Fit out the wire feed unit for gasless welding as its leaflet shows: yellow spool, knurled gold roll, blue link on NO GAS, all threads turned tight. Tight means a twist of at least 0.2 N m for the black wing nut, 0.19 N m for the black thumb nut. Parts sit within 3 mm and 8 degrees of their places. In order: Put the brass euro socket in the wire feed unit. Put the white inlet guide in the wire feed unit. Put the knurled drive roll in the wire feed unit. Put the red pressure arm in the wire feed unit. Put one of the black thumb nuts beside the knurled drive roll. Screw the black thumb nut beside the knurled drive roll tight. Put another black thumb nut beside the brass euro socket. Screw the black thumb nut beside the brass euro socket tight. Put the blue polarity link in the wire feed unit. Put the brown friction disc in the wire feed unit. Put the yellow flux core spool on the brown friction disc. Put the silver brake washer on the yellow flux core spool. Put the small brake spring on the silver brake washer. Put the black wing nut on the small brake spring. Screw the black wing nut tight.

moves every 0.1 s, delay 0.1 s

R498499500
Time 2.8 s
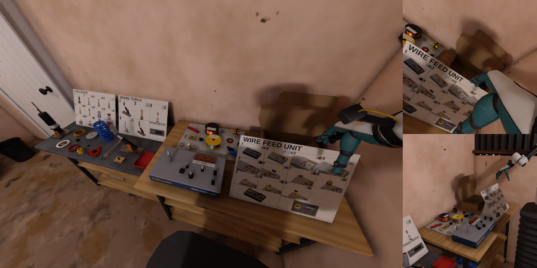C542 R586572315500600500531500595096t515488623i521606624m504606625r487607622l472604602e587483221 E518541

R498496500
R499488500e502492498
R499479500e502483498
R499471501e501475498
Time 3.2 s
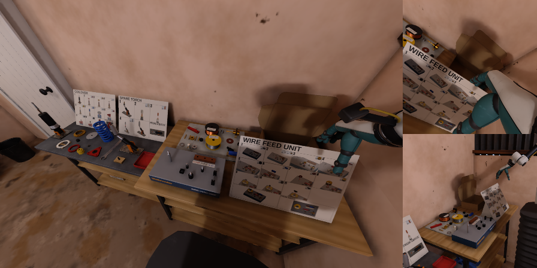C542 R587571315500600500531500595096t515488623i521606624m504606625r487607622l472604602e586482221 E518541

R498472500e501476498
R498474500e503478498
R499477501e505480499
R499482501e511484501
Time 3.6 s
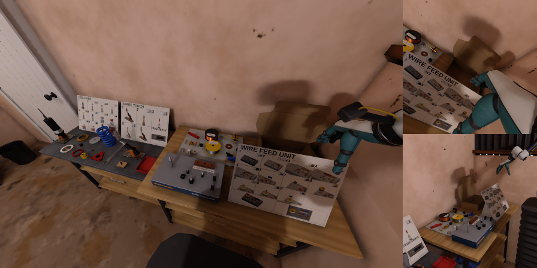C541 R587570316500600500531500595096t515488623i521606624m504606625r487607622l472604602e586481222 E518541

R499491501e511493500
hold
hold
hold
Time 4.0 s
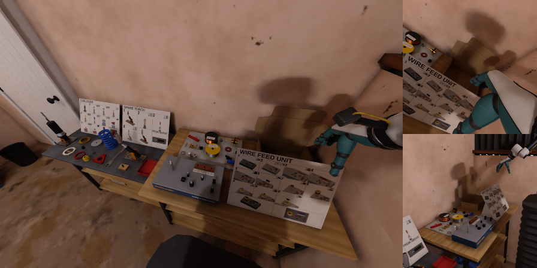C541 R587573317500600500531500595096t515488623i521606624m504606625r487607622l472604602e588483223 E518541

hold
hold
B501502503
B504507511
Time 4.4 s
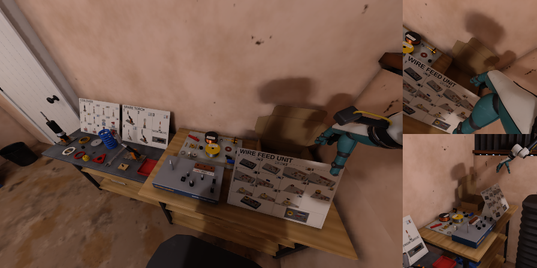C541 R587572317500600500531500595096t515488623i521606624m504606625r487607622l472604602e588483223 E518541

B507516525
B511525539
B515534553
B518541562
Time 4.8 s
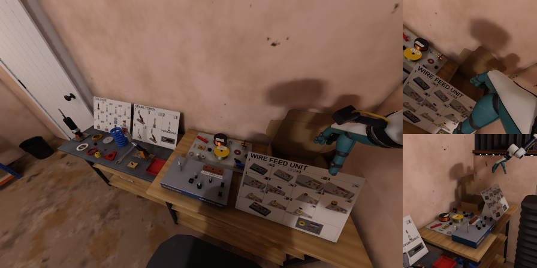C541 R586572317499600501531500595096t515488623i521606624m504606625r487607622l472604602e585482226 E518541

B520547571
B521550576
B521550578
B520550578
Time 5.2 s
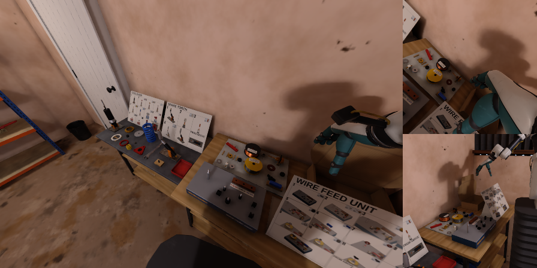C541 R587572317500600500531500595096t515488623i521606624m504606625r487607622l472604602e586482223 E518541

B519548574
B518544567
B516537558
B513530548
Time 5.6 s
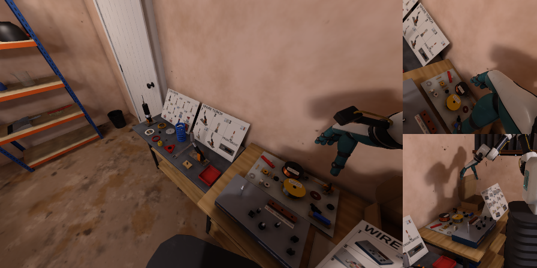C541 R587572316500600500531500595096t515488623i521606624m504606625r487607622l472604602e588483221 E518541

B510521534
B506513519
hold
hold
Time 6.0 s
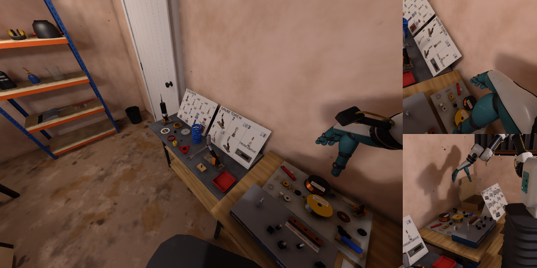C541 R588572316500600500531500595096t515488623i521606624m504606625r487607622l472604602e589483221 E518541

hold
hold
hold
hold
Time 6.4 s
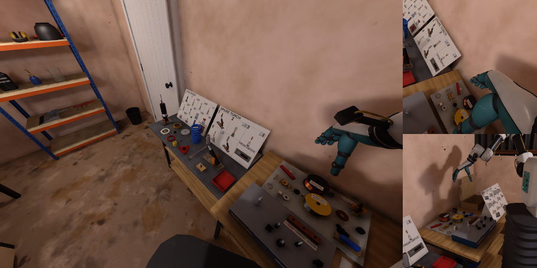C541 R587572317500600500531500595096t515488623i521606624m504606625r487607622l472604602e587483224 E518541

E494500
E474499
E443498
E407496
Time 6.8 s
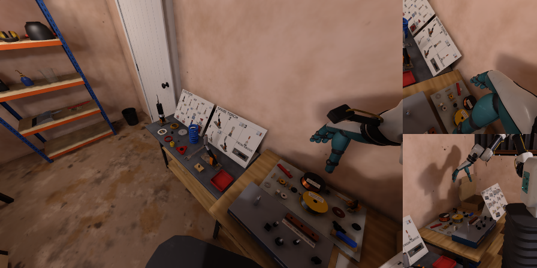C541 R580572324500600500523500597096t515488623i521606624m504606625r487607622l472604602e588483230 E513541

E378495
E360495
E355495
E364495
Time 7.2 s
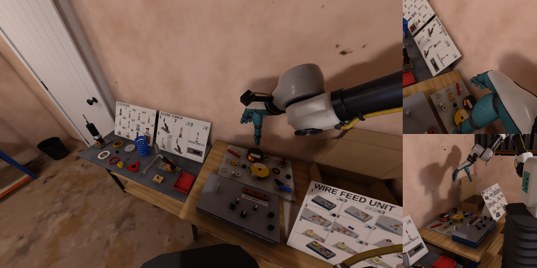C540 R522572353500600500470500595096t515488623i521606624m504606625r487607622l472604602e576483276 E483540

R499499500 E388495
E422497
hold
hold
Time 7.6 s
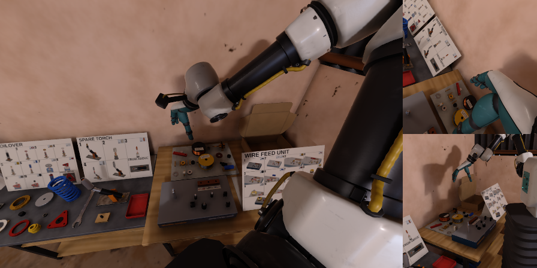C539 R475573353500600500437500578096t515488623i521606624m504606625r487607622l472604602e554484303 E461539

hold
hold
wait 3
Rm500499500
Ri498500500m500485500r500492501l500499501
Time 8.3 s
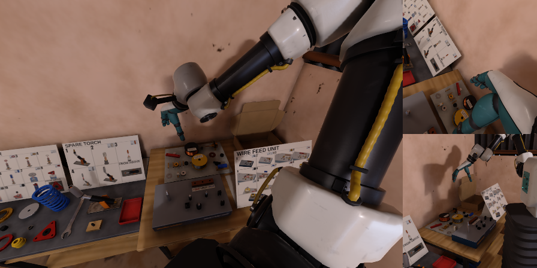C539 R471573352500600500434500575096t515488623i521606624m504606625r487607622l472604602e551483305 E459539

Ri496500500m500453485r500462496l502480507
Ri495500500m501445465r502437471l505448498
Rm502458453r502447450l507438471
Ri498500500m502483464r502474452l505459452
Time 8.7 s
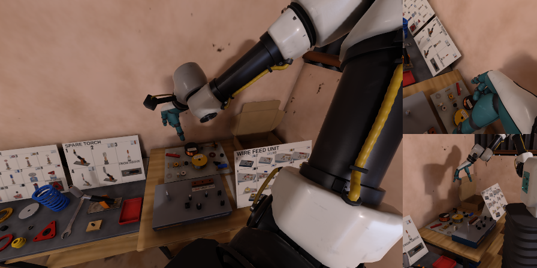C539 R471573352500600500434500575074t515488623i516605624m505548592r489544594l477552600e551483305 E459539

Rm501495483r501496473l502486462
Rm501499495l500500483
hold
Rm500500499r500500499l500501498
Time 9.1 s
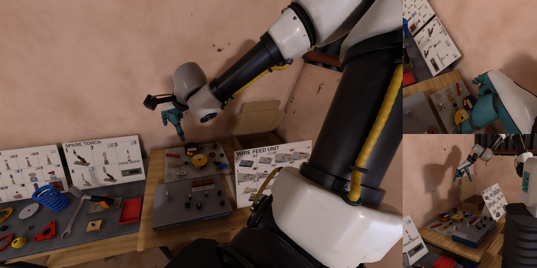C539 R471573352500600500434500575072t515488623i515605624m506544575r490540567l478539561e551483305 E459539

R499498500r500500499l501501499
R499496503501500501500l501501499
R499494506502499502500
R500492509503499502500
R501490512504499502500
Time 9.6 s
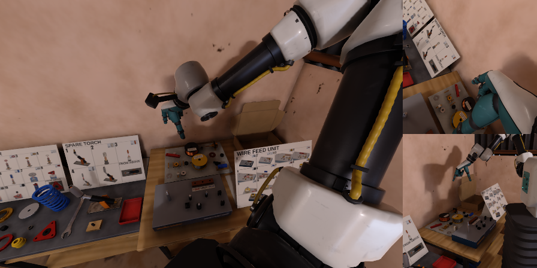C539 R471571355498600502433497574072t515488623i515606624m506544574r490540566l479539560e554486306 E459539

R501489515505500503500
R502488518505500503500
R503486521506500503500
R505485524507500504500
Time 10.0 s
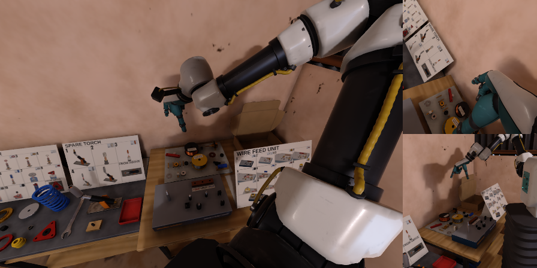C539 R472567363494599509433489574072t515488623i515606624m506544574r490540566l479539560e561491309 E459539

R507485526507500504500
R510485528508501504500
R513485531509502504500
R516487533508503504500
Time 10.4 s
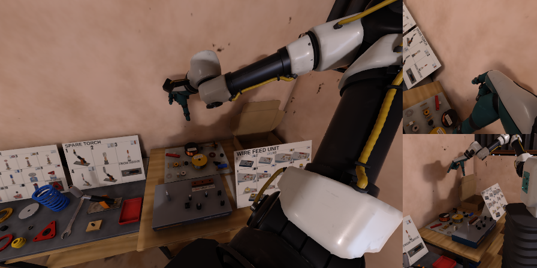C539 R476561375488597520435477572072t515488623i515606624m506544574r490540566l479539560e570502315 E459539

R519489535508504504500
R522492536508505503500
R524495536508506503500
R527499536508507502500
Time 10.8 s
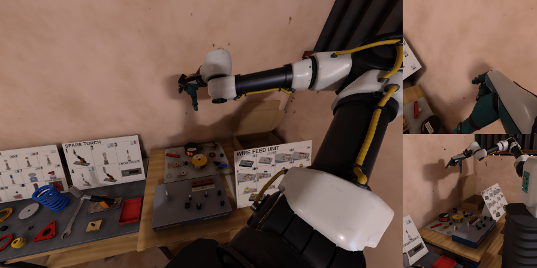C539 R485558390484594531441466573072t515488623i515606624m506544574r490540566l479539560e579518319 E459539

R530503536507508502500
R532508536506509501500
R533513535504510500500
R533519532503511499500
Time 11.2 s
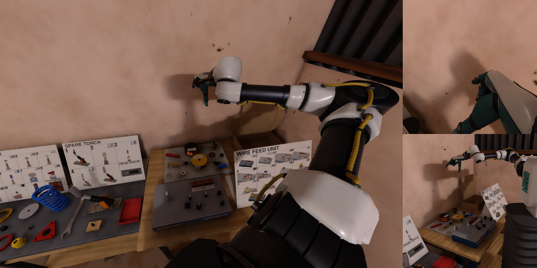C539 R498561406487591540451459577072t515488623i515606624m506544574r490540566l479539560e584538323 E459539

R533524529502511499500
R532530526500511498500
R530535522499510498500e492555502
R527539518497510497500e489555501
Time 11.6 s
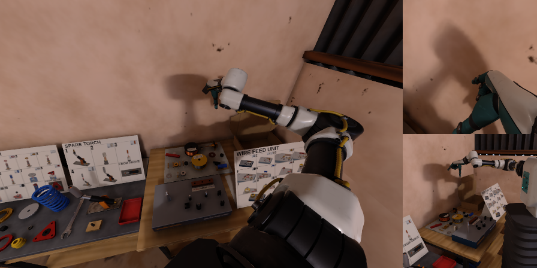C539 R512572417495591542462459583072t515488623i515606624m506544574r490540566l479539560e583559325 E459539

R523545514496509497500
R520541511495509496500
R515549506493508495500
R510549502493507496500
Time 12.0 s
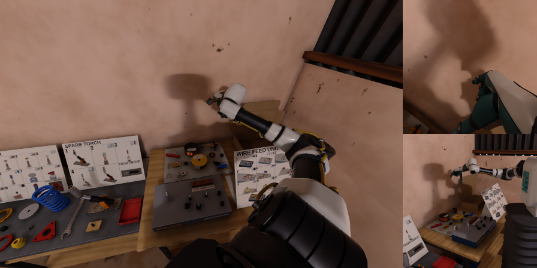C539 R521593422504594535471468590072t515488623i515606624m506544574r490540566l479539560e576581325 E459539

R507547499493506495500
R505546496492505495500
R501544493491504496500
R498541491491504496500
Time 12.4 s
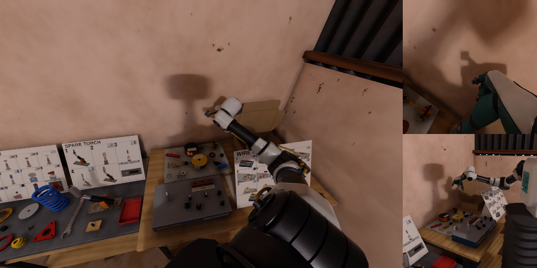C539 R524612420512597523477480595072t515488623i515606624m506544574r490540566l479539560e568595323 E459539

R496537490492503496500
R494534489493502497500
R494529489493501497500
R493525490494501497500
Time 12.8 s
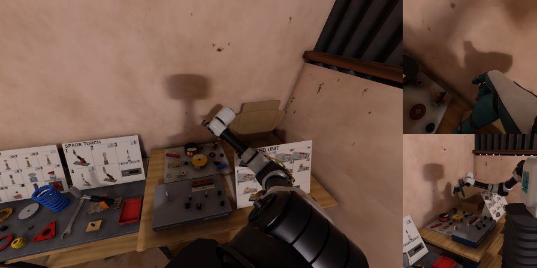C539 R523627416517598512479492597072t515488623i515606624m506544574r490540566l479539560e559605320 E459539

R493521491495500497500
R494516491496500498500
R496511493496500499500
R497507495
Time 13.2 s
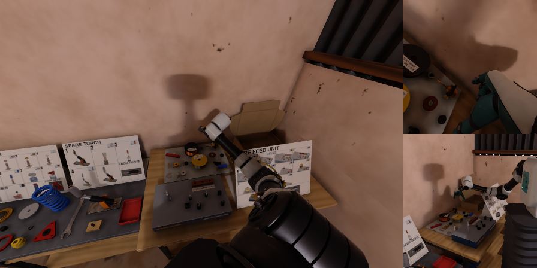C539 R520635413520598505479499598072t515488623i515606624m506544574r490540566l479539560e554609319 E459539

R498503497
hold
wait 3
R499497498
R499496498
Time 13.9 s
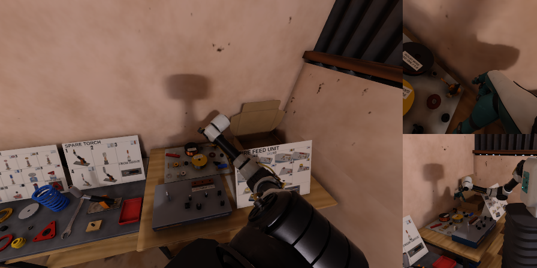C539 R520636412520598505479500598072t515488623i515606624m506544574r490540566l479539560e554610318 E459539

hold
hold
hold
R498499508506500502500t500506502i500494502
R497500519511499505500t500512501i500489501
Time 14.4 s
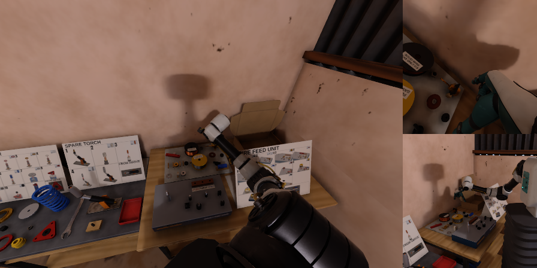C539 R520636412520598505479499598072t515488623i515605624m506544574r490540566l479539560e554610318 E459539

R496501529509500504500i500488501
R496502534503501501500t500511500i500489500
R494511532496501498500t500510500i500495500
R494521525492501496500t500505500i500495500
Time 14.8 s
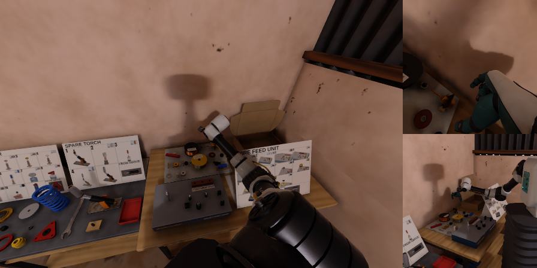C539 R518637425516598513480490597050t515502624i515590625m506544574r490540566l479539560e542609323 E459539

R495528515492501496500t500505500i500496500
R497528507495501497500t500508500i500491500m500500499r500500499l500500499
R499518501t500502500i500498500m500500501r500500499
R500506498t500508500i500491500m500500499r500500499
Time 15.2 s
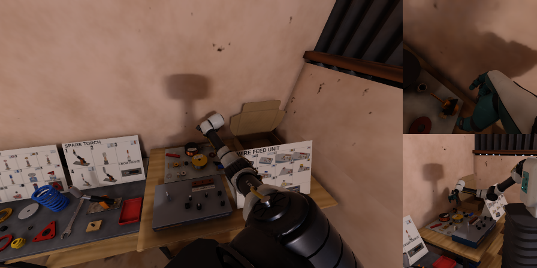C539 R517647430520598504481500598041t515509625i516585626m506544574r490540566l479539560e532606327 E459539

Rt500497500i500503500m500500501r500500501
Rr500500501
hold
R500500499
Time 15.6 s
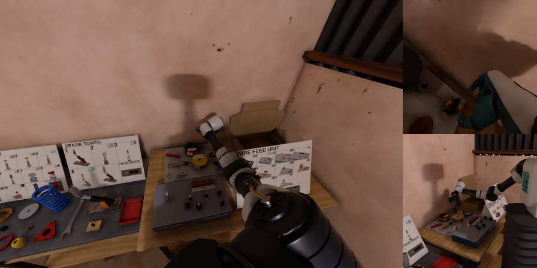C539 R517649431521598504481500598040t515509625i515585626m506544575r490540566l479539559e531606327 E459539

R502510499
R505520499500501500500
R506525499
R505522499
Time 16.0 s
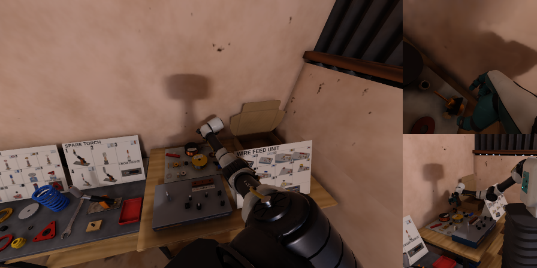C539 R519655431521598503482501598041t515508625i516585626m506544575r490540566l479539559e530607327 E459539

R504517499501500500500
R503511498
R501505498
hold
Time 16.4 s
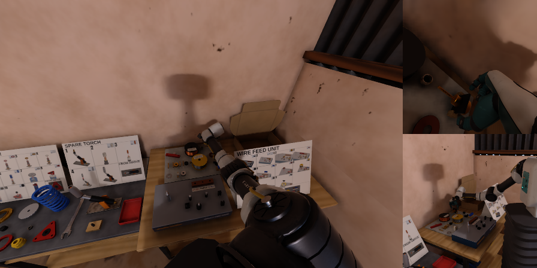C539 R520662431521598504482500598041t515508625i516585626m506544575r490540566l479539559e529607326 E459539

hold
hold
R500498498t500512500i500488500
hold
Rt500511500i500489500
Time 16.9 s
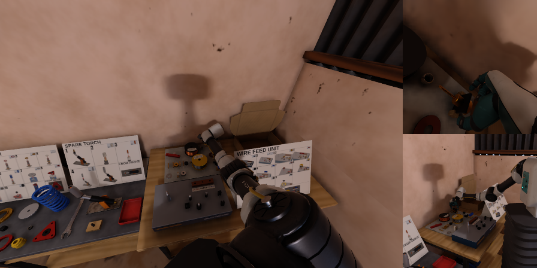C539 R520663431521598504482500598033t515514625i515579626m506544575r490540566l479539559e529607327 E459539

Rt500501500i500494500
Ri500497499m500500499
Rt500506498i500492498m500500498r500500498l500500499
Rt501513497i501487497m500500497r500500497l500500497
Rt501514497m500500497
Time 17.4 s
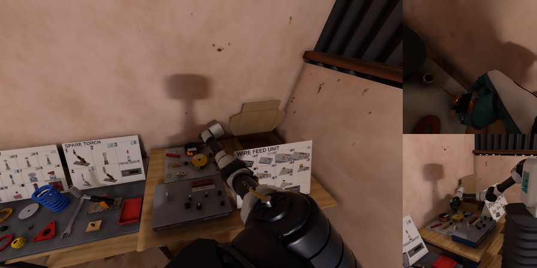C539 R520663431521598504482500598026t515517624i515573625m506544573r490540565l479540558e529607326 E459539

Rt501515498i502486498m500500497r500500497
Rm500500497r500500497l501501498
Rm500500497l501501498
Ri501485497m500500497r500500497l501501498
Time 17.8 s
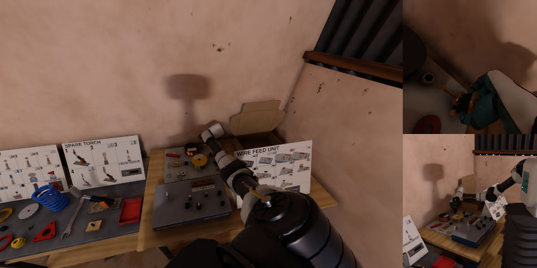C539 R520663431521598504482500598025t515518624i516573626m506544569r490540561l479540555e529607326 E459539

Rm500500497l500500498
R500496499m500500497r500501497l500500498
R500491499
R500483498m500500497r500501498l500501498
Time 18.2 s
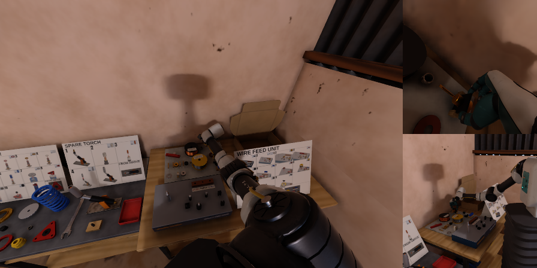C539 R520663431521598504482500598025t515518624i515573626m506544566r490541558l479541553e529607326 E459539

R500473498
R500465498
R500459499m500501499r499501499
R500461498
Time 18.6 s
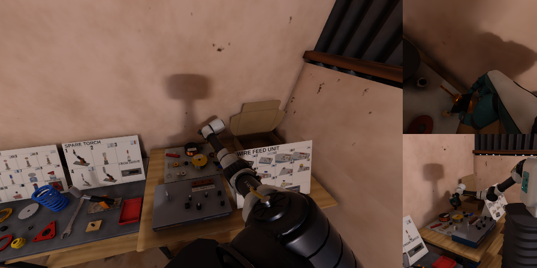C539 R520650431521598504482500598025t515518624i515573626m506544563r490541557l478541551e533606327 E459539

R500473498
Rt500514498r500501499
hold
hold
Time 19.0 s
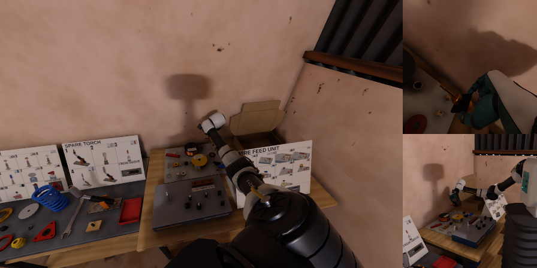C539 R520644431521598504482500598026t515518624i515572625m506545563r490542556l478542551e534605328 E459539

B497500502
B487500509
B473500519
B459500529
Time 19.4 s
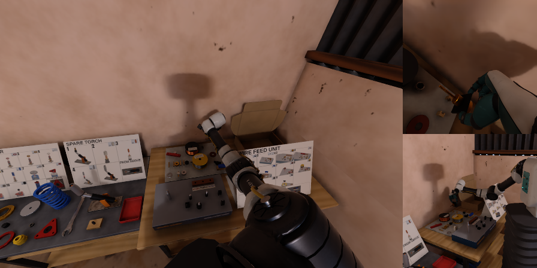C539 R521645430521598503482501598026t515518625i515572625m506545563r490543556l478542551e536605325 E459539

B448500537
B440499542
B435499545
B436499545
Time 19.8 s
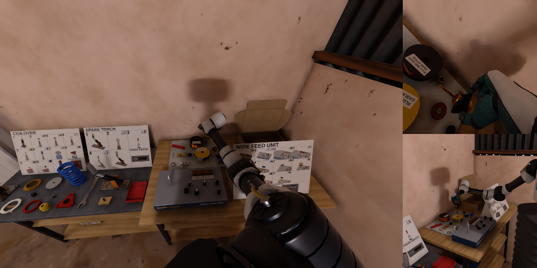C539 R521644431521598504482500598026t515518625i515572625m506545563r490543556l478542551e535606327 E459539

B441499542
B449499536
B459500529
R498498501 B473500519
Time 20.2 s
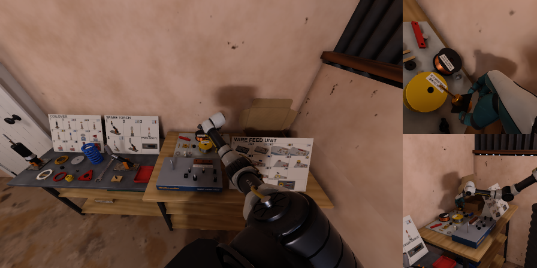C539 R520644432520598504482500598026t515518625i515572625m506545563r490543556l478542551e532605329 E459539

B487500510
hold
hold
hold
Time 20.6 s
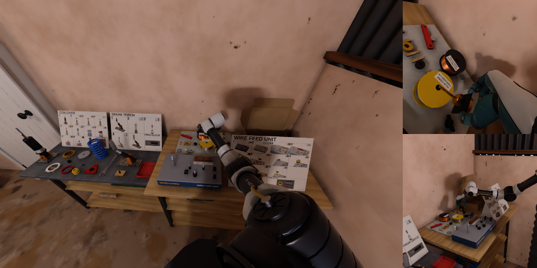C539 R519644432521598504482500598026t515518625i515572625m506545563r490543556l478542551e532605329 E459539

hold
hold
hold
hold
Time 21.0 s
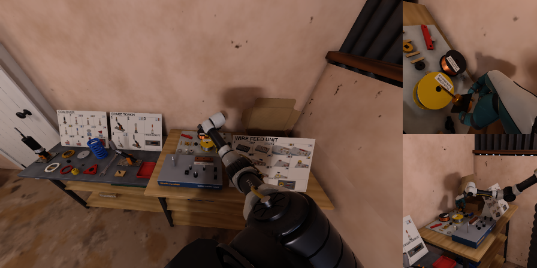C539 R520644431521598504482500598026t515518625i515572625m506545563r490543556l478542551e534605327 E459539

hold
hold
hold
R499482483500502500500
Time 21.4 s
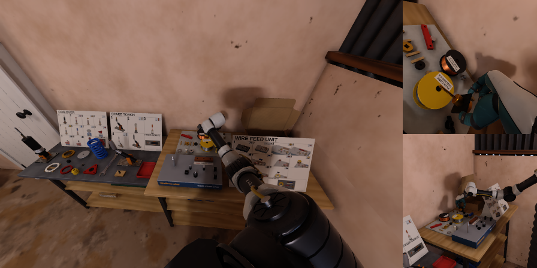C539 R520644431521598504482500598026t515518625i515572625m506545563r490543556l478542551e534605327 E459539

R498469467500503500500
R498469454500504500500
R498480449500505500500
R497489446499506500500
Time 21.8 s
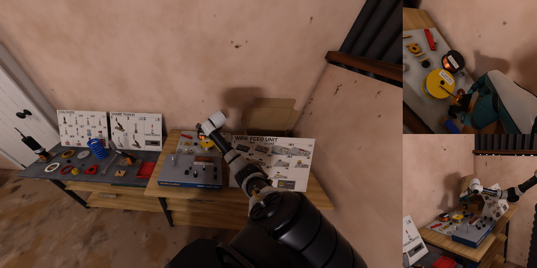C539 R519635418521598503486499599026t515518625i515572625m506545563r490543556l478542551e543609323 E459539

R496494445499506500500
R496497445499506500500
R496498445499506500500t499515497i502486497r500501500
R496500444499506500500
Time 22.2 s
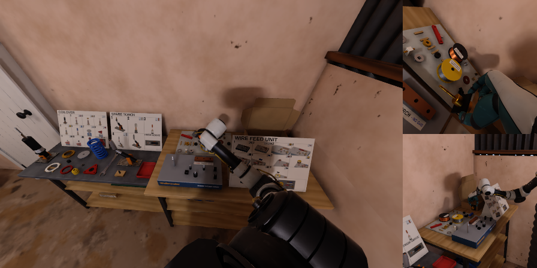C539 R518634394521598502495499600026t515518625i515572626m506545563r490543556l478542551e558614310 E459539

R496502444499506500500
R496505444499506499500
R496507447499506499500
R497512460t502514498
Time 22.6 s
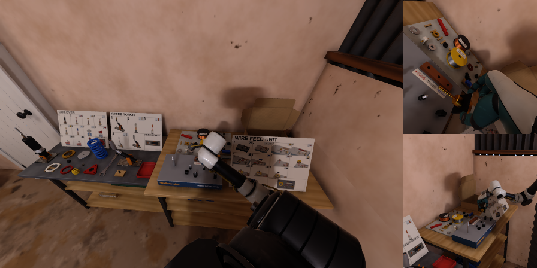C539 R517635375521598501502499600026t513518624i515573626m506545563r490543556l478542551e560619301 E459539

R498515474499503500500
R499511488
hold
hold
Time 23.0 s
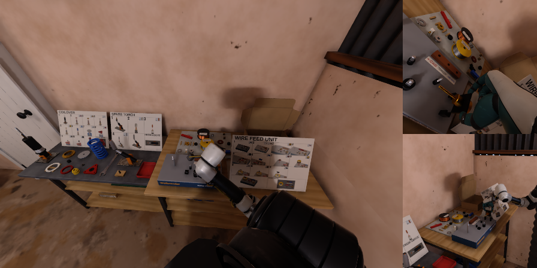C539 R517641366521598499506500600026t514518624i515572626m506545563r490543556l478542551e558625290 E459539

hold
R498498499
hold
R497499499500501500500
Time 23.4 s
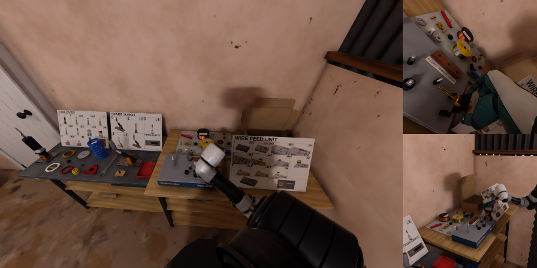C539 R516641365521598499506500600026t514518624i515572626m506545563r490543556l478542551e557625290 E459539

R497499499501501500500
R497499498501501499500
R498500498501501499500
R498501499501501500500
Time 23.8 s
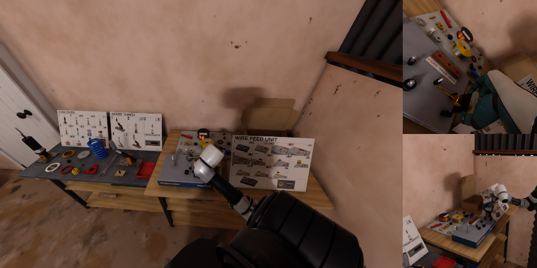C539 R516641365522598499507499600026t514518624i515572626m506545563r490543556l478542551e555627289 E459539

R499503499
R499505499
R499504499
hold
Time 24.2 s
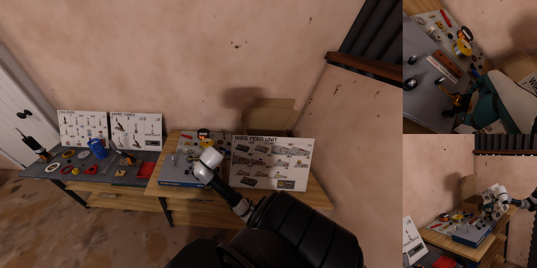C539 R516644365521598500508498600026t514518624i515572626m506545563r490543556l478542551e554628287 E459539

Rt502515498
hold
hold
hold
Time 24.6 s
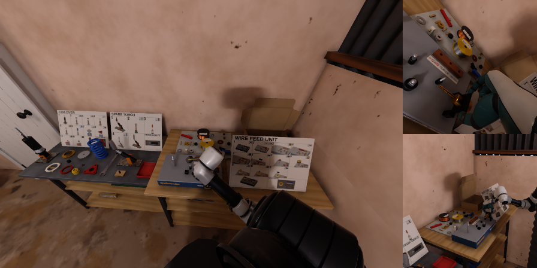C539 R516644365521598500508498600026t515518625i515572626m506545563r490543556l478542551e554628287 E459539

hold
R498498500
hold
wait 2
R499504499
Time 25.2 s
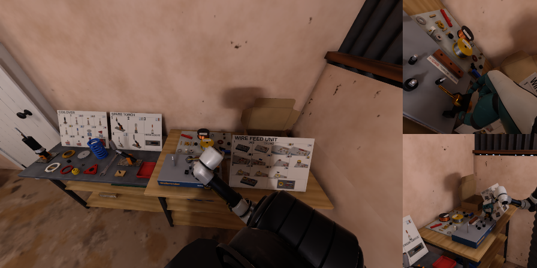C539 R516644365521598500508498600026t515518625i515572626m506545563r490543556l478542551e554628287 E459539

R498510499
R498514499
R498513499
R499509499
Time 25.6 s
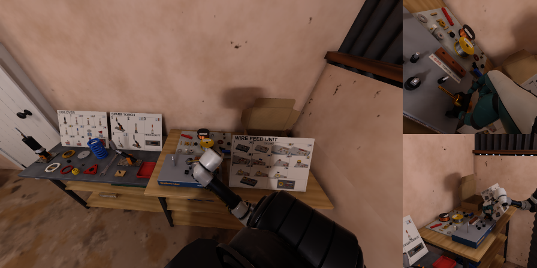C539 R515648365521598500508498600026t515518625i515572626m506545563r490543556l478542551e553629284 E459539

R499505499
R499501500
hold
hold
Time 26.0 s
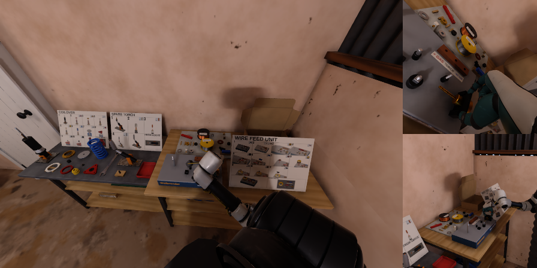C539 R515650365521598500508498600026t515518625i515573626m506545563r490543556l478542551e553629284 E459539

R499501499t501507499i501493499
Rt500501500i500500501
Rt500498500i500502500
R499500500t500496500i500504500
Rt500491500i500509499m500499503r500499502l500499501
Rt500493500m500499507r500500504l501497503
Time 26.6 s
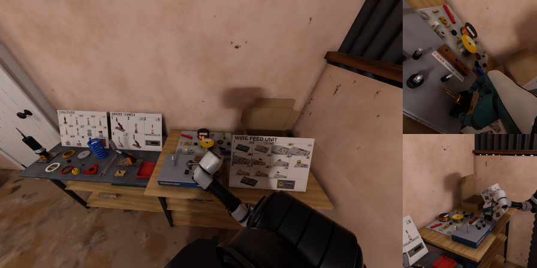C539 R516651365521598500508498600031t514515625i515576626m506545563r490543556l478542551e553629283 E459539

Rt501497500i500505500m500498507r500499504l500498505
Rt501501500i500501500m500500506r500497504
Ri500499500m500500505r500497504l500500503
Rr500499504
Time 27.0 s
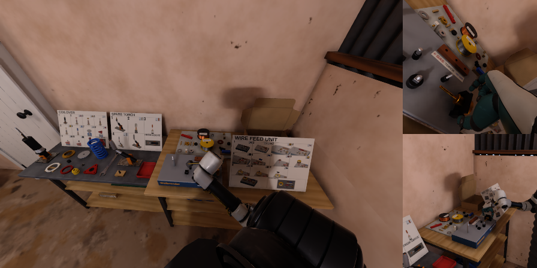C539 R515651365521598500508498600038t515510625i515583626m506543570r490542561l478539556e553629283 E459539

Rr500501503l501500502
R499498499m500500501r500500502
Rr500500502l500500502
hold
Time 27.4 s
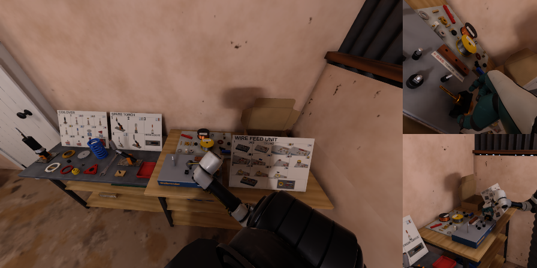C539 R515651365521598500508498600037t515511625i515582625m506543574r490540566l478539559e553629283 E459539

Rl500500501
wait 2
R499492500
R499484500
R497475499501500500500
R496473498502500501500
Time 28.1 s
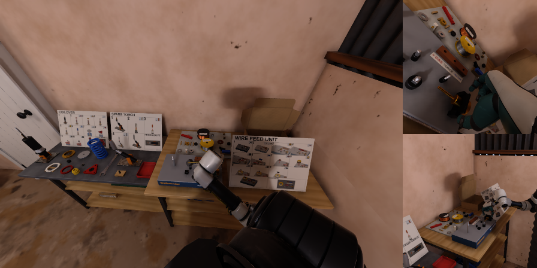C539 R516647365521598500508498600037t515511625i515582625m506543574r490540566l478539559e553628286 E459539

R492477497507500505500
R489485497511499509500
R487490495513498510500
R487491495514498510500
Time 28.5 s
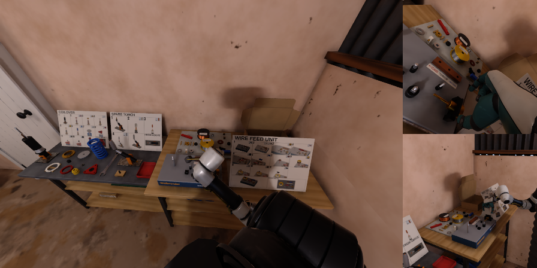C539 R512639365513599511508488599037t515511625i515582625m506543574r490540566l478539559e555628282 E459539

R486492495514499511500
R485493496514499511500
R485493496514499511500
R487493496513498510500
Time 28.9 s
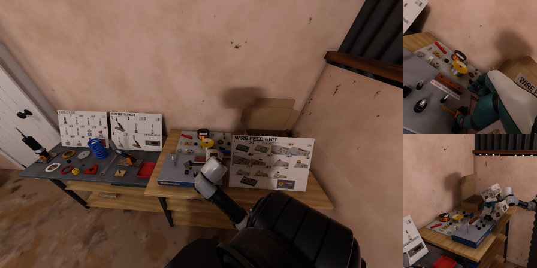C539 R507636364500596528509472596037t515511625i515582625m506543574r490540566l478539559e555630274 E459539

R491495497508499507500
hold
hold
hold
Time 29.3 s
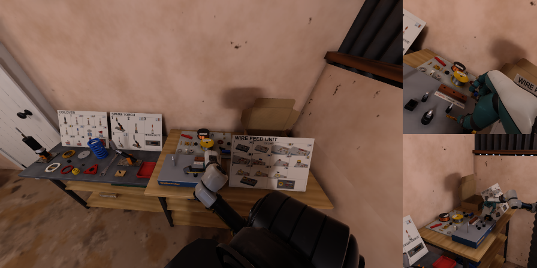C539 R503634364490591539511462592037t515511625i515582625m506543574r490540566l478539559e555630267 E459539

hold
B500500501
B499496508
B497489520
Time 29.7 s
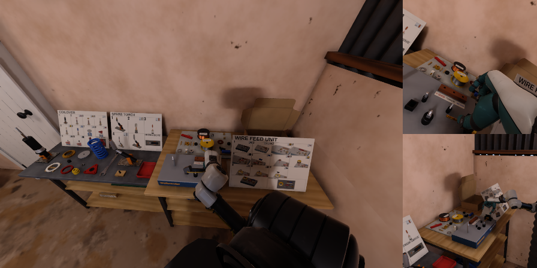C539 R503634364490591539511462592037t515511625i515582625m506543574r490540566l478539559e556630267 E459539

B495481535
B493473550
B492467562
B491462569
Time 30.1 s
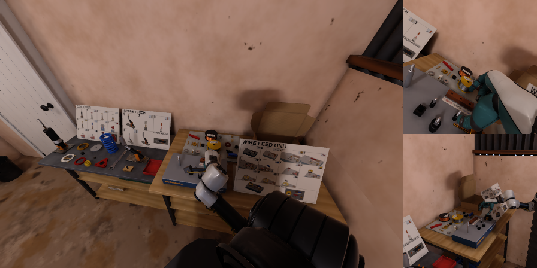C539 R504634364490591539511462592037t515511625i515582625m506543574r490540566l478539559e557630268 E459539

B491460574
B491459576
B491460575
B491462570
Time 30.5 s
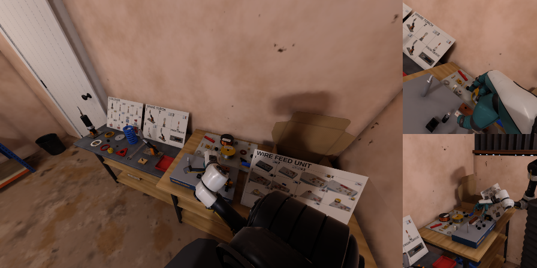C539 R503635364490591539511462592037t515511625i515582625m506543574r490540566l478539559e555630267 E459539

B492467561
B494474549
B495481536
B497489520
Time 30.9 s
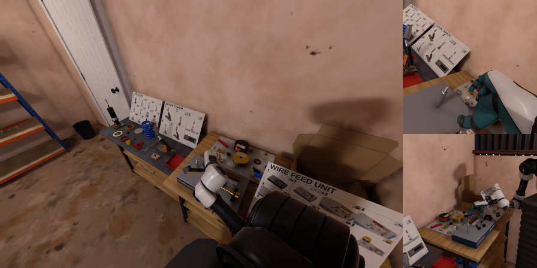C539 R502635363490591539511462592037t515511625i515582625m506543574r490540566l478539559e553631266 E459539

hold
hold
hold
hold
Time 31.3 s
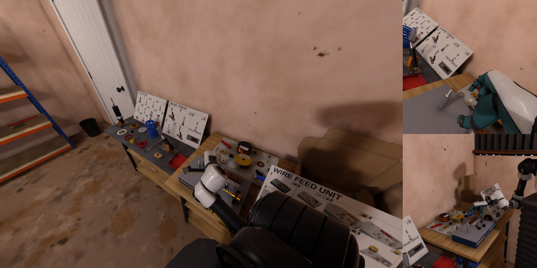C539 R503634364490591539511462592037t515511625i515582625m506543574r490540566l478539559e555631267 E459539

hold
R502502521499494497500t500504500i500495500
R503505541498488495500t500511500i500488500
R505506554498484493500i500488500
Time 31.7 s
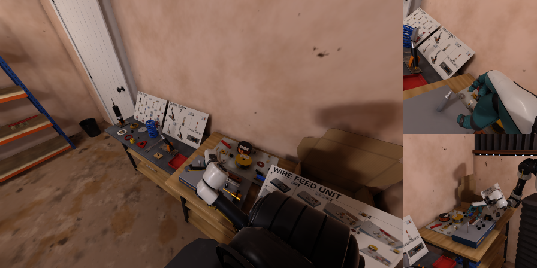C539 R504636372490592538502463593030t515515625i515577626m506543574r490540566l478539559e564626278 E459539

R505507553499483492500t500510500i500495500
R505506551502483492500t500504500i500496500
R504505548503483493500t500499500i500498500
R505506545503482492500t500504499i501492499m500500499r500500499
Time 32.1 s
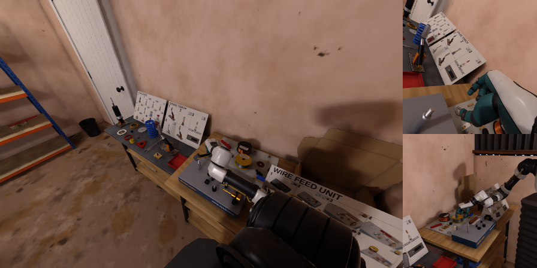C539 R506639392492593536476463590018t515523625i515570626m506543574r490540566l478539559e573613297 E459539

R507506541503482492500t500502500i500499500m500501500r499500500
R508507535503482492500m500500501r499500500
R509507529503482492500m500500501r500500501
R509507521500483493500
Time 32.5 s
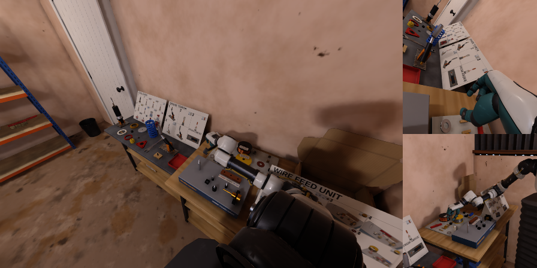C539 R509642406493593537454464581016t515525625i516568626m506543574r489540566l478539559e573609304 E459539

R511506516498483493500
R511505509495483494500
R511505503493483495500
R510504498490484496500
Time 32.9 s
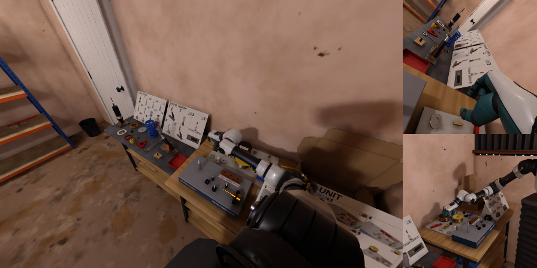C539 R515646412493595530430475567016t515525625i515569626m506543574r490540567l478539559e575600312 E459539

R510504494488485497500
R510504492487486497500
R509504491487486498500
R509503491486486499500
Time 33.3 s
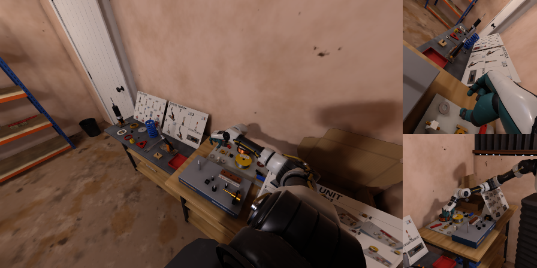C539 R519648409493599512417488555016t515525625i515569626m506543574r490540567l478539559e574594318 E459539

R509503490486486499500
R509503489485486500500
R508503489485488501500
R506506489487490502500
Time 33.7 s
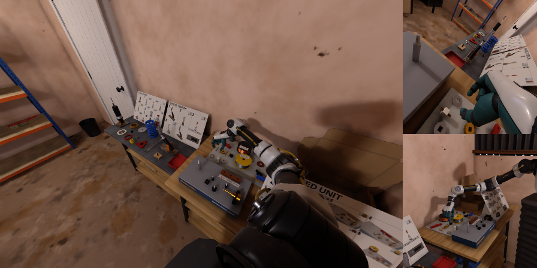C539 R523650405493599493409497541016t515525625i515569626m506543574r490540567l478539559e569594322 E459539

R505510491490492501500
R503508494494495500500
hold
R500498498
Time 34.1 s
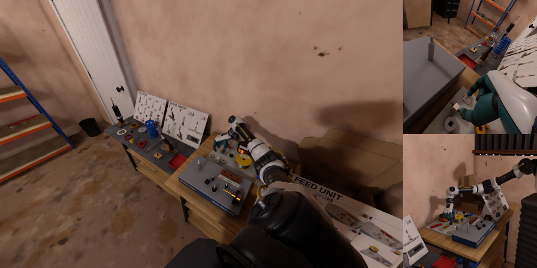C539 R525654402493598480405500532016t515525625i515569626m506543574r490540567l478539559e559596327 E459539

hold
hold
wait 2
R500498498
hold
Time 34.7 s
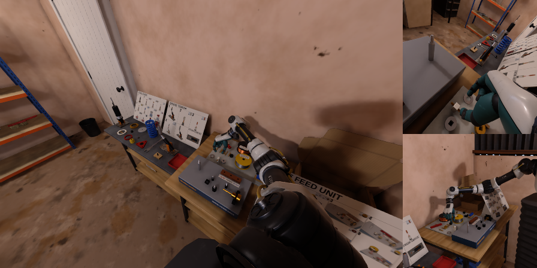C539 R525654402493598480405500532016t515525625i515569626m506543574r490540567l478539559e559596327 E459539

hold
R499497498
hold
hold
R503498500499507502500
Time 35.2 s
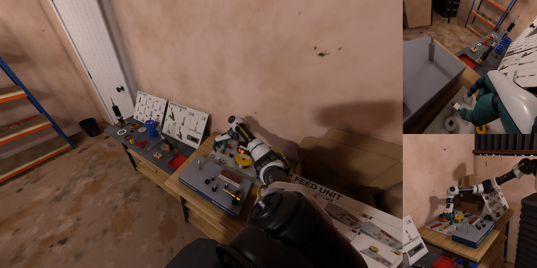C539 R525654402493598480405500532016t515525625i515569626m506543574r490540567l478539559e559596327 E459539

R506499501496513504500
R508500502493515506500
R507500502491514506500
R506499503489513505500
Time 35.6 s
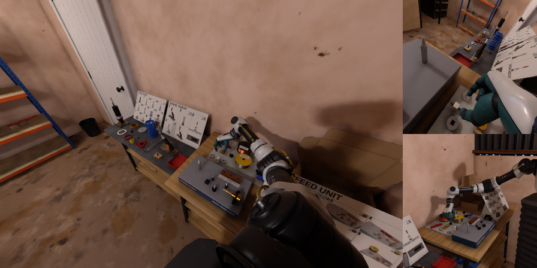C539 R527654403484596475412497547016t515525625i515569626m506543574r490540567l478539559e561594327 E459539

R504499502489511504500
R501499500492507503500
hold
hold
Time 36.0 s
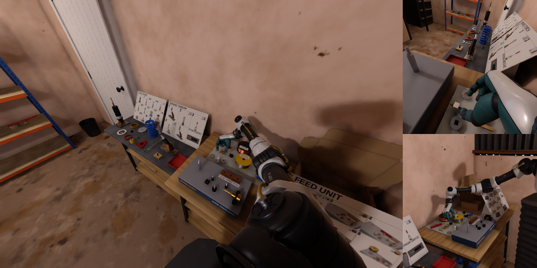C539 R528654404475590466419500559016t515525625i515569626m506543574r490540567l478539559e557593330 E459539

hold
hold
hold
R500497497
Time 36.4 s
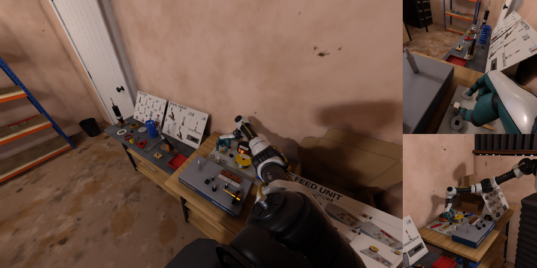C539 R528654404475590466419500559016t515525625i515569626m506543574r490540567l478539559e557593330 E459539

hold
hold
hold
R496509494501499500500
R493520490
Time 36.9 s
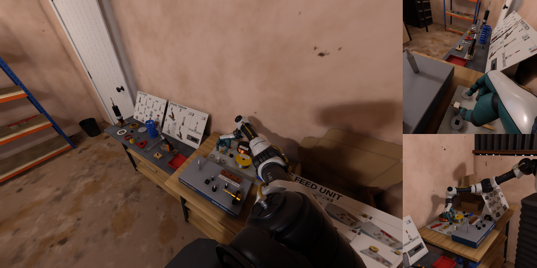C539 R528654403475591466419500559016t515525625i515569626m506543574r490540567l478539559e558593330 E459539

R491525487
R493520489
R494515491
R496511493
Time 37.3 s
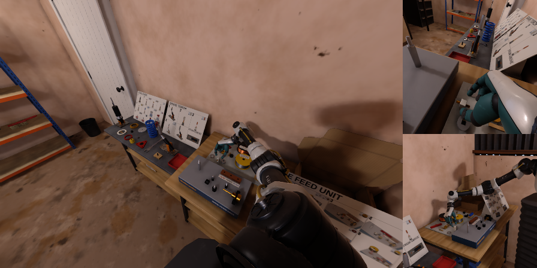C539 R526664400475591466418500558016t515525625i515569626m506543574r490540567l478539559e556598327 E459539

R497505495
hold
hold
hold
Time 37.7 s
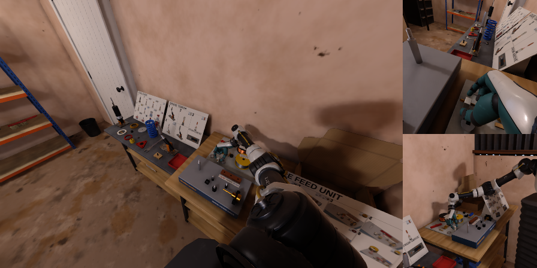C539 R525667399475591466418500558016t515525625i515569626m506543574r490540567l478539559e555599327 E459539

Rt500507500i500495500
hold
Rt500507500i500494500
Rt499506500i500494500
Rt499506500i500494500
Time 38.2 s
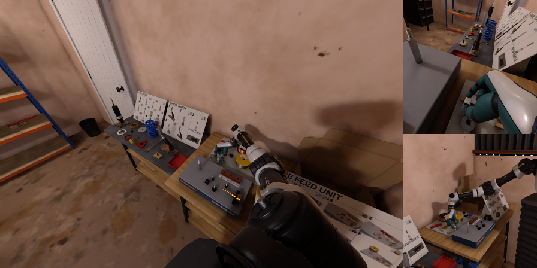C539 R525667399475591466418500558005t515533625i516562626m506543574r490540567l478539559e555599327 E459539

Rt500506500i501494500
Rt500503499i500496499r500500499
Rt501507497i501493497m500500498r500500498l501500499
Rt502512495i502489495m500500497r500500497l501500497
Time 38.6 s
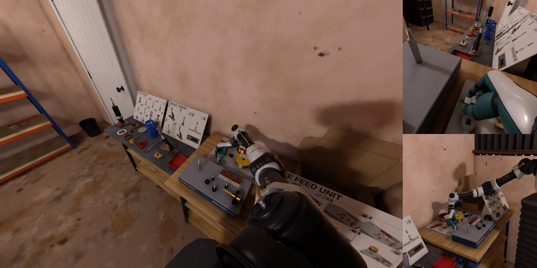C539 R525667399475591466418500558002t515534625i515560626m506543574r490540566l478539559e555598327 E459539

Rt502513495i502488496m500500497r500500497
Rm500500497r500500497l501500497
Rm500500497r500500497
Rt501511497m500500497r500500497l501501498
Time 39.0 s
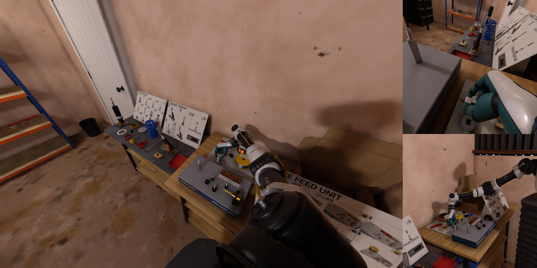C539 R525667399475591466418500558001t515536624i516559626m507544570r490540562l479539556e555599327 E459539

Rm500500497r500500497l500500498
hold
R500496498t501512496m500500497r500501497l500500498
R500489498
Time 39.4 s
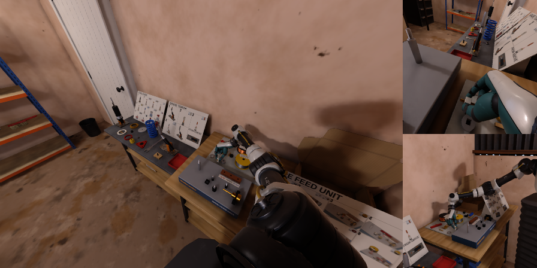C539 R525667399475591466418500558001t515535624i516559626m507544567r490540559l479539553e555598327 E459539

R500479498m500500497l500501498
R500469498m500500497r500501498
R500465497
R499475497
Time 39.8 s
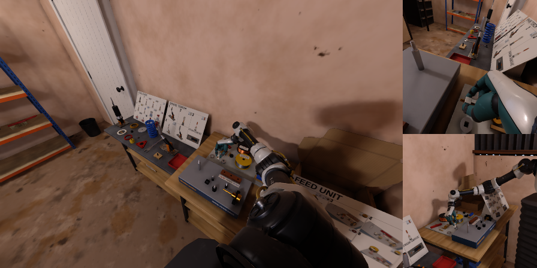C539 R525657399476591466419500558001t515535624i516559626m507544563r490541556l479540551e563596325 E459539

R499488498m500501499r499502499l500501500
hold
hold
hold
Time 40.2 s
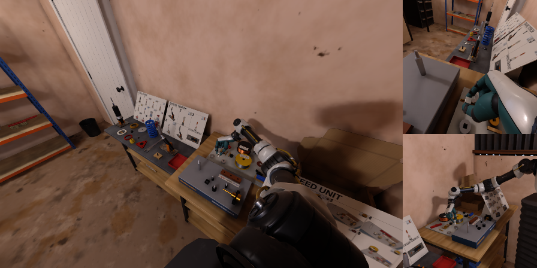C539 R525654399475591466419500558002t515535624i516559626m507545562r490543556l478541551e565595325 E459539

hold
R495497503501507498500
R490496509502515496500
R487494510502519495500
R487494509502520496500
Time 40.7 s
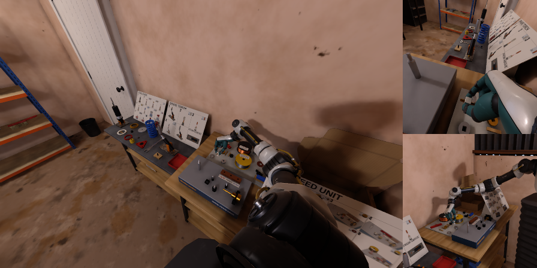C539 R523654401475592469424501565002t515535624i516559626m507545562r490543556l478541551e567595323 E459539

R487494507503519497500
R487495505503519497500
R488495502503520497500
R488495500502520497500
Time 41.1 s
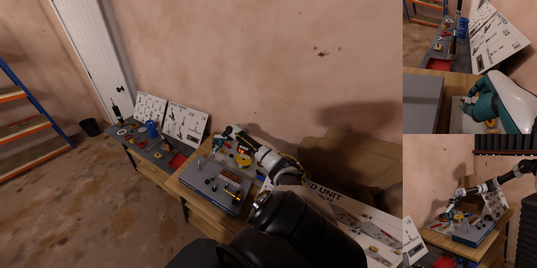C539 R517652405472594481448502585002t515535624i516559626m507545562r490543556l478541551e571598318 E459539

R488495495502520498500
R488495491502520499500
R490495485502520500500
R491495481502520500500
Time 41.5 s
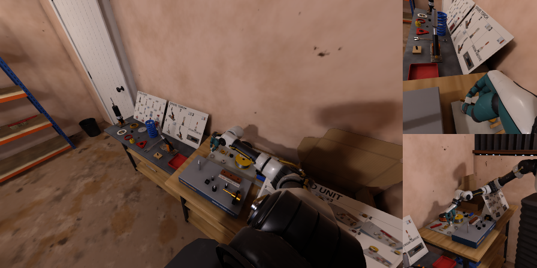C539 R513650404471595492474500597002t515535624i516559626m507545562r490543556l478541551e574602312 E459539

R491496476502520501500
R491496472502520501500
R492496466501519502500
R493495461501519502500
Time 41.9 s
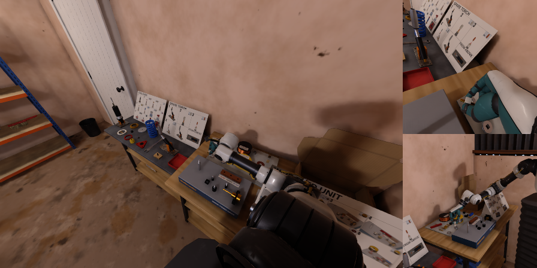C539 R509649394469595503502497600002t515535624i516559626m507545562r490543556l478541551e576607303 E459539

R494495456501519503500
R494496453501520504500
R493497452501520504500
R493497450500519503500
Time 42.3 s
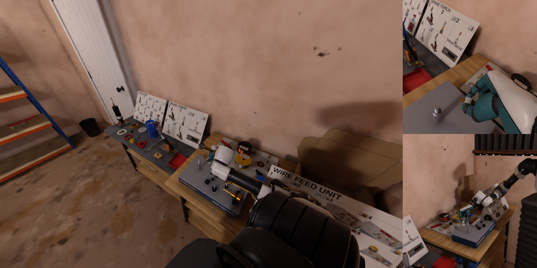C539 R507647377466593514529496596002t515535624i516559626m507545562r490543556l478541551e574617288 E459539

R493497447500519504500
R494498448500518504500
R495504458500514504500
R496510472500509502500
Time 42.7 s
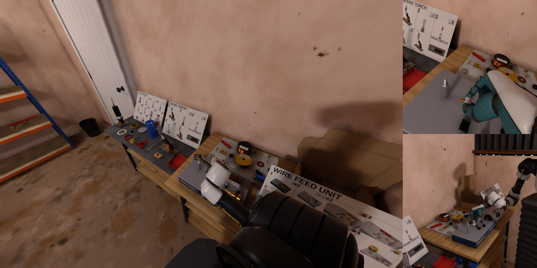C539 R506646357466591524553498584002t515535624i516559626m507545562r490543556l478541551e557630263 E459539

R498510487
hold
hold
hold
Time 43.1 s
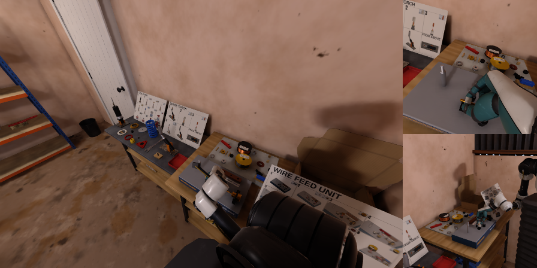C539 R506649352466590526558498582002t515535624i516559626m507545562r490543556l478541551e554631258 E459539

hold
hold
hold
R497500501t502511497i502488496
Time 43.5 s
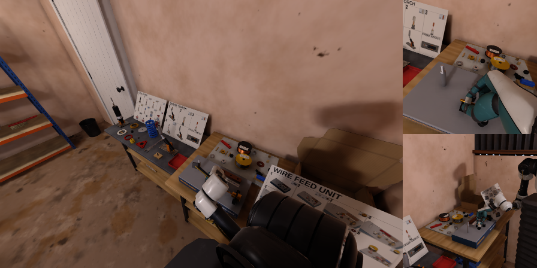C539 R505649352466590526558498582002t515535624i516559626m507545562r490543556l478541551e553631257 E459539

R497500502
hold
hold
R498499500
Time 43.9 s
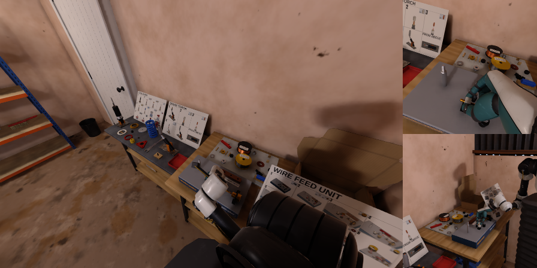C539 R505650352466590526558498582002t515535624i516559626m507545562r490543556l478541551e553631258 E459539

hold
hold
R499499500499500501500
R499500501498499501500
R500502501
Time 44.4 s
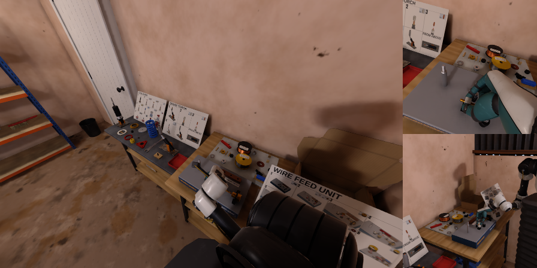C539 R505650353465590524557500582002t515535624i516559626m507545562r490543556l478541551e554631259 E459539

R499504501
R499505500
R498505500
R499504499
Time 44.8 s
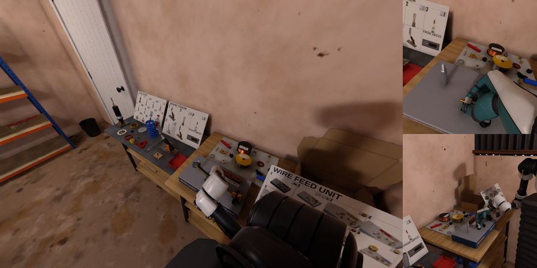C539 R505652353465590524557500582002t515535624i516559626m507545562r490543556l478541551e554631259 E459539

hold
hold
hold
R498501500
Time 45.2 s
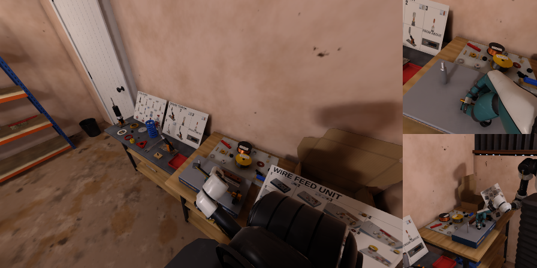C539 R505653353465591524557500582002t515535624i516559626m507545562r490543556l478541551e554630258 E459539

R498504500
R498505500
R499503499
R499501499
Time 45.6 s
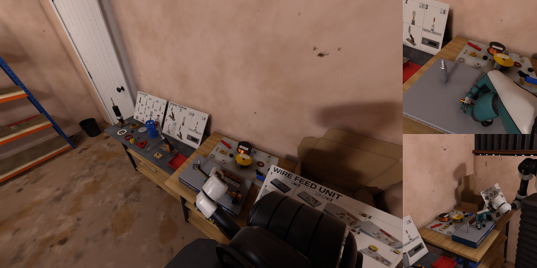C539 R505654353465590524557500582002t516535625i516559626m507545562r490543556l478541551e554630258 E459539

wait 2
Rt501506498i501494498
Rt499500500i500500501
Rt500498500i500502500
Rt500496500i499504500
Rt500491500i499508499m500500502r500499502l500500502
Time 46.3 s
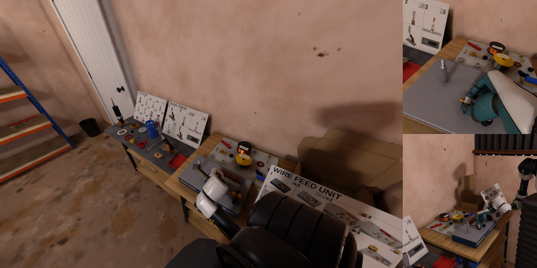C539 R505655353465590524557500582004t516534625i516560626m507545562r490543556l478541551e554630258 E459539

Ri499508499m500497504r501497503l500499504
Rt500495500i500505500m500499507r500499505l500499503
Ri500501500m500500506r500499503l501498505
Rm499500506l500500503
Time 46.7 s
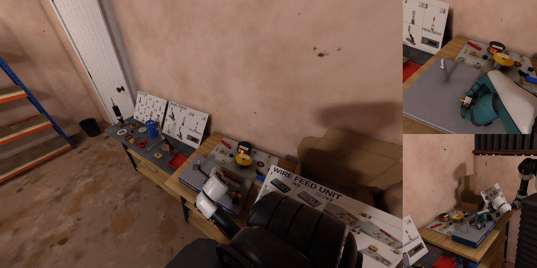C539 R505655353465591524557501582015t515525625i515568625m507543567r490541559l478540554e554630258 E459539

Rm499500505r500501503l500500503
Rm500500502r500501504l500500502
Rm500501502l501499502
R498498500r500500502
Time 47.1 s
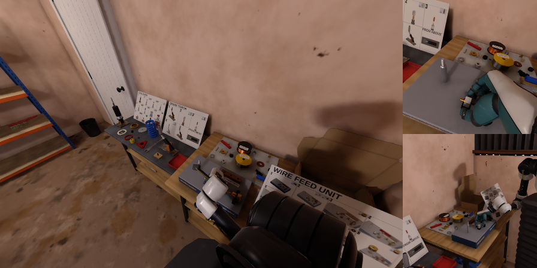C539 R505655353465591524557501582016t515525625i515568625m506543573r490542564l478540559e554630258 E459539

Rr500499501
hold
R499499500r500499501
hold
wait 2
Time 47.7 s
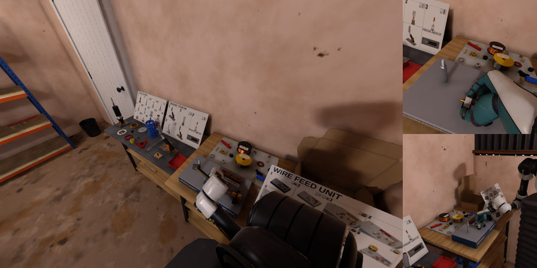C539 R505655353465590524557500582016t515525625i515568625m506544574r490540566l479539559e554630258 E459539

hold
R499499500
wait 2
R499489500
R500479500
R502472501501500497500
R506472502503501494500
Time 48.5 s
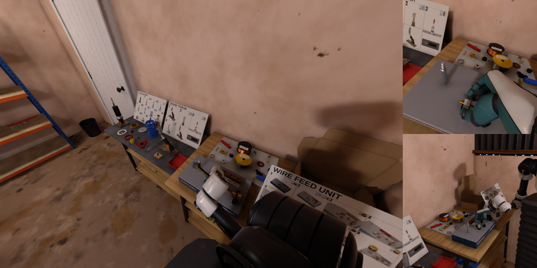C539 R505651353465590524557500582016t515525625i515568625m506544574r490540566l479539559e555630259 E459539

R512476503505502489500
R517482504507503484500
R520485504509504482500
R519488504509504483500
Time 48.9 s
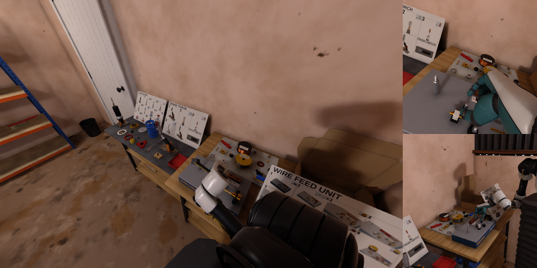C539 R511642354478593531558487580016t515525625i515568625m506544574r490540566l479539559e553631261 E459539

R512492503505502489500
R503497501502501495500
hold
R498499500
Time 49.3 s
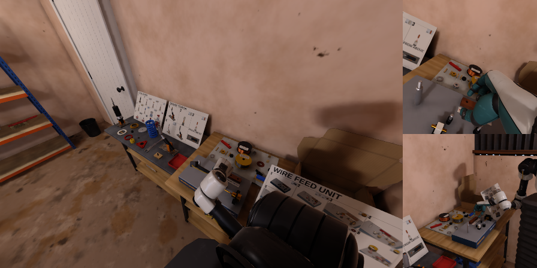C539 R517638356495592539557471577016t515525625i515568625m506544574r490540566l479539559e552631260 E459539

hold
Ri500501500m500500501
Rt499492501i500511502m499501510
Rt499478502i502520502m499509532
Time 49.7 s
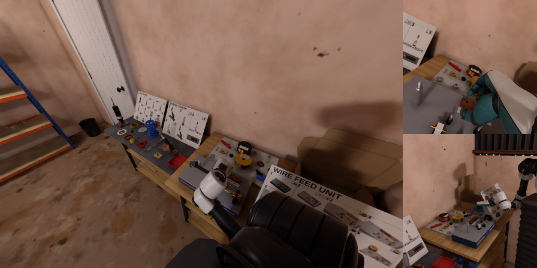C539 R517638356495592539557471577019t515524625i515572626m506543577r490540566l479539559e552631260 E459539

Rt500469500i505528500m498537547
Rt500471497i506523498m500559538
Ri505516497m501552518
Rt500492498i504508498m502527502
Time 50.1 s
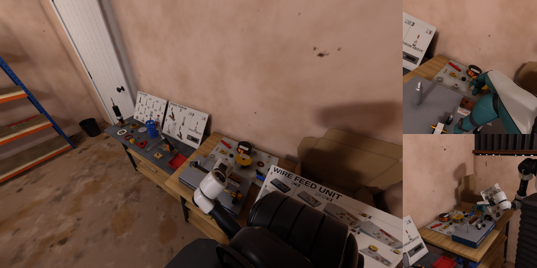C539 R517638356495592539557471577087t515492624i521600626m505588625r490540566l479539559e552631260 E459539

Rm501510499
hold
R502502510t500512501i500488501m500487500
R507507529499501500500t500514501i500488501m500487500
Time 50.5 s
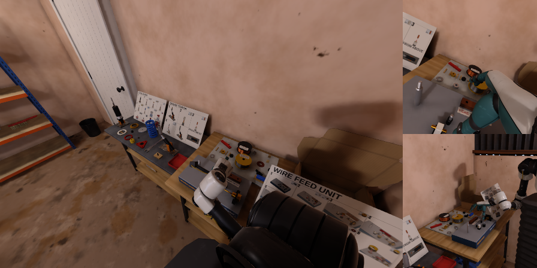C539 R517638356495592539557471577096t515488623i524605625m506606625r490540566l479539559e552631261 E459539

R512511544499502499500t500515501i500488500m500488500
R513512550502503499500t500512500i500490499m500488500
R513513549505503499500t500513500i500489500m500488500
R512512547506503499500t500513500i500488500m500488500
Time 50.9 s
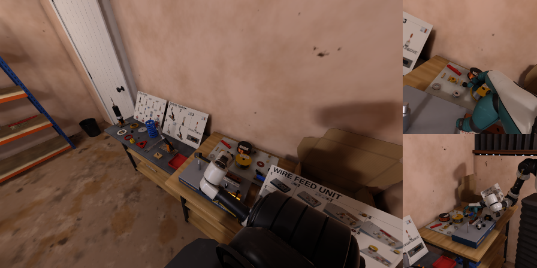C539 R523644376497591541560469574061t515509624i523585625m506585625r490540566l479539559e562626280 E459539

R512511547505502499500t500504500i500498500m500499500
R512511547502502499500t501515498i500492499m500493499r500500498l500500498
R512511546497502499500t500502500i500495500m500495500r500499500l501500500
R511510545490502500500t500501500m500495500r500500501l500500501
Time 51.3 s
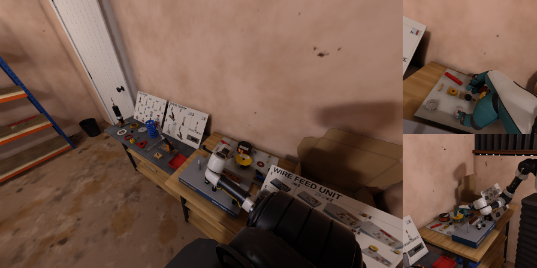C539 R528649393499590543561466571043t515520624i523578625m506578625r490540565l478539559e562623289 E459539

R509508541484502500500t500507499i500496500m500496500r500500501l501500500
R508507538482502500500t500499500i501500500m500500501l500500501
R507506534482501500500i500501500m500501500
R507505529482501500500
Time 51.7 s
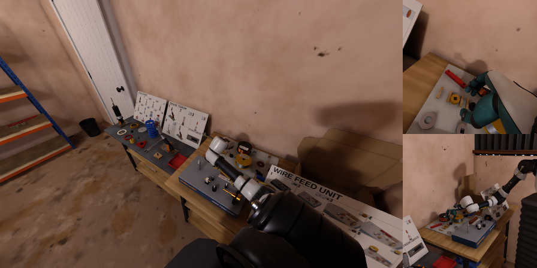C539 R533654411500598520564485576039t515521624i524575625m506575625r490540566l479539560e552618309 E459539

R506506523483501500500
R503510517487500501500
R501509510492500500500
R500504503
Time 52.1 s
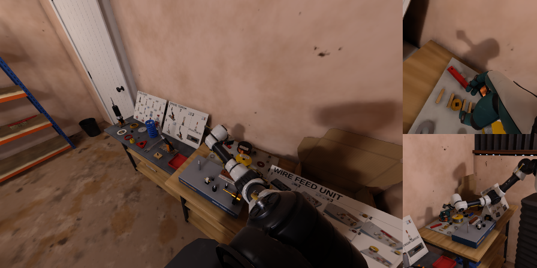C539 R535658418499600500564500577042t515519624i523575625m506576625r490540566l479539560e541612320 E459539

hold
hold
hold
hold
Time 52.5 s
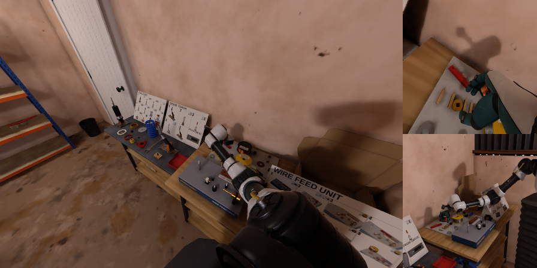C539 R535658418500600500564500577042t515519624i523575625m506576625r490540566l479539560e540612320 E459539

R500497498
hold
hold
hold
R501510499500497500500
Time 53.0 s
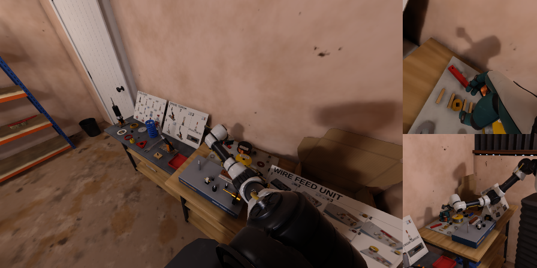C539 R535658418500600500564500577042t515519624i523575625m506576625r490540566l479539560e540612320 E459539

R502521500500494500500
R501527499
R500523499
R500517498
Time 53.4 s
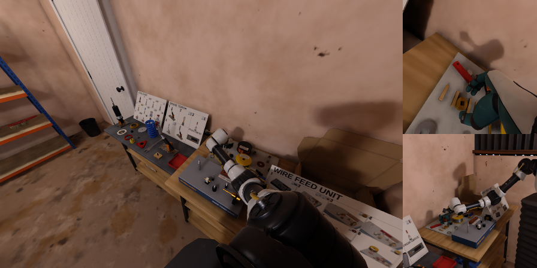C539 R535668418500600500560500580042t515519624i523576625m506576625r490540566l479539560e538614319 E459539

R500511499
R499505499
hold
hold
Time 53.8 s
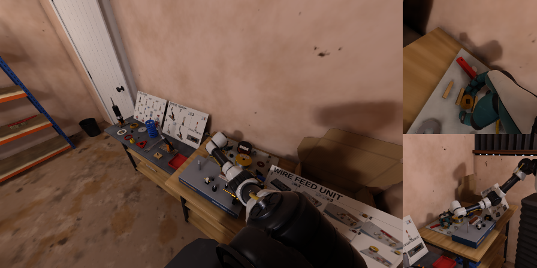C539 R535672418500600500560500580042t515519624i523576625m506576625r490540566l479539560e537614319 E459539

Rt500505500i500495500m500495500
Rt500512500i500489500m500489500
Ri500488500m500489500
Rt500501500i500499500m500499500l500500499
Rt500504499i500499499m500499499r500500499
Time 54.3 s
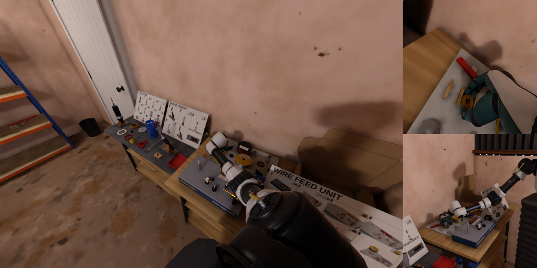C539 R535671418500600500560500580025t515527625i524567626m506567625r490540566l479539560e537614319 E459539

Rt501509498i500497499m500497499r500500497l501500497
Rt501510498i500495499m500495499
Rt501510498i499494499m500494499r500500497l501501497
Rm500494498r500500497l501500497
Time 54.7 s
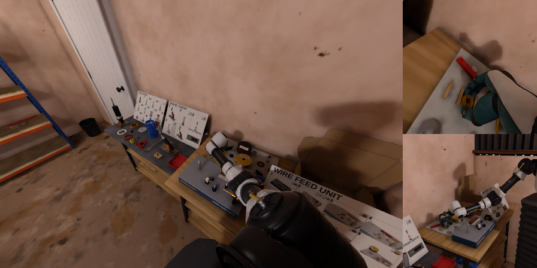C539 R535672418500600500560500580024t515528624i524567625m506567625r490540563l479539557e537614319 E459539

Rt501510498i499494499l501500498
Rr500500497l500500498
Rt501511497l500500498
R500494498
R500488499r500501498l500501498
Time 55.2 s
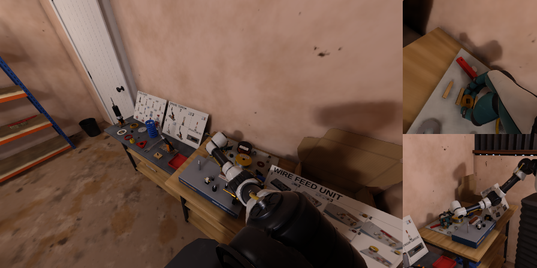C539 R535671418500600500560500580023t515528624i524566625m506567625r490540559l479539553e537614319 E459539

R500479499
R500470499
R500464498r499501498l500501499
R500461498
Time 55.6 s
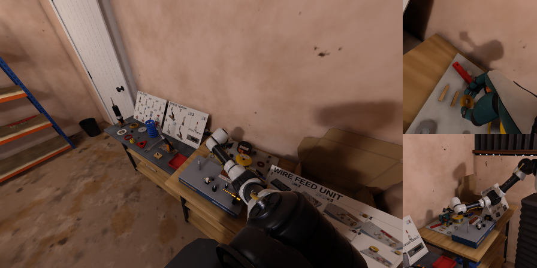C539 R535661418500600500560500580023t515528624i524566625m506567625r490541557l479541552e541613319 E459539

R500468498
R500482499r500502499l500501499
hold
hold
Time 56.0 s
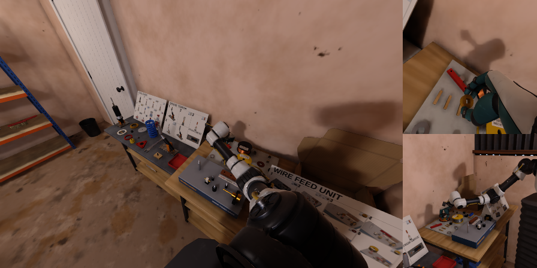C539 R535653418500600500560500580023t515528624i524566625m506567625r490543556l478542551e544611320 E459539

hold
hold
B501502498
B505507490
B511515478
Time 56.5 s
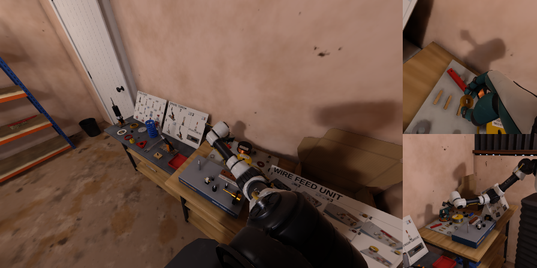C539 R535653418500600500560500580023t515528624i524566625m506567625r490543556l478542551e543611320 E459539

B518524466
R496497499500499500500 B525532454
B530538444
B535543436
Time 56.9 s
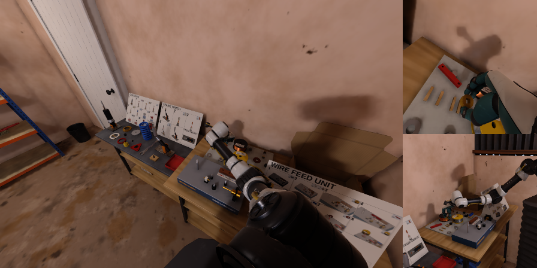C539 R534653418499600500560500580023t515528624i524566625m506567625r490543556l478542551e541611318 E459539

B539547430
B542551424
B545554419
B546555417
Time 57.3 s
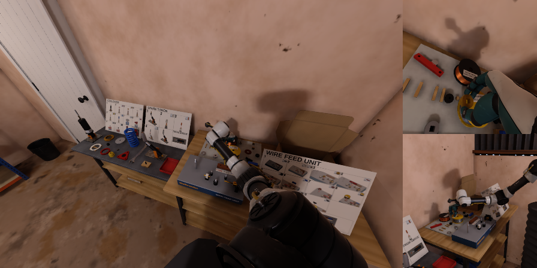C539 R535653418499600500560500580023t515528624i524566625m506567625r490543556l478542551e543611320 E459539

B546554417
B544553420
B542551424
B539547429
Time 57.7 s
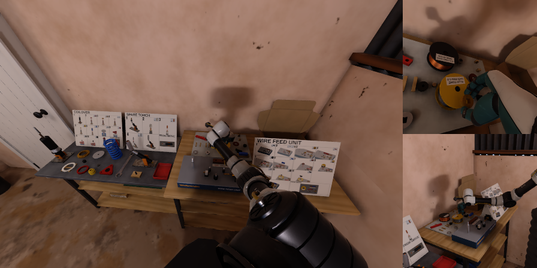C539 R536653419499600500560500580023t515528624i524566625m506567625r490543556l478542551e544611319 E459539

B535543436
B530537445
B524530455
B518523466
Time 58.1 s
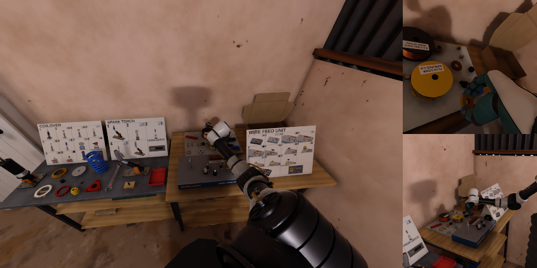C539 R536653419499600500560500580023t515528624i524566625m506567625r490543556l478542551e545611320 E459539

B511515478
B505507490
hold
hold
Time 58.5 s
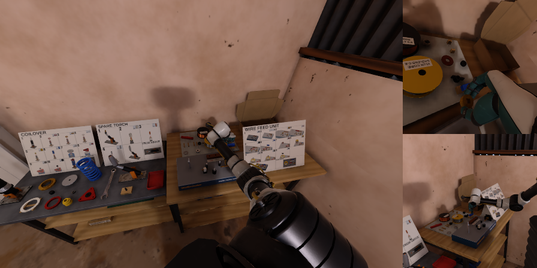C539 R537653419499600500560500580023t515528624i524566625m506567625r490543556l478542551e546611320 E459539

hold
hold
hold
hold
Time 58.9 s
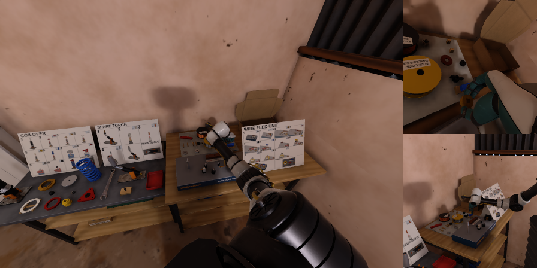C539 R535653418499600500560500580023t515528624i524566625m506567625r490543556l478542551e544611320 E459539

hold
hold
hold
hold
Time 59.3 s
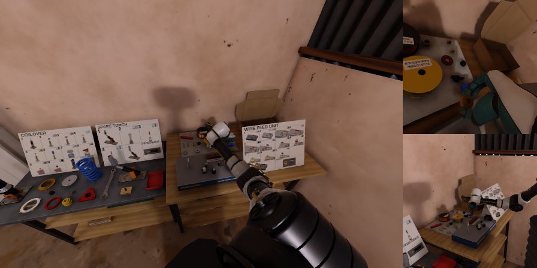C539 R535653418499600500560501580023t515528624i524566625m506567625r490543556l478542551e544611320 E459539

R495480487500498500500
R489465474500495500500
R484464462501492500500
R482477454500490500500
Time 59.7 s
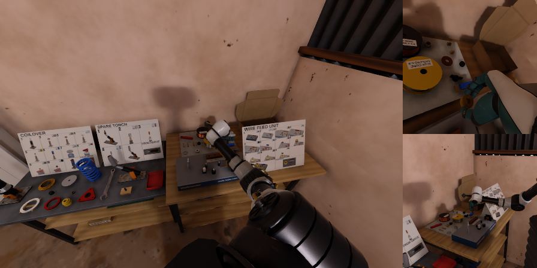C539 R533647414499600500557500582023t515528624i524566625m506567625r490543556l478542551e549611318 E459539

R480487449500488500500
R478494447499488500500
R477499447499488500500
R476502446499488500500
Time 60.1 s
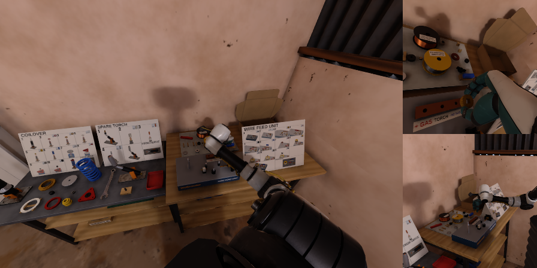C539 R525640393500600501542499591023t515528624i524566625m506567625r490543556l478542551e565613307 E459539

R476505446499488500500
R478508450499489500500
R483514461499491500500
R489516475500494500500
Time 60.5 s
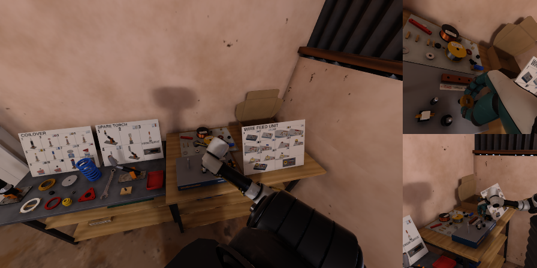C539 R517643374500600501529499596023t515528624i524566625m506567625r490543556l478542551e566618296 E459539

R494512488
hold
hold
hold
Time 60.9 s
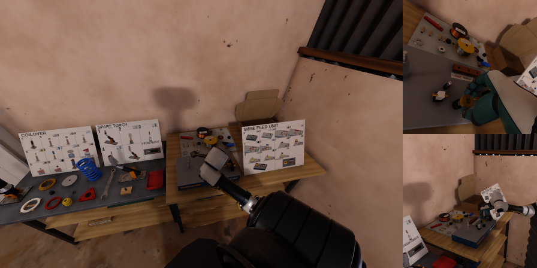C539 R514647368500600501524499597023t515528624i524566625m506567625r490543556l478542551e564623289 E459539

hold
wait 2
R498499500
hold
R498499500
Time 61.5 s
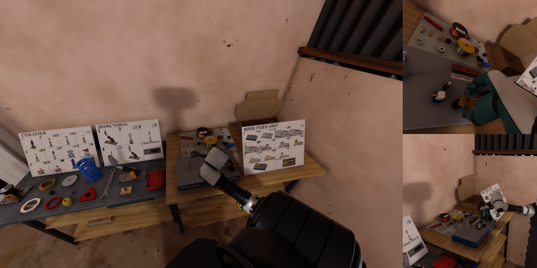C539 R514647368500600501524499597023t515528624i524566625m506567625r490543556l478542551e563623289 E459539

hold
hold
hold
R499500500500500501500
R498501500
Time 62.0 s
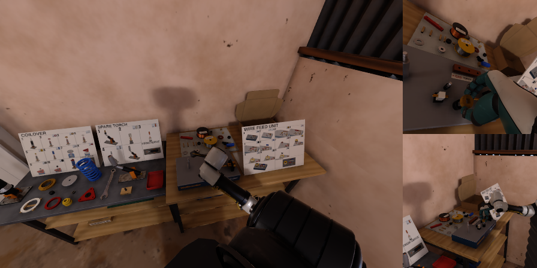C539 R514648368500600501524499597023t515528624i524566625m506567625r490543556l478542551e563623289 E459539

R499503500
R498505499500499500500
R499506499
R499506499
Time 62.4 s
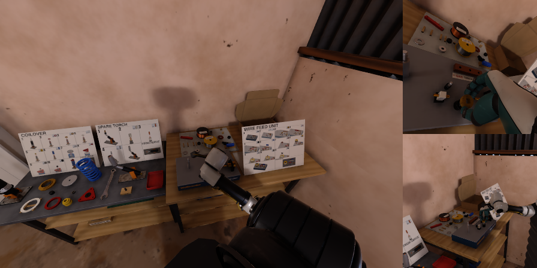C539 R514649368499600501524499597023t515528624i524566625m506567625r490543556l478542551e563623288 E459539

R499506500
R498506500
R499504500
hold
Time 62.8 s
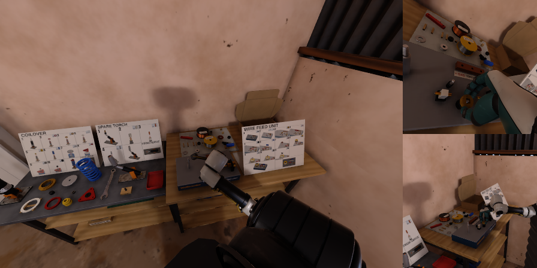C539 R514653368499600501523500597023t515528624i524566625m506567625r490543556l478542551e563624286 E459539

hold
hold
hold
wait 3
R499501500
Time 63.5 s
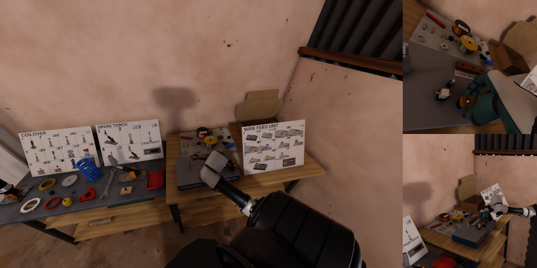C539 R514653368499600501523500597023t515528624i524566625m506566625r490543556l478542551e563624286 E459539

R499503500
R499504499
R499503499
hold
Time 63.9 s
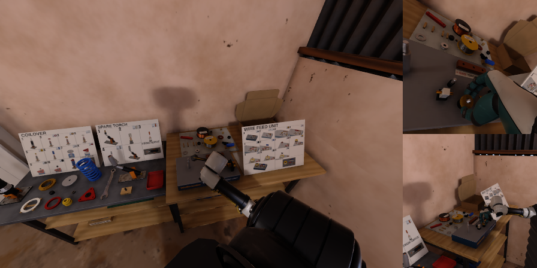C539 R514654368499600501523499597023t515528624i524566625m506566625r490543556l478542551e562625286 E459539

hold
Rt500508499i499495499m500496499
Rt500502500i500498500m500499500
Rt500499500i500501500m500501500
Rt500497500i500503500m500503500
Rt500495500i500505500m500505500
Rt500491500i500509500m500509500r500498504l500498504
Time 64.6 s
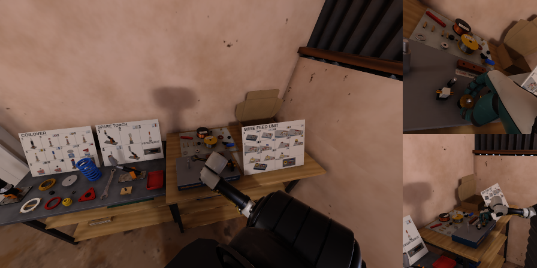C539 R514655368499600501523500597030t515525625i524569626m506569625r490543556l478542551e562625285 E459539

R499499500t500494500i500506500m500506500l500499503
Rr500498507l501498506
Rr500500504l501499502
Rr500500504l500500502
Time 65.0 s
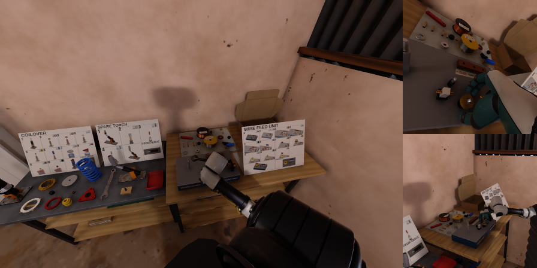C539 R514655368499600501523500597042t515519624i524575626m506575625r490541562l479540556e562625285 E459539

Rr500500502l500500502
Rr500500502
Rr500500502
Rl500500502
R499498499r500499501
Rl501500501
hold
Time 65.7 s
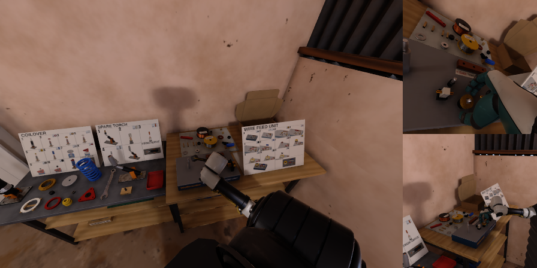C539 R514655368499600501523500597042t515518624i524575626m506575625r490540566l479540559e562624285 E459539

hold
R499491500
R499482500
R499474500502500500500
R498472499504500500500
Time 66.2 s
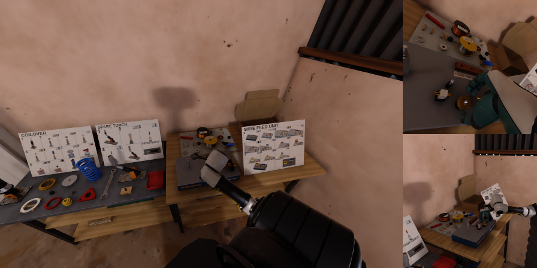C539 R514650368499600501523499597042t515518624i524575626m506575625r490540566l479540559e564623287 E459539

R499477498509500501500
R499484497514500502500
R499489496518501502500
R499490496519501502500
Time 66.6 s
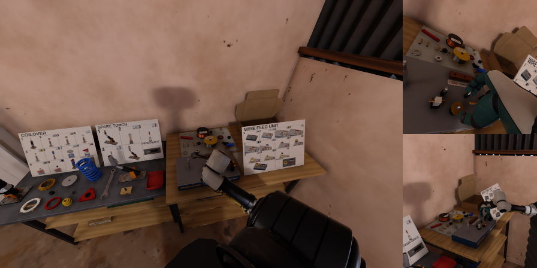C539 R514642368496598519524482595042t515518624i524575626m506575625r490540566l479540559e567623283 E459539

R499491496519500502500
R499491497517500502500
R499494498511500501500
hold
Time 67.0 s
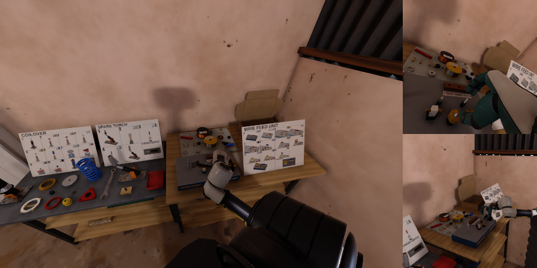C539 R514638368494591540525462589042t515518624i524575626m506575625r490540566l479540559e568624274 E459539

hold
hold
hold
R498499500 B501499501
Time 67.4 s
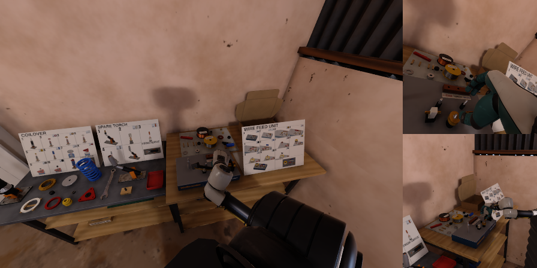C539 R515638368494591541525461589042t515518624i524575626m506575625r490540566l479540559e568624273 E459539

B505494507
B514484519
B524472532
B533462543
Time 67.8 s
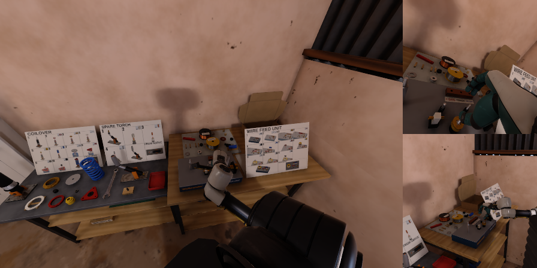C538 R515638370494591542525461589042t515518624i524575626m506575625r490540566l479540559e569624274 E459539

B539456551
B541455553
B539456551
B534462545
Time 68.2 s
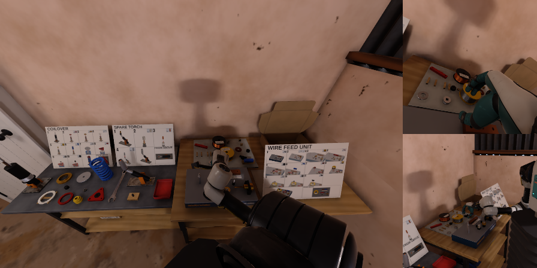C539 R514639368494591541525462589042t515518624i524575626m506575625r490540566l479540559e567624272 E459539

B526471535
B517482522
hold
hold
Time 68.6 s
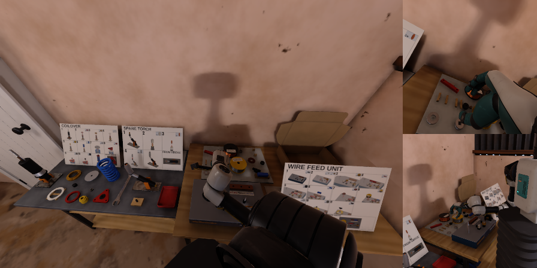C539 R514639366495591541525462589042t515518624i524575626m506575625r490540566l479540559e567625269 E459539

hold
hold
hold
hold
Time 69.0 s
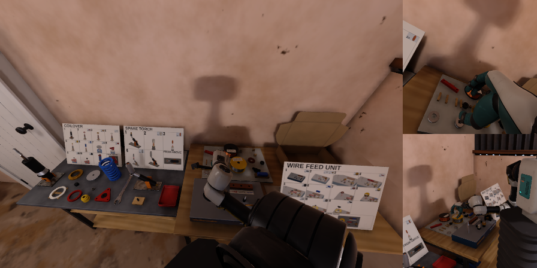C539 R514638368494591541525461589042t515518624i524575626m506575625r490540566l479540559e568624274 E459539

hold
hold
hold
R496505518499502501500t500505500i500495500m500495500
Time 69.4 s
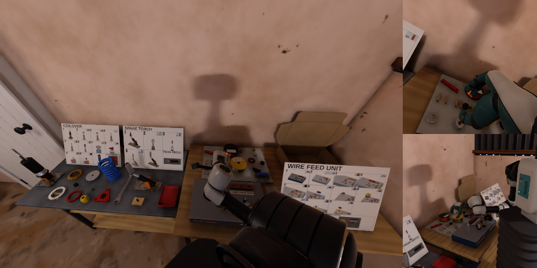C539 R514638368494591541525462589042t515518624i524575626m506575625r490540566l479540559e568624273 E459539

R494512538497504501500
R493515549498505502500t500503500i500498500m500499500
R493515548500506502500t501512498i499494499m500495499r500500498l500500499
R493515547501506502500t500501500i500499500m500499500r500500501l500499500
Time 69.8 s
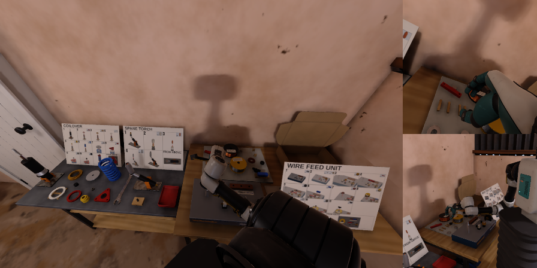C539 R512644385495592539532464588031t515525624i524570625m506571625r490540566l479540559e559626285 E459539

R493514545499505502500r500500501
R493512543494505501500r500500501l500500501
R494511539489505500500
R495509536486504499500t500499500
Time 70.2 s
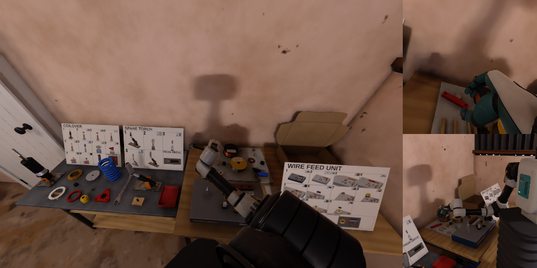C539 R510650403496595532539472588031t515524624i524570626m506570625r490540566l479539560e545626298 E459539

R495509533484504499500
R496507529483504498500
R496506524484503498500
R496507517487502498500
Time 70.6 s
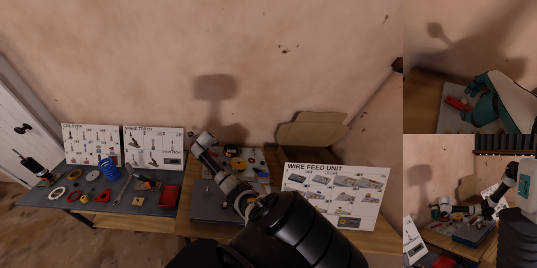C539 R509655414499600509543492590031t515524624i524570626m506570625r490540566l479539560e531619313 E459539

R497509511490501499500
R499507504
hold
hold
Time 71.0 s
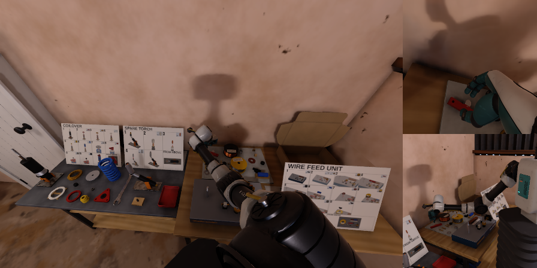C539 R508658417500600500543500590031t515524624i524570626m506570625r490540566l479539560e525615318 E459539

R500497499
hold
R500504500
R501516501
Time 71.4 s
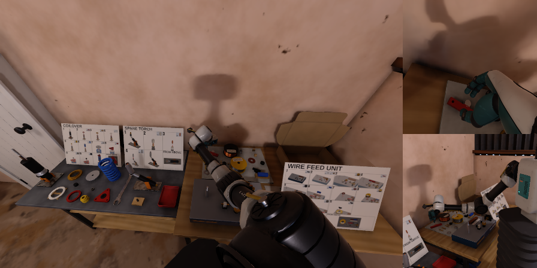C539 R508659417500600500543500590031t515524624i524570626m506570625r490540566l479539560e525615318 E459539

R502524501
R501525500500499500500
R500520499
R500515498
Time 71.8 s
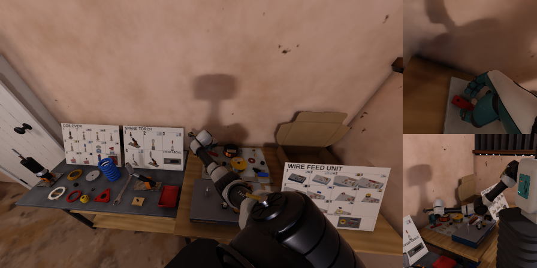C539 R509669418500600500543500590031t515524624i524570626m506570625r490540566l479539560e523615318 E459539

R500509498
hold
hold
hold
hold
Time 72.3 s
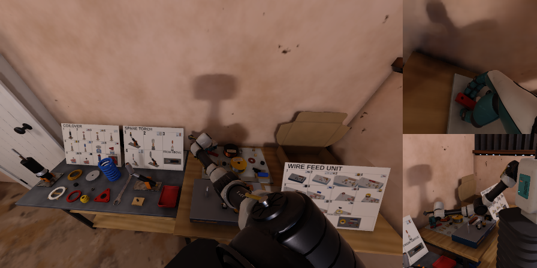C539 R509672418500600500543500590031t515523624i524570626m506570625r490540566l479539560e522615318 E459539

hold
R501498498
Ri500501500
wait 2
Rt500505500i500494500m500495500
hold
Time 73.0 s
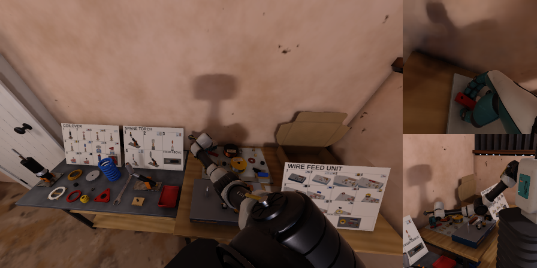C539 R509672418500600500543500590030t515524624i524570626m506569625r490540566l479539560e522616318 E459539

Rt500505500i500494500m500495500
Rt500504500i500494500m500495500
Rt500504500i500494500m500495500
Rt500504500i500494500m500495500
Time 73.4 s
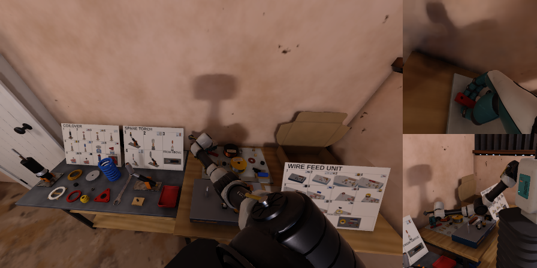C539 R509671418500600500543500590017t515530625i524562626m506562625r490540566l479539560e522615318 E459539

Rt499500500m500495500
R500498498t500503499i499497499m500499499
Rt501509497i499495498m500498498r500500498l500500499
Rt502516496i499494498m500496498r500500497l501500497
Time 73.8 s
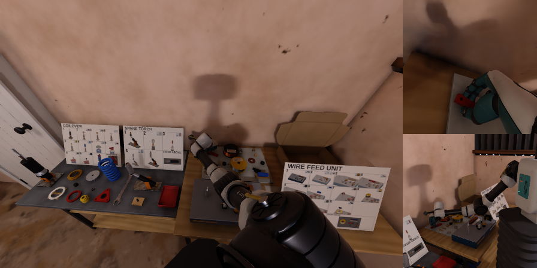C539 R509671418500600500543500590015t515530624i524559626m506560625r490540566l479539559e523616318 E459539

Rt502516495i499493497m499494497r500500497
Rm499494498r500500497l501501497
Ri498491497m499493497r500500497
Rt501514496r500500497l500500498
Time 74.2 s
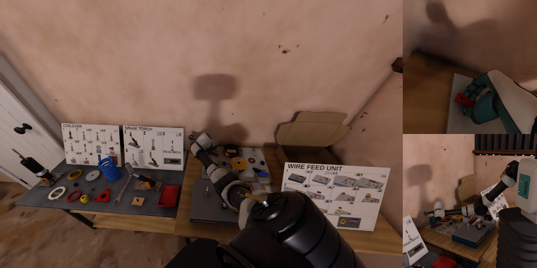C539 R509672418500600500543500590013t515532624i524560625m506560625r490540562l479540556e523616318 E459539

Rr500500497l500500498
R500496499
R500491499r500501497l500501498
R500483499
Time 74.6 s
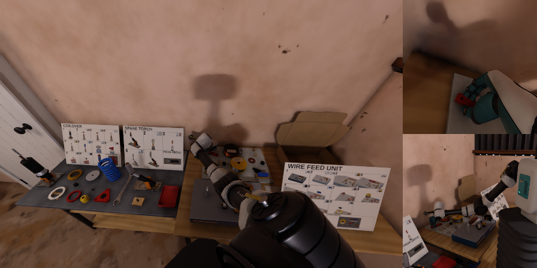C539 R509670418500600500543500590013t515531624i524559626m506560625r490540559l479540554e523616318 E459539

R500474498
R500466498m500494498r499501499l500501498
R500462499
R500463499
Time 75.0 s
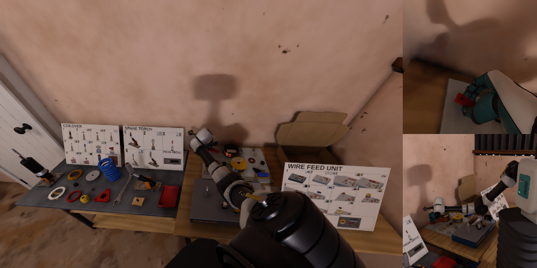C539 R509659418500600500543500590013t515531624i524559626m506560625r490541557l478542551e526615318 E459539

R499474499i499492497r500501499
hold
hold
hold
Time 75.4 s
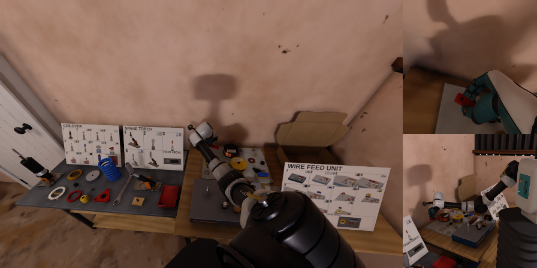C539 R509653418500600500543500590013t515531624i524559625m506560625r490542556l478542551e526614319 E459539

hold
B499499501
B495496504
B489492509
B483487513
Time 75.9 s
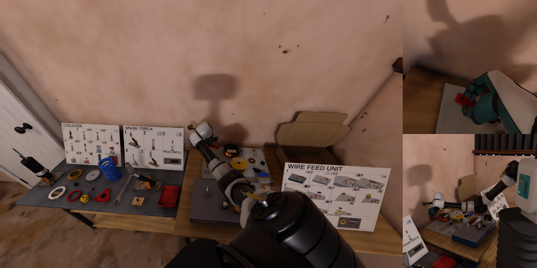C539 R509653418500600500543500590013t515531624i524559625m506560625r490542556l478542551e527614319 E459539

B477482517
R503497498 B472478521
B468476525
Rt503515496m500493497r500501499 B466473527
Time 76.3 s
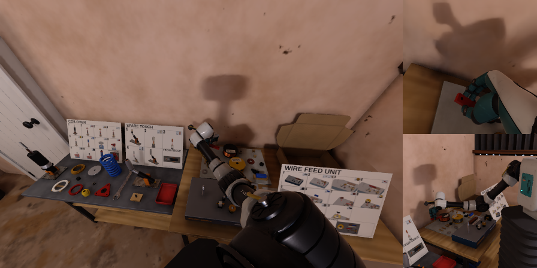C539 R510653418500600500543500590013t515531624i524559625m506560625r490542556l478542551e529614319 E459539

B463471529
B462470529
B462471529
B463471529
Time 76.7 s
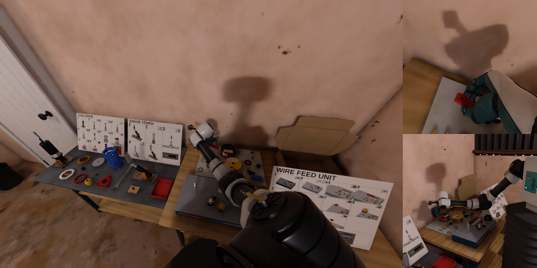C539 R509653418500600500543500590013t515531624i524559625m507560625r490543556l478542551e528614319 E459539

B464472528
B467474526
B471477523
B475480520
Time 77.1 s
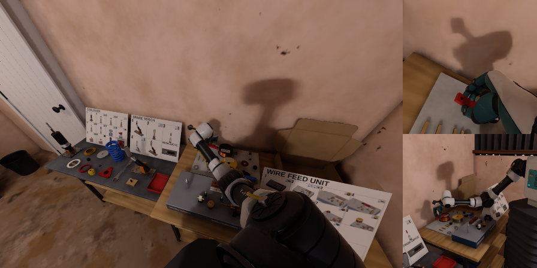C539 R509653418500600500543500590013t515531624i524559625m507560625r490543556l478542551e527614320 E459539

B480484516
B485489511
B491494506
hold
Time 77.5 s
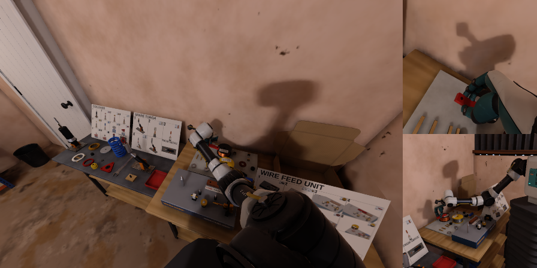C539 R508653418500600500543500590013t515531624i524559625m507560625r490543556l478542551e525614319 E459539

hold
hold
hold
hold
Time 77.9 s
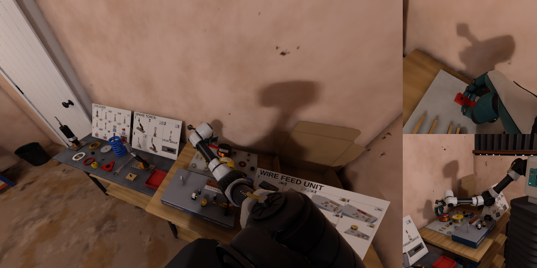C539 R509653418500600500543500590013t515531624i524559625m507560625r490543556l478542551e527614319 E459539

hold
hold
hold
hold
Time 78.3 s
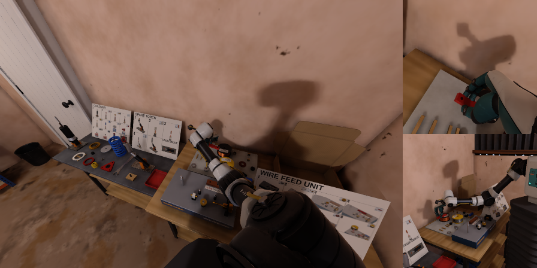C539 R509653418500600500543500590013t515531624i524559625m507560625r490543556l478542551e526614319 E459539

R499497493500492500500
R499496488500484500500
R501496485500480500500
R500496485500480500500
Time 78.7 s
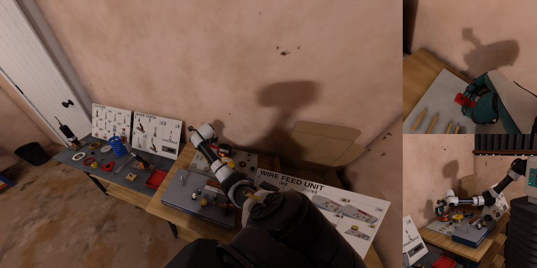C539 R509652415500600500530500596013t515531624i524559625m507560625r490543556l478542551e534617316 E459539

R499496485500479500500
R498496485500479500500
R499496485500480501500
R499496485500480501500
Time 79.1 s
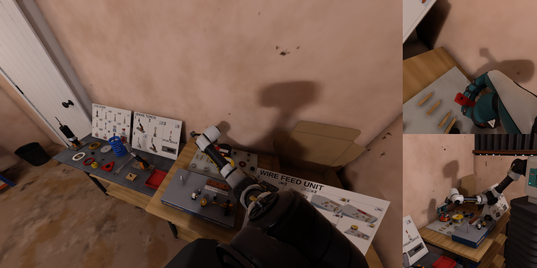C539 R509652410500600500504500600013t515531624i524559625m507560625r490543556l478542551e542617314 E459539

R499496485500480501500
R499496485500480500500
R499496484500480500500
R499496484500480500500
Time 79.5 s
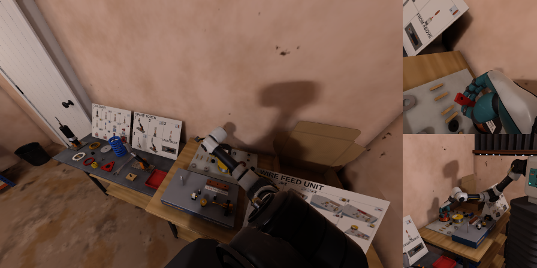C539 R508651404500600501473500596013t515531624i524559625m507560625r490543556l478542551e557614311 E459539

R499496484500480501500
R499496484500479501500
R499496484500480500500
R499496484500480500500
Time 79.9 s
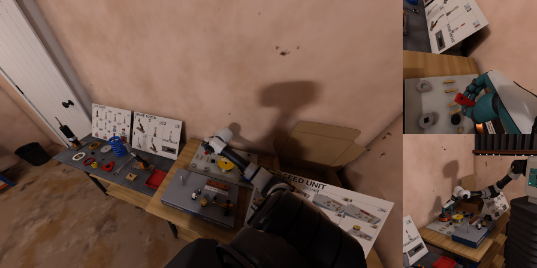C539 R508650398499600501449499586013t515531624i524559625m507560625r490543556l478542551e566609311 E459539

R499496484500480500500
R499496483500480500500
R499496482499480500500t502515495i498493498
R499496482499480501500
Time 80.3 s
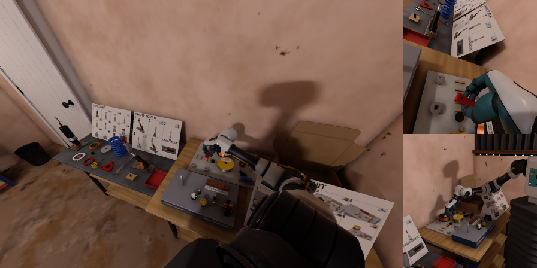C539 R508649392500600501427499568013t515531624i524559625m507560625r490543556l478542551e575601312 E459539

R500496482500480501500
R500496482500480500500
R499496481500479500500
R499496480500479500500
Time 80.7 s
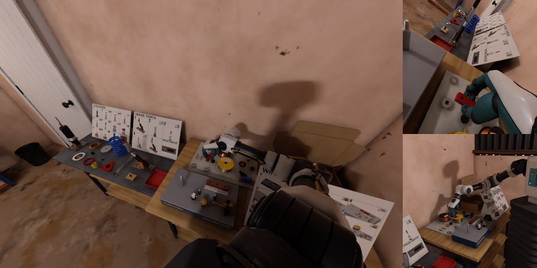C539 R508648384499600501409499542013t516532624i524560626m507560625r490543556l478542551e582589314 E459539

R499496480500480500500
R499496479500480500500
R499496479500480500500
R500497478500480500500
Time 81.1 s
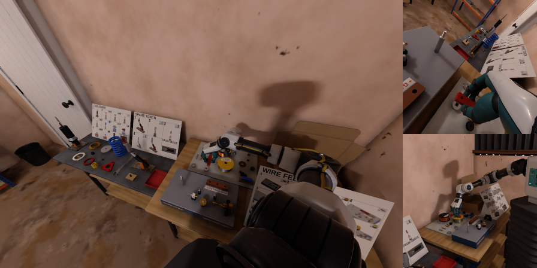C539 R508647377499600501402499517013t516532624i524560626m507560625r490543556l478542551e584583316 E459539

R500497478499480500500
R500496478499479500500
R500496478500479500500
R500496477500480500500
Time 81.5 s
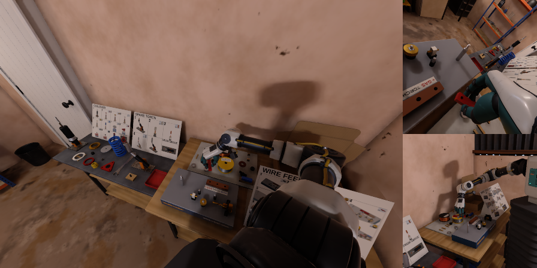C539 R508647367499600500401499485013t516532624i524560626m507560625r490543556l478542551e585577318 E459539

R500496476500480500500
R500496476500480500500
R500497476500480500500
R500497476500480500500
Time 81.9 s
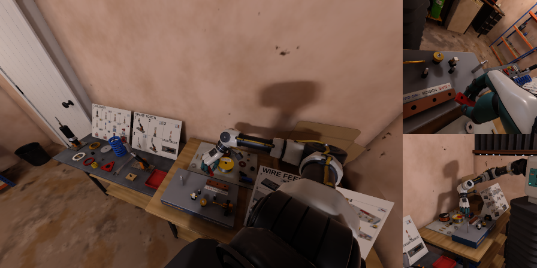C539 R508646359498600501408499461013t516532624i524560626m507560625r490543556l478542551e586576318 E459539

R500497476500480500500
R500496477500480500500
R500496476500480500500
R500496476500479499500t501514495m499492496
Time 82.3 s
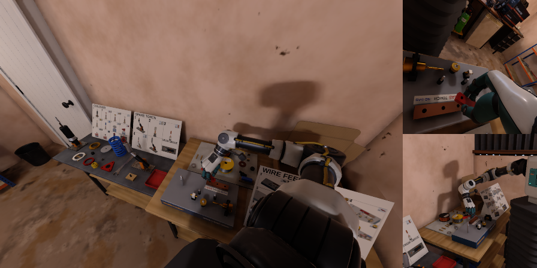C539 R509645348498600501425499434013t516532624i524560626m507560625r490543556l478542551e585579318 E459539

R500497475500480499500
R500497475500480500500
R500497475500480500500
R500498476500481500500
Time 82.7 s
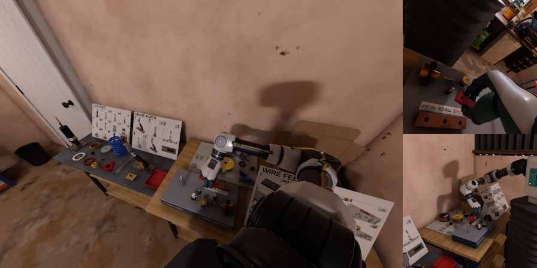C539 R509644338498600501447499415013t516532624i524560626m506560625r490543556l478542551e584585316 E459539

R499504482500485500500
R499509487500490499500
R499508494
Rt500514496m500493497
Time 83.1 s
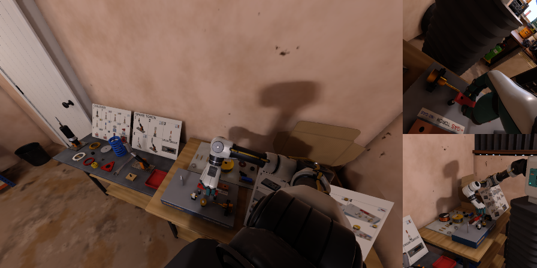C539 R509646332498600500464500407013t516532624i524560626m506560625r490543556l478542551e581593313 E459539

R499499500500500500500
hold
hold
hold
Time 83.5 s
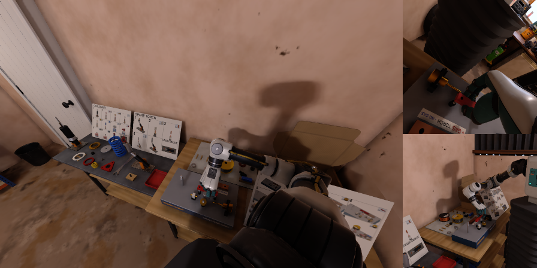C539 R509647331498600500464500407013t515531624i523560626m507560625r490543556l478542551e581594312 E459539

hold
R498500500
hold
hold
hold
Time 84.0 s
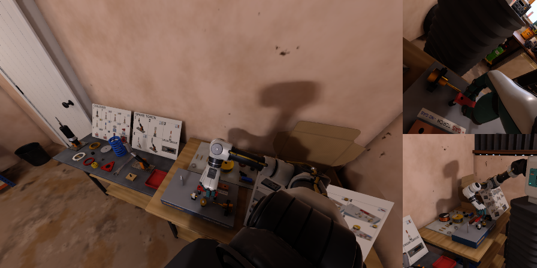C539 R509647332498600500464500407013t515531624i523560626m507560625r490543556l478542551e580595312 E459539

R499499500500499500500
R499500500500498499500
R498501500500498499500
R498503500
R499504500500499500500
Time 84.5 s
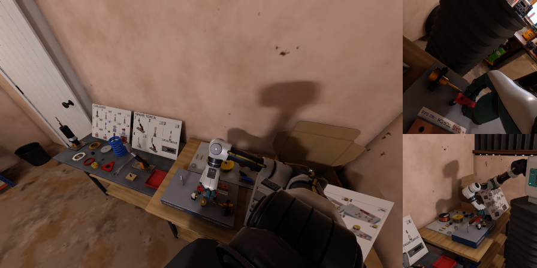C539 R509648332499600500467500406013t515531624i523560626m507560625r490543556l478542551e578599311 E459539

R499505499
hold
hold
hold
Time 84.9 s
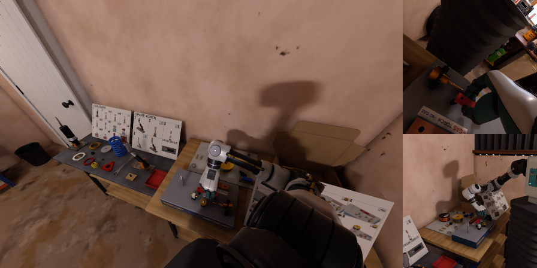C539 R509650332499600500467500406013t515531624i523560626m507560625r490543556l478542551e577601310 E459539

R499502500
R499504500
R499505500
R499503499
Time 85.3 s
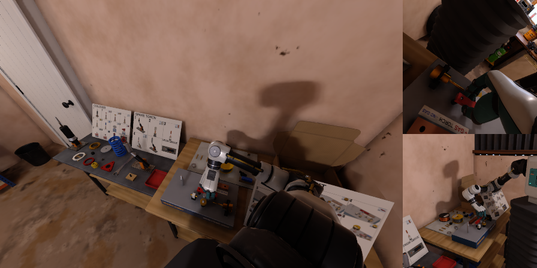C539 R509652332499600500467500406013t515531624i523560626m507560625r490543556l478542551e576603309 E459539

hold
hold
R499499500
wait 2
R499501499
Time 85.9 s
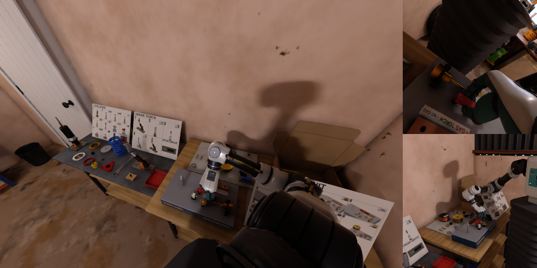C539 R509652332499600500467500406013t515531624i523560626m507560625r490543556l478542551e576603308 E459539

R499504499
R499505499
R499503500
hold
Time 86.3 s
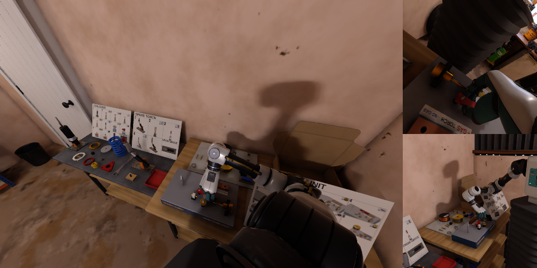C539 R509654332499600500467500406013t515531624i523560626m507560625r490543556l478542551e575605307 E459539

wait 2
Rt500507498i500497499m499496498
Rt501500500i500499500m500499500
Rt500498500i500502500m500502500
Rt500496500i500504500m500504500
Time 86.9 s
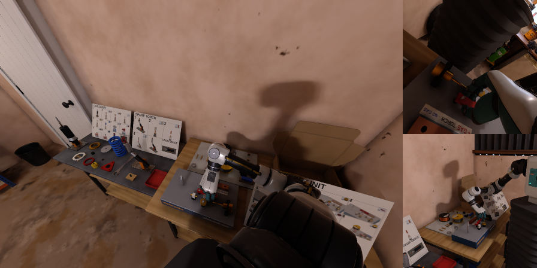C539 R509654332499600500467500406015t515530624i524560626m506560625r490543556l478542551e575605307 E459539

Rt500492500i500512500m500510500r500499502l500499501
Rr500498506l501497503
R498499499t500496500i500506499r500499504l501498505
Rr500497504
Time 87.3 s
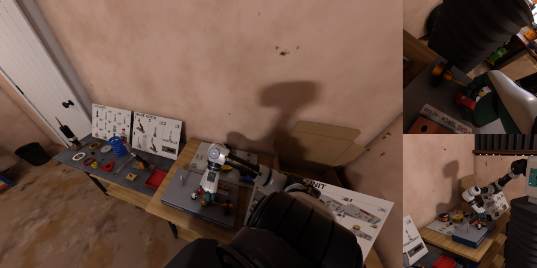C539 R509654332499600500467500406031t515523624i523569626m506570625r490541559l479540553e575605307 E459539

Rt500501500i500502500r500499505l500500502
Rl500500502
Ri500503501r500501504
Rl500500502
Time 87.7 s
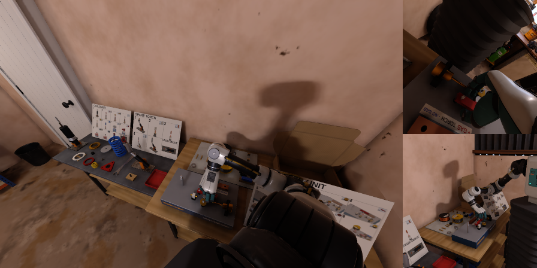C539 R509655332499600500467500406031t515523624i523569625m506571625r490540564l479539557e575605307 E459539

Rl500500502
R499498499i501504501
Rl500500502
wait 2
Ri500504500l501500500
hold
Ri501505500
hold
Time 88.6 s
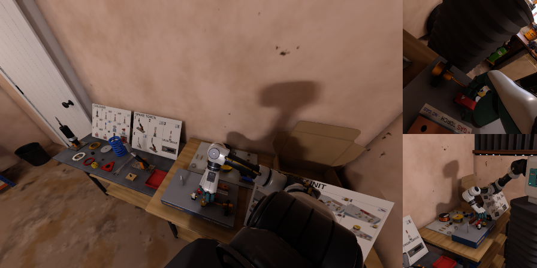C539 R509654332499600500467500406032t515523624i524569625m506571625r490540566l479539560e575605307 E459539

R499497499t500497500i501508501m500502500
R499489498i501509501
R499480499m500502500
R499472503500503500500i500507500
R499469510500507500500i499498500
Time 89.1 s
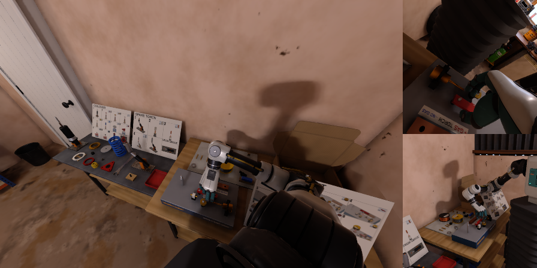C539 R509649332499600500467500406039t515521624i525578626m506573625r490540566l479539560e577602309 E459539

R498471520500513500500i499495500
R497476529499517500500
R497481532499519500500
R497483532500520500500
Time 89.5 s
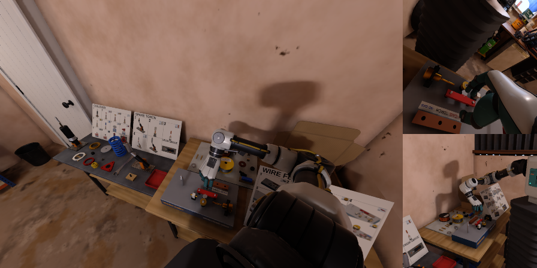C539 R508639341499600500450499414038t515521624i524574626m506573625r490540566l479539560e582586317 E459539

R498486531500520500500
R498489530500520500500
R498492529500520500500
R498495527500520500500
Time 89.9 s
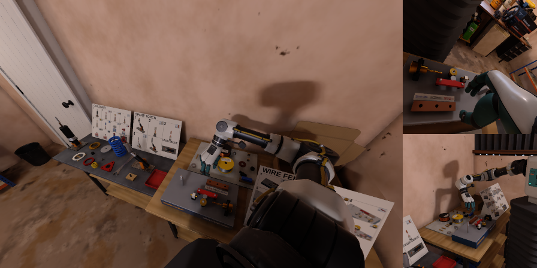C539 R508634355499600500425499434038t515520624i523573626m506573625r490540566l479539560e582578321 E459539

R498497527500520500500
R498497528501520500500
R498497527501520500500
R498497527500520500500
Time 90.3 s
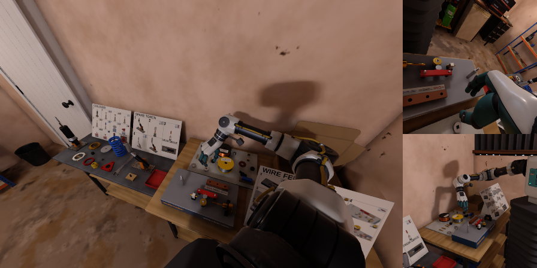C539 R507633367499600500409499458038t515520624i523573626m506573625r490540566l479539560e582577321 E459539

R498497526500520500500
R499497525500520500500
R499498524501520499500
R499498522501520500500
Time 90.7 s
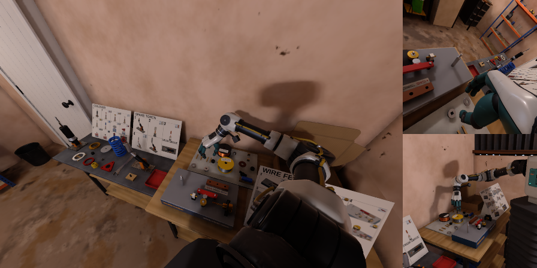C539 R507632376499600499402499481038t515520624i523573626m506573625r490540566l479539560e581579322 E459539

R499498521501521500500
R500497519500520500500
R500498518500520500500
R500498517500520500500
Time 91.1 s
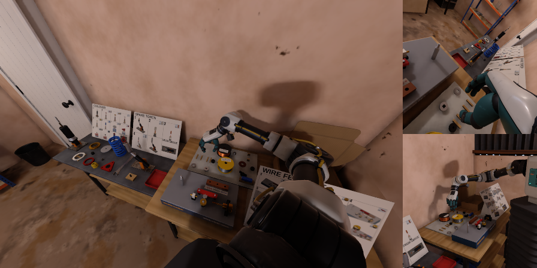C539 R507632386499600500401499514038t515520624i524573626m506573625r490540566l479539560e580581321 E459539

R500499515501520499500
R500499514501520499500
R500499512501520500500
R501499511500520500500
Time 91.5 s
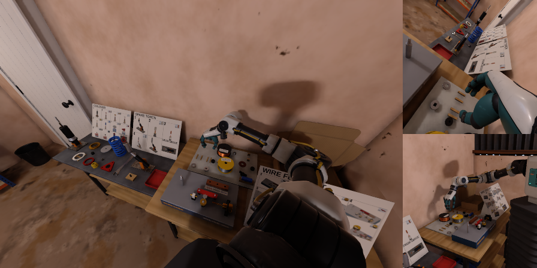C539 R508632392499600500409499541038t515520624i524573626m506573625r490540566l479539560e580583320 E459539

R501499510500520500500
R501498509500520500500
R501499507501520500500
R502500506501520499500
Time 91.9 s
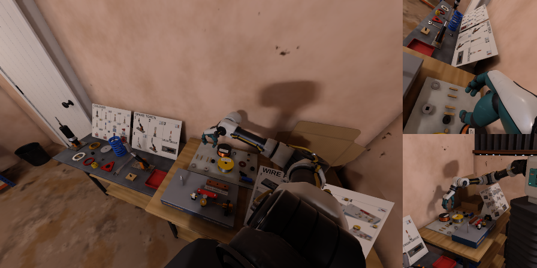C539 R509632396499600500422500563038t515520624i524573626m506573625r490540566l479539560e579586319 E459539

R502500504500520499500
R502499503500520500500
R502499501500520500500
R503500500500520500500
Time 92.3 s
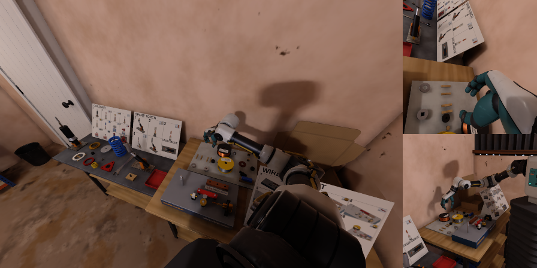C539 R510632398499600500443500582038t515520624i524573626m506573625r490540566l479539560e577592318 E459539

R502501500500520500500
R502501500500520499500
R502501500500520499500
R503502499500520499500
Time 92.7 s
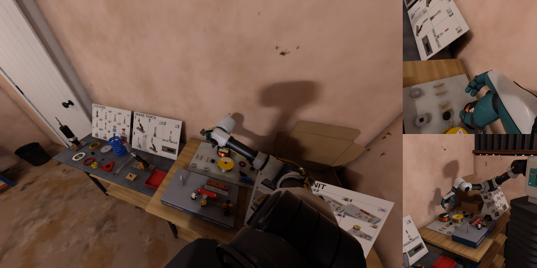C539 R511633398500600500472500596038t515520624i524573626m506573625r490540566l479539560e571602315 E459539

R503506499500520500500
R503511498500520500500
R503518497500520499500
R503525497500520499500
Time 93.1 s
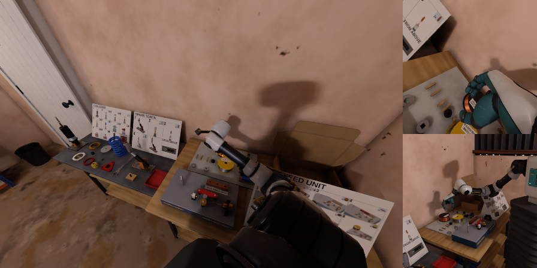C539 R513638398500600500500500600038t515520624i524573626m506573625r490540566l479539560e562611312 E459539

R503532496500520499500
R504535495500519499500
R503535496501516499500
R502531497501512500500
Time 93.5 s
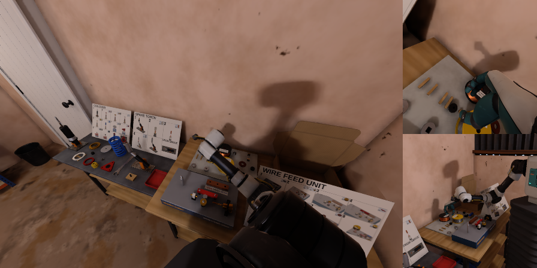C539 R515652397500600500526500596038t515520624i524573626m506573625r490540566l479539560e551620306 E459539

R501519498500507500500
hold
hold
hold
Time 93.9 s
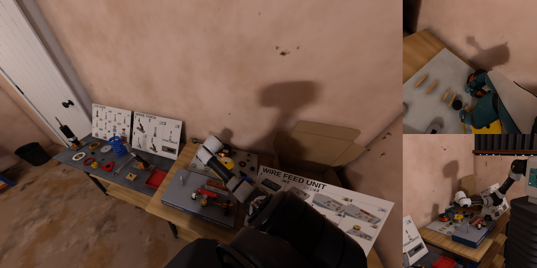C539 R515657397500600500532500595038t515520624i524573626m506573625r490540566l479539560e548622304 E459539

hold
hold
R500498498
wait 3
R500510501501495500500
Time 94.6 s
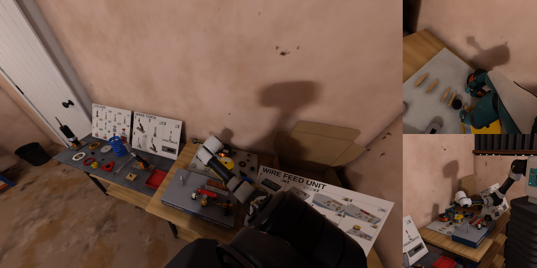C539 R515657396500600500532500595038t515520624i524573626m506573625r490540566l479539560e548622304 E459539

R501521502501490500500
R502527501500491500500
R501523500
R499518500
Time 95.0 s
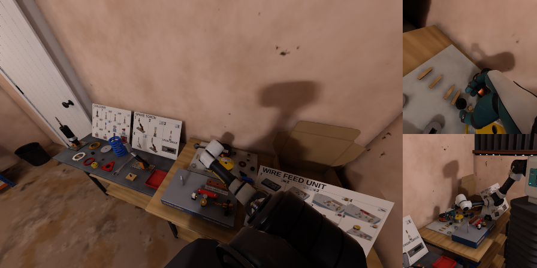C539 R516667397500600500522500597038t515520624i524573626m506573625r490540566l479539560e549623302 E459539

R499512500
R499506499
hold
hold
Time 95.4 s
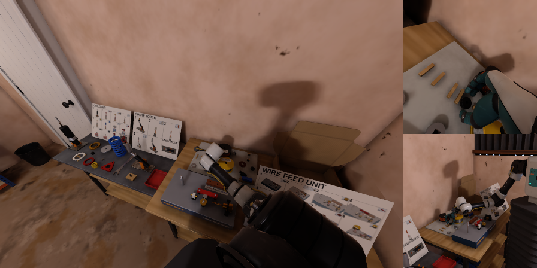C539 R516670398500600501522499597037t515520624i523573626m506573625r490540566l479539560e548624301 E459539

hold
R500499499499501500500
R500497499499502500500i501500500
R499497499499507500500
R499497499500512500500
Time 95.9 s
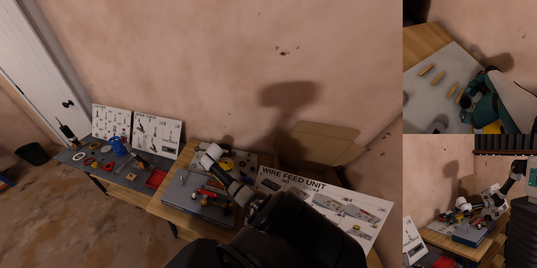C539 R516669397500600500524500597037t515520624i524573626m506573625r490540566l479539560e547624301 E459539

R499498499500514500500
R499499499500512499500
R499501499500507500500
R500503499500503500500i499500500
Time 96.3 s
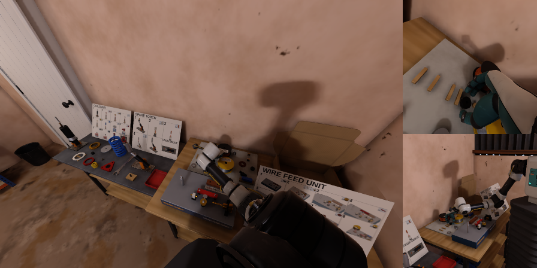C539 R516670397500600500541500591037t515520624i524573626m506573625r490540566l479539560e542625302 E459539

hold
R500500499
hold
hold
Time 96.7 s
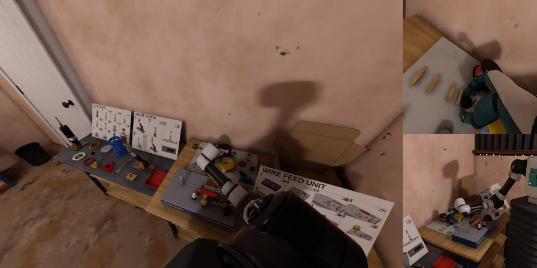C539 R516671397500600500542500591037t515520624i523573626m506573625r490540566l479539560e542625302 E459539

R499498499
Rt500511500i500488500m500488500
Rt500512500
Rt500508500i500495500m500493500
Rt500504499i500498499m500499499r500500499l500500499
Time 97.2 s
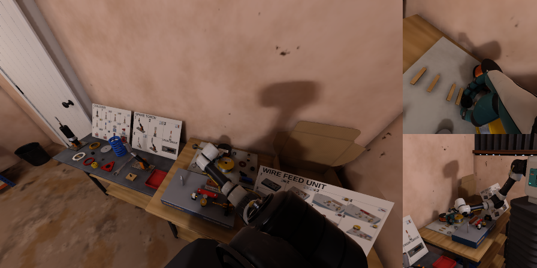C539 R516671397500600500542500591020t515528625i524564626m506564626r490540566l479539560e542625302 E459539

Rt501509497i499496498m500497498r500500497l500500498
Rt501513496i499492498m499494497l500500497
Ri499493498r500500497
Rt501512497m500493498r500500497l501501497
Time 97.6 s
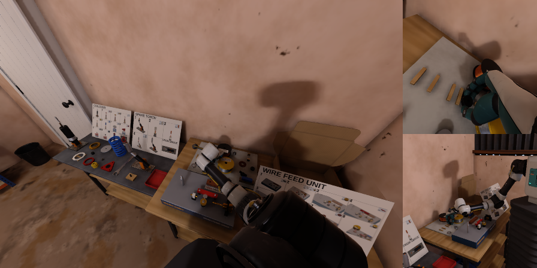C539 R516671397500600500542500591019t515530624i523564625m506564625r490540563l479539557e542625302 E459539

Ri499493498r500500497
Rm500494498r500500497l501501498
Rt501513496r500500497l500500498
R499497499
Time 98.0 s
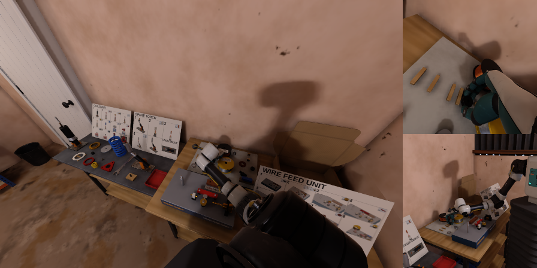C539 R516671397500600500542500591018t515530624i523563625m506563625r491540560l479540554e542625302 E459539

R499490499r499501497l500500498
R500481499
R500470499
R500463499r500501499l500501499
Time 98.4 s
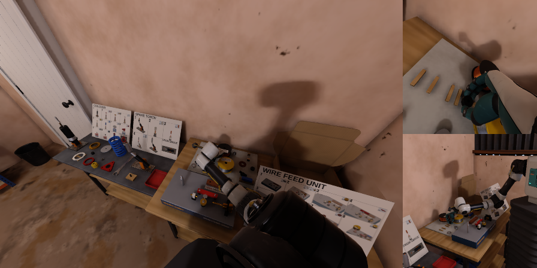C539 R516666397500600500542500591018t515530624i523563625m506563625r490541557l479540552e544624303 E459539

R499458499
R499455499
R499454499r500502499
R500456499
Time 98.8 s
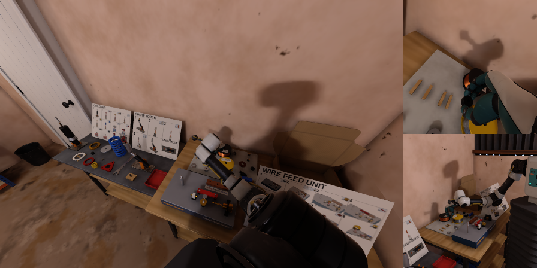C539 R516649397500600501542499591018t515530624i523563625m506563625r490542556l478541551e547620308 E459539

R500471499
hold
R499498499
hold
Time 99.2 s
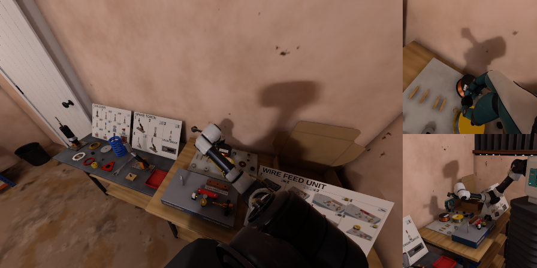C539 R516640397500600500542500591018t515530624i523563625m506563625r490543556l478541551e548618310 E459539

hold
B500502498
B502509490
B505518479
B507528468
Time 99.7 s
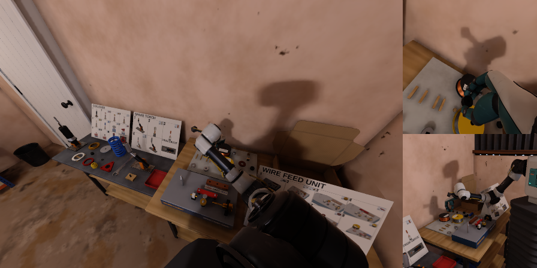C539 R515641397499600500542500591018t515530624i523563625m506563625r490543556l478541551e546618308 E459539

B510537458
B512546448
B515554438
B517559432
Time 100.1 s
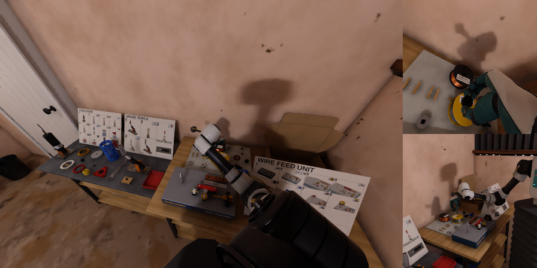C539 R515640396500600500542500591018t515530624i523563625m506563625r490543556l478541551e545619307 E459539

B519564426
B520566423
B521569420
B521570419
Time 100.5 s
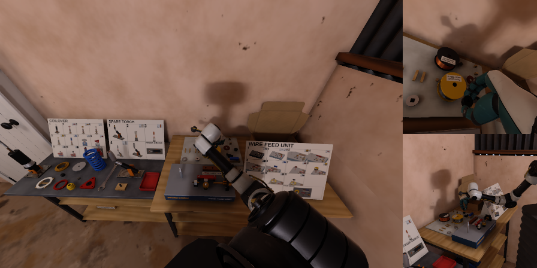C539 R516640397500600501542500591018t515530624i523563625m506563625r490543556l478541551e546618307 E459539

B520568421
B520566423
B518562429
B516557435
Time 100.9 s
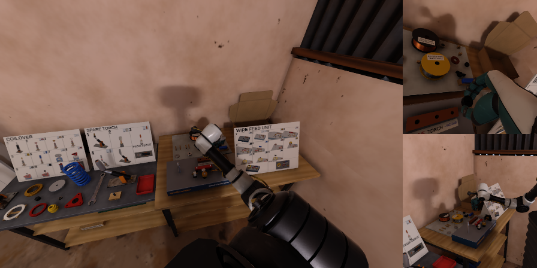C539 R516640398500600501542500591018t515530624i523563625m506563625r490543556l478541551e547618308 E459539

B514550442
B512543450
B509534461
B507525471
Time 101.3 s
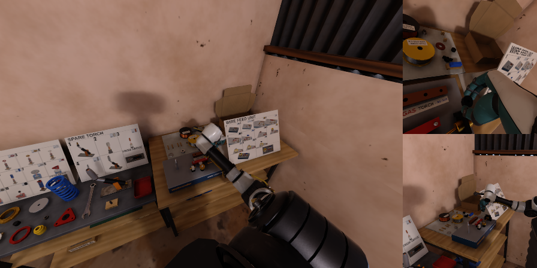C539 R517640398500600500542500591018t515530624i523563625m506563625r490543556l478541551e549618310 E459539

B504514483
hold
hold
hold
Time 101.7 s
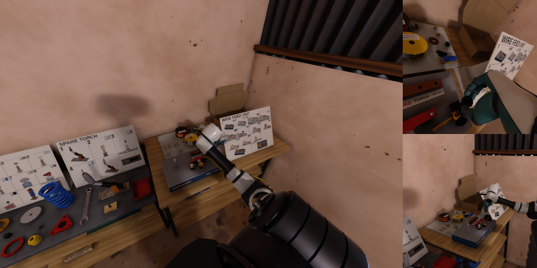C539 R517640398500600500542500591018t515530624i523563625m506563625r490543556l478541551e550618311 E459539

hold
hold
hold
hold
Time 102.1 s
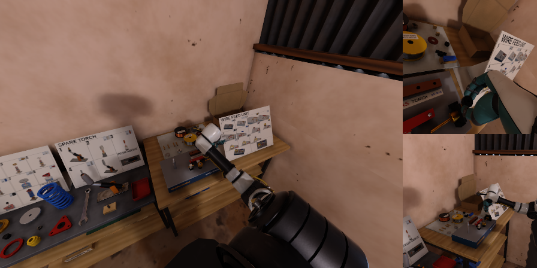C539 R516640397500600500542500591018t515530624i523563625m506563625r490543556l478541551e547618310 E459539

hold
hold
R497499496500492500500
R493499493500484500500
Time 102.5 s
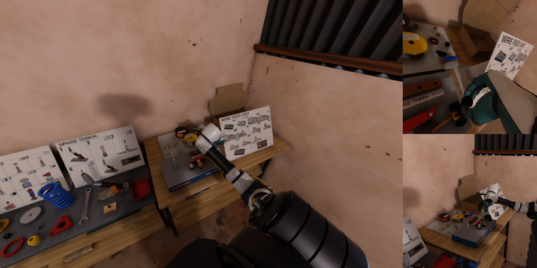C539 R516640397500600500542500591018t515530624i523563625m506563625r490543556l478541551e549618310 E459539

R492499491500479500500
R492499491500479500500
R492499492500479500500
R491499492500480500500
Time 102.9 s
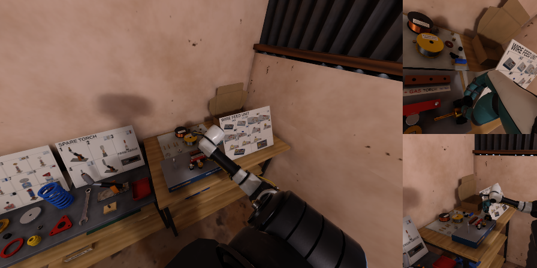C539 R513641394500600500518500598018t515530624i523563625m506563625r490543556l478541551e556617308 E459539

R491499492500480500500
R491500492500479500500
R492500492500479500500
R492500492500480501500
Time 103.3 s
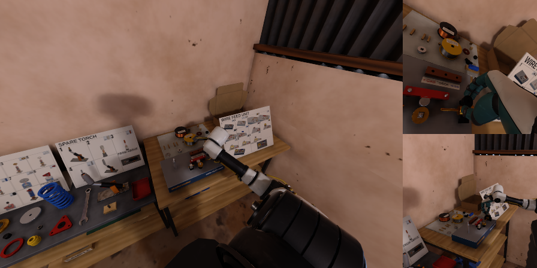C539 R510641391501600500489500599018t515530624i523563625m506563625r490543556l478541551e564613308 E459539

R492499492500480501500
R492499492500480500500
R492499493500480500500
R491499493499480500500
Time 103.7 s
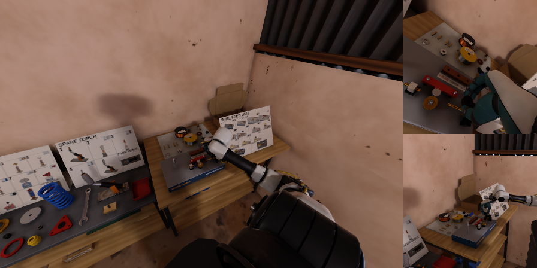C539 R507642388500600500461500592018t515530624i523563625m506563625r490543556l478541551e572606309 E459539

R492500492499480500500
R492500492500480500500
R492500492500479501500
R491499492500479501500
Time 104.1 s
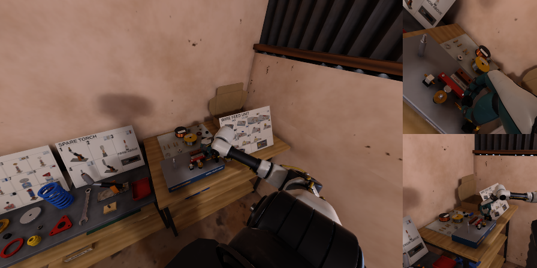C539 R504642385501600500434500575018t515530624i523563625m506563625r490543556l478541551e577599311 E459539

R491500492499480500500
R491499493500480500500
R491500493500479500500
R492499493500479500500
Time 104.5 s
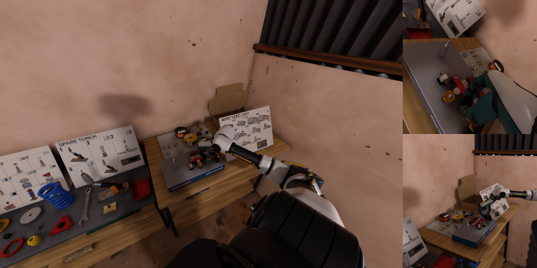C539 R501642382501600500417501556018t515530624i523563625m506563625r490543556l478541551e577598313 E459539

R492500492499480500500
R492499492499480500500
R491500492499480500500
R491500492500480500500
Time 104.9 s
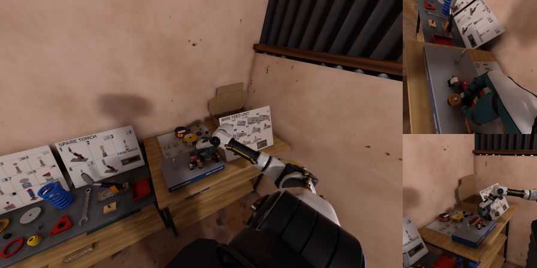C539 R497643379501600499403501526018t515530624i523563625m506563625r490543556l478541551e572600315 E459539

R493506493500485500500
R496511496500490500500
R498509497
hold
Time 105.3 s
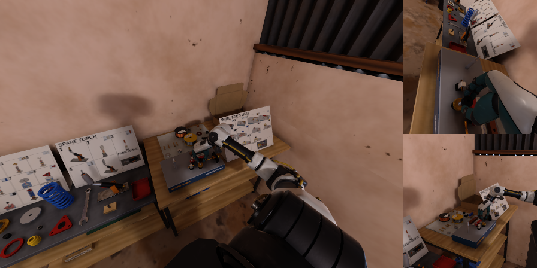C539 R495646377501600499400501508018t515530624i523563625m506563625r490543556l478541551e568603316 E459539

R500499499500500500500
hold
hold
hold
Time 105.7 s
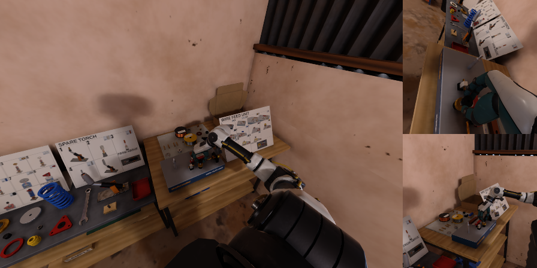C539 R495647377501600499400501506018t515530624i523563625m506563625r490543556l478541551e567604315 E459539

R499499499
R499501499
R499503499
R499504500
R499504500
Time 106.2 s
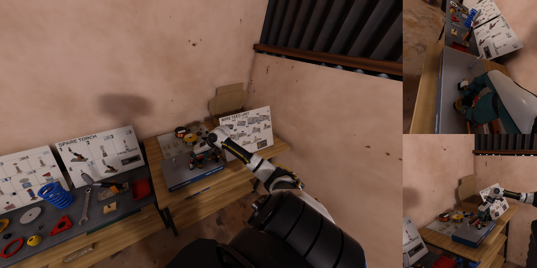C539 R495648377501600499400501506018t515530624i523563625m506563625r490543556l478541551e567605315 E459539

R499502499
hold
Rt500512497i499493498
hold
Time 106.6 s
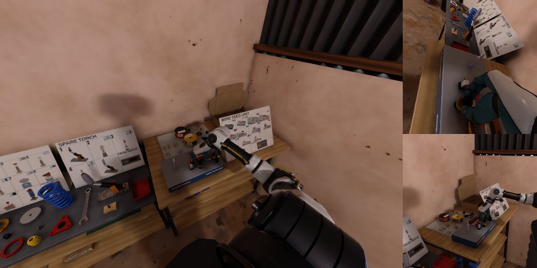C539 R495649377501600499400501506018t515530624i523563625m506563625r490543556l478541551e566606315 E459539

hold
R500500499
R500502499
hold
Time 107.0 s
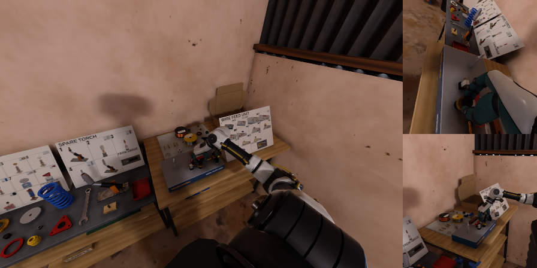C539 R495650377501600499400501506018t514530624i524563625m506563625r490543556l478541551e566606315 E459539

hold
hold
R500499500500518499500
R500499500501537499500
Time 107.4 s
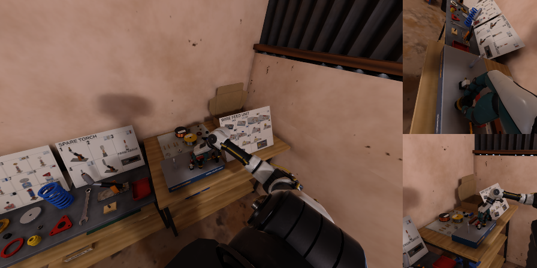C539 R495650377501600499400501508018t514530624i524563625m506564625r490543556l478541551e566606315 E459539

R500499499501546500500
R499499499501548500500
R499499499501548499500
R499499499501547499500
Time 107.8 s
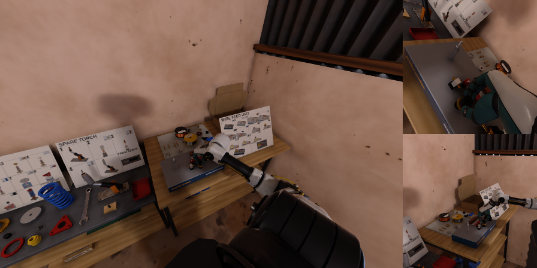C539 R495650377500600499431501572018t514530624i524563625m506564625r490543556l478541551e566615303 E459539

R499499499501534499500t502512496m500493497
hold
R500499500500503499500
R500499500500500500500
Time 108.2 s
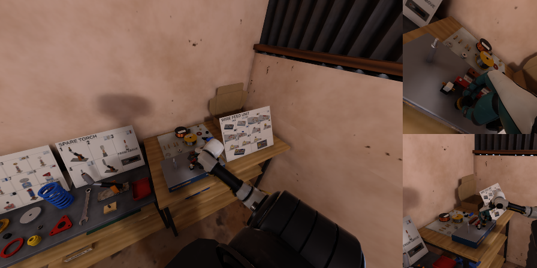C539 R495650377501600499455501589018t514530624i524563625m506564625r490543556l478541551e558622298 E459539

hold
R500498499
hold
Rt502508498i499496499m500496499
Rt500501500i500499500m500499500
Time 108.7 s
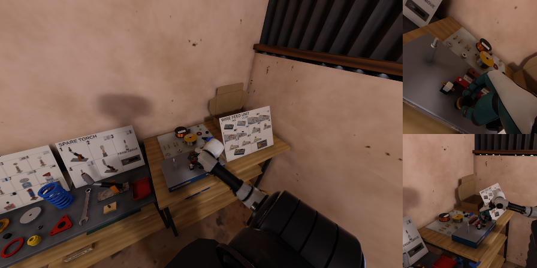C539 R495650377500600499455501589019t514529624i524563625m507564625r490543556l478541551e558622298 E459539

Rt500498500i500502500m500502500
Rt500496500i500504500m500504500
Rt500494500i500507500m500506500r500499501l500499501
Ri500507500m500505500r500499502l500499504
R499499499i500504500r500498506l500499503
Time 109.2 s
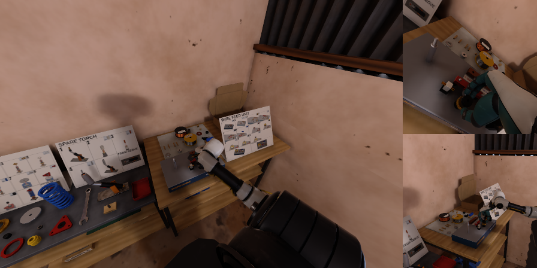C539 R495650377501600499455501589031t514524624i524570625m507570625r490542557l478541553e558622298 E459539

Rr500499504l501499506
Rt501499500m500501500r500499507
Rr500499505l501499504
Rr500499503l500500502
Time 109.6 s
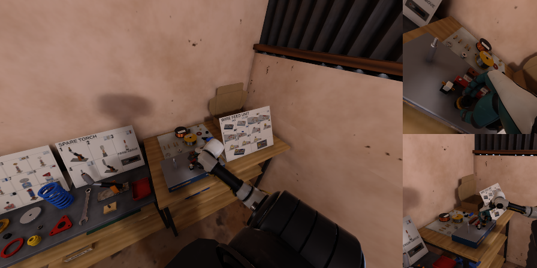C539 R495650377501600499455501589034t515523624i524571625m507571625r490541563l479539558e558622298 E459539

Rr500500502l500500501
R503498502
R514498508
R518498513
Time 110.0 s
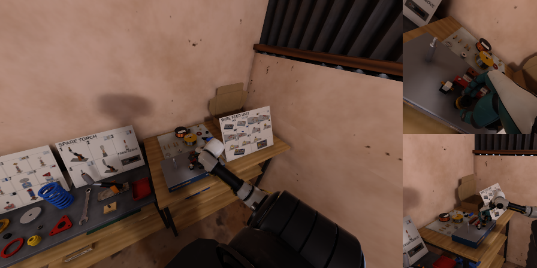C539 R498650379501600499455501589034t515522624i524571625m507571625r490540566l479539559e561620299 E459539

R506499515501500501500
R488499512
R476498505
R473498496
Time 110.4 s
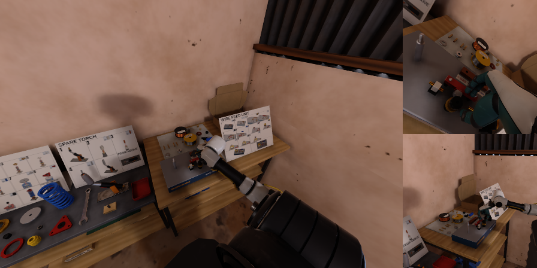C539 R497650383499600500455500589034t515522624i524571625m507571625r490540566l479539559e560619301 E459539

R475498488
R479498481t510505501
R485498477t517510501
R495499477500501500500t515513500
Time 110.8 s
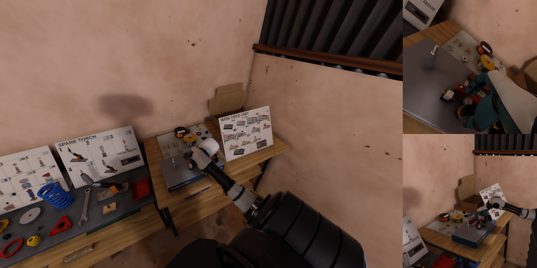C539 R489650377500600500455500589036t514520625i524571625m507571625r490540566l479539559e547626296 E459539

R508500480t503504500
R518499486t498499500
R524499494t496498500
R525499502t497498500
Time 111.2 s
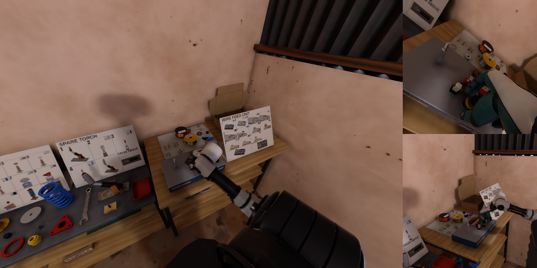C539 R494650372499600500455499589037t517523624i524571625m509579627r490540566l479539559e559623294 E459539

R524500510m498491499
R520500515m497485498
R513500519i497491499m498486497
R503499519i497490499m499497499
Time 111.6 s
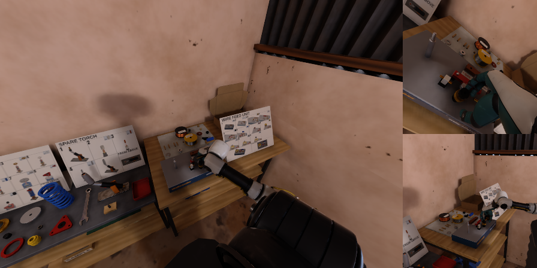C539 R502650378500600500455500589034t515522624i524573626m506569625r490540566l479539559e569615299 E459539

R490498518i499496499m500502500
R481499513i501500500
R475499506i501502500
R475499497
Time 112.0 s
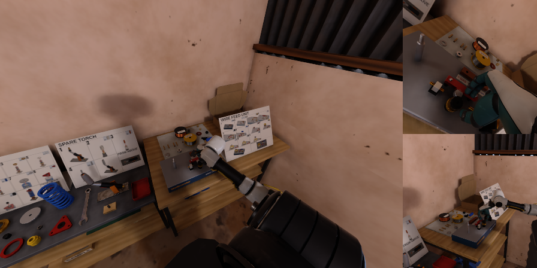C539 R497650383500600500456500590033t515522624i524570625m506570625r490540566l479539559e560619301 E459539

R476498488
R479498481t510506500
R485497477t516510500
R496498478t513512499
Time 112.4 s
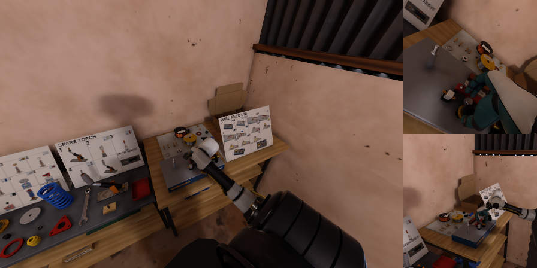C539 R489650377500600500455500589035t515521624i524571625m506571625r490540566l479539559e547626296 E459539

R508500481t503503500
R518500486t498499500
R524499494t496498501
R525499502m500499500
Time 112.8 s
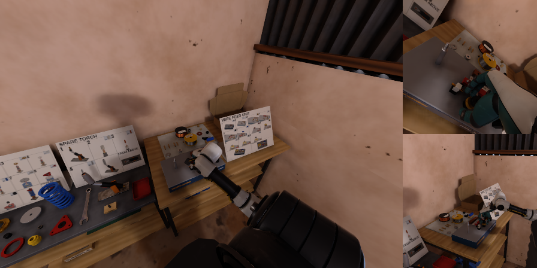C539 R494649372499600500455499589037t516523624i524571625m508579627r490540566l479539559e559623294 E459539

R525500510m498491498
R521500514m498485498
R513500518i497491500m499488498
R502500519i497489499m500498500
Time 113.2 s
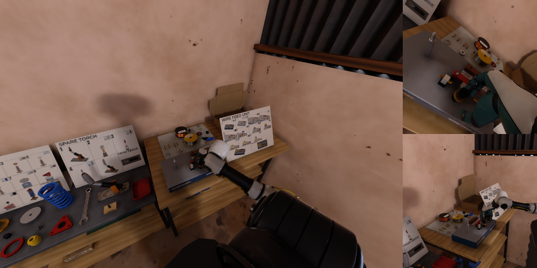C539 R502650378500600500455500589034t515522625i524574626m506569625r490540566l479539559e569615299 E459539

R489498518i499496500m500502500
R481498513i500501500
R475499506m500502500
R475499498
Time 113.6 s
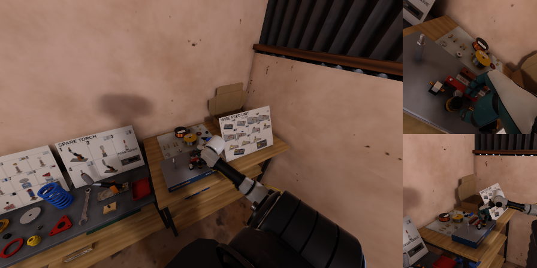C539 R496650383500600500456500590035t512521625i523571625m506571625r490540566l479539559e556621301 E459539

R476498488
R479498481t511505500
R485498477t517509500
R495498478t513512499
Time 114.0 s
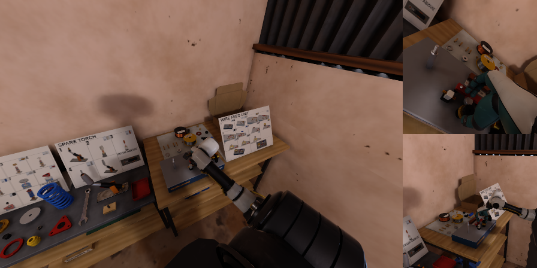C539 R489650377500600500455500589036t515521624i523572626m506571625r490540566l479539559e547626296 E459539

R508500480t502503500
R518500486t498499500
R525499494t496498501
R525498502m500499500
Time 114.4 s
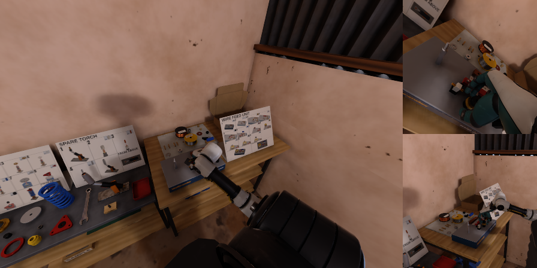C539 R493650372499600500455499589035t517523624i523572626m507576626r490540566l479539559e555625293 E459539

R525500509m498491498
R520500514m498485498
R513500518i497490499m499487498
R500499515i498489499m500498500
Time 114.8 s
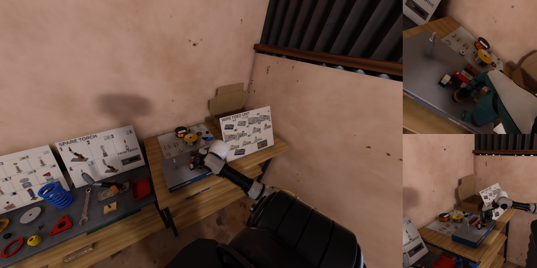C539 R501650376500600500455500589036t515522625i524577626m506570625r490540566l479539559e569616298 E459539

R483498503i499496499m500502500
R476498493i501500500
R482499492i501502500m500502500
hold
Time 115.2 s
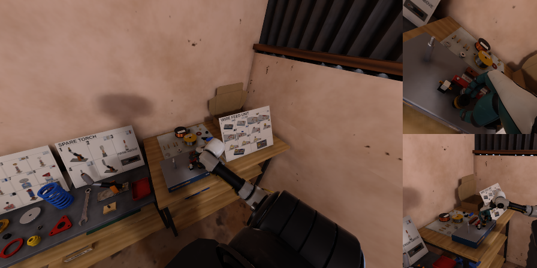C539 R495650377500600500456500590033t515523625i524570625m506571625r490540566l479539559e558622298 E459539

R500499500i500501500
hold
hold
hold
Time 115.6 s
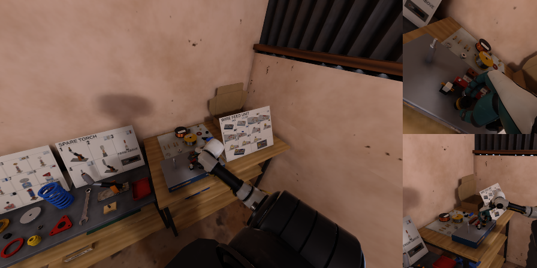C539 R495650378500600500456500590033t515523625i524571625m506571625r490540566l479539559e558622298 E459539

hold
R498499499
hold
hold
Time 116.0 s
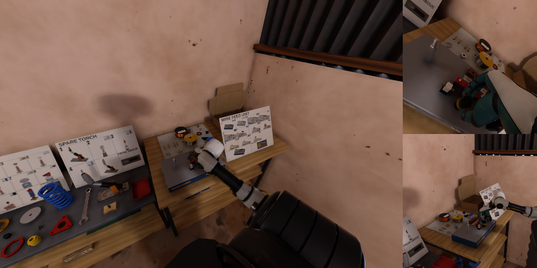C539 R495650377500600500456500590033t515523625i524571625m506571625r490540566l479539559e558622298 E459539

hold
R511498505
R520498511
R511499515
R493499513
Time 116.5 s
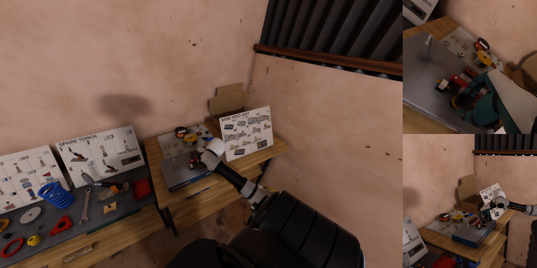C539 R500650381500600500456500590033t515523625i524571625m506571625r490540566l479539559e564617301 E459539

R478499507
R474498499
R475498491
R477498483t509504500
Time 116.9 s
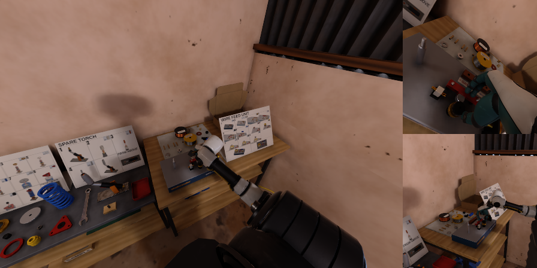C539 R494650383500600500456500590037t507519624i524571625m506571625r490540566l479539559e554622301 E459539

R483498478t516508500
R491498477t516513499
R505499480t504505499
R515500483t499500500
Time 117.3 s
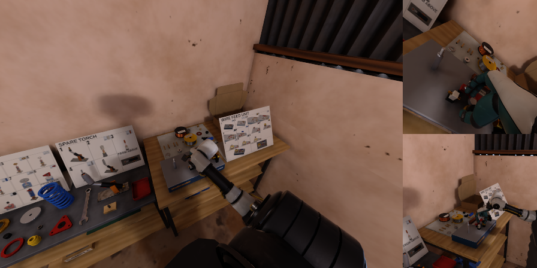C539 R489650375500600500456500590032t518524624i524571625m506571625r490540566l479539559e550627294 E459539

R523499491t497498501
R525499499t497498501
R525500508m499494499
R522500513t499500500m498486498
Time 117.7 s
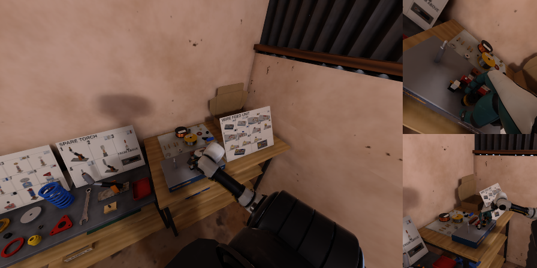C539 R497649373499600501455499589042t516522625i525574626m507583627r490540566l479539559e566619296 E459539

R516500517m499486497
R506500519i497490499m500495499
R493499519i498493499m500501500
R483498516i500499500m500503501
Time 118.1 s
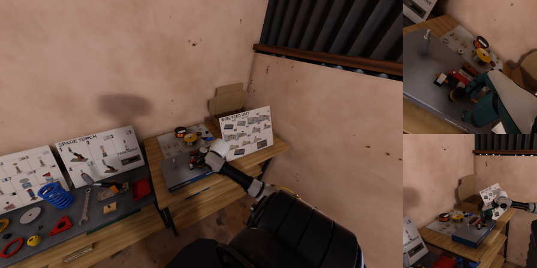C539 R501650380500600500455500590032t515522624i524571625m506568625r490540566l479539559e564617301 E459539

R476498508
R474499500
R476499491i500501500
R478498483t510504500
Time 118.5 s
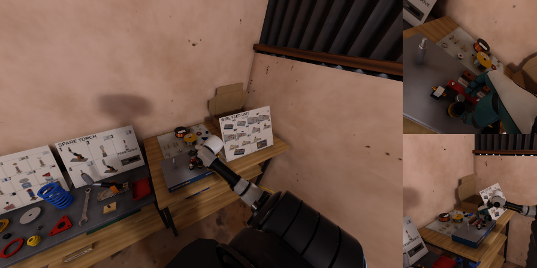C539 R494650383501600500455500590037t506518624i524570625m506571625r490540566l479539559e554622301 E459539

R483498477t516508501
R491498477t517513500
R505500480t504505500
R515500484t498500500
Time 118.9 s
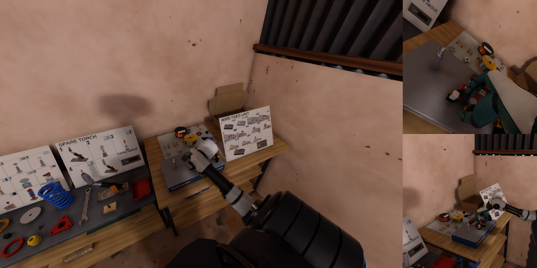C539 R489650375500600500456500590033t519524624i524571625m506571625r490540566l479539559e550627294 E459539

R523499492
R525498499
R525499508
R523500514m497487497
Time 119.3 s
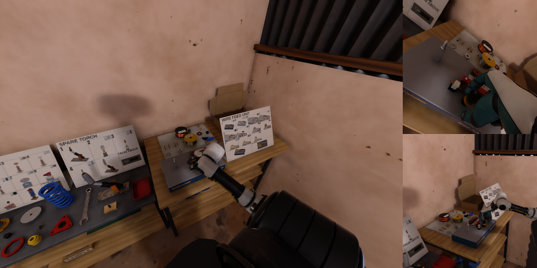C539 R496650372499600500455499589039t516523624i524571625m509582627r490540566l479539559e562622294 E459539

R518501520m498484496
R510501522i496492499m499489497
R495499519i498493499m500499500
R483497515i499499500m500503501
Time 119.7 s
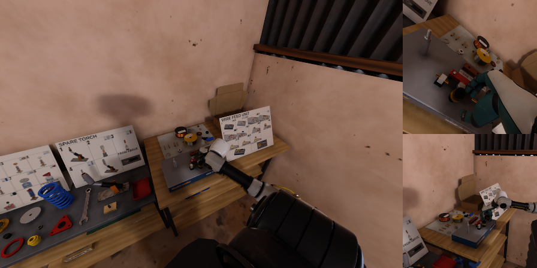C539 R501650379500600500455500589032t516522624i524572625m506568624r490540566l479539559e568615300 E459539

R475498507i500501500m501504501
R473498499
R476499491
R478498484t509504500
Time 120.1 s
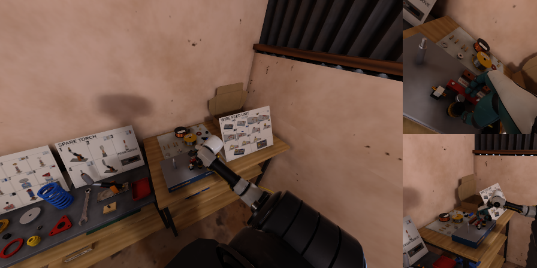C539 R493650383501600500455500589038t503518624i524571625m507571625r490540566l479539559e551623300 E459539

R483498477t516506501
R489498473t524507502
R502498478t516509500
R514500484t502501500
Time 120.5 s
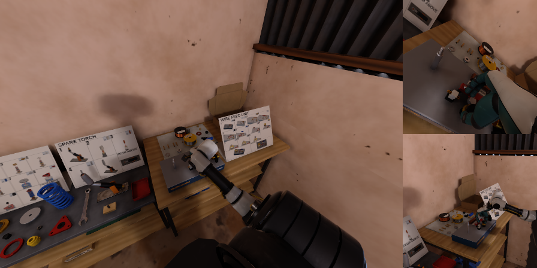C539 R488650375500600500455500589034t515522624i524571625m507571625r490540566l479539559e547627295 E459539

R523500493t496499500
R526500500t495498500
R526500508
R524500515m496489498
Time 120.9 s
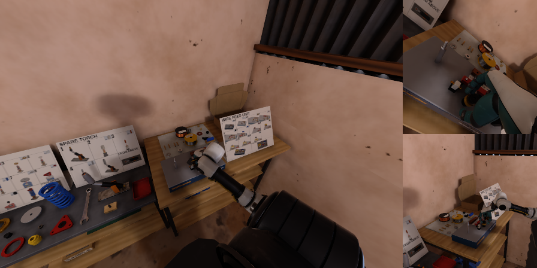C539 R496650372499600500455499589038t516523624i524571625m510581627r490540566l479539559e562622294 E459539

R518500520m496484497
R511501521500501498500i495495500m498487497
R491500508500493500500i497493500m499498500
R477499494500486500500i500498500m500503501
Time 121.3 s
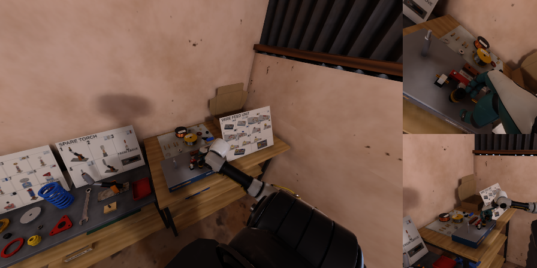C539 R501650379500600500455500589033t515522624i524572625m506568624r490540566l479539559e568615300 E459539

R479498490500482500500i501500500
R489498495501482500500i501501500
R498499499501488500500
R501500500500495500500
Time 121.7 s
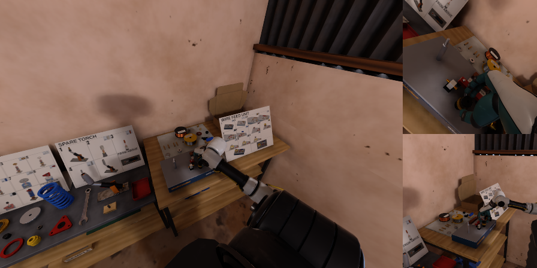C539 R495650377500600500436500577033t515523624i524571625m506571625r490540566l479539559e565617301 E459539

hold
R499498500
hold
Rt500511500i500488500m500489500
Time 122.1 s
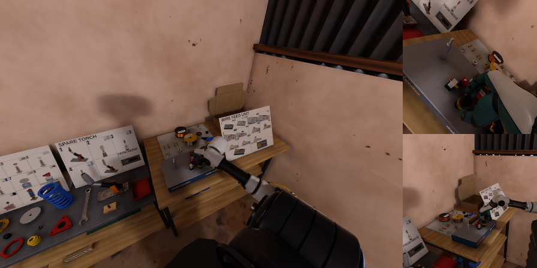C539 R495650377500600500432500574033t515522624i524571625m506571625r490540566l479539559e565616302 E459539

R499500499
Rt500503500i500497500m500498500
Rt501509497i499498498m500498498r500500499l500500499
Rt502522492i498492496m500492495r500500497l500500497
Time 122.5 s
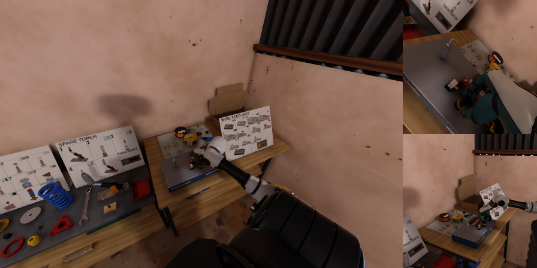C539 R495650377500600500433500574020t515528625i524563626m506564626r490540566l479539559e565616302 E459539

Rt503533486i497485494m500485493l501500497
Rt503530487r500500497
Rt503531487i498484494m499485494r500500497l501501498
Rl500500498
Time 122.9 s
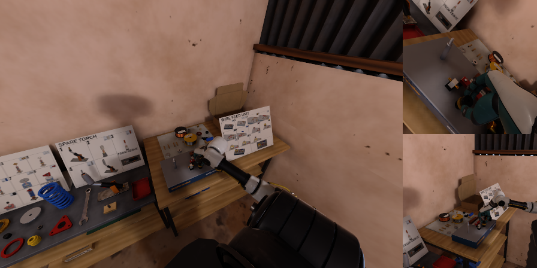C539 R495651377500600500433500574017t516531623i523563625m506563624r490540563l479539556e565616302 E459539

Rt502531487r500500497l500500498
Rr500500497l500500498
hold
Ri497485495r500501497l500501498
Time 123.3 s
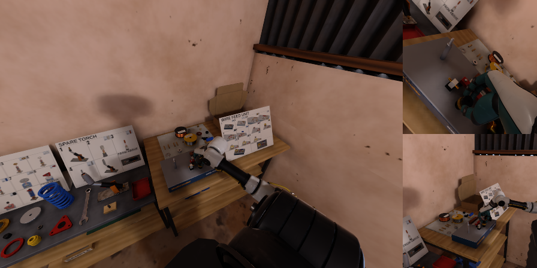C539 R495651377500600500433500574017t516531624i525562624m505563624r491540560l479540554e565616302 E459539

R499499500500503500500
R498499501500521500500
R499499501500541500500r499501499l500501499
R499499500500552499500
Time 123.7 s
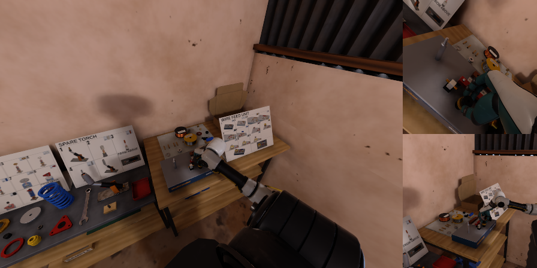C539 R495651377499600500455500589016t512531624i525561625m505563624r490541557l479541552e557622298 E459539

R499499501500552499500t507530487i497488495m500486494r499501499l500501499
R500499501500535499500t511528489i497489496r500501499
R501499500t514527489i497491496
Rt517527490i497493497
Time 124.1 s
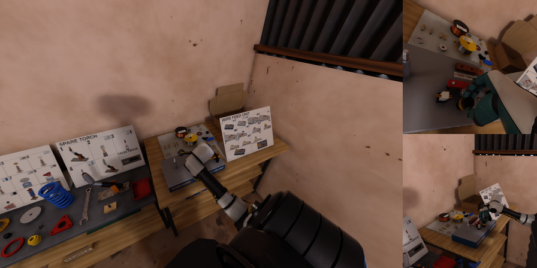C539 R495651378499600500502500600015t505532623i524558624m506565625r490542556l478542551e540630292 E459539

R502499500500501499500t518526490m499485493r500501500
hold
hold
R501499500500517499500t517527489i498491497
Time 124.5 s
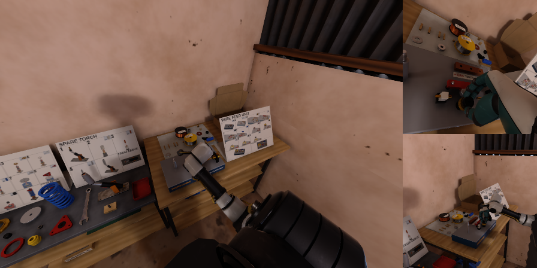C539 R495651378499600500502500600016t508531623i524560624m506564625r490543556l478542551e539630292 E459539

R501499500500531499500t518528489
R500499499500527499500
Rt518529488i497489496
hold
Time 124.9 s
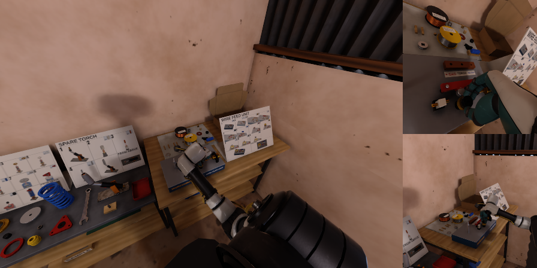C539 R495651378500600500531500595015t509531623i524562625m506562624r490543556l478542551e530631291 E459539

Rt519528488i497487495m499488495
hold
R498499500500508500500t519527488m499489495
R498499500500521500500
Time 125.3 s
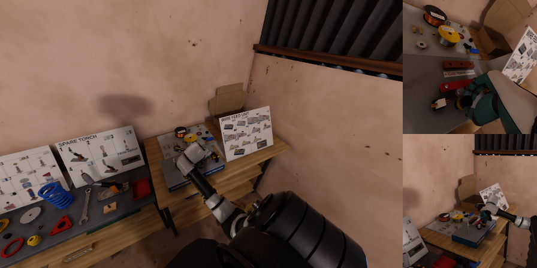C539 R495651378500600500534500594015t509532623i525562625m505562624r490543556l478542551e527631291 E459539

R498499500500524500500
R497498500500515500500i496485494m501491496
hold
Rt516529487i496483493m501489495
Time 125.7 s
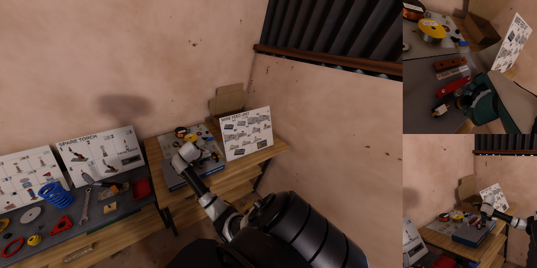C539 R496651377500600500553500585016t514532623i525563625m505562624r490543556l478542551e522630292 E459539

hold
R498499501t512523491i497486495m500491496
Rt504508498i498496499m500497499
Rt500499500i499502500m500501500
Rt500497500i499504500m500503500
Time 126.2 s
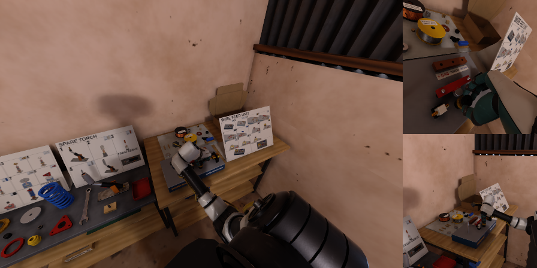C539 R495651377500600500553500585017t514531624i526563625m505563624r490543556l478542551e521630292 E459539

Rt501495500i500506500m500505500
Rt502492500i499508500m500509501r500498503l500498504
Rt502492500i499505500m501507501r500499503l500499503
Rt501496501m501503501r500498507l501498506
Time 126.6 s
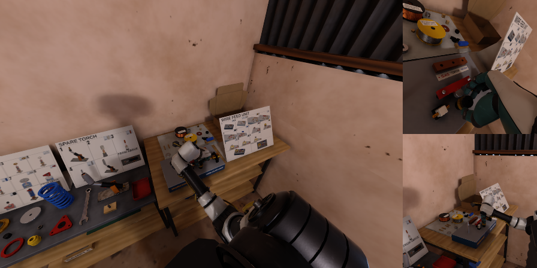C539 R495651378500600500554500584032t514524624i525571625m505570625r490542558l478541553e521630292 E459539

R500498499t500500501r500500504l500500503
Rr500500502l500500503
Rr500500502l500500502
hold
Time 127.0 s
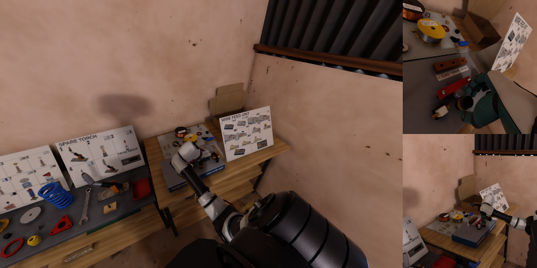C539 R495651378500600500554500584035t515522625i524572625m506571625r490541563l478540558e521630292 E459539

hold
Rr500500502l501500501
hold
Rr500499501l500499501
Rr500499501
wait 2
R499489499
R499479499501500500500l501500500
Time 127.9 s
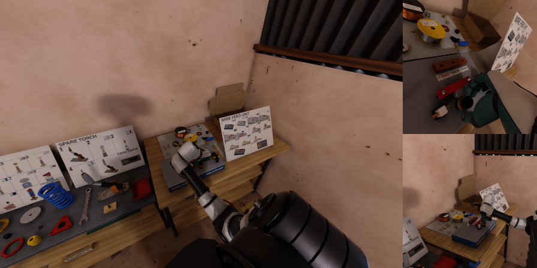C539 R495651378500600500554500584034t515522625i524572625m506571625r490540566l478539560e521630292 E459539

R499472500503500501500
R499472502506500502500
R498477505512500503500
R497485507516500505500
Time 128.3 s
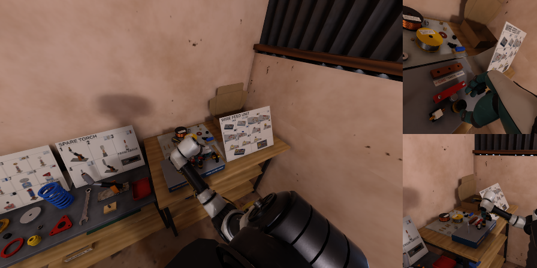C539 R495640379498600506554496584034t515522625i524572625m506571625r490540566l479539560e521630294 E459539

R497490507519500505500
R497490508520500506500
R497491507520500506500
R497492507518500505500
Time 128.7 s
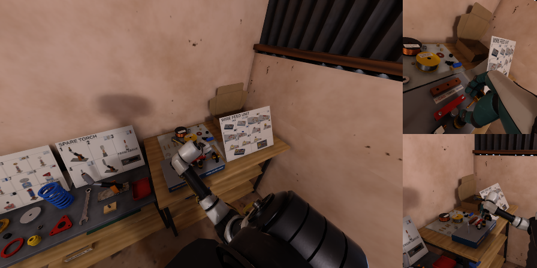C539 R494637383492596528555481581034t515522625i524572625m506571625r490540566l479539560e524632289 E459539

R498495504512500503500
R498497502
R499498500
hold
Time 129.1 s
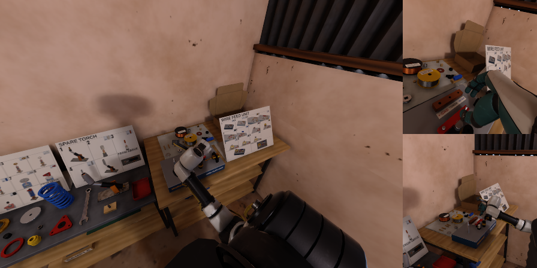C539 R493634386487589544556469577034t515522625i524572625m506571625r490540566l479539560e526633285 E459539

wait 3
R500499499
hold
hold
R500498499
hold
hold
B502498500
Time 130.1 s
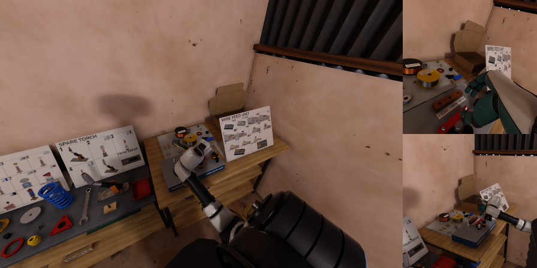C539 R493634386487589544556470577034t515522625i524572625m506571625r490540566l479539560e527633285 E459539

B509490500
B518479500
B527469501
B535461501
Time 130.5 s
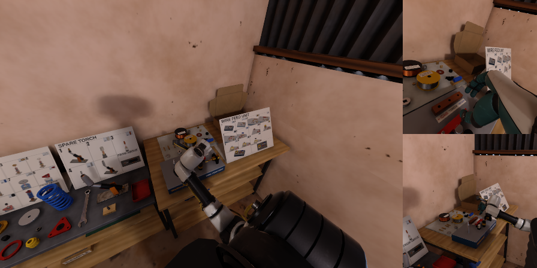C539 R494633387487588545556469577034t515522625i524572625m506571625r490540566l479539560e528633288 E459539

B540455501
B542452501
B541453501
B538456501
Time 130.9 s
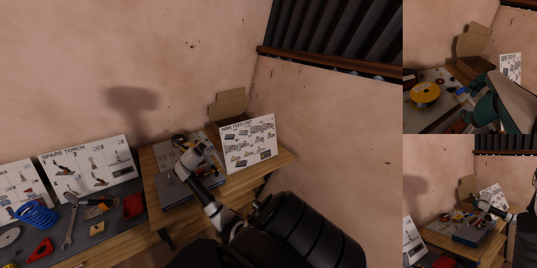C539 R493635386487589544556470577034t515522625i524572625m506571625r490540566l479539560e528633288 E459539

B532464501
B525472501
B516483500
hold
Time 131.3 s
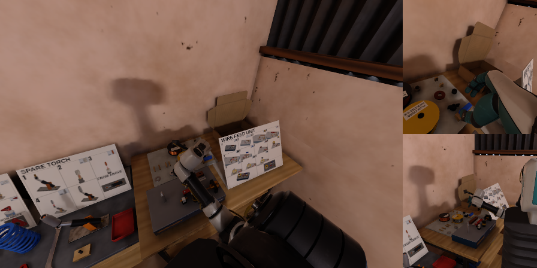C539 R493635384487589544556470577034t515522625i524572625m506571625r490540566l479539560e526633282 E459539

hold
hold
hold
hold
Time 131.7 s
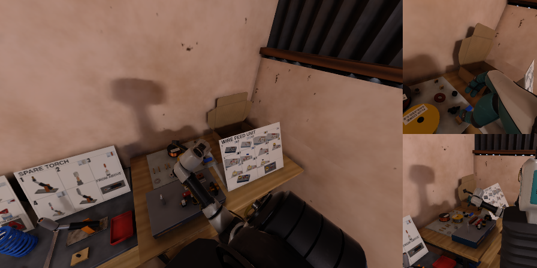C539 R493634385487589544556469577034t515522625i524572625m506571625r490540566l479539560e527633285 E459539

hold
hold
hold
hold
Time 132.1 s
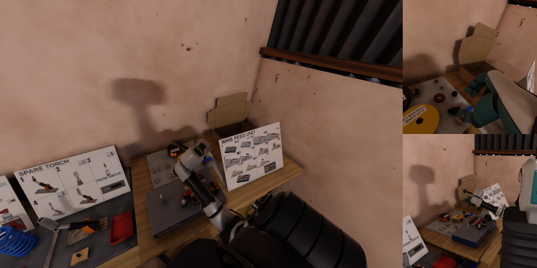C539 R493635386487589544556470577034t515522625i524572625m506571625r490540566l479539560e527633284 E459539

R504507515498494496500t500499500i500501500m500502500
R509517534496488492500
R513523546497485490500m500501500
R512524546498484490500
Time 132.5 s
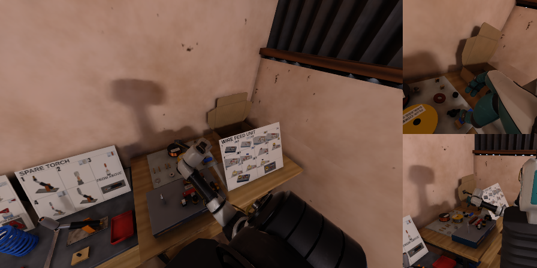C539 R496639395489591540545469584036t515521625i524572625m506573625r490540566l479539560e534630294 E459539

R510522542495484491500
R508517537492486492500
R507513532488488493500
R506511528486490494500
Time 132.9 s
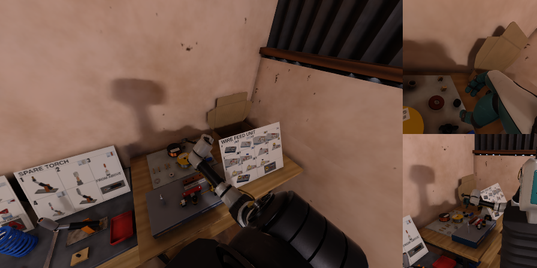C539 R499648409493595532525471592036t515521625i524573625m506573625r490540566l479539560e536626302 E459539

R505509525484491495500
R505509522484492495500
R504510517487494496500
R503512511490496497500
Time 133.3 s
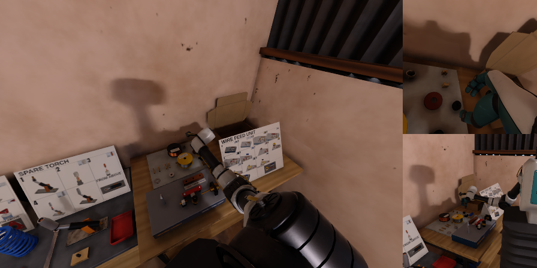C539 R502654420498600507510493599036t515521625i524573625m506573625r490540566l479539560e529615318 E459539

R501508504
R500501500498499500500
R500498498
hold
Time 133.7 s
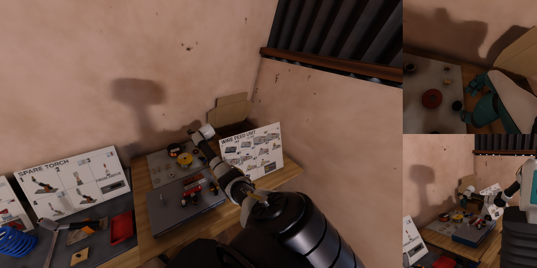C539 R503658422500600500507500600036t515521625i524573625m506573625r490540566l479539560e527613321 E459539

hold
R500510499501500500500
R501521499
R501527499
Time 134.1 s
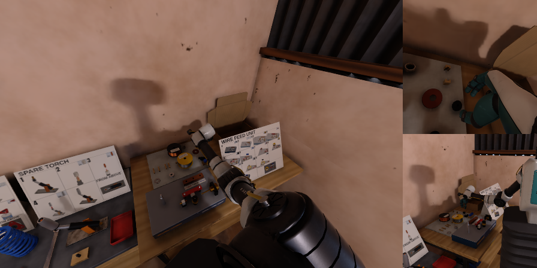C539 R503660422500600500507500600036t515521625i524573625m506573625r490540566l479539560e526613320 E459539

R500523499
R499518498
R500512498
hold
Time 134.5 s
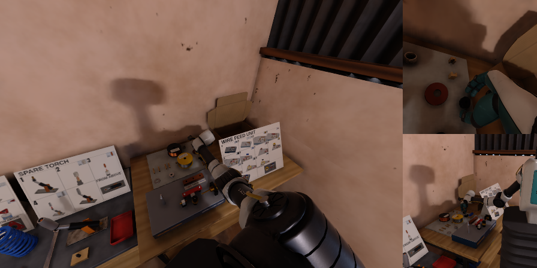C539 R503670422500600500507500600036t515521625i524573625m506573625r490540566l479539560e523614320 E459539

R500500499
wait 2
R500498498
Rt500512500i500489500m500488500
hold
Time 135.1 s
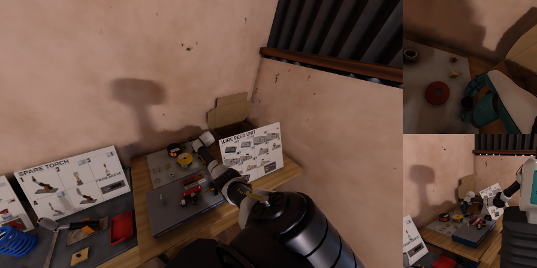C539 R503671422500600500507500600036t515521625i524572625m506572625r490540566l479539560e523613320 E459539

Rt500502500i500495501m500496500
Rt501506498i499500499m500499498r500500499l500500499
Rt501512496i499498498m500497497r500500497l500500498
Rt501515496i499495498m500494498l501500497
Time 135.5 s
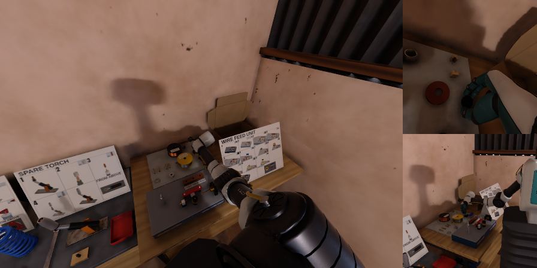C539 R503671422500600500507500600021t515529624i524565625m506565625r490540566l479539559e523614320 E459539

Ri499494498r500500497
Rt501511497r500500497l501501497
Ri499493499m499493498r500500497
Rr500500497l500500498
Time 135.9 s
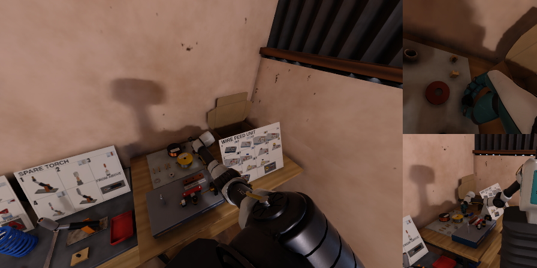C539 R503671422500600500507500600018t515531624i524565625m506565625r490540562l480539556e523613320 E459539

Rt500511497r500500497l500500498
hold
Ri499494498r500501498l500501498
hold
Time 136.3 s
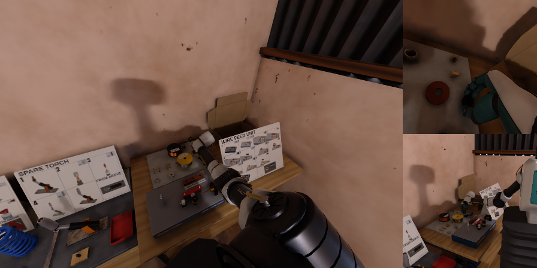C539 R503671422500600500507500600018t515531624i524565625m506564625r491540559l479540553e523613320 E459539

hold
Rr499501499l500501499
hold
hold
R500489498r500501499l500501499
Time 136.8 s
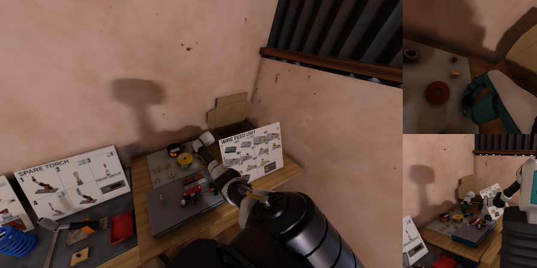C539 R503671422500600500507500600018t515531624i524564625m506564625r490541557l478541552e523613320 E459539

R500479498
R500468499
R500462499
R500457498
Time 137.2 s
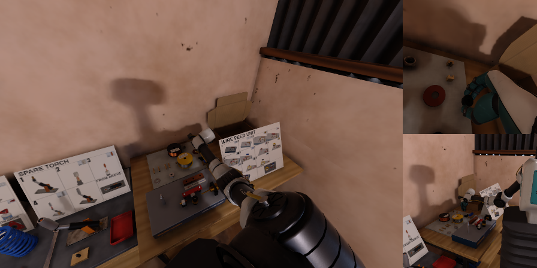C539 R503661422500600501507499600018t515531624i524564625m506564625r490542556l478542551e526613320 E459539

R500457498
R500471498
hold
hold
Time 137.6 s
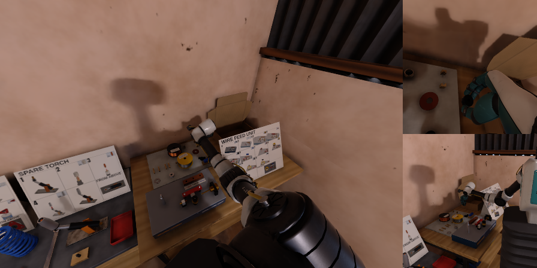C539 R503649422500600500507500600018t515531624i524564625m506564625r490542556l478542551e528612322 E459539

R500498499
Rt499511496m501494497r500501499
B497500503
B486499511
B472498522
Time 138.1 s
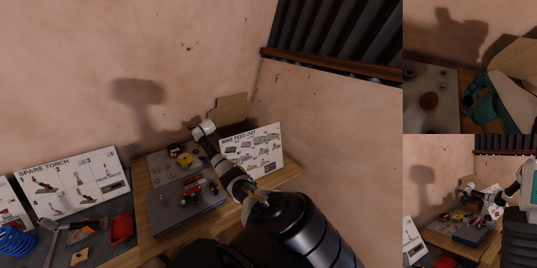C539 R503650422500600500507500600018t514531624i524564625m507564625r490543556l478542551e529612320 E459539

R503495496501500500500 B458497533
B447496541
B440495546
B438495548
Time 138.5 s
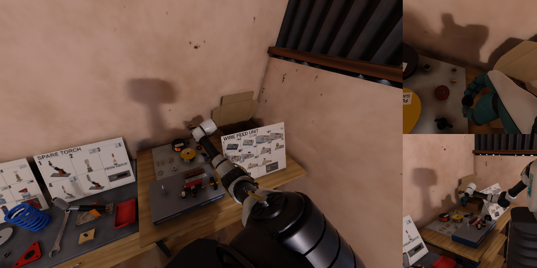C539 R504649421500600501507499600018t514531624i524564625m507564625r490543556l478542551e532613319 E459539

B441495546
R497501501t502512497i499496499 B448496541
B458497533
B472498523
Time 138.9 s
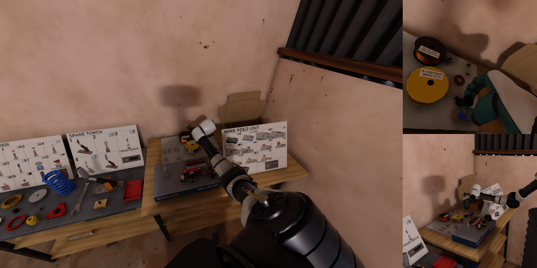C539 R503649423500600501507499600018t514531624i524564625m507564625r490543556l478542551e527612323 E459539

B487499511
R497500502
hold
hold
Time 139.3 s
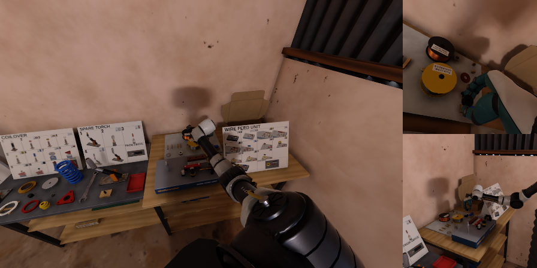C539 R502649423500600501507499600018t515531624i524564625m507564625r490543556l478542551e527612323 E459539

hold
hold
hold
hold
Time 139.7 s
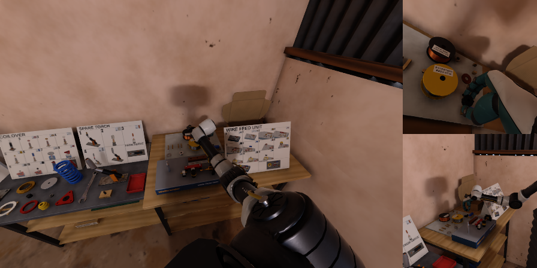C539 R503649422500600501507499600018t515531624i524564625m507564625r490543556l478542551e529612321 E459539

hold
hold
hold
R499497490500493500500
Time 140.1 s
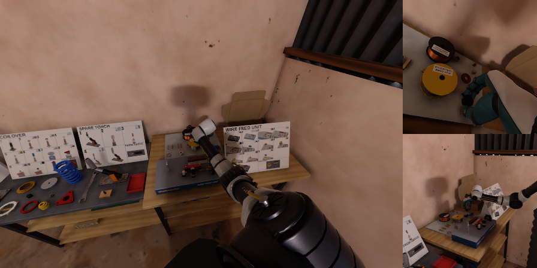C539 R503649422500600501507499600018t515531624i524564625m507564625r490543556l478542551e528612322 E459539

R497495481500485500500
R497495476500481500500
R496495476500481500500
R496496476500481500500
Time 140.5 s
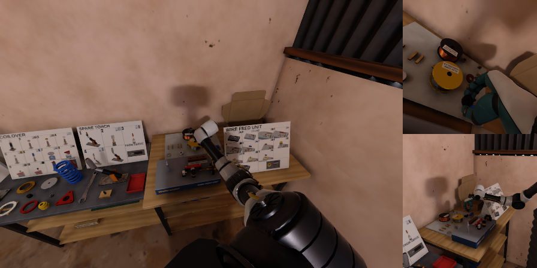C539 R502648415500600501487499599018t515531624i524564625m507564625r490543556l478542551e538615317 E459539

R495496477499480500500
R495495477499480501500
R496495477499481501500
R496495477500481500500
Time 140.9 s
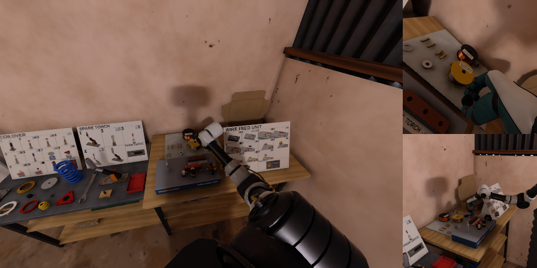C539 R500647408500600501463500593018t515531624i524564625m507564625r490543556l478542551e546615315 E459539

R496496477500481500500
R496496476499481500500
R496495476499481501500
R495495477499481501500
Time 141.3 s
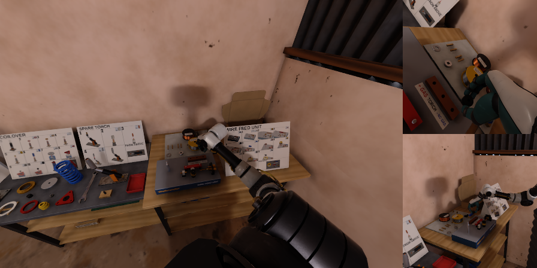C539 R499646397500600500437500578018t515531624i524564625m507564625r490543556l478542551e559612313 E459539

R496496478500481500500
R495496478500481500500
R496495477499481501500
R496495477499481501500
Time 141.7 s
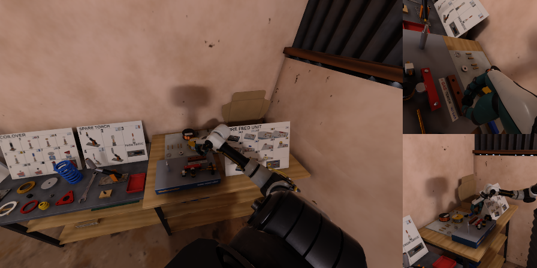C539 R497645388500600500419500558018t515531624i524564625m507564625r490543556l478542551e567607313 E459539

R496495477500481500500
R495496477500481500500
R495497479499482500500
R496504484499486500500
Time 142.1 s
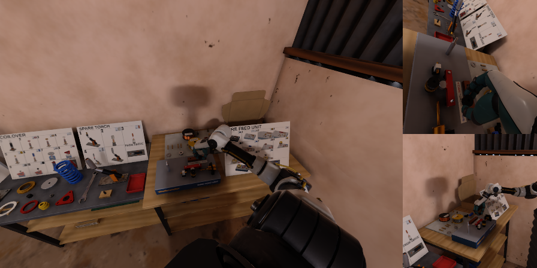C539 R495644379500600500406500535018t515531624i524564625m507564625r490543556l478542551e572602313 E459539

R497509490500491500500
R499508495500496500500
hold
R499499499
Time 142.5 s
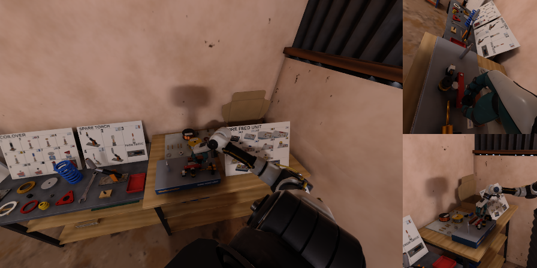C539 R495647376500600500403500524018t515531624i524564625m507564625r490543556l478542551e572603312 E459539

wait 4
R499499499
hold
hold
R499499500
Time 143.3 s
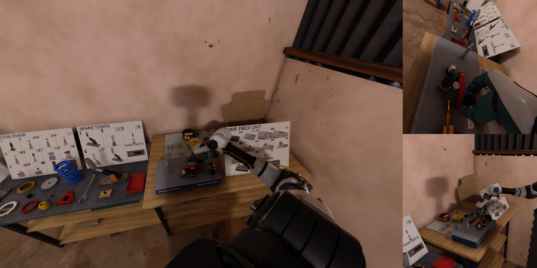C539 R495647376500600500403500524018t515531624i524564625m507564625r490543556l478542551e571604312 E459539

R499500500
R499502500
R499503499
R499504499
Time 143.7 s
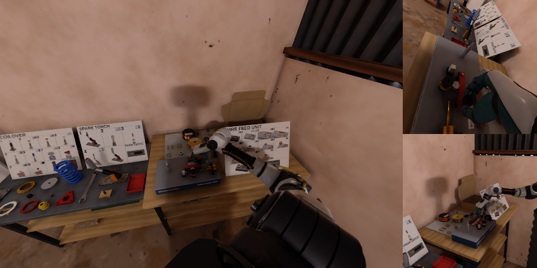C539 R494648376500600500403500524018t515531624i524564625m507564625r490543556l478542551e571605312 E459539

R499504499
R499503499
hold
hold
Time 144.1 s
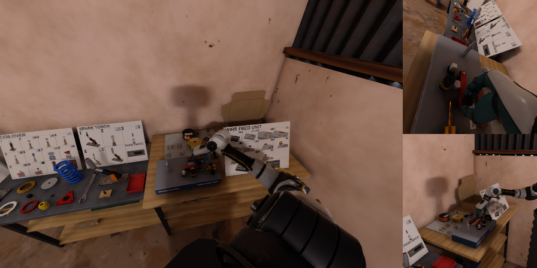C539 R494650376500600500403500524018t515531624i524564625m507564625r490543556l478542551e570606311 E459539

hold
R499500499
R499501499
R499501499
hold
R499499499
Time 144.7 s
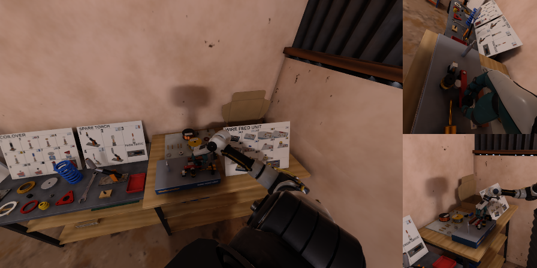C539 R494650376500600500403500524019t515531624i524564625m507564624r490543556l478542551e569606311 E459539

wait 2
R499499499499518500500
R499499499499537500500
R499499498500547500500
R499499498501549499500
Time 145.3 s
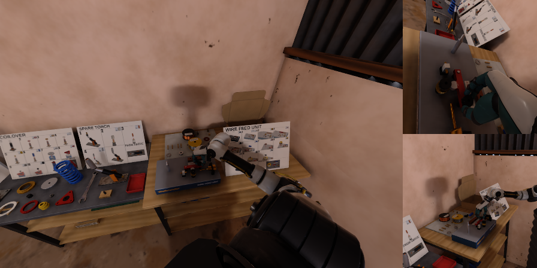C539 R494650376499600499420500560019t514531624i524564625m507564624r490543556l478542551e569611305 E459539

R498499499500550499500t501511497i500496499m499493497
R498499499500548499500
R498499499500533499500
R498499499500515499500
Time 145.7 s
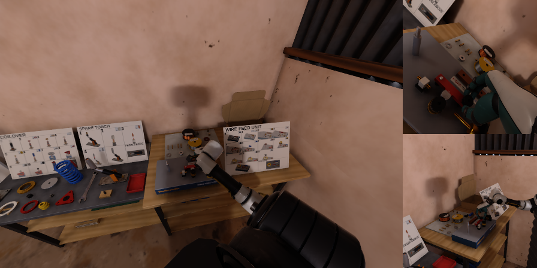C539 R494650376499600499469500595018t513531624i524564625m506564624r490543556l478542551e552626294 E459539

R499499499
hold
hold
Rt501506499i500498500m500496499
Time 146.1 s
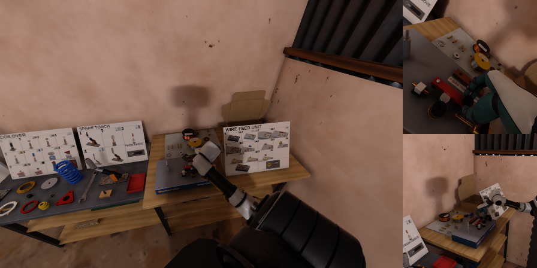C539 R494650375499600499472501596018t513531624i524564625m506564624r490543556l478542551e550627293 E459539

R499499499t500501500i500499500m500499500
Rt500498500i500502500m500502500
Rt500496500i500504500m500504500
Rt501494500i500506500m500506500r500499502l500499501
Rt501494500m500506500r500499504l500498504
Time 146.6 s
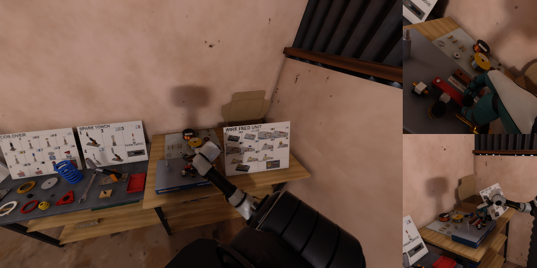C539 R494651375499600499472501596027t513527624i524568625m506569625r490542556l478542551e550627293 E459539

Rt501496500i499503500m500502500r500498507l501497504
Rt501498500l501499505
Rr500499503
Rr500500502l500500503
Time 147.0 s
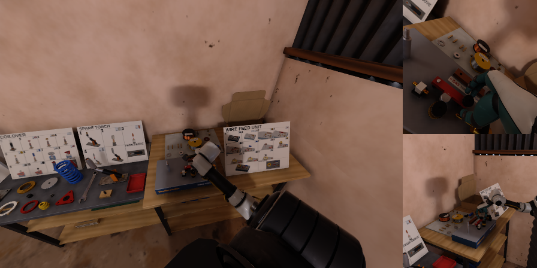C539 R494651375499600499472501596033t515523624i524571625m506571625r490540563l479540556e550627293 E459539

Rr500500502
Rl500500502
R505498501r500500502
R517497506l500500501
R519497511501500499500
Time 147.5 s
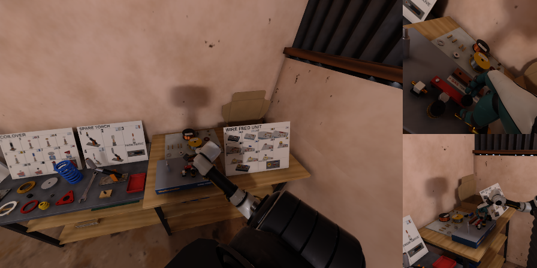C539 R496650376499600499472501596033t515523624i523571625m506571625r490540565l478540559e552626294 E459539

R506498514
R488499513
R476498508
R473498501
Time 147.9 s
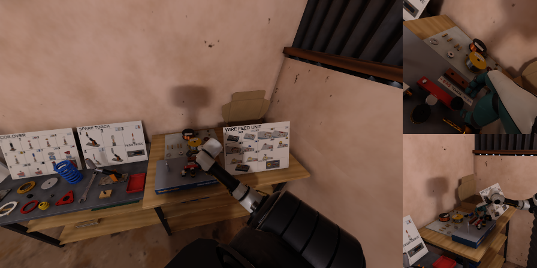C539 R496650381500600500472500596034t514522624i523571625m506571625r490540566l478539559e554623298 E459539

R474498492
R477498484t512505501m500501501
R482498479t517511501
R493499479t512512499
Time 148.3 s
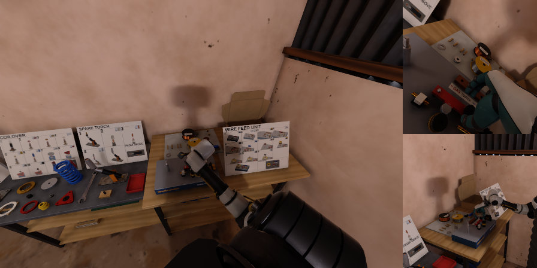C539 R488650377500600500472500596036t515521625i523571625m506572625r490540566l478539559e539629293 E459539

R506500480t502503500
R516499483t497499500
R523499490
R525499498
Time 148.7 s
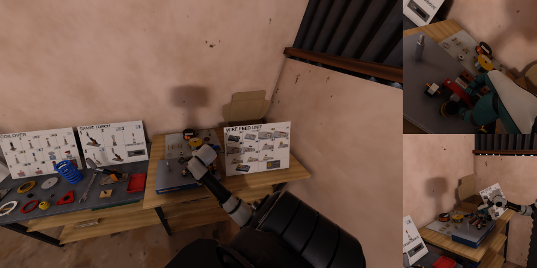C539 R492650371499600500471499596037t516523624i523571625m508580627r490540566l478539559e549629289 E459539

R526500506m498491498
R522500511m498485497
R516500516i497491499m499487497
R505500519i498490499m500497499
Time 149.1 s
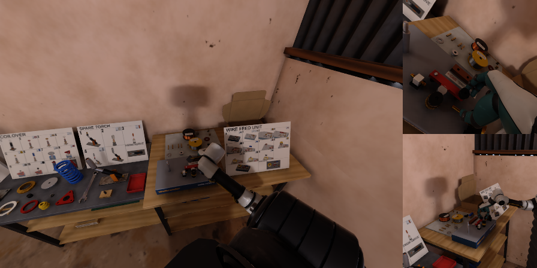C539 R501650375500600500472500596033t515522624i524573625m506569625r490540566l478539559e561622294 E459539

R492498520i500496500m500502501
R483498515i500501500
R476498509
R475499501m500501500
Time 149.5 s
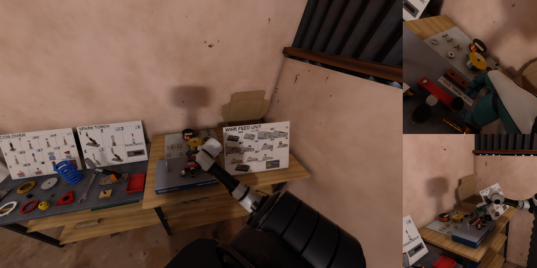C539 R496650382500600499472501596036t511519624i523571625m506570625r490540566l478539559e550625298 E459539

R475498492
R477498484t512507501
R481498479t517511501
R492499479t513513499
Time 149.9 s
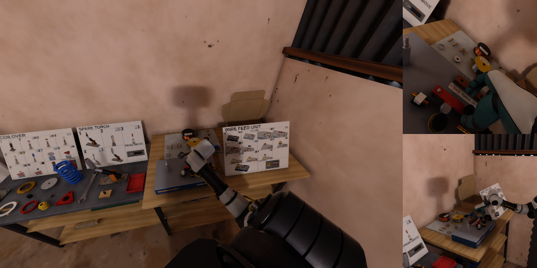C539 R487650377500600500471500596035t515521625i523571625m506571625r490540566l478539559e539629293 E459539

R505500479t502503499
R517499483t497499500
R524499490t496496501
R525499498
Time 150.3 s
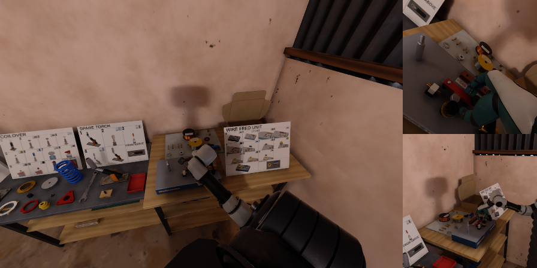C539 R492650370499600500471499596037t516524624i523571625m508579627r490540566l478539559e549629289 E459539

R526500506m498491498
R522500511i500498500m498485497
R516500516i498491500m499488497
R505499519i498490499m500498499
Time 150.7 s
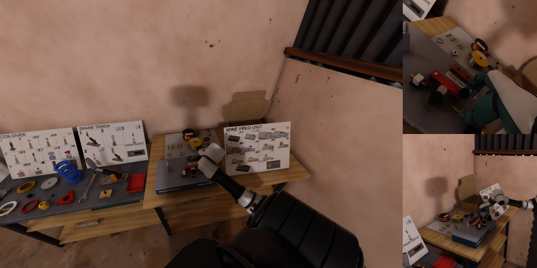C539 R500650374500600500471500596036t515522625i525576626m506570625r490540566l478539559e559623293 E459539

R492498520i499496500m500502501
R483499515i500501500
R476499509
R474498501
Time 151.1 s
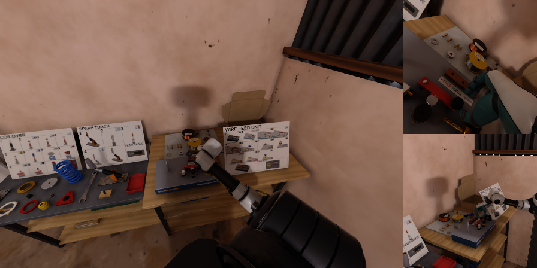C539 R496650381500600499472501596036t511519625i523571626m506571625r490540566l478539559e550625298 E459539

R474498492
R477498484t512507500
R482497480t517512500
R493498479t512512499
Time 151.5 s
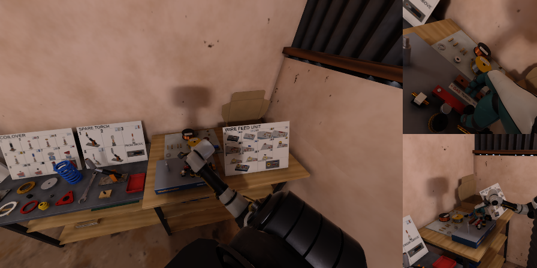C539 R487650377500600500472500596035t516521624i524571626m506571625r490540566l478539559e539629293 E459539

R506500479t501502500
R516500483t497499500
R523499490t496496501
R525499498
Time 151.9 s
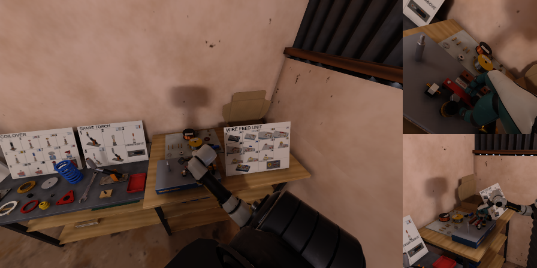C539 R492650370499600500471499596037t516523624i524571626m508579627r490540566l478539559e548629289 E459539

R527500506t499499500m498492498
R523500511m498485497
R516500516i498491499m499488497
R501499514i498490499m500498500
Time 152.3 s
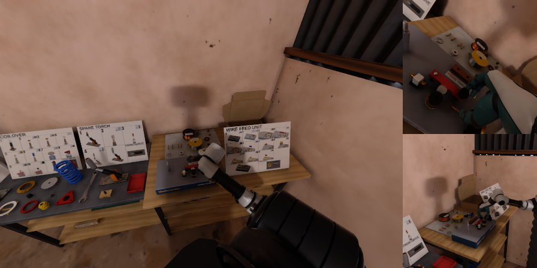C539 R501650375500600500472500596034t515522624i524573626m506569625r490540566l478539559e561622294 E459539

R482498505i499497499m500502500
R475498496m500503501
R482499495i500502500
R494499498500500500500
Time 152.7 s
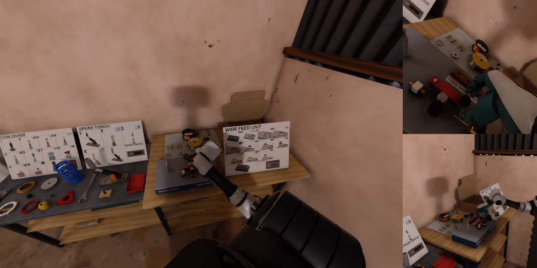C539 R494650376500600500472500596033t515522624i523570625m506571625r490540566l478539559e550627294 E459539

hold
hold
hold
hold
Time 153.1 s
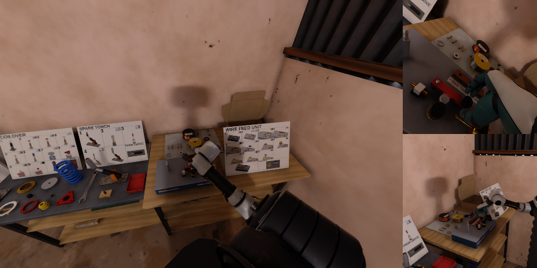C539 R494650376500600499472500596034t515522624i523571625m506571625r490540566l478539559e550627294 E459539

R511498503
R521498507
R515499513
R496499514
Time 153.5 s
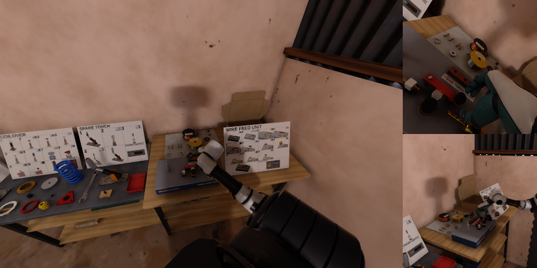C539 R500650379500600500472500596034t515522624i523571625m506571625r490540566l478539559e558622297 E459539

R480498510
R474498503
R474498495
R475498488t509505500
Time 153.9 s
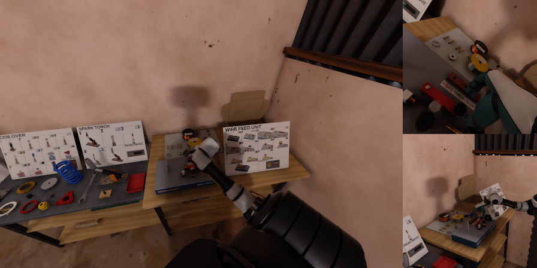C539 R493650381500600499472501596039t504517624i523571625m506571625r490540566l478539559e548625298 E459539

R479498481t516509501
R487498479t516514500
R501500479t504505500
R512500481t498500500
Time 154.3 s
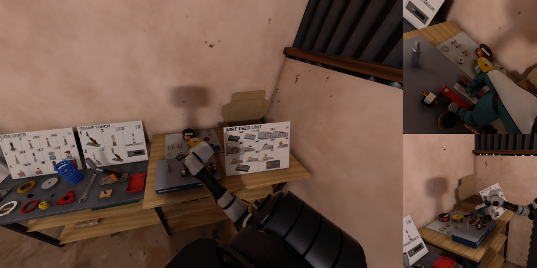C539 R488650373500600500472500596032t519525624i523571625m506571625r490540566l478539559e541630290 E459539

R521499487t496498500
R524498494
R526499503
R524500509t500499500m498486497
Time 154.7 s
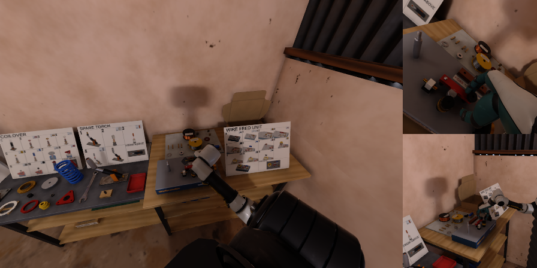C539 R496650371499600500471499596042t515523624i525577626m507582627r490540566l478539559e556626291 E459539

R519501515i498494499m499485496
R511500518i498490499m500494498
R497498520m500501500
R487498518i500499500m500503501
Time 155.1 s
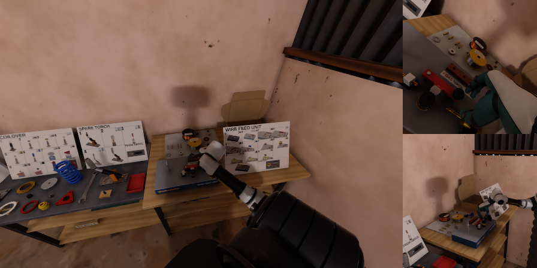C539 R500650379499600499472500596032t515522624i523570625m506569624r490540566l478539559e558622297 E459539

R478499512
R474499504i500501500m500501501
R474498495
R476498487t509506500
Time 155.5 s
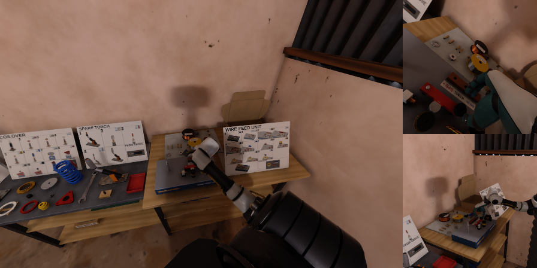C539 R492650381501600499471501596041t502515623i523571625m506571625r490540566l478539559e545626297 E459539

R480498481t516510501
R487498479t516514500
R501500479t504505500
R512500481t498500500
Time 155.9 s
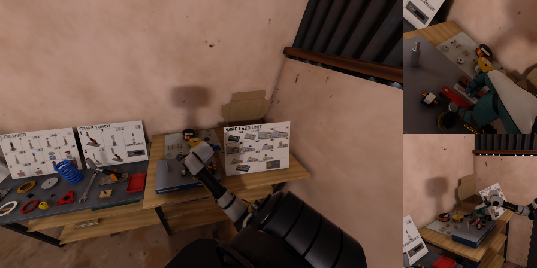C539 R488650373500600500472500596031t519525624i523571625m506571625r490540566l478539559e541630290 E459539

R521499487t496498500
R524498494t497497500
R526499503
R526500510m497487497
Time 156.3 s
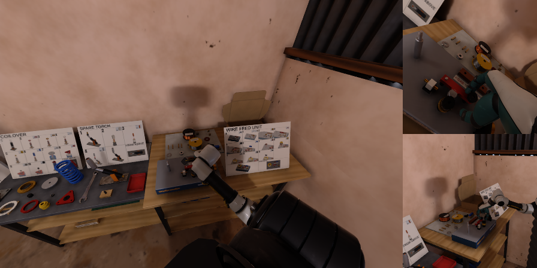C539 R495650371499600500471499596040t515523624i524571625m509584628r490540566l478539559e551628289 E459539

R522501516i499499500m497484496
R517501521i496496500m498486496
R501499521i497492499m500498499
R487498518i499498500m500503501
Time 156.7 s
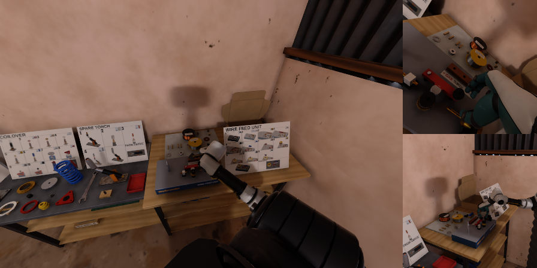C539 R501650378500600499471500596032t515522624i524572625m506567623r490540566l478539559e561621296 E459539

R476498510
R472498503i501501500
R474498495t501501500
R476498488t509505501
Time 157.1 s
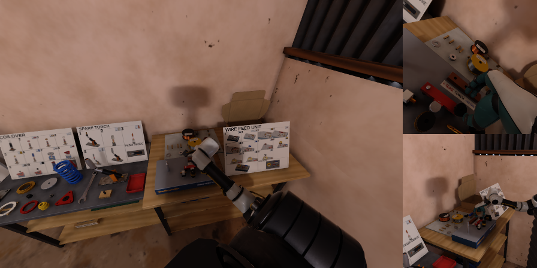C539 R492650381501600499471501596039t500517623i524571625m506571625r490540566l478539559e545627297 E459539

R480498481t516507501
R485497476t523508502
R498498478t514509499
R511500481t502501500
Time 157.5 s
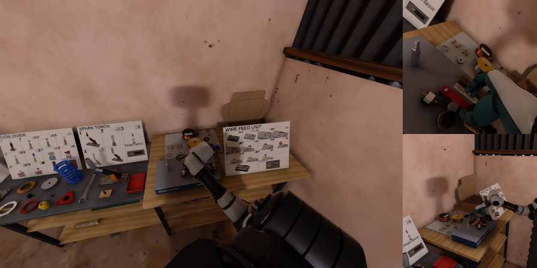C539 R488650373500600500472500596031t518525624i524571625m506571625r490540566l478539559e541630290 E459539

R522500489t497498500
R526500495t496494501
R527500504t497498500
R528500511m496491499
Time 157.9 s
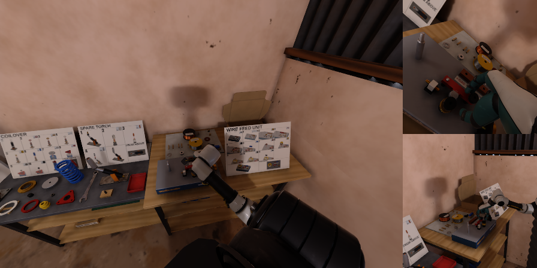C539 R496650371499600500470500596040t515522624i525572625m509583627r490540566l478539559e556626291 E459539

R522500516m497485497
R513500518500501499500m499489498
R492499509500493500500i497493500m500498500
R476499498500486500500i499498500m500502501
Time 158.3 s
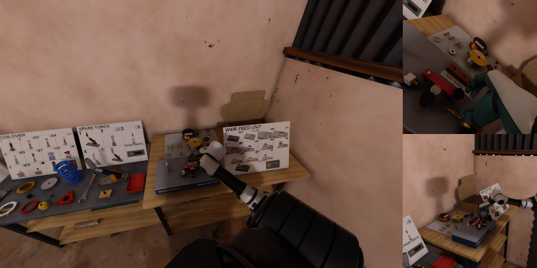C539 R499650377499600499468500595032t515523624i524571625m506568625r490540566l478539559e559622296 E459539

R477499494501482499500i499500500m500503501
R489500496501482500500i500501500
R499499500500488500500m500501500
R502499500
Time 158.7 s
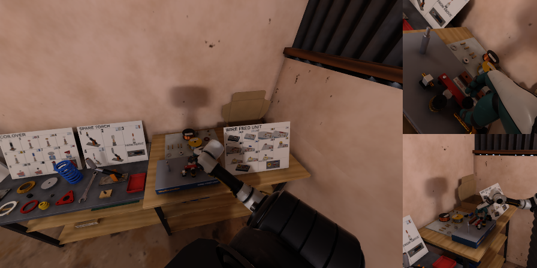C539 R494651376500600500448500586033t515523624i523571625m506571625r490540566l478539559e559622297 E459539

hold
hold
hold
hold
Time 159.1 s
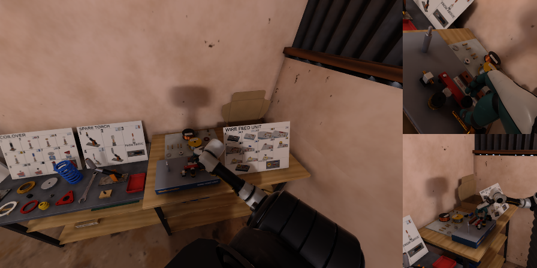C539 R494650376500600499447500585033t515523624i523571625m506571625r490540566l478539559e560621298 E459539

R499500500t500505500i500494500m500494500
Rt500511500i500488500m500488500
Rt500511500
Rt501507499i500497499m500497499
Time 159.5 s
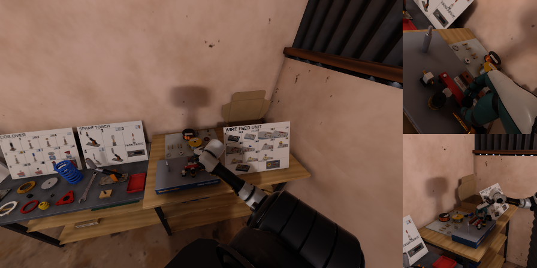C539 R494651376500600499447500585021t515528624i523564626m506564626r490540566l478539559e560621298 E459539

Rt502519493i499493496m500493495r500500497l501500498
R499500499t504531487i498487494m499488492
Rt503530487m499487493r500500497l501500497
Rt503530487i498487495m499486494r500500497
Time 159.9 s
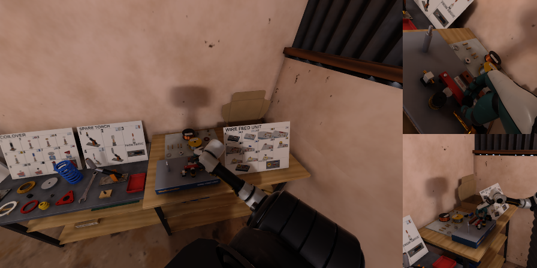C539 R494651376500600499447501585017t516531624i524562624m506563624r490540563l479539557e559621298 E459539

Rl500500498
Rr500500497l500500498
Rt502529487r500500497l500501498
hold
Ri497486495r500501497l500501498
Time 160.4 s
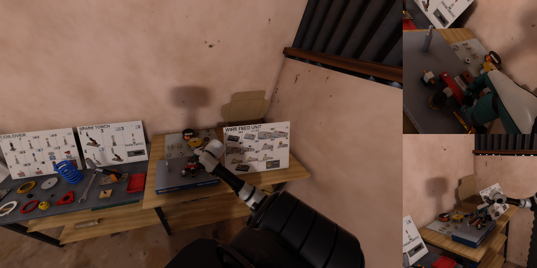C539 R494651376500600499447501585017t516531623i524563624m505563624r491540559l479540554e559621298 E459539

R499498501500511500500
R499498501500531500500
R499498501500548499500r499501499l500501498
R499498501501555499500
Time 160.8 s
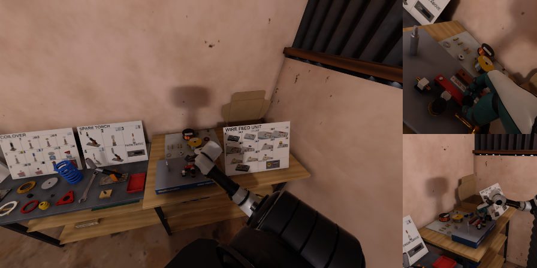C539 R494651376499600499480501598016t511531623i524562624m505563625r490541557l478541552e546628293 E459539

R499498501501545499500
R501498500500523499500t512529488i498490496m500485493r500502499
R502498500500507499500t516528488m500484492
hold
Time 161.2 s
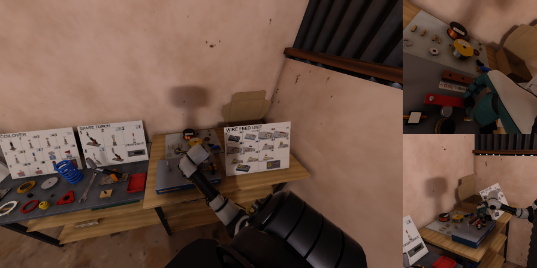C539 R494651376499600500519501598014t505532622i524559623m506564625r490543556l478542551e533631290 E459539

Rt518529488i498492497
R502497499500501499500t514522493i498494498m499488495
Rt504508498i499498499m500496498
Rt499499500i500501500m500501500
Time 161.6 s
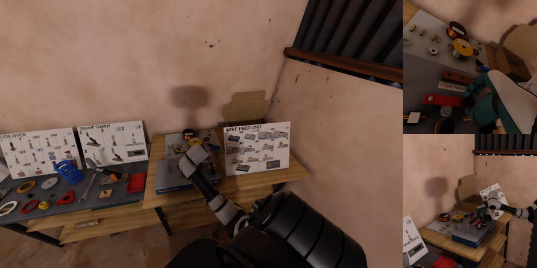C539 R494651376499600500520500598016t506531622i524560624m506565624r490543556l478542551e532631289 E459539

Rt499497500i500503500m500503500
Rt500495500i500504500m500505500
R501498499t505492501i500509501m500507501r500498504l500499504
Rt508493502i499510501m500503501l500499503
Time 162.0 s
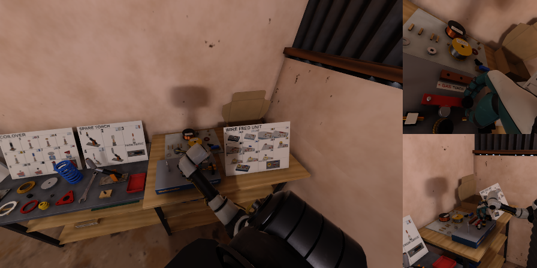C539 R494651376500600500520500598027t506526623i524565624m506570625r490543556l478541551e531631290 E459539

Rt508496501i499507501r500498507l501498506
Rt505499501i500502501r500499504l500500503
Rr500500504l500500503
Ri500499500m500501500r500500502l500500502
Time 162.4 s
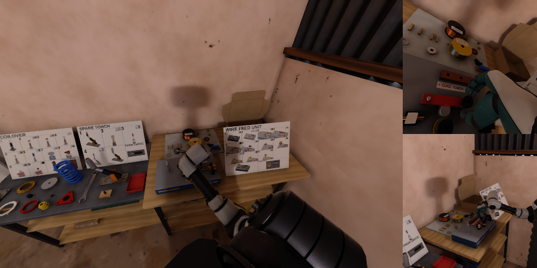C539 R494651376500600500520500598034t514522624i524572626m506571625r490541563l478540557e531631290 E459539

R499498499t501501500r500500502
Rr500500502
Rl500500501
Rr500499501
hold
Rl501499501
hold
R500494499t501503500i500499500m500498500
R500486499t501511498i500495499m500495498r500501498l500500499
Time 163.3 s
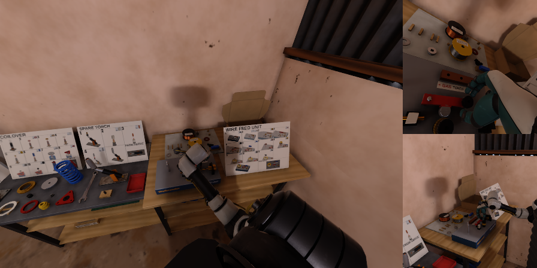C539 R494650376500600500520500598033t515523624i524571625m506571625r490540566l479539560e531631290 E459539

R500478502501500500500t501504499i500498499m500498499r500501500l500501500
R500474505503499500500t501511498i499494499m500495499r500501498l500501498
R503480513507497500500t500499500i500500501m500500501r500500501l500500501
R505492524512496500500t500505499i500497500m500497500r500500499l500500499
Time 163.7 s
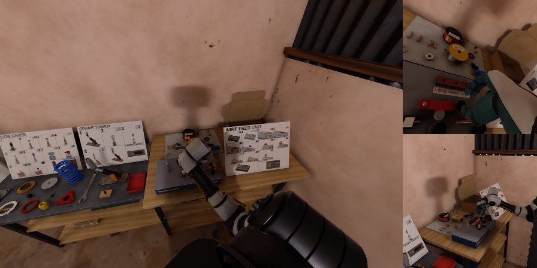C539 R495643378500600503519498598019t516532623i523566624m506567624r490541565l479540558e531630293 E459539

R508502533516495500500t499493502i501503501m500502501r500499501l500499501
R510505536517494500500r500500501
R511506537518493500500
R511507537518493501500
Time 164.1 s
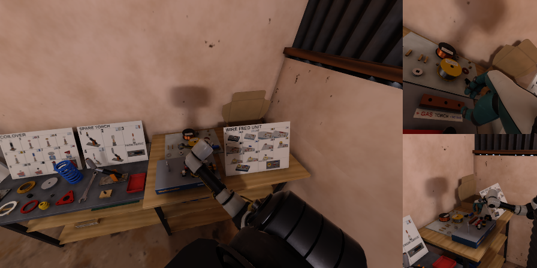C539 R498643392499597523512477597026t515527624i524568626m506568625r490540566l478539559e539629295 E459539

R512508539515492499500t500499500
R515509543510491496500
R516509542504491492500
R516508535497493489500
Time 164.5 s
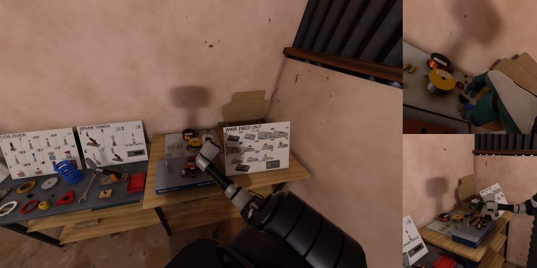C539 R504648412499592539498461592028t515526625i524569626m506568625r490540566l478539559e546624302 E459539

R513505526493495487500
R510503519490497486500
R508503515489497485500
R507503513488498485500
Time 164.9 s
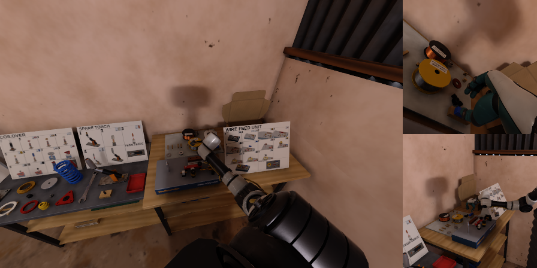C539 R510650420516595528486475596028t515526625i524569626m506568625r490540566l478539559e540620311 E459539

R507503511488498485500
R507502510488499485500
R506505508490499487500
R504508505492499490500
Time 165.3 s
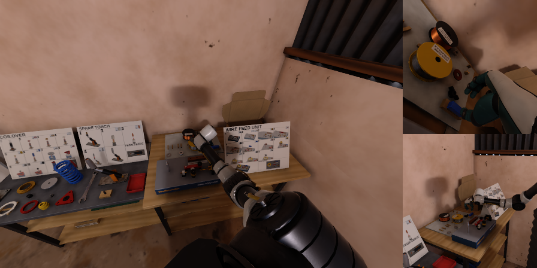C539 R513652424532594514481492598028t515526625i524569626m506568625r490540566l478539559e531616318 E459539

R502508502495499493500
R501503500
hold
hold
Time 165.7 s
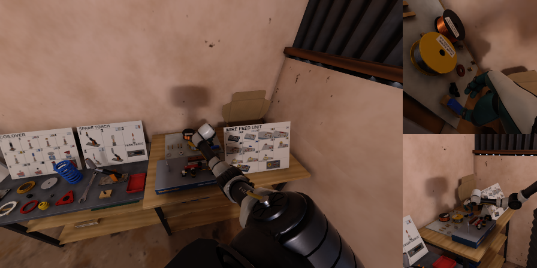C539 R514655425540591508479500598028t515526625i524569626m506568625r490540566l478539559e525612321 E459539

hold
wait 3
R501497498
hold
hold
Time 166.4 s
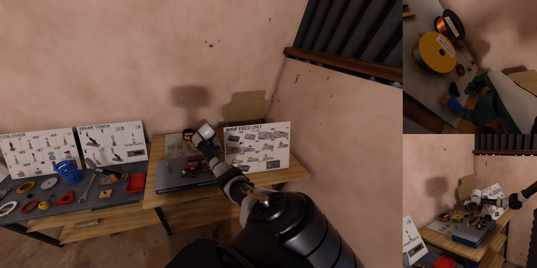C539 R515655425540591509480500598028t515526625i524569626m506568625r490540566l478539559e526613321 E459539

hold
R505509500500501500500
R511519500
R513524500
R511521500
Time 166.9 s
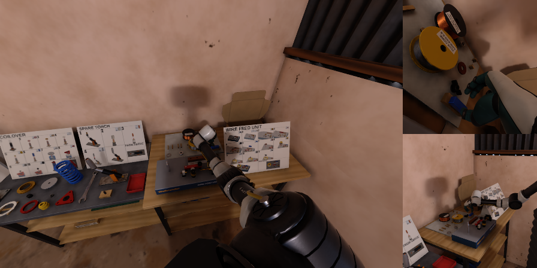C539 R517659426540591508480500598028t515526625i524569626m506568625r490540566l478539559e526613321 E459539

R508516500
R505510500
R502504499
hold
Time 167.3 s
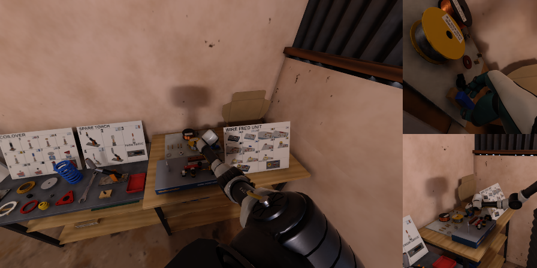C539 R520667426540591508480500598028t515526625i524569626m506568625r490540566l478539559e526612321 E459539

hold
hold
Rt500506500i500494500m500495500
hold
Rt500506500i500494500m500495500
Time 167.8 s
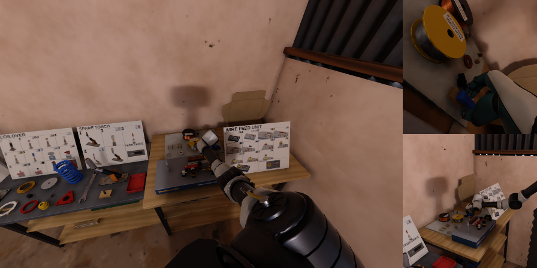C539 R520668426540591508480500598023t515528625i524566626m506566625r490540566l478539559e526612321 E459539

Rt500505500i500494500m500495500
Rt500505500i500498500m500495500
Rt500502499i499497499m500499499
Rt501508497i499495498m500497498r500500499
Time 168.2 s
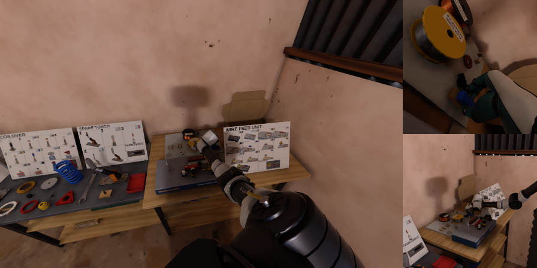C539 R520667426540591508480500598015t515532625i524562626m506562626r490540566l478539559e526612321 E459539

Rt501514495i499492497m500494497r500500497l501501497
Rt502518494i499490497m500492497
Rr500500497
Ri498491497m499492497r500500497l500500498
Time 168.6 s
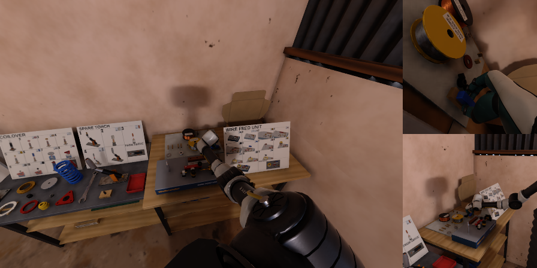C539 R520667426540591508480500598013t515533624i524561625m507562625r490541564l479540557e526612321 E459539

Rl500500498
Rr500500497l500500498
Rr500500497l500501498
R500493498
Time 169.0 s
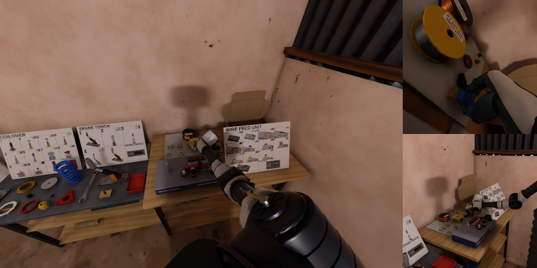C539 R520667426540591508480500598013t515533624i524561625m506561625r490540560l479540554e526612321 E459539

R500485499r500501497l500501498
R501474499
R500465499
R500469498r499501499l500501499
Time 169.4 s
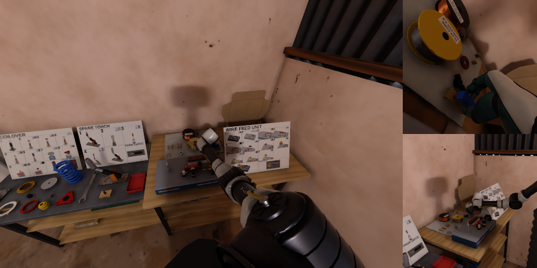C539 R521663426540591508480500598013t515533624i524561625m506561625r491541557l478541552e528613321 E459539

R500481498
R500494498
hold
hold
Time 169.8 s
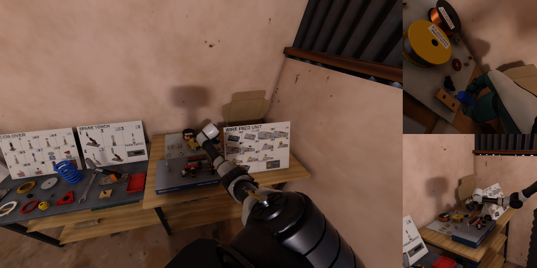C539 R521655426540591508480500598013t515533624i524561625m506561625r490542556l478542551e529612322 E459539

R493479490
R485463480
R476463470500500500500
R470478462
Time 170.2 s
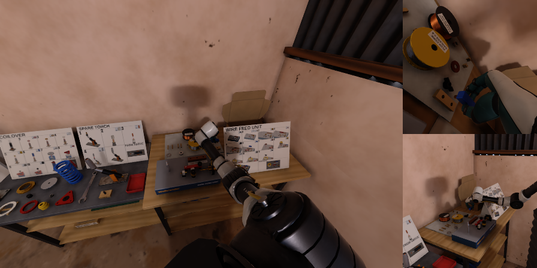C539 R517646421540591509480499598013t515533624i524561625m506561625r490542556l478542551e531614319 E459539

R466489457
R465497456
R465503455
R466508457
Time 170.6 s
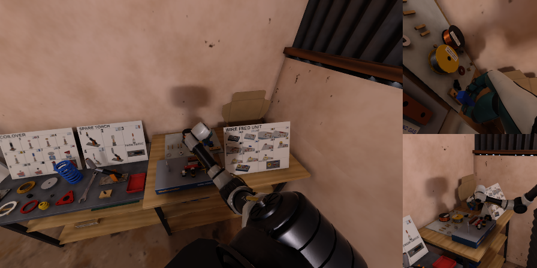C539 R505643407540591508480499598013t515533624i524561625m506561625r490542556l478542551e527620312 E459539

R474514466
R484517479500501500500
R493512490
hold
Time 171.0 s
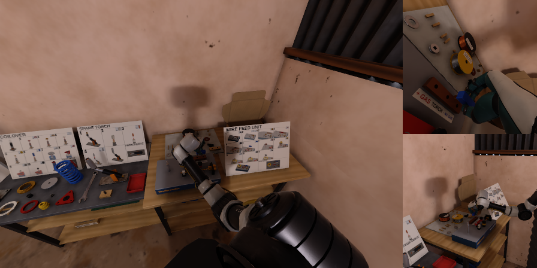C539 R495649394540591508481500598013t515533624i524561625m506561625r490542556l478542551e520627301 E459539

R500499499
hold
hold
R499498498
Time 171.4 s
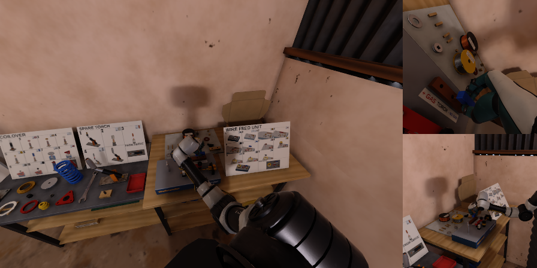C539 R494650393540591508481500598013t515533624i524561625m506561625r490542556l478542551e519627300 E459539

R499499498
R499502499
R499504499
R500505499
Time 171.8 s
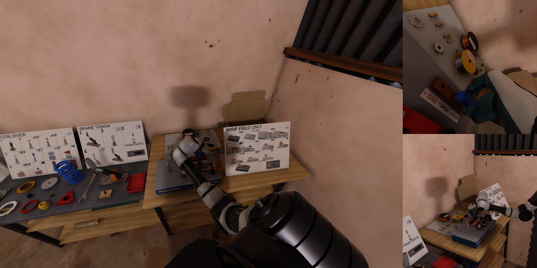C539 R494651393540591508481500598013t515533624i524561625m506561625r490542556l478542551e519627300 E459539

R500504499
R500502499
hold
hold
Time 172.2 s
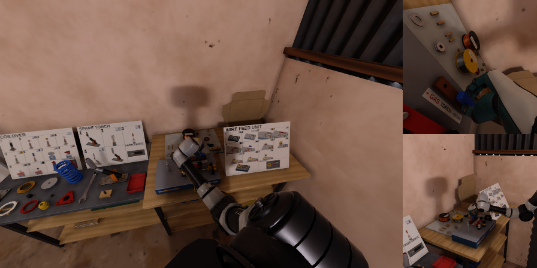C539 R494653393540591508481500598013t515533624i524561625m506561625r490542556l478542551e519627300 E459539

hold
R499501498
R499504498
R500505498
R500504499
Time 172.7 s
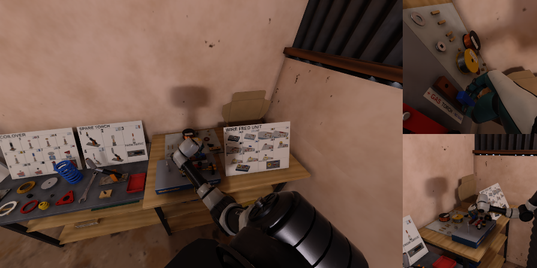C539 R494654393540591508481500598013t515533624i524561625m506561625r490542556l478542551e519627299 E459539

hold
hold
Rt501513496i499494498m500494497r500501500
Rt500504499i500498499m500498499
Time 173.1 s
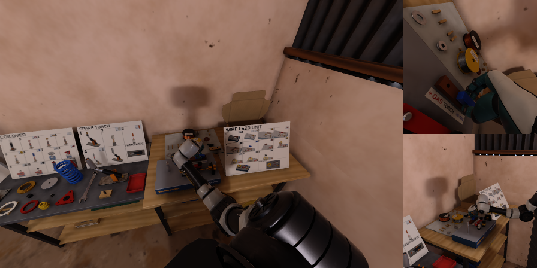C539 R494655394540591508481499598013t515533624i524561625m506561625r490542556l478542551e520627299 E459539

Rt500499500i500501500m500501500r500499500
Rt500497500i500503500m500503500r500499500
Rt500495500i500505500m500505500
Rt500491500i500509500m500509500r500500503l501498502
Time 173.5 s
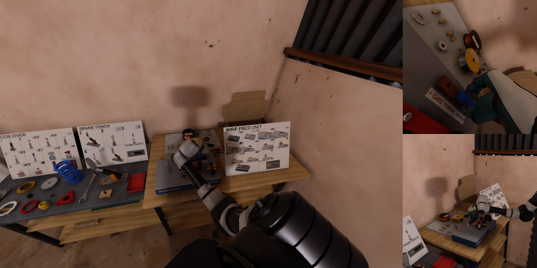C539 R494655394540591508481500598018t514530624i524563625m506563625r490542556l478542551e520627299 E459539

Rt501493500i500510500m500506500r500499504l500499502
Rt501496500i500505500r500499507l500498505
Ri500501500
Ri500498500r500500504
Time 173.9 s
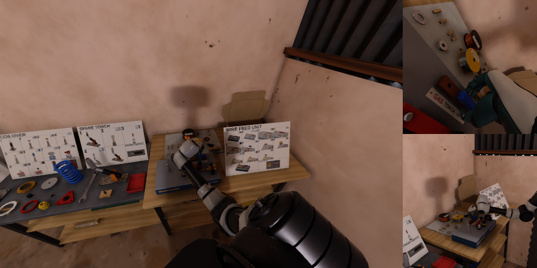C539 R494655393540591508481500598033t515523624i524572625m506570625r490540562l478540555e520627299 E459539

Rr500500502l501500502
Rr500500502
Rl501500502
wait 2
R499498498l500500501
hold
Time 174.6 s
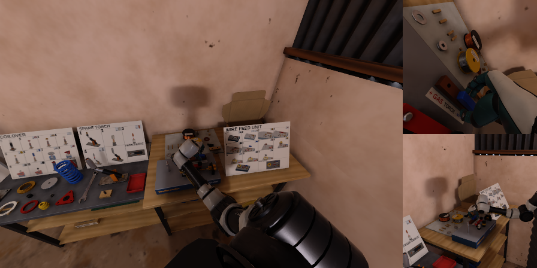C539 R494655393540591508481500598032t515523624i524570625m506570625r490540566l479539559e520627299 E459539

hold
R500498499
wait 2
R500491499
R500482499
R500473499501500501500
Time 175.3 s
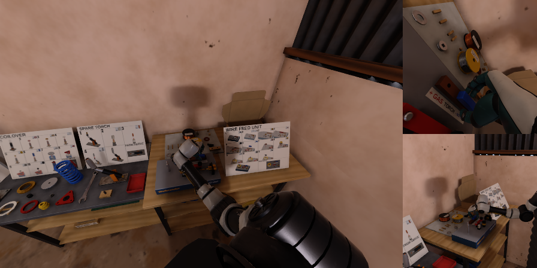C539 R494653393540591508481500598032t515523624i524570625m506570625r490540566l479539560e519627300 E459539

R500471498502500503500
R501475498505499507500
R502482497509498511500
R503485497511497514500
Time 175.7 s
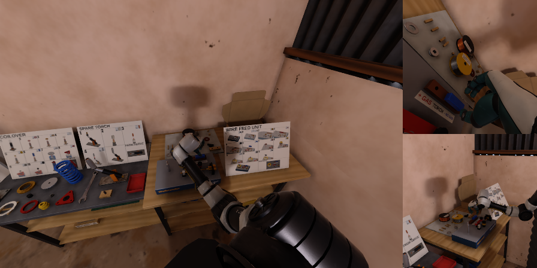C539 R494644393535593511481496598032t515523624i524570625m506570625r490540566l479539560e522627301 E459539

R503486497511497515500
R502487497511497515500
R502488497511497514500
R502488497510497514500
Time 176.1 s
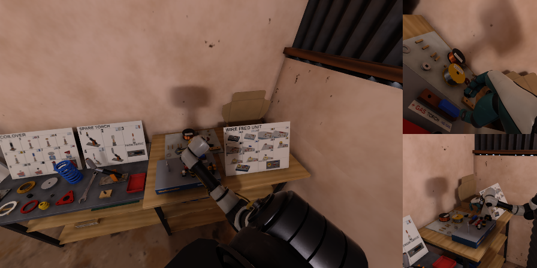C539 R494639393513595529480474595032t515523624i524570625m506570625r490540566l479539560e538628296 E459539

R502487497511497514500
R501487498511497515500
R501489498510498514500
R500492498506498509500
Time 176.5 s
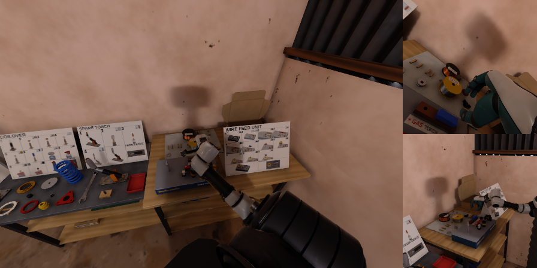C539 R494635393495591541482459589032t515523624i524570625m506570625r490540566l479539560e550627293 E459539

hold
hold
hold
hold
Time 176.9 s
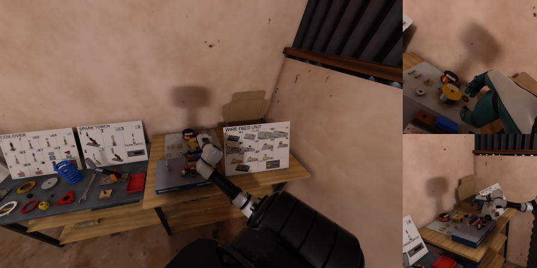C539 R494633393487588546484453587032t515523624i524570625m506570625r490540566l479539560e555626292 E459539

hold
R499499500
hold
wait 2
Rt500499500i500502501
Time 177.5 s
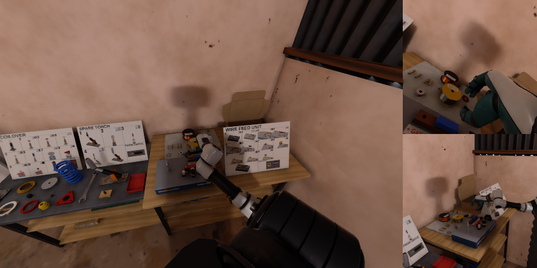C539 R494633393487588546484453587032t515523624i524570625m506570625r490540566l479539560e555626292 E459539

Rt500492501i499511502m499492496
Rt499480502i496523502m499477477
Rt500472500i494527499m499476462
Rt500473497i493523496m502485461
Rm501495476
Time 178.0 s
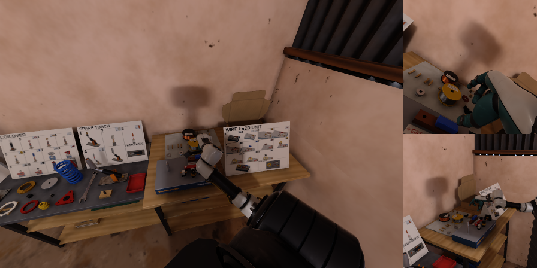C539 R494633393487588546484453587057t515499626i519596627m506546594r490540566l479539560e555626292 E459539

Rm500498490
Rm500499494
hold
hold
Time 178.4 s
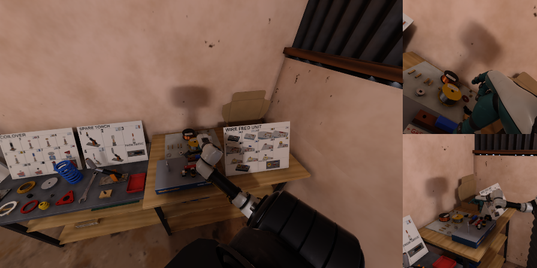C539 R494633393487588546484453587071t515488623i516605624m506543576r490540566l479539560e555626292 E459539

B503500500
B511501500
B520502500
B529503500
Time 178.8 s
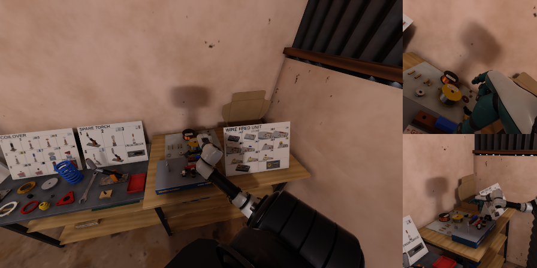C539 R493632394487588546485452587072t515488623i516605624m506543575r490540566l479539560e552626294 E459539

R495501503 B536504500
B543504501
B547504501
B549505500
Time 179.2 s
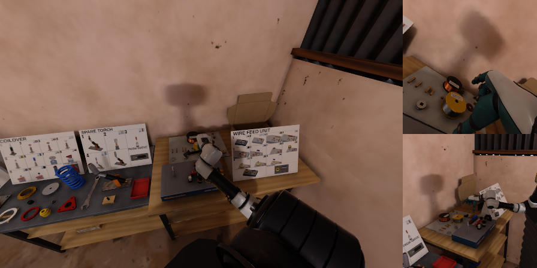C539 R494633394487588546484453587072t515488623i516605624m506543575r490540566l479539560e553626293 E459539

B549505500
B547504500
B545504501
B539504501
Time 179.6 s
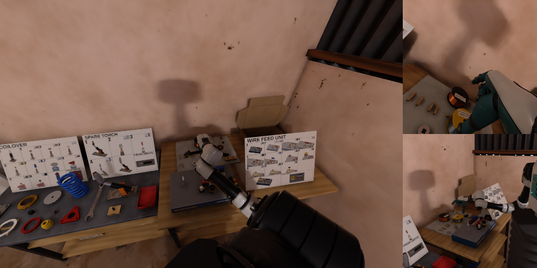C539 R494633393487588546484453587072t515488623i516605624m506543575r490540566l479539560e555626292 E459539

B533503500
B524502500
B516502500
hold
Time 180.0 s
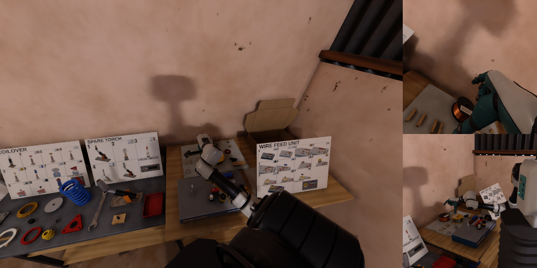C539 R495633393487588545484453587072t515488623i516605624m506543575r490540566l479539560e556625291 E459539

hold
hold
hold
hold
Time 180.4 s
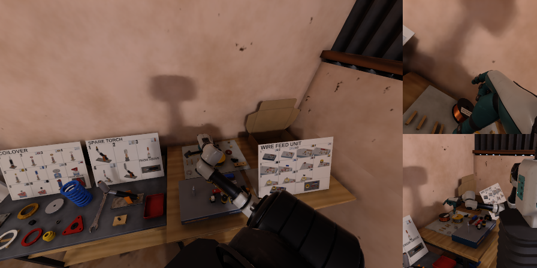C539 R494633393487588546484453587072t515488623i516605624m506543575r490540566l479539560e554626293 E459539

hold
hold
hold
hold
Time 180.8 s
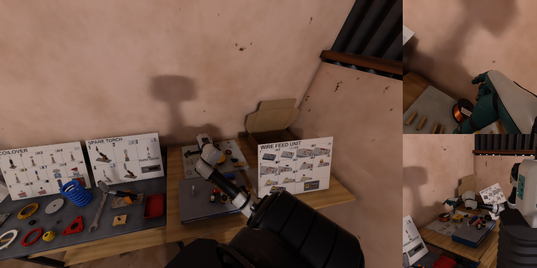C539 R494633393487588546484453587072t515488623i516605624m506543575r490540566l479539560e555626292 E459539

hold
R513506505499507503500t500515502i499484500
R527513511498514507500t500516501i499482497
R536518514498518507500t500514499i500484494
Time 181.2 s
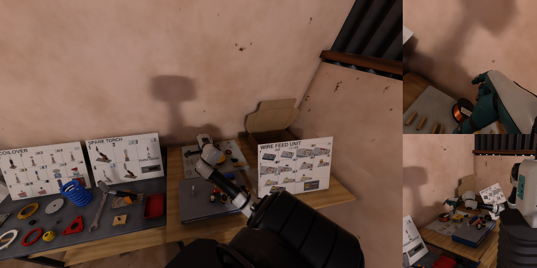C539 R498635395488588546491453588059t515495625i515595625m506543575r490540566l479539560e558624293 E459539

R536518514499518506500t500509493i500494492
R535518514500519505500t500505493i500496493
R534518514500519505500t500503494i500497494
R534517513500519505500t500504493
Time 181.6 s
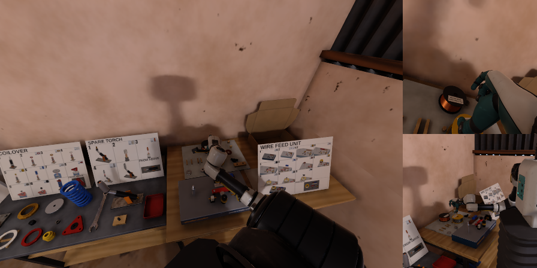C539 R512643401491588547518455587040t515508618i515583615m506543575r490540566l479539560e562622294 E459539

R534517514500519505500t500504498i500498500m500500499
R534517514499518507500t500507498i501495499m500500497r500500498l500500498
R533516513497516509500t500501498i500501500m500501500r500500501l500499500
R531514512495515511500t500499497i500502499m500500501r500500501
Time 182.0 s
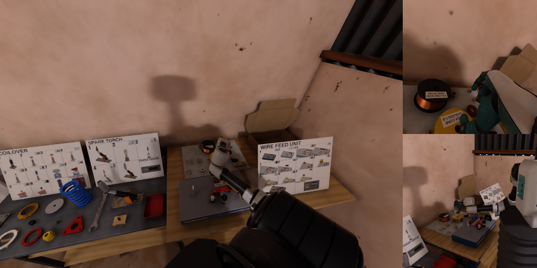C539 R527650407495588547544459580032t515514614i516579613m506543573r490540565l479539559e564619297 E459539

R529513511494513513500r500500501l500500501
R528512511494512514500
R527512511493511514500
R525511510492510514500
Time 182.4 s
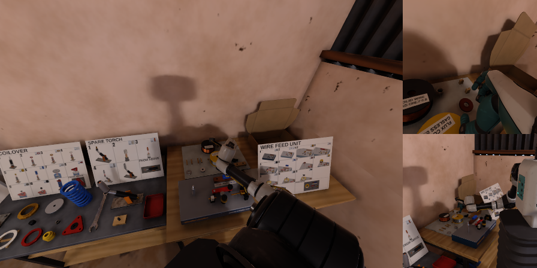C539 R539657411486590541564476573036t515512612i515582612m506543574r490540566l478539559e567614302 E459539

R523510509491509514500
R519512507492507512500
R514513505494505509500
R507509502
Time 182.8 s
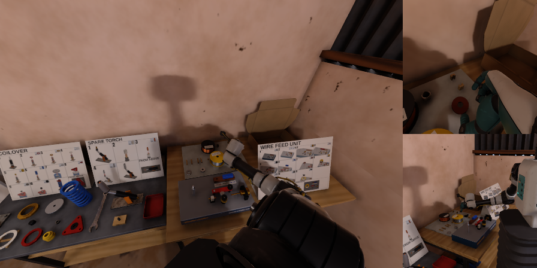C539 R547662415474591533574497567036t515512612i515582612m506543574r490540566l478539560e569610306 E459539

hold
hold
hold
hold
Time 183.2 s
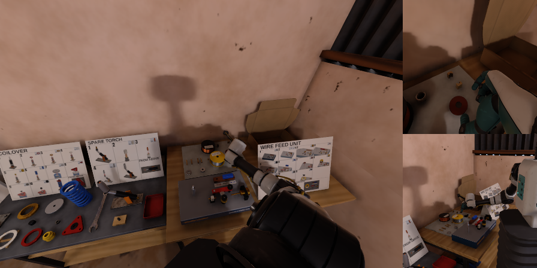C539 R548664415472591532575500566036t515512612i515582612m506543574r490540566l478539560e569610307 E459539

R496507504
R492516508
R490521509499500500500
R491518508
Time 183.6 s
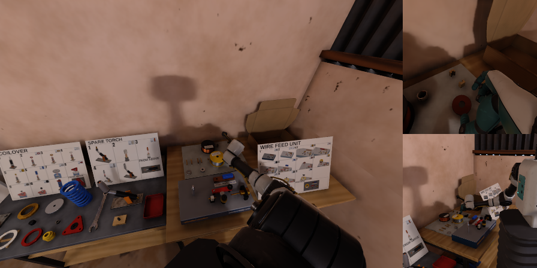C539 R546670418472591531575500566036t515512612i515582612m506543574r490540566l478539560e561614308 E459539

R494514505
R496510503
R498504500
hold
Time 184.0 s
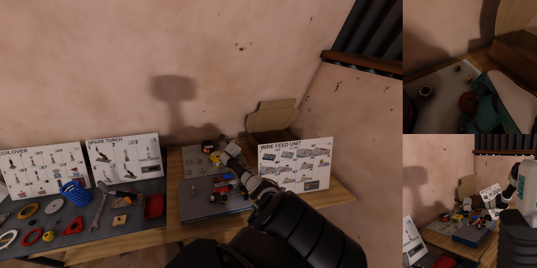C539 R544675420472591531575500566036t515512611i515582612m506543574r490540566l478539560e555616310 E459539

hold
hold
R499501499t501511495i501488495
R499503499t501512495
R500503499
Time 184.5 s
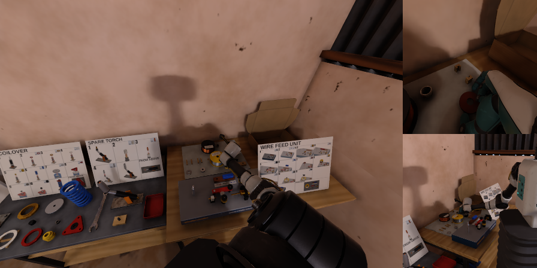C539 R544675420472591531575500566027t516517609i516575610m506543574r490540566l478539560e554616310 E459539

R500501499t499499500
Ri501493498m500500498r500500499l501500499
Rt499502501i501492498m500500497r500500497l501500497
Rt499502501i501494499m500500497
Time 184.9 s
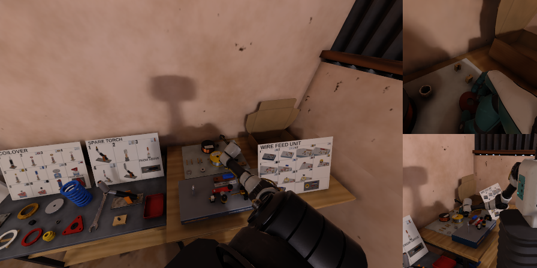C539 R544676420472591531575500566026t517517608i516573608m506543573r490540565l479539558e554616310 E459539

Ri501495498m500500497r500500497l500500497
Rt499504500i501494498m501500497r500500497
Rm501500497l500501498
Rm500500497r500500497l501501498
R499497499
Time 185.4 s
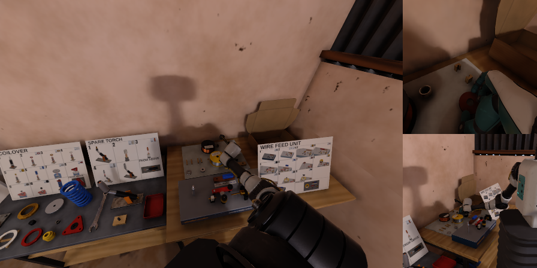C539 R544676420472591531575500566026t517517608i517572608m507543569r490540561l479539555e554616310 E459539

R499491499t499505500i501493498m500500497r500501498l500501498
R499481499t499509496i501490497r500501498
R499470499
R499463499t500509496m500501498r500501498l500501498
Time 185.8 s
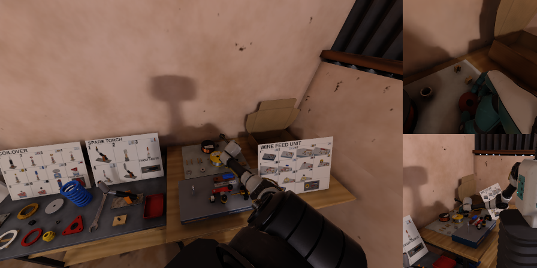C539 R544671420472591531575500566026t517516609i516572609m507543565r490541558l479541553e559614309 E459539

R499460499t499506497i501491497
R499467499m500501498
R500483499r499501499
Rt499504498i501493497
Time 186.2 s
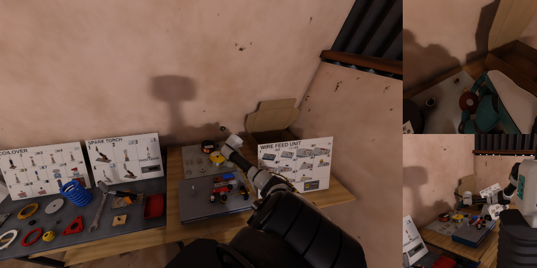C539 R544658420472591532575500566027t517517608i516573609m507545563r490542557l478542551e565610311 E459539

Rt499503499i501493498m500500501r500501500l500500501
Rm500500502r500500501
R499498499r500500502l501499502 B499500501
Rm500500502 B492502510
B478505527
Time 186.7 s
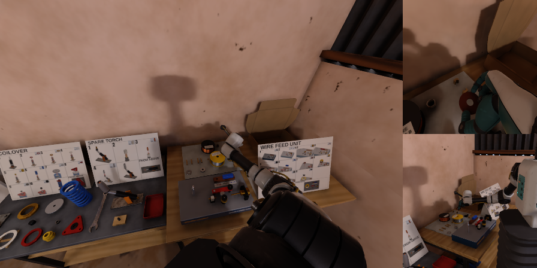C539 R544658420472591531575500566027t516517608i516572609m507545565r490542558l478541552e565610310 E459539

B463509545
B453511558
B449511563
B452510559
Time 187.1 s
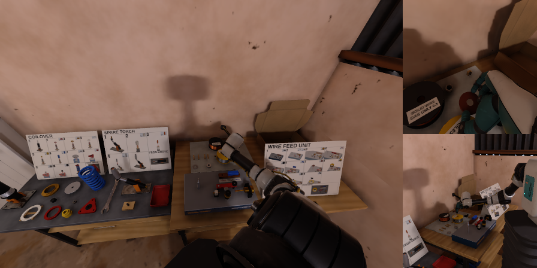C539 R545657419472591531575500566027t516517608i516572609m507545566r490542558l479541553e567609309 E459539

B459509549
B474506532
hold
R496501504500500500500
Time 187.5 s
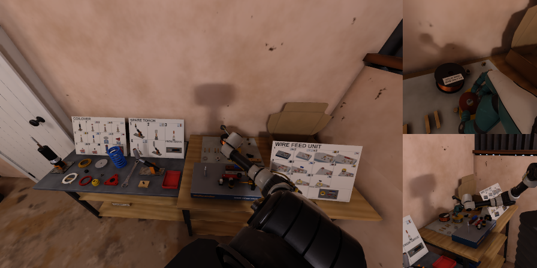C539 R544657421472591532575500566027t516517608i516572609m507545566r490542558l479541553e563610314 E459539

hold
hold
hold
hold
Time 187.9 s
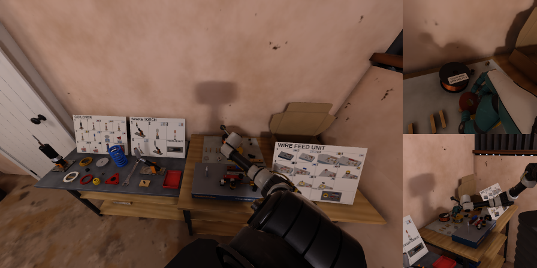C539 R544658419472591531575500566027t516517608i516572609m507545566r490542558l479541553e565610309 E459539

hold
hold
hold
R494476497500499500500
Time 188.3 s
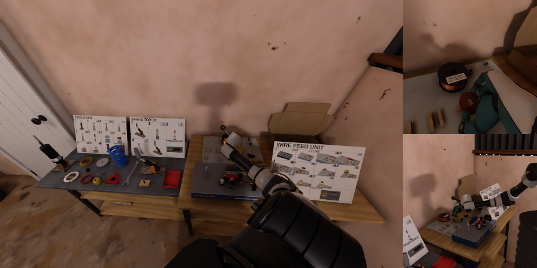C539 R544658420472591532575500566027t516517608i516572609m507545566r490542558l479541553e565610311 E459539

R489454492500498500500
R484443488500497500500t500504498i501493497
R481450484500497500500t500505498m500500499
R473463477500495500500t500506498i502492497r500500499l500500499
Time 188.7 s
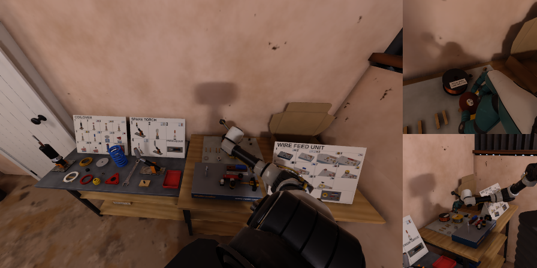C539 R540642417471590531574500568027t517517608i516572609m507545566r490542558l479541553e575600313 E459539

R464477469499493500500i501491497m500500498r500500498l500501499
R461489461499493500500t499507497i501490496r500501498l500501498
R461495457500493500500t499508497i501490496m500500498
R464499453500493500500
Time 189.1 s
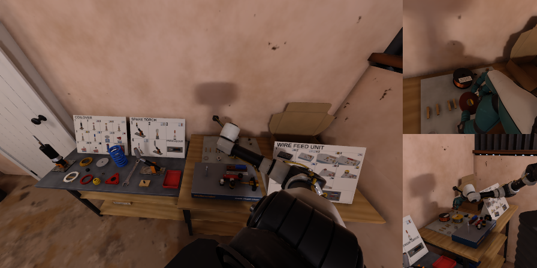C539 R526633404469591529568500574027t517517608i516572609m507545564r490543557l478542551e578599310 E459539

R466501451499493500500r500500499
R469503450499494500500
R470504449500495500500
R471505449500495501500
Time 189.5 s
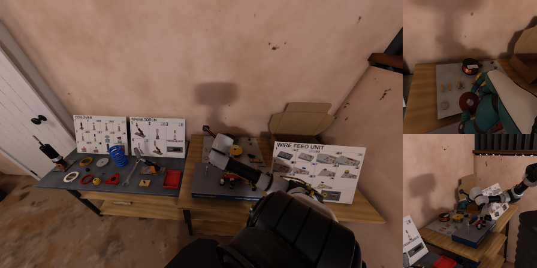C539 R513634384467591526561500579027t517517608i516573609m507545563r490543556l478542551e572614298 E459539

R473507451500495501500
R479512461500496500500
R486515475
R493512488500499500500t500506498
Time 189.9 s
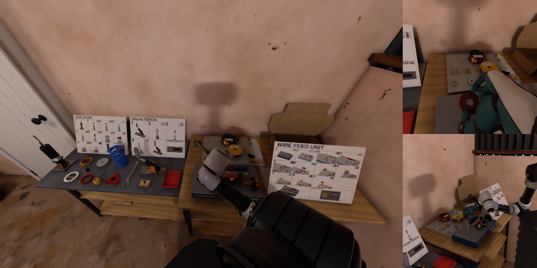C539 R505637367465590525556500583027t517517608i516573609m507545563r490543556l478542551e560626283 E459539

R497505496t499504498i501493497
Rt499503499m500500501r500500501l500500501
Rm500500502l500499502
Rr500499502
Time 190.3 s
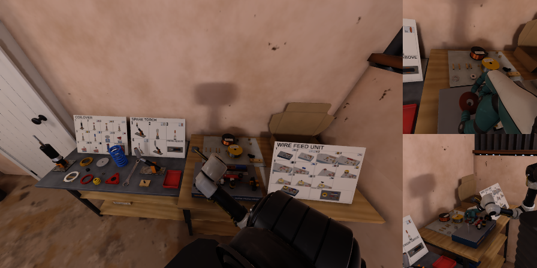C539 R504641364464590524556500583027t517517608i516572609m507545563r490543556l478542551e557629277 E459539

Rt499504498i501494498m500500502
hold
R498499500
R498499500
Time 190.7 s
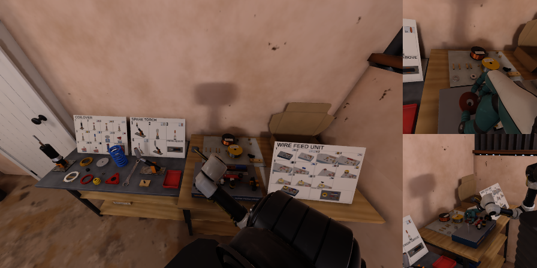C539 R503641364464590524556500583027t517517608i517572608m507545566r490542558l478541553e557629277 E459539

hold
hold
R499499499
R499501499
R499506499499500500500
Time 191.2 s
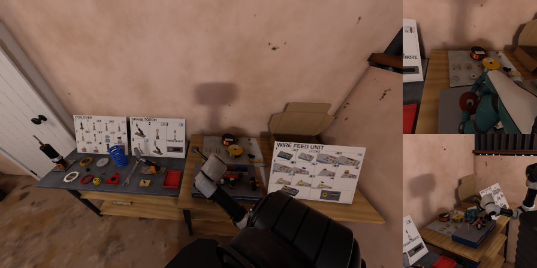C539 R503641364464590524556500583027t517517608i517572608m507545566r490542558l478541553e556629277 E459539

R499512499
R499513500
R499511500
R499508499
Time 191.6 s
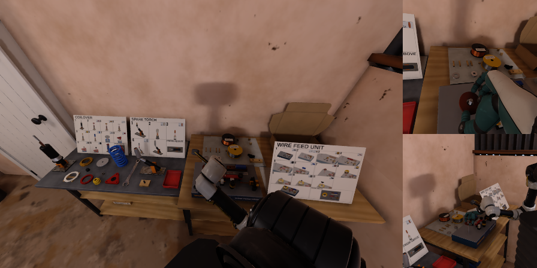C539 R503645364464590523556501583027t517517608i517572608m507545566r490542558l478541553e556629275 E459539

R499507499
hold
hold
hold
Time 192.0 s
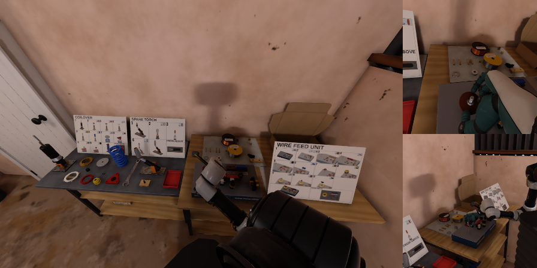C539 R504648364464590523556501583027t517517608i517572608m507545566r490542558l478541553e556630273 E459539

hold
hold
R499499500
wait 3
R499506500
R499512499
R499516499
R499516500
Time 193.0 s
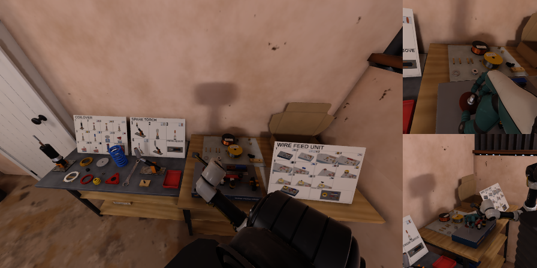C539 R504651364464590523556501583027t517517608i517572608m507545566r490542558l478541553e556630271 E459539

R499517500
R499516499
R499516499
R499515500
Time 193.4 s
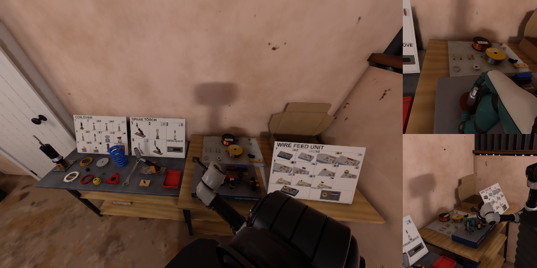C539 R504658364464590523556501583027t517517608i517572608m507545566r490542558l478541553e555630269 E459539

R499511500
R499507500
R499503499
hold
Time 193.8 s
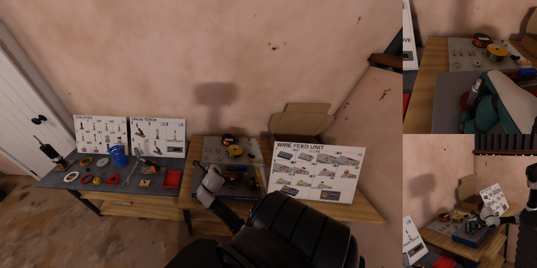C539 R504663364464590524556500583027t517517608i517573608m507545566r490542558l478541553e554631268 E459539

Ri501493498
Rt500505498i501492497m500500499
Rt500506498i501491497m500500498r500501499l501501499
Rt500503499i501495499m500500499r500500499
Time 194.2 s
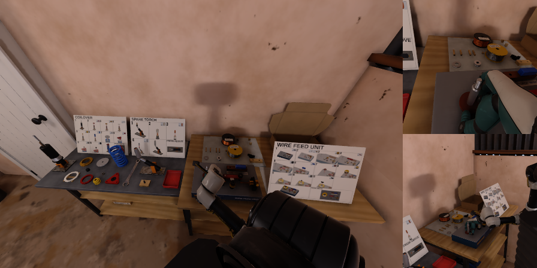C539 R504663364464590524556500583027t517517608i517573608m507545565r490542558l478541553e554631268 E459539

Rt499500500i500500501m500500501r500499500l500499500
Rt499498500i500502500r500499501l500499501
Rt498495503i499505500
Rt497491508i498511505m500500502r500500502l500500502
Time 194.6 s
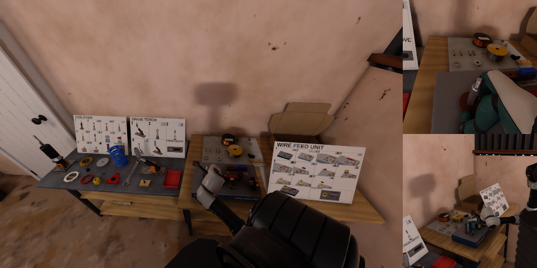C539 R504663364464590524556500583028t517516608i517574609m507545565r490541558l478540553e554631268 E459539

Ri499508505m500499505l500500503
R498501500500500500500t496492506i499504503m500500506r500500502l500500503
Rt496491504m500500505r500500502l500500503
Rt496490503m500500504
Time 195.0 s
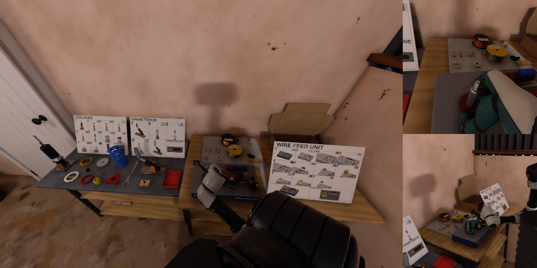C539 R503662365464590524555500583034t516515614i515583613m507544571r490541560l478540556e555630269 E459539

Rt496489502r500500502
Rt497489502r500500502l501500501
R498505499t496489501
R499504499t496489501r500500502l500500501
R499503499r500500502
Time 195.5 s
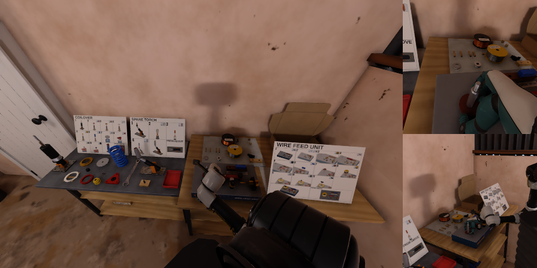C539 R503661365463590523555501583038t516510615i515582613m507544574r490541563l478540558e555630269 E459539

R499501498t496492500l500499501
R498500498r500499501
R499499499t495496499r500499501
Rt496499499l501500501
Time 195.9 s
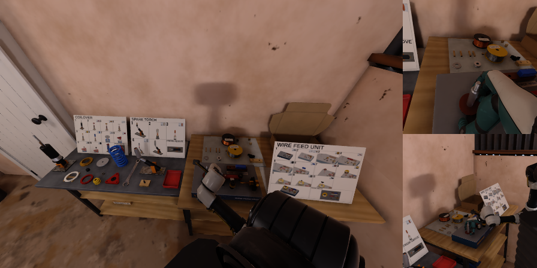C539 R504661364464590523556501583044t514504614i515582613m507544574r490540565l478539559e555630268 E459539

Rt497501500
Rt498504500
Rt499505500
R499499500t499505499
R499492500t500503499
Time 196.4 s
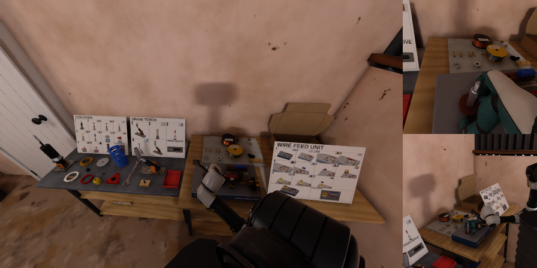C539 R504661364464590523556501583041t512507614i515582613m507544574r490540566l479540560e555630269 E459539

R499483500
R498472500t502503498
R498465500t503502498
R498462500
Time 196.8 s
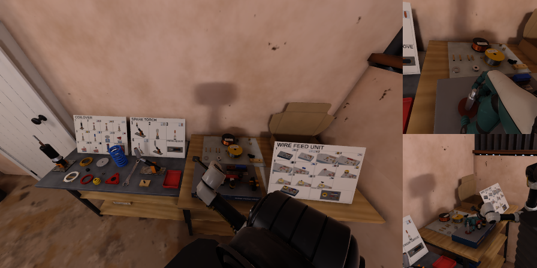C539 R504652364464590524556500583037t514511612i515582613m507544574r490540566l479540560e556630271 E459539

R499462500
R498465499501500497500
R498470499503501494500
R496477499506502491500
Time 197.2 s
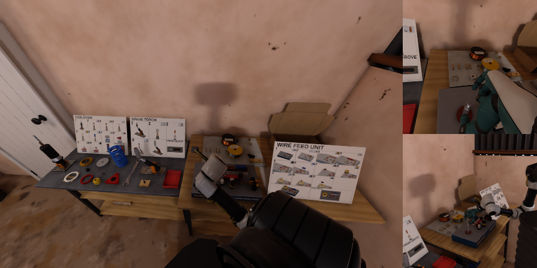C539 R504638364467591526556497583037t515511611i515582613m507544574r490540566l479540560e553630277 E459539

R496483499508503487500
R495487498509504485500
R496488498509504485500
R497492499506502490500
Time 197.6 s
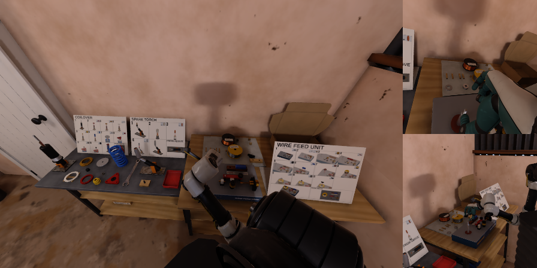C539 R504632364486592538557477578037t515511611i515582613m507544574r490540566l479540560e536635270 E459539

hold
R500499500
hold
hold
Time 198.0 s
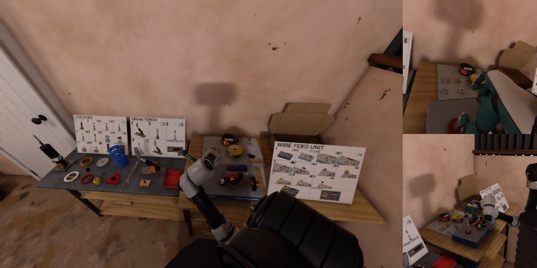C539 R504631364490591540557473578037t515511611i515582613m507544574r490540566l479540560e534635269 E459539

Rt500499501i500502500m500500501
Rt501490507i501513502m499504513r499500506l500499501
Rt501474508i503531501m498527535r498507527l500499515
Rt500461499i505537496m497564538r496544547l497519540
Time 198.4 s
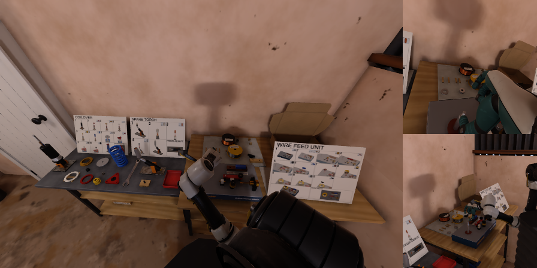C539 R504631364490591540557473578058t516500618i515597616m505549590r489540575l479538564e534635269 E459539

Rt499464489i506530492m499578519r498578536l492561539
Rt498478488i504518492m500556500r499580510l490581510
Rt500492493m500525494r499544494l491563487
Rt500497497m500510496r500516493l499528483
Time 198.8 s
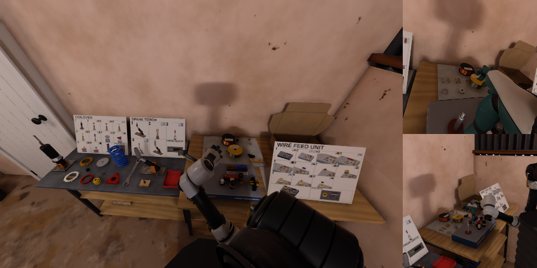C539 R504631364490591540557473578096t515465609i521628607m504623611r487619611l470607599e534635269 E459539

Ri500501500r500508495l501508492
R503495509500500499500t500507506i500489510m500490509r500492508l504497503
R511487527500499497500t500512509m500488510r500490509l502491508
R519483542500498496500t500512509i500488510m500488509r500489509
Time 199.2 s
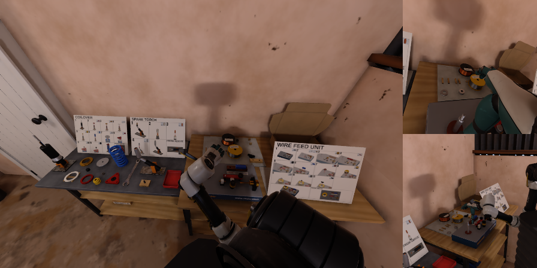C539 R506629369491591540556472578096t515470612i521622614m504621617r488620613l471618592e538634276 E459539

R523485547501497495500t500509505l500496504
R524489547503497495500t500502502i500497501m500499500l500499501
R523492545505497495500t500508503i500492503m500495501r500499500
R524493545506497495500t500497498i500499500m500499500
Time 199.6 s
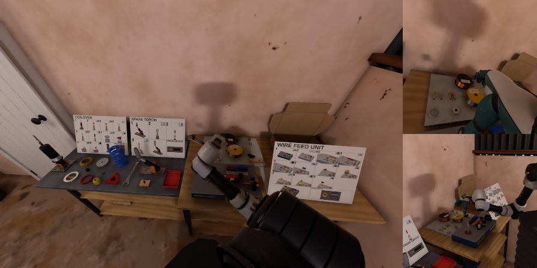C539 R515625388495591542551466579096t515479618i521614619m504615620r488616616l472613596e557623296 E459539

R526495544506497495500t500499499
R530497542505496494500t500503501i500500501m500501500
R534499540503496494500t500515505i500493503m500496501
R535499533499496493500t500499500i500501500m500501500
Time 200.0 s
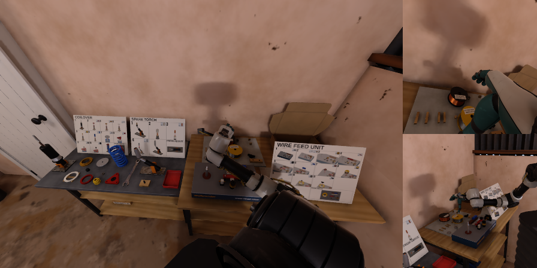C539 R528624406500588547544458579096t515484620i521612621m504614620r488616616l472613596e572609306 E459539

R534500524493496493500t500495498
R531503516488496493500i500505498
R528506511485496493500
R524514506484497494500
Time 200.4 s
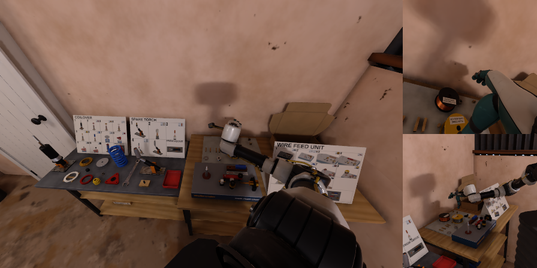C539 R541626414506594534535466587096t515479618i521615619m504615620r488616616l472613596e581591313 E459539

R519525504486498495500
R516537502488499496500
R513545501489499497500
R509547500490499497500
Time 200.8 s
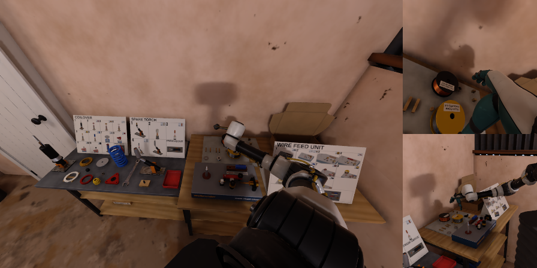C539 R549640415511598516531481593096t515479618i521615619m504615620r488616616l472613596e576598313 E459539

R506544499492499497500
R503532498495500498500
R501514499
hold
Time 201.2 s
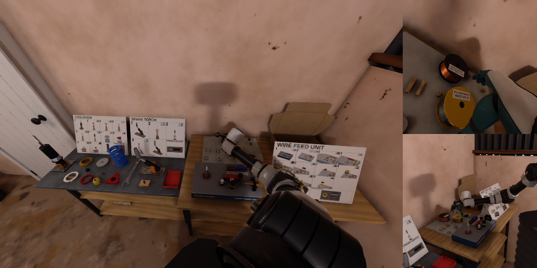C539 R551654414514599508530489595096t515479618i521615619m504615620r488616616l472613596e568607312 E459539

R500498499
hold
R500500499
R502509500
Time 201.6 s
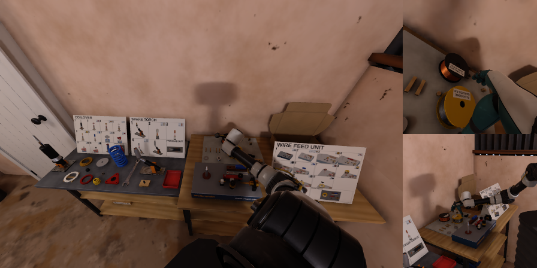C539 R551654415514599508530488595096t515479618i521615619m504615620r488616616l472613596e568607312 E459539

R504520500
R504525500
R504523500
R502518500501500500500
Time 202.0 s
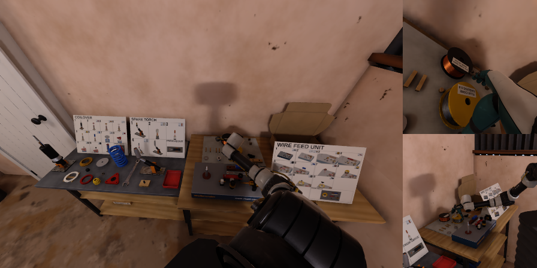C539 R553663415514599508530488595096t515479618i521615619m504615620r488616616l472613596e565610311 E459539

R501512500
R500505500
R500501499
hold
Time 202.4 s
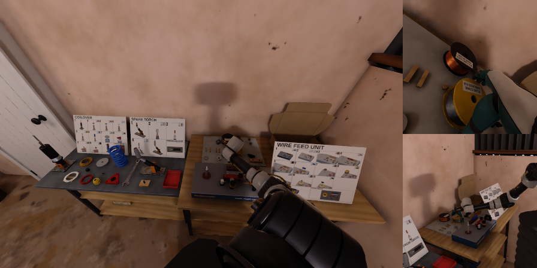C539 R554668415514599508530488594096t515479618i521615619m504615620r488616616l472613596e562612310 E459539

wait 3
R500498499
hold
R500497499
hold
R500498499
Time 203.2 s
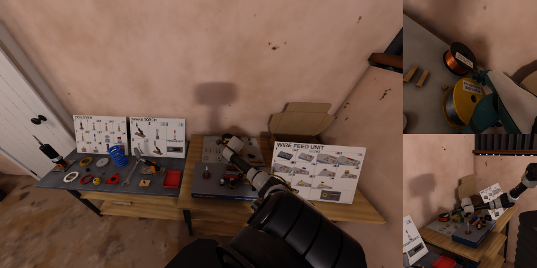C539 R554668415514599509530488594096t515479618i521615619m504615620r488616616l472613596e562612310 E459539

hold
Rt499498500i500494504m500492505r500492505
Rt499505503i500486505m500488504r500484505
Rt501514506i500484505m500487503r500484504
Rt502513505i500500501m500489502
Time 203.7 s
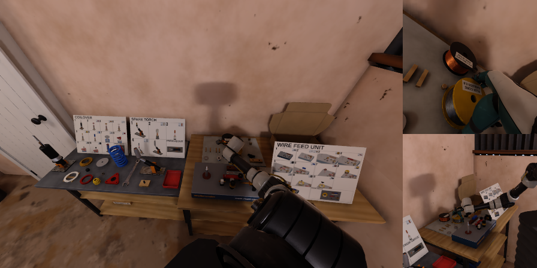C539 R554668416514599509530488594096t514483621i521605623m504604624r488602621l472613596e562612310 E459539

Rt503517505i500499501r500495500
Rt503525505i500496502m500496501
Rt503532504i500486503
Rt503532503m500496500r500499501
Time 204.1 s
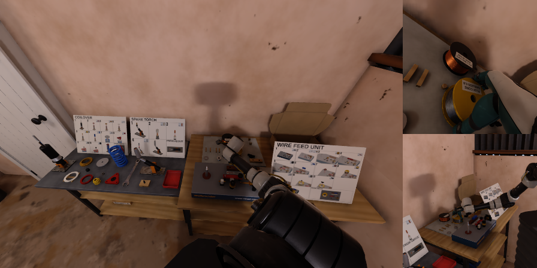C539 R554668415514599509530488594095t517495625i521608623m504600625r488598621l472613596e562612310 E459539

Rt502532502m500492500r500497501
Rt502533501m500487500r500494502
Rt501533501m501484500r500491502
Rt500532501r501488501
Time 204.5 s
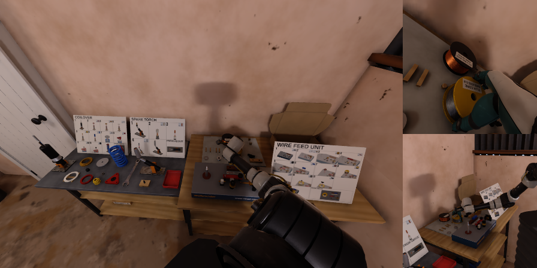C539 R554668415513599508530488594093t520498626i522609622m504602625r487598622l472613596e562612310 E459539

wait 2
Rt497510499m500492501r502498499
Rt498512499m500489501r502497499
Rm501485501r503496499
Ri500489503m501484500
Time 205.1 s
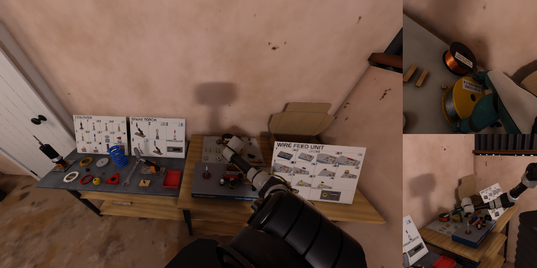C539 R554668416513599509530488594091t519497624i522606623m504599625r487597621l472613596e562612310 E459539

Rt498510499i500488503r502496501
Rt497511499m501484500r501495502
Rt497512499r501494503
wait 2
R499489498
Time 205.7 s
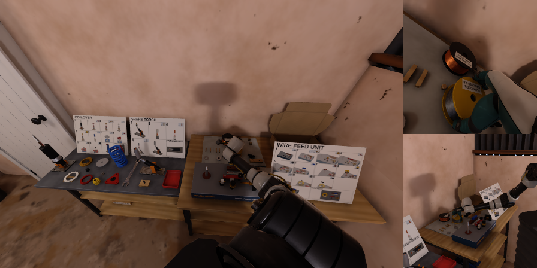C539 R554668415514599509531487594087t520501624i522606623m504599625r488597623l472613596e562612310 E459539

R499479498
R499466500
R499459500
R499466499
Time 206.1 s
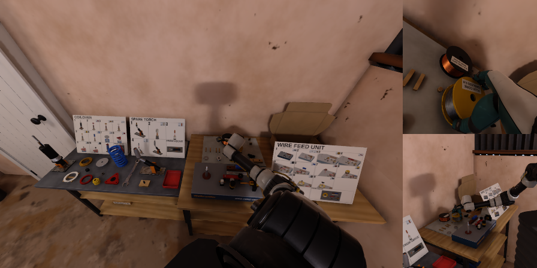C539 R554661415514599508531488594087t521500624i522606623m504599626r488596623l472613596e566609310 E459539

hold
hold
R499495499
hold
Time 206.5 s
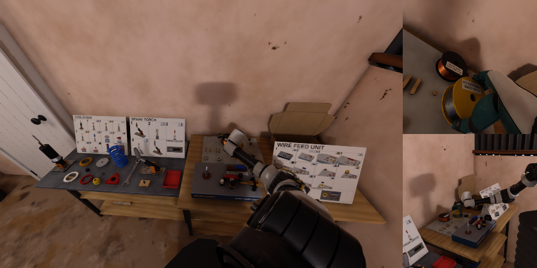C539 R554655415514599508531488594087t521500624i522606623m504599626r488596623l472613596e569606311 E459539

R497486499
R495473499500499500500
R492462499
R491458498501498500500
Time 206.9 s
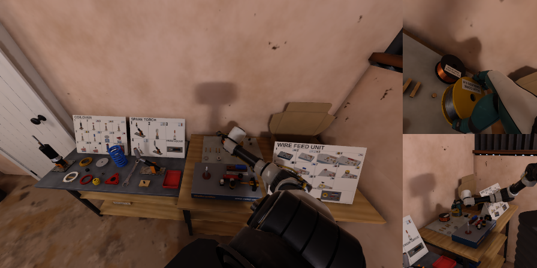C539 R552648415513599508530488595087t521500624i522606623m504599626r488596623l472613596e572602312 E459539

R491459498
R492460498500499500500
R489462497500499500500
R484467496500498500500
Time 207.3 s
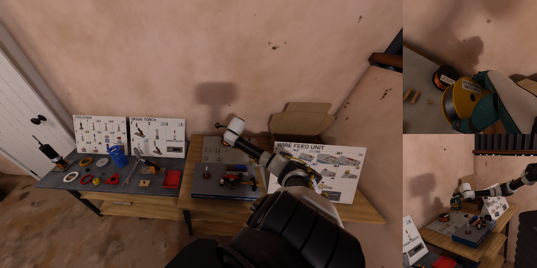C539 R549635415513599509528488595087t521500624i522606623m504599626r488596623l472613596e576595315 E459539

R477475493500497500500
R471483490500495500500
R468488486500495500500
R468492483500495500500
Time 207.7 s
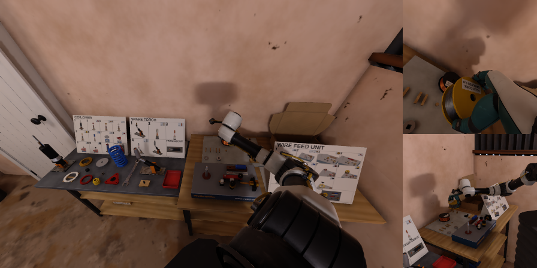C539 R538628411513599510523488597087t521500624i523606623m504599626r488596623l472613596e573597317 E459539

R469493479501496501500
R472494475501496501500
R475495472500496500500
R477496470500496500500
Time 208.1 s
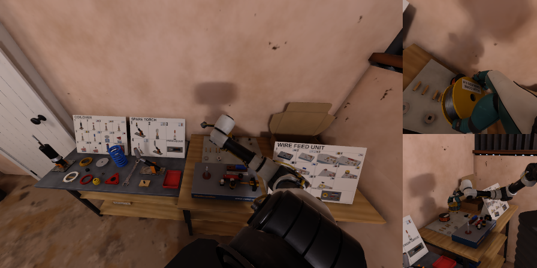C539 R527627402512599511517487598087t521500624i523606623m504599626r488596623l472613596e569604314 E459539

R478497469500497500500
R480498468500497500500
R480498467500497500500
R481498467500497500500
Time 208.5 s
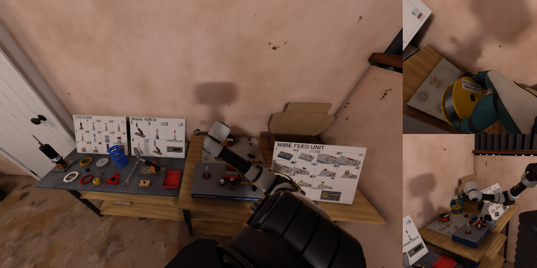C539 R519628390511599512513487598087t521500624i523606623m504599626r488596623l472613596e566611308 E459539

R481498466500498501500
R481498466500498501500
R482497466500497500500
R482496467500497500500
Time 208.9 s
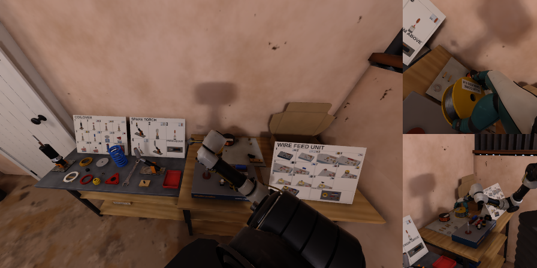C539 R513628379510599512510487599087t521500624i523606623m504599626r488596623l472613596e560619301 E459539

R482494466500498500500
R482493466500498500500
R485496470500498500500
R490503479
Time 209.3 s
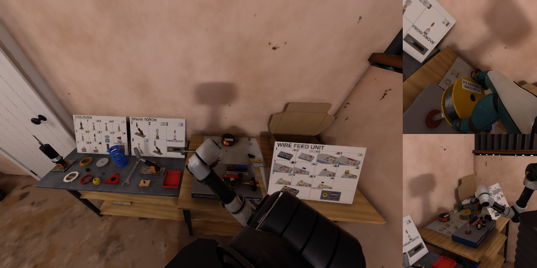C539 R506628364510599513506486599087t521500624i523606623m504599626r488596623l472613596e543631287 E459539

R495506488500499500500
R498502495
hold
hold
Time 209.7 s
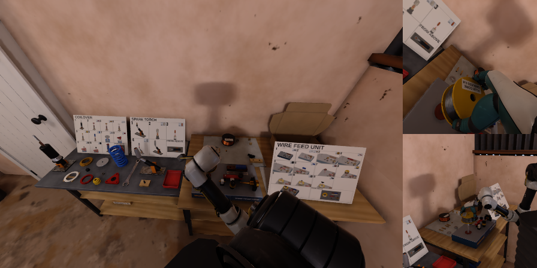C539 R505631362510599513505487599087t521500624i523606623m504599626r488596623l472613596e541632282 E459539

hold
hold
hold
R498496498
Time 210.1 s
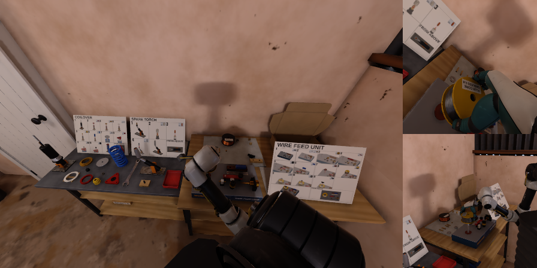C539 R505630362510599513506487599087t521500624i523606623m504599626r488596623l472613596e540632282 E459539

hold
hold
hold
R499496499
R499497499
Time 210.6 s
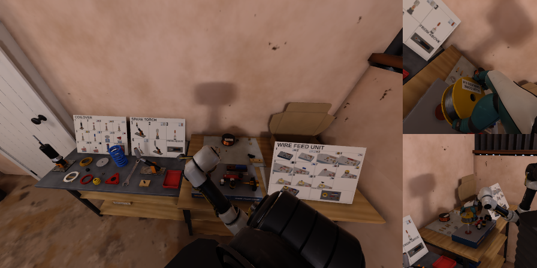C539 R504631362510599513506487599087t521500624i523606623m504599626r488596623l472613596e540633281 E459539

R499502499
R499507499
R499510498
R499511498
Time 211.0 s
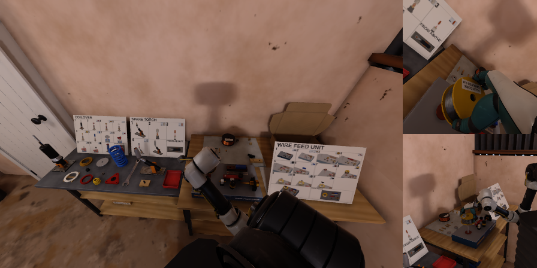C539 R504634362510599513506487599087t521500624i523606623m504599626r488596623l472613596e541633279 E459539

R499509498
R499505499
R499502499
R499502498
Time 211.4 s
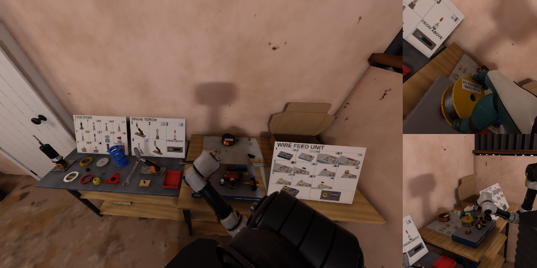C539 R504639362510599513505487599087t521500624i523606623m504599626r488596623l472613596e542633277 E459539

hold
R499497499
hold
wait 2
R499502498
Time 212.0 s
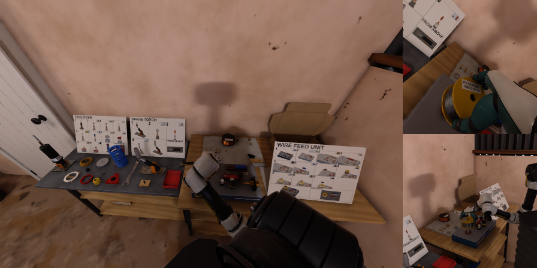C539 R504640362509599513506487599087t521500624i523606623m504599626r488596623l472613596e542633276 E459539

R499508498
R499513498
R499512499
R499512499
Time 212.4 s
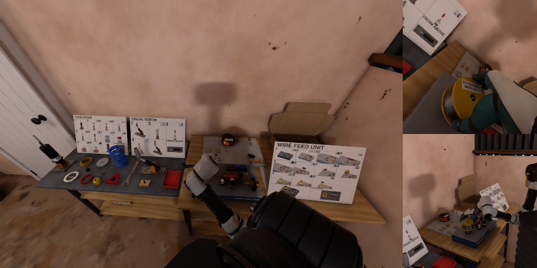C539 R504645362510599513505487599087t521500624i523606623m504599626r488596623l472613596e543633274 E459539

R499511499
R499511498
R499511498
R499507499
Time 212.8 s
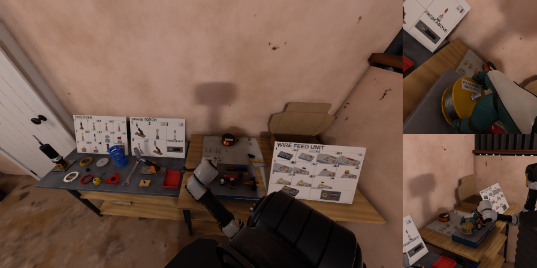C539 R504652362509599513505487599087t521500624i523606623m504599626r488596623l472613596e544633270 E459539

R499503499
hold
R500497499
hold
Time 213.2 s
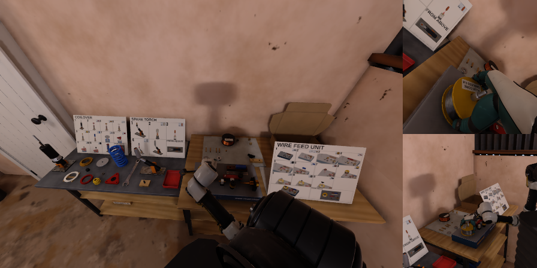C539 R504654362509599513505487599087t521500624i523606623m504599626r488596623l472613596e544633270 E459539

hold
hold
R499500499t498506500i500494502m500499500r500500499
Rt500499500i500500501m500499500r500500501
Rt500498500i500502499m500502500r500502500l500502498
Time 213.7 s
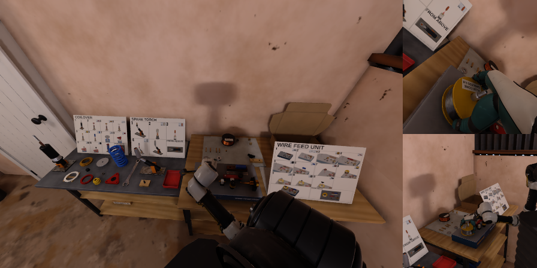C539 R504654362509599513506486599090t521500624i523609622m504601625r488598622l472613596e544633270 E459539

Rt500496500i500502498m500502501r500502501l500504496
Rt498487498i499511493m500509498r500510497l499508492
R499499499t495478493i498515489m500513495r500514495l498510490
Rt494481492i499514490r500512495l499505496
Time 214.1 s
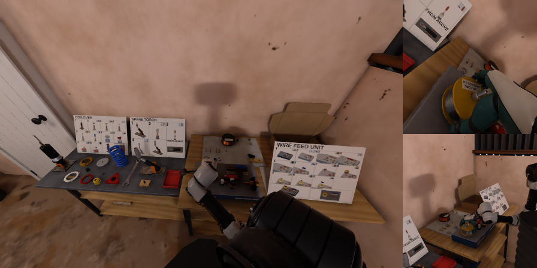C539 R504654362509599513505486599096t520486622i522619616m504610624r488607621l471621588e544633270 E459539

Rt496492496i499504497m500504497l501498502
Rt498501500i500497503l502494506
Ri500492506r500501499l501494506
Rt500503501i500491507l500496505
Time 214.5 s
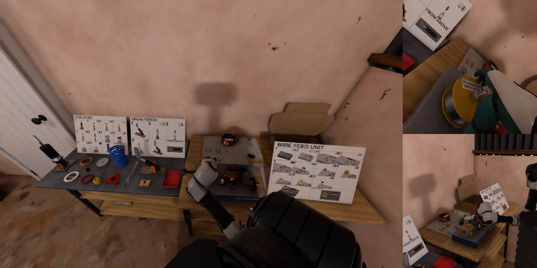C539 R504654362509599513505486599096t515478618i521620615m504614621r488614618l472618591e544633270 E459539

Ri500493505l500496504
Rt500501500l501495504
hold
hold
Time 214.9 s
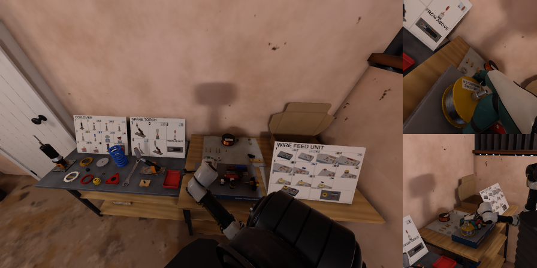C539 R504654362509599513505486599096t516481619i521614620m504614621r488614617l472611598e544633270 E459539

Rl499503498
hold
Rl499503498
hold
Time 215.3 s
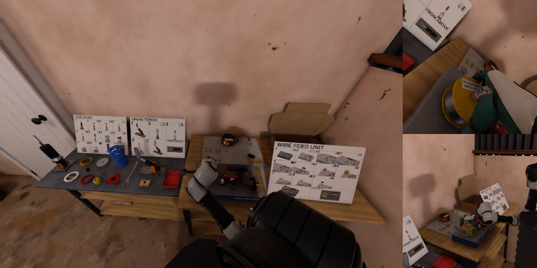C539 R504654362509599513505486599096t515480619i521613620m504614621r488614617l472612597e544633270 E459539

Rl500499500
hold
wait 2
Rl500500501
hold
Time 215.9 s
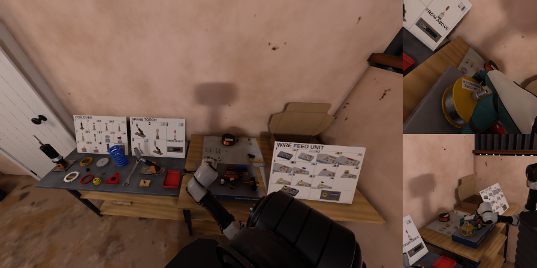C539 R504654362509599513505486599096t516480619i521613620m504614621r488614617l472611597e544633270 E459539

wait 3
R499498500l500501499
hold
hold
R499499500
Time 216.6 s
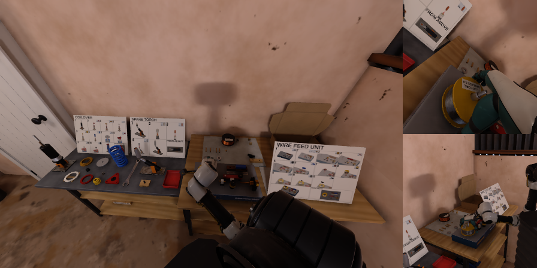C539 R504654362509599513505486599096t516480619i521613620m504614621r488614617l472610599e544633270 E459539

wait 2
R499489499
R499479499
R499468500
R499462500
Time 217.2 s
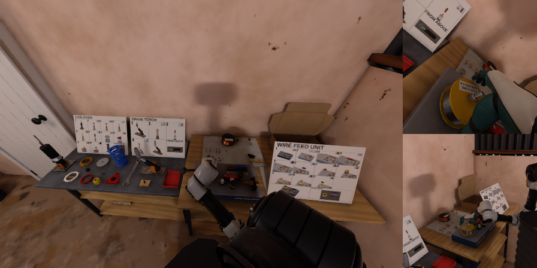C539 R504649362509599513506486599096t516480619i521613620m504614621r488614617l472610599e544633273 E459539

R499461499502500502500
R499466499505500503500
R500475498510499507500
R501483497514498510500
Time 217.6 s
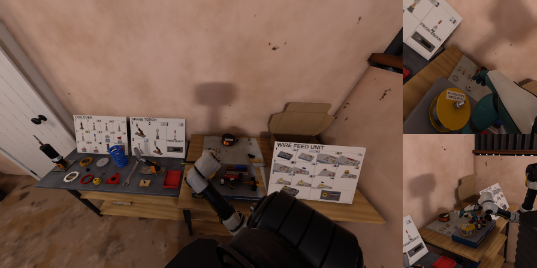C539 R504635362506598518506482598096t516480619i521613620m504614621r488614617l472610599e546632277 E459539

R502487496517498511500
R501488496516499510500
R499492497510499507500
R498496499
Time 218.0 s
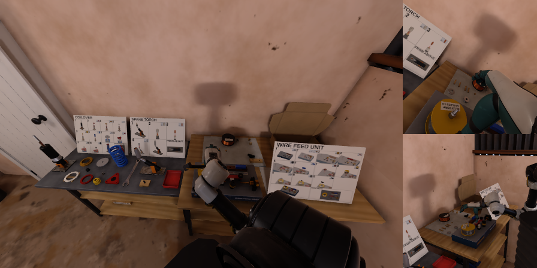C539 R505630362493593537508464593096t516480619i521613620m504614621r488614617l472610599e556630270 E459539

hold
hold
hold
hold
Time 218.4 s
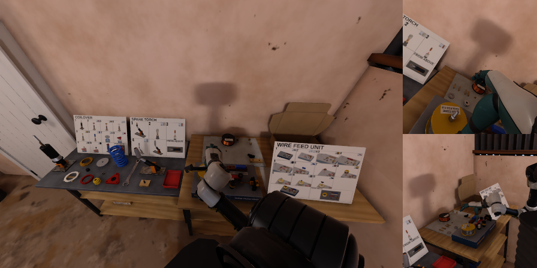C539 R505629362490591540508461592096t516480619i521613620m504614621r488614617l472610599e558629269 E459539

Rl499503498
Rt500501501i499499501m500493501r500499501
Rt500503502i497497502m500465498r499482502l500494504
Rt500507504i495494504m501442480r500443491l503461510
Rt500507504i496493503m502442458r502430461l507433490
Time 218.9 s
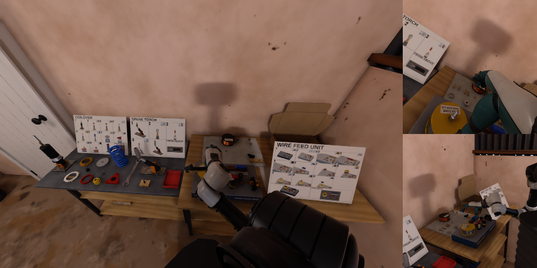C539 R505629362490591540508461592096t515483621i518611622m505578617r487589619l473599605e558629269 E459539

Ri497495502m501467462r503452451l506440463
Rm501488475r502482461l504469454
Rm501497490r501498484l502493474
Rm500499495
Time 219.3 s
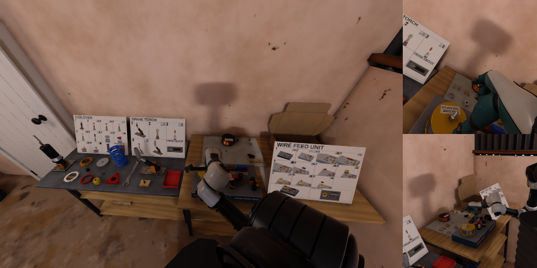C539 R505629362490591540508461592072t515488623i515606624m506544577r490540569l479539563e558629269 E459539

R498499503t500510502i500494502r500500497l500500496
R499502521499497501500t500516501i500488502m500500499
R499504541497495501500t500514499i500488501
R501501555498494500500t500510495i500489497
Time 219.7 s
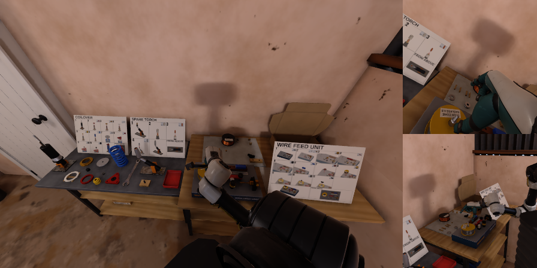C539 R505630371488592538505463593051t516502624i515594626m506543575r490540566l478539560e566624281 E459539

R501496558499494500500t500510488i500490490
R502495556500492500500t500511484i500487482
R503495554498491500500t500506490i501490485
R505498543493491503500t500505493i500497493
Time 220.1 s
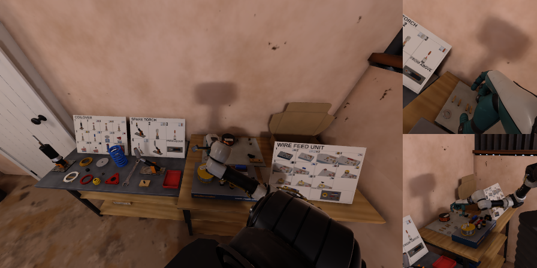C539 R506630393484593534495465594031t516515609i516578609m506543574r490540566l478539560e574610301 E459539

R506500530488491507500t500501499i500500501
R506506519486492509500t500507498i500495499m500500498r500500499l501501499
R506513514485493510500t499500500i500498499m500500499r500501500l501500500
R504525511487494509500t500505500i501494498m500500498r500501498l500501499
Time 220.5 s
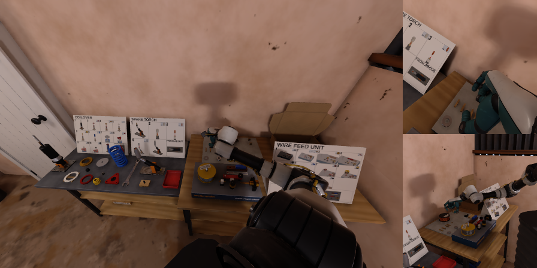C539 R508633402471595513487482598025t516519607i516575608m506543573r490540565l479539559e579596311 E459539

R503537509489495507500t500498499i500502500m500500501r500500501l500500501
R502548506490496506500
R502554505491497506500
R502551504493498505500
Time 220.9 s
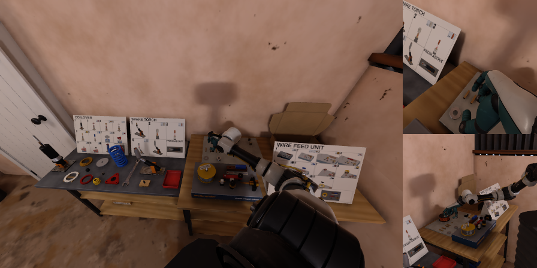C539 R509648405463593499482494598027t516518607i516576608m506543574r490540566l479539560e574602311 E459539

R501544502495498504500
R500526500
R499509499
R500499499500500500500
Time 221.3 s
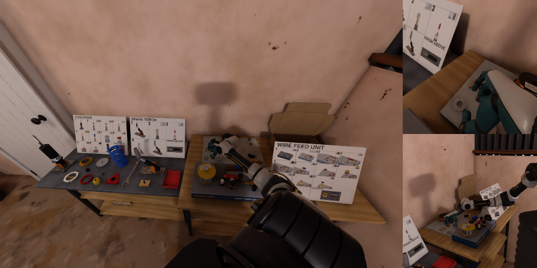C539 R509664405458591492480500598028t516517606i516577608m506543574r490540566l479539560e565610310 E459539

hold
hold
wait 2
R494509500
R489520500
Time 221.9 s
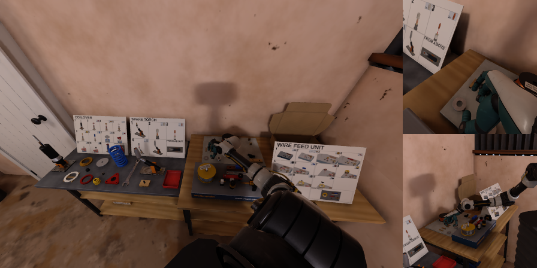C539 R509664406458591492480500598028t516517606i516577608m506543574r490540566l479539560e563611311 E459539

R486524498
R488521498
R491516498
R494511498
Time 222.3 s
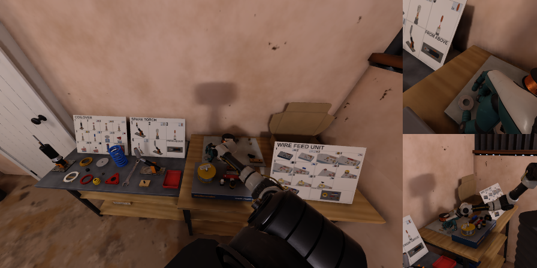C539 R505673406458590491480500598028t516517606i516577608m506543574r490540566l479539560e556615310 E459539

R497505498
hold
hold
Rt501505500i501494500
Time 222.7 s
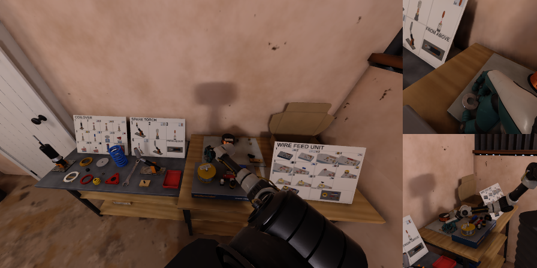C539 R504676406458591492480500598028t516518606i516577607m506543574r490540566l479539560e553617310 E459539

R500500498t501512500i501488500
Ri501488500
R500500498i500495500
Rt499497499i500499499l500500499
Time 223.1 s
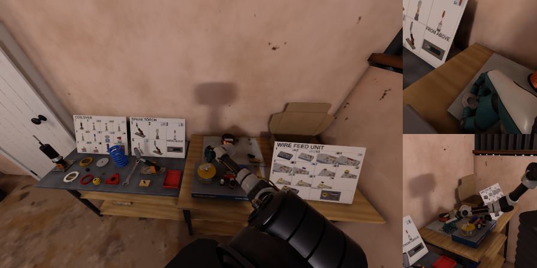C539 R504676405458591492480500598018t517524607i517569608m506543574r490540566l479539560e553617310 E459539

Rt499499498i501496497m500500498r500500498l500500498
Rt499502498i501493497m500500497r500500497l501500497
Rt499501500i500496499m500500497r500500497
Rt500504499i501495499m500500497r500500497l501501497
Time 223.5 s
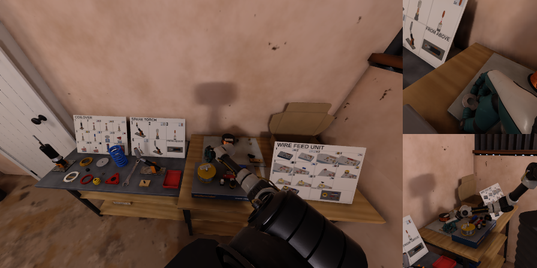C539 R504676405458591492480500598019t517522606i517568607m506544572r490540565l479539558e553617310 E459539

R500495499t500504499i501494499m500500497r500500497
R500487499t500506498i501492498m500500497r500500497l500500498
R499475499t500506498i501491497m500500497r500500497l500500498
R499466498i501492497m500500497l500500498
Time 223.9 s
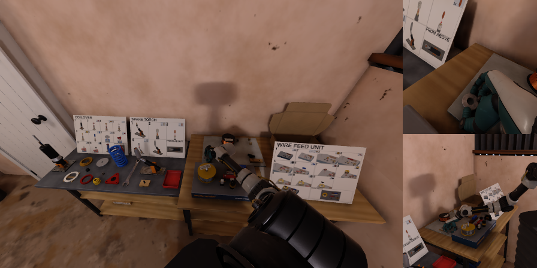C539 R504673405458591492480500598018t517523607i517568608m506544568r490540561l479540555e556616310 E459539

R499469498t500503498i501494498m500500497r500501497l500501498
R499482499t499504498i501493498m500500497l500501498
R499494499t499503498i501494498m500501498
Rt499502499r499502499
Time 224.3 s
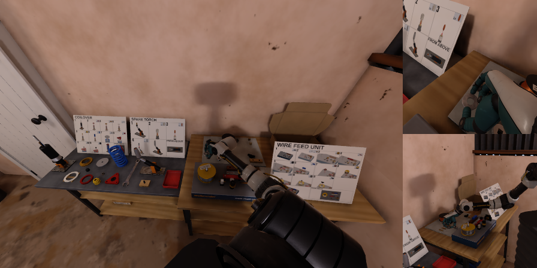C539 R504664405458591492480500598018t517523607i517568609m506544564r490541558l478541552e560613311 E459539

Rm500501501r499501500l500500501
R500495498500501499500m500500502r500501501
R500476497500503499500
R499454496500504499500
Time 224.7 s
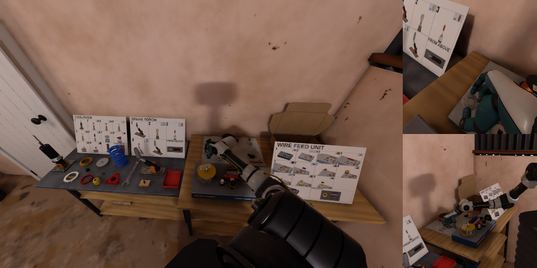C539 R504663405459591492481500598018t517523607i517568609m506545565r490542558l478541553e562612310 E459539

R498442495500505499500t500503498
R497443494500506499500i501493497
R497453491500508499500t500504498m500500499r500500499l500500499
R496465487500511498500t499505498i501492497m500500498l500501499
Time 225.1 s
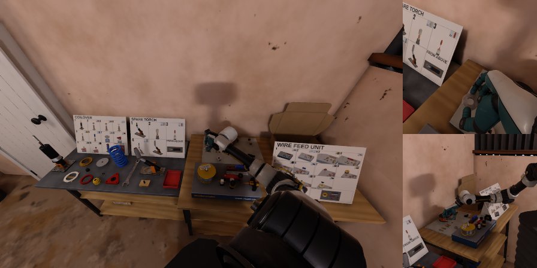C539 R503641403460591496489500599018t518523607i517568608m506544566r490542558l478541553e571603313 E459539

R495479482499515498500t500506497r499501498l500501498
R495488477500519498500t500507497i502491496m500501498
R497496470500520498500
R498499464500520498500
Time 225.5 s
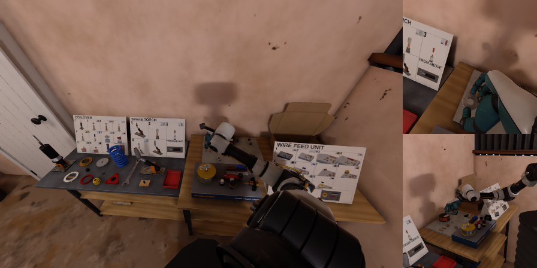C539 R502634396462592505512500599018t517523607i517568609m506545563r490543556l478542551e572606309 E459539

R499501457500520499500
R500503451501520500500
R501506446501520500500
R501509447500518500500
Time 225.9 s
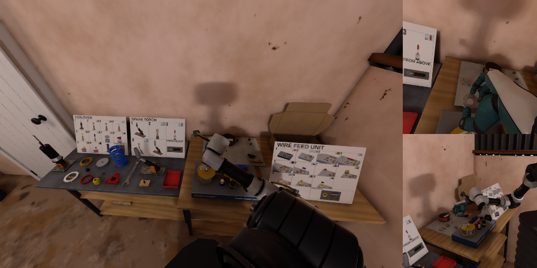C539 R502634381465592515536499593018t517523607i518568608m506545563r489543556l478542551e567616299 E459539

R500514457500514500500
R500517472500509500500
R499513486
R499506496499501500500t500504498i501493497
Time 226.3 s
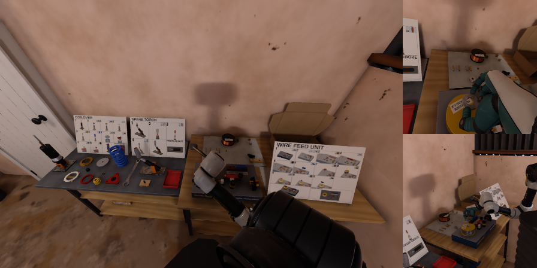C539 R504640364468592523556498583018t517523607i518568608m506545563r489543556l478542551e554630277 E459539

Rt499502498i500495498
Rm500499502r500500501l501499501
Rr500499502l501499502
Ri501494498m500499502
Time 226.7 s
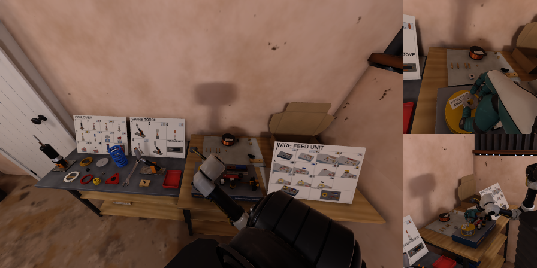C539 R504641364468592523556499583018t517523607i517568608m506545564r489543557l478541551e553630276 E459539

hold
R498499499
hold
hold
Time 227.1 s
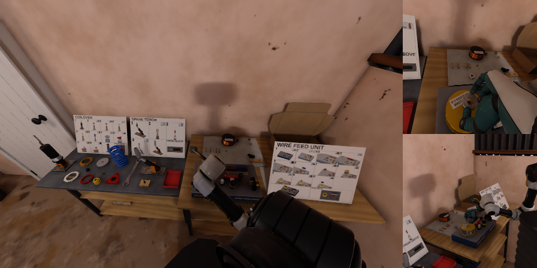C539 R504641364468592523556499583018t517523607i517568609m506544565r490542558l478541553e553630277 E459539

hold
R499499500503500500500
R499499499505500500500
R499500499506500500500
R498501499505500500500
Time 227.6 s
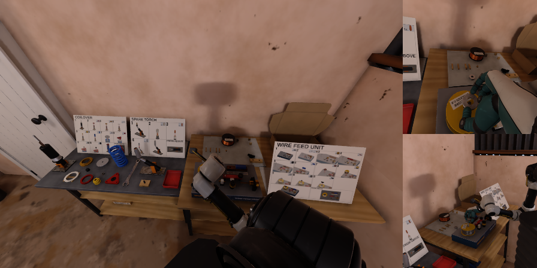C539 R504641364468591526556496583018t517523607i517568609m506544565r490542558l478541553e553631275 E459539

R499505499504500500500
R499509499503500500500
R499512500
R499512500
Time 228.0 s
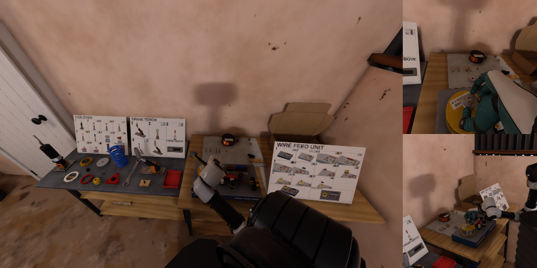C539 R504644364468590531556491583018t517523607i517568609m506544565r490542558l478541553e553631269 E459539

R499510500
R499507499
R498504500
R499502500t500502499m500500501
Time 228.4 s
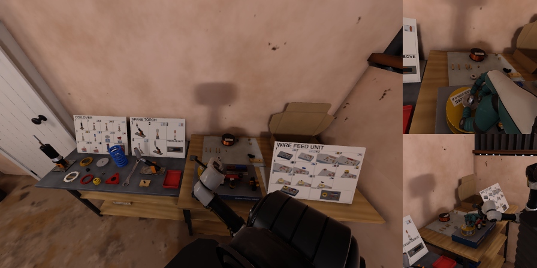C539 R504648364468589531556491583018t517523607i517568609m506544565r490542558l478541553e553631268 E459539

hold
hold
Rt499502499
hold
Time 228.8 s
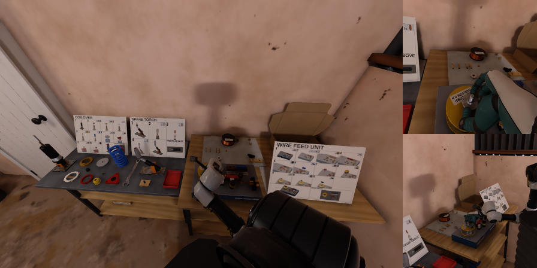C539 R504648364468589531556491583018t518523607i517568609m506544566r490542558l478541553e553631268 E459539

hold
R499498500
hold
hold
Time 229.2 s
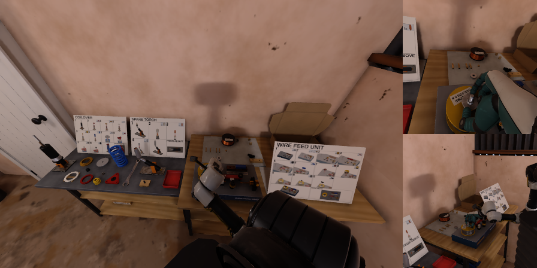C539 R504648364468589531556491583018t517523607i517568609m506544566r490542558l478541553e553631268 E459539

R499503500
R499507500
R499508500t500503498
R499505500
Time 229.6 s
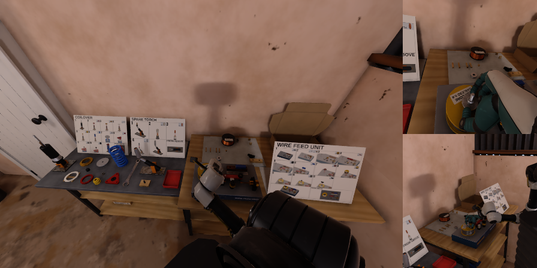C539 R504651364468589531556491583018t518523607i517568609m506544566r490542558l478541553e553631267 E459539

Rt499502499
R499502500500500500500t499503499i501494497
Ri501493497m500500499r500500499
Rt498504498i501492496m500501498r500501499l500501499
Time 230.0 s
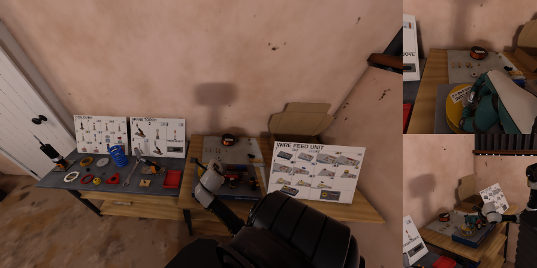C539 R504651364468589531556491583018t518523607i517568609m506544566r490542558l478541553e553631267 E459539

Rt498505498r500501498
Rt499503499i501496498r500500499
Rt500500501i501500500m500499501r500499501l500499501
Rt500498500i500502500m500499502
Rt499495501i499504500
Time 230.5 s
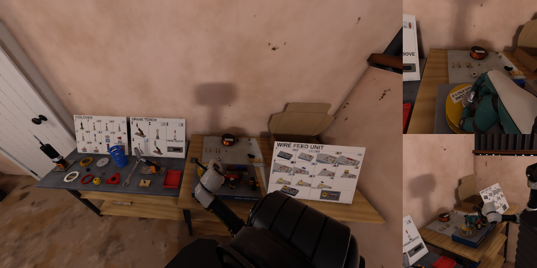C539 R504651364468589531556491583018t519523607i518568609m506544565r490542558l478541552e554631267 E459539

Rt498491501i498509499m500500503r500500502l501500502
Rt497491501i499507499m500499505r500500503l501499504
Rt496491501m500500506r500500504
Rt496493500m500500505r500500503l500499504
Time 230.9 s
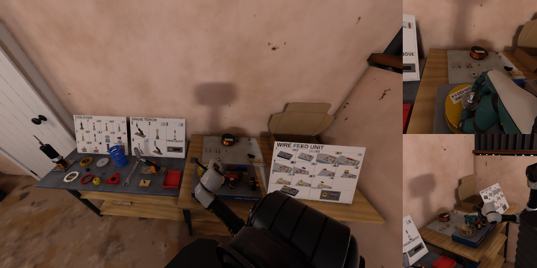C539 R504651364468589531556491583026t519518607i516576608m506544568r490542560l478540555e553631267 E459539

Rt496495500m500500503l501499503
Rt496495499m500500502r500500502l500500502
Rt496496499r500500502l501500501
hold
R499503499i500499500r500499501
Rr500499501
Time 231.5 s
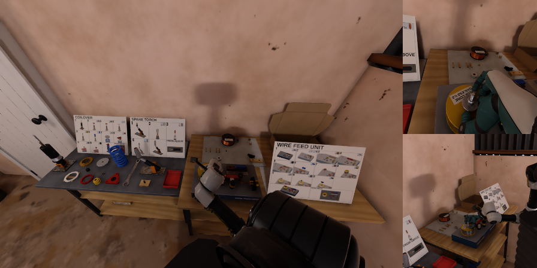C539 R504650365467589531556491583030t516515607i516577608m506544574r490541565l479539559e553631268 E459539

hold
R499503499r500499501
hold
Rt497498498
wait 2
R499495499
R499487499
R499475500t500500499
R499468500501500499500t502502499
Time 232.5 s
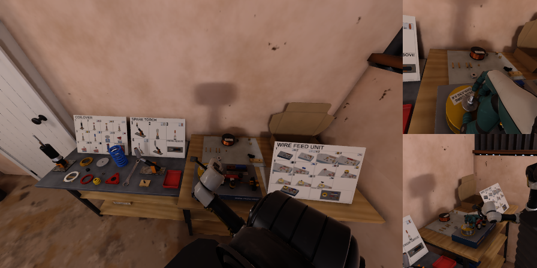C539 R504647364468589531556491583030t513515607i516576608m506544574r490540566l479539559e553631269 E459539

R498465499503501494500t503502499
R496466498505503488500
R495468498506504484500
R495470499505504484500
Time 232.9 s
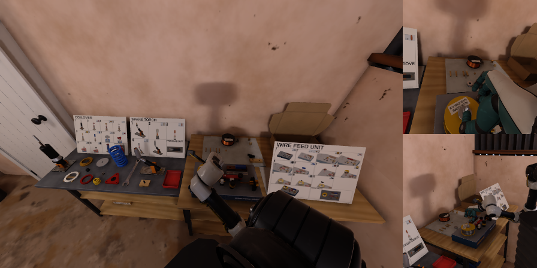C539 R503634364478591536556481581028t516517606i516576608m506544574r490540566l479539559e539634270 E459539

R497481500503502490500
hold
R500499500
hold
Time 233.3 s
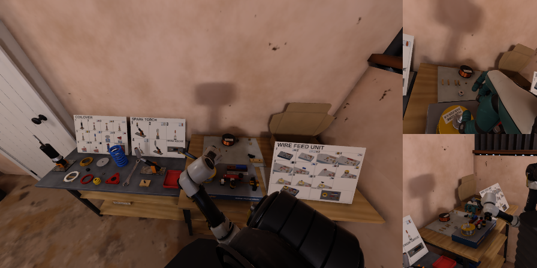C539 R504628364490591540556472578028t516517606i516576608m506544574r490540566l479539559e533635270 E459539

hold
Rt500500501i500501502m500500501
Rt501496508i500507510m499501512
Rt503487515i501518516m499514535
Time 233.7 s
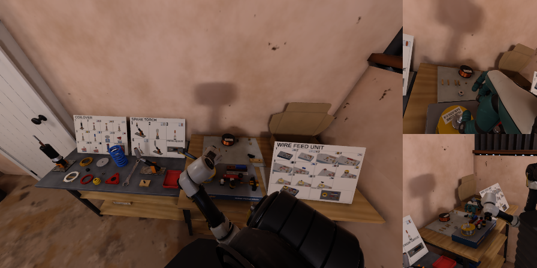C539 R504628364490591540555472578028t516517607i516577609m506544575r490540566l479539559e533635270 E459539

Rt499477515i505525513m499537546
Rt498476509i507519506m501557537
Rt498485502i504507501m501548516
Rt499494500i503503500m501528502
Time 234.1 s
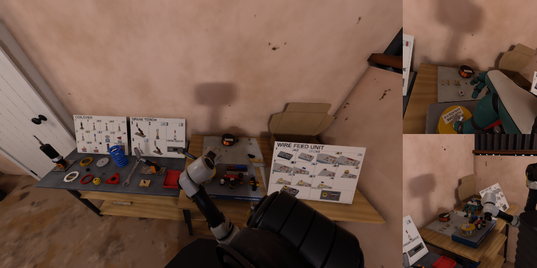C539 R504628364490591540556472578089t516492624i521604625m505588626r490540566l479539559e533635270 E459539

Rt499497500m501510499
hold
Ri501500500
Rt500499500m500501500 B502493492
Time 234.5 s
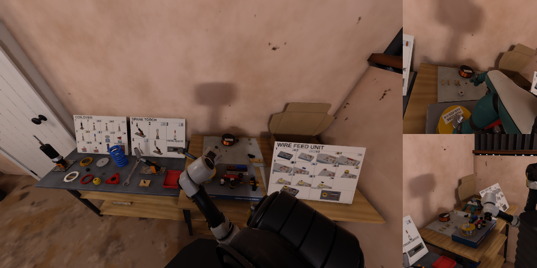C539 R504628364490591540556472578096t515489623i523606624m507606625r490540566l479539559e533635270 E459539

B507480477
B511464460
B514453448
B516447442
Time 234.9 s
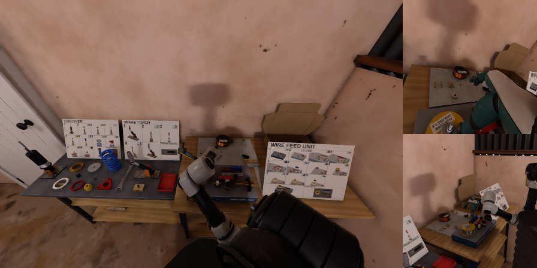C539 R505627366490591541556471578096t515488623i524606624m507606625r490540566l479539559e538635275 E459539

R502500502 B516447442
B514453449
B511465462
B506482479
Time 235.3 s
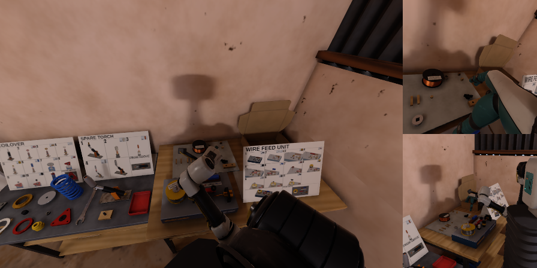C539 R503628363490591540555472578096t515488623i524606624m507606625r490540566l479539559e532635268 E459539

hold
hold
hold
hold
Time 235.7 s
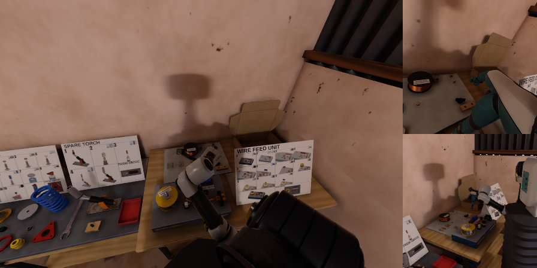C539 R503627364490591540555471578096t515488623i524606624m507606625r490540566l479539559e531635270 E459539

hold
hold
hold
hold
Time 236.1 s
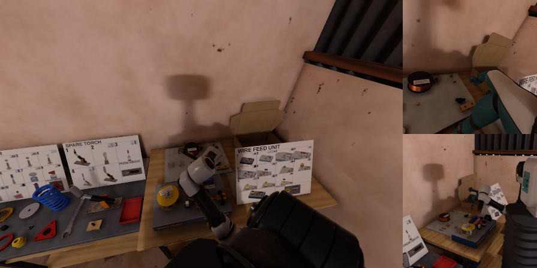C539 R504628364490591540556472578096t515488623i524606624m507606625r490540566l479539559e533635270 E459539

hold
hold
R499508521500498500500t500506501i500491501m500493500
R499518542500496499500t500511501i500485501m500488500
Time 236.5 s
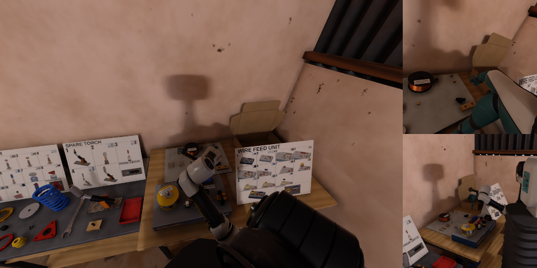C539 R504628364490591540556472578096t515488623i524606624m507606625r490540566l479539559e533635270 E459539

R499523553502495498500t500513501i500487500m500488500
R498523553504495497500t500513500i500489500m500488500
R497522551505495497500t500512500i500488500m500488500
R497521550505495497500t500513500i500487500m500488500
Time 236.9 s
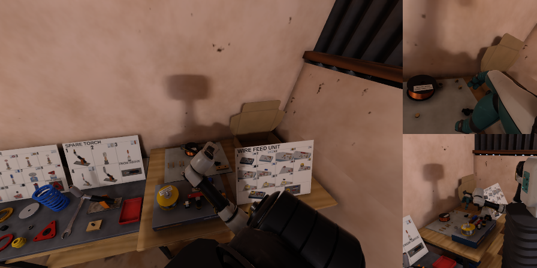C539 R503638385490590542549468581070t515504624i524588625m507591625r490540566l479539559e541631286 E459539

R497522550502494499500t500513500i500488500m500488500
R498521551498493502500t500511500i500495500m500488500
R499520550492493505500t500508500i500495500m500495500
R500518548487493507500t500502500m500495500
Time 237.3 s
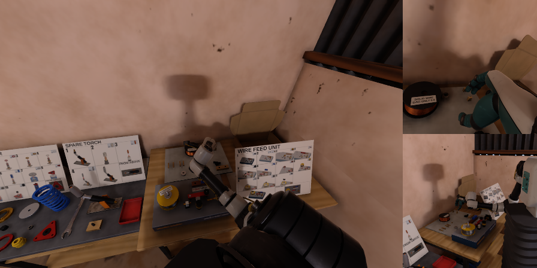C539 R502647406486590541542468585042t515519624i524575625m507575625r490540566l479539559e540626300 E459539

R500516543484492509500t500498500i500499500m500499500
R500513537484493510500t501504499i500497499m500495499r500500499
R500513527487494508500t501500500i500499500m500499500r500501500
R500513518491496506500t500506499i500497499m500497499r500500499
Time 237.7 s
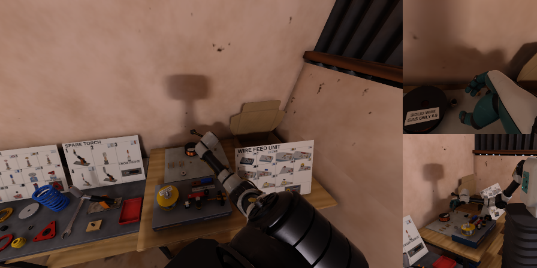C539 R502655422472594518535493593036t515521624i524571625m506572625r490540566l479539559e535617316 E459539

R499509508495498503500t500500501i500501500m500501500r500500501
hold
Ri500502501
Rt500499500
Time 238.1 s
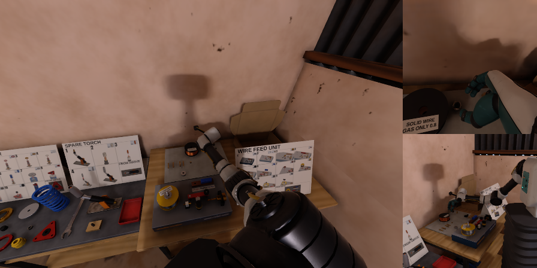C539 R502658425468594511533500594035t515522625i524572625m506572625r490540566l479539559e533615318 E459539

R500498499
R498504500
R494514501500499501500
R492522502
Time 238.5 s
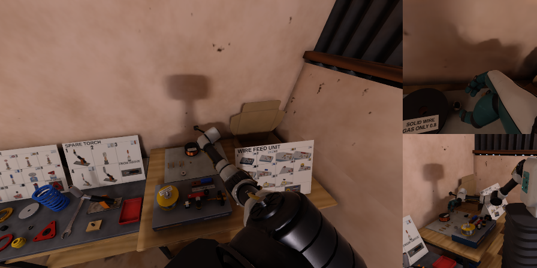C539 R501660426468594511533500594036t515521625i524572626m507572625r490540566l479539559e531615319 E459539

R492522502
R493518501
R494514500
R497507499
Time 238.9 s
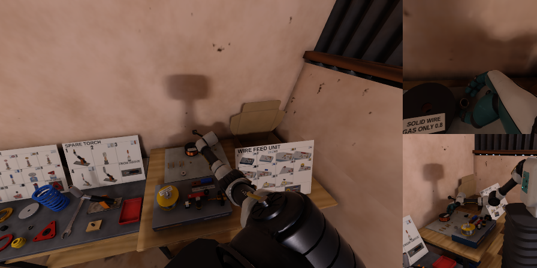C539 R498668427467594510532501595036t515521625i524572626m507572625r490540566l479539559e526614320 E459539

R498502498
hold
hold
hold
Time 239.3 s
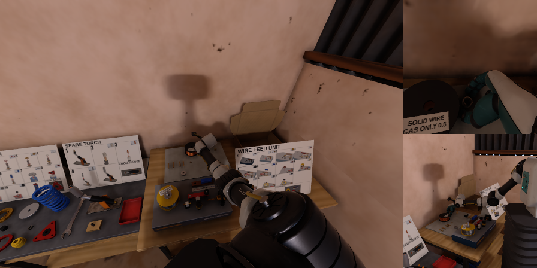C539 R497671427467594511532500595036t515521625i524572626m507572625r490540566l479539559e524614320 E459539

R500498499
Rt500506500i500494500m500496501
hold
Rt500506500i500494500m500495500
Rt500505500i500494500m500494500
Rt500505500i500494500m500494500
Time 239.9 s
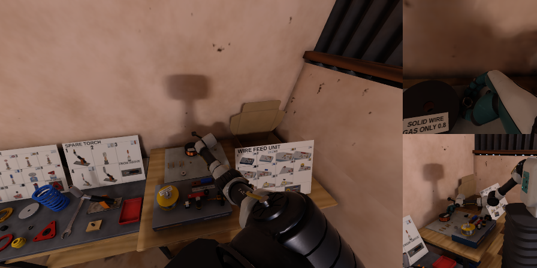C539 R497671427467594511532500595023t515528625i524565626m507567625r490540566l479539559e524614320 E459539

Rt500505500i500494500m500495500
Rt500505500i500494500m500494500
Rt500502499i500498499m500499499
Rt500506498i499497499m499498499r500500499
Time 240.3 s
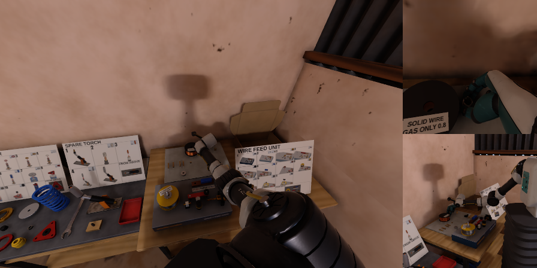C539 R497671427467594511532500595017t515530625i524561626m507563626r490540566l479539559e524614320 E459539

Rt501511496i499496498m499496498r500500497l500500498
Rt501513496i499494498m499495498
Rr500500497l501500497
Ri499493498m500494498r500500497
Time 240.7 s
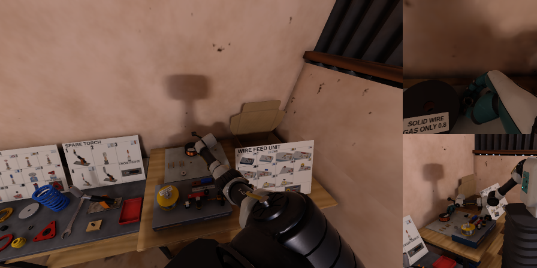C539 R497671427467594511532500595015t515532624i524561626m506563625r490540564l479539557e524614320 E459539

Rr500500497l501501498
Rr500500497l500500498
hold
Rt500508498i499496499m500496499r500501497l500500498
Rl500501498
Rr500501498
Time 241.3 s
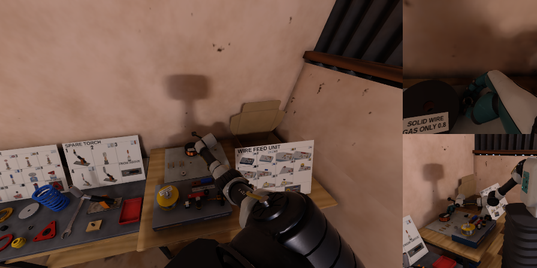C539 R497671427467594511532500595015t515531624i524561626m506563625r490540559l479540553e524614320 E459539

R500495499i499495498r500501498l500501499
R500488499
R500478499
R500470498r499502499l500501499
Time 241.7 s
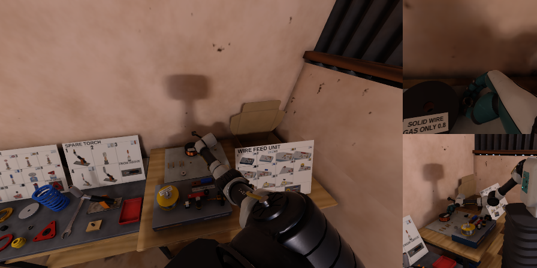C539 R497668427467594511532500595015t515531624i524560625m506563625r490541557l478541552e526614320 E459539

R500464498
R500461498
R500467499
R500482499
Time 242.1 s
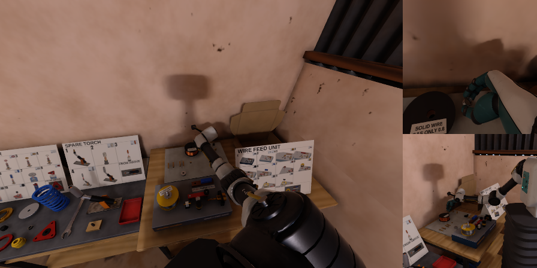C539 R497656427467594511532500595015t515531624i524560625m506563625r490543556l478542551e529614320 E459539

hold
hold
hold
hold
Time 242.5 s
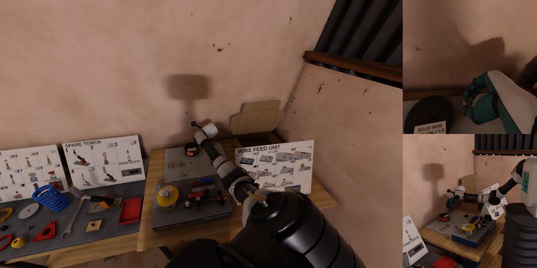C539 R498652427467594511532500595015t515531624i524560625m506563625r490543556l478542551e530613321 E459539

R500497498
hold
R501497498
hold
R500498498
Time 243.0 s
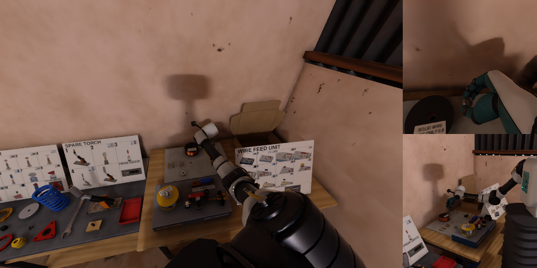C539 R498652427467594511532500595015t515531624i524560625m506563625r490543556l478542551e530613321 E459539

hold
B499500501
B493505510
B482512527
B470520546
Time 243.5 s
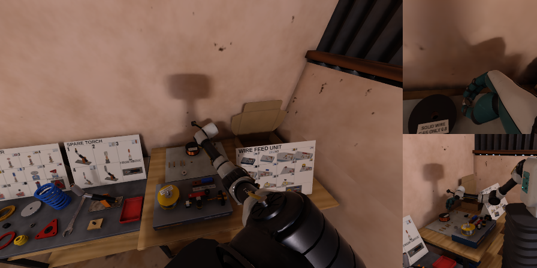C540 R498653426467594510532501595015t515531624i524560625m506563625r490543556l478542551e531613318 E459539

B461525559
B457527563
B459526559
B467521549
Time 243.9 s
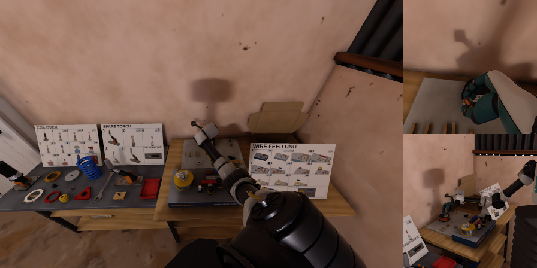C539 R498651426467594511532500595015t515531624i524560625m506563625r490543556l478542551e534614322 E459539

Rt502508498 B479514532
B492505513
hold
hold
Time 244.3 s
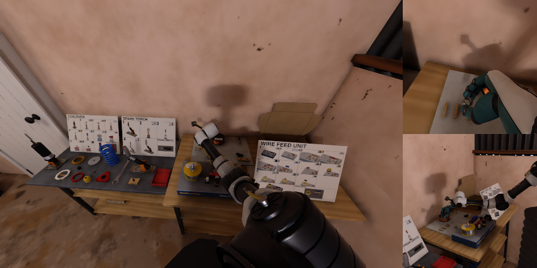C539 R498652428467594511532500595015t516531624i524560625m506563625r490543556l478542551e530613322 E459539

hold
hold
hold
hold
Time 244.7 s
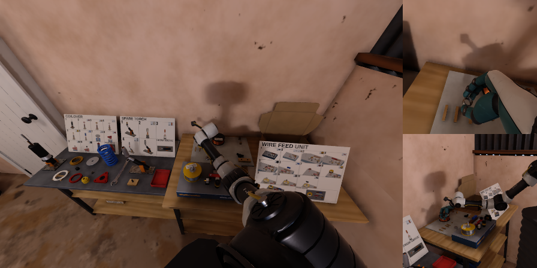C539 R498652427467594511532500595015t516531624i524560625m506562625r490543556l478542551e531613320 E459539

hold
hold
hold
R498478492500499500500
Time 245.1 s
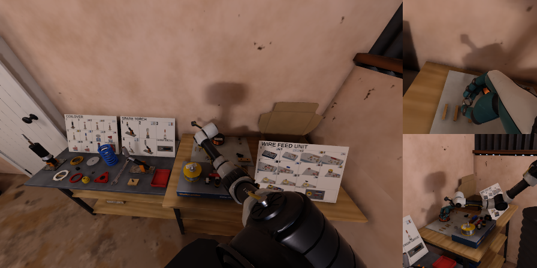C539 R498652427467594511532500595015t516531624i524560625m506562625r490543556l478542551e530613321 E459539

R497458484
R496448479500498500500t500509498m500496498
R496452476500497500500t500510498i498495499m500495498
R493464468500496500500t500511497i498494498
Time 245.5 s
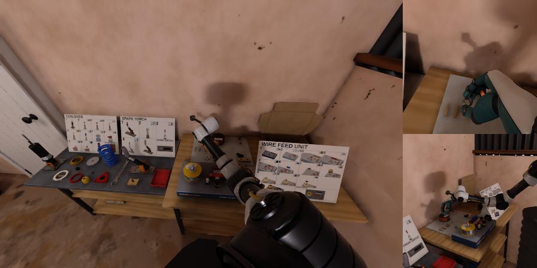C539 R496635420467594510530500595015t516531625i524560625m506562625r490543556l478542551e537613320 E459539

R492476460500495499500t500512497m500495498
R490486452499494499500
R489491449499493500500
R488496447499493500500
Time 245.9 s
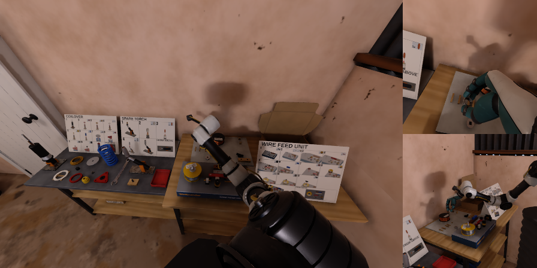C539 R493629402467594508523500597015t515531625i523560625m507562625r490543556l478542551e545617313 E459539

R489498446499493500500
R488501446499493500500
R488503447499493500500
R488506446499493500500
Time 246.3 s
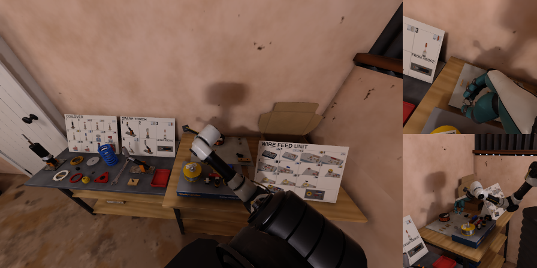C539 R489629384467594505515500599015t515531625i523560625m507562625r490543556l478542551e549621306 E459539

R489507449500494500500
R491512462500495500500
R494516476
R496512489t501510497i499495499
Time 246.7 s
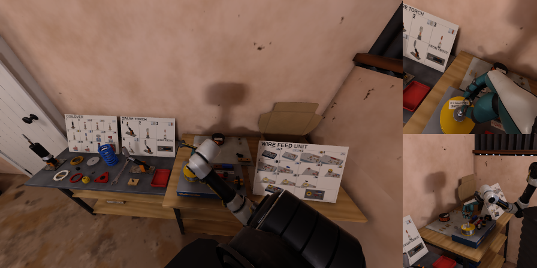C539 R485634366466594503507500600015t515531625i523560625m507562625r490543556l478542551e547630288 E459539

Rt501508497i500496499m500496498
R499499500
hold
Ri499496499
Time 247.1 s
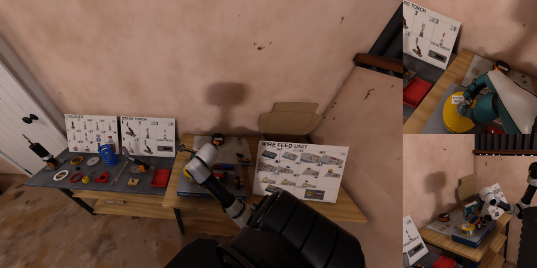C539 R485635365466594502507500600015t515531624i524560625m507562625r490543556l478542551e546630286 E459539

hold
R498499499
R497499499
hold
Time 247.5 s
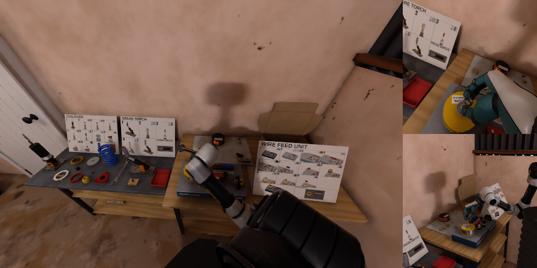C539 R485636365466594502507500600015t515531624i524560626m507562625r490543556l478542551e546630286 E459539

hold
hold
R499500500
R500502500
R500507500
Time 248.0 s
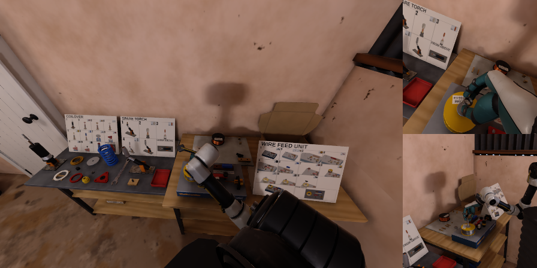C539 R485636365466594502507500600015t515531624i524560626m507562625r490543556l478542551e546630286 E459539

R499512499
R499513499
R499511499
R499509499
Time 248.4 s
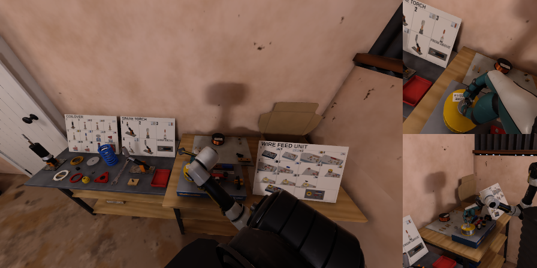C539 R485641365466594502507500600015t515531624i524560626m507562625r490543556l478542551e546631283 E459539

R499507499
hold
hold
R499499500
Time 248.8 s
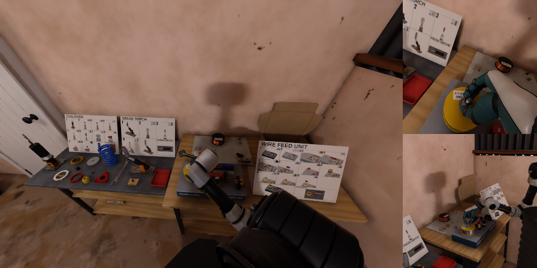C539 R485643365466594502507500600015t515531624i524560626m507562625r490543556l478542551e546631282 E459539

hold
hold
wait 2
R499499500
hold
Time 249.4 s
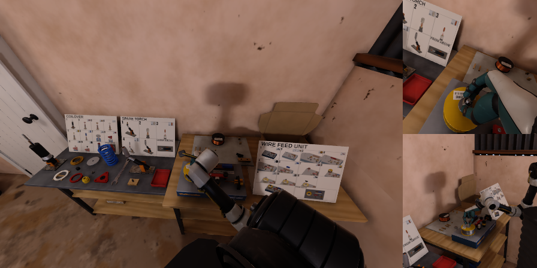C539 R485643365466594502507500600015t515531624i524560626m507562625r490543556l478542551e546631282 E459539

hold
R499501500
R499504500t500509498m500497499
R500505500
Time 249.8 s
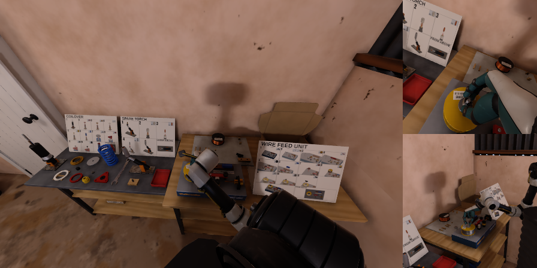C539 R485644365466594502507500600015t516530624i524560626m507562625r490543556l478542551e546631282 E459539

R500504500
Rt500511497i499495498
Rt500513497m499497499
R499500500i499495498
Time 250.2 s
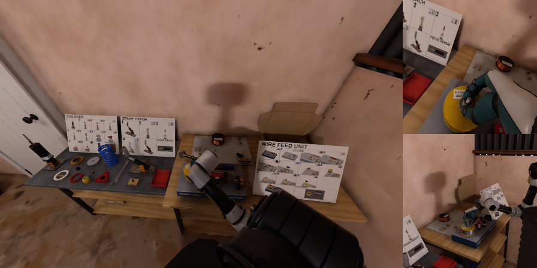C539 R485645366466594502507500600015t516530624i524560625m507562624r490543556l478542551e547631282 E459539

hold
hold
Rt500506498i499497499m500498499
Rt500499500i500499500m501500500
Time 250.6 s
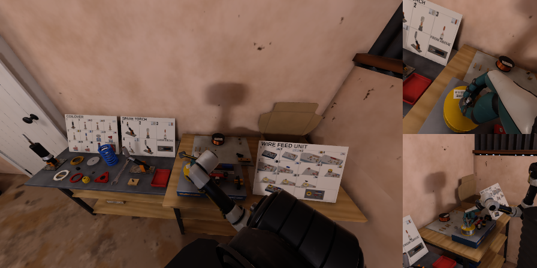C539 R485645366466594502507500600015t515530625i524560625m506561624r490543556l478542551e547631282 E459539

Rt500498500i500502500m500502500
Rt500496500i500504500m500505500
Rt500493500i500511500m500510501r500499502l500499501
Rt500493499m500512501r500500504l501498505
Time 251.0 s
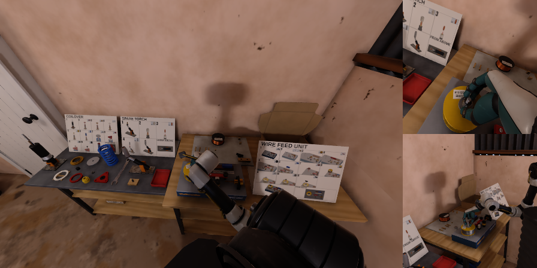C539 R485646365466594502507500600025t515525625i524565625m506566624r490543557l478542551e547631281 E459539

Rt500496500m500506501r500499504l500499503
Rt500499500m500501500l501498503
Rt500501500r500497504l501498503
Rm500499500
Rr500498503l500500502
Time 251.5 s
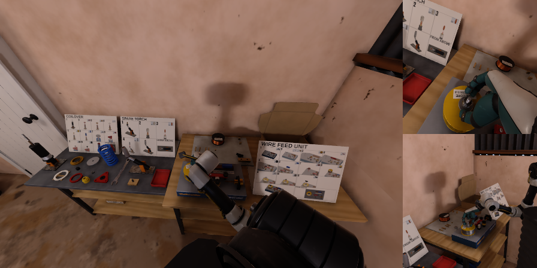C539 R485646365466594502507500600035t515522624i524571625m506572625r490540562l479538557e546631281 E459539

Rr500500502l500500501
Rl500500501
Rr500501502l501500501
hold
Rl500501501
hold
R499498499
hold
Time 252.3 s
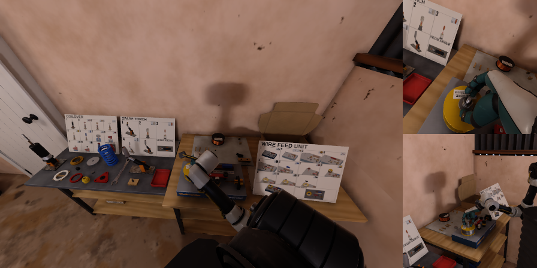C539 R485645365466594502507500600034t515522624i524571625m506571625r490540566l478539560e546631281 E459539

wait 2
R499491499t500503500i500499500m500499500
R500482500t501515497i499493499m500493498r500500498l501500498
R503476502501501499500t500505500i500498500m500498500r500500499l501500500
R508477504503502497500t501516496i499491498m500492498r500500498l501500498
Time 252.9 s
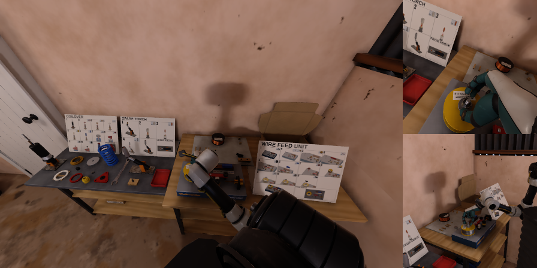C539 R485641366466594502507500600022t516530623i523567625m506568624r490540565l479539559e547630284 E459539

R517486509507505494500t499500500i500499500m500500501r500500501l500500501
R526498514510508492500t500509498i500494499m500495499r500500498l500500499
R533507517512510491500t499490502i501504501m500503501r500500501l500500501
R535509518514511492500t499491502m500502501r500500501l500500501
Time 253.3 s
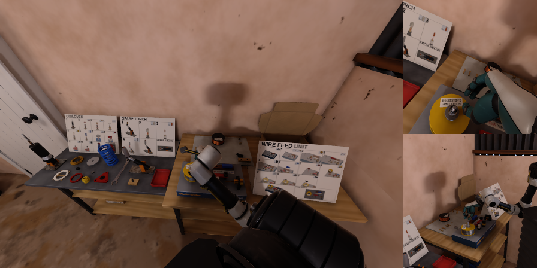C539 R494637370475596515515489598012t516537622i523563624m506564624r490540564l479539558e553629285 E459539

R536509519514511492500
R536509520514511492500t500496501
R537509521512511493500
R539509522510511495500
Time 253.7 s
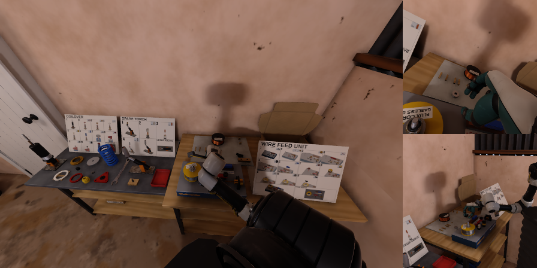C539 R508641379488593533526471592025t515527624i524567625m506567625r490540566l478539560e561626283 E459539

R541509524507511497500
R543510525504511498500
R543510526500510500500
R542509526496510501500
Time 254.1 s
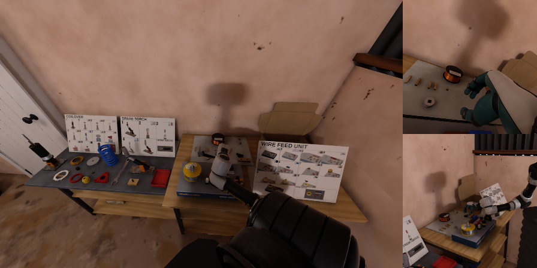C539 R527646390499590544539460583026t515526624i524567625m506567625r490540566l478539560e575615291 E459539

R541508526491509501500
R540507525486509502500
R539507525484509502500
R538506524483509502500
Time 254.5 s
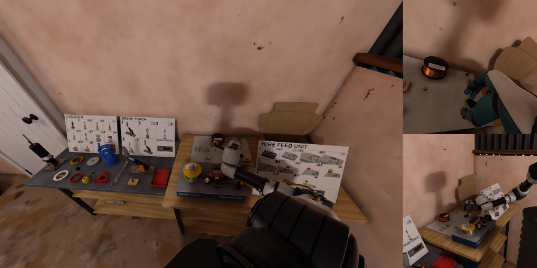C539 R544650400501595530550474582026t515526624i524567625m506567625r490540566l478539560e581602302 E459539

R536506523483508502500
R532506521483508501500
R525509516486506501500
R516511511490504501500
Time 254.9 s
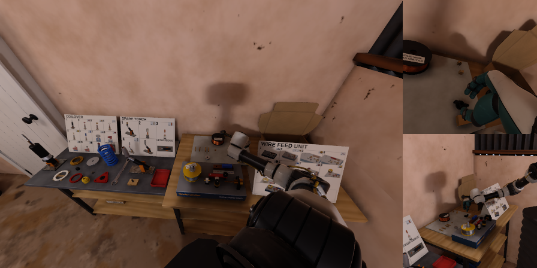C539 R559654409500600507560494580026t515526624i524567625m506567625r490540566l478539560e576600312 E459539

R509508505495502500500
hold
hold
hold
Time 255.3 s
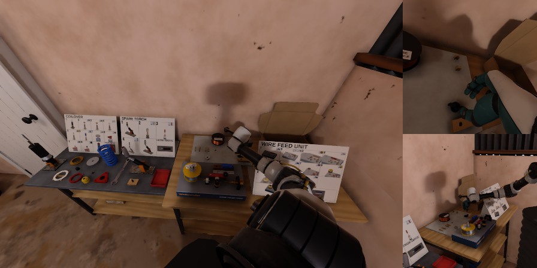C539 R563657411500600500562500578026t515526624i524567625m506567625r490540566l478539560e573602313 E459539

hold
hold
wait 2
R499509498500499500500
R499521497500498500500
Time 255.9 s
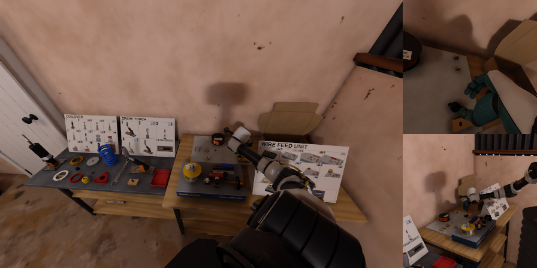C539 R563657411500600500562500578026t515526624i524567625m506567625r490540566l478539560e573602313 E459539

R499526497
R499522499
R499516499
R499512499
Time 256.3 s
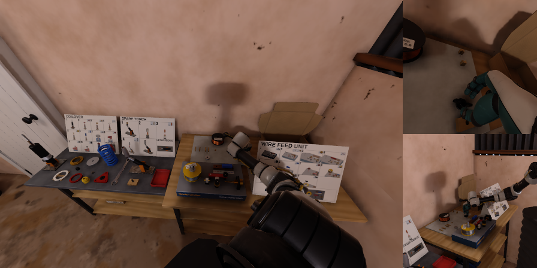C539 R562667410500600500561500579026t515526624i524567625m506567625r490540566l478539560e567608311 E459539

hold
hold
hold
hold
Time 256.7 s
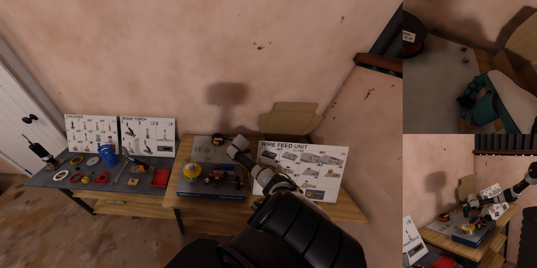C539 R562670410500600500561500579026t515526624i524567625m506567625r490540566l478539560e566609311 E459539

Rt500505500i500496500m500495500
R499499499
Rt500505500i500496500m500495500
Rt500504500i500496500m500495500
Rt500504500i500496500m500495500
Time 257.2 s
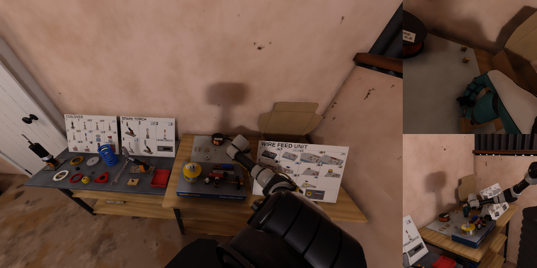C539 R562670410500600500561500579016t515531624i524563625m506562625r490540566l478539560e565609311 E459539

Rt500504500i500496500m500495500
Rt500499500i500496501m500500499
Ri500495500m500501499
Rt500506498i499499499m500496498
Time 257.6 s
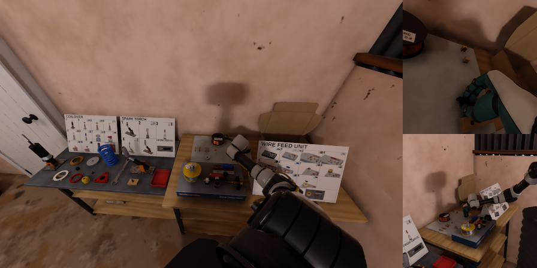C539 R562670410500600500561500579013t515531625i524559626m507560626r490540566l478539560e565609311 E459539

Rt501512497i499499498m500494498r500500498l501500498
Rt501510498i499500499m500495499r500500497
Rt501509498i499498499l501500497
Ri499496499m499495498r500500497
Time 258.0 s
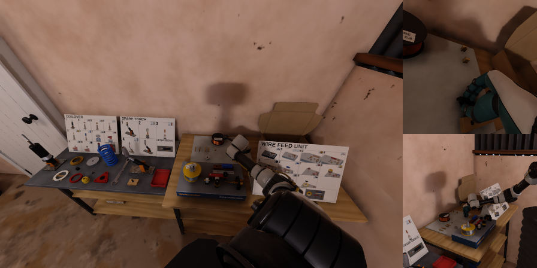C539 R562670410500600500561500579011t516533624i524560625m507559625r490540564l479539558e565609311 E459539

R500498499r500500497l501500497
hold
Rr500500497l500500498
Rt500509497i500497499l500500498
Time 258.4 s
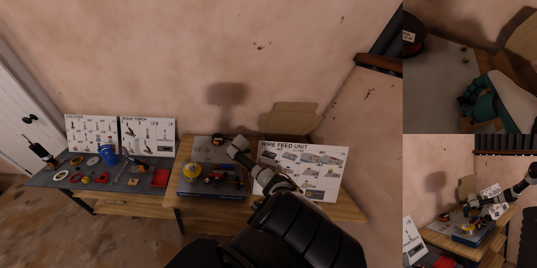C539 R563670410500600500561500579011t516534625i523559625m506559625r490540561l479539555e566609311 E459539

R499497499
R499489499r500501498l500501498
R499480499
R500470499
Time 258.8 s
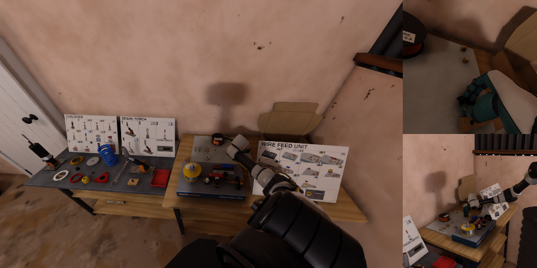C539 R562669410500600500561500579010t516534624i524560625m506559625r490540559l479540553e566608311 E459539

R500465499t499508498r500501499l500501499
R500474499i499496499m500494498
R499488499r499501499
Ri499497499r499501499l500501500
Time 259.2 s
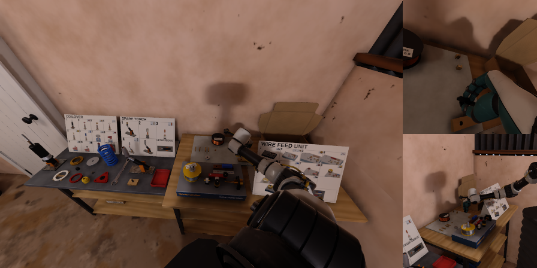C539 R563658410500600500561500579011t515533624i524559625m506559625r490541557l478541551e573601313 E459539

Rm500495498
hold
R495497500500496500500
R487494500500488500500
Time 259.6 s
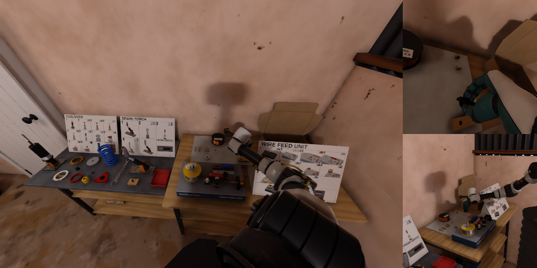C539 R562657410500600500559500580011t515533625i523559625m506559625r490542556l478542551e574601312 E459539

R480492501500482500500
R478491501500480500500
R478491500500479500500
R478491500500479500500
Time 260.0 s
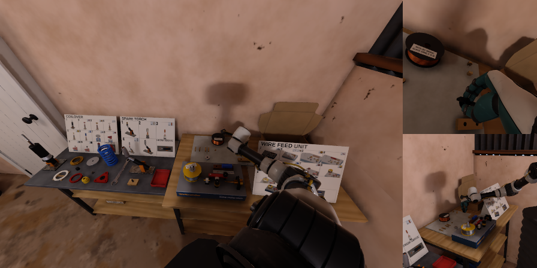C539 R554655411500600500536500593011t515533625i523559625m506559625r490542556l478542551e576599312 E459539

R478491499500479500500
R478491498500479500500
R478491497500479501500
R478491498500480501500
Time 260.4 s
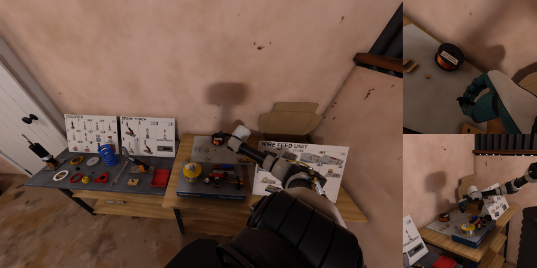C539 R545652410500600500507500600011t515533625i523559625m506559625r490542556l478542551e579595313 E459539

R478491498500480500500t500510497m499494497r500501499
R477491497500479500500
R478491496500479500500
R479491495500480501500t500511497i500496499m500494497
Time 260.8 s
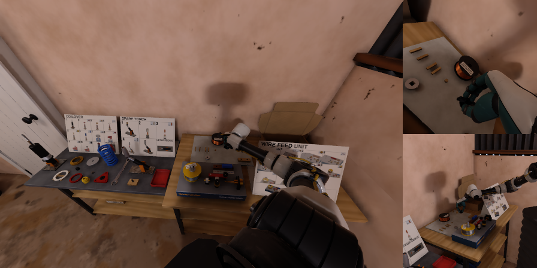C539 R536649410501600500478500597010t515533624i523559625m506558625r490543556l478542551e579593314 E459539

R479491493500480501500
R478491492500480500500m500493497
R478491491501480500500t500509498i499497499m500494498
R478491490500480501500t500508498i499498499
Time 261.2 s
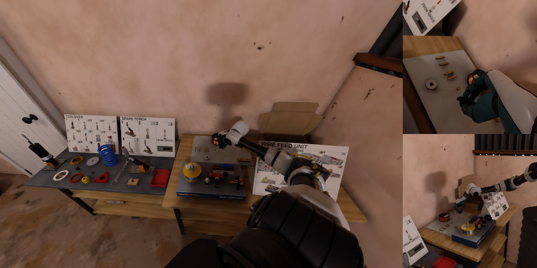C539 R529646407500600500454500589010t515534624i524559625m506558625r490543556l478542551e580591315 E459539

R479491488500479500500t500509497
R478491487500479500500
R478491486500479500500
R479491485500480500500t500510497i499496499m500493497
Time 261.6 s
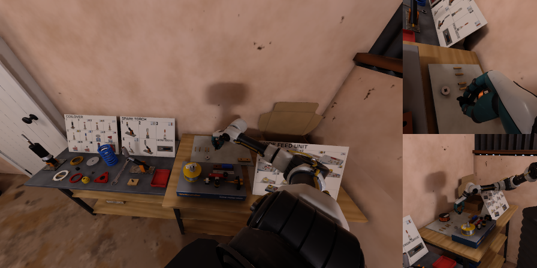C539 R519643402500600501428500569010t515534624i524559625m506559625r490543556l478542551e579590317 E459539

R479491483500480500500
R479491482500479500500
R479491481500479500500
R478491479500479501500
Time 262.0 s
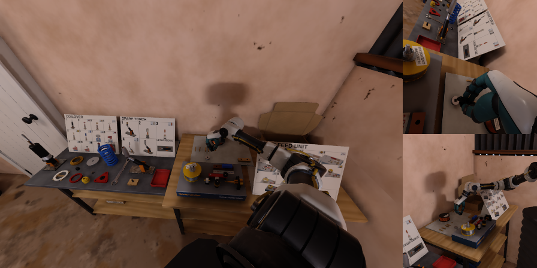C539 R511640395500600501411500545010t515534624i523559625m506558625r490543556l478542551e577590319 E459539

R479491478499480500500
R479491478499480500500
R479491477500480500500
R479492476500479500500
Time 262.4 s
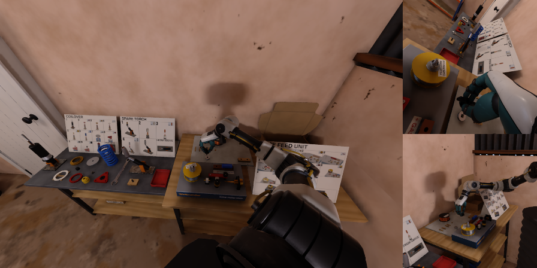C539 R503637388500600501402500522010t515534624i523559625m506558625r490543556l478542551e575592320 E459539

R479492476500479500500
R479492476500480500500t500511497m499492496
R479491476500480500500
R479491475500480500500
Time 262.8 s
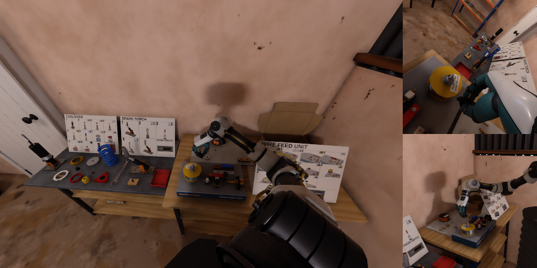C539 R495635378500600501400500492010t515533624i523559625m506558625r490543556l478542551e569597320 E459539

R479491474499480500500
R479491473500480499500
R482496477500482499500
R487504483500487500500
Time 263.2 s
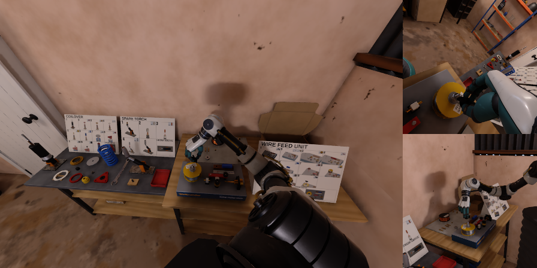C539 R487632368500600502406500465010t515533624i523559625m506558625r490543556l478542551e560604321 E459539

R492508490499493500500
R497505495
R500500498500499500500
hold
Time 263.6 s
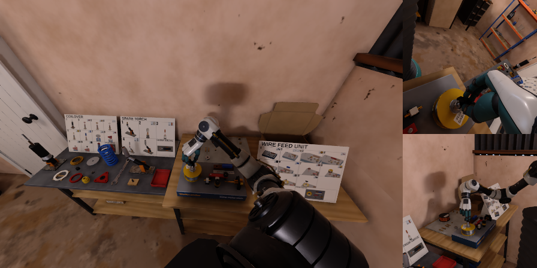C539 R485634365500600501410500456010t515533624i523559625m506558625r490543556l478542551e554608320 E459539

hold
R499499499
R498500499499500499500
R498503499
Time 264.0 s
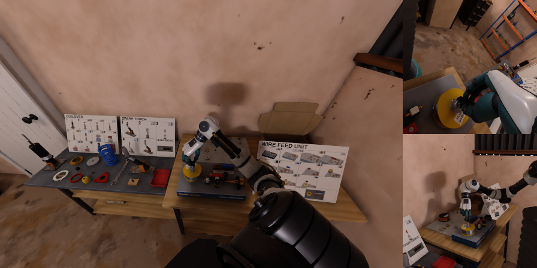C539 R485634365500600501410500456010t515533624i523559625m506558625r490543556l478542551e554608320 E459539

R499505499
R500506499
R500505499
R500503498
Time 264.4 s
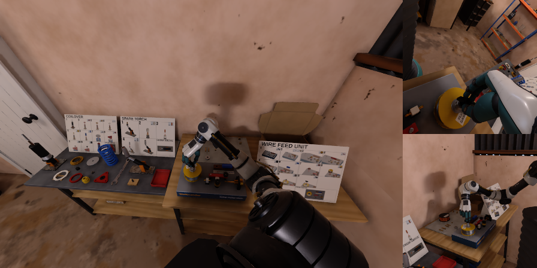C539 R485637365500600500410500456010t515533624i523559625m506558625r490543556l478542551e553609319 E459539

hold
hold
R499498499
hold
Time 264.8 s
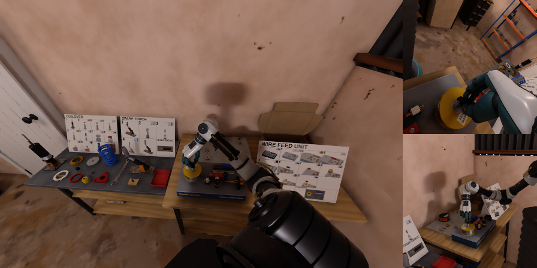C539 R485638364500600500410500456010t515533624i523559625m506558625r490543556l478542551e553610319 E459539

R499499499
R499500499t499511497
R499502499
R500502499
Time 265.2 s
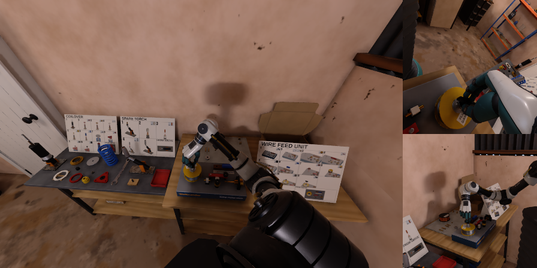C539 R484638364500600500410500456010t515533625i523559625m506558625r490543556l478542551e552610318 E459539

R500502499
R499500499
hold
hold
R499500499501522500500
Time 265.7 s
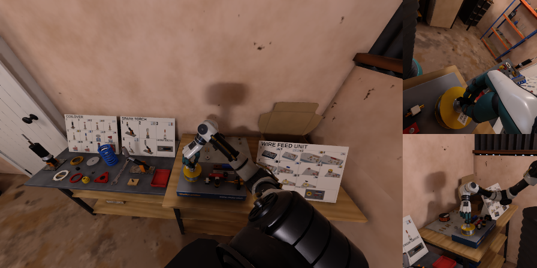C539 R484639365500600500410500456010t515533625i523558625m506557625r490543556l478542551e552610318 E459539

R499500499501544500500
R500499499501554500500
R499500499500553500500
R499500499500553501500
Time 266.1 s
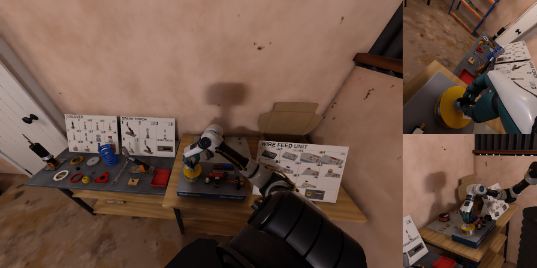C539 R484639365501600500401501511010t513533625i523558625m506558625r490543556l478542551e563609313 E459539

R498500499501552501500
R498500500501551500500
R499500500500552500500
R499499499500541499500
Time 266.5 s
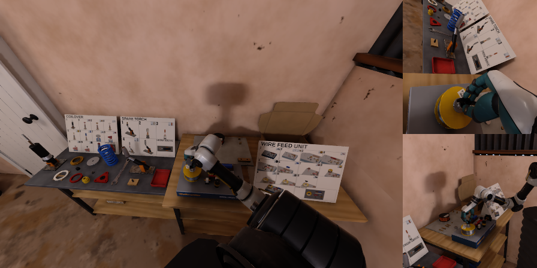C539 R484639365499600500439499580010t513533625i523558625m506558625r490543556l478542551e549626295 E459539

R499500499500522499500
Rt503512497
hold
hold
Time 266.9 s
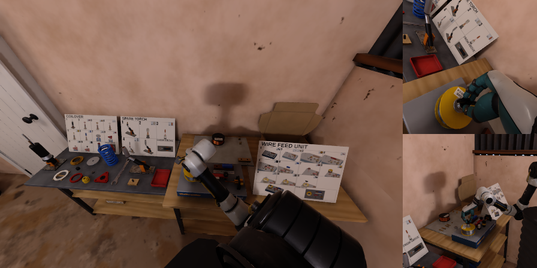C539 R485639365500600500456500590010t513533625i523558625m506558625r490543556l478542551e540630290 E459539

Rt502509497i500498499m500494497
Rt500503499i500499499m500498499
Rt499499500i500501500m500501500
R499499499t499497500i500503500m500503500
Rt500495500i500505500m500505500
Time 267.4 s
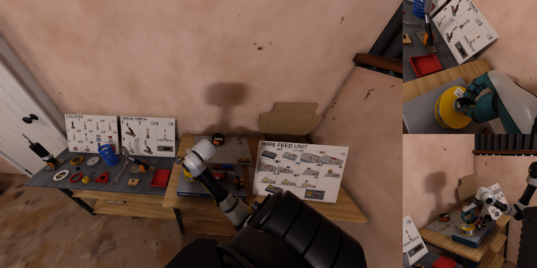C539 R485639365500600500456500590013t513532625i524560625m506560625r490543556l478542551e540630290 E459539

Rt501483499i500517500m500518500r500498504l501498503
Rt501485500r500499504l500499503
Rt501490500r500498507l501498505
Rt501497500m500503500r500500504l500499503
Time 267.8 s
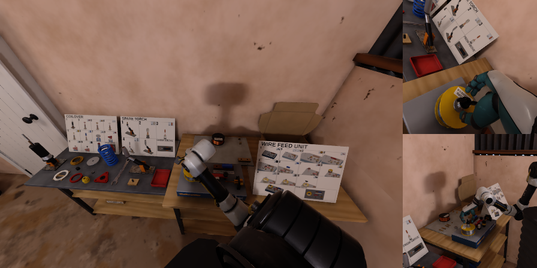C539 R485639365500600500456500590043t514517624i524575625m506576625r490542559l478541554e540630290 E459539

Rr500500503l500500502
Rr500500502l500500502
Rr500500502
Rr500500502
Rr500500502l501500501
Rr500499501l501500501
R498499502r500499501
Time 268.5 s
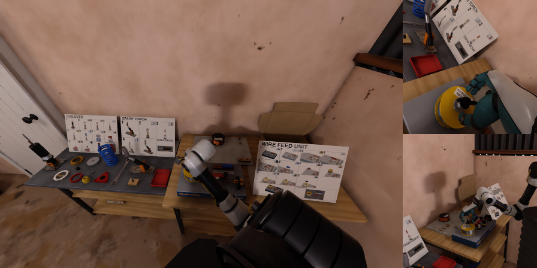C539 R484639365500600500456500590046t515516624i524577625m506577625r490541566l479539559e540630290 E459539

R496499507
R491499509
R485499505
R482499502
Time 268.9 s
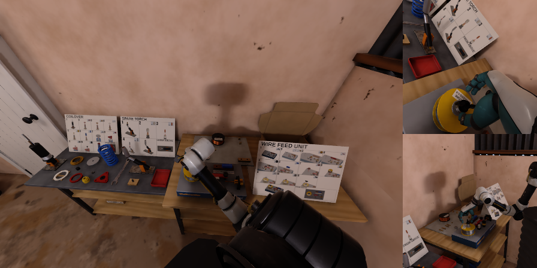C539 R483639367500600500456500590046t515516624i524577625m506577625r490540566l479539559e537630292 E459539

R483499505
R487499511t501501500
R493499516t502503500
R500498517t502505500
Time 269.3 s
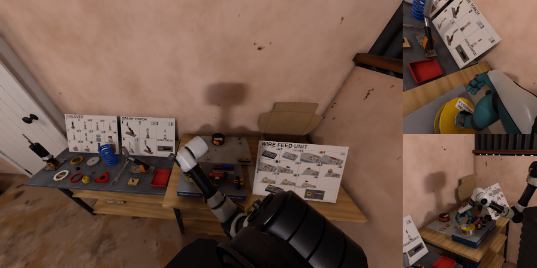C539 R477639370500600500456500590049t513513624i524577625m506577625r490540566l479539559e528631292 E459539

R506499516t501506500
R512499512t500507500
R516499506t498507499
R518499499
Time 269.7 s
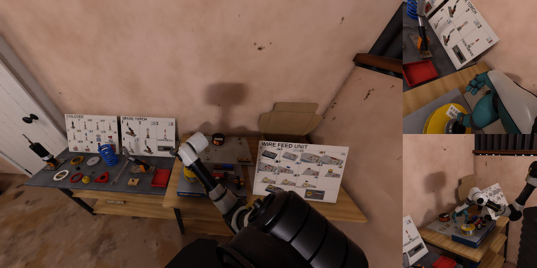C539 R480639377500600500456500590045t519517625i524577625m506577625r490540566l479539559e535628299 E459539

R517499492t496501499
R513499485t495498500
R507499481t495496500
R500499480t497494501
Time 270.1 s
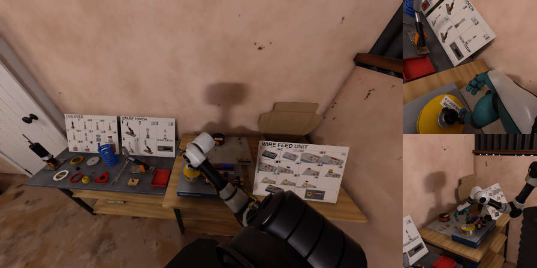C539 R485639373500600500456500590039t515523623i524577625m506577625r490540566l479539559e543627296 E459539

R492500482t499493501
R486499486t501493501
R482499492t502493501
R481498499t504495501
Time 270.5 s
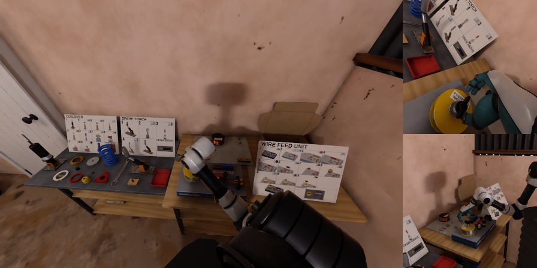C539 R482640367500600500456500590045t511517624i524577625m506577625r490540566l479539559e535631291 E459539

R482499506
R486499512t506500500
R492499517t506503500
R499498518t505505500
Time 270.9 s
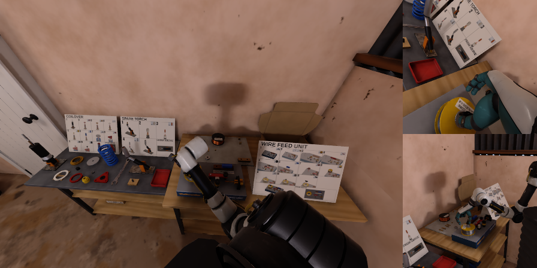C539 R477640371500600500456500590053t514509625i524577625m506577625r490540566l479539559e528630294 E459539

R506498516t503508500
R512498512t501509499
R516499507t498509499
R518499499t496507499
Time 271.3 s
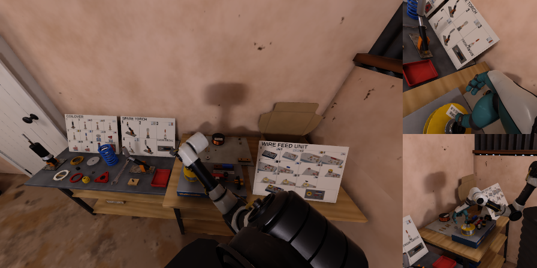C539 R480640377500600500456500590047t521515624i524577625m506577625r490540566l479539559e534628299 E459539

R517499492t494503500
R513499486t493500500
R507499481t494497500
R500500480t495494500
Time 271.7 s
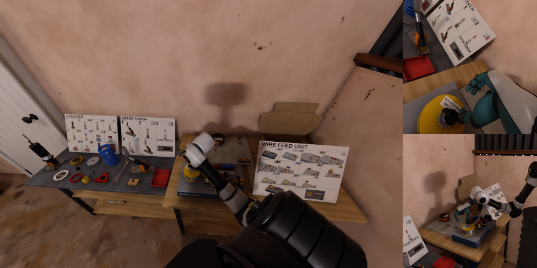C539 R485639374500600500456500590039t517523624i524577625m506577625r490540566l479539559e542627298 E459539

R493500481t498492501
R487499486t500492501
R482499492t502493501
R481498499t503495501
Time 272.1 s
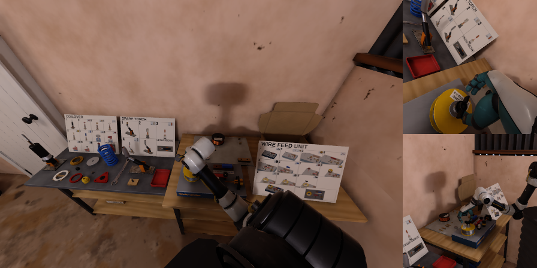C539 R482640367500600500456500590045t510517624i524577625m506577625r490540566l479539559e535631291 E459539

R482498506t505497501
R486499512t506500500
R491499516t507502500
R499498518t506505500
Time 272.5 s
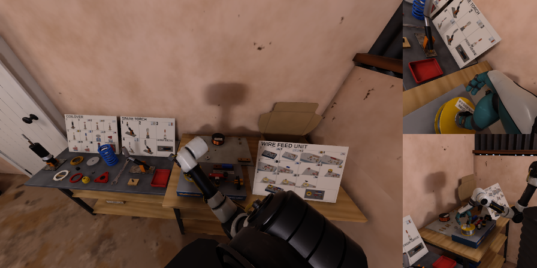C539 R477640371500600500456500590053t513509625i524577625m506577625r490540566l479539559e528630293 E459539

R506498517t504507500
R512498513t501509500
R516499507t498509499
R518499499t495508499
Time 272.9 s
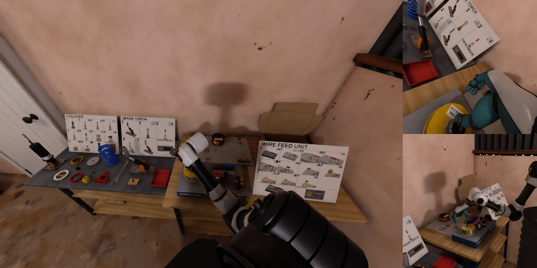C539 R479640376500600500456500590049t521513625i524577625m506577625r490540566l479539559e532628298 E459539

R517499492t494504499
R513499486t493500500
R508499482t494497500
R500499480t496494501
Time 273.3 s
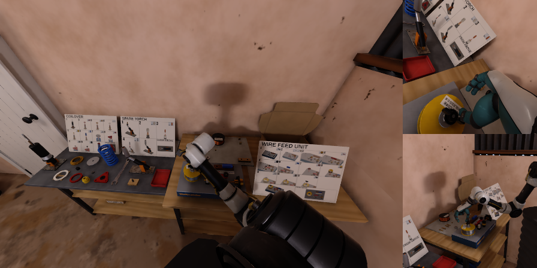C539 R485640373500600500456500590038t516524623i524577625m506577625r490540566l479539559e543627296 E459539

R492499481t498493501
R486499486t500492501
R482499492t502493501
R481499499t504494501
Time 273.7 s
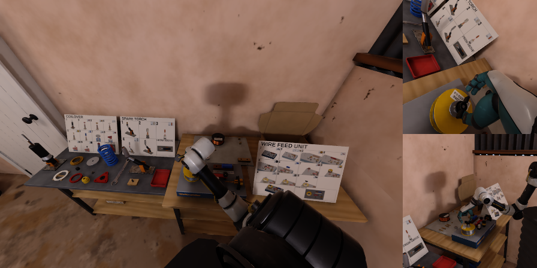C539 R482640368500600500456500590044t510518624i524577625m506577625r490540566l479539559e535631291 E459539

R482499506
R487499512t506499500
R492498517t506502500
R499498518t505505500
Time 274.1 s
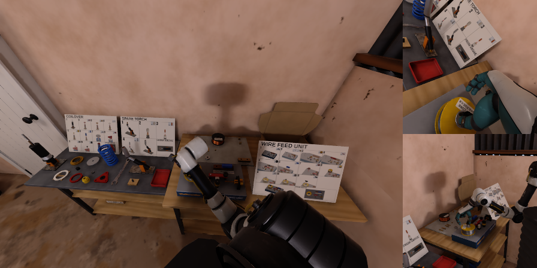C539 R477640371500600500456500590053t513509625i524577625m506577625r490540566l479539559e528630293 E459539

R506498517t504508500
R512499512t501510500
R516499507t498509499
R515499502t496507499
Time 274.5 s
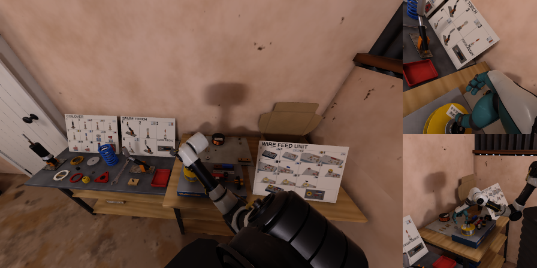C539 R480640376500600500456500590047t521515625i524577625m506577625r490540566l479539559e535628298 E459539

Rt494504499
R503499498t493500500
Rt494498500
hold
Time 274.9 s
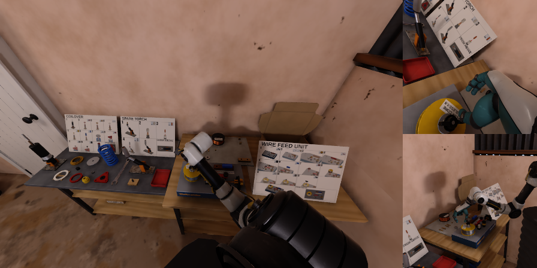C539 R483640377500600500456500590040t516522624i524577625m506577625r490540566l479539559e537627299 E459539

Rt496496500
R503499496t497495501
R509499492t497494501
R510499486t498494501
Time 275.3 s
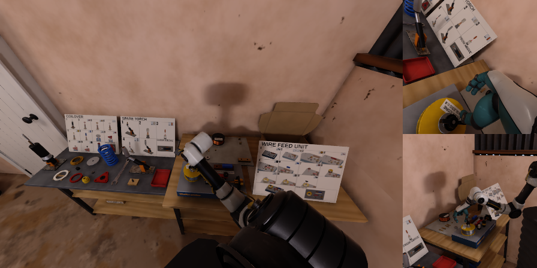C539 R484640376500600500456500590042t514520624i524577625m506577625r490540566l479539559e540627298 E459539

R507499482
R501498482t500495500
R496498486t501495500
R493498490t502496500
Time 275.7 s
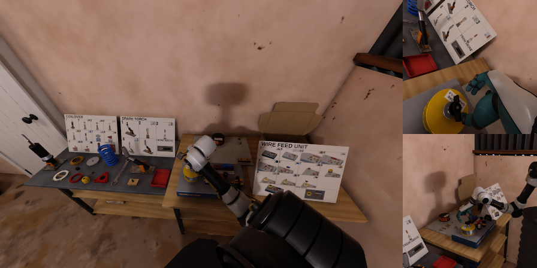C539 R485640370500600500456500590046t511516624i524577625m506577625r490540566l479539559e542629294 E459539

R491498492t503497500
R491498494t504497500
R490498495t505497500
R490498497t506498500
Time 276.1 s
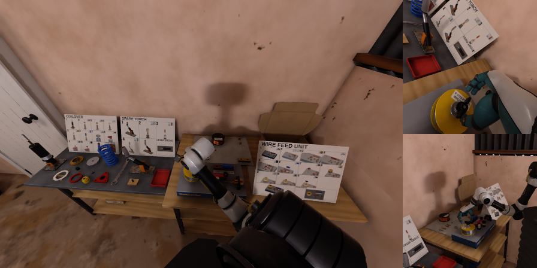C539 R483640368500600500456500590047t511515624i524577625m506577625r490540566l479539559e537630291 E459539

R489498499t507499500
R489498501t509500500
R490498502t511501501
R490498501t512504501
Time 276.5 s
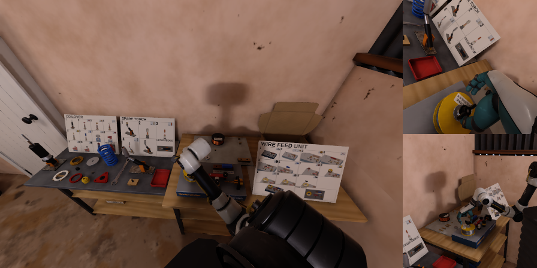C539 R480640368501600500455500589051t509511624i524577625m506577625r490540566l479539559e531631291 E459539

R491498501t514506501
Rt515509501
Rt517511500
Rt518513500
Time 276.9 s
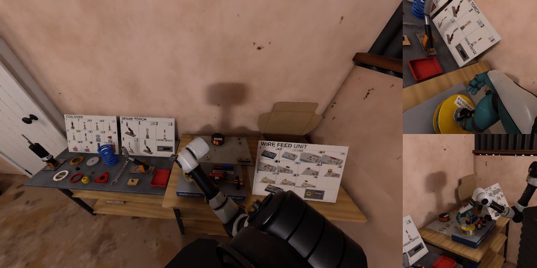C539 R479640368501600500455500589054t508508624i524577625m506577625r490540566l479539559e529631291 E459539

Rt519514499
Rt519515499
Rt519516499
R492498501t519517498
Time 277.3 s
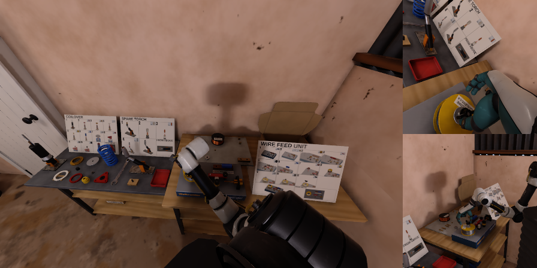C539 R479640368501600500455500589052t511510624i524577625m506577625r490540566l479539559e529631291 E459539

R491498501t520517498
R490498502t520518498
Rt520519497
Rt520520497
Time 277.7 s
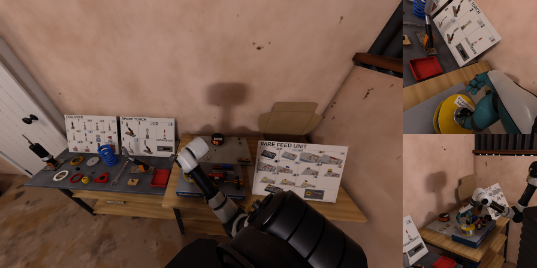C539 R478640369501600500455501589051t512511624i524577625m506577625r490540566l479539559e528631291 E459539

Rt521522497
Rt521522496
R492498501t521523496
R494498500t521524495
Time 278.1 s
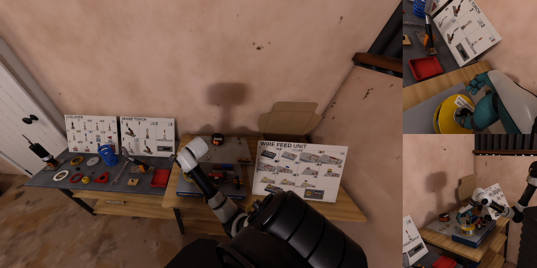C539 R478640369502600500455501589051t513511624i524577625m506577625r490540566l479539559e528631292 E459539

R497498498t521525495
R499497497
R500496497t519523495
R498488499
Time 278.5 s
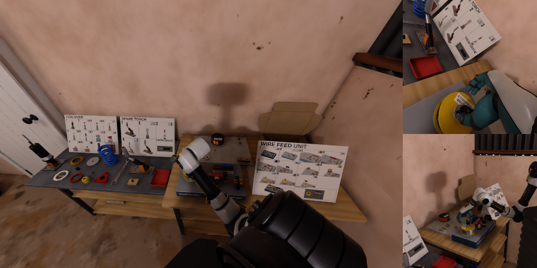C539 R480640367501600500455501589043t518519624i524577625m506577625r490540566l479539559e532631291 E459539

R495478499
R495469496504501503500t513515496
R497465490508501505500t510515496
R503468481512501506500t492492502
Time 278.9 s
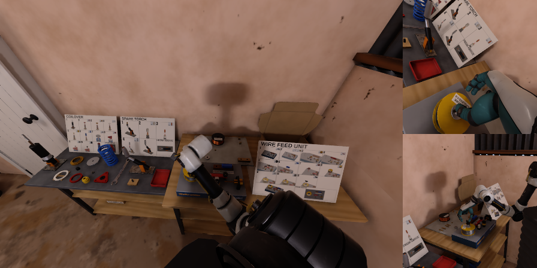C539 R481634366499600502455498589030t531532621i524577625m506577625r490540566l479539559e533630292 E459539

R506470477514500508500t484484504
R506480483510500505500t485483503
R503491492504500502500t490490501
hold
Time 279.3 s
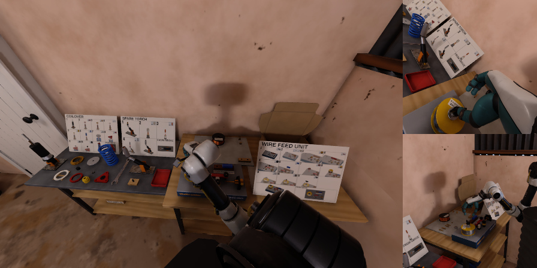C539 R483623360491598518456480588041t519521624i524577625m506577625r490540566l479539559e538632285 E459539

hold
hold
hold
hold
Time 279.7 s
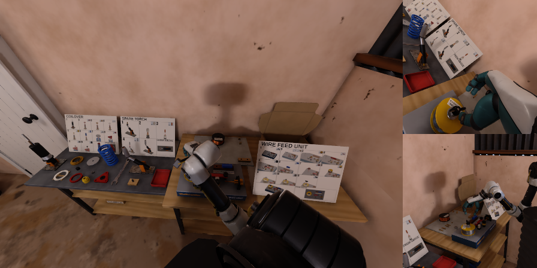C539 R483622360491598518457479588045t515517624i524577625m506577625r490540566l479539559e538632284 E459539

R498499499
hold
hold
hold
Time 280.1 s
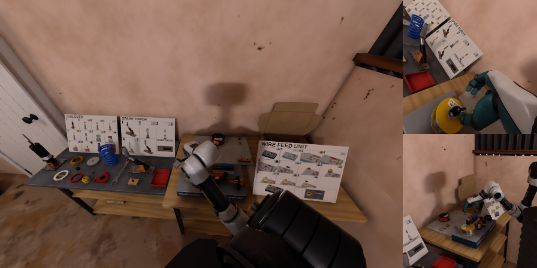C539 R483623360491598518457479588045t515517624i524577625m506577625r490540566l479539559e537632284 E459539

hold
R499499499
hold
hold
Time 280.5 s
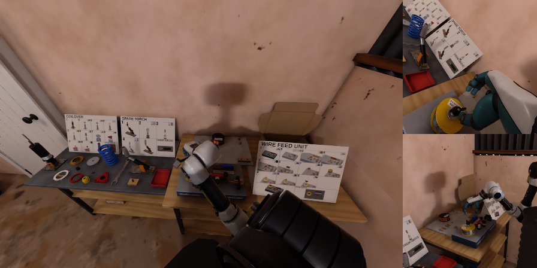C539 R483623360491598518457479588045t515517624i524577625m506577625r490540566l479539559e537632284 E459539

hold
hold
hold
hold
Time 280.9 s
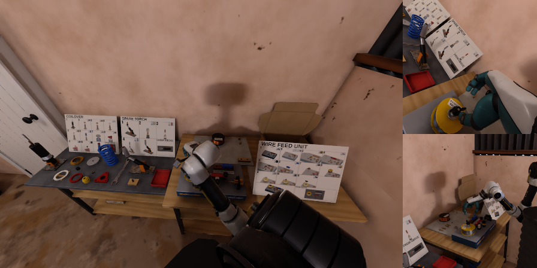C539 R483623360491598518457479588045t515517624i524577625m506577625r490540566l479539559e537632284 E459539

done
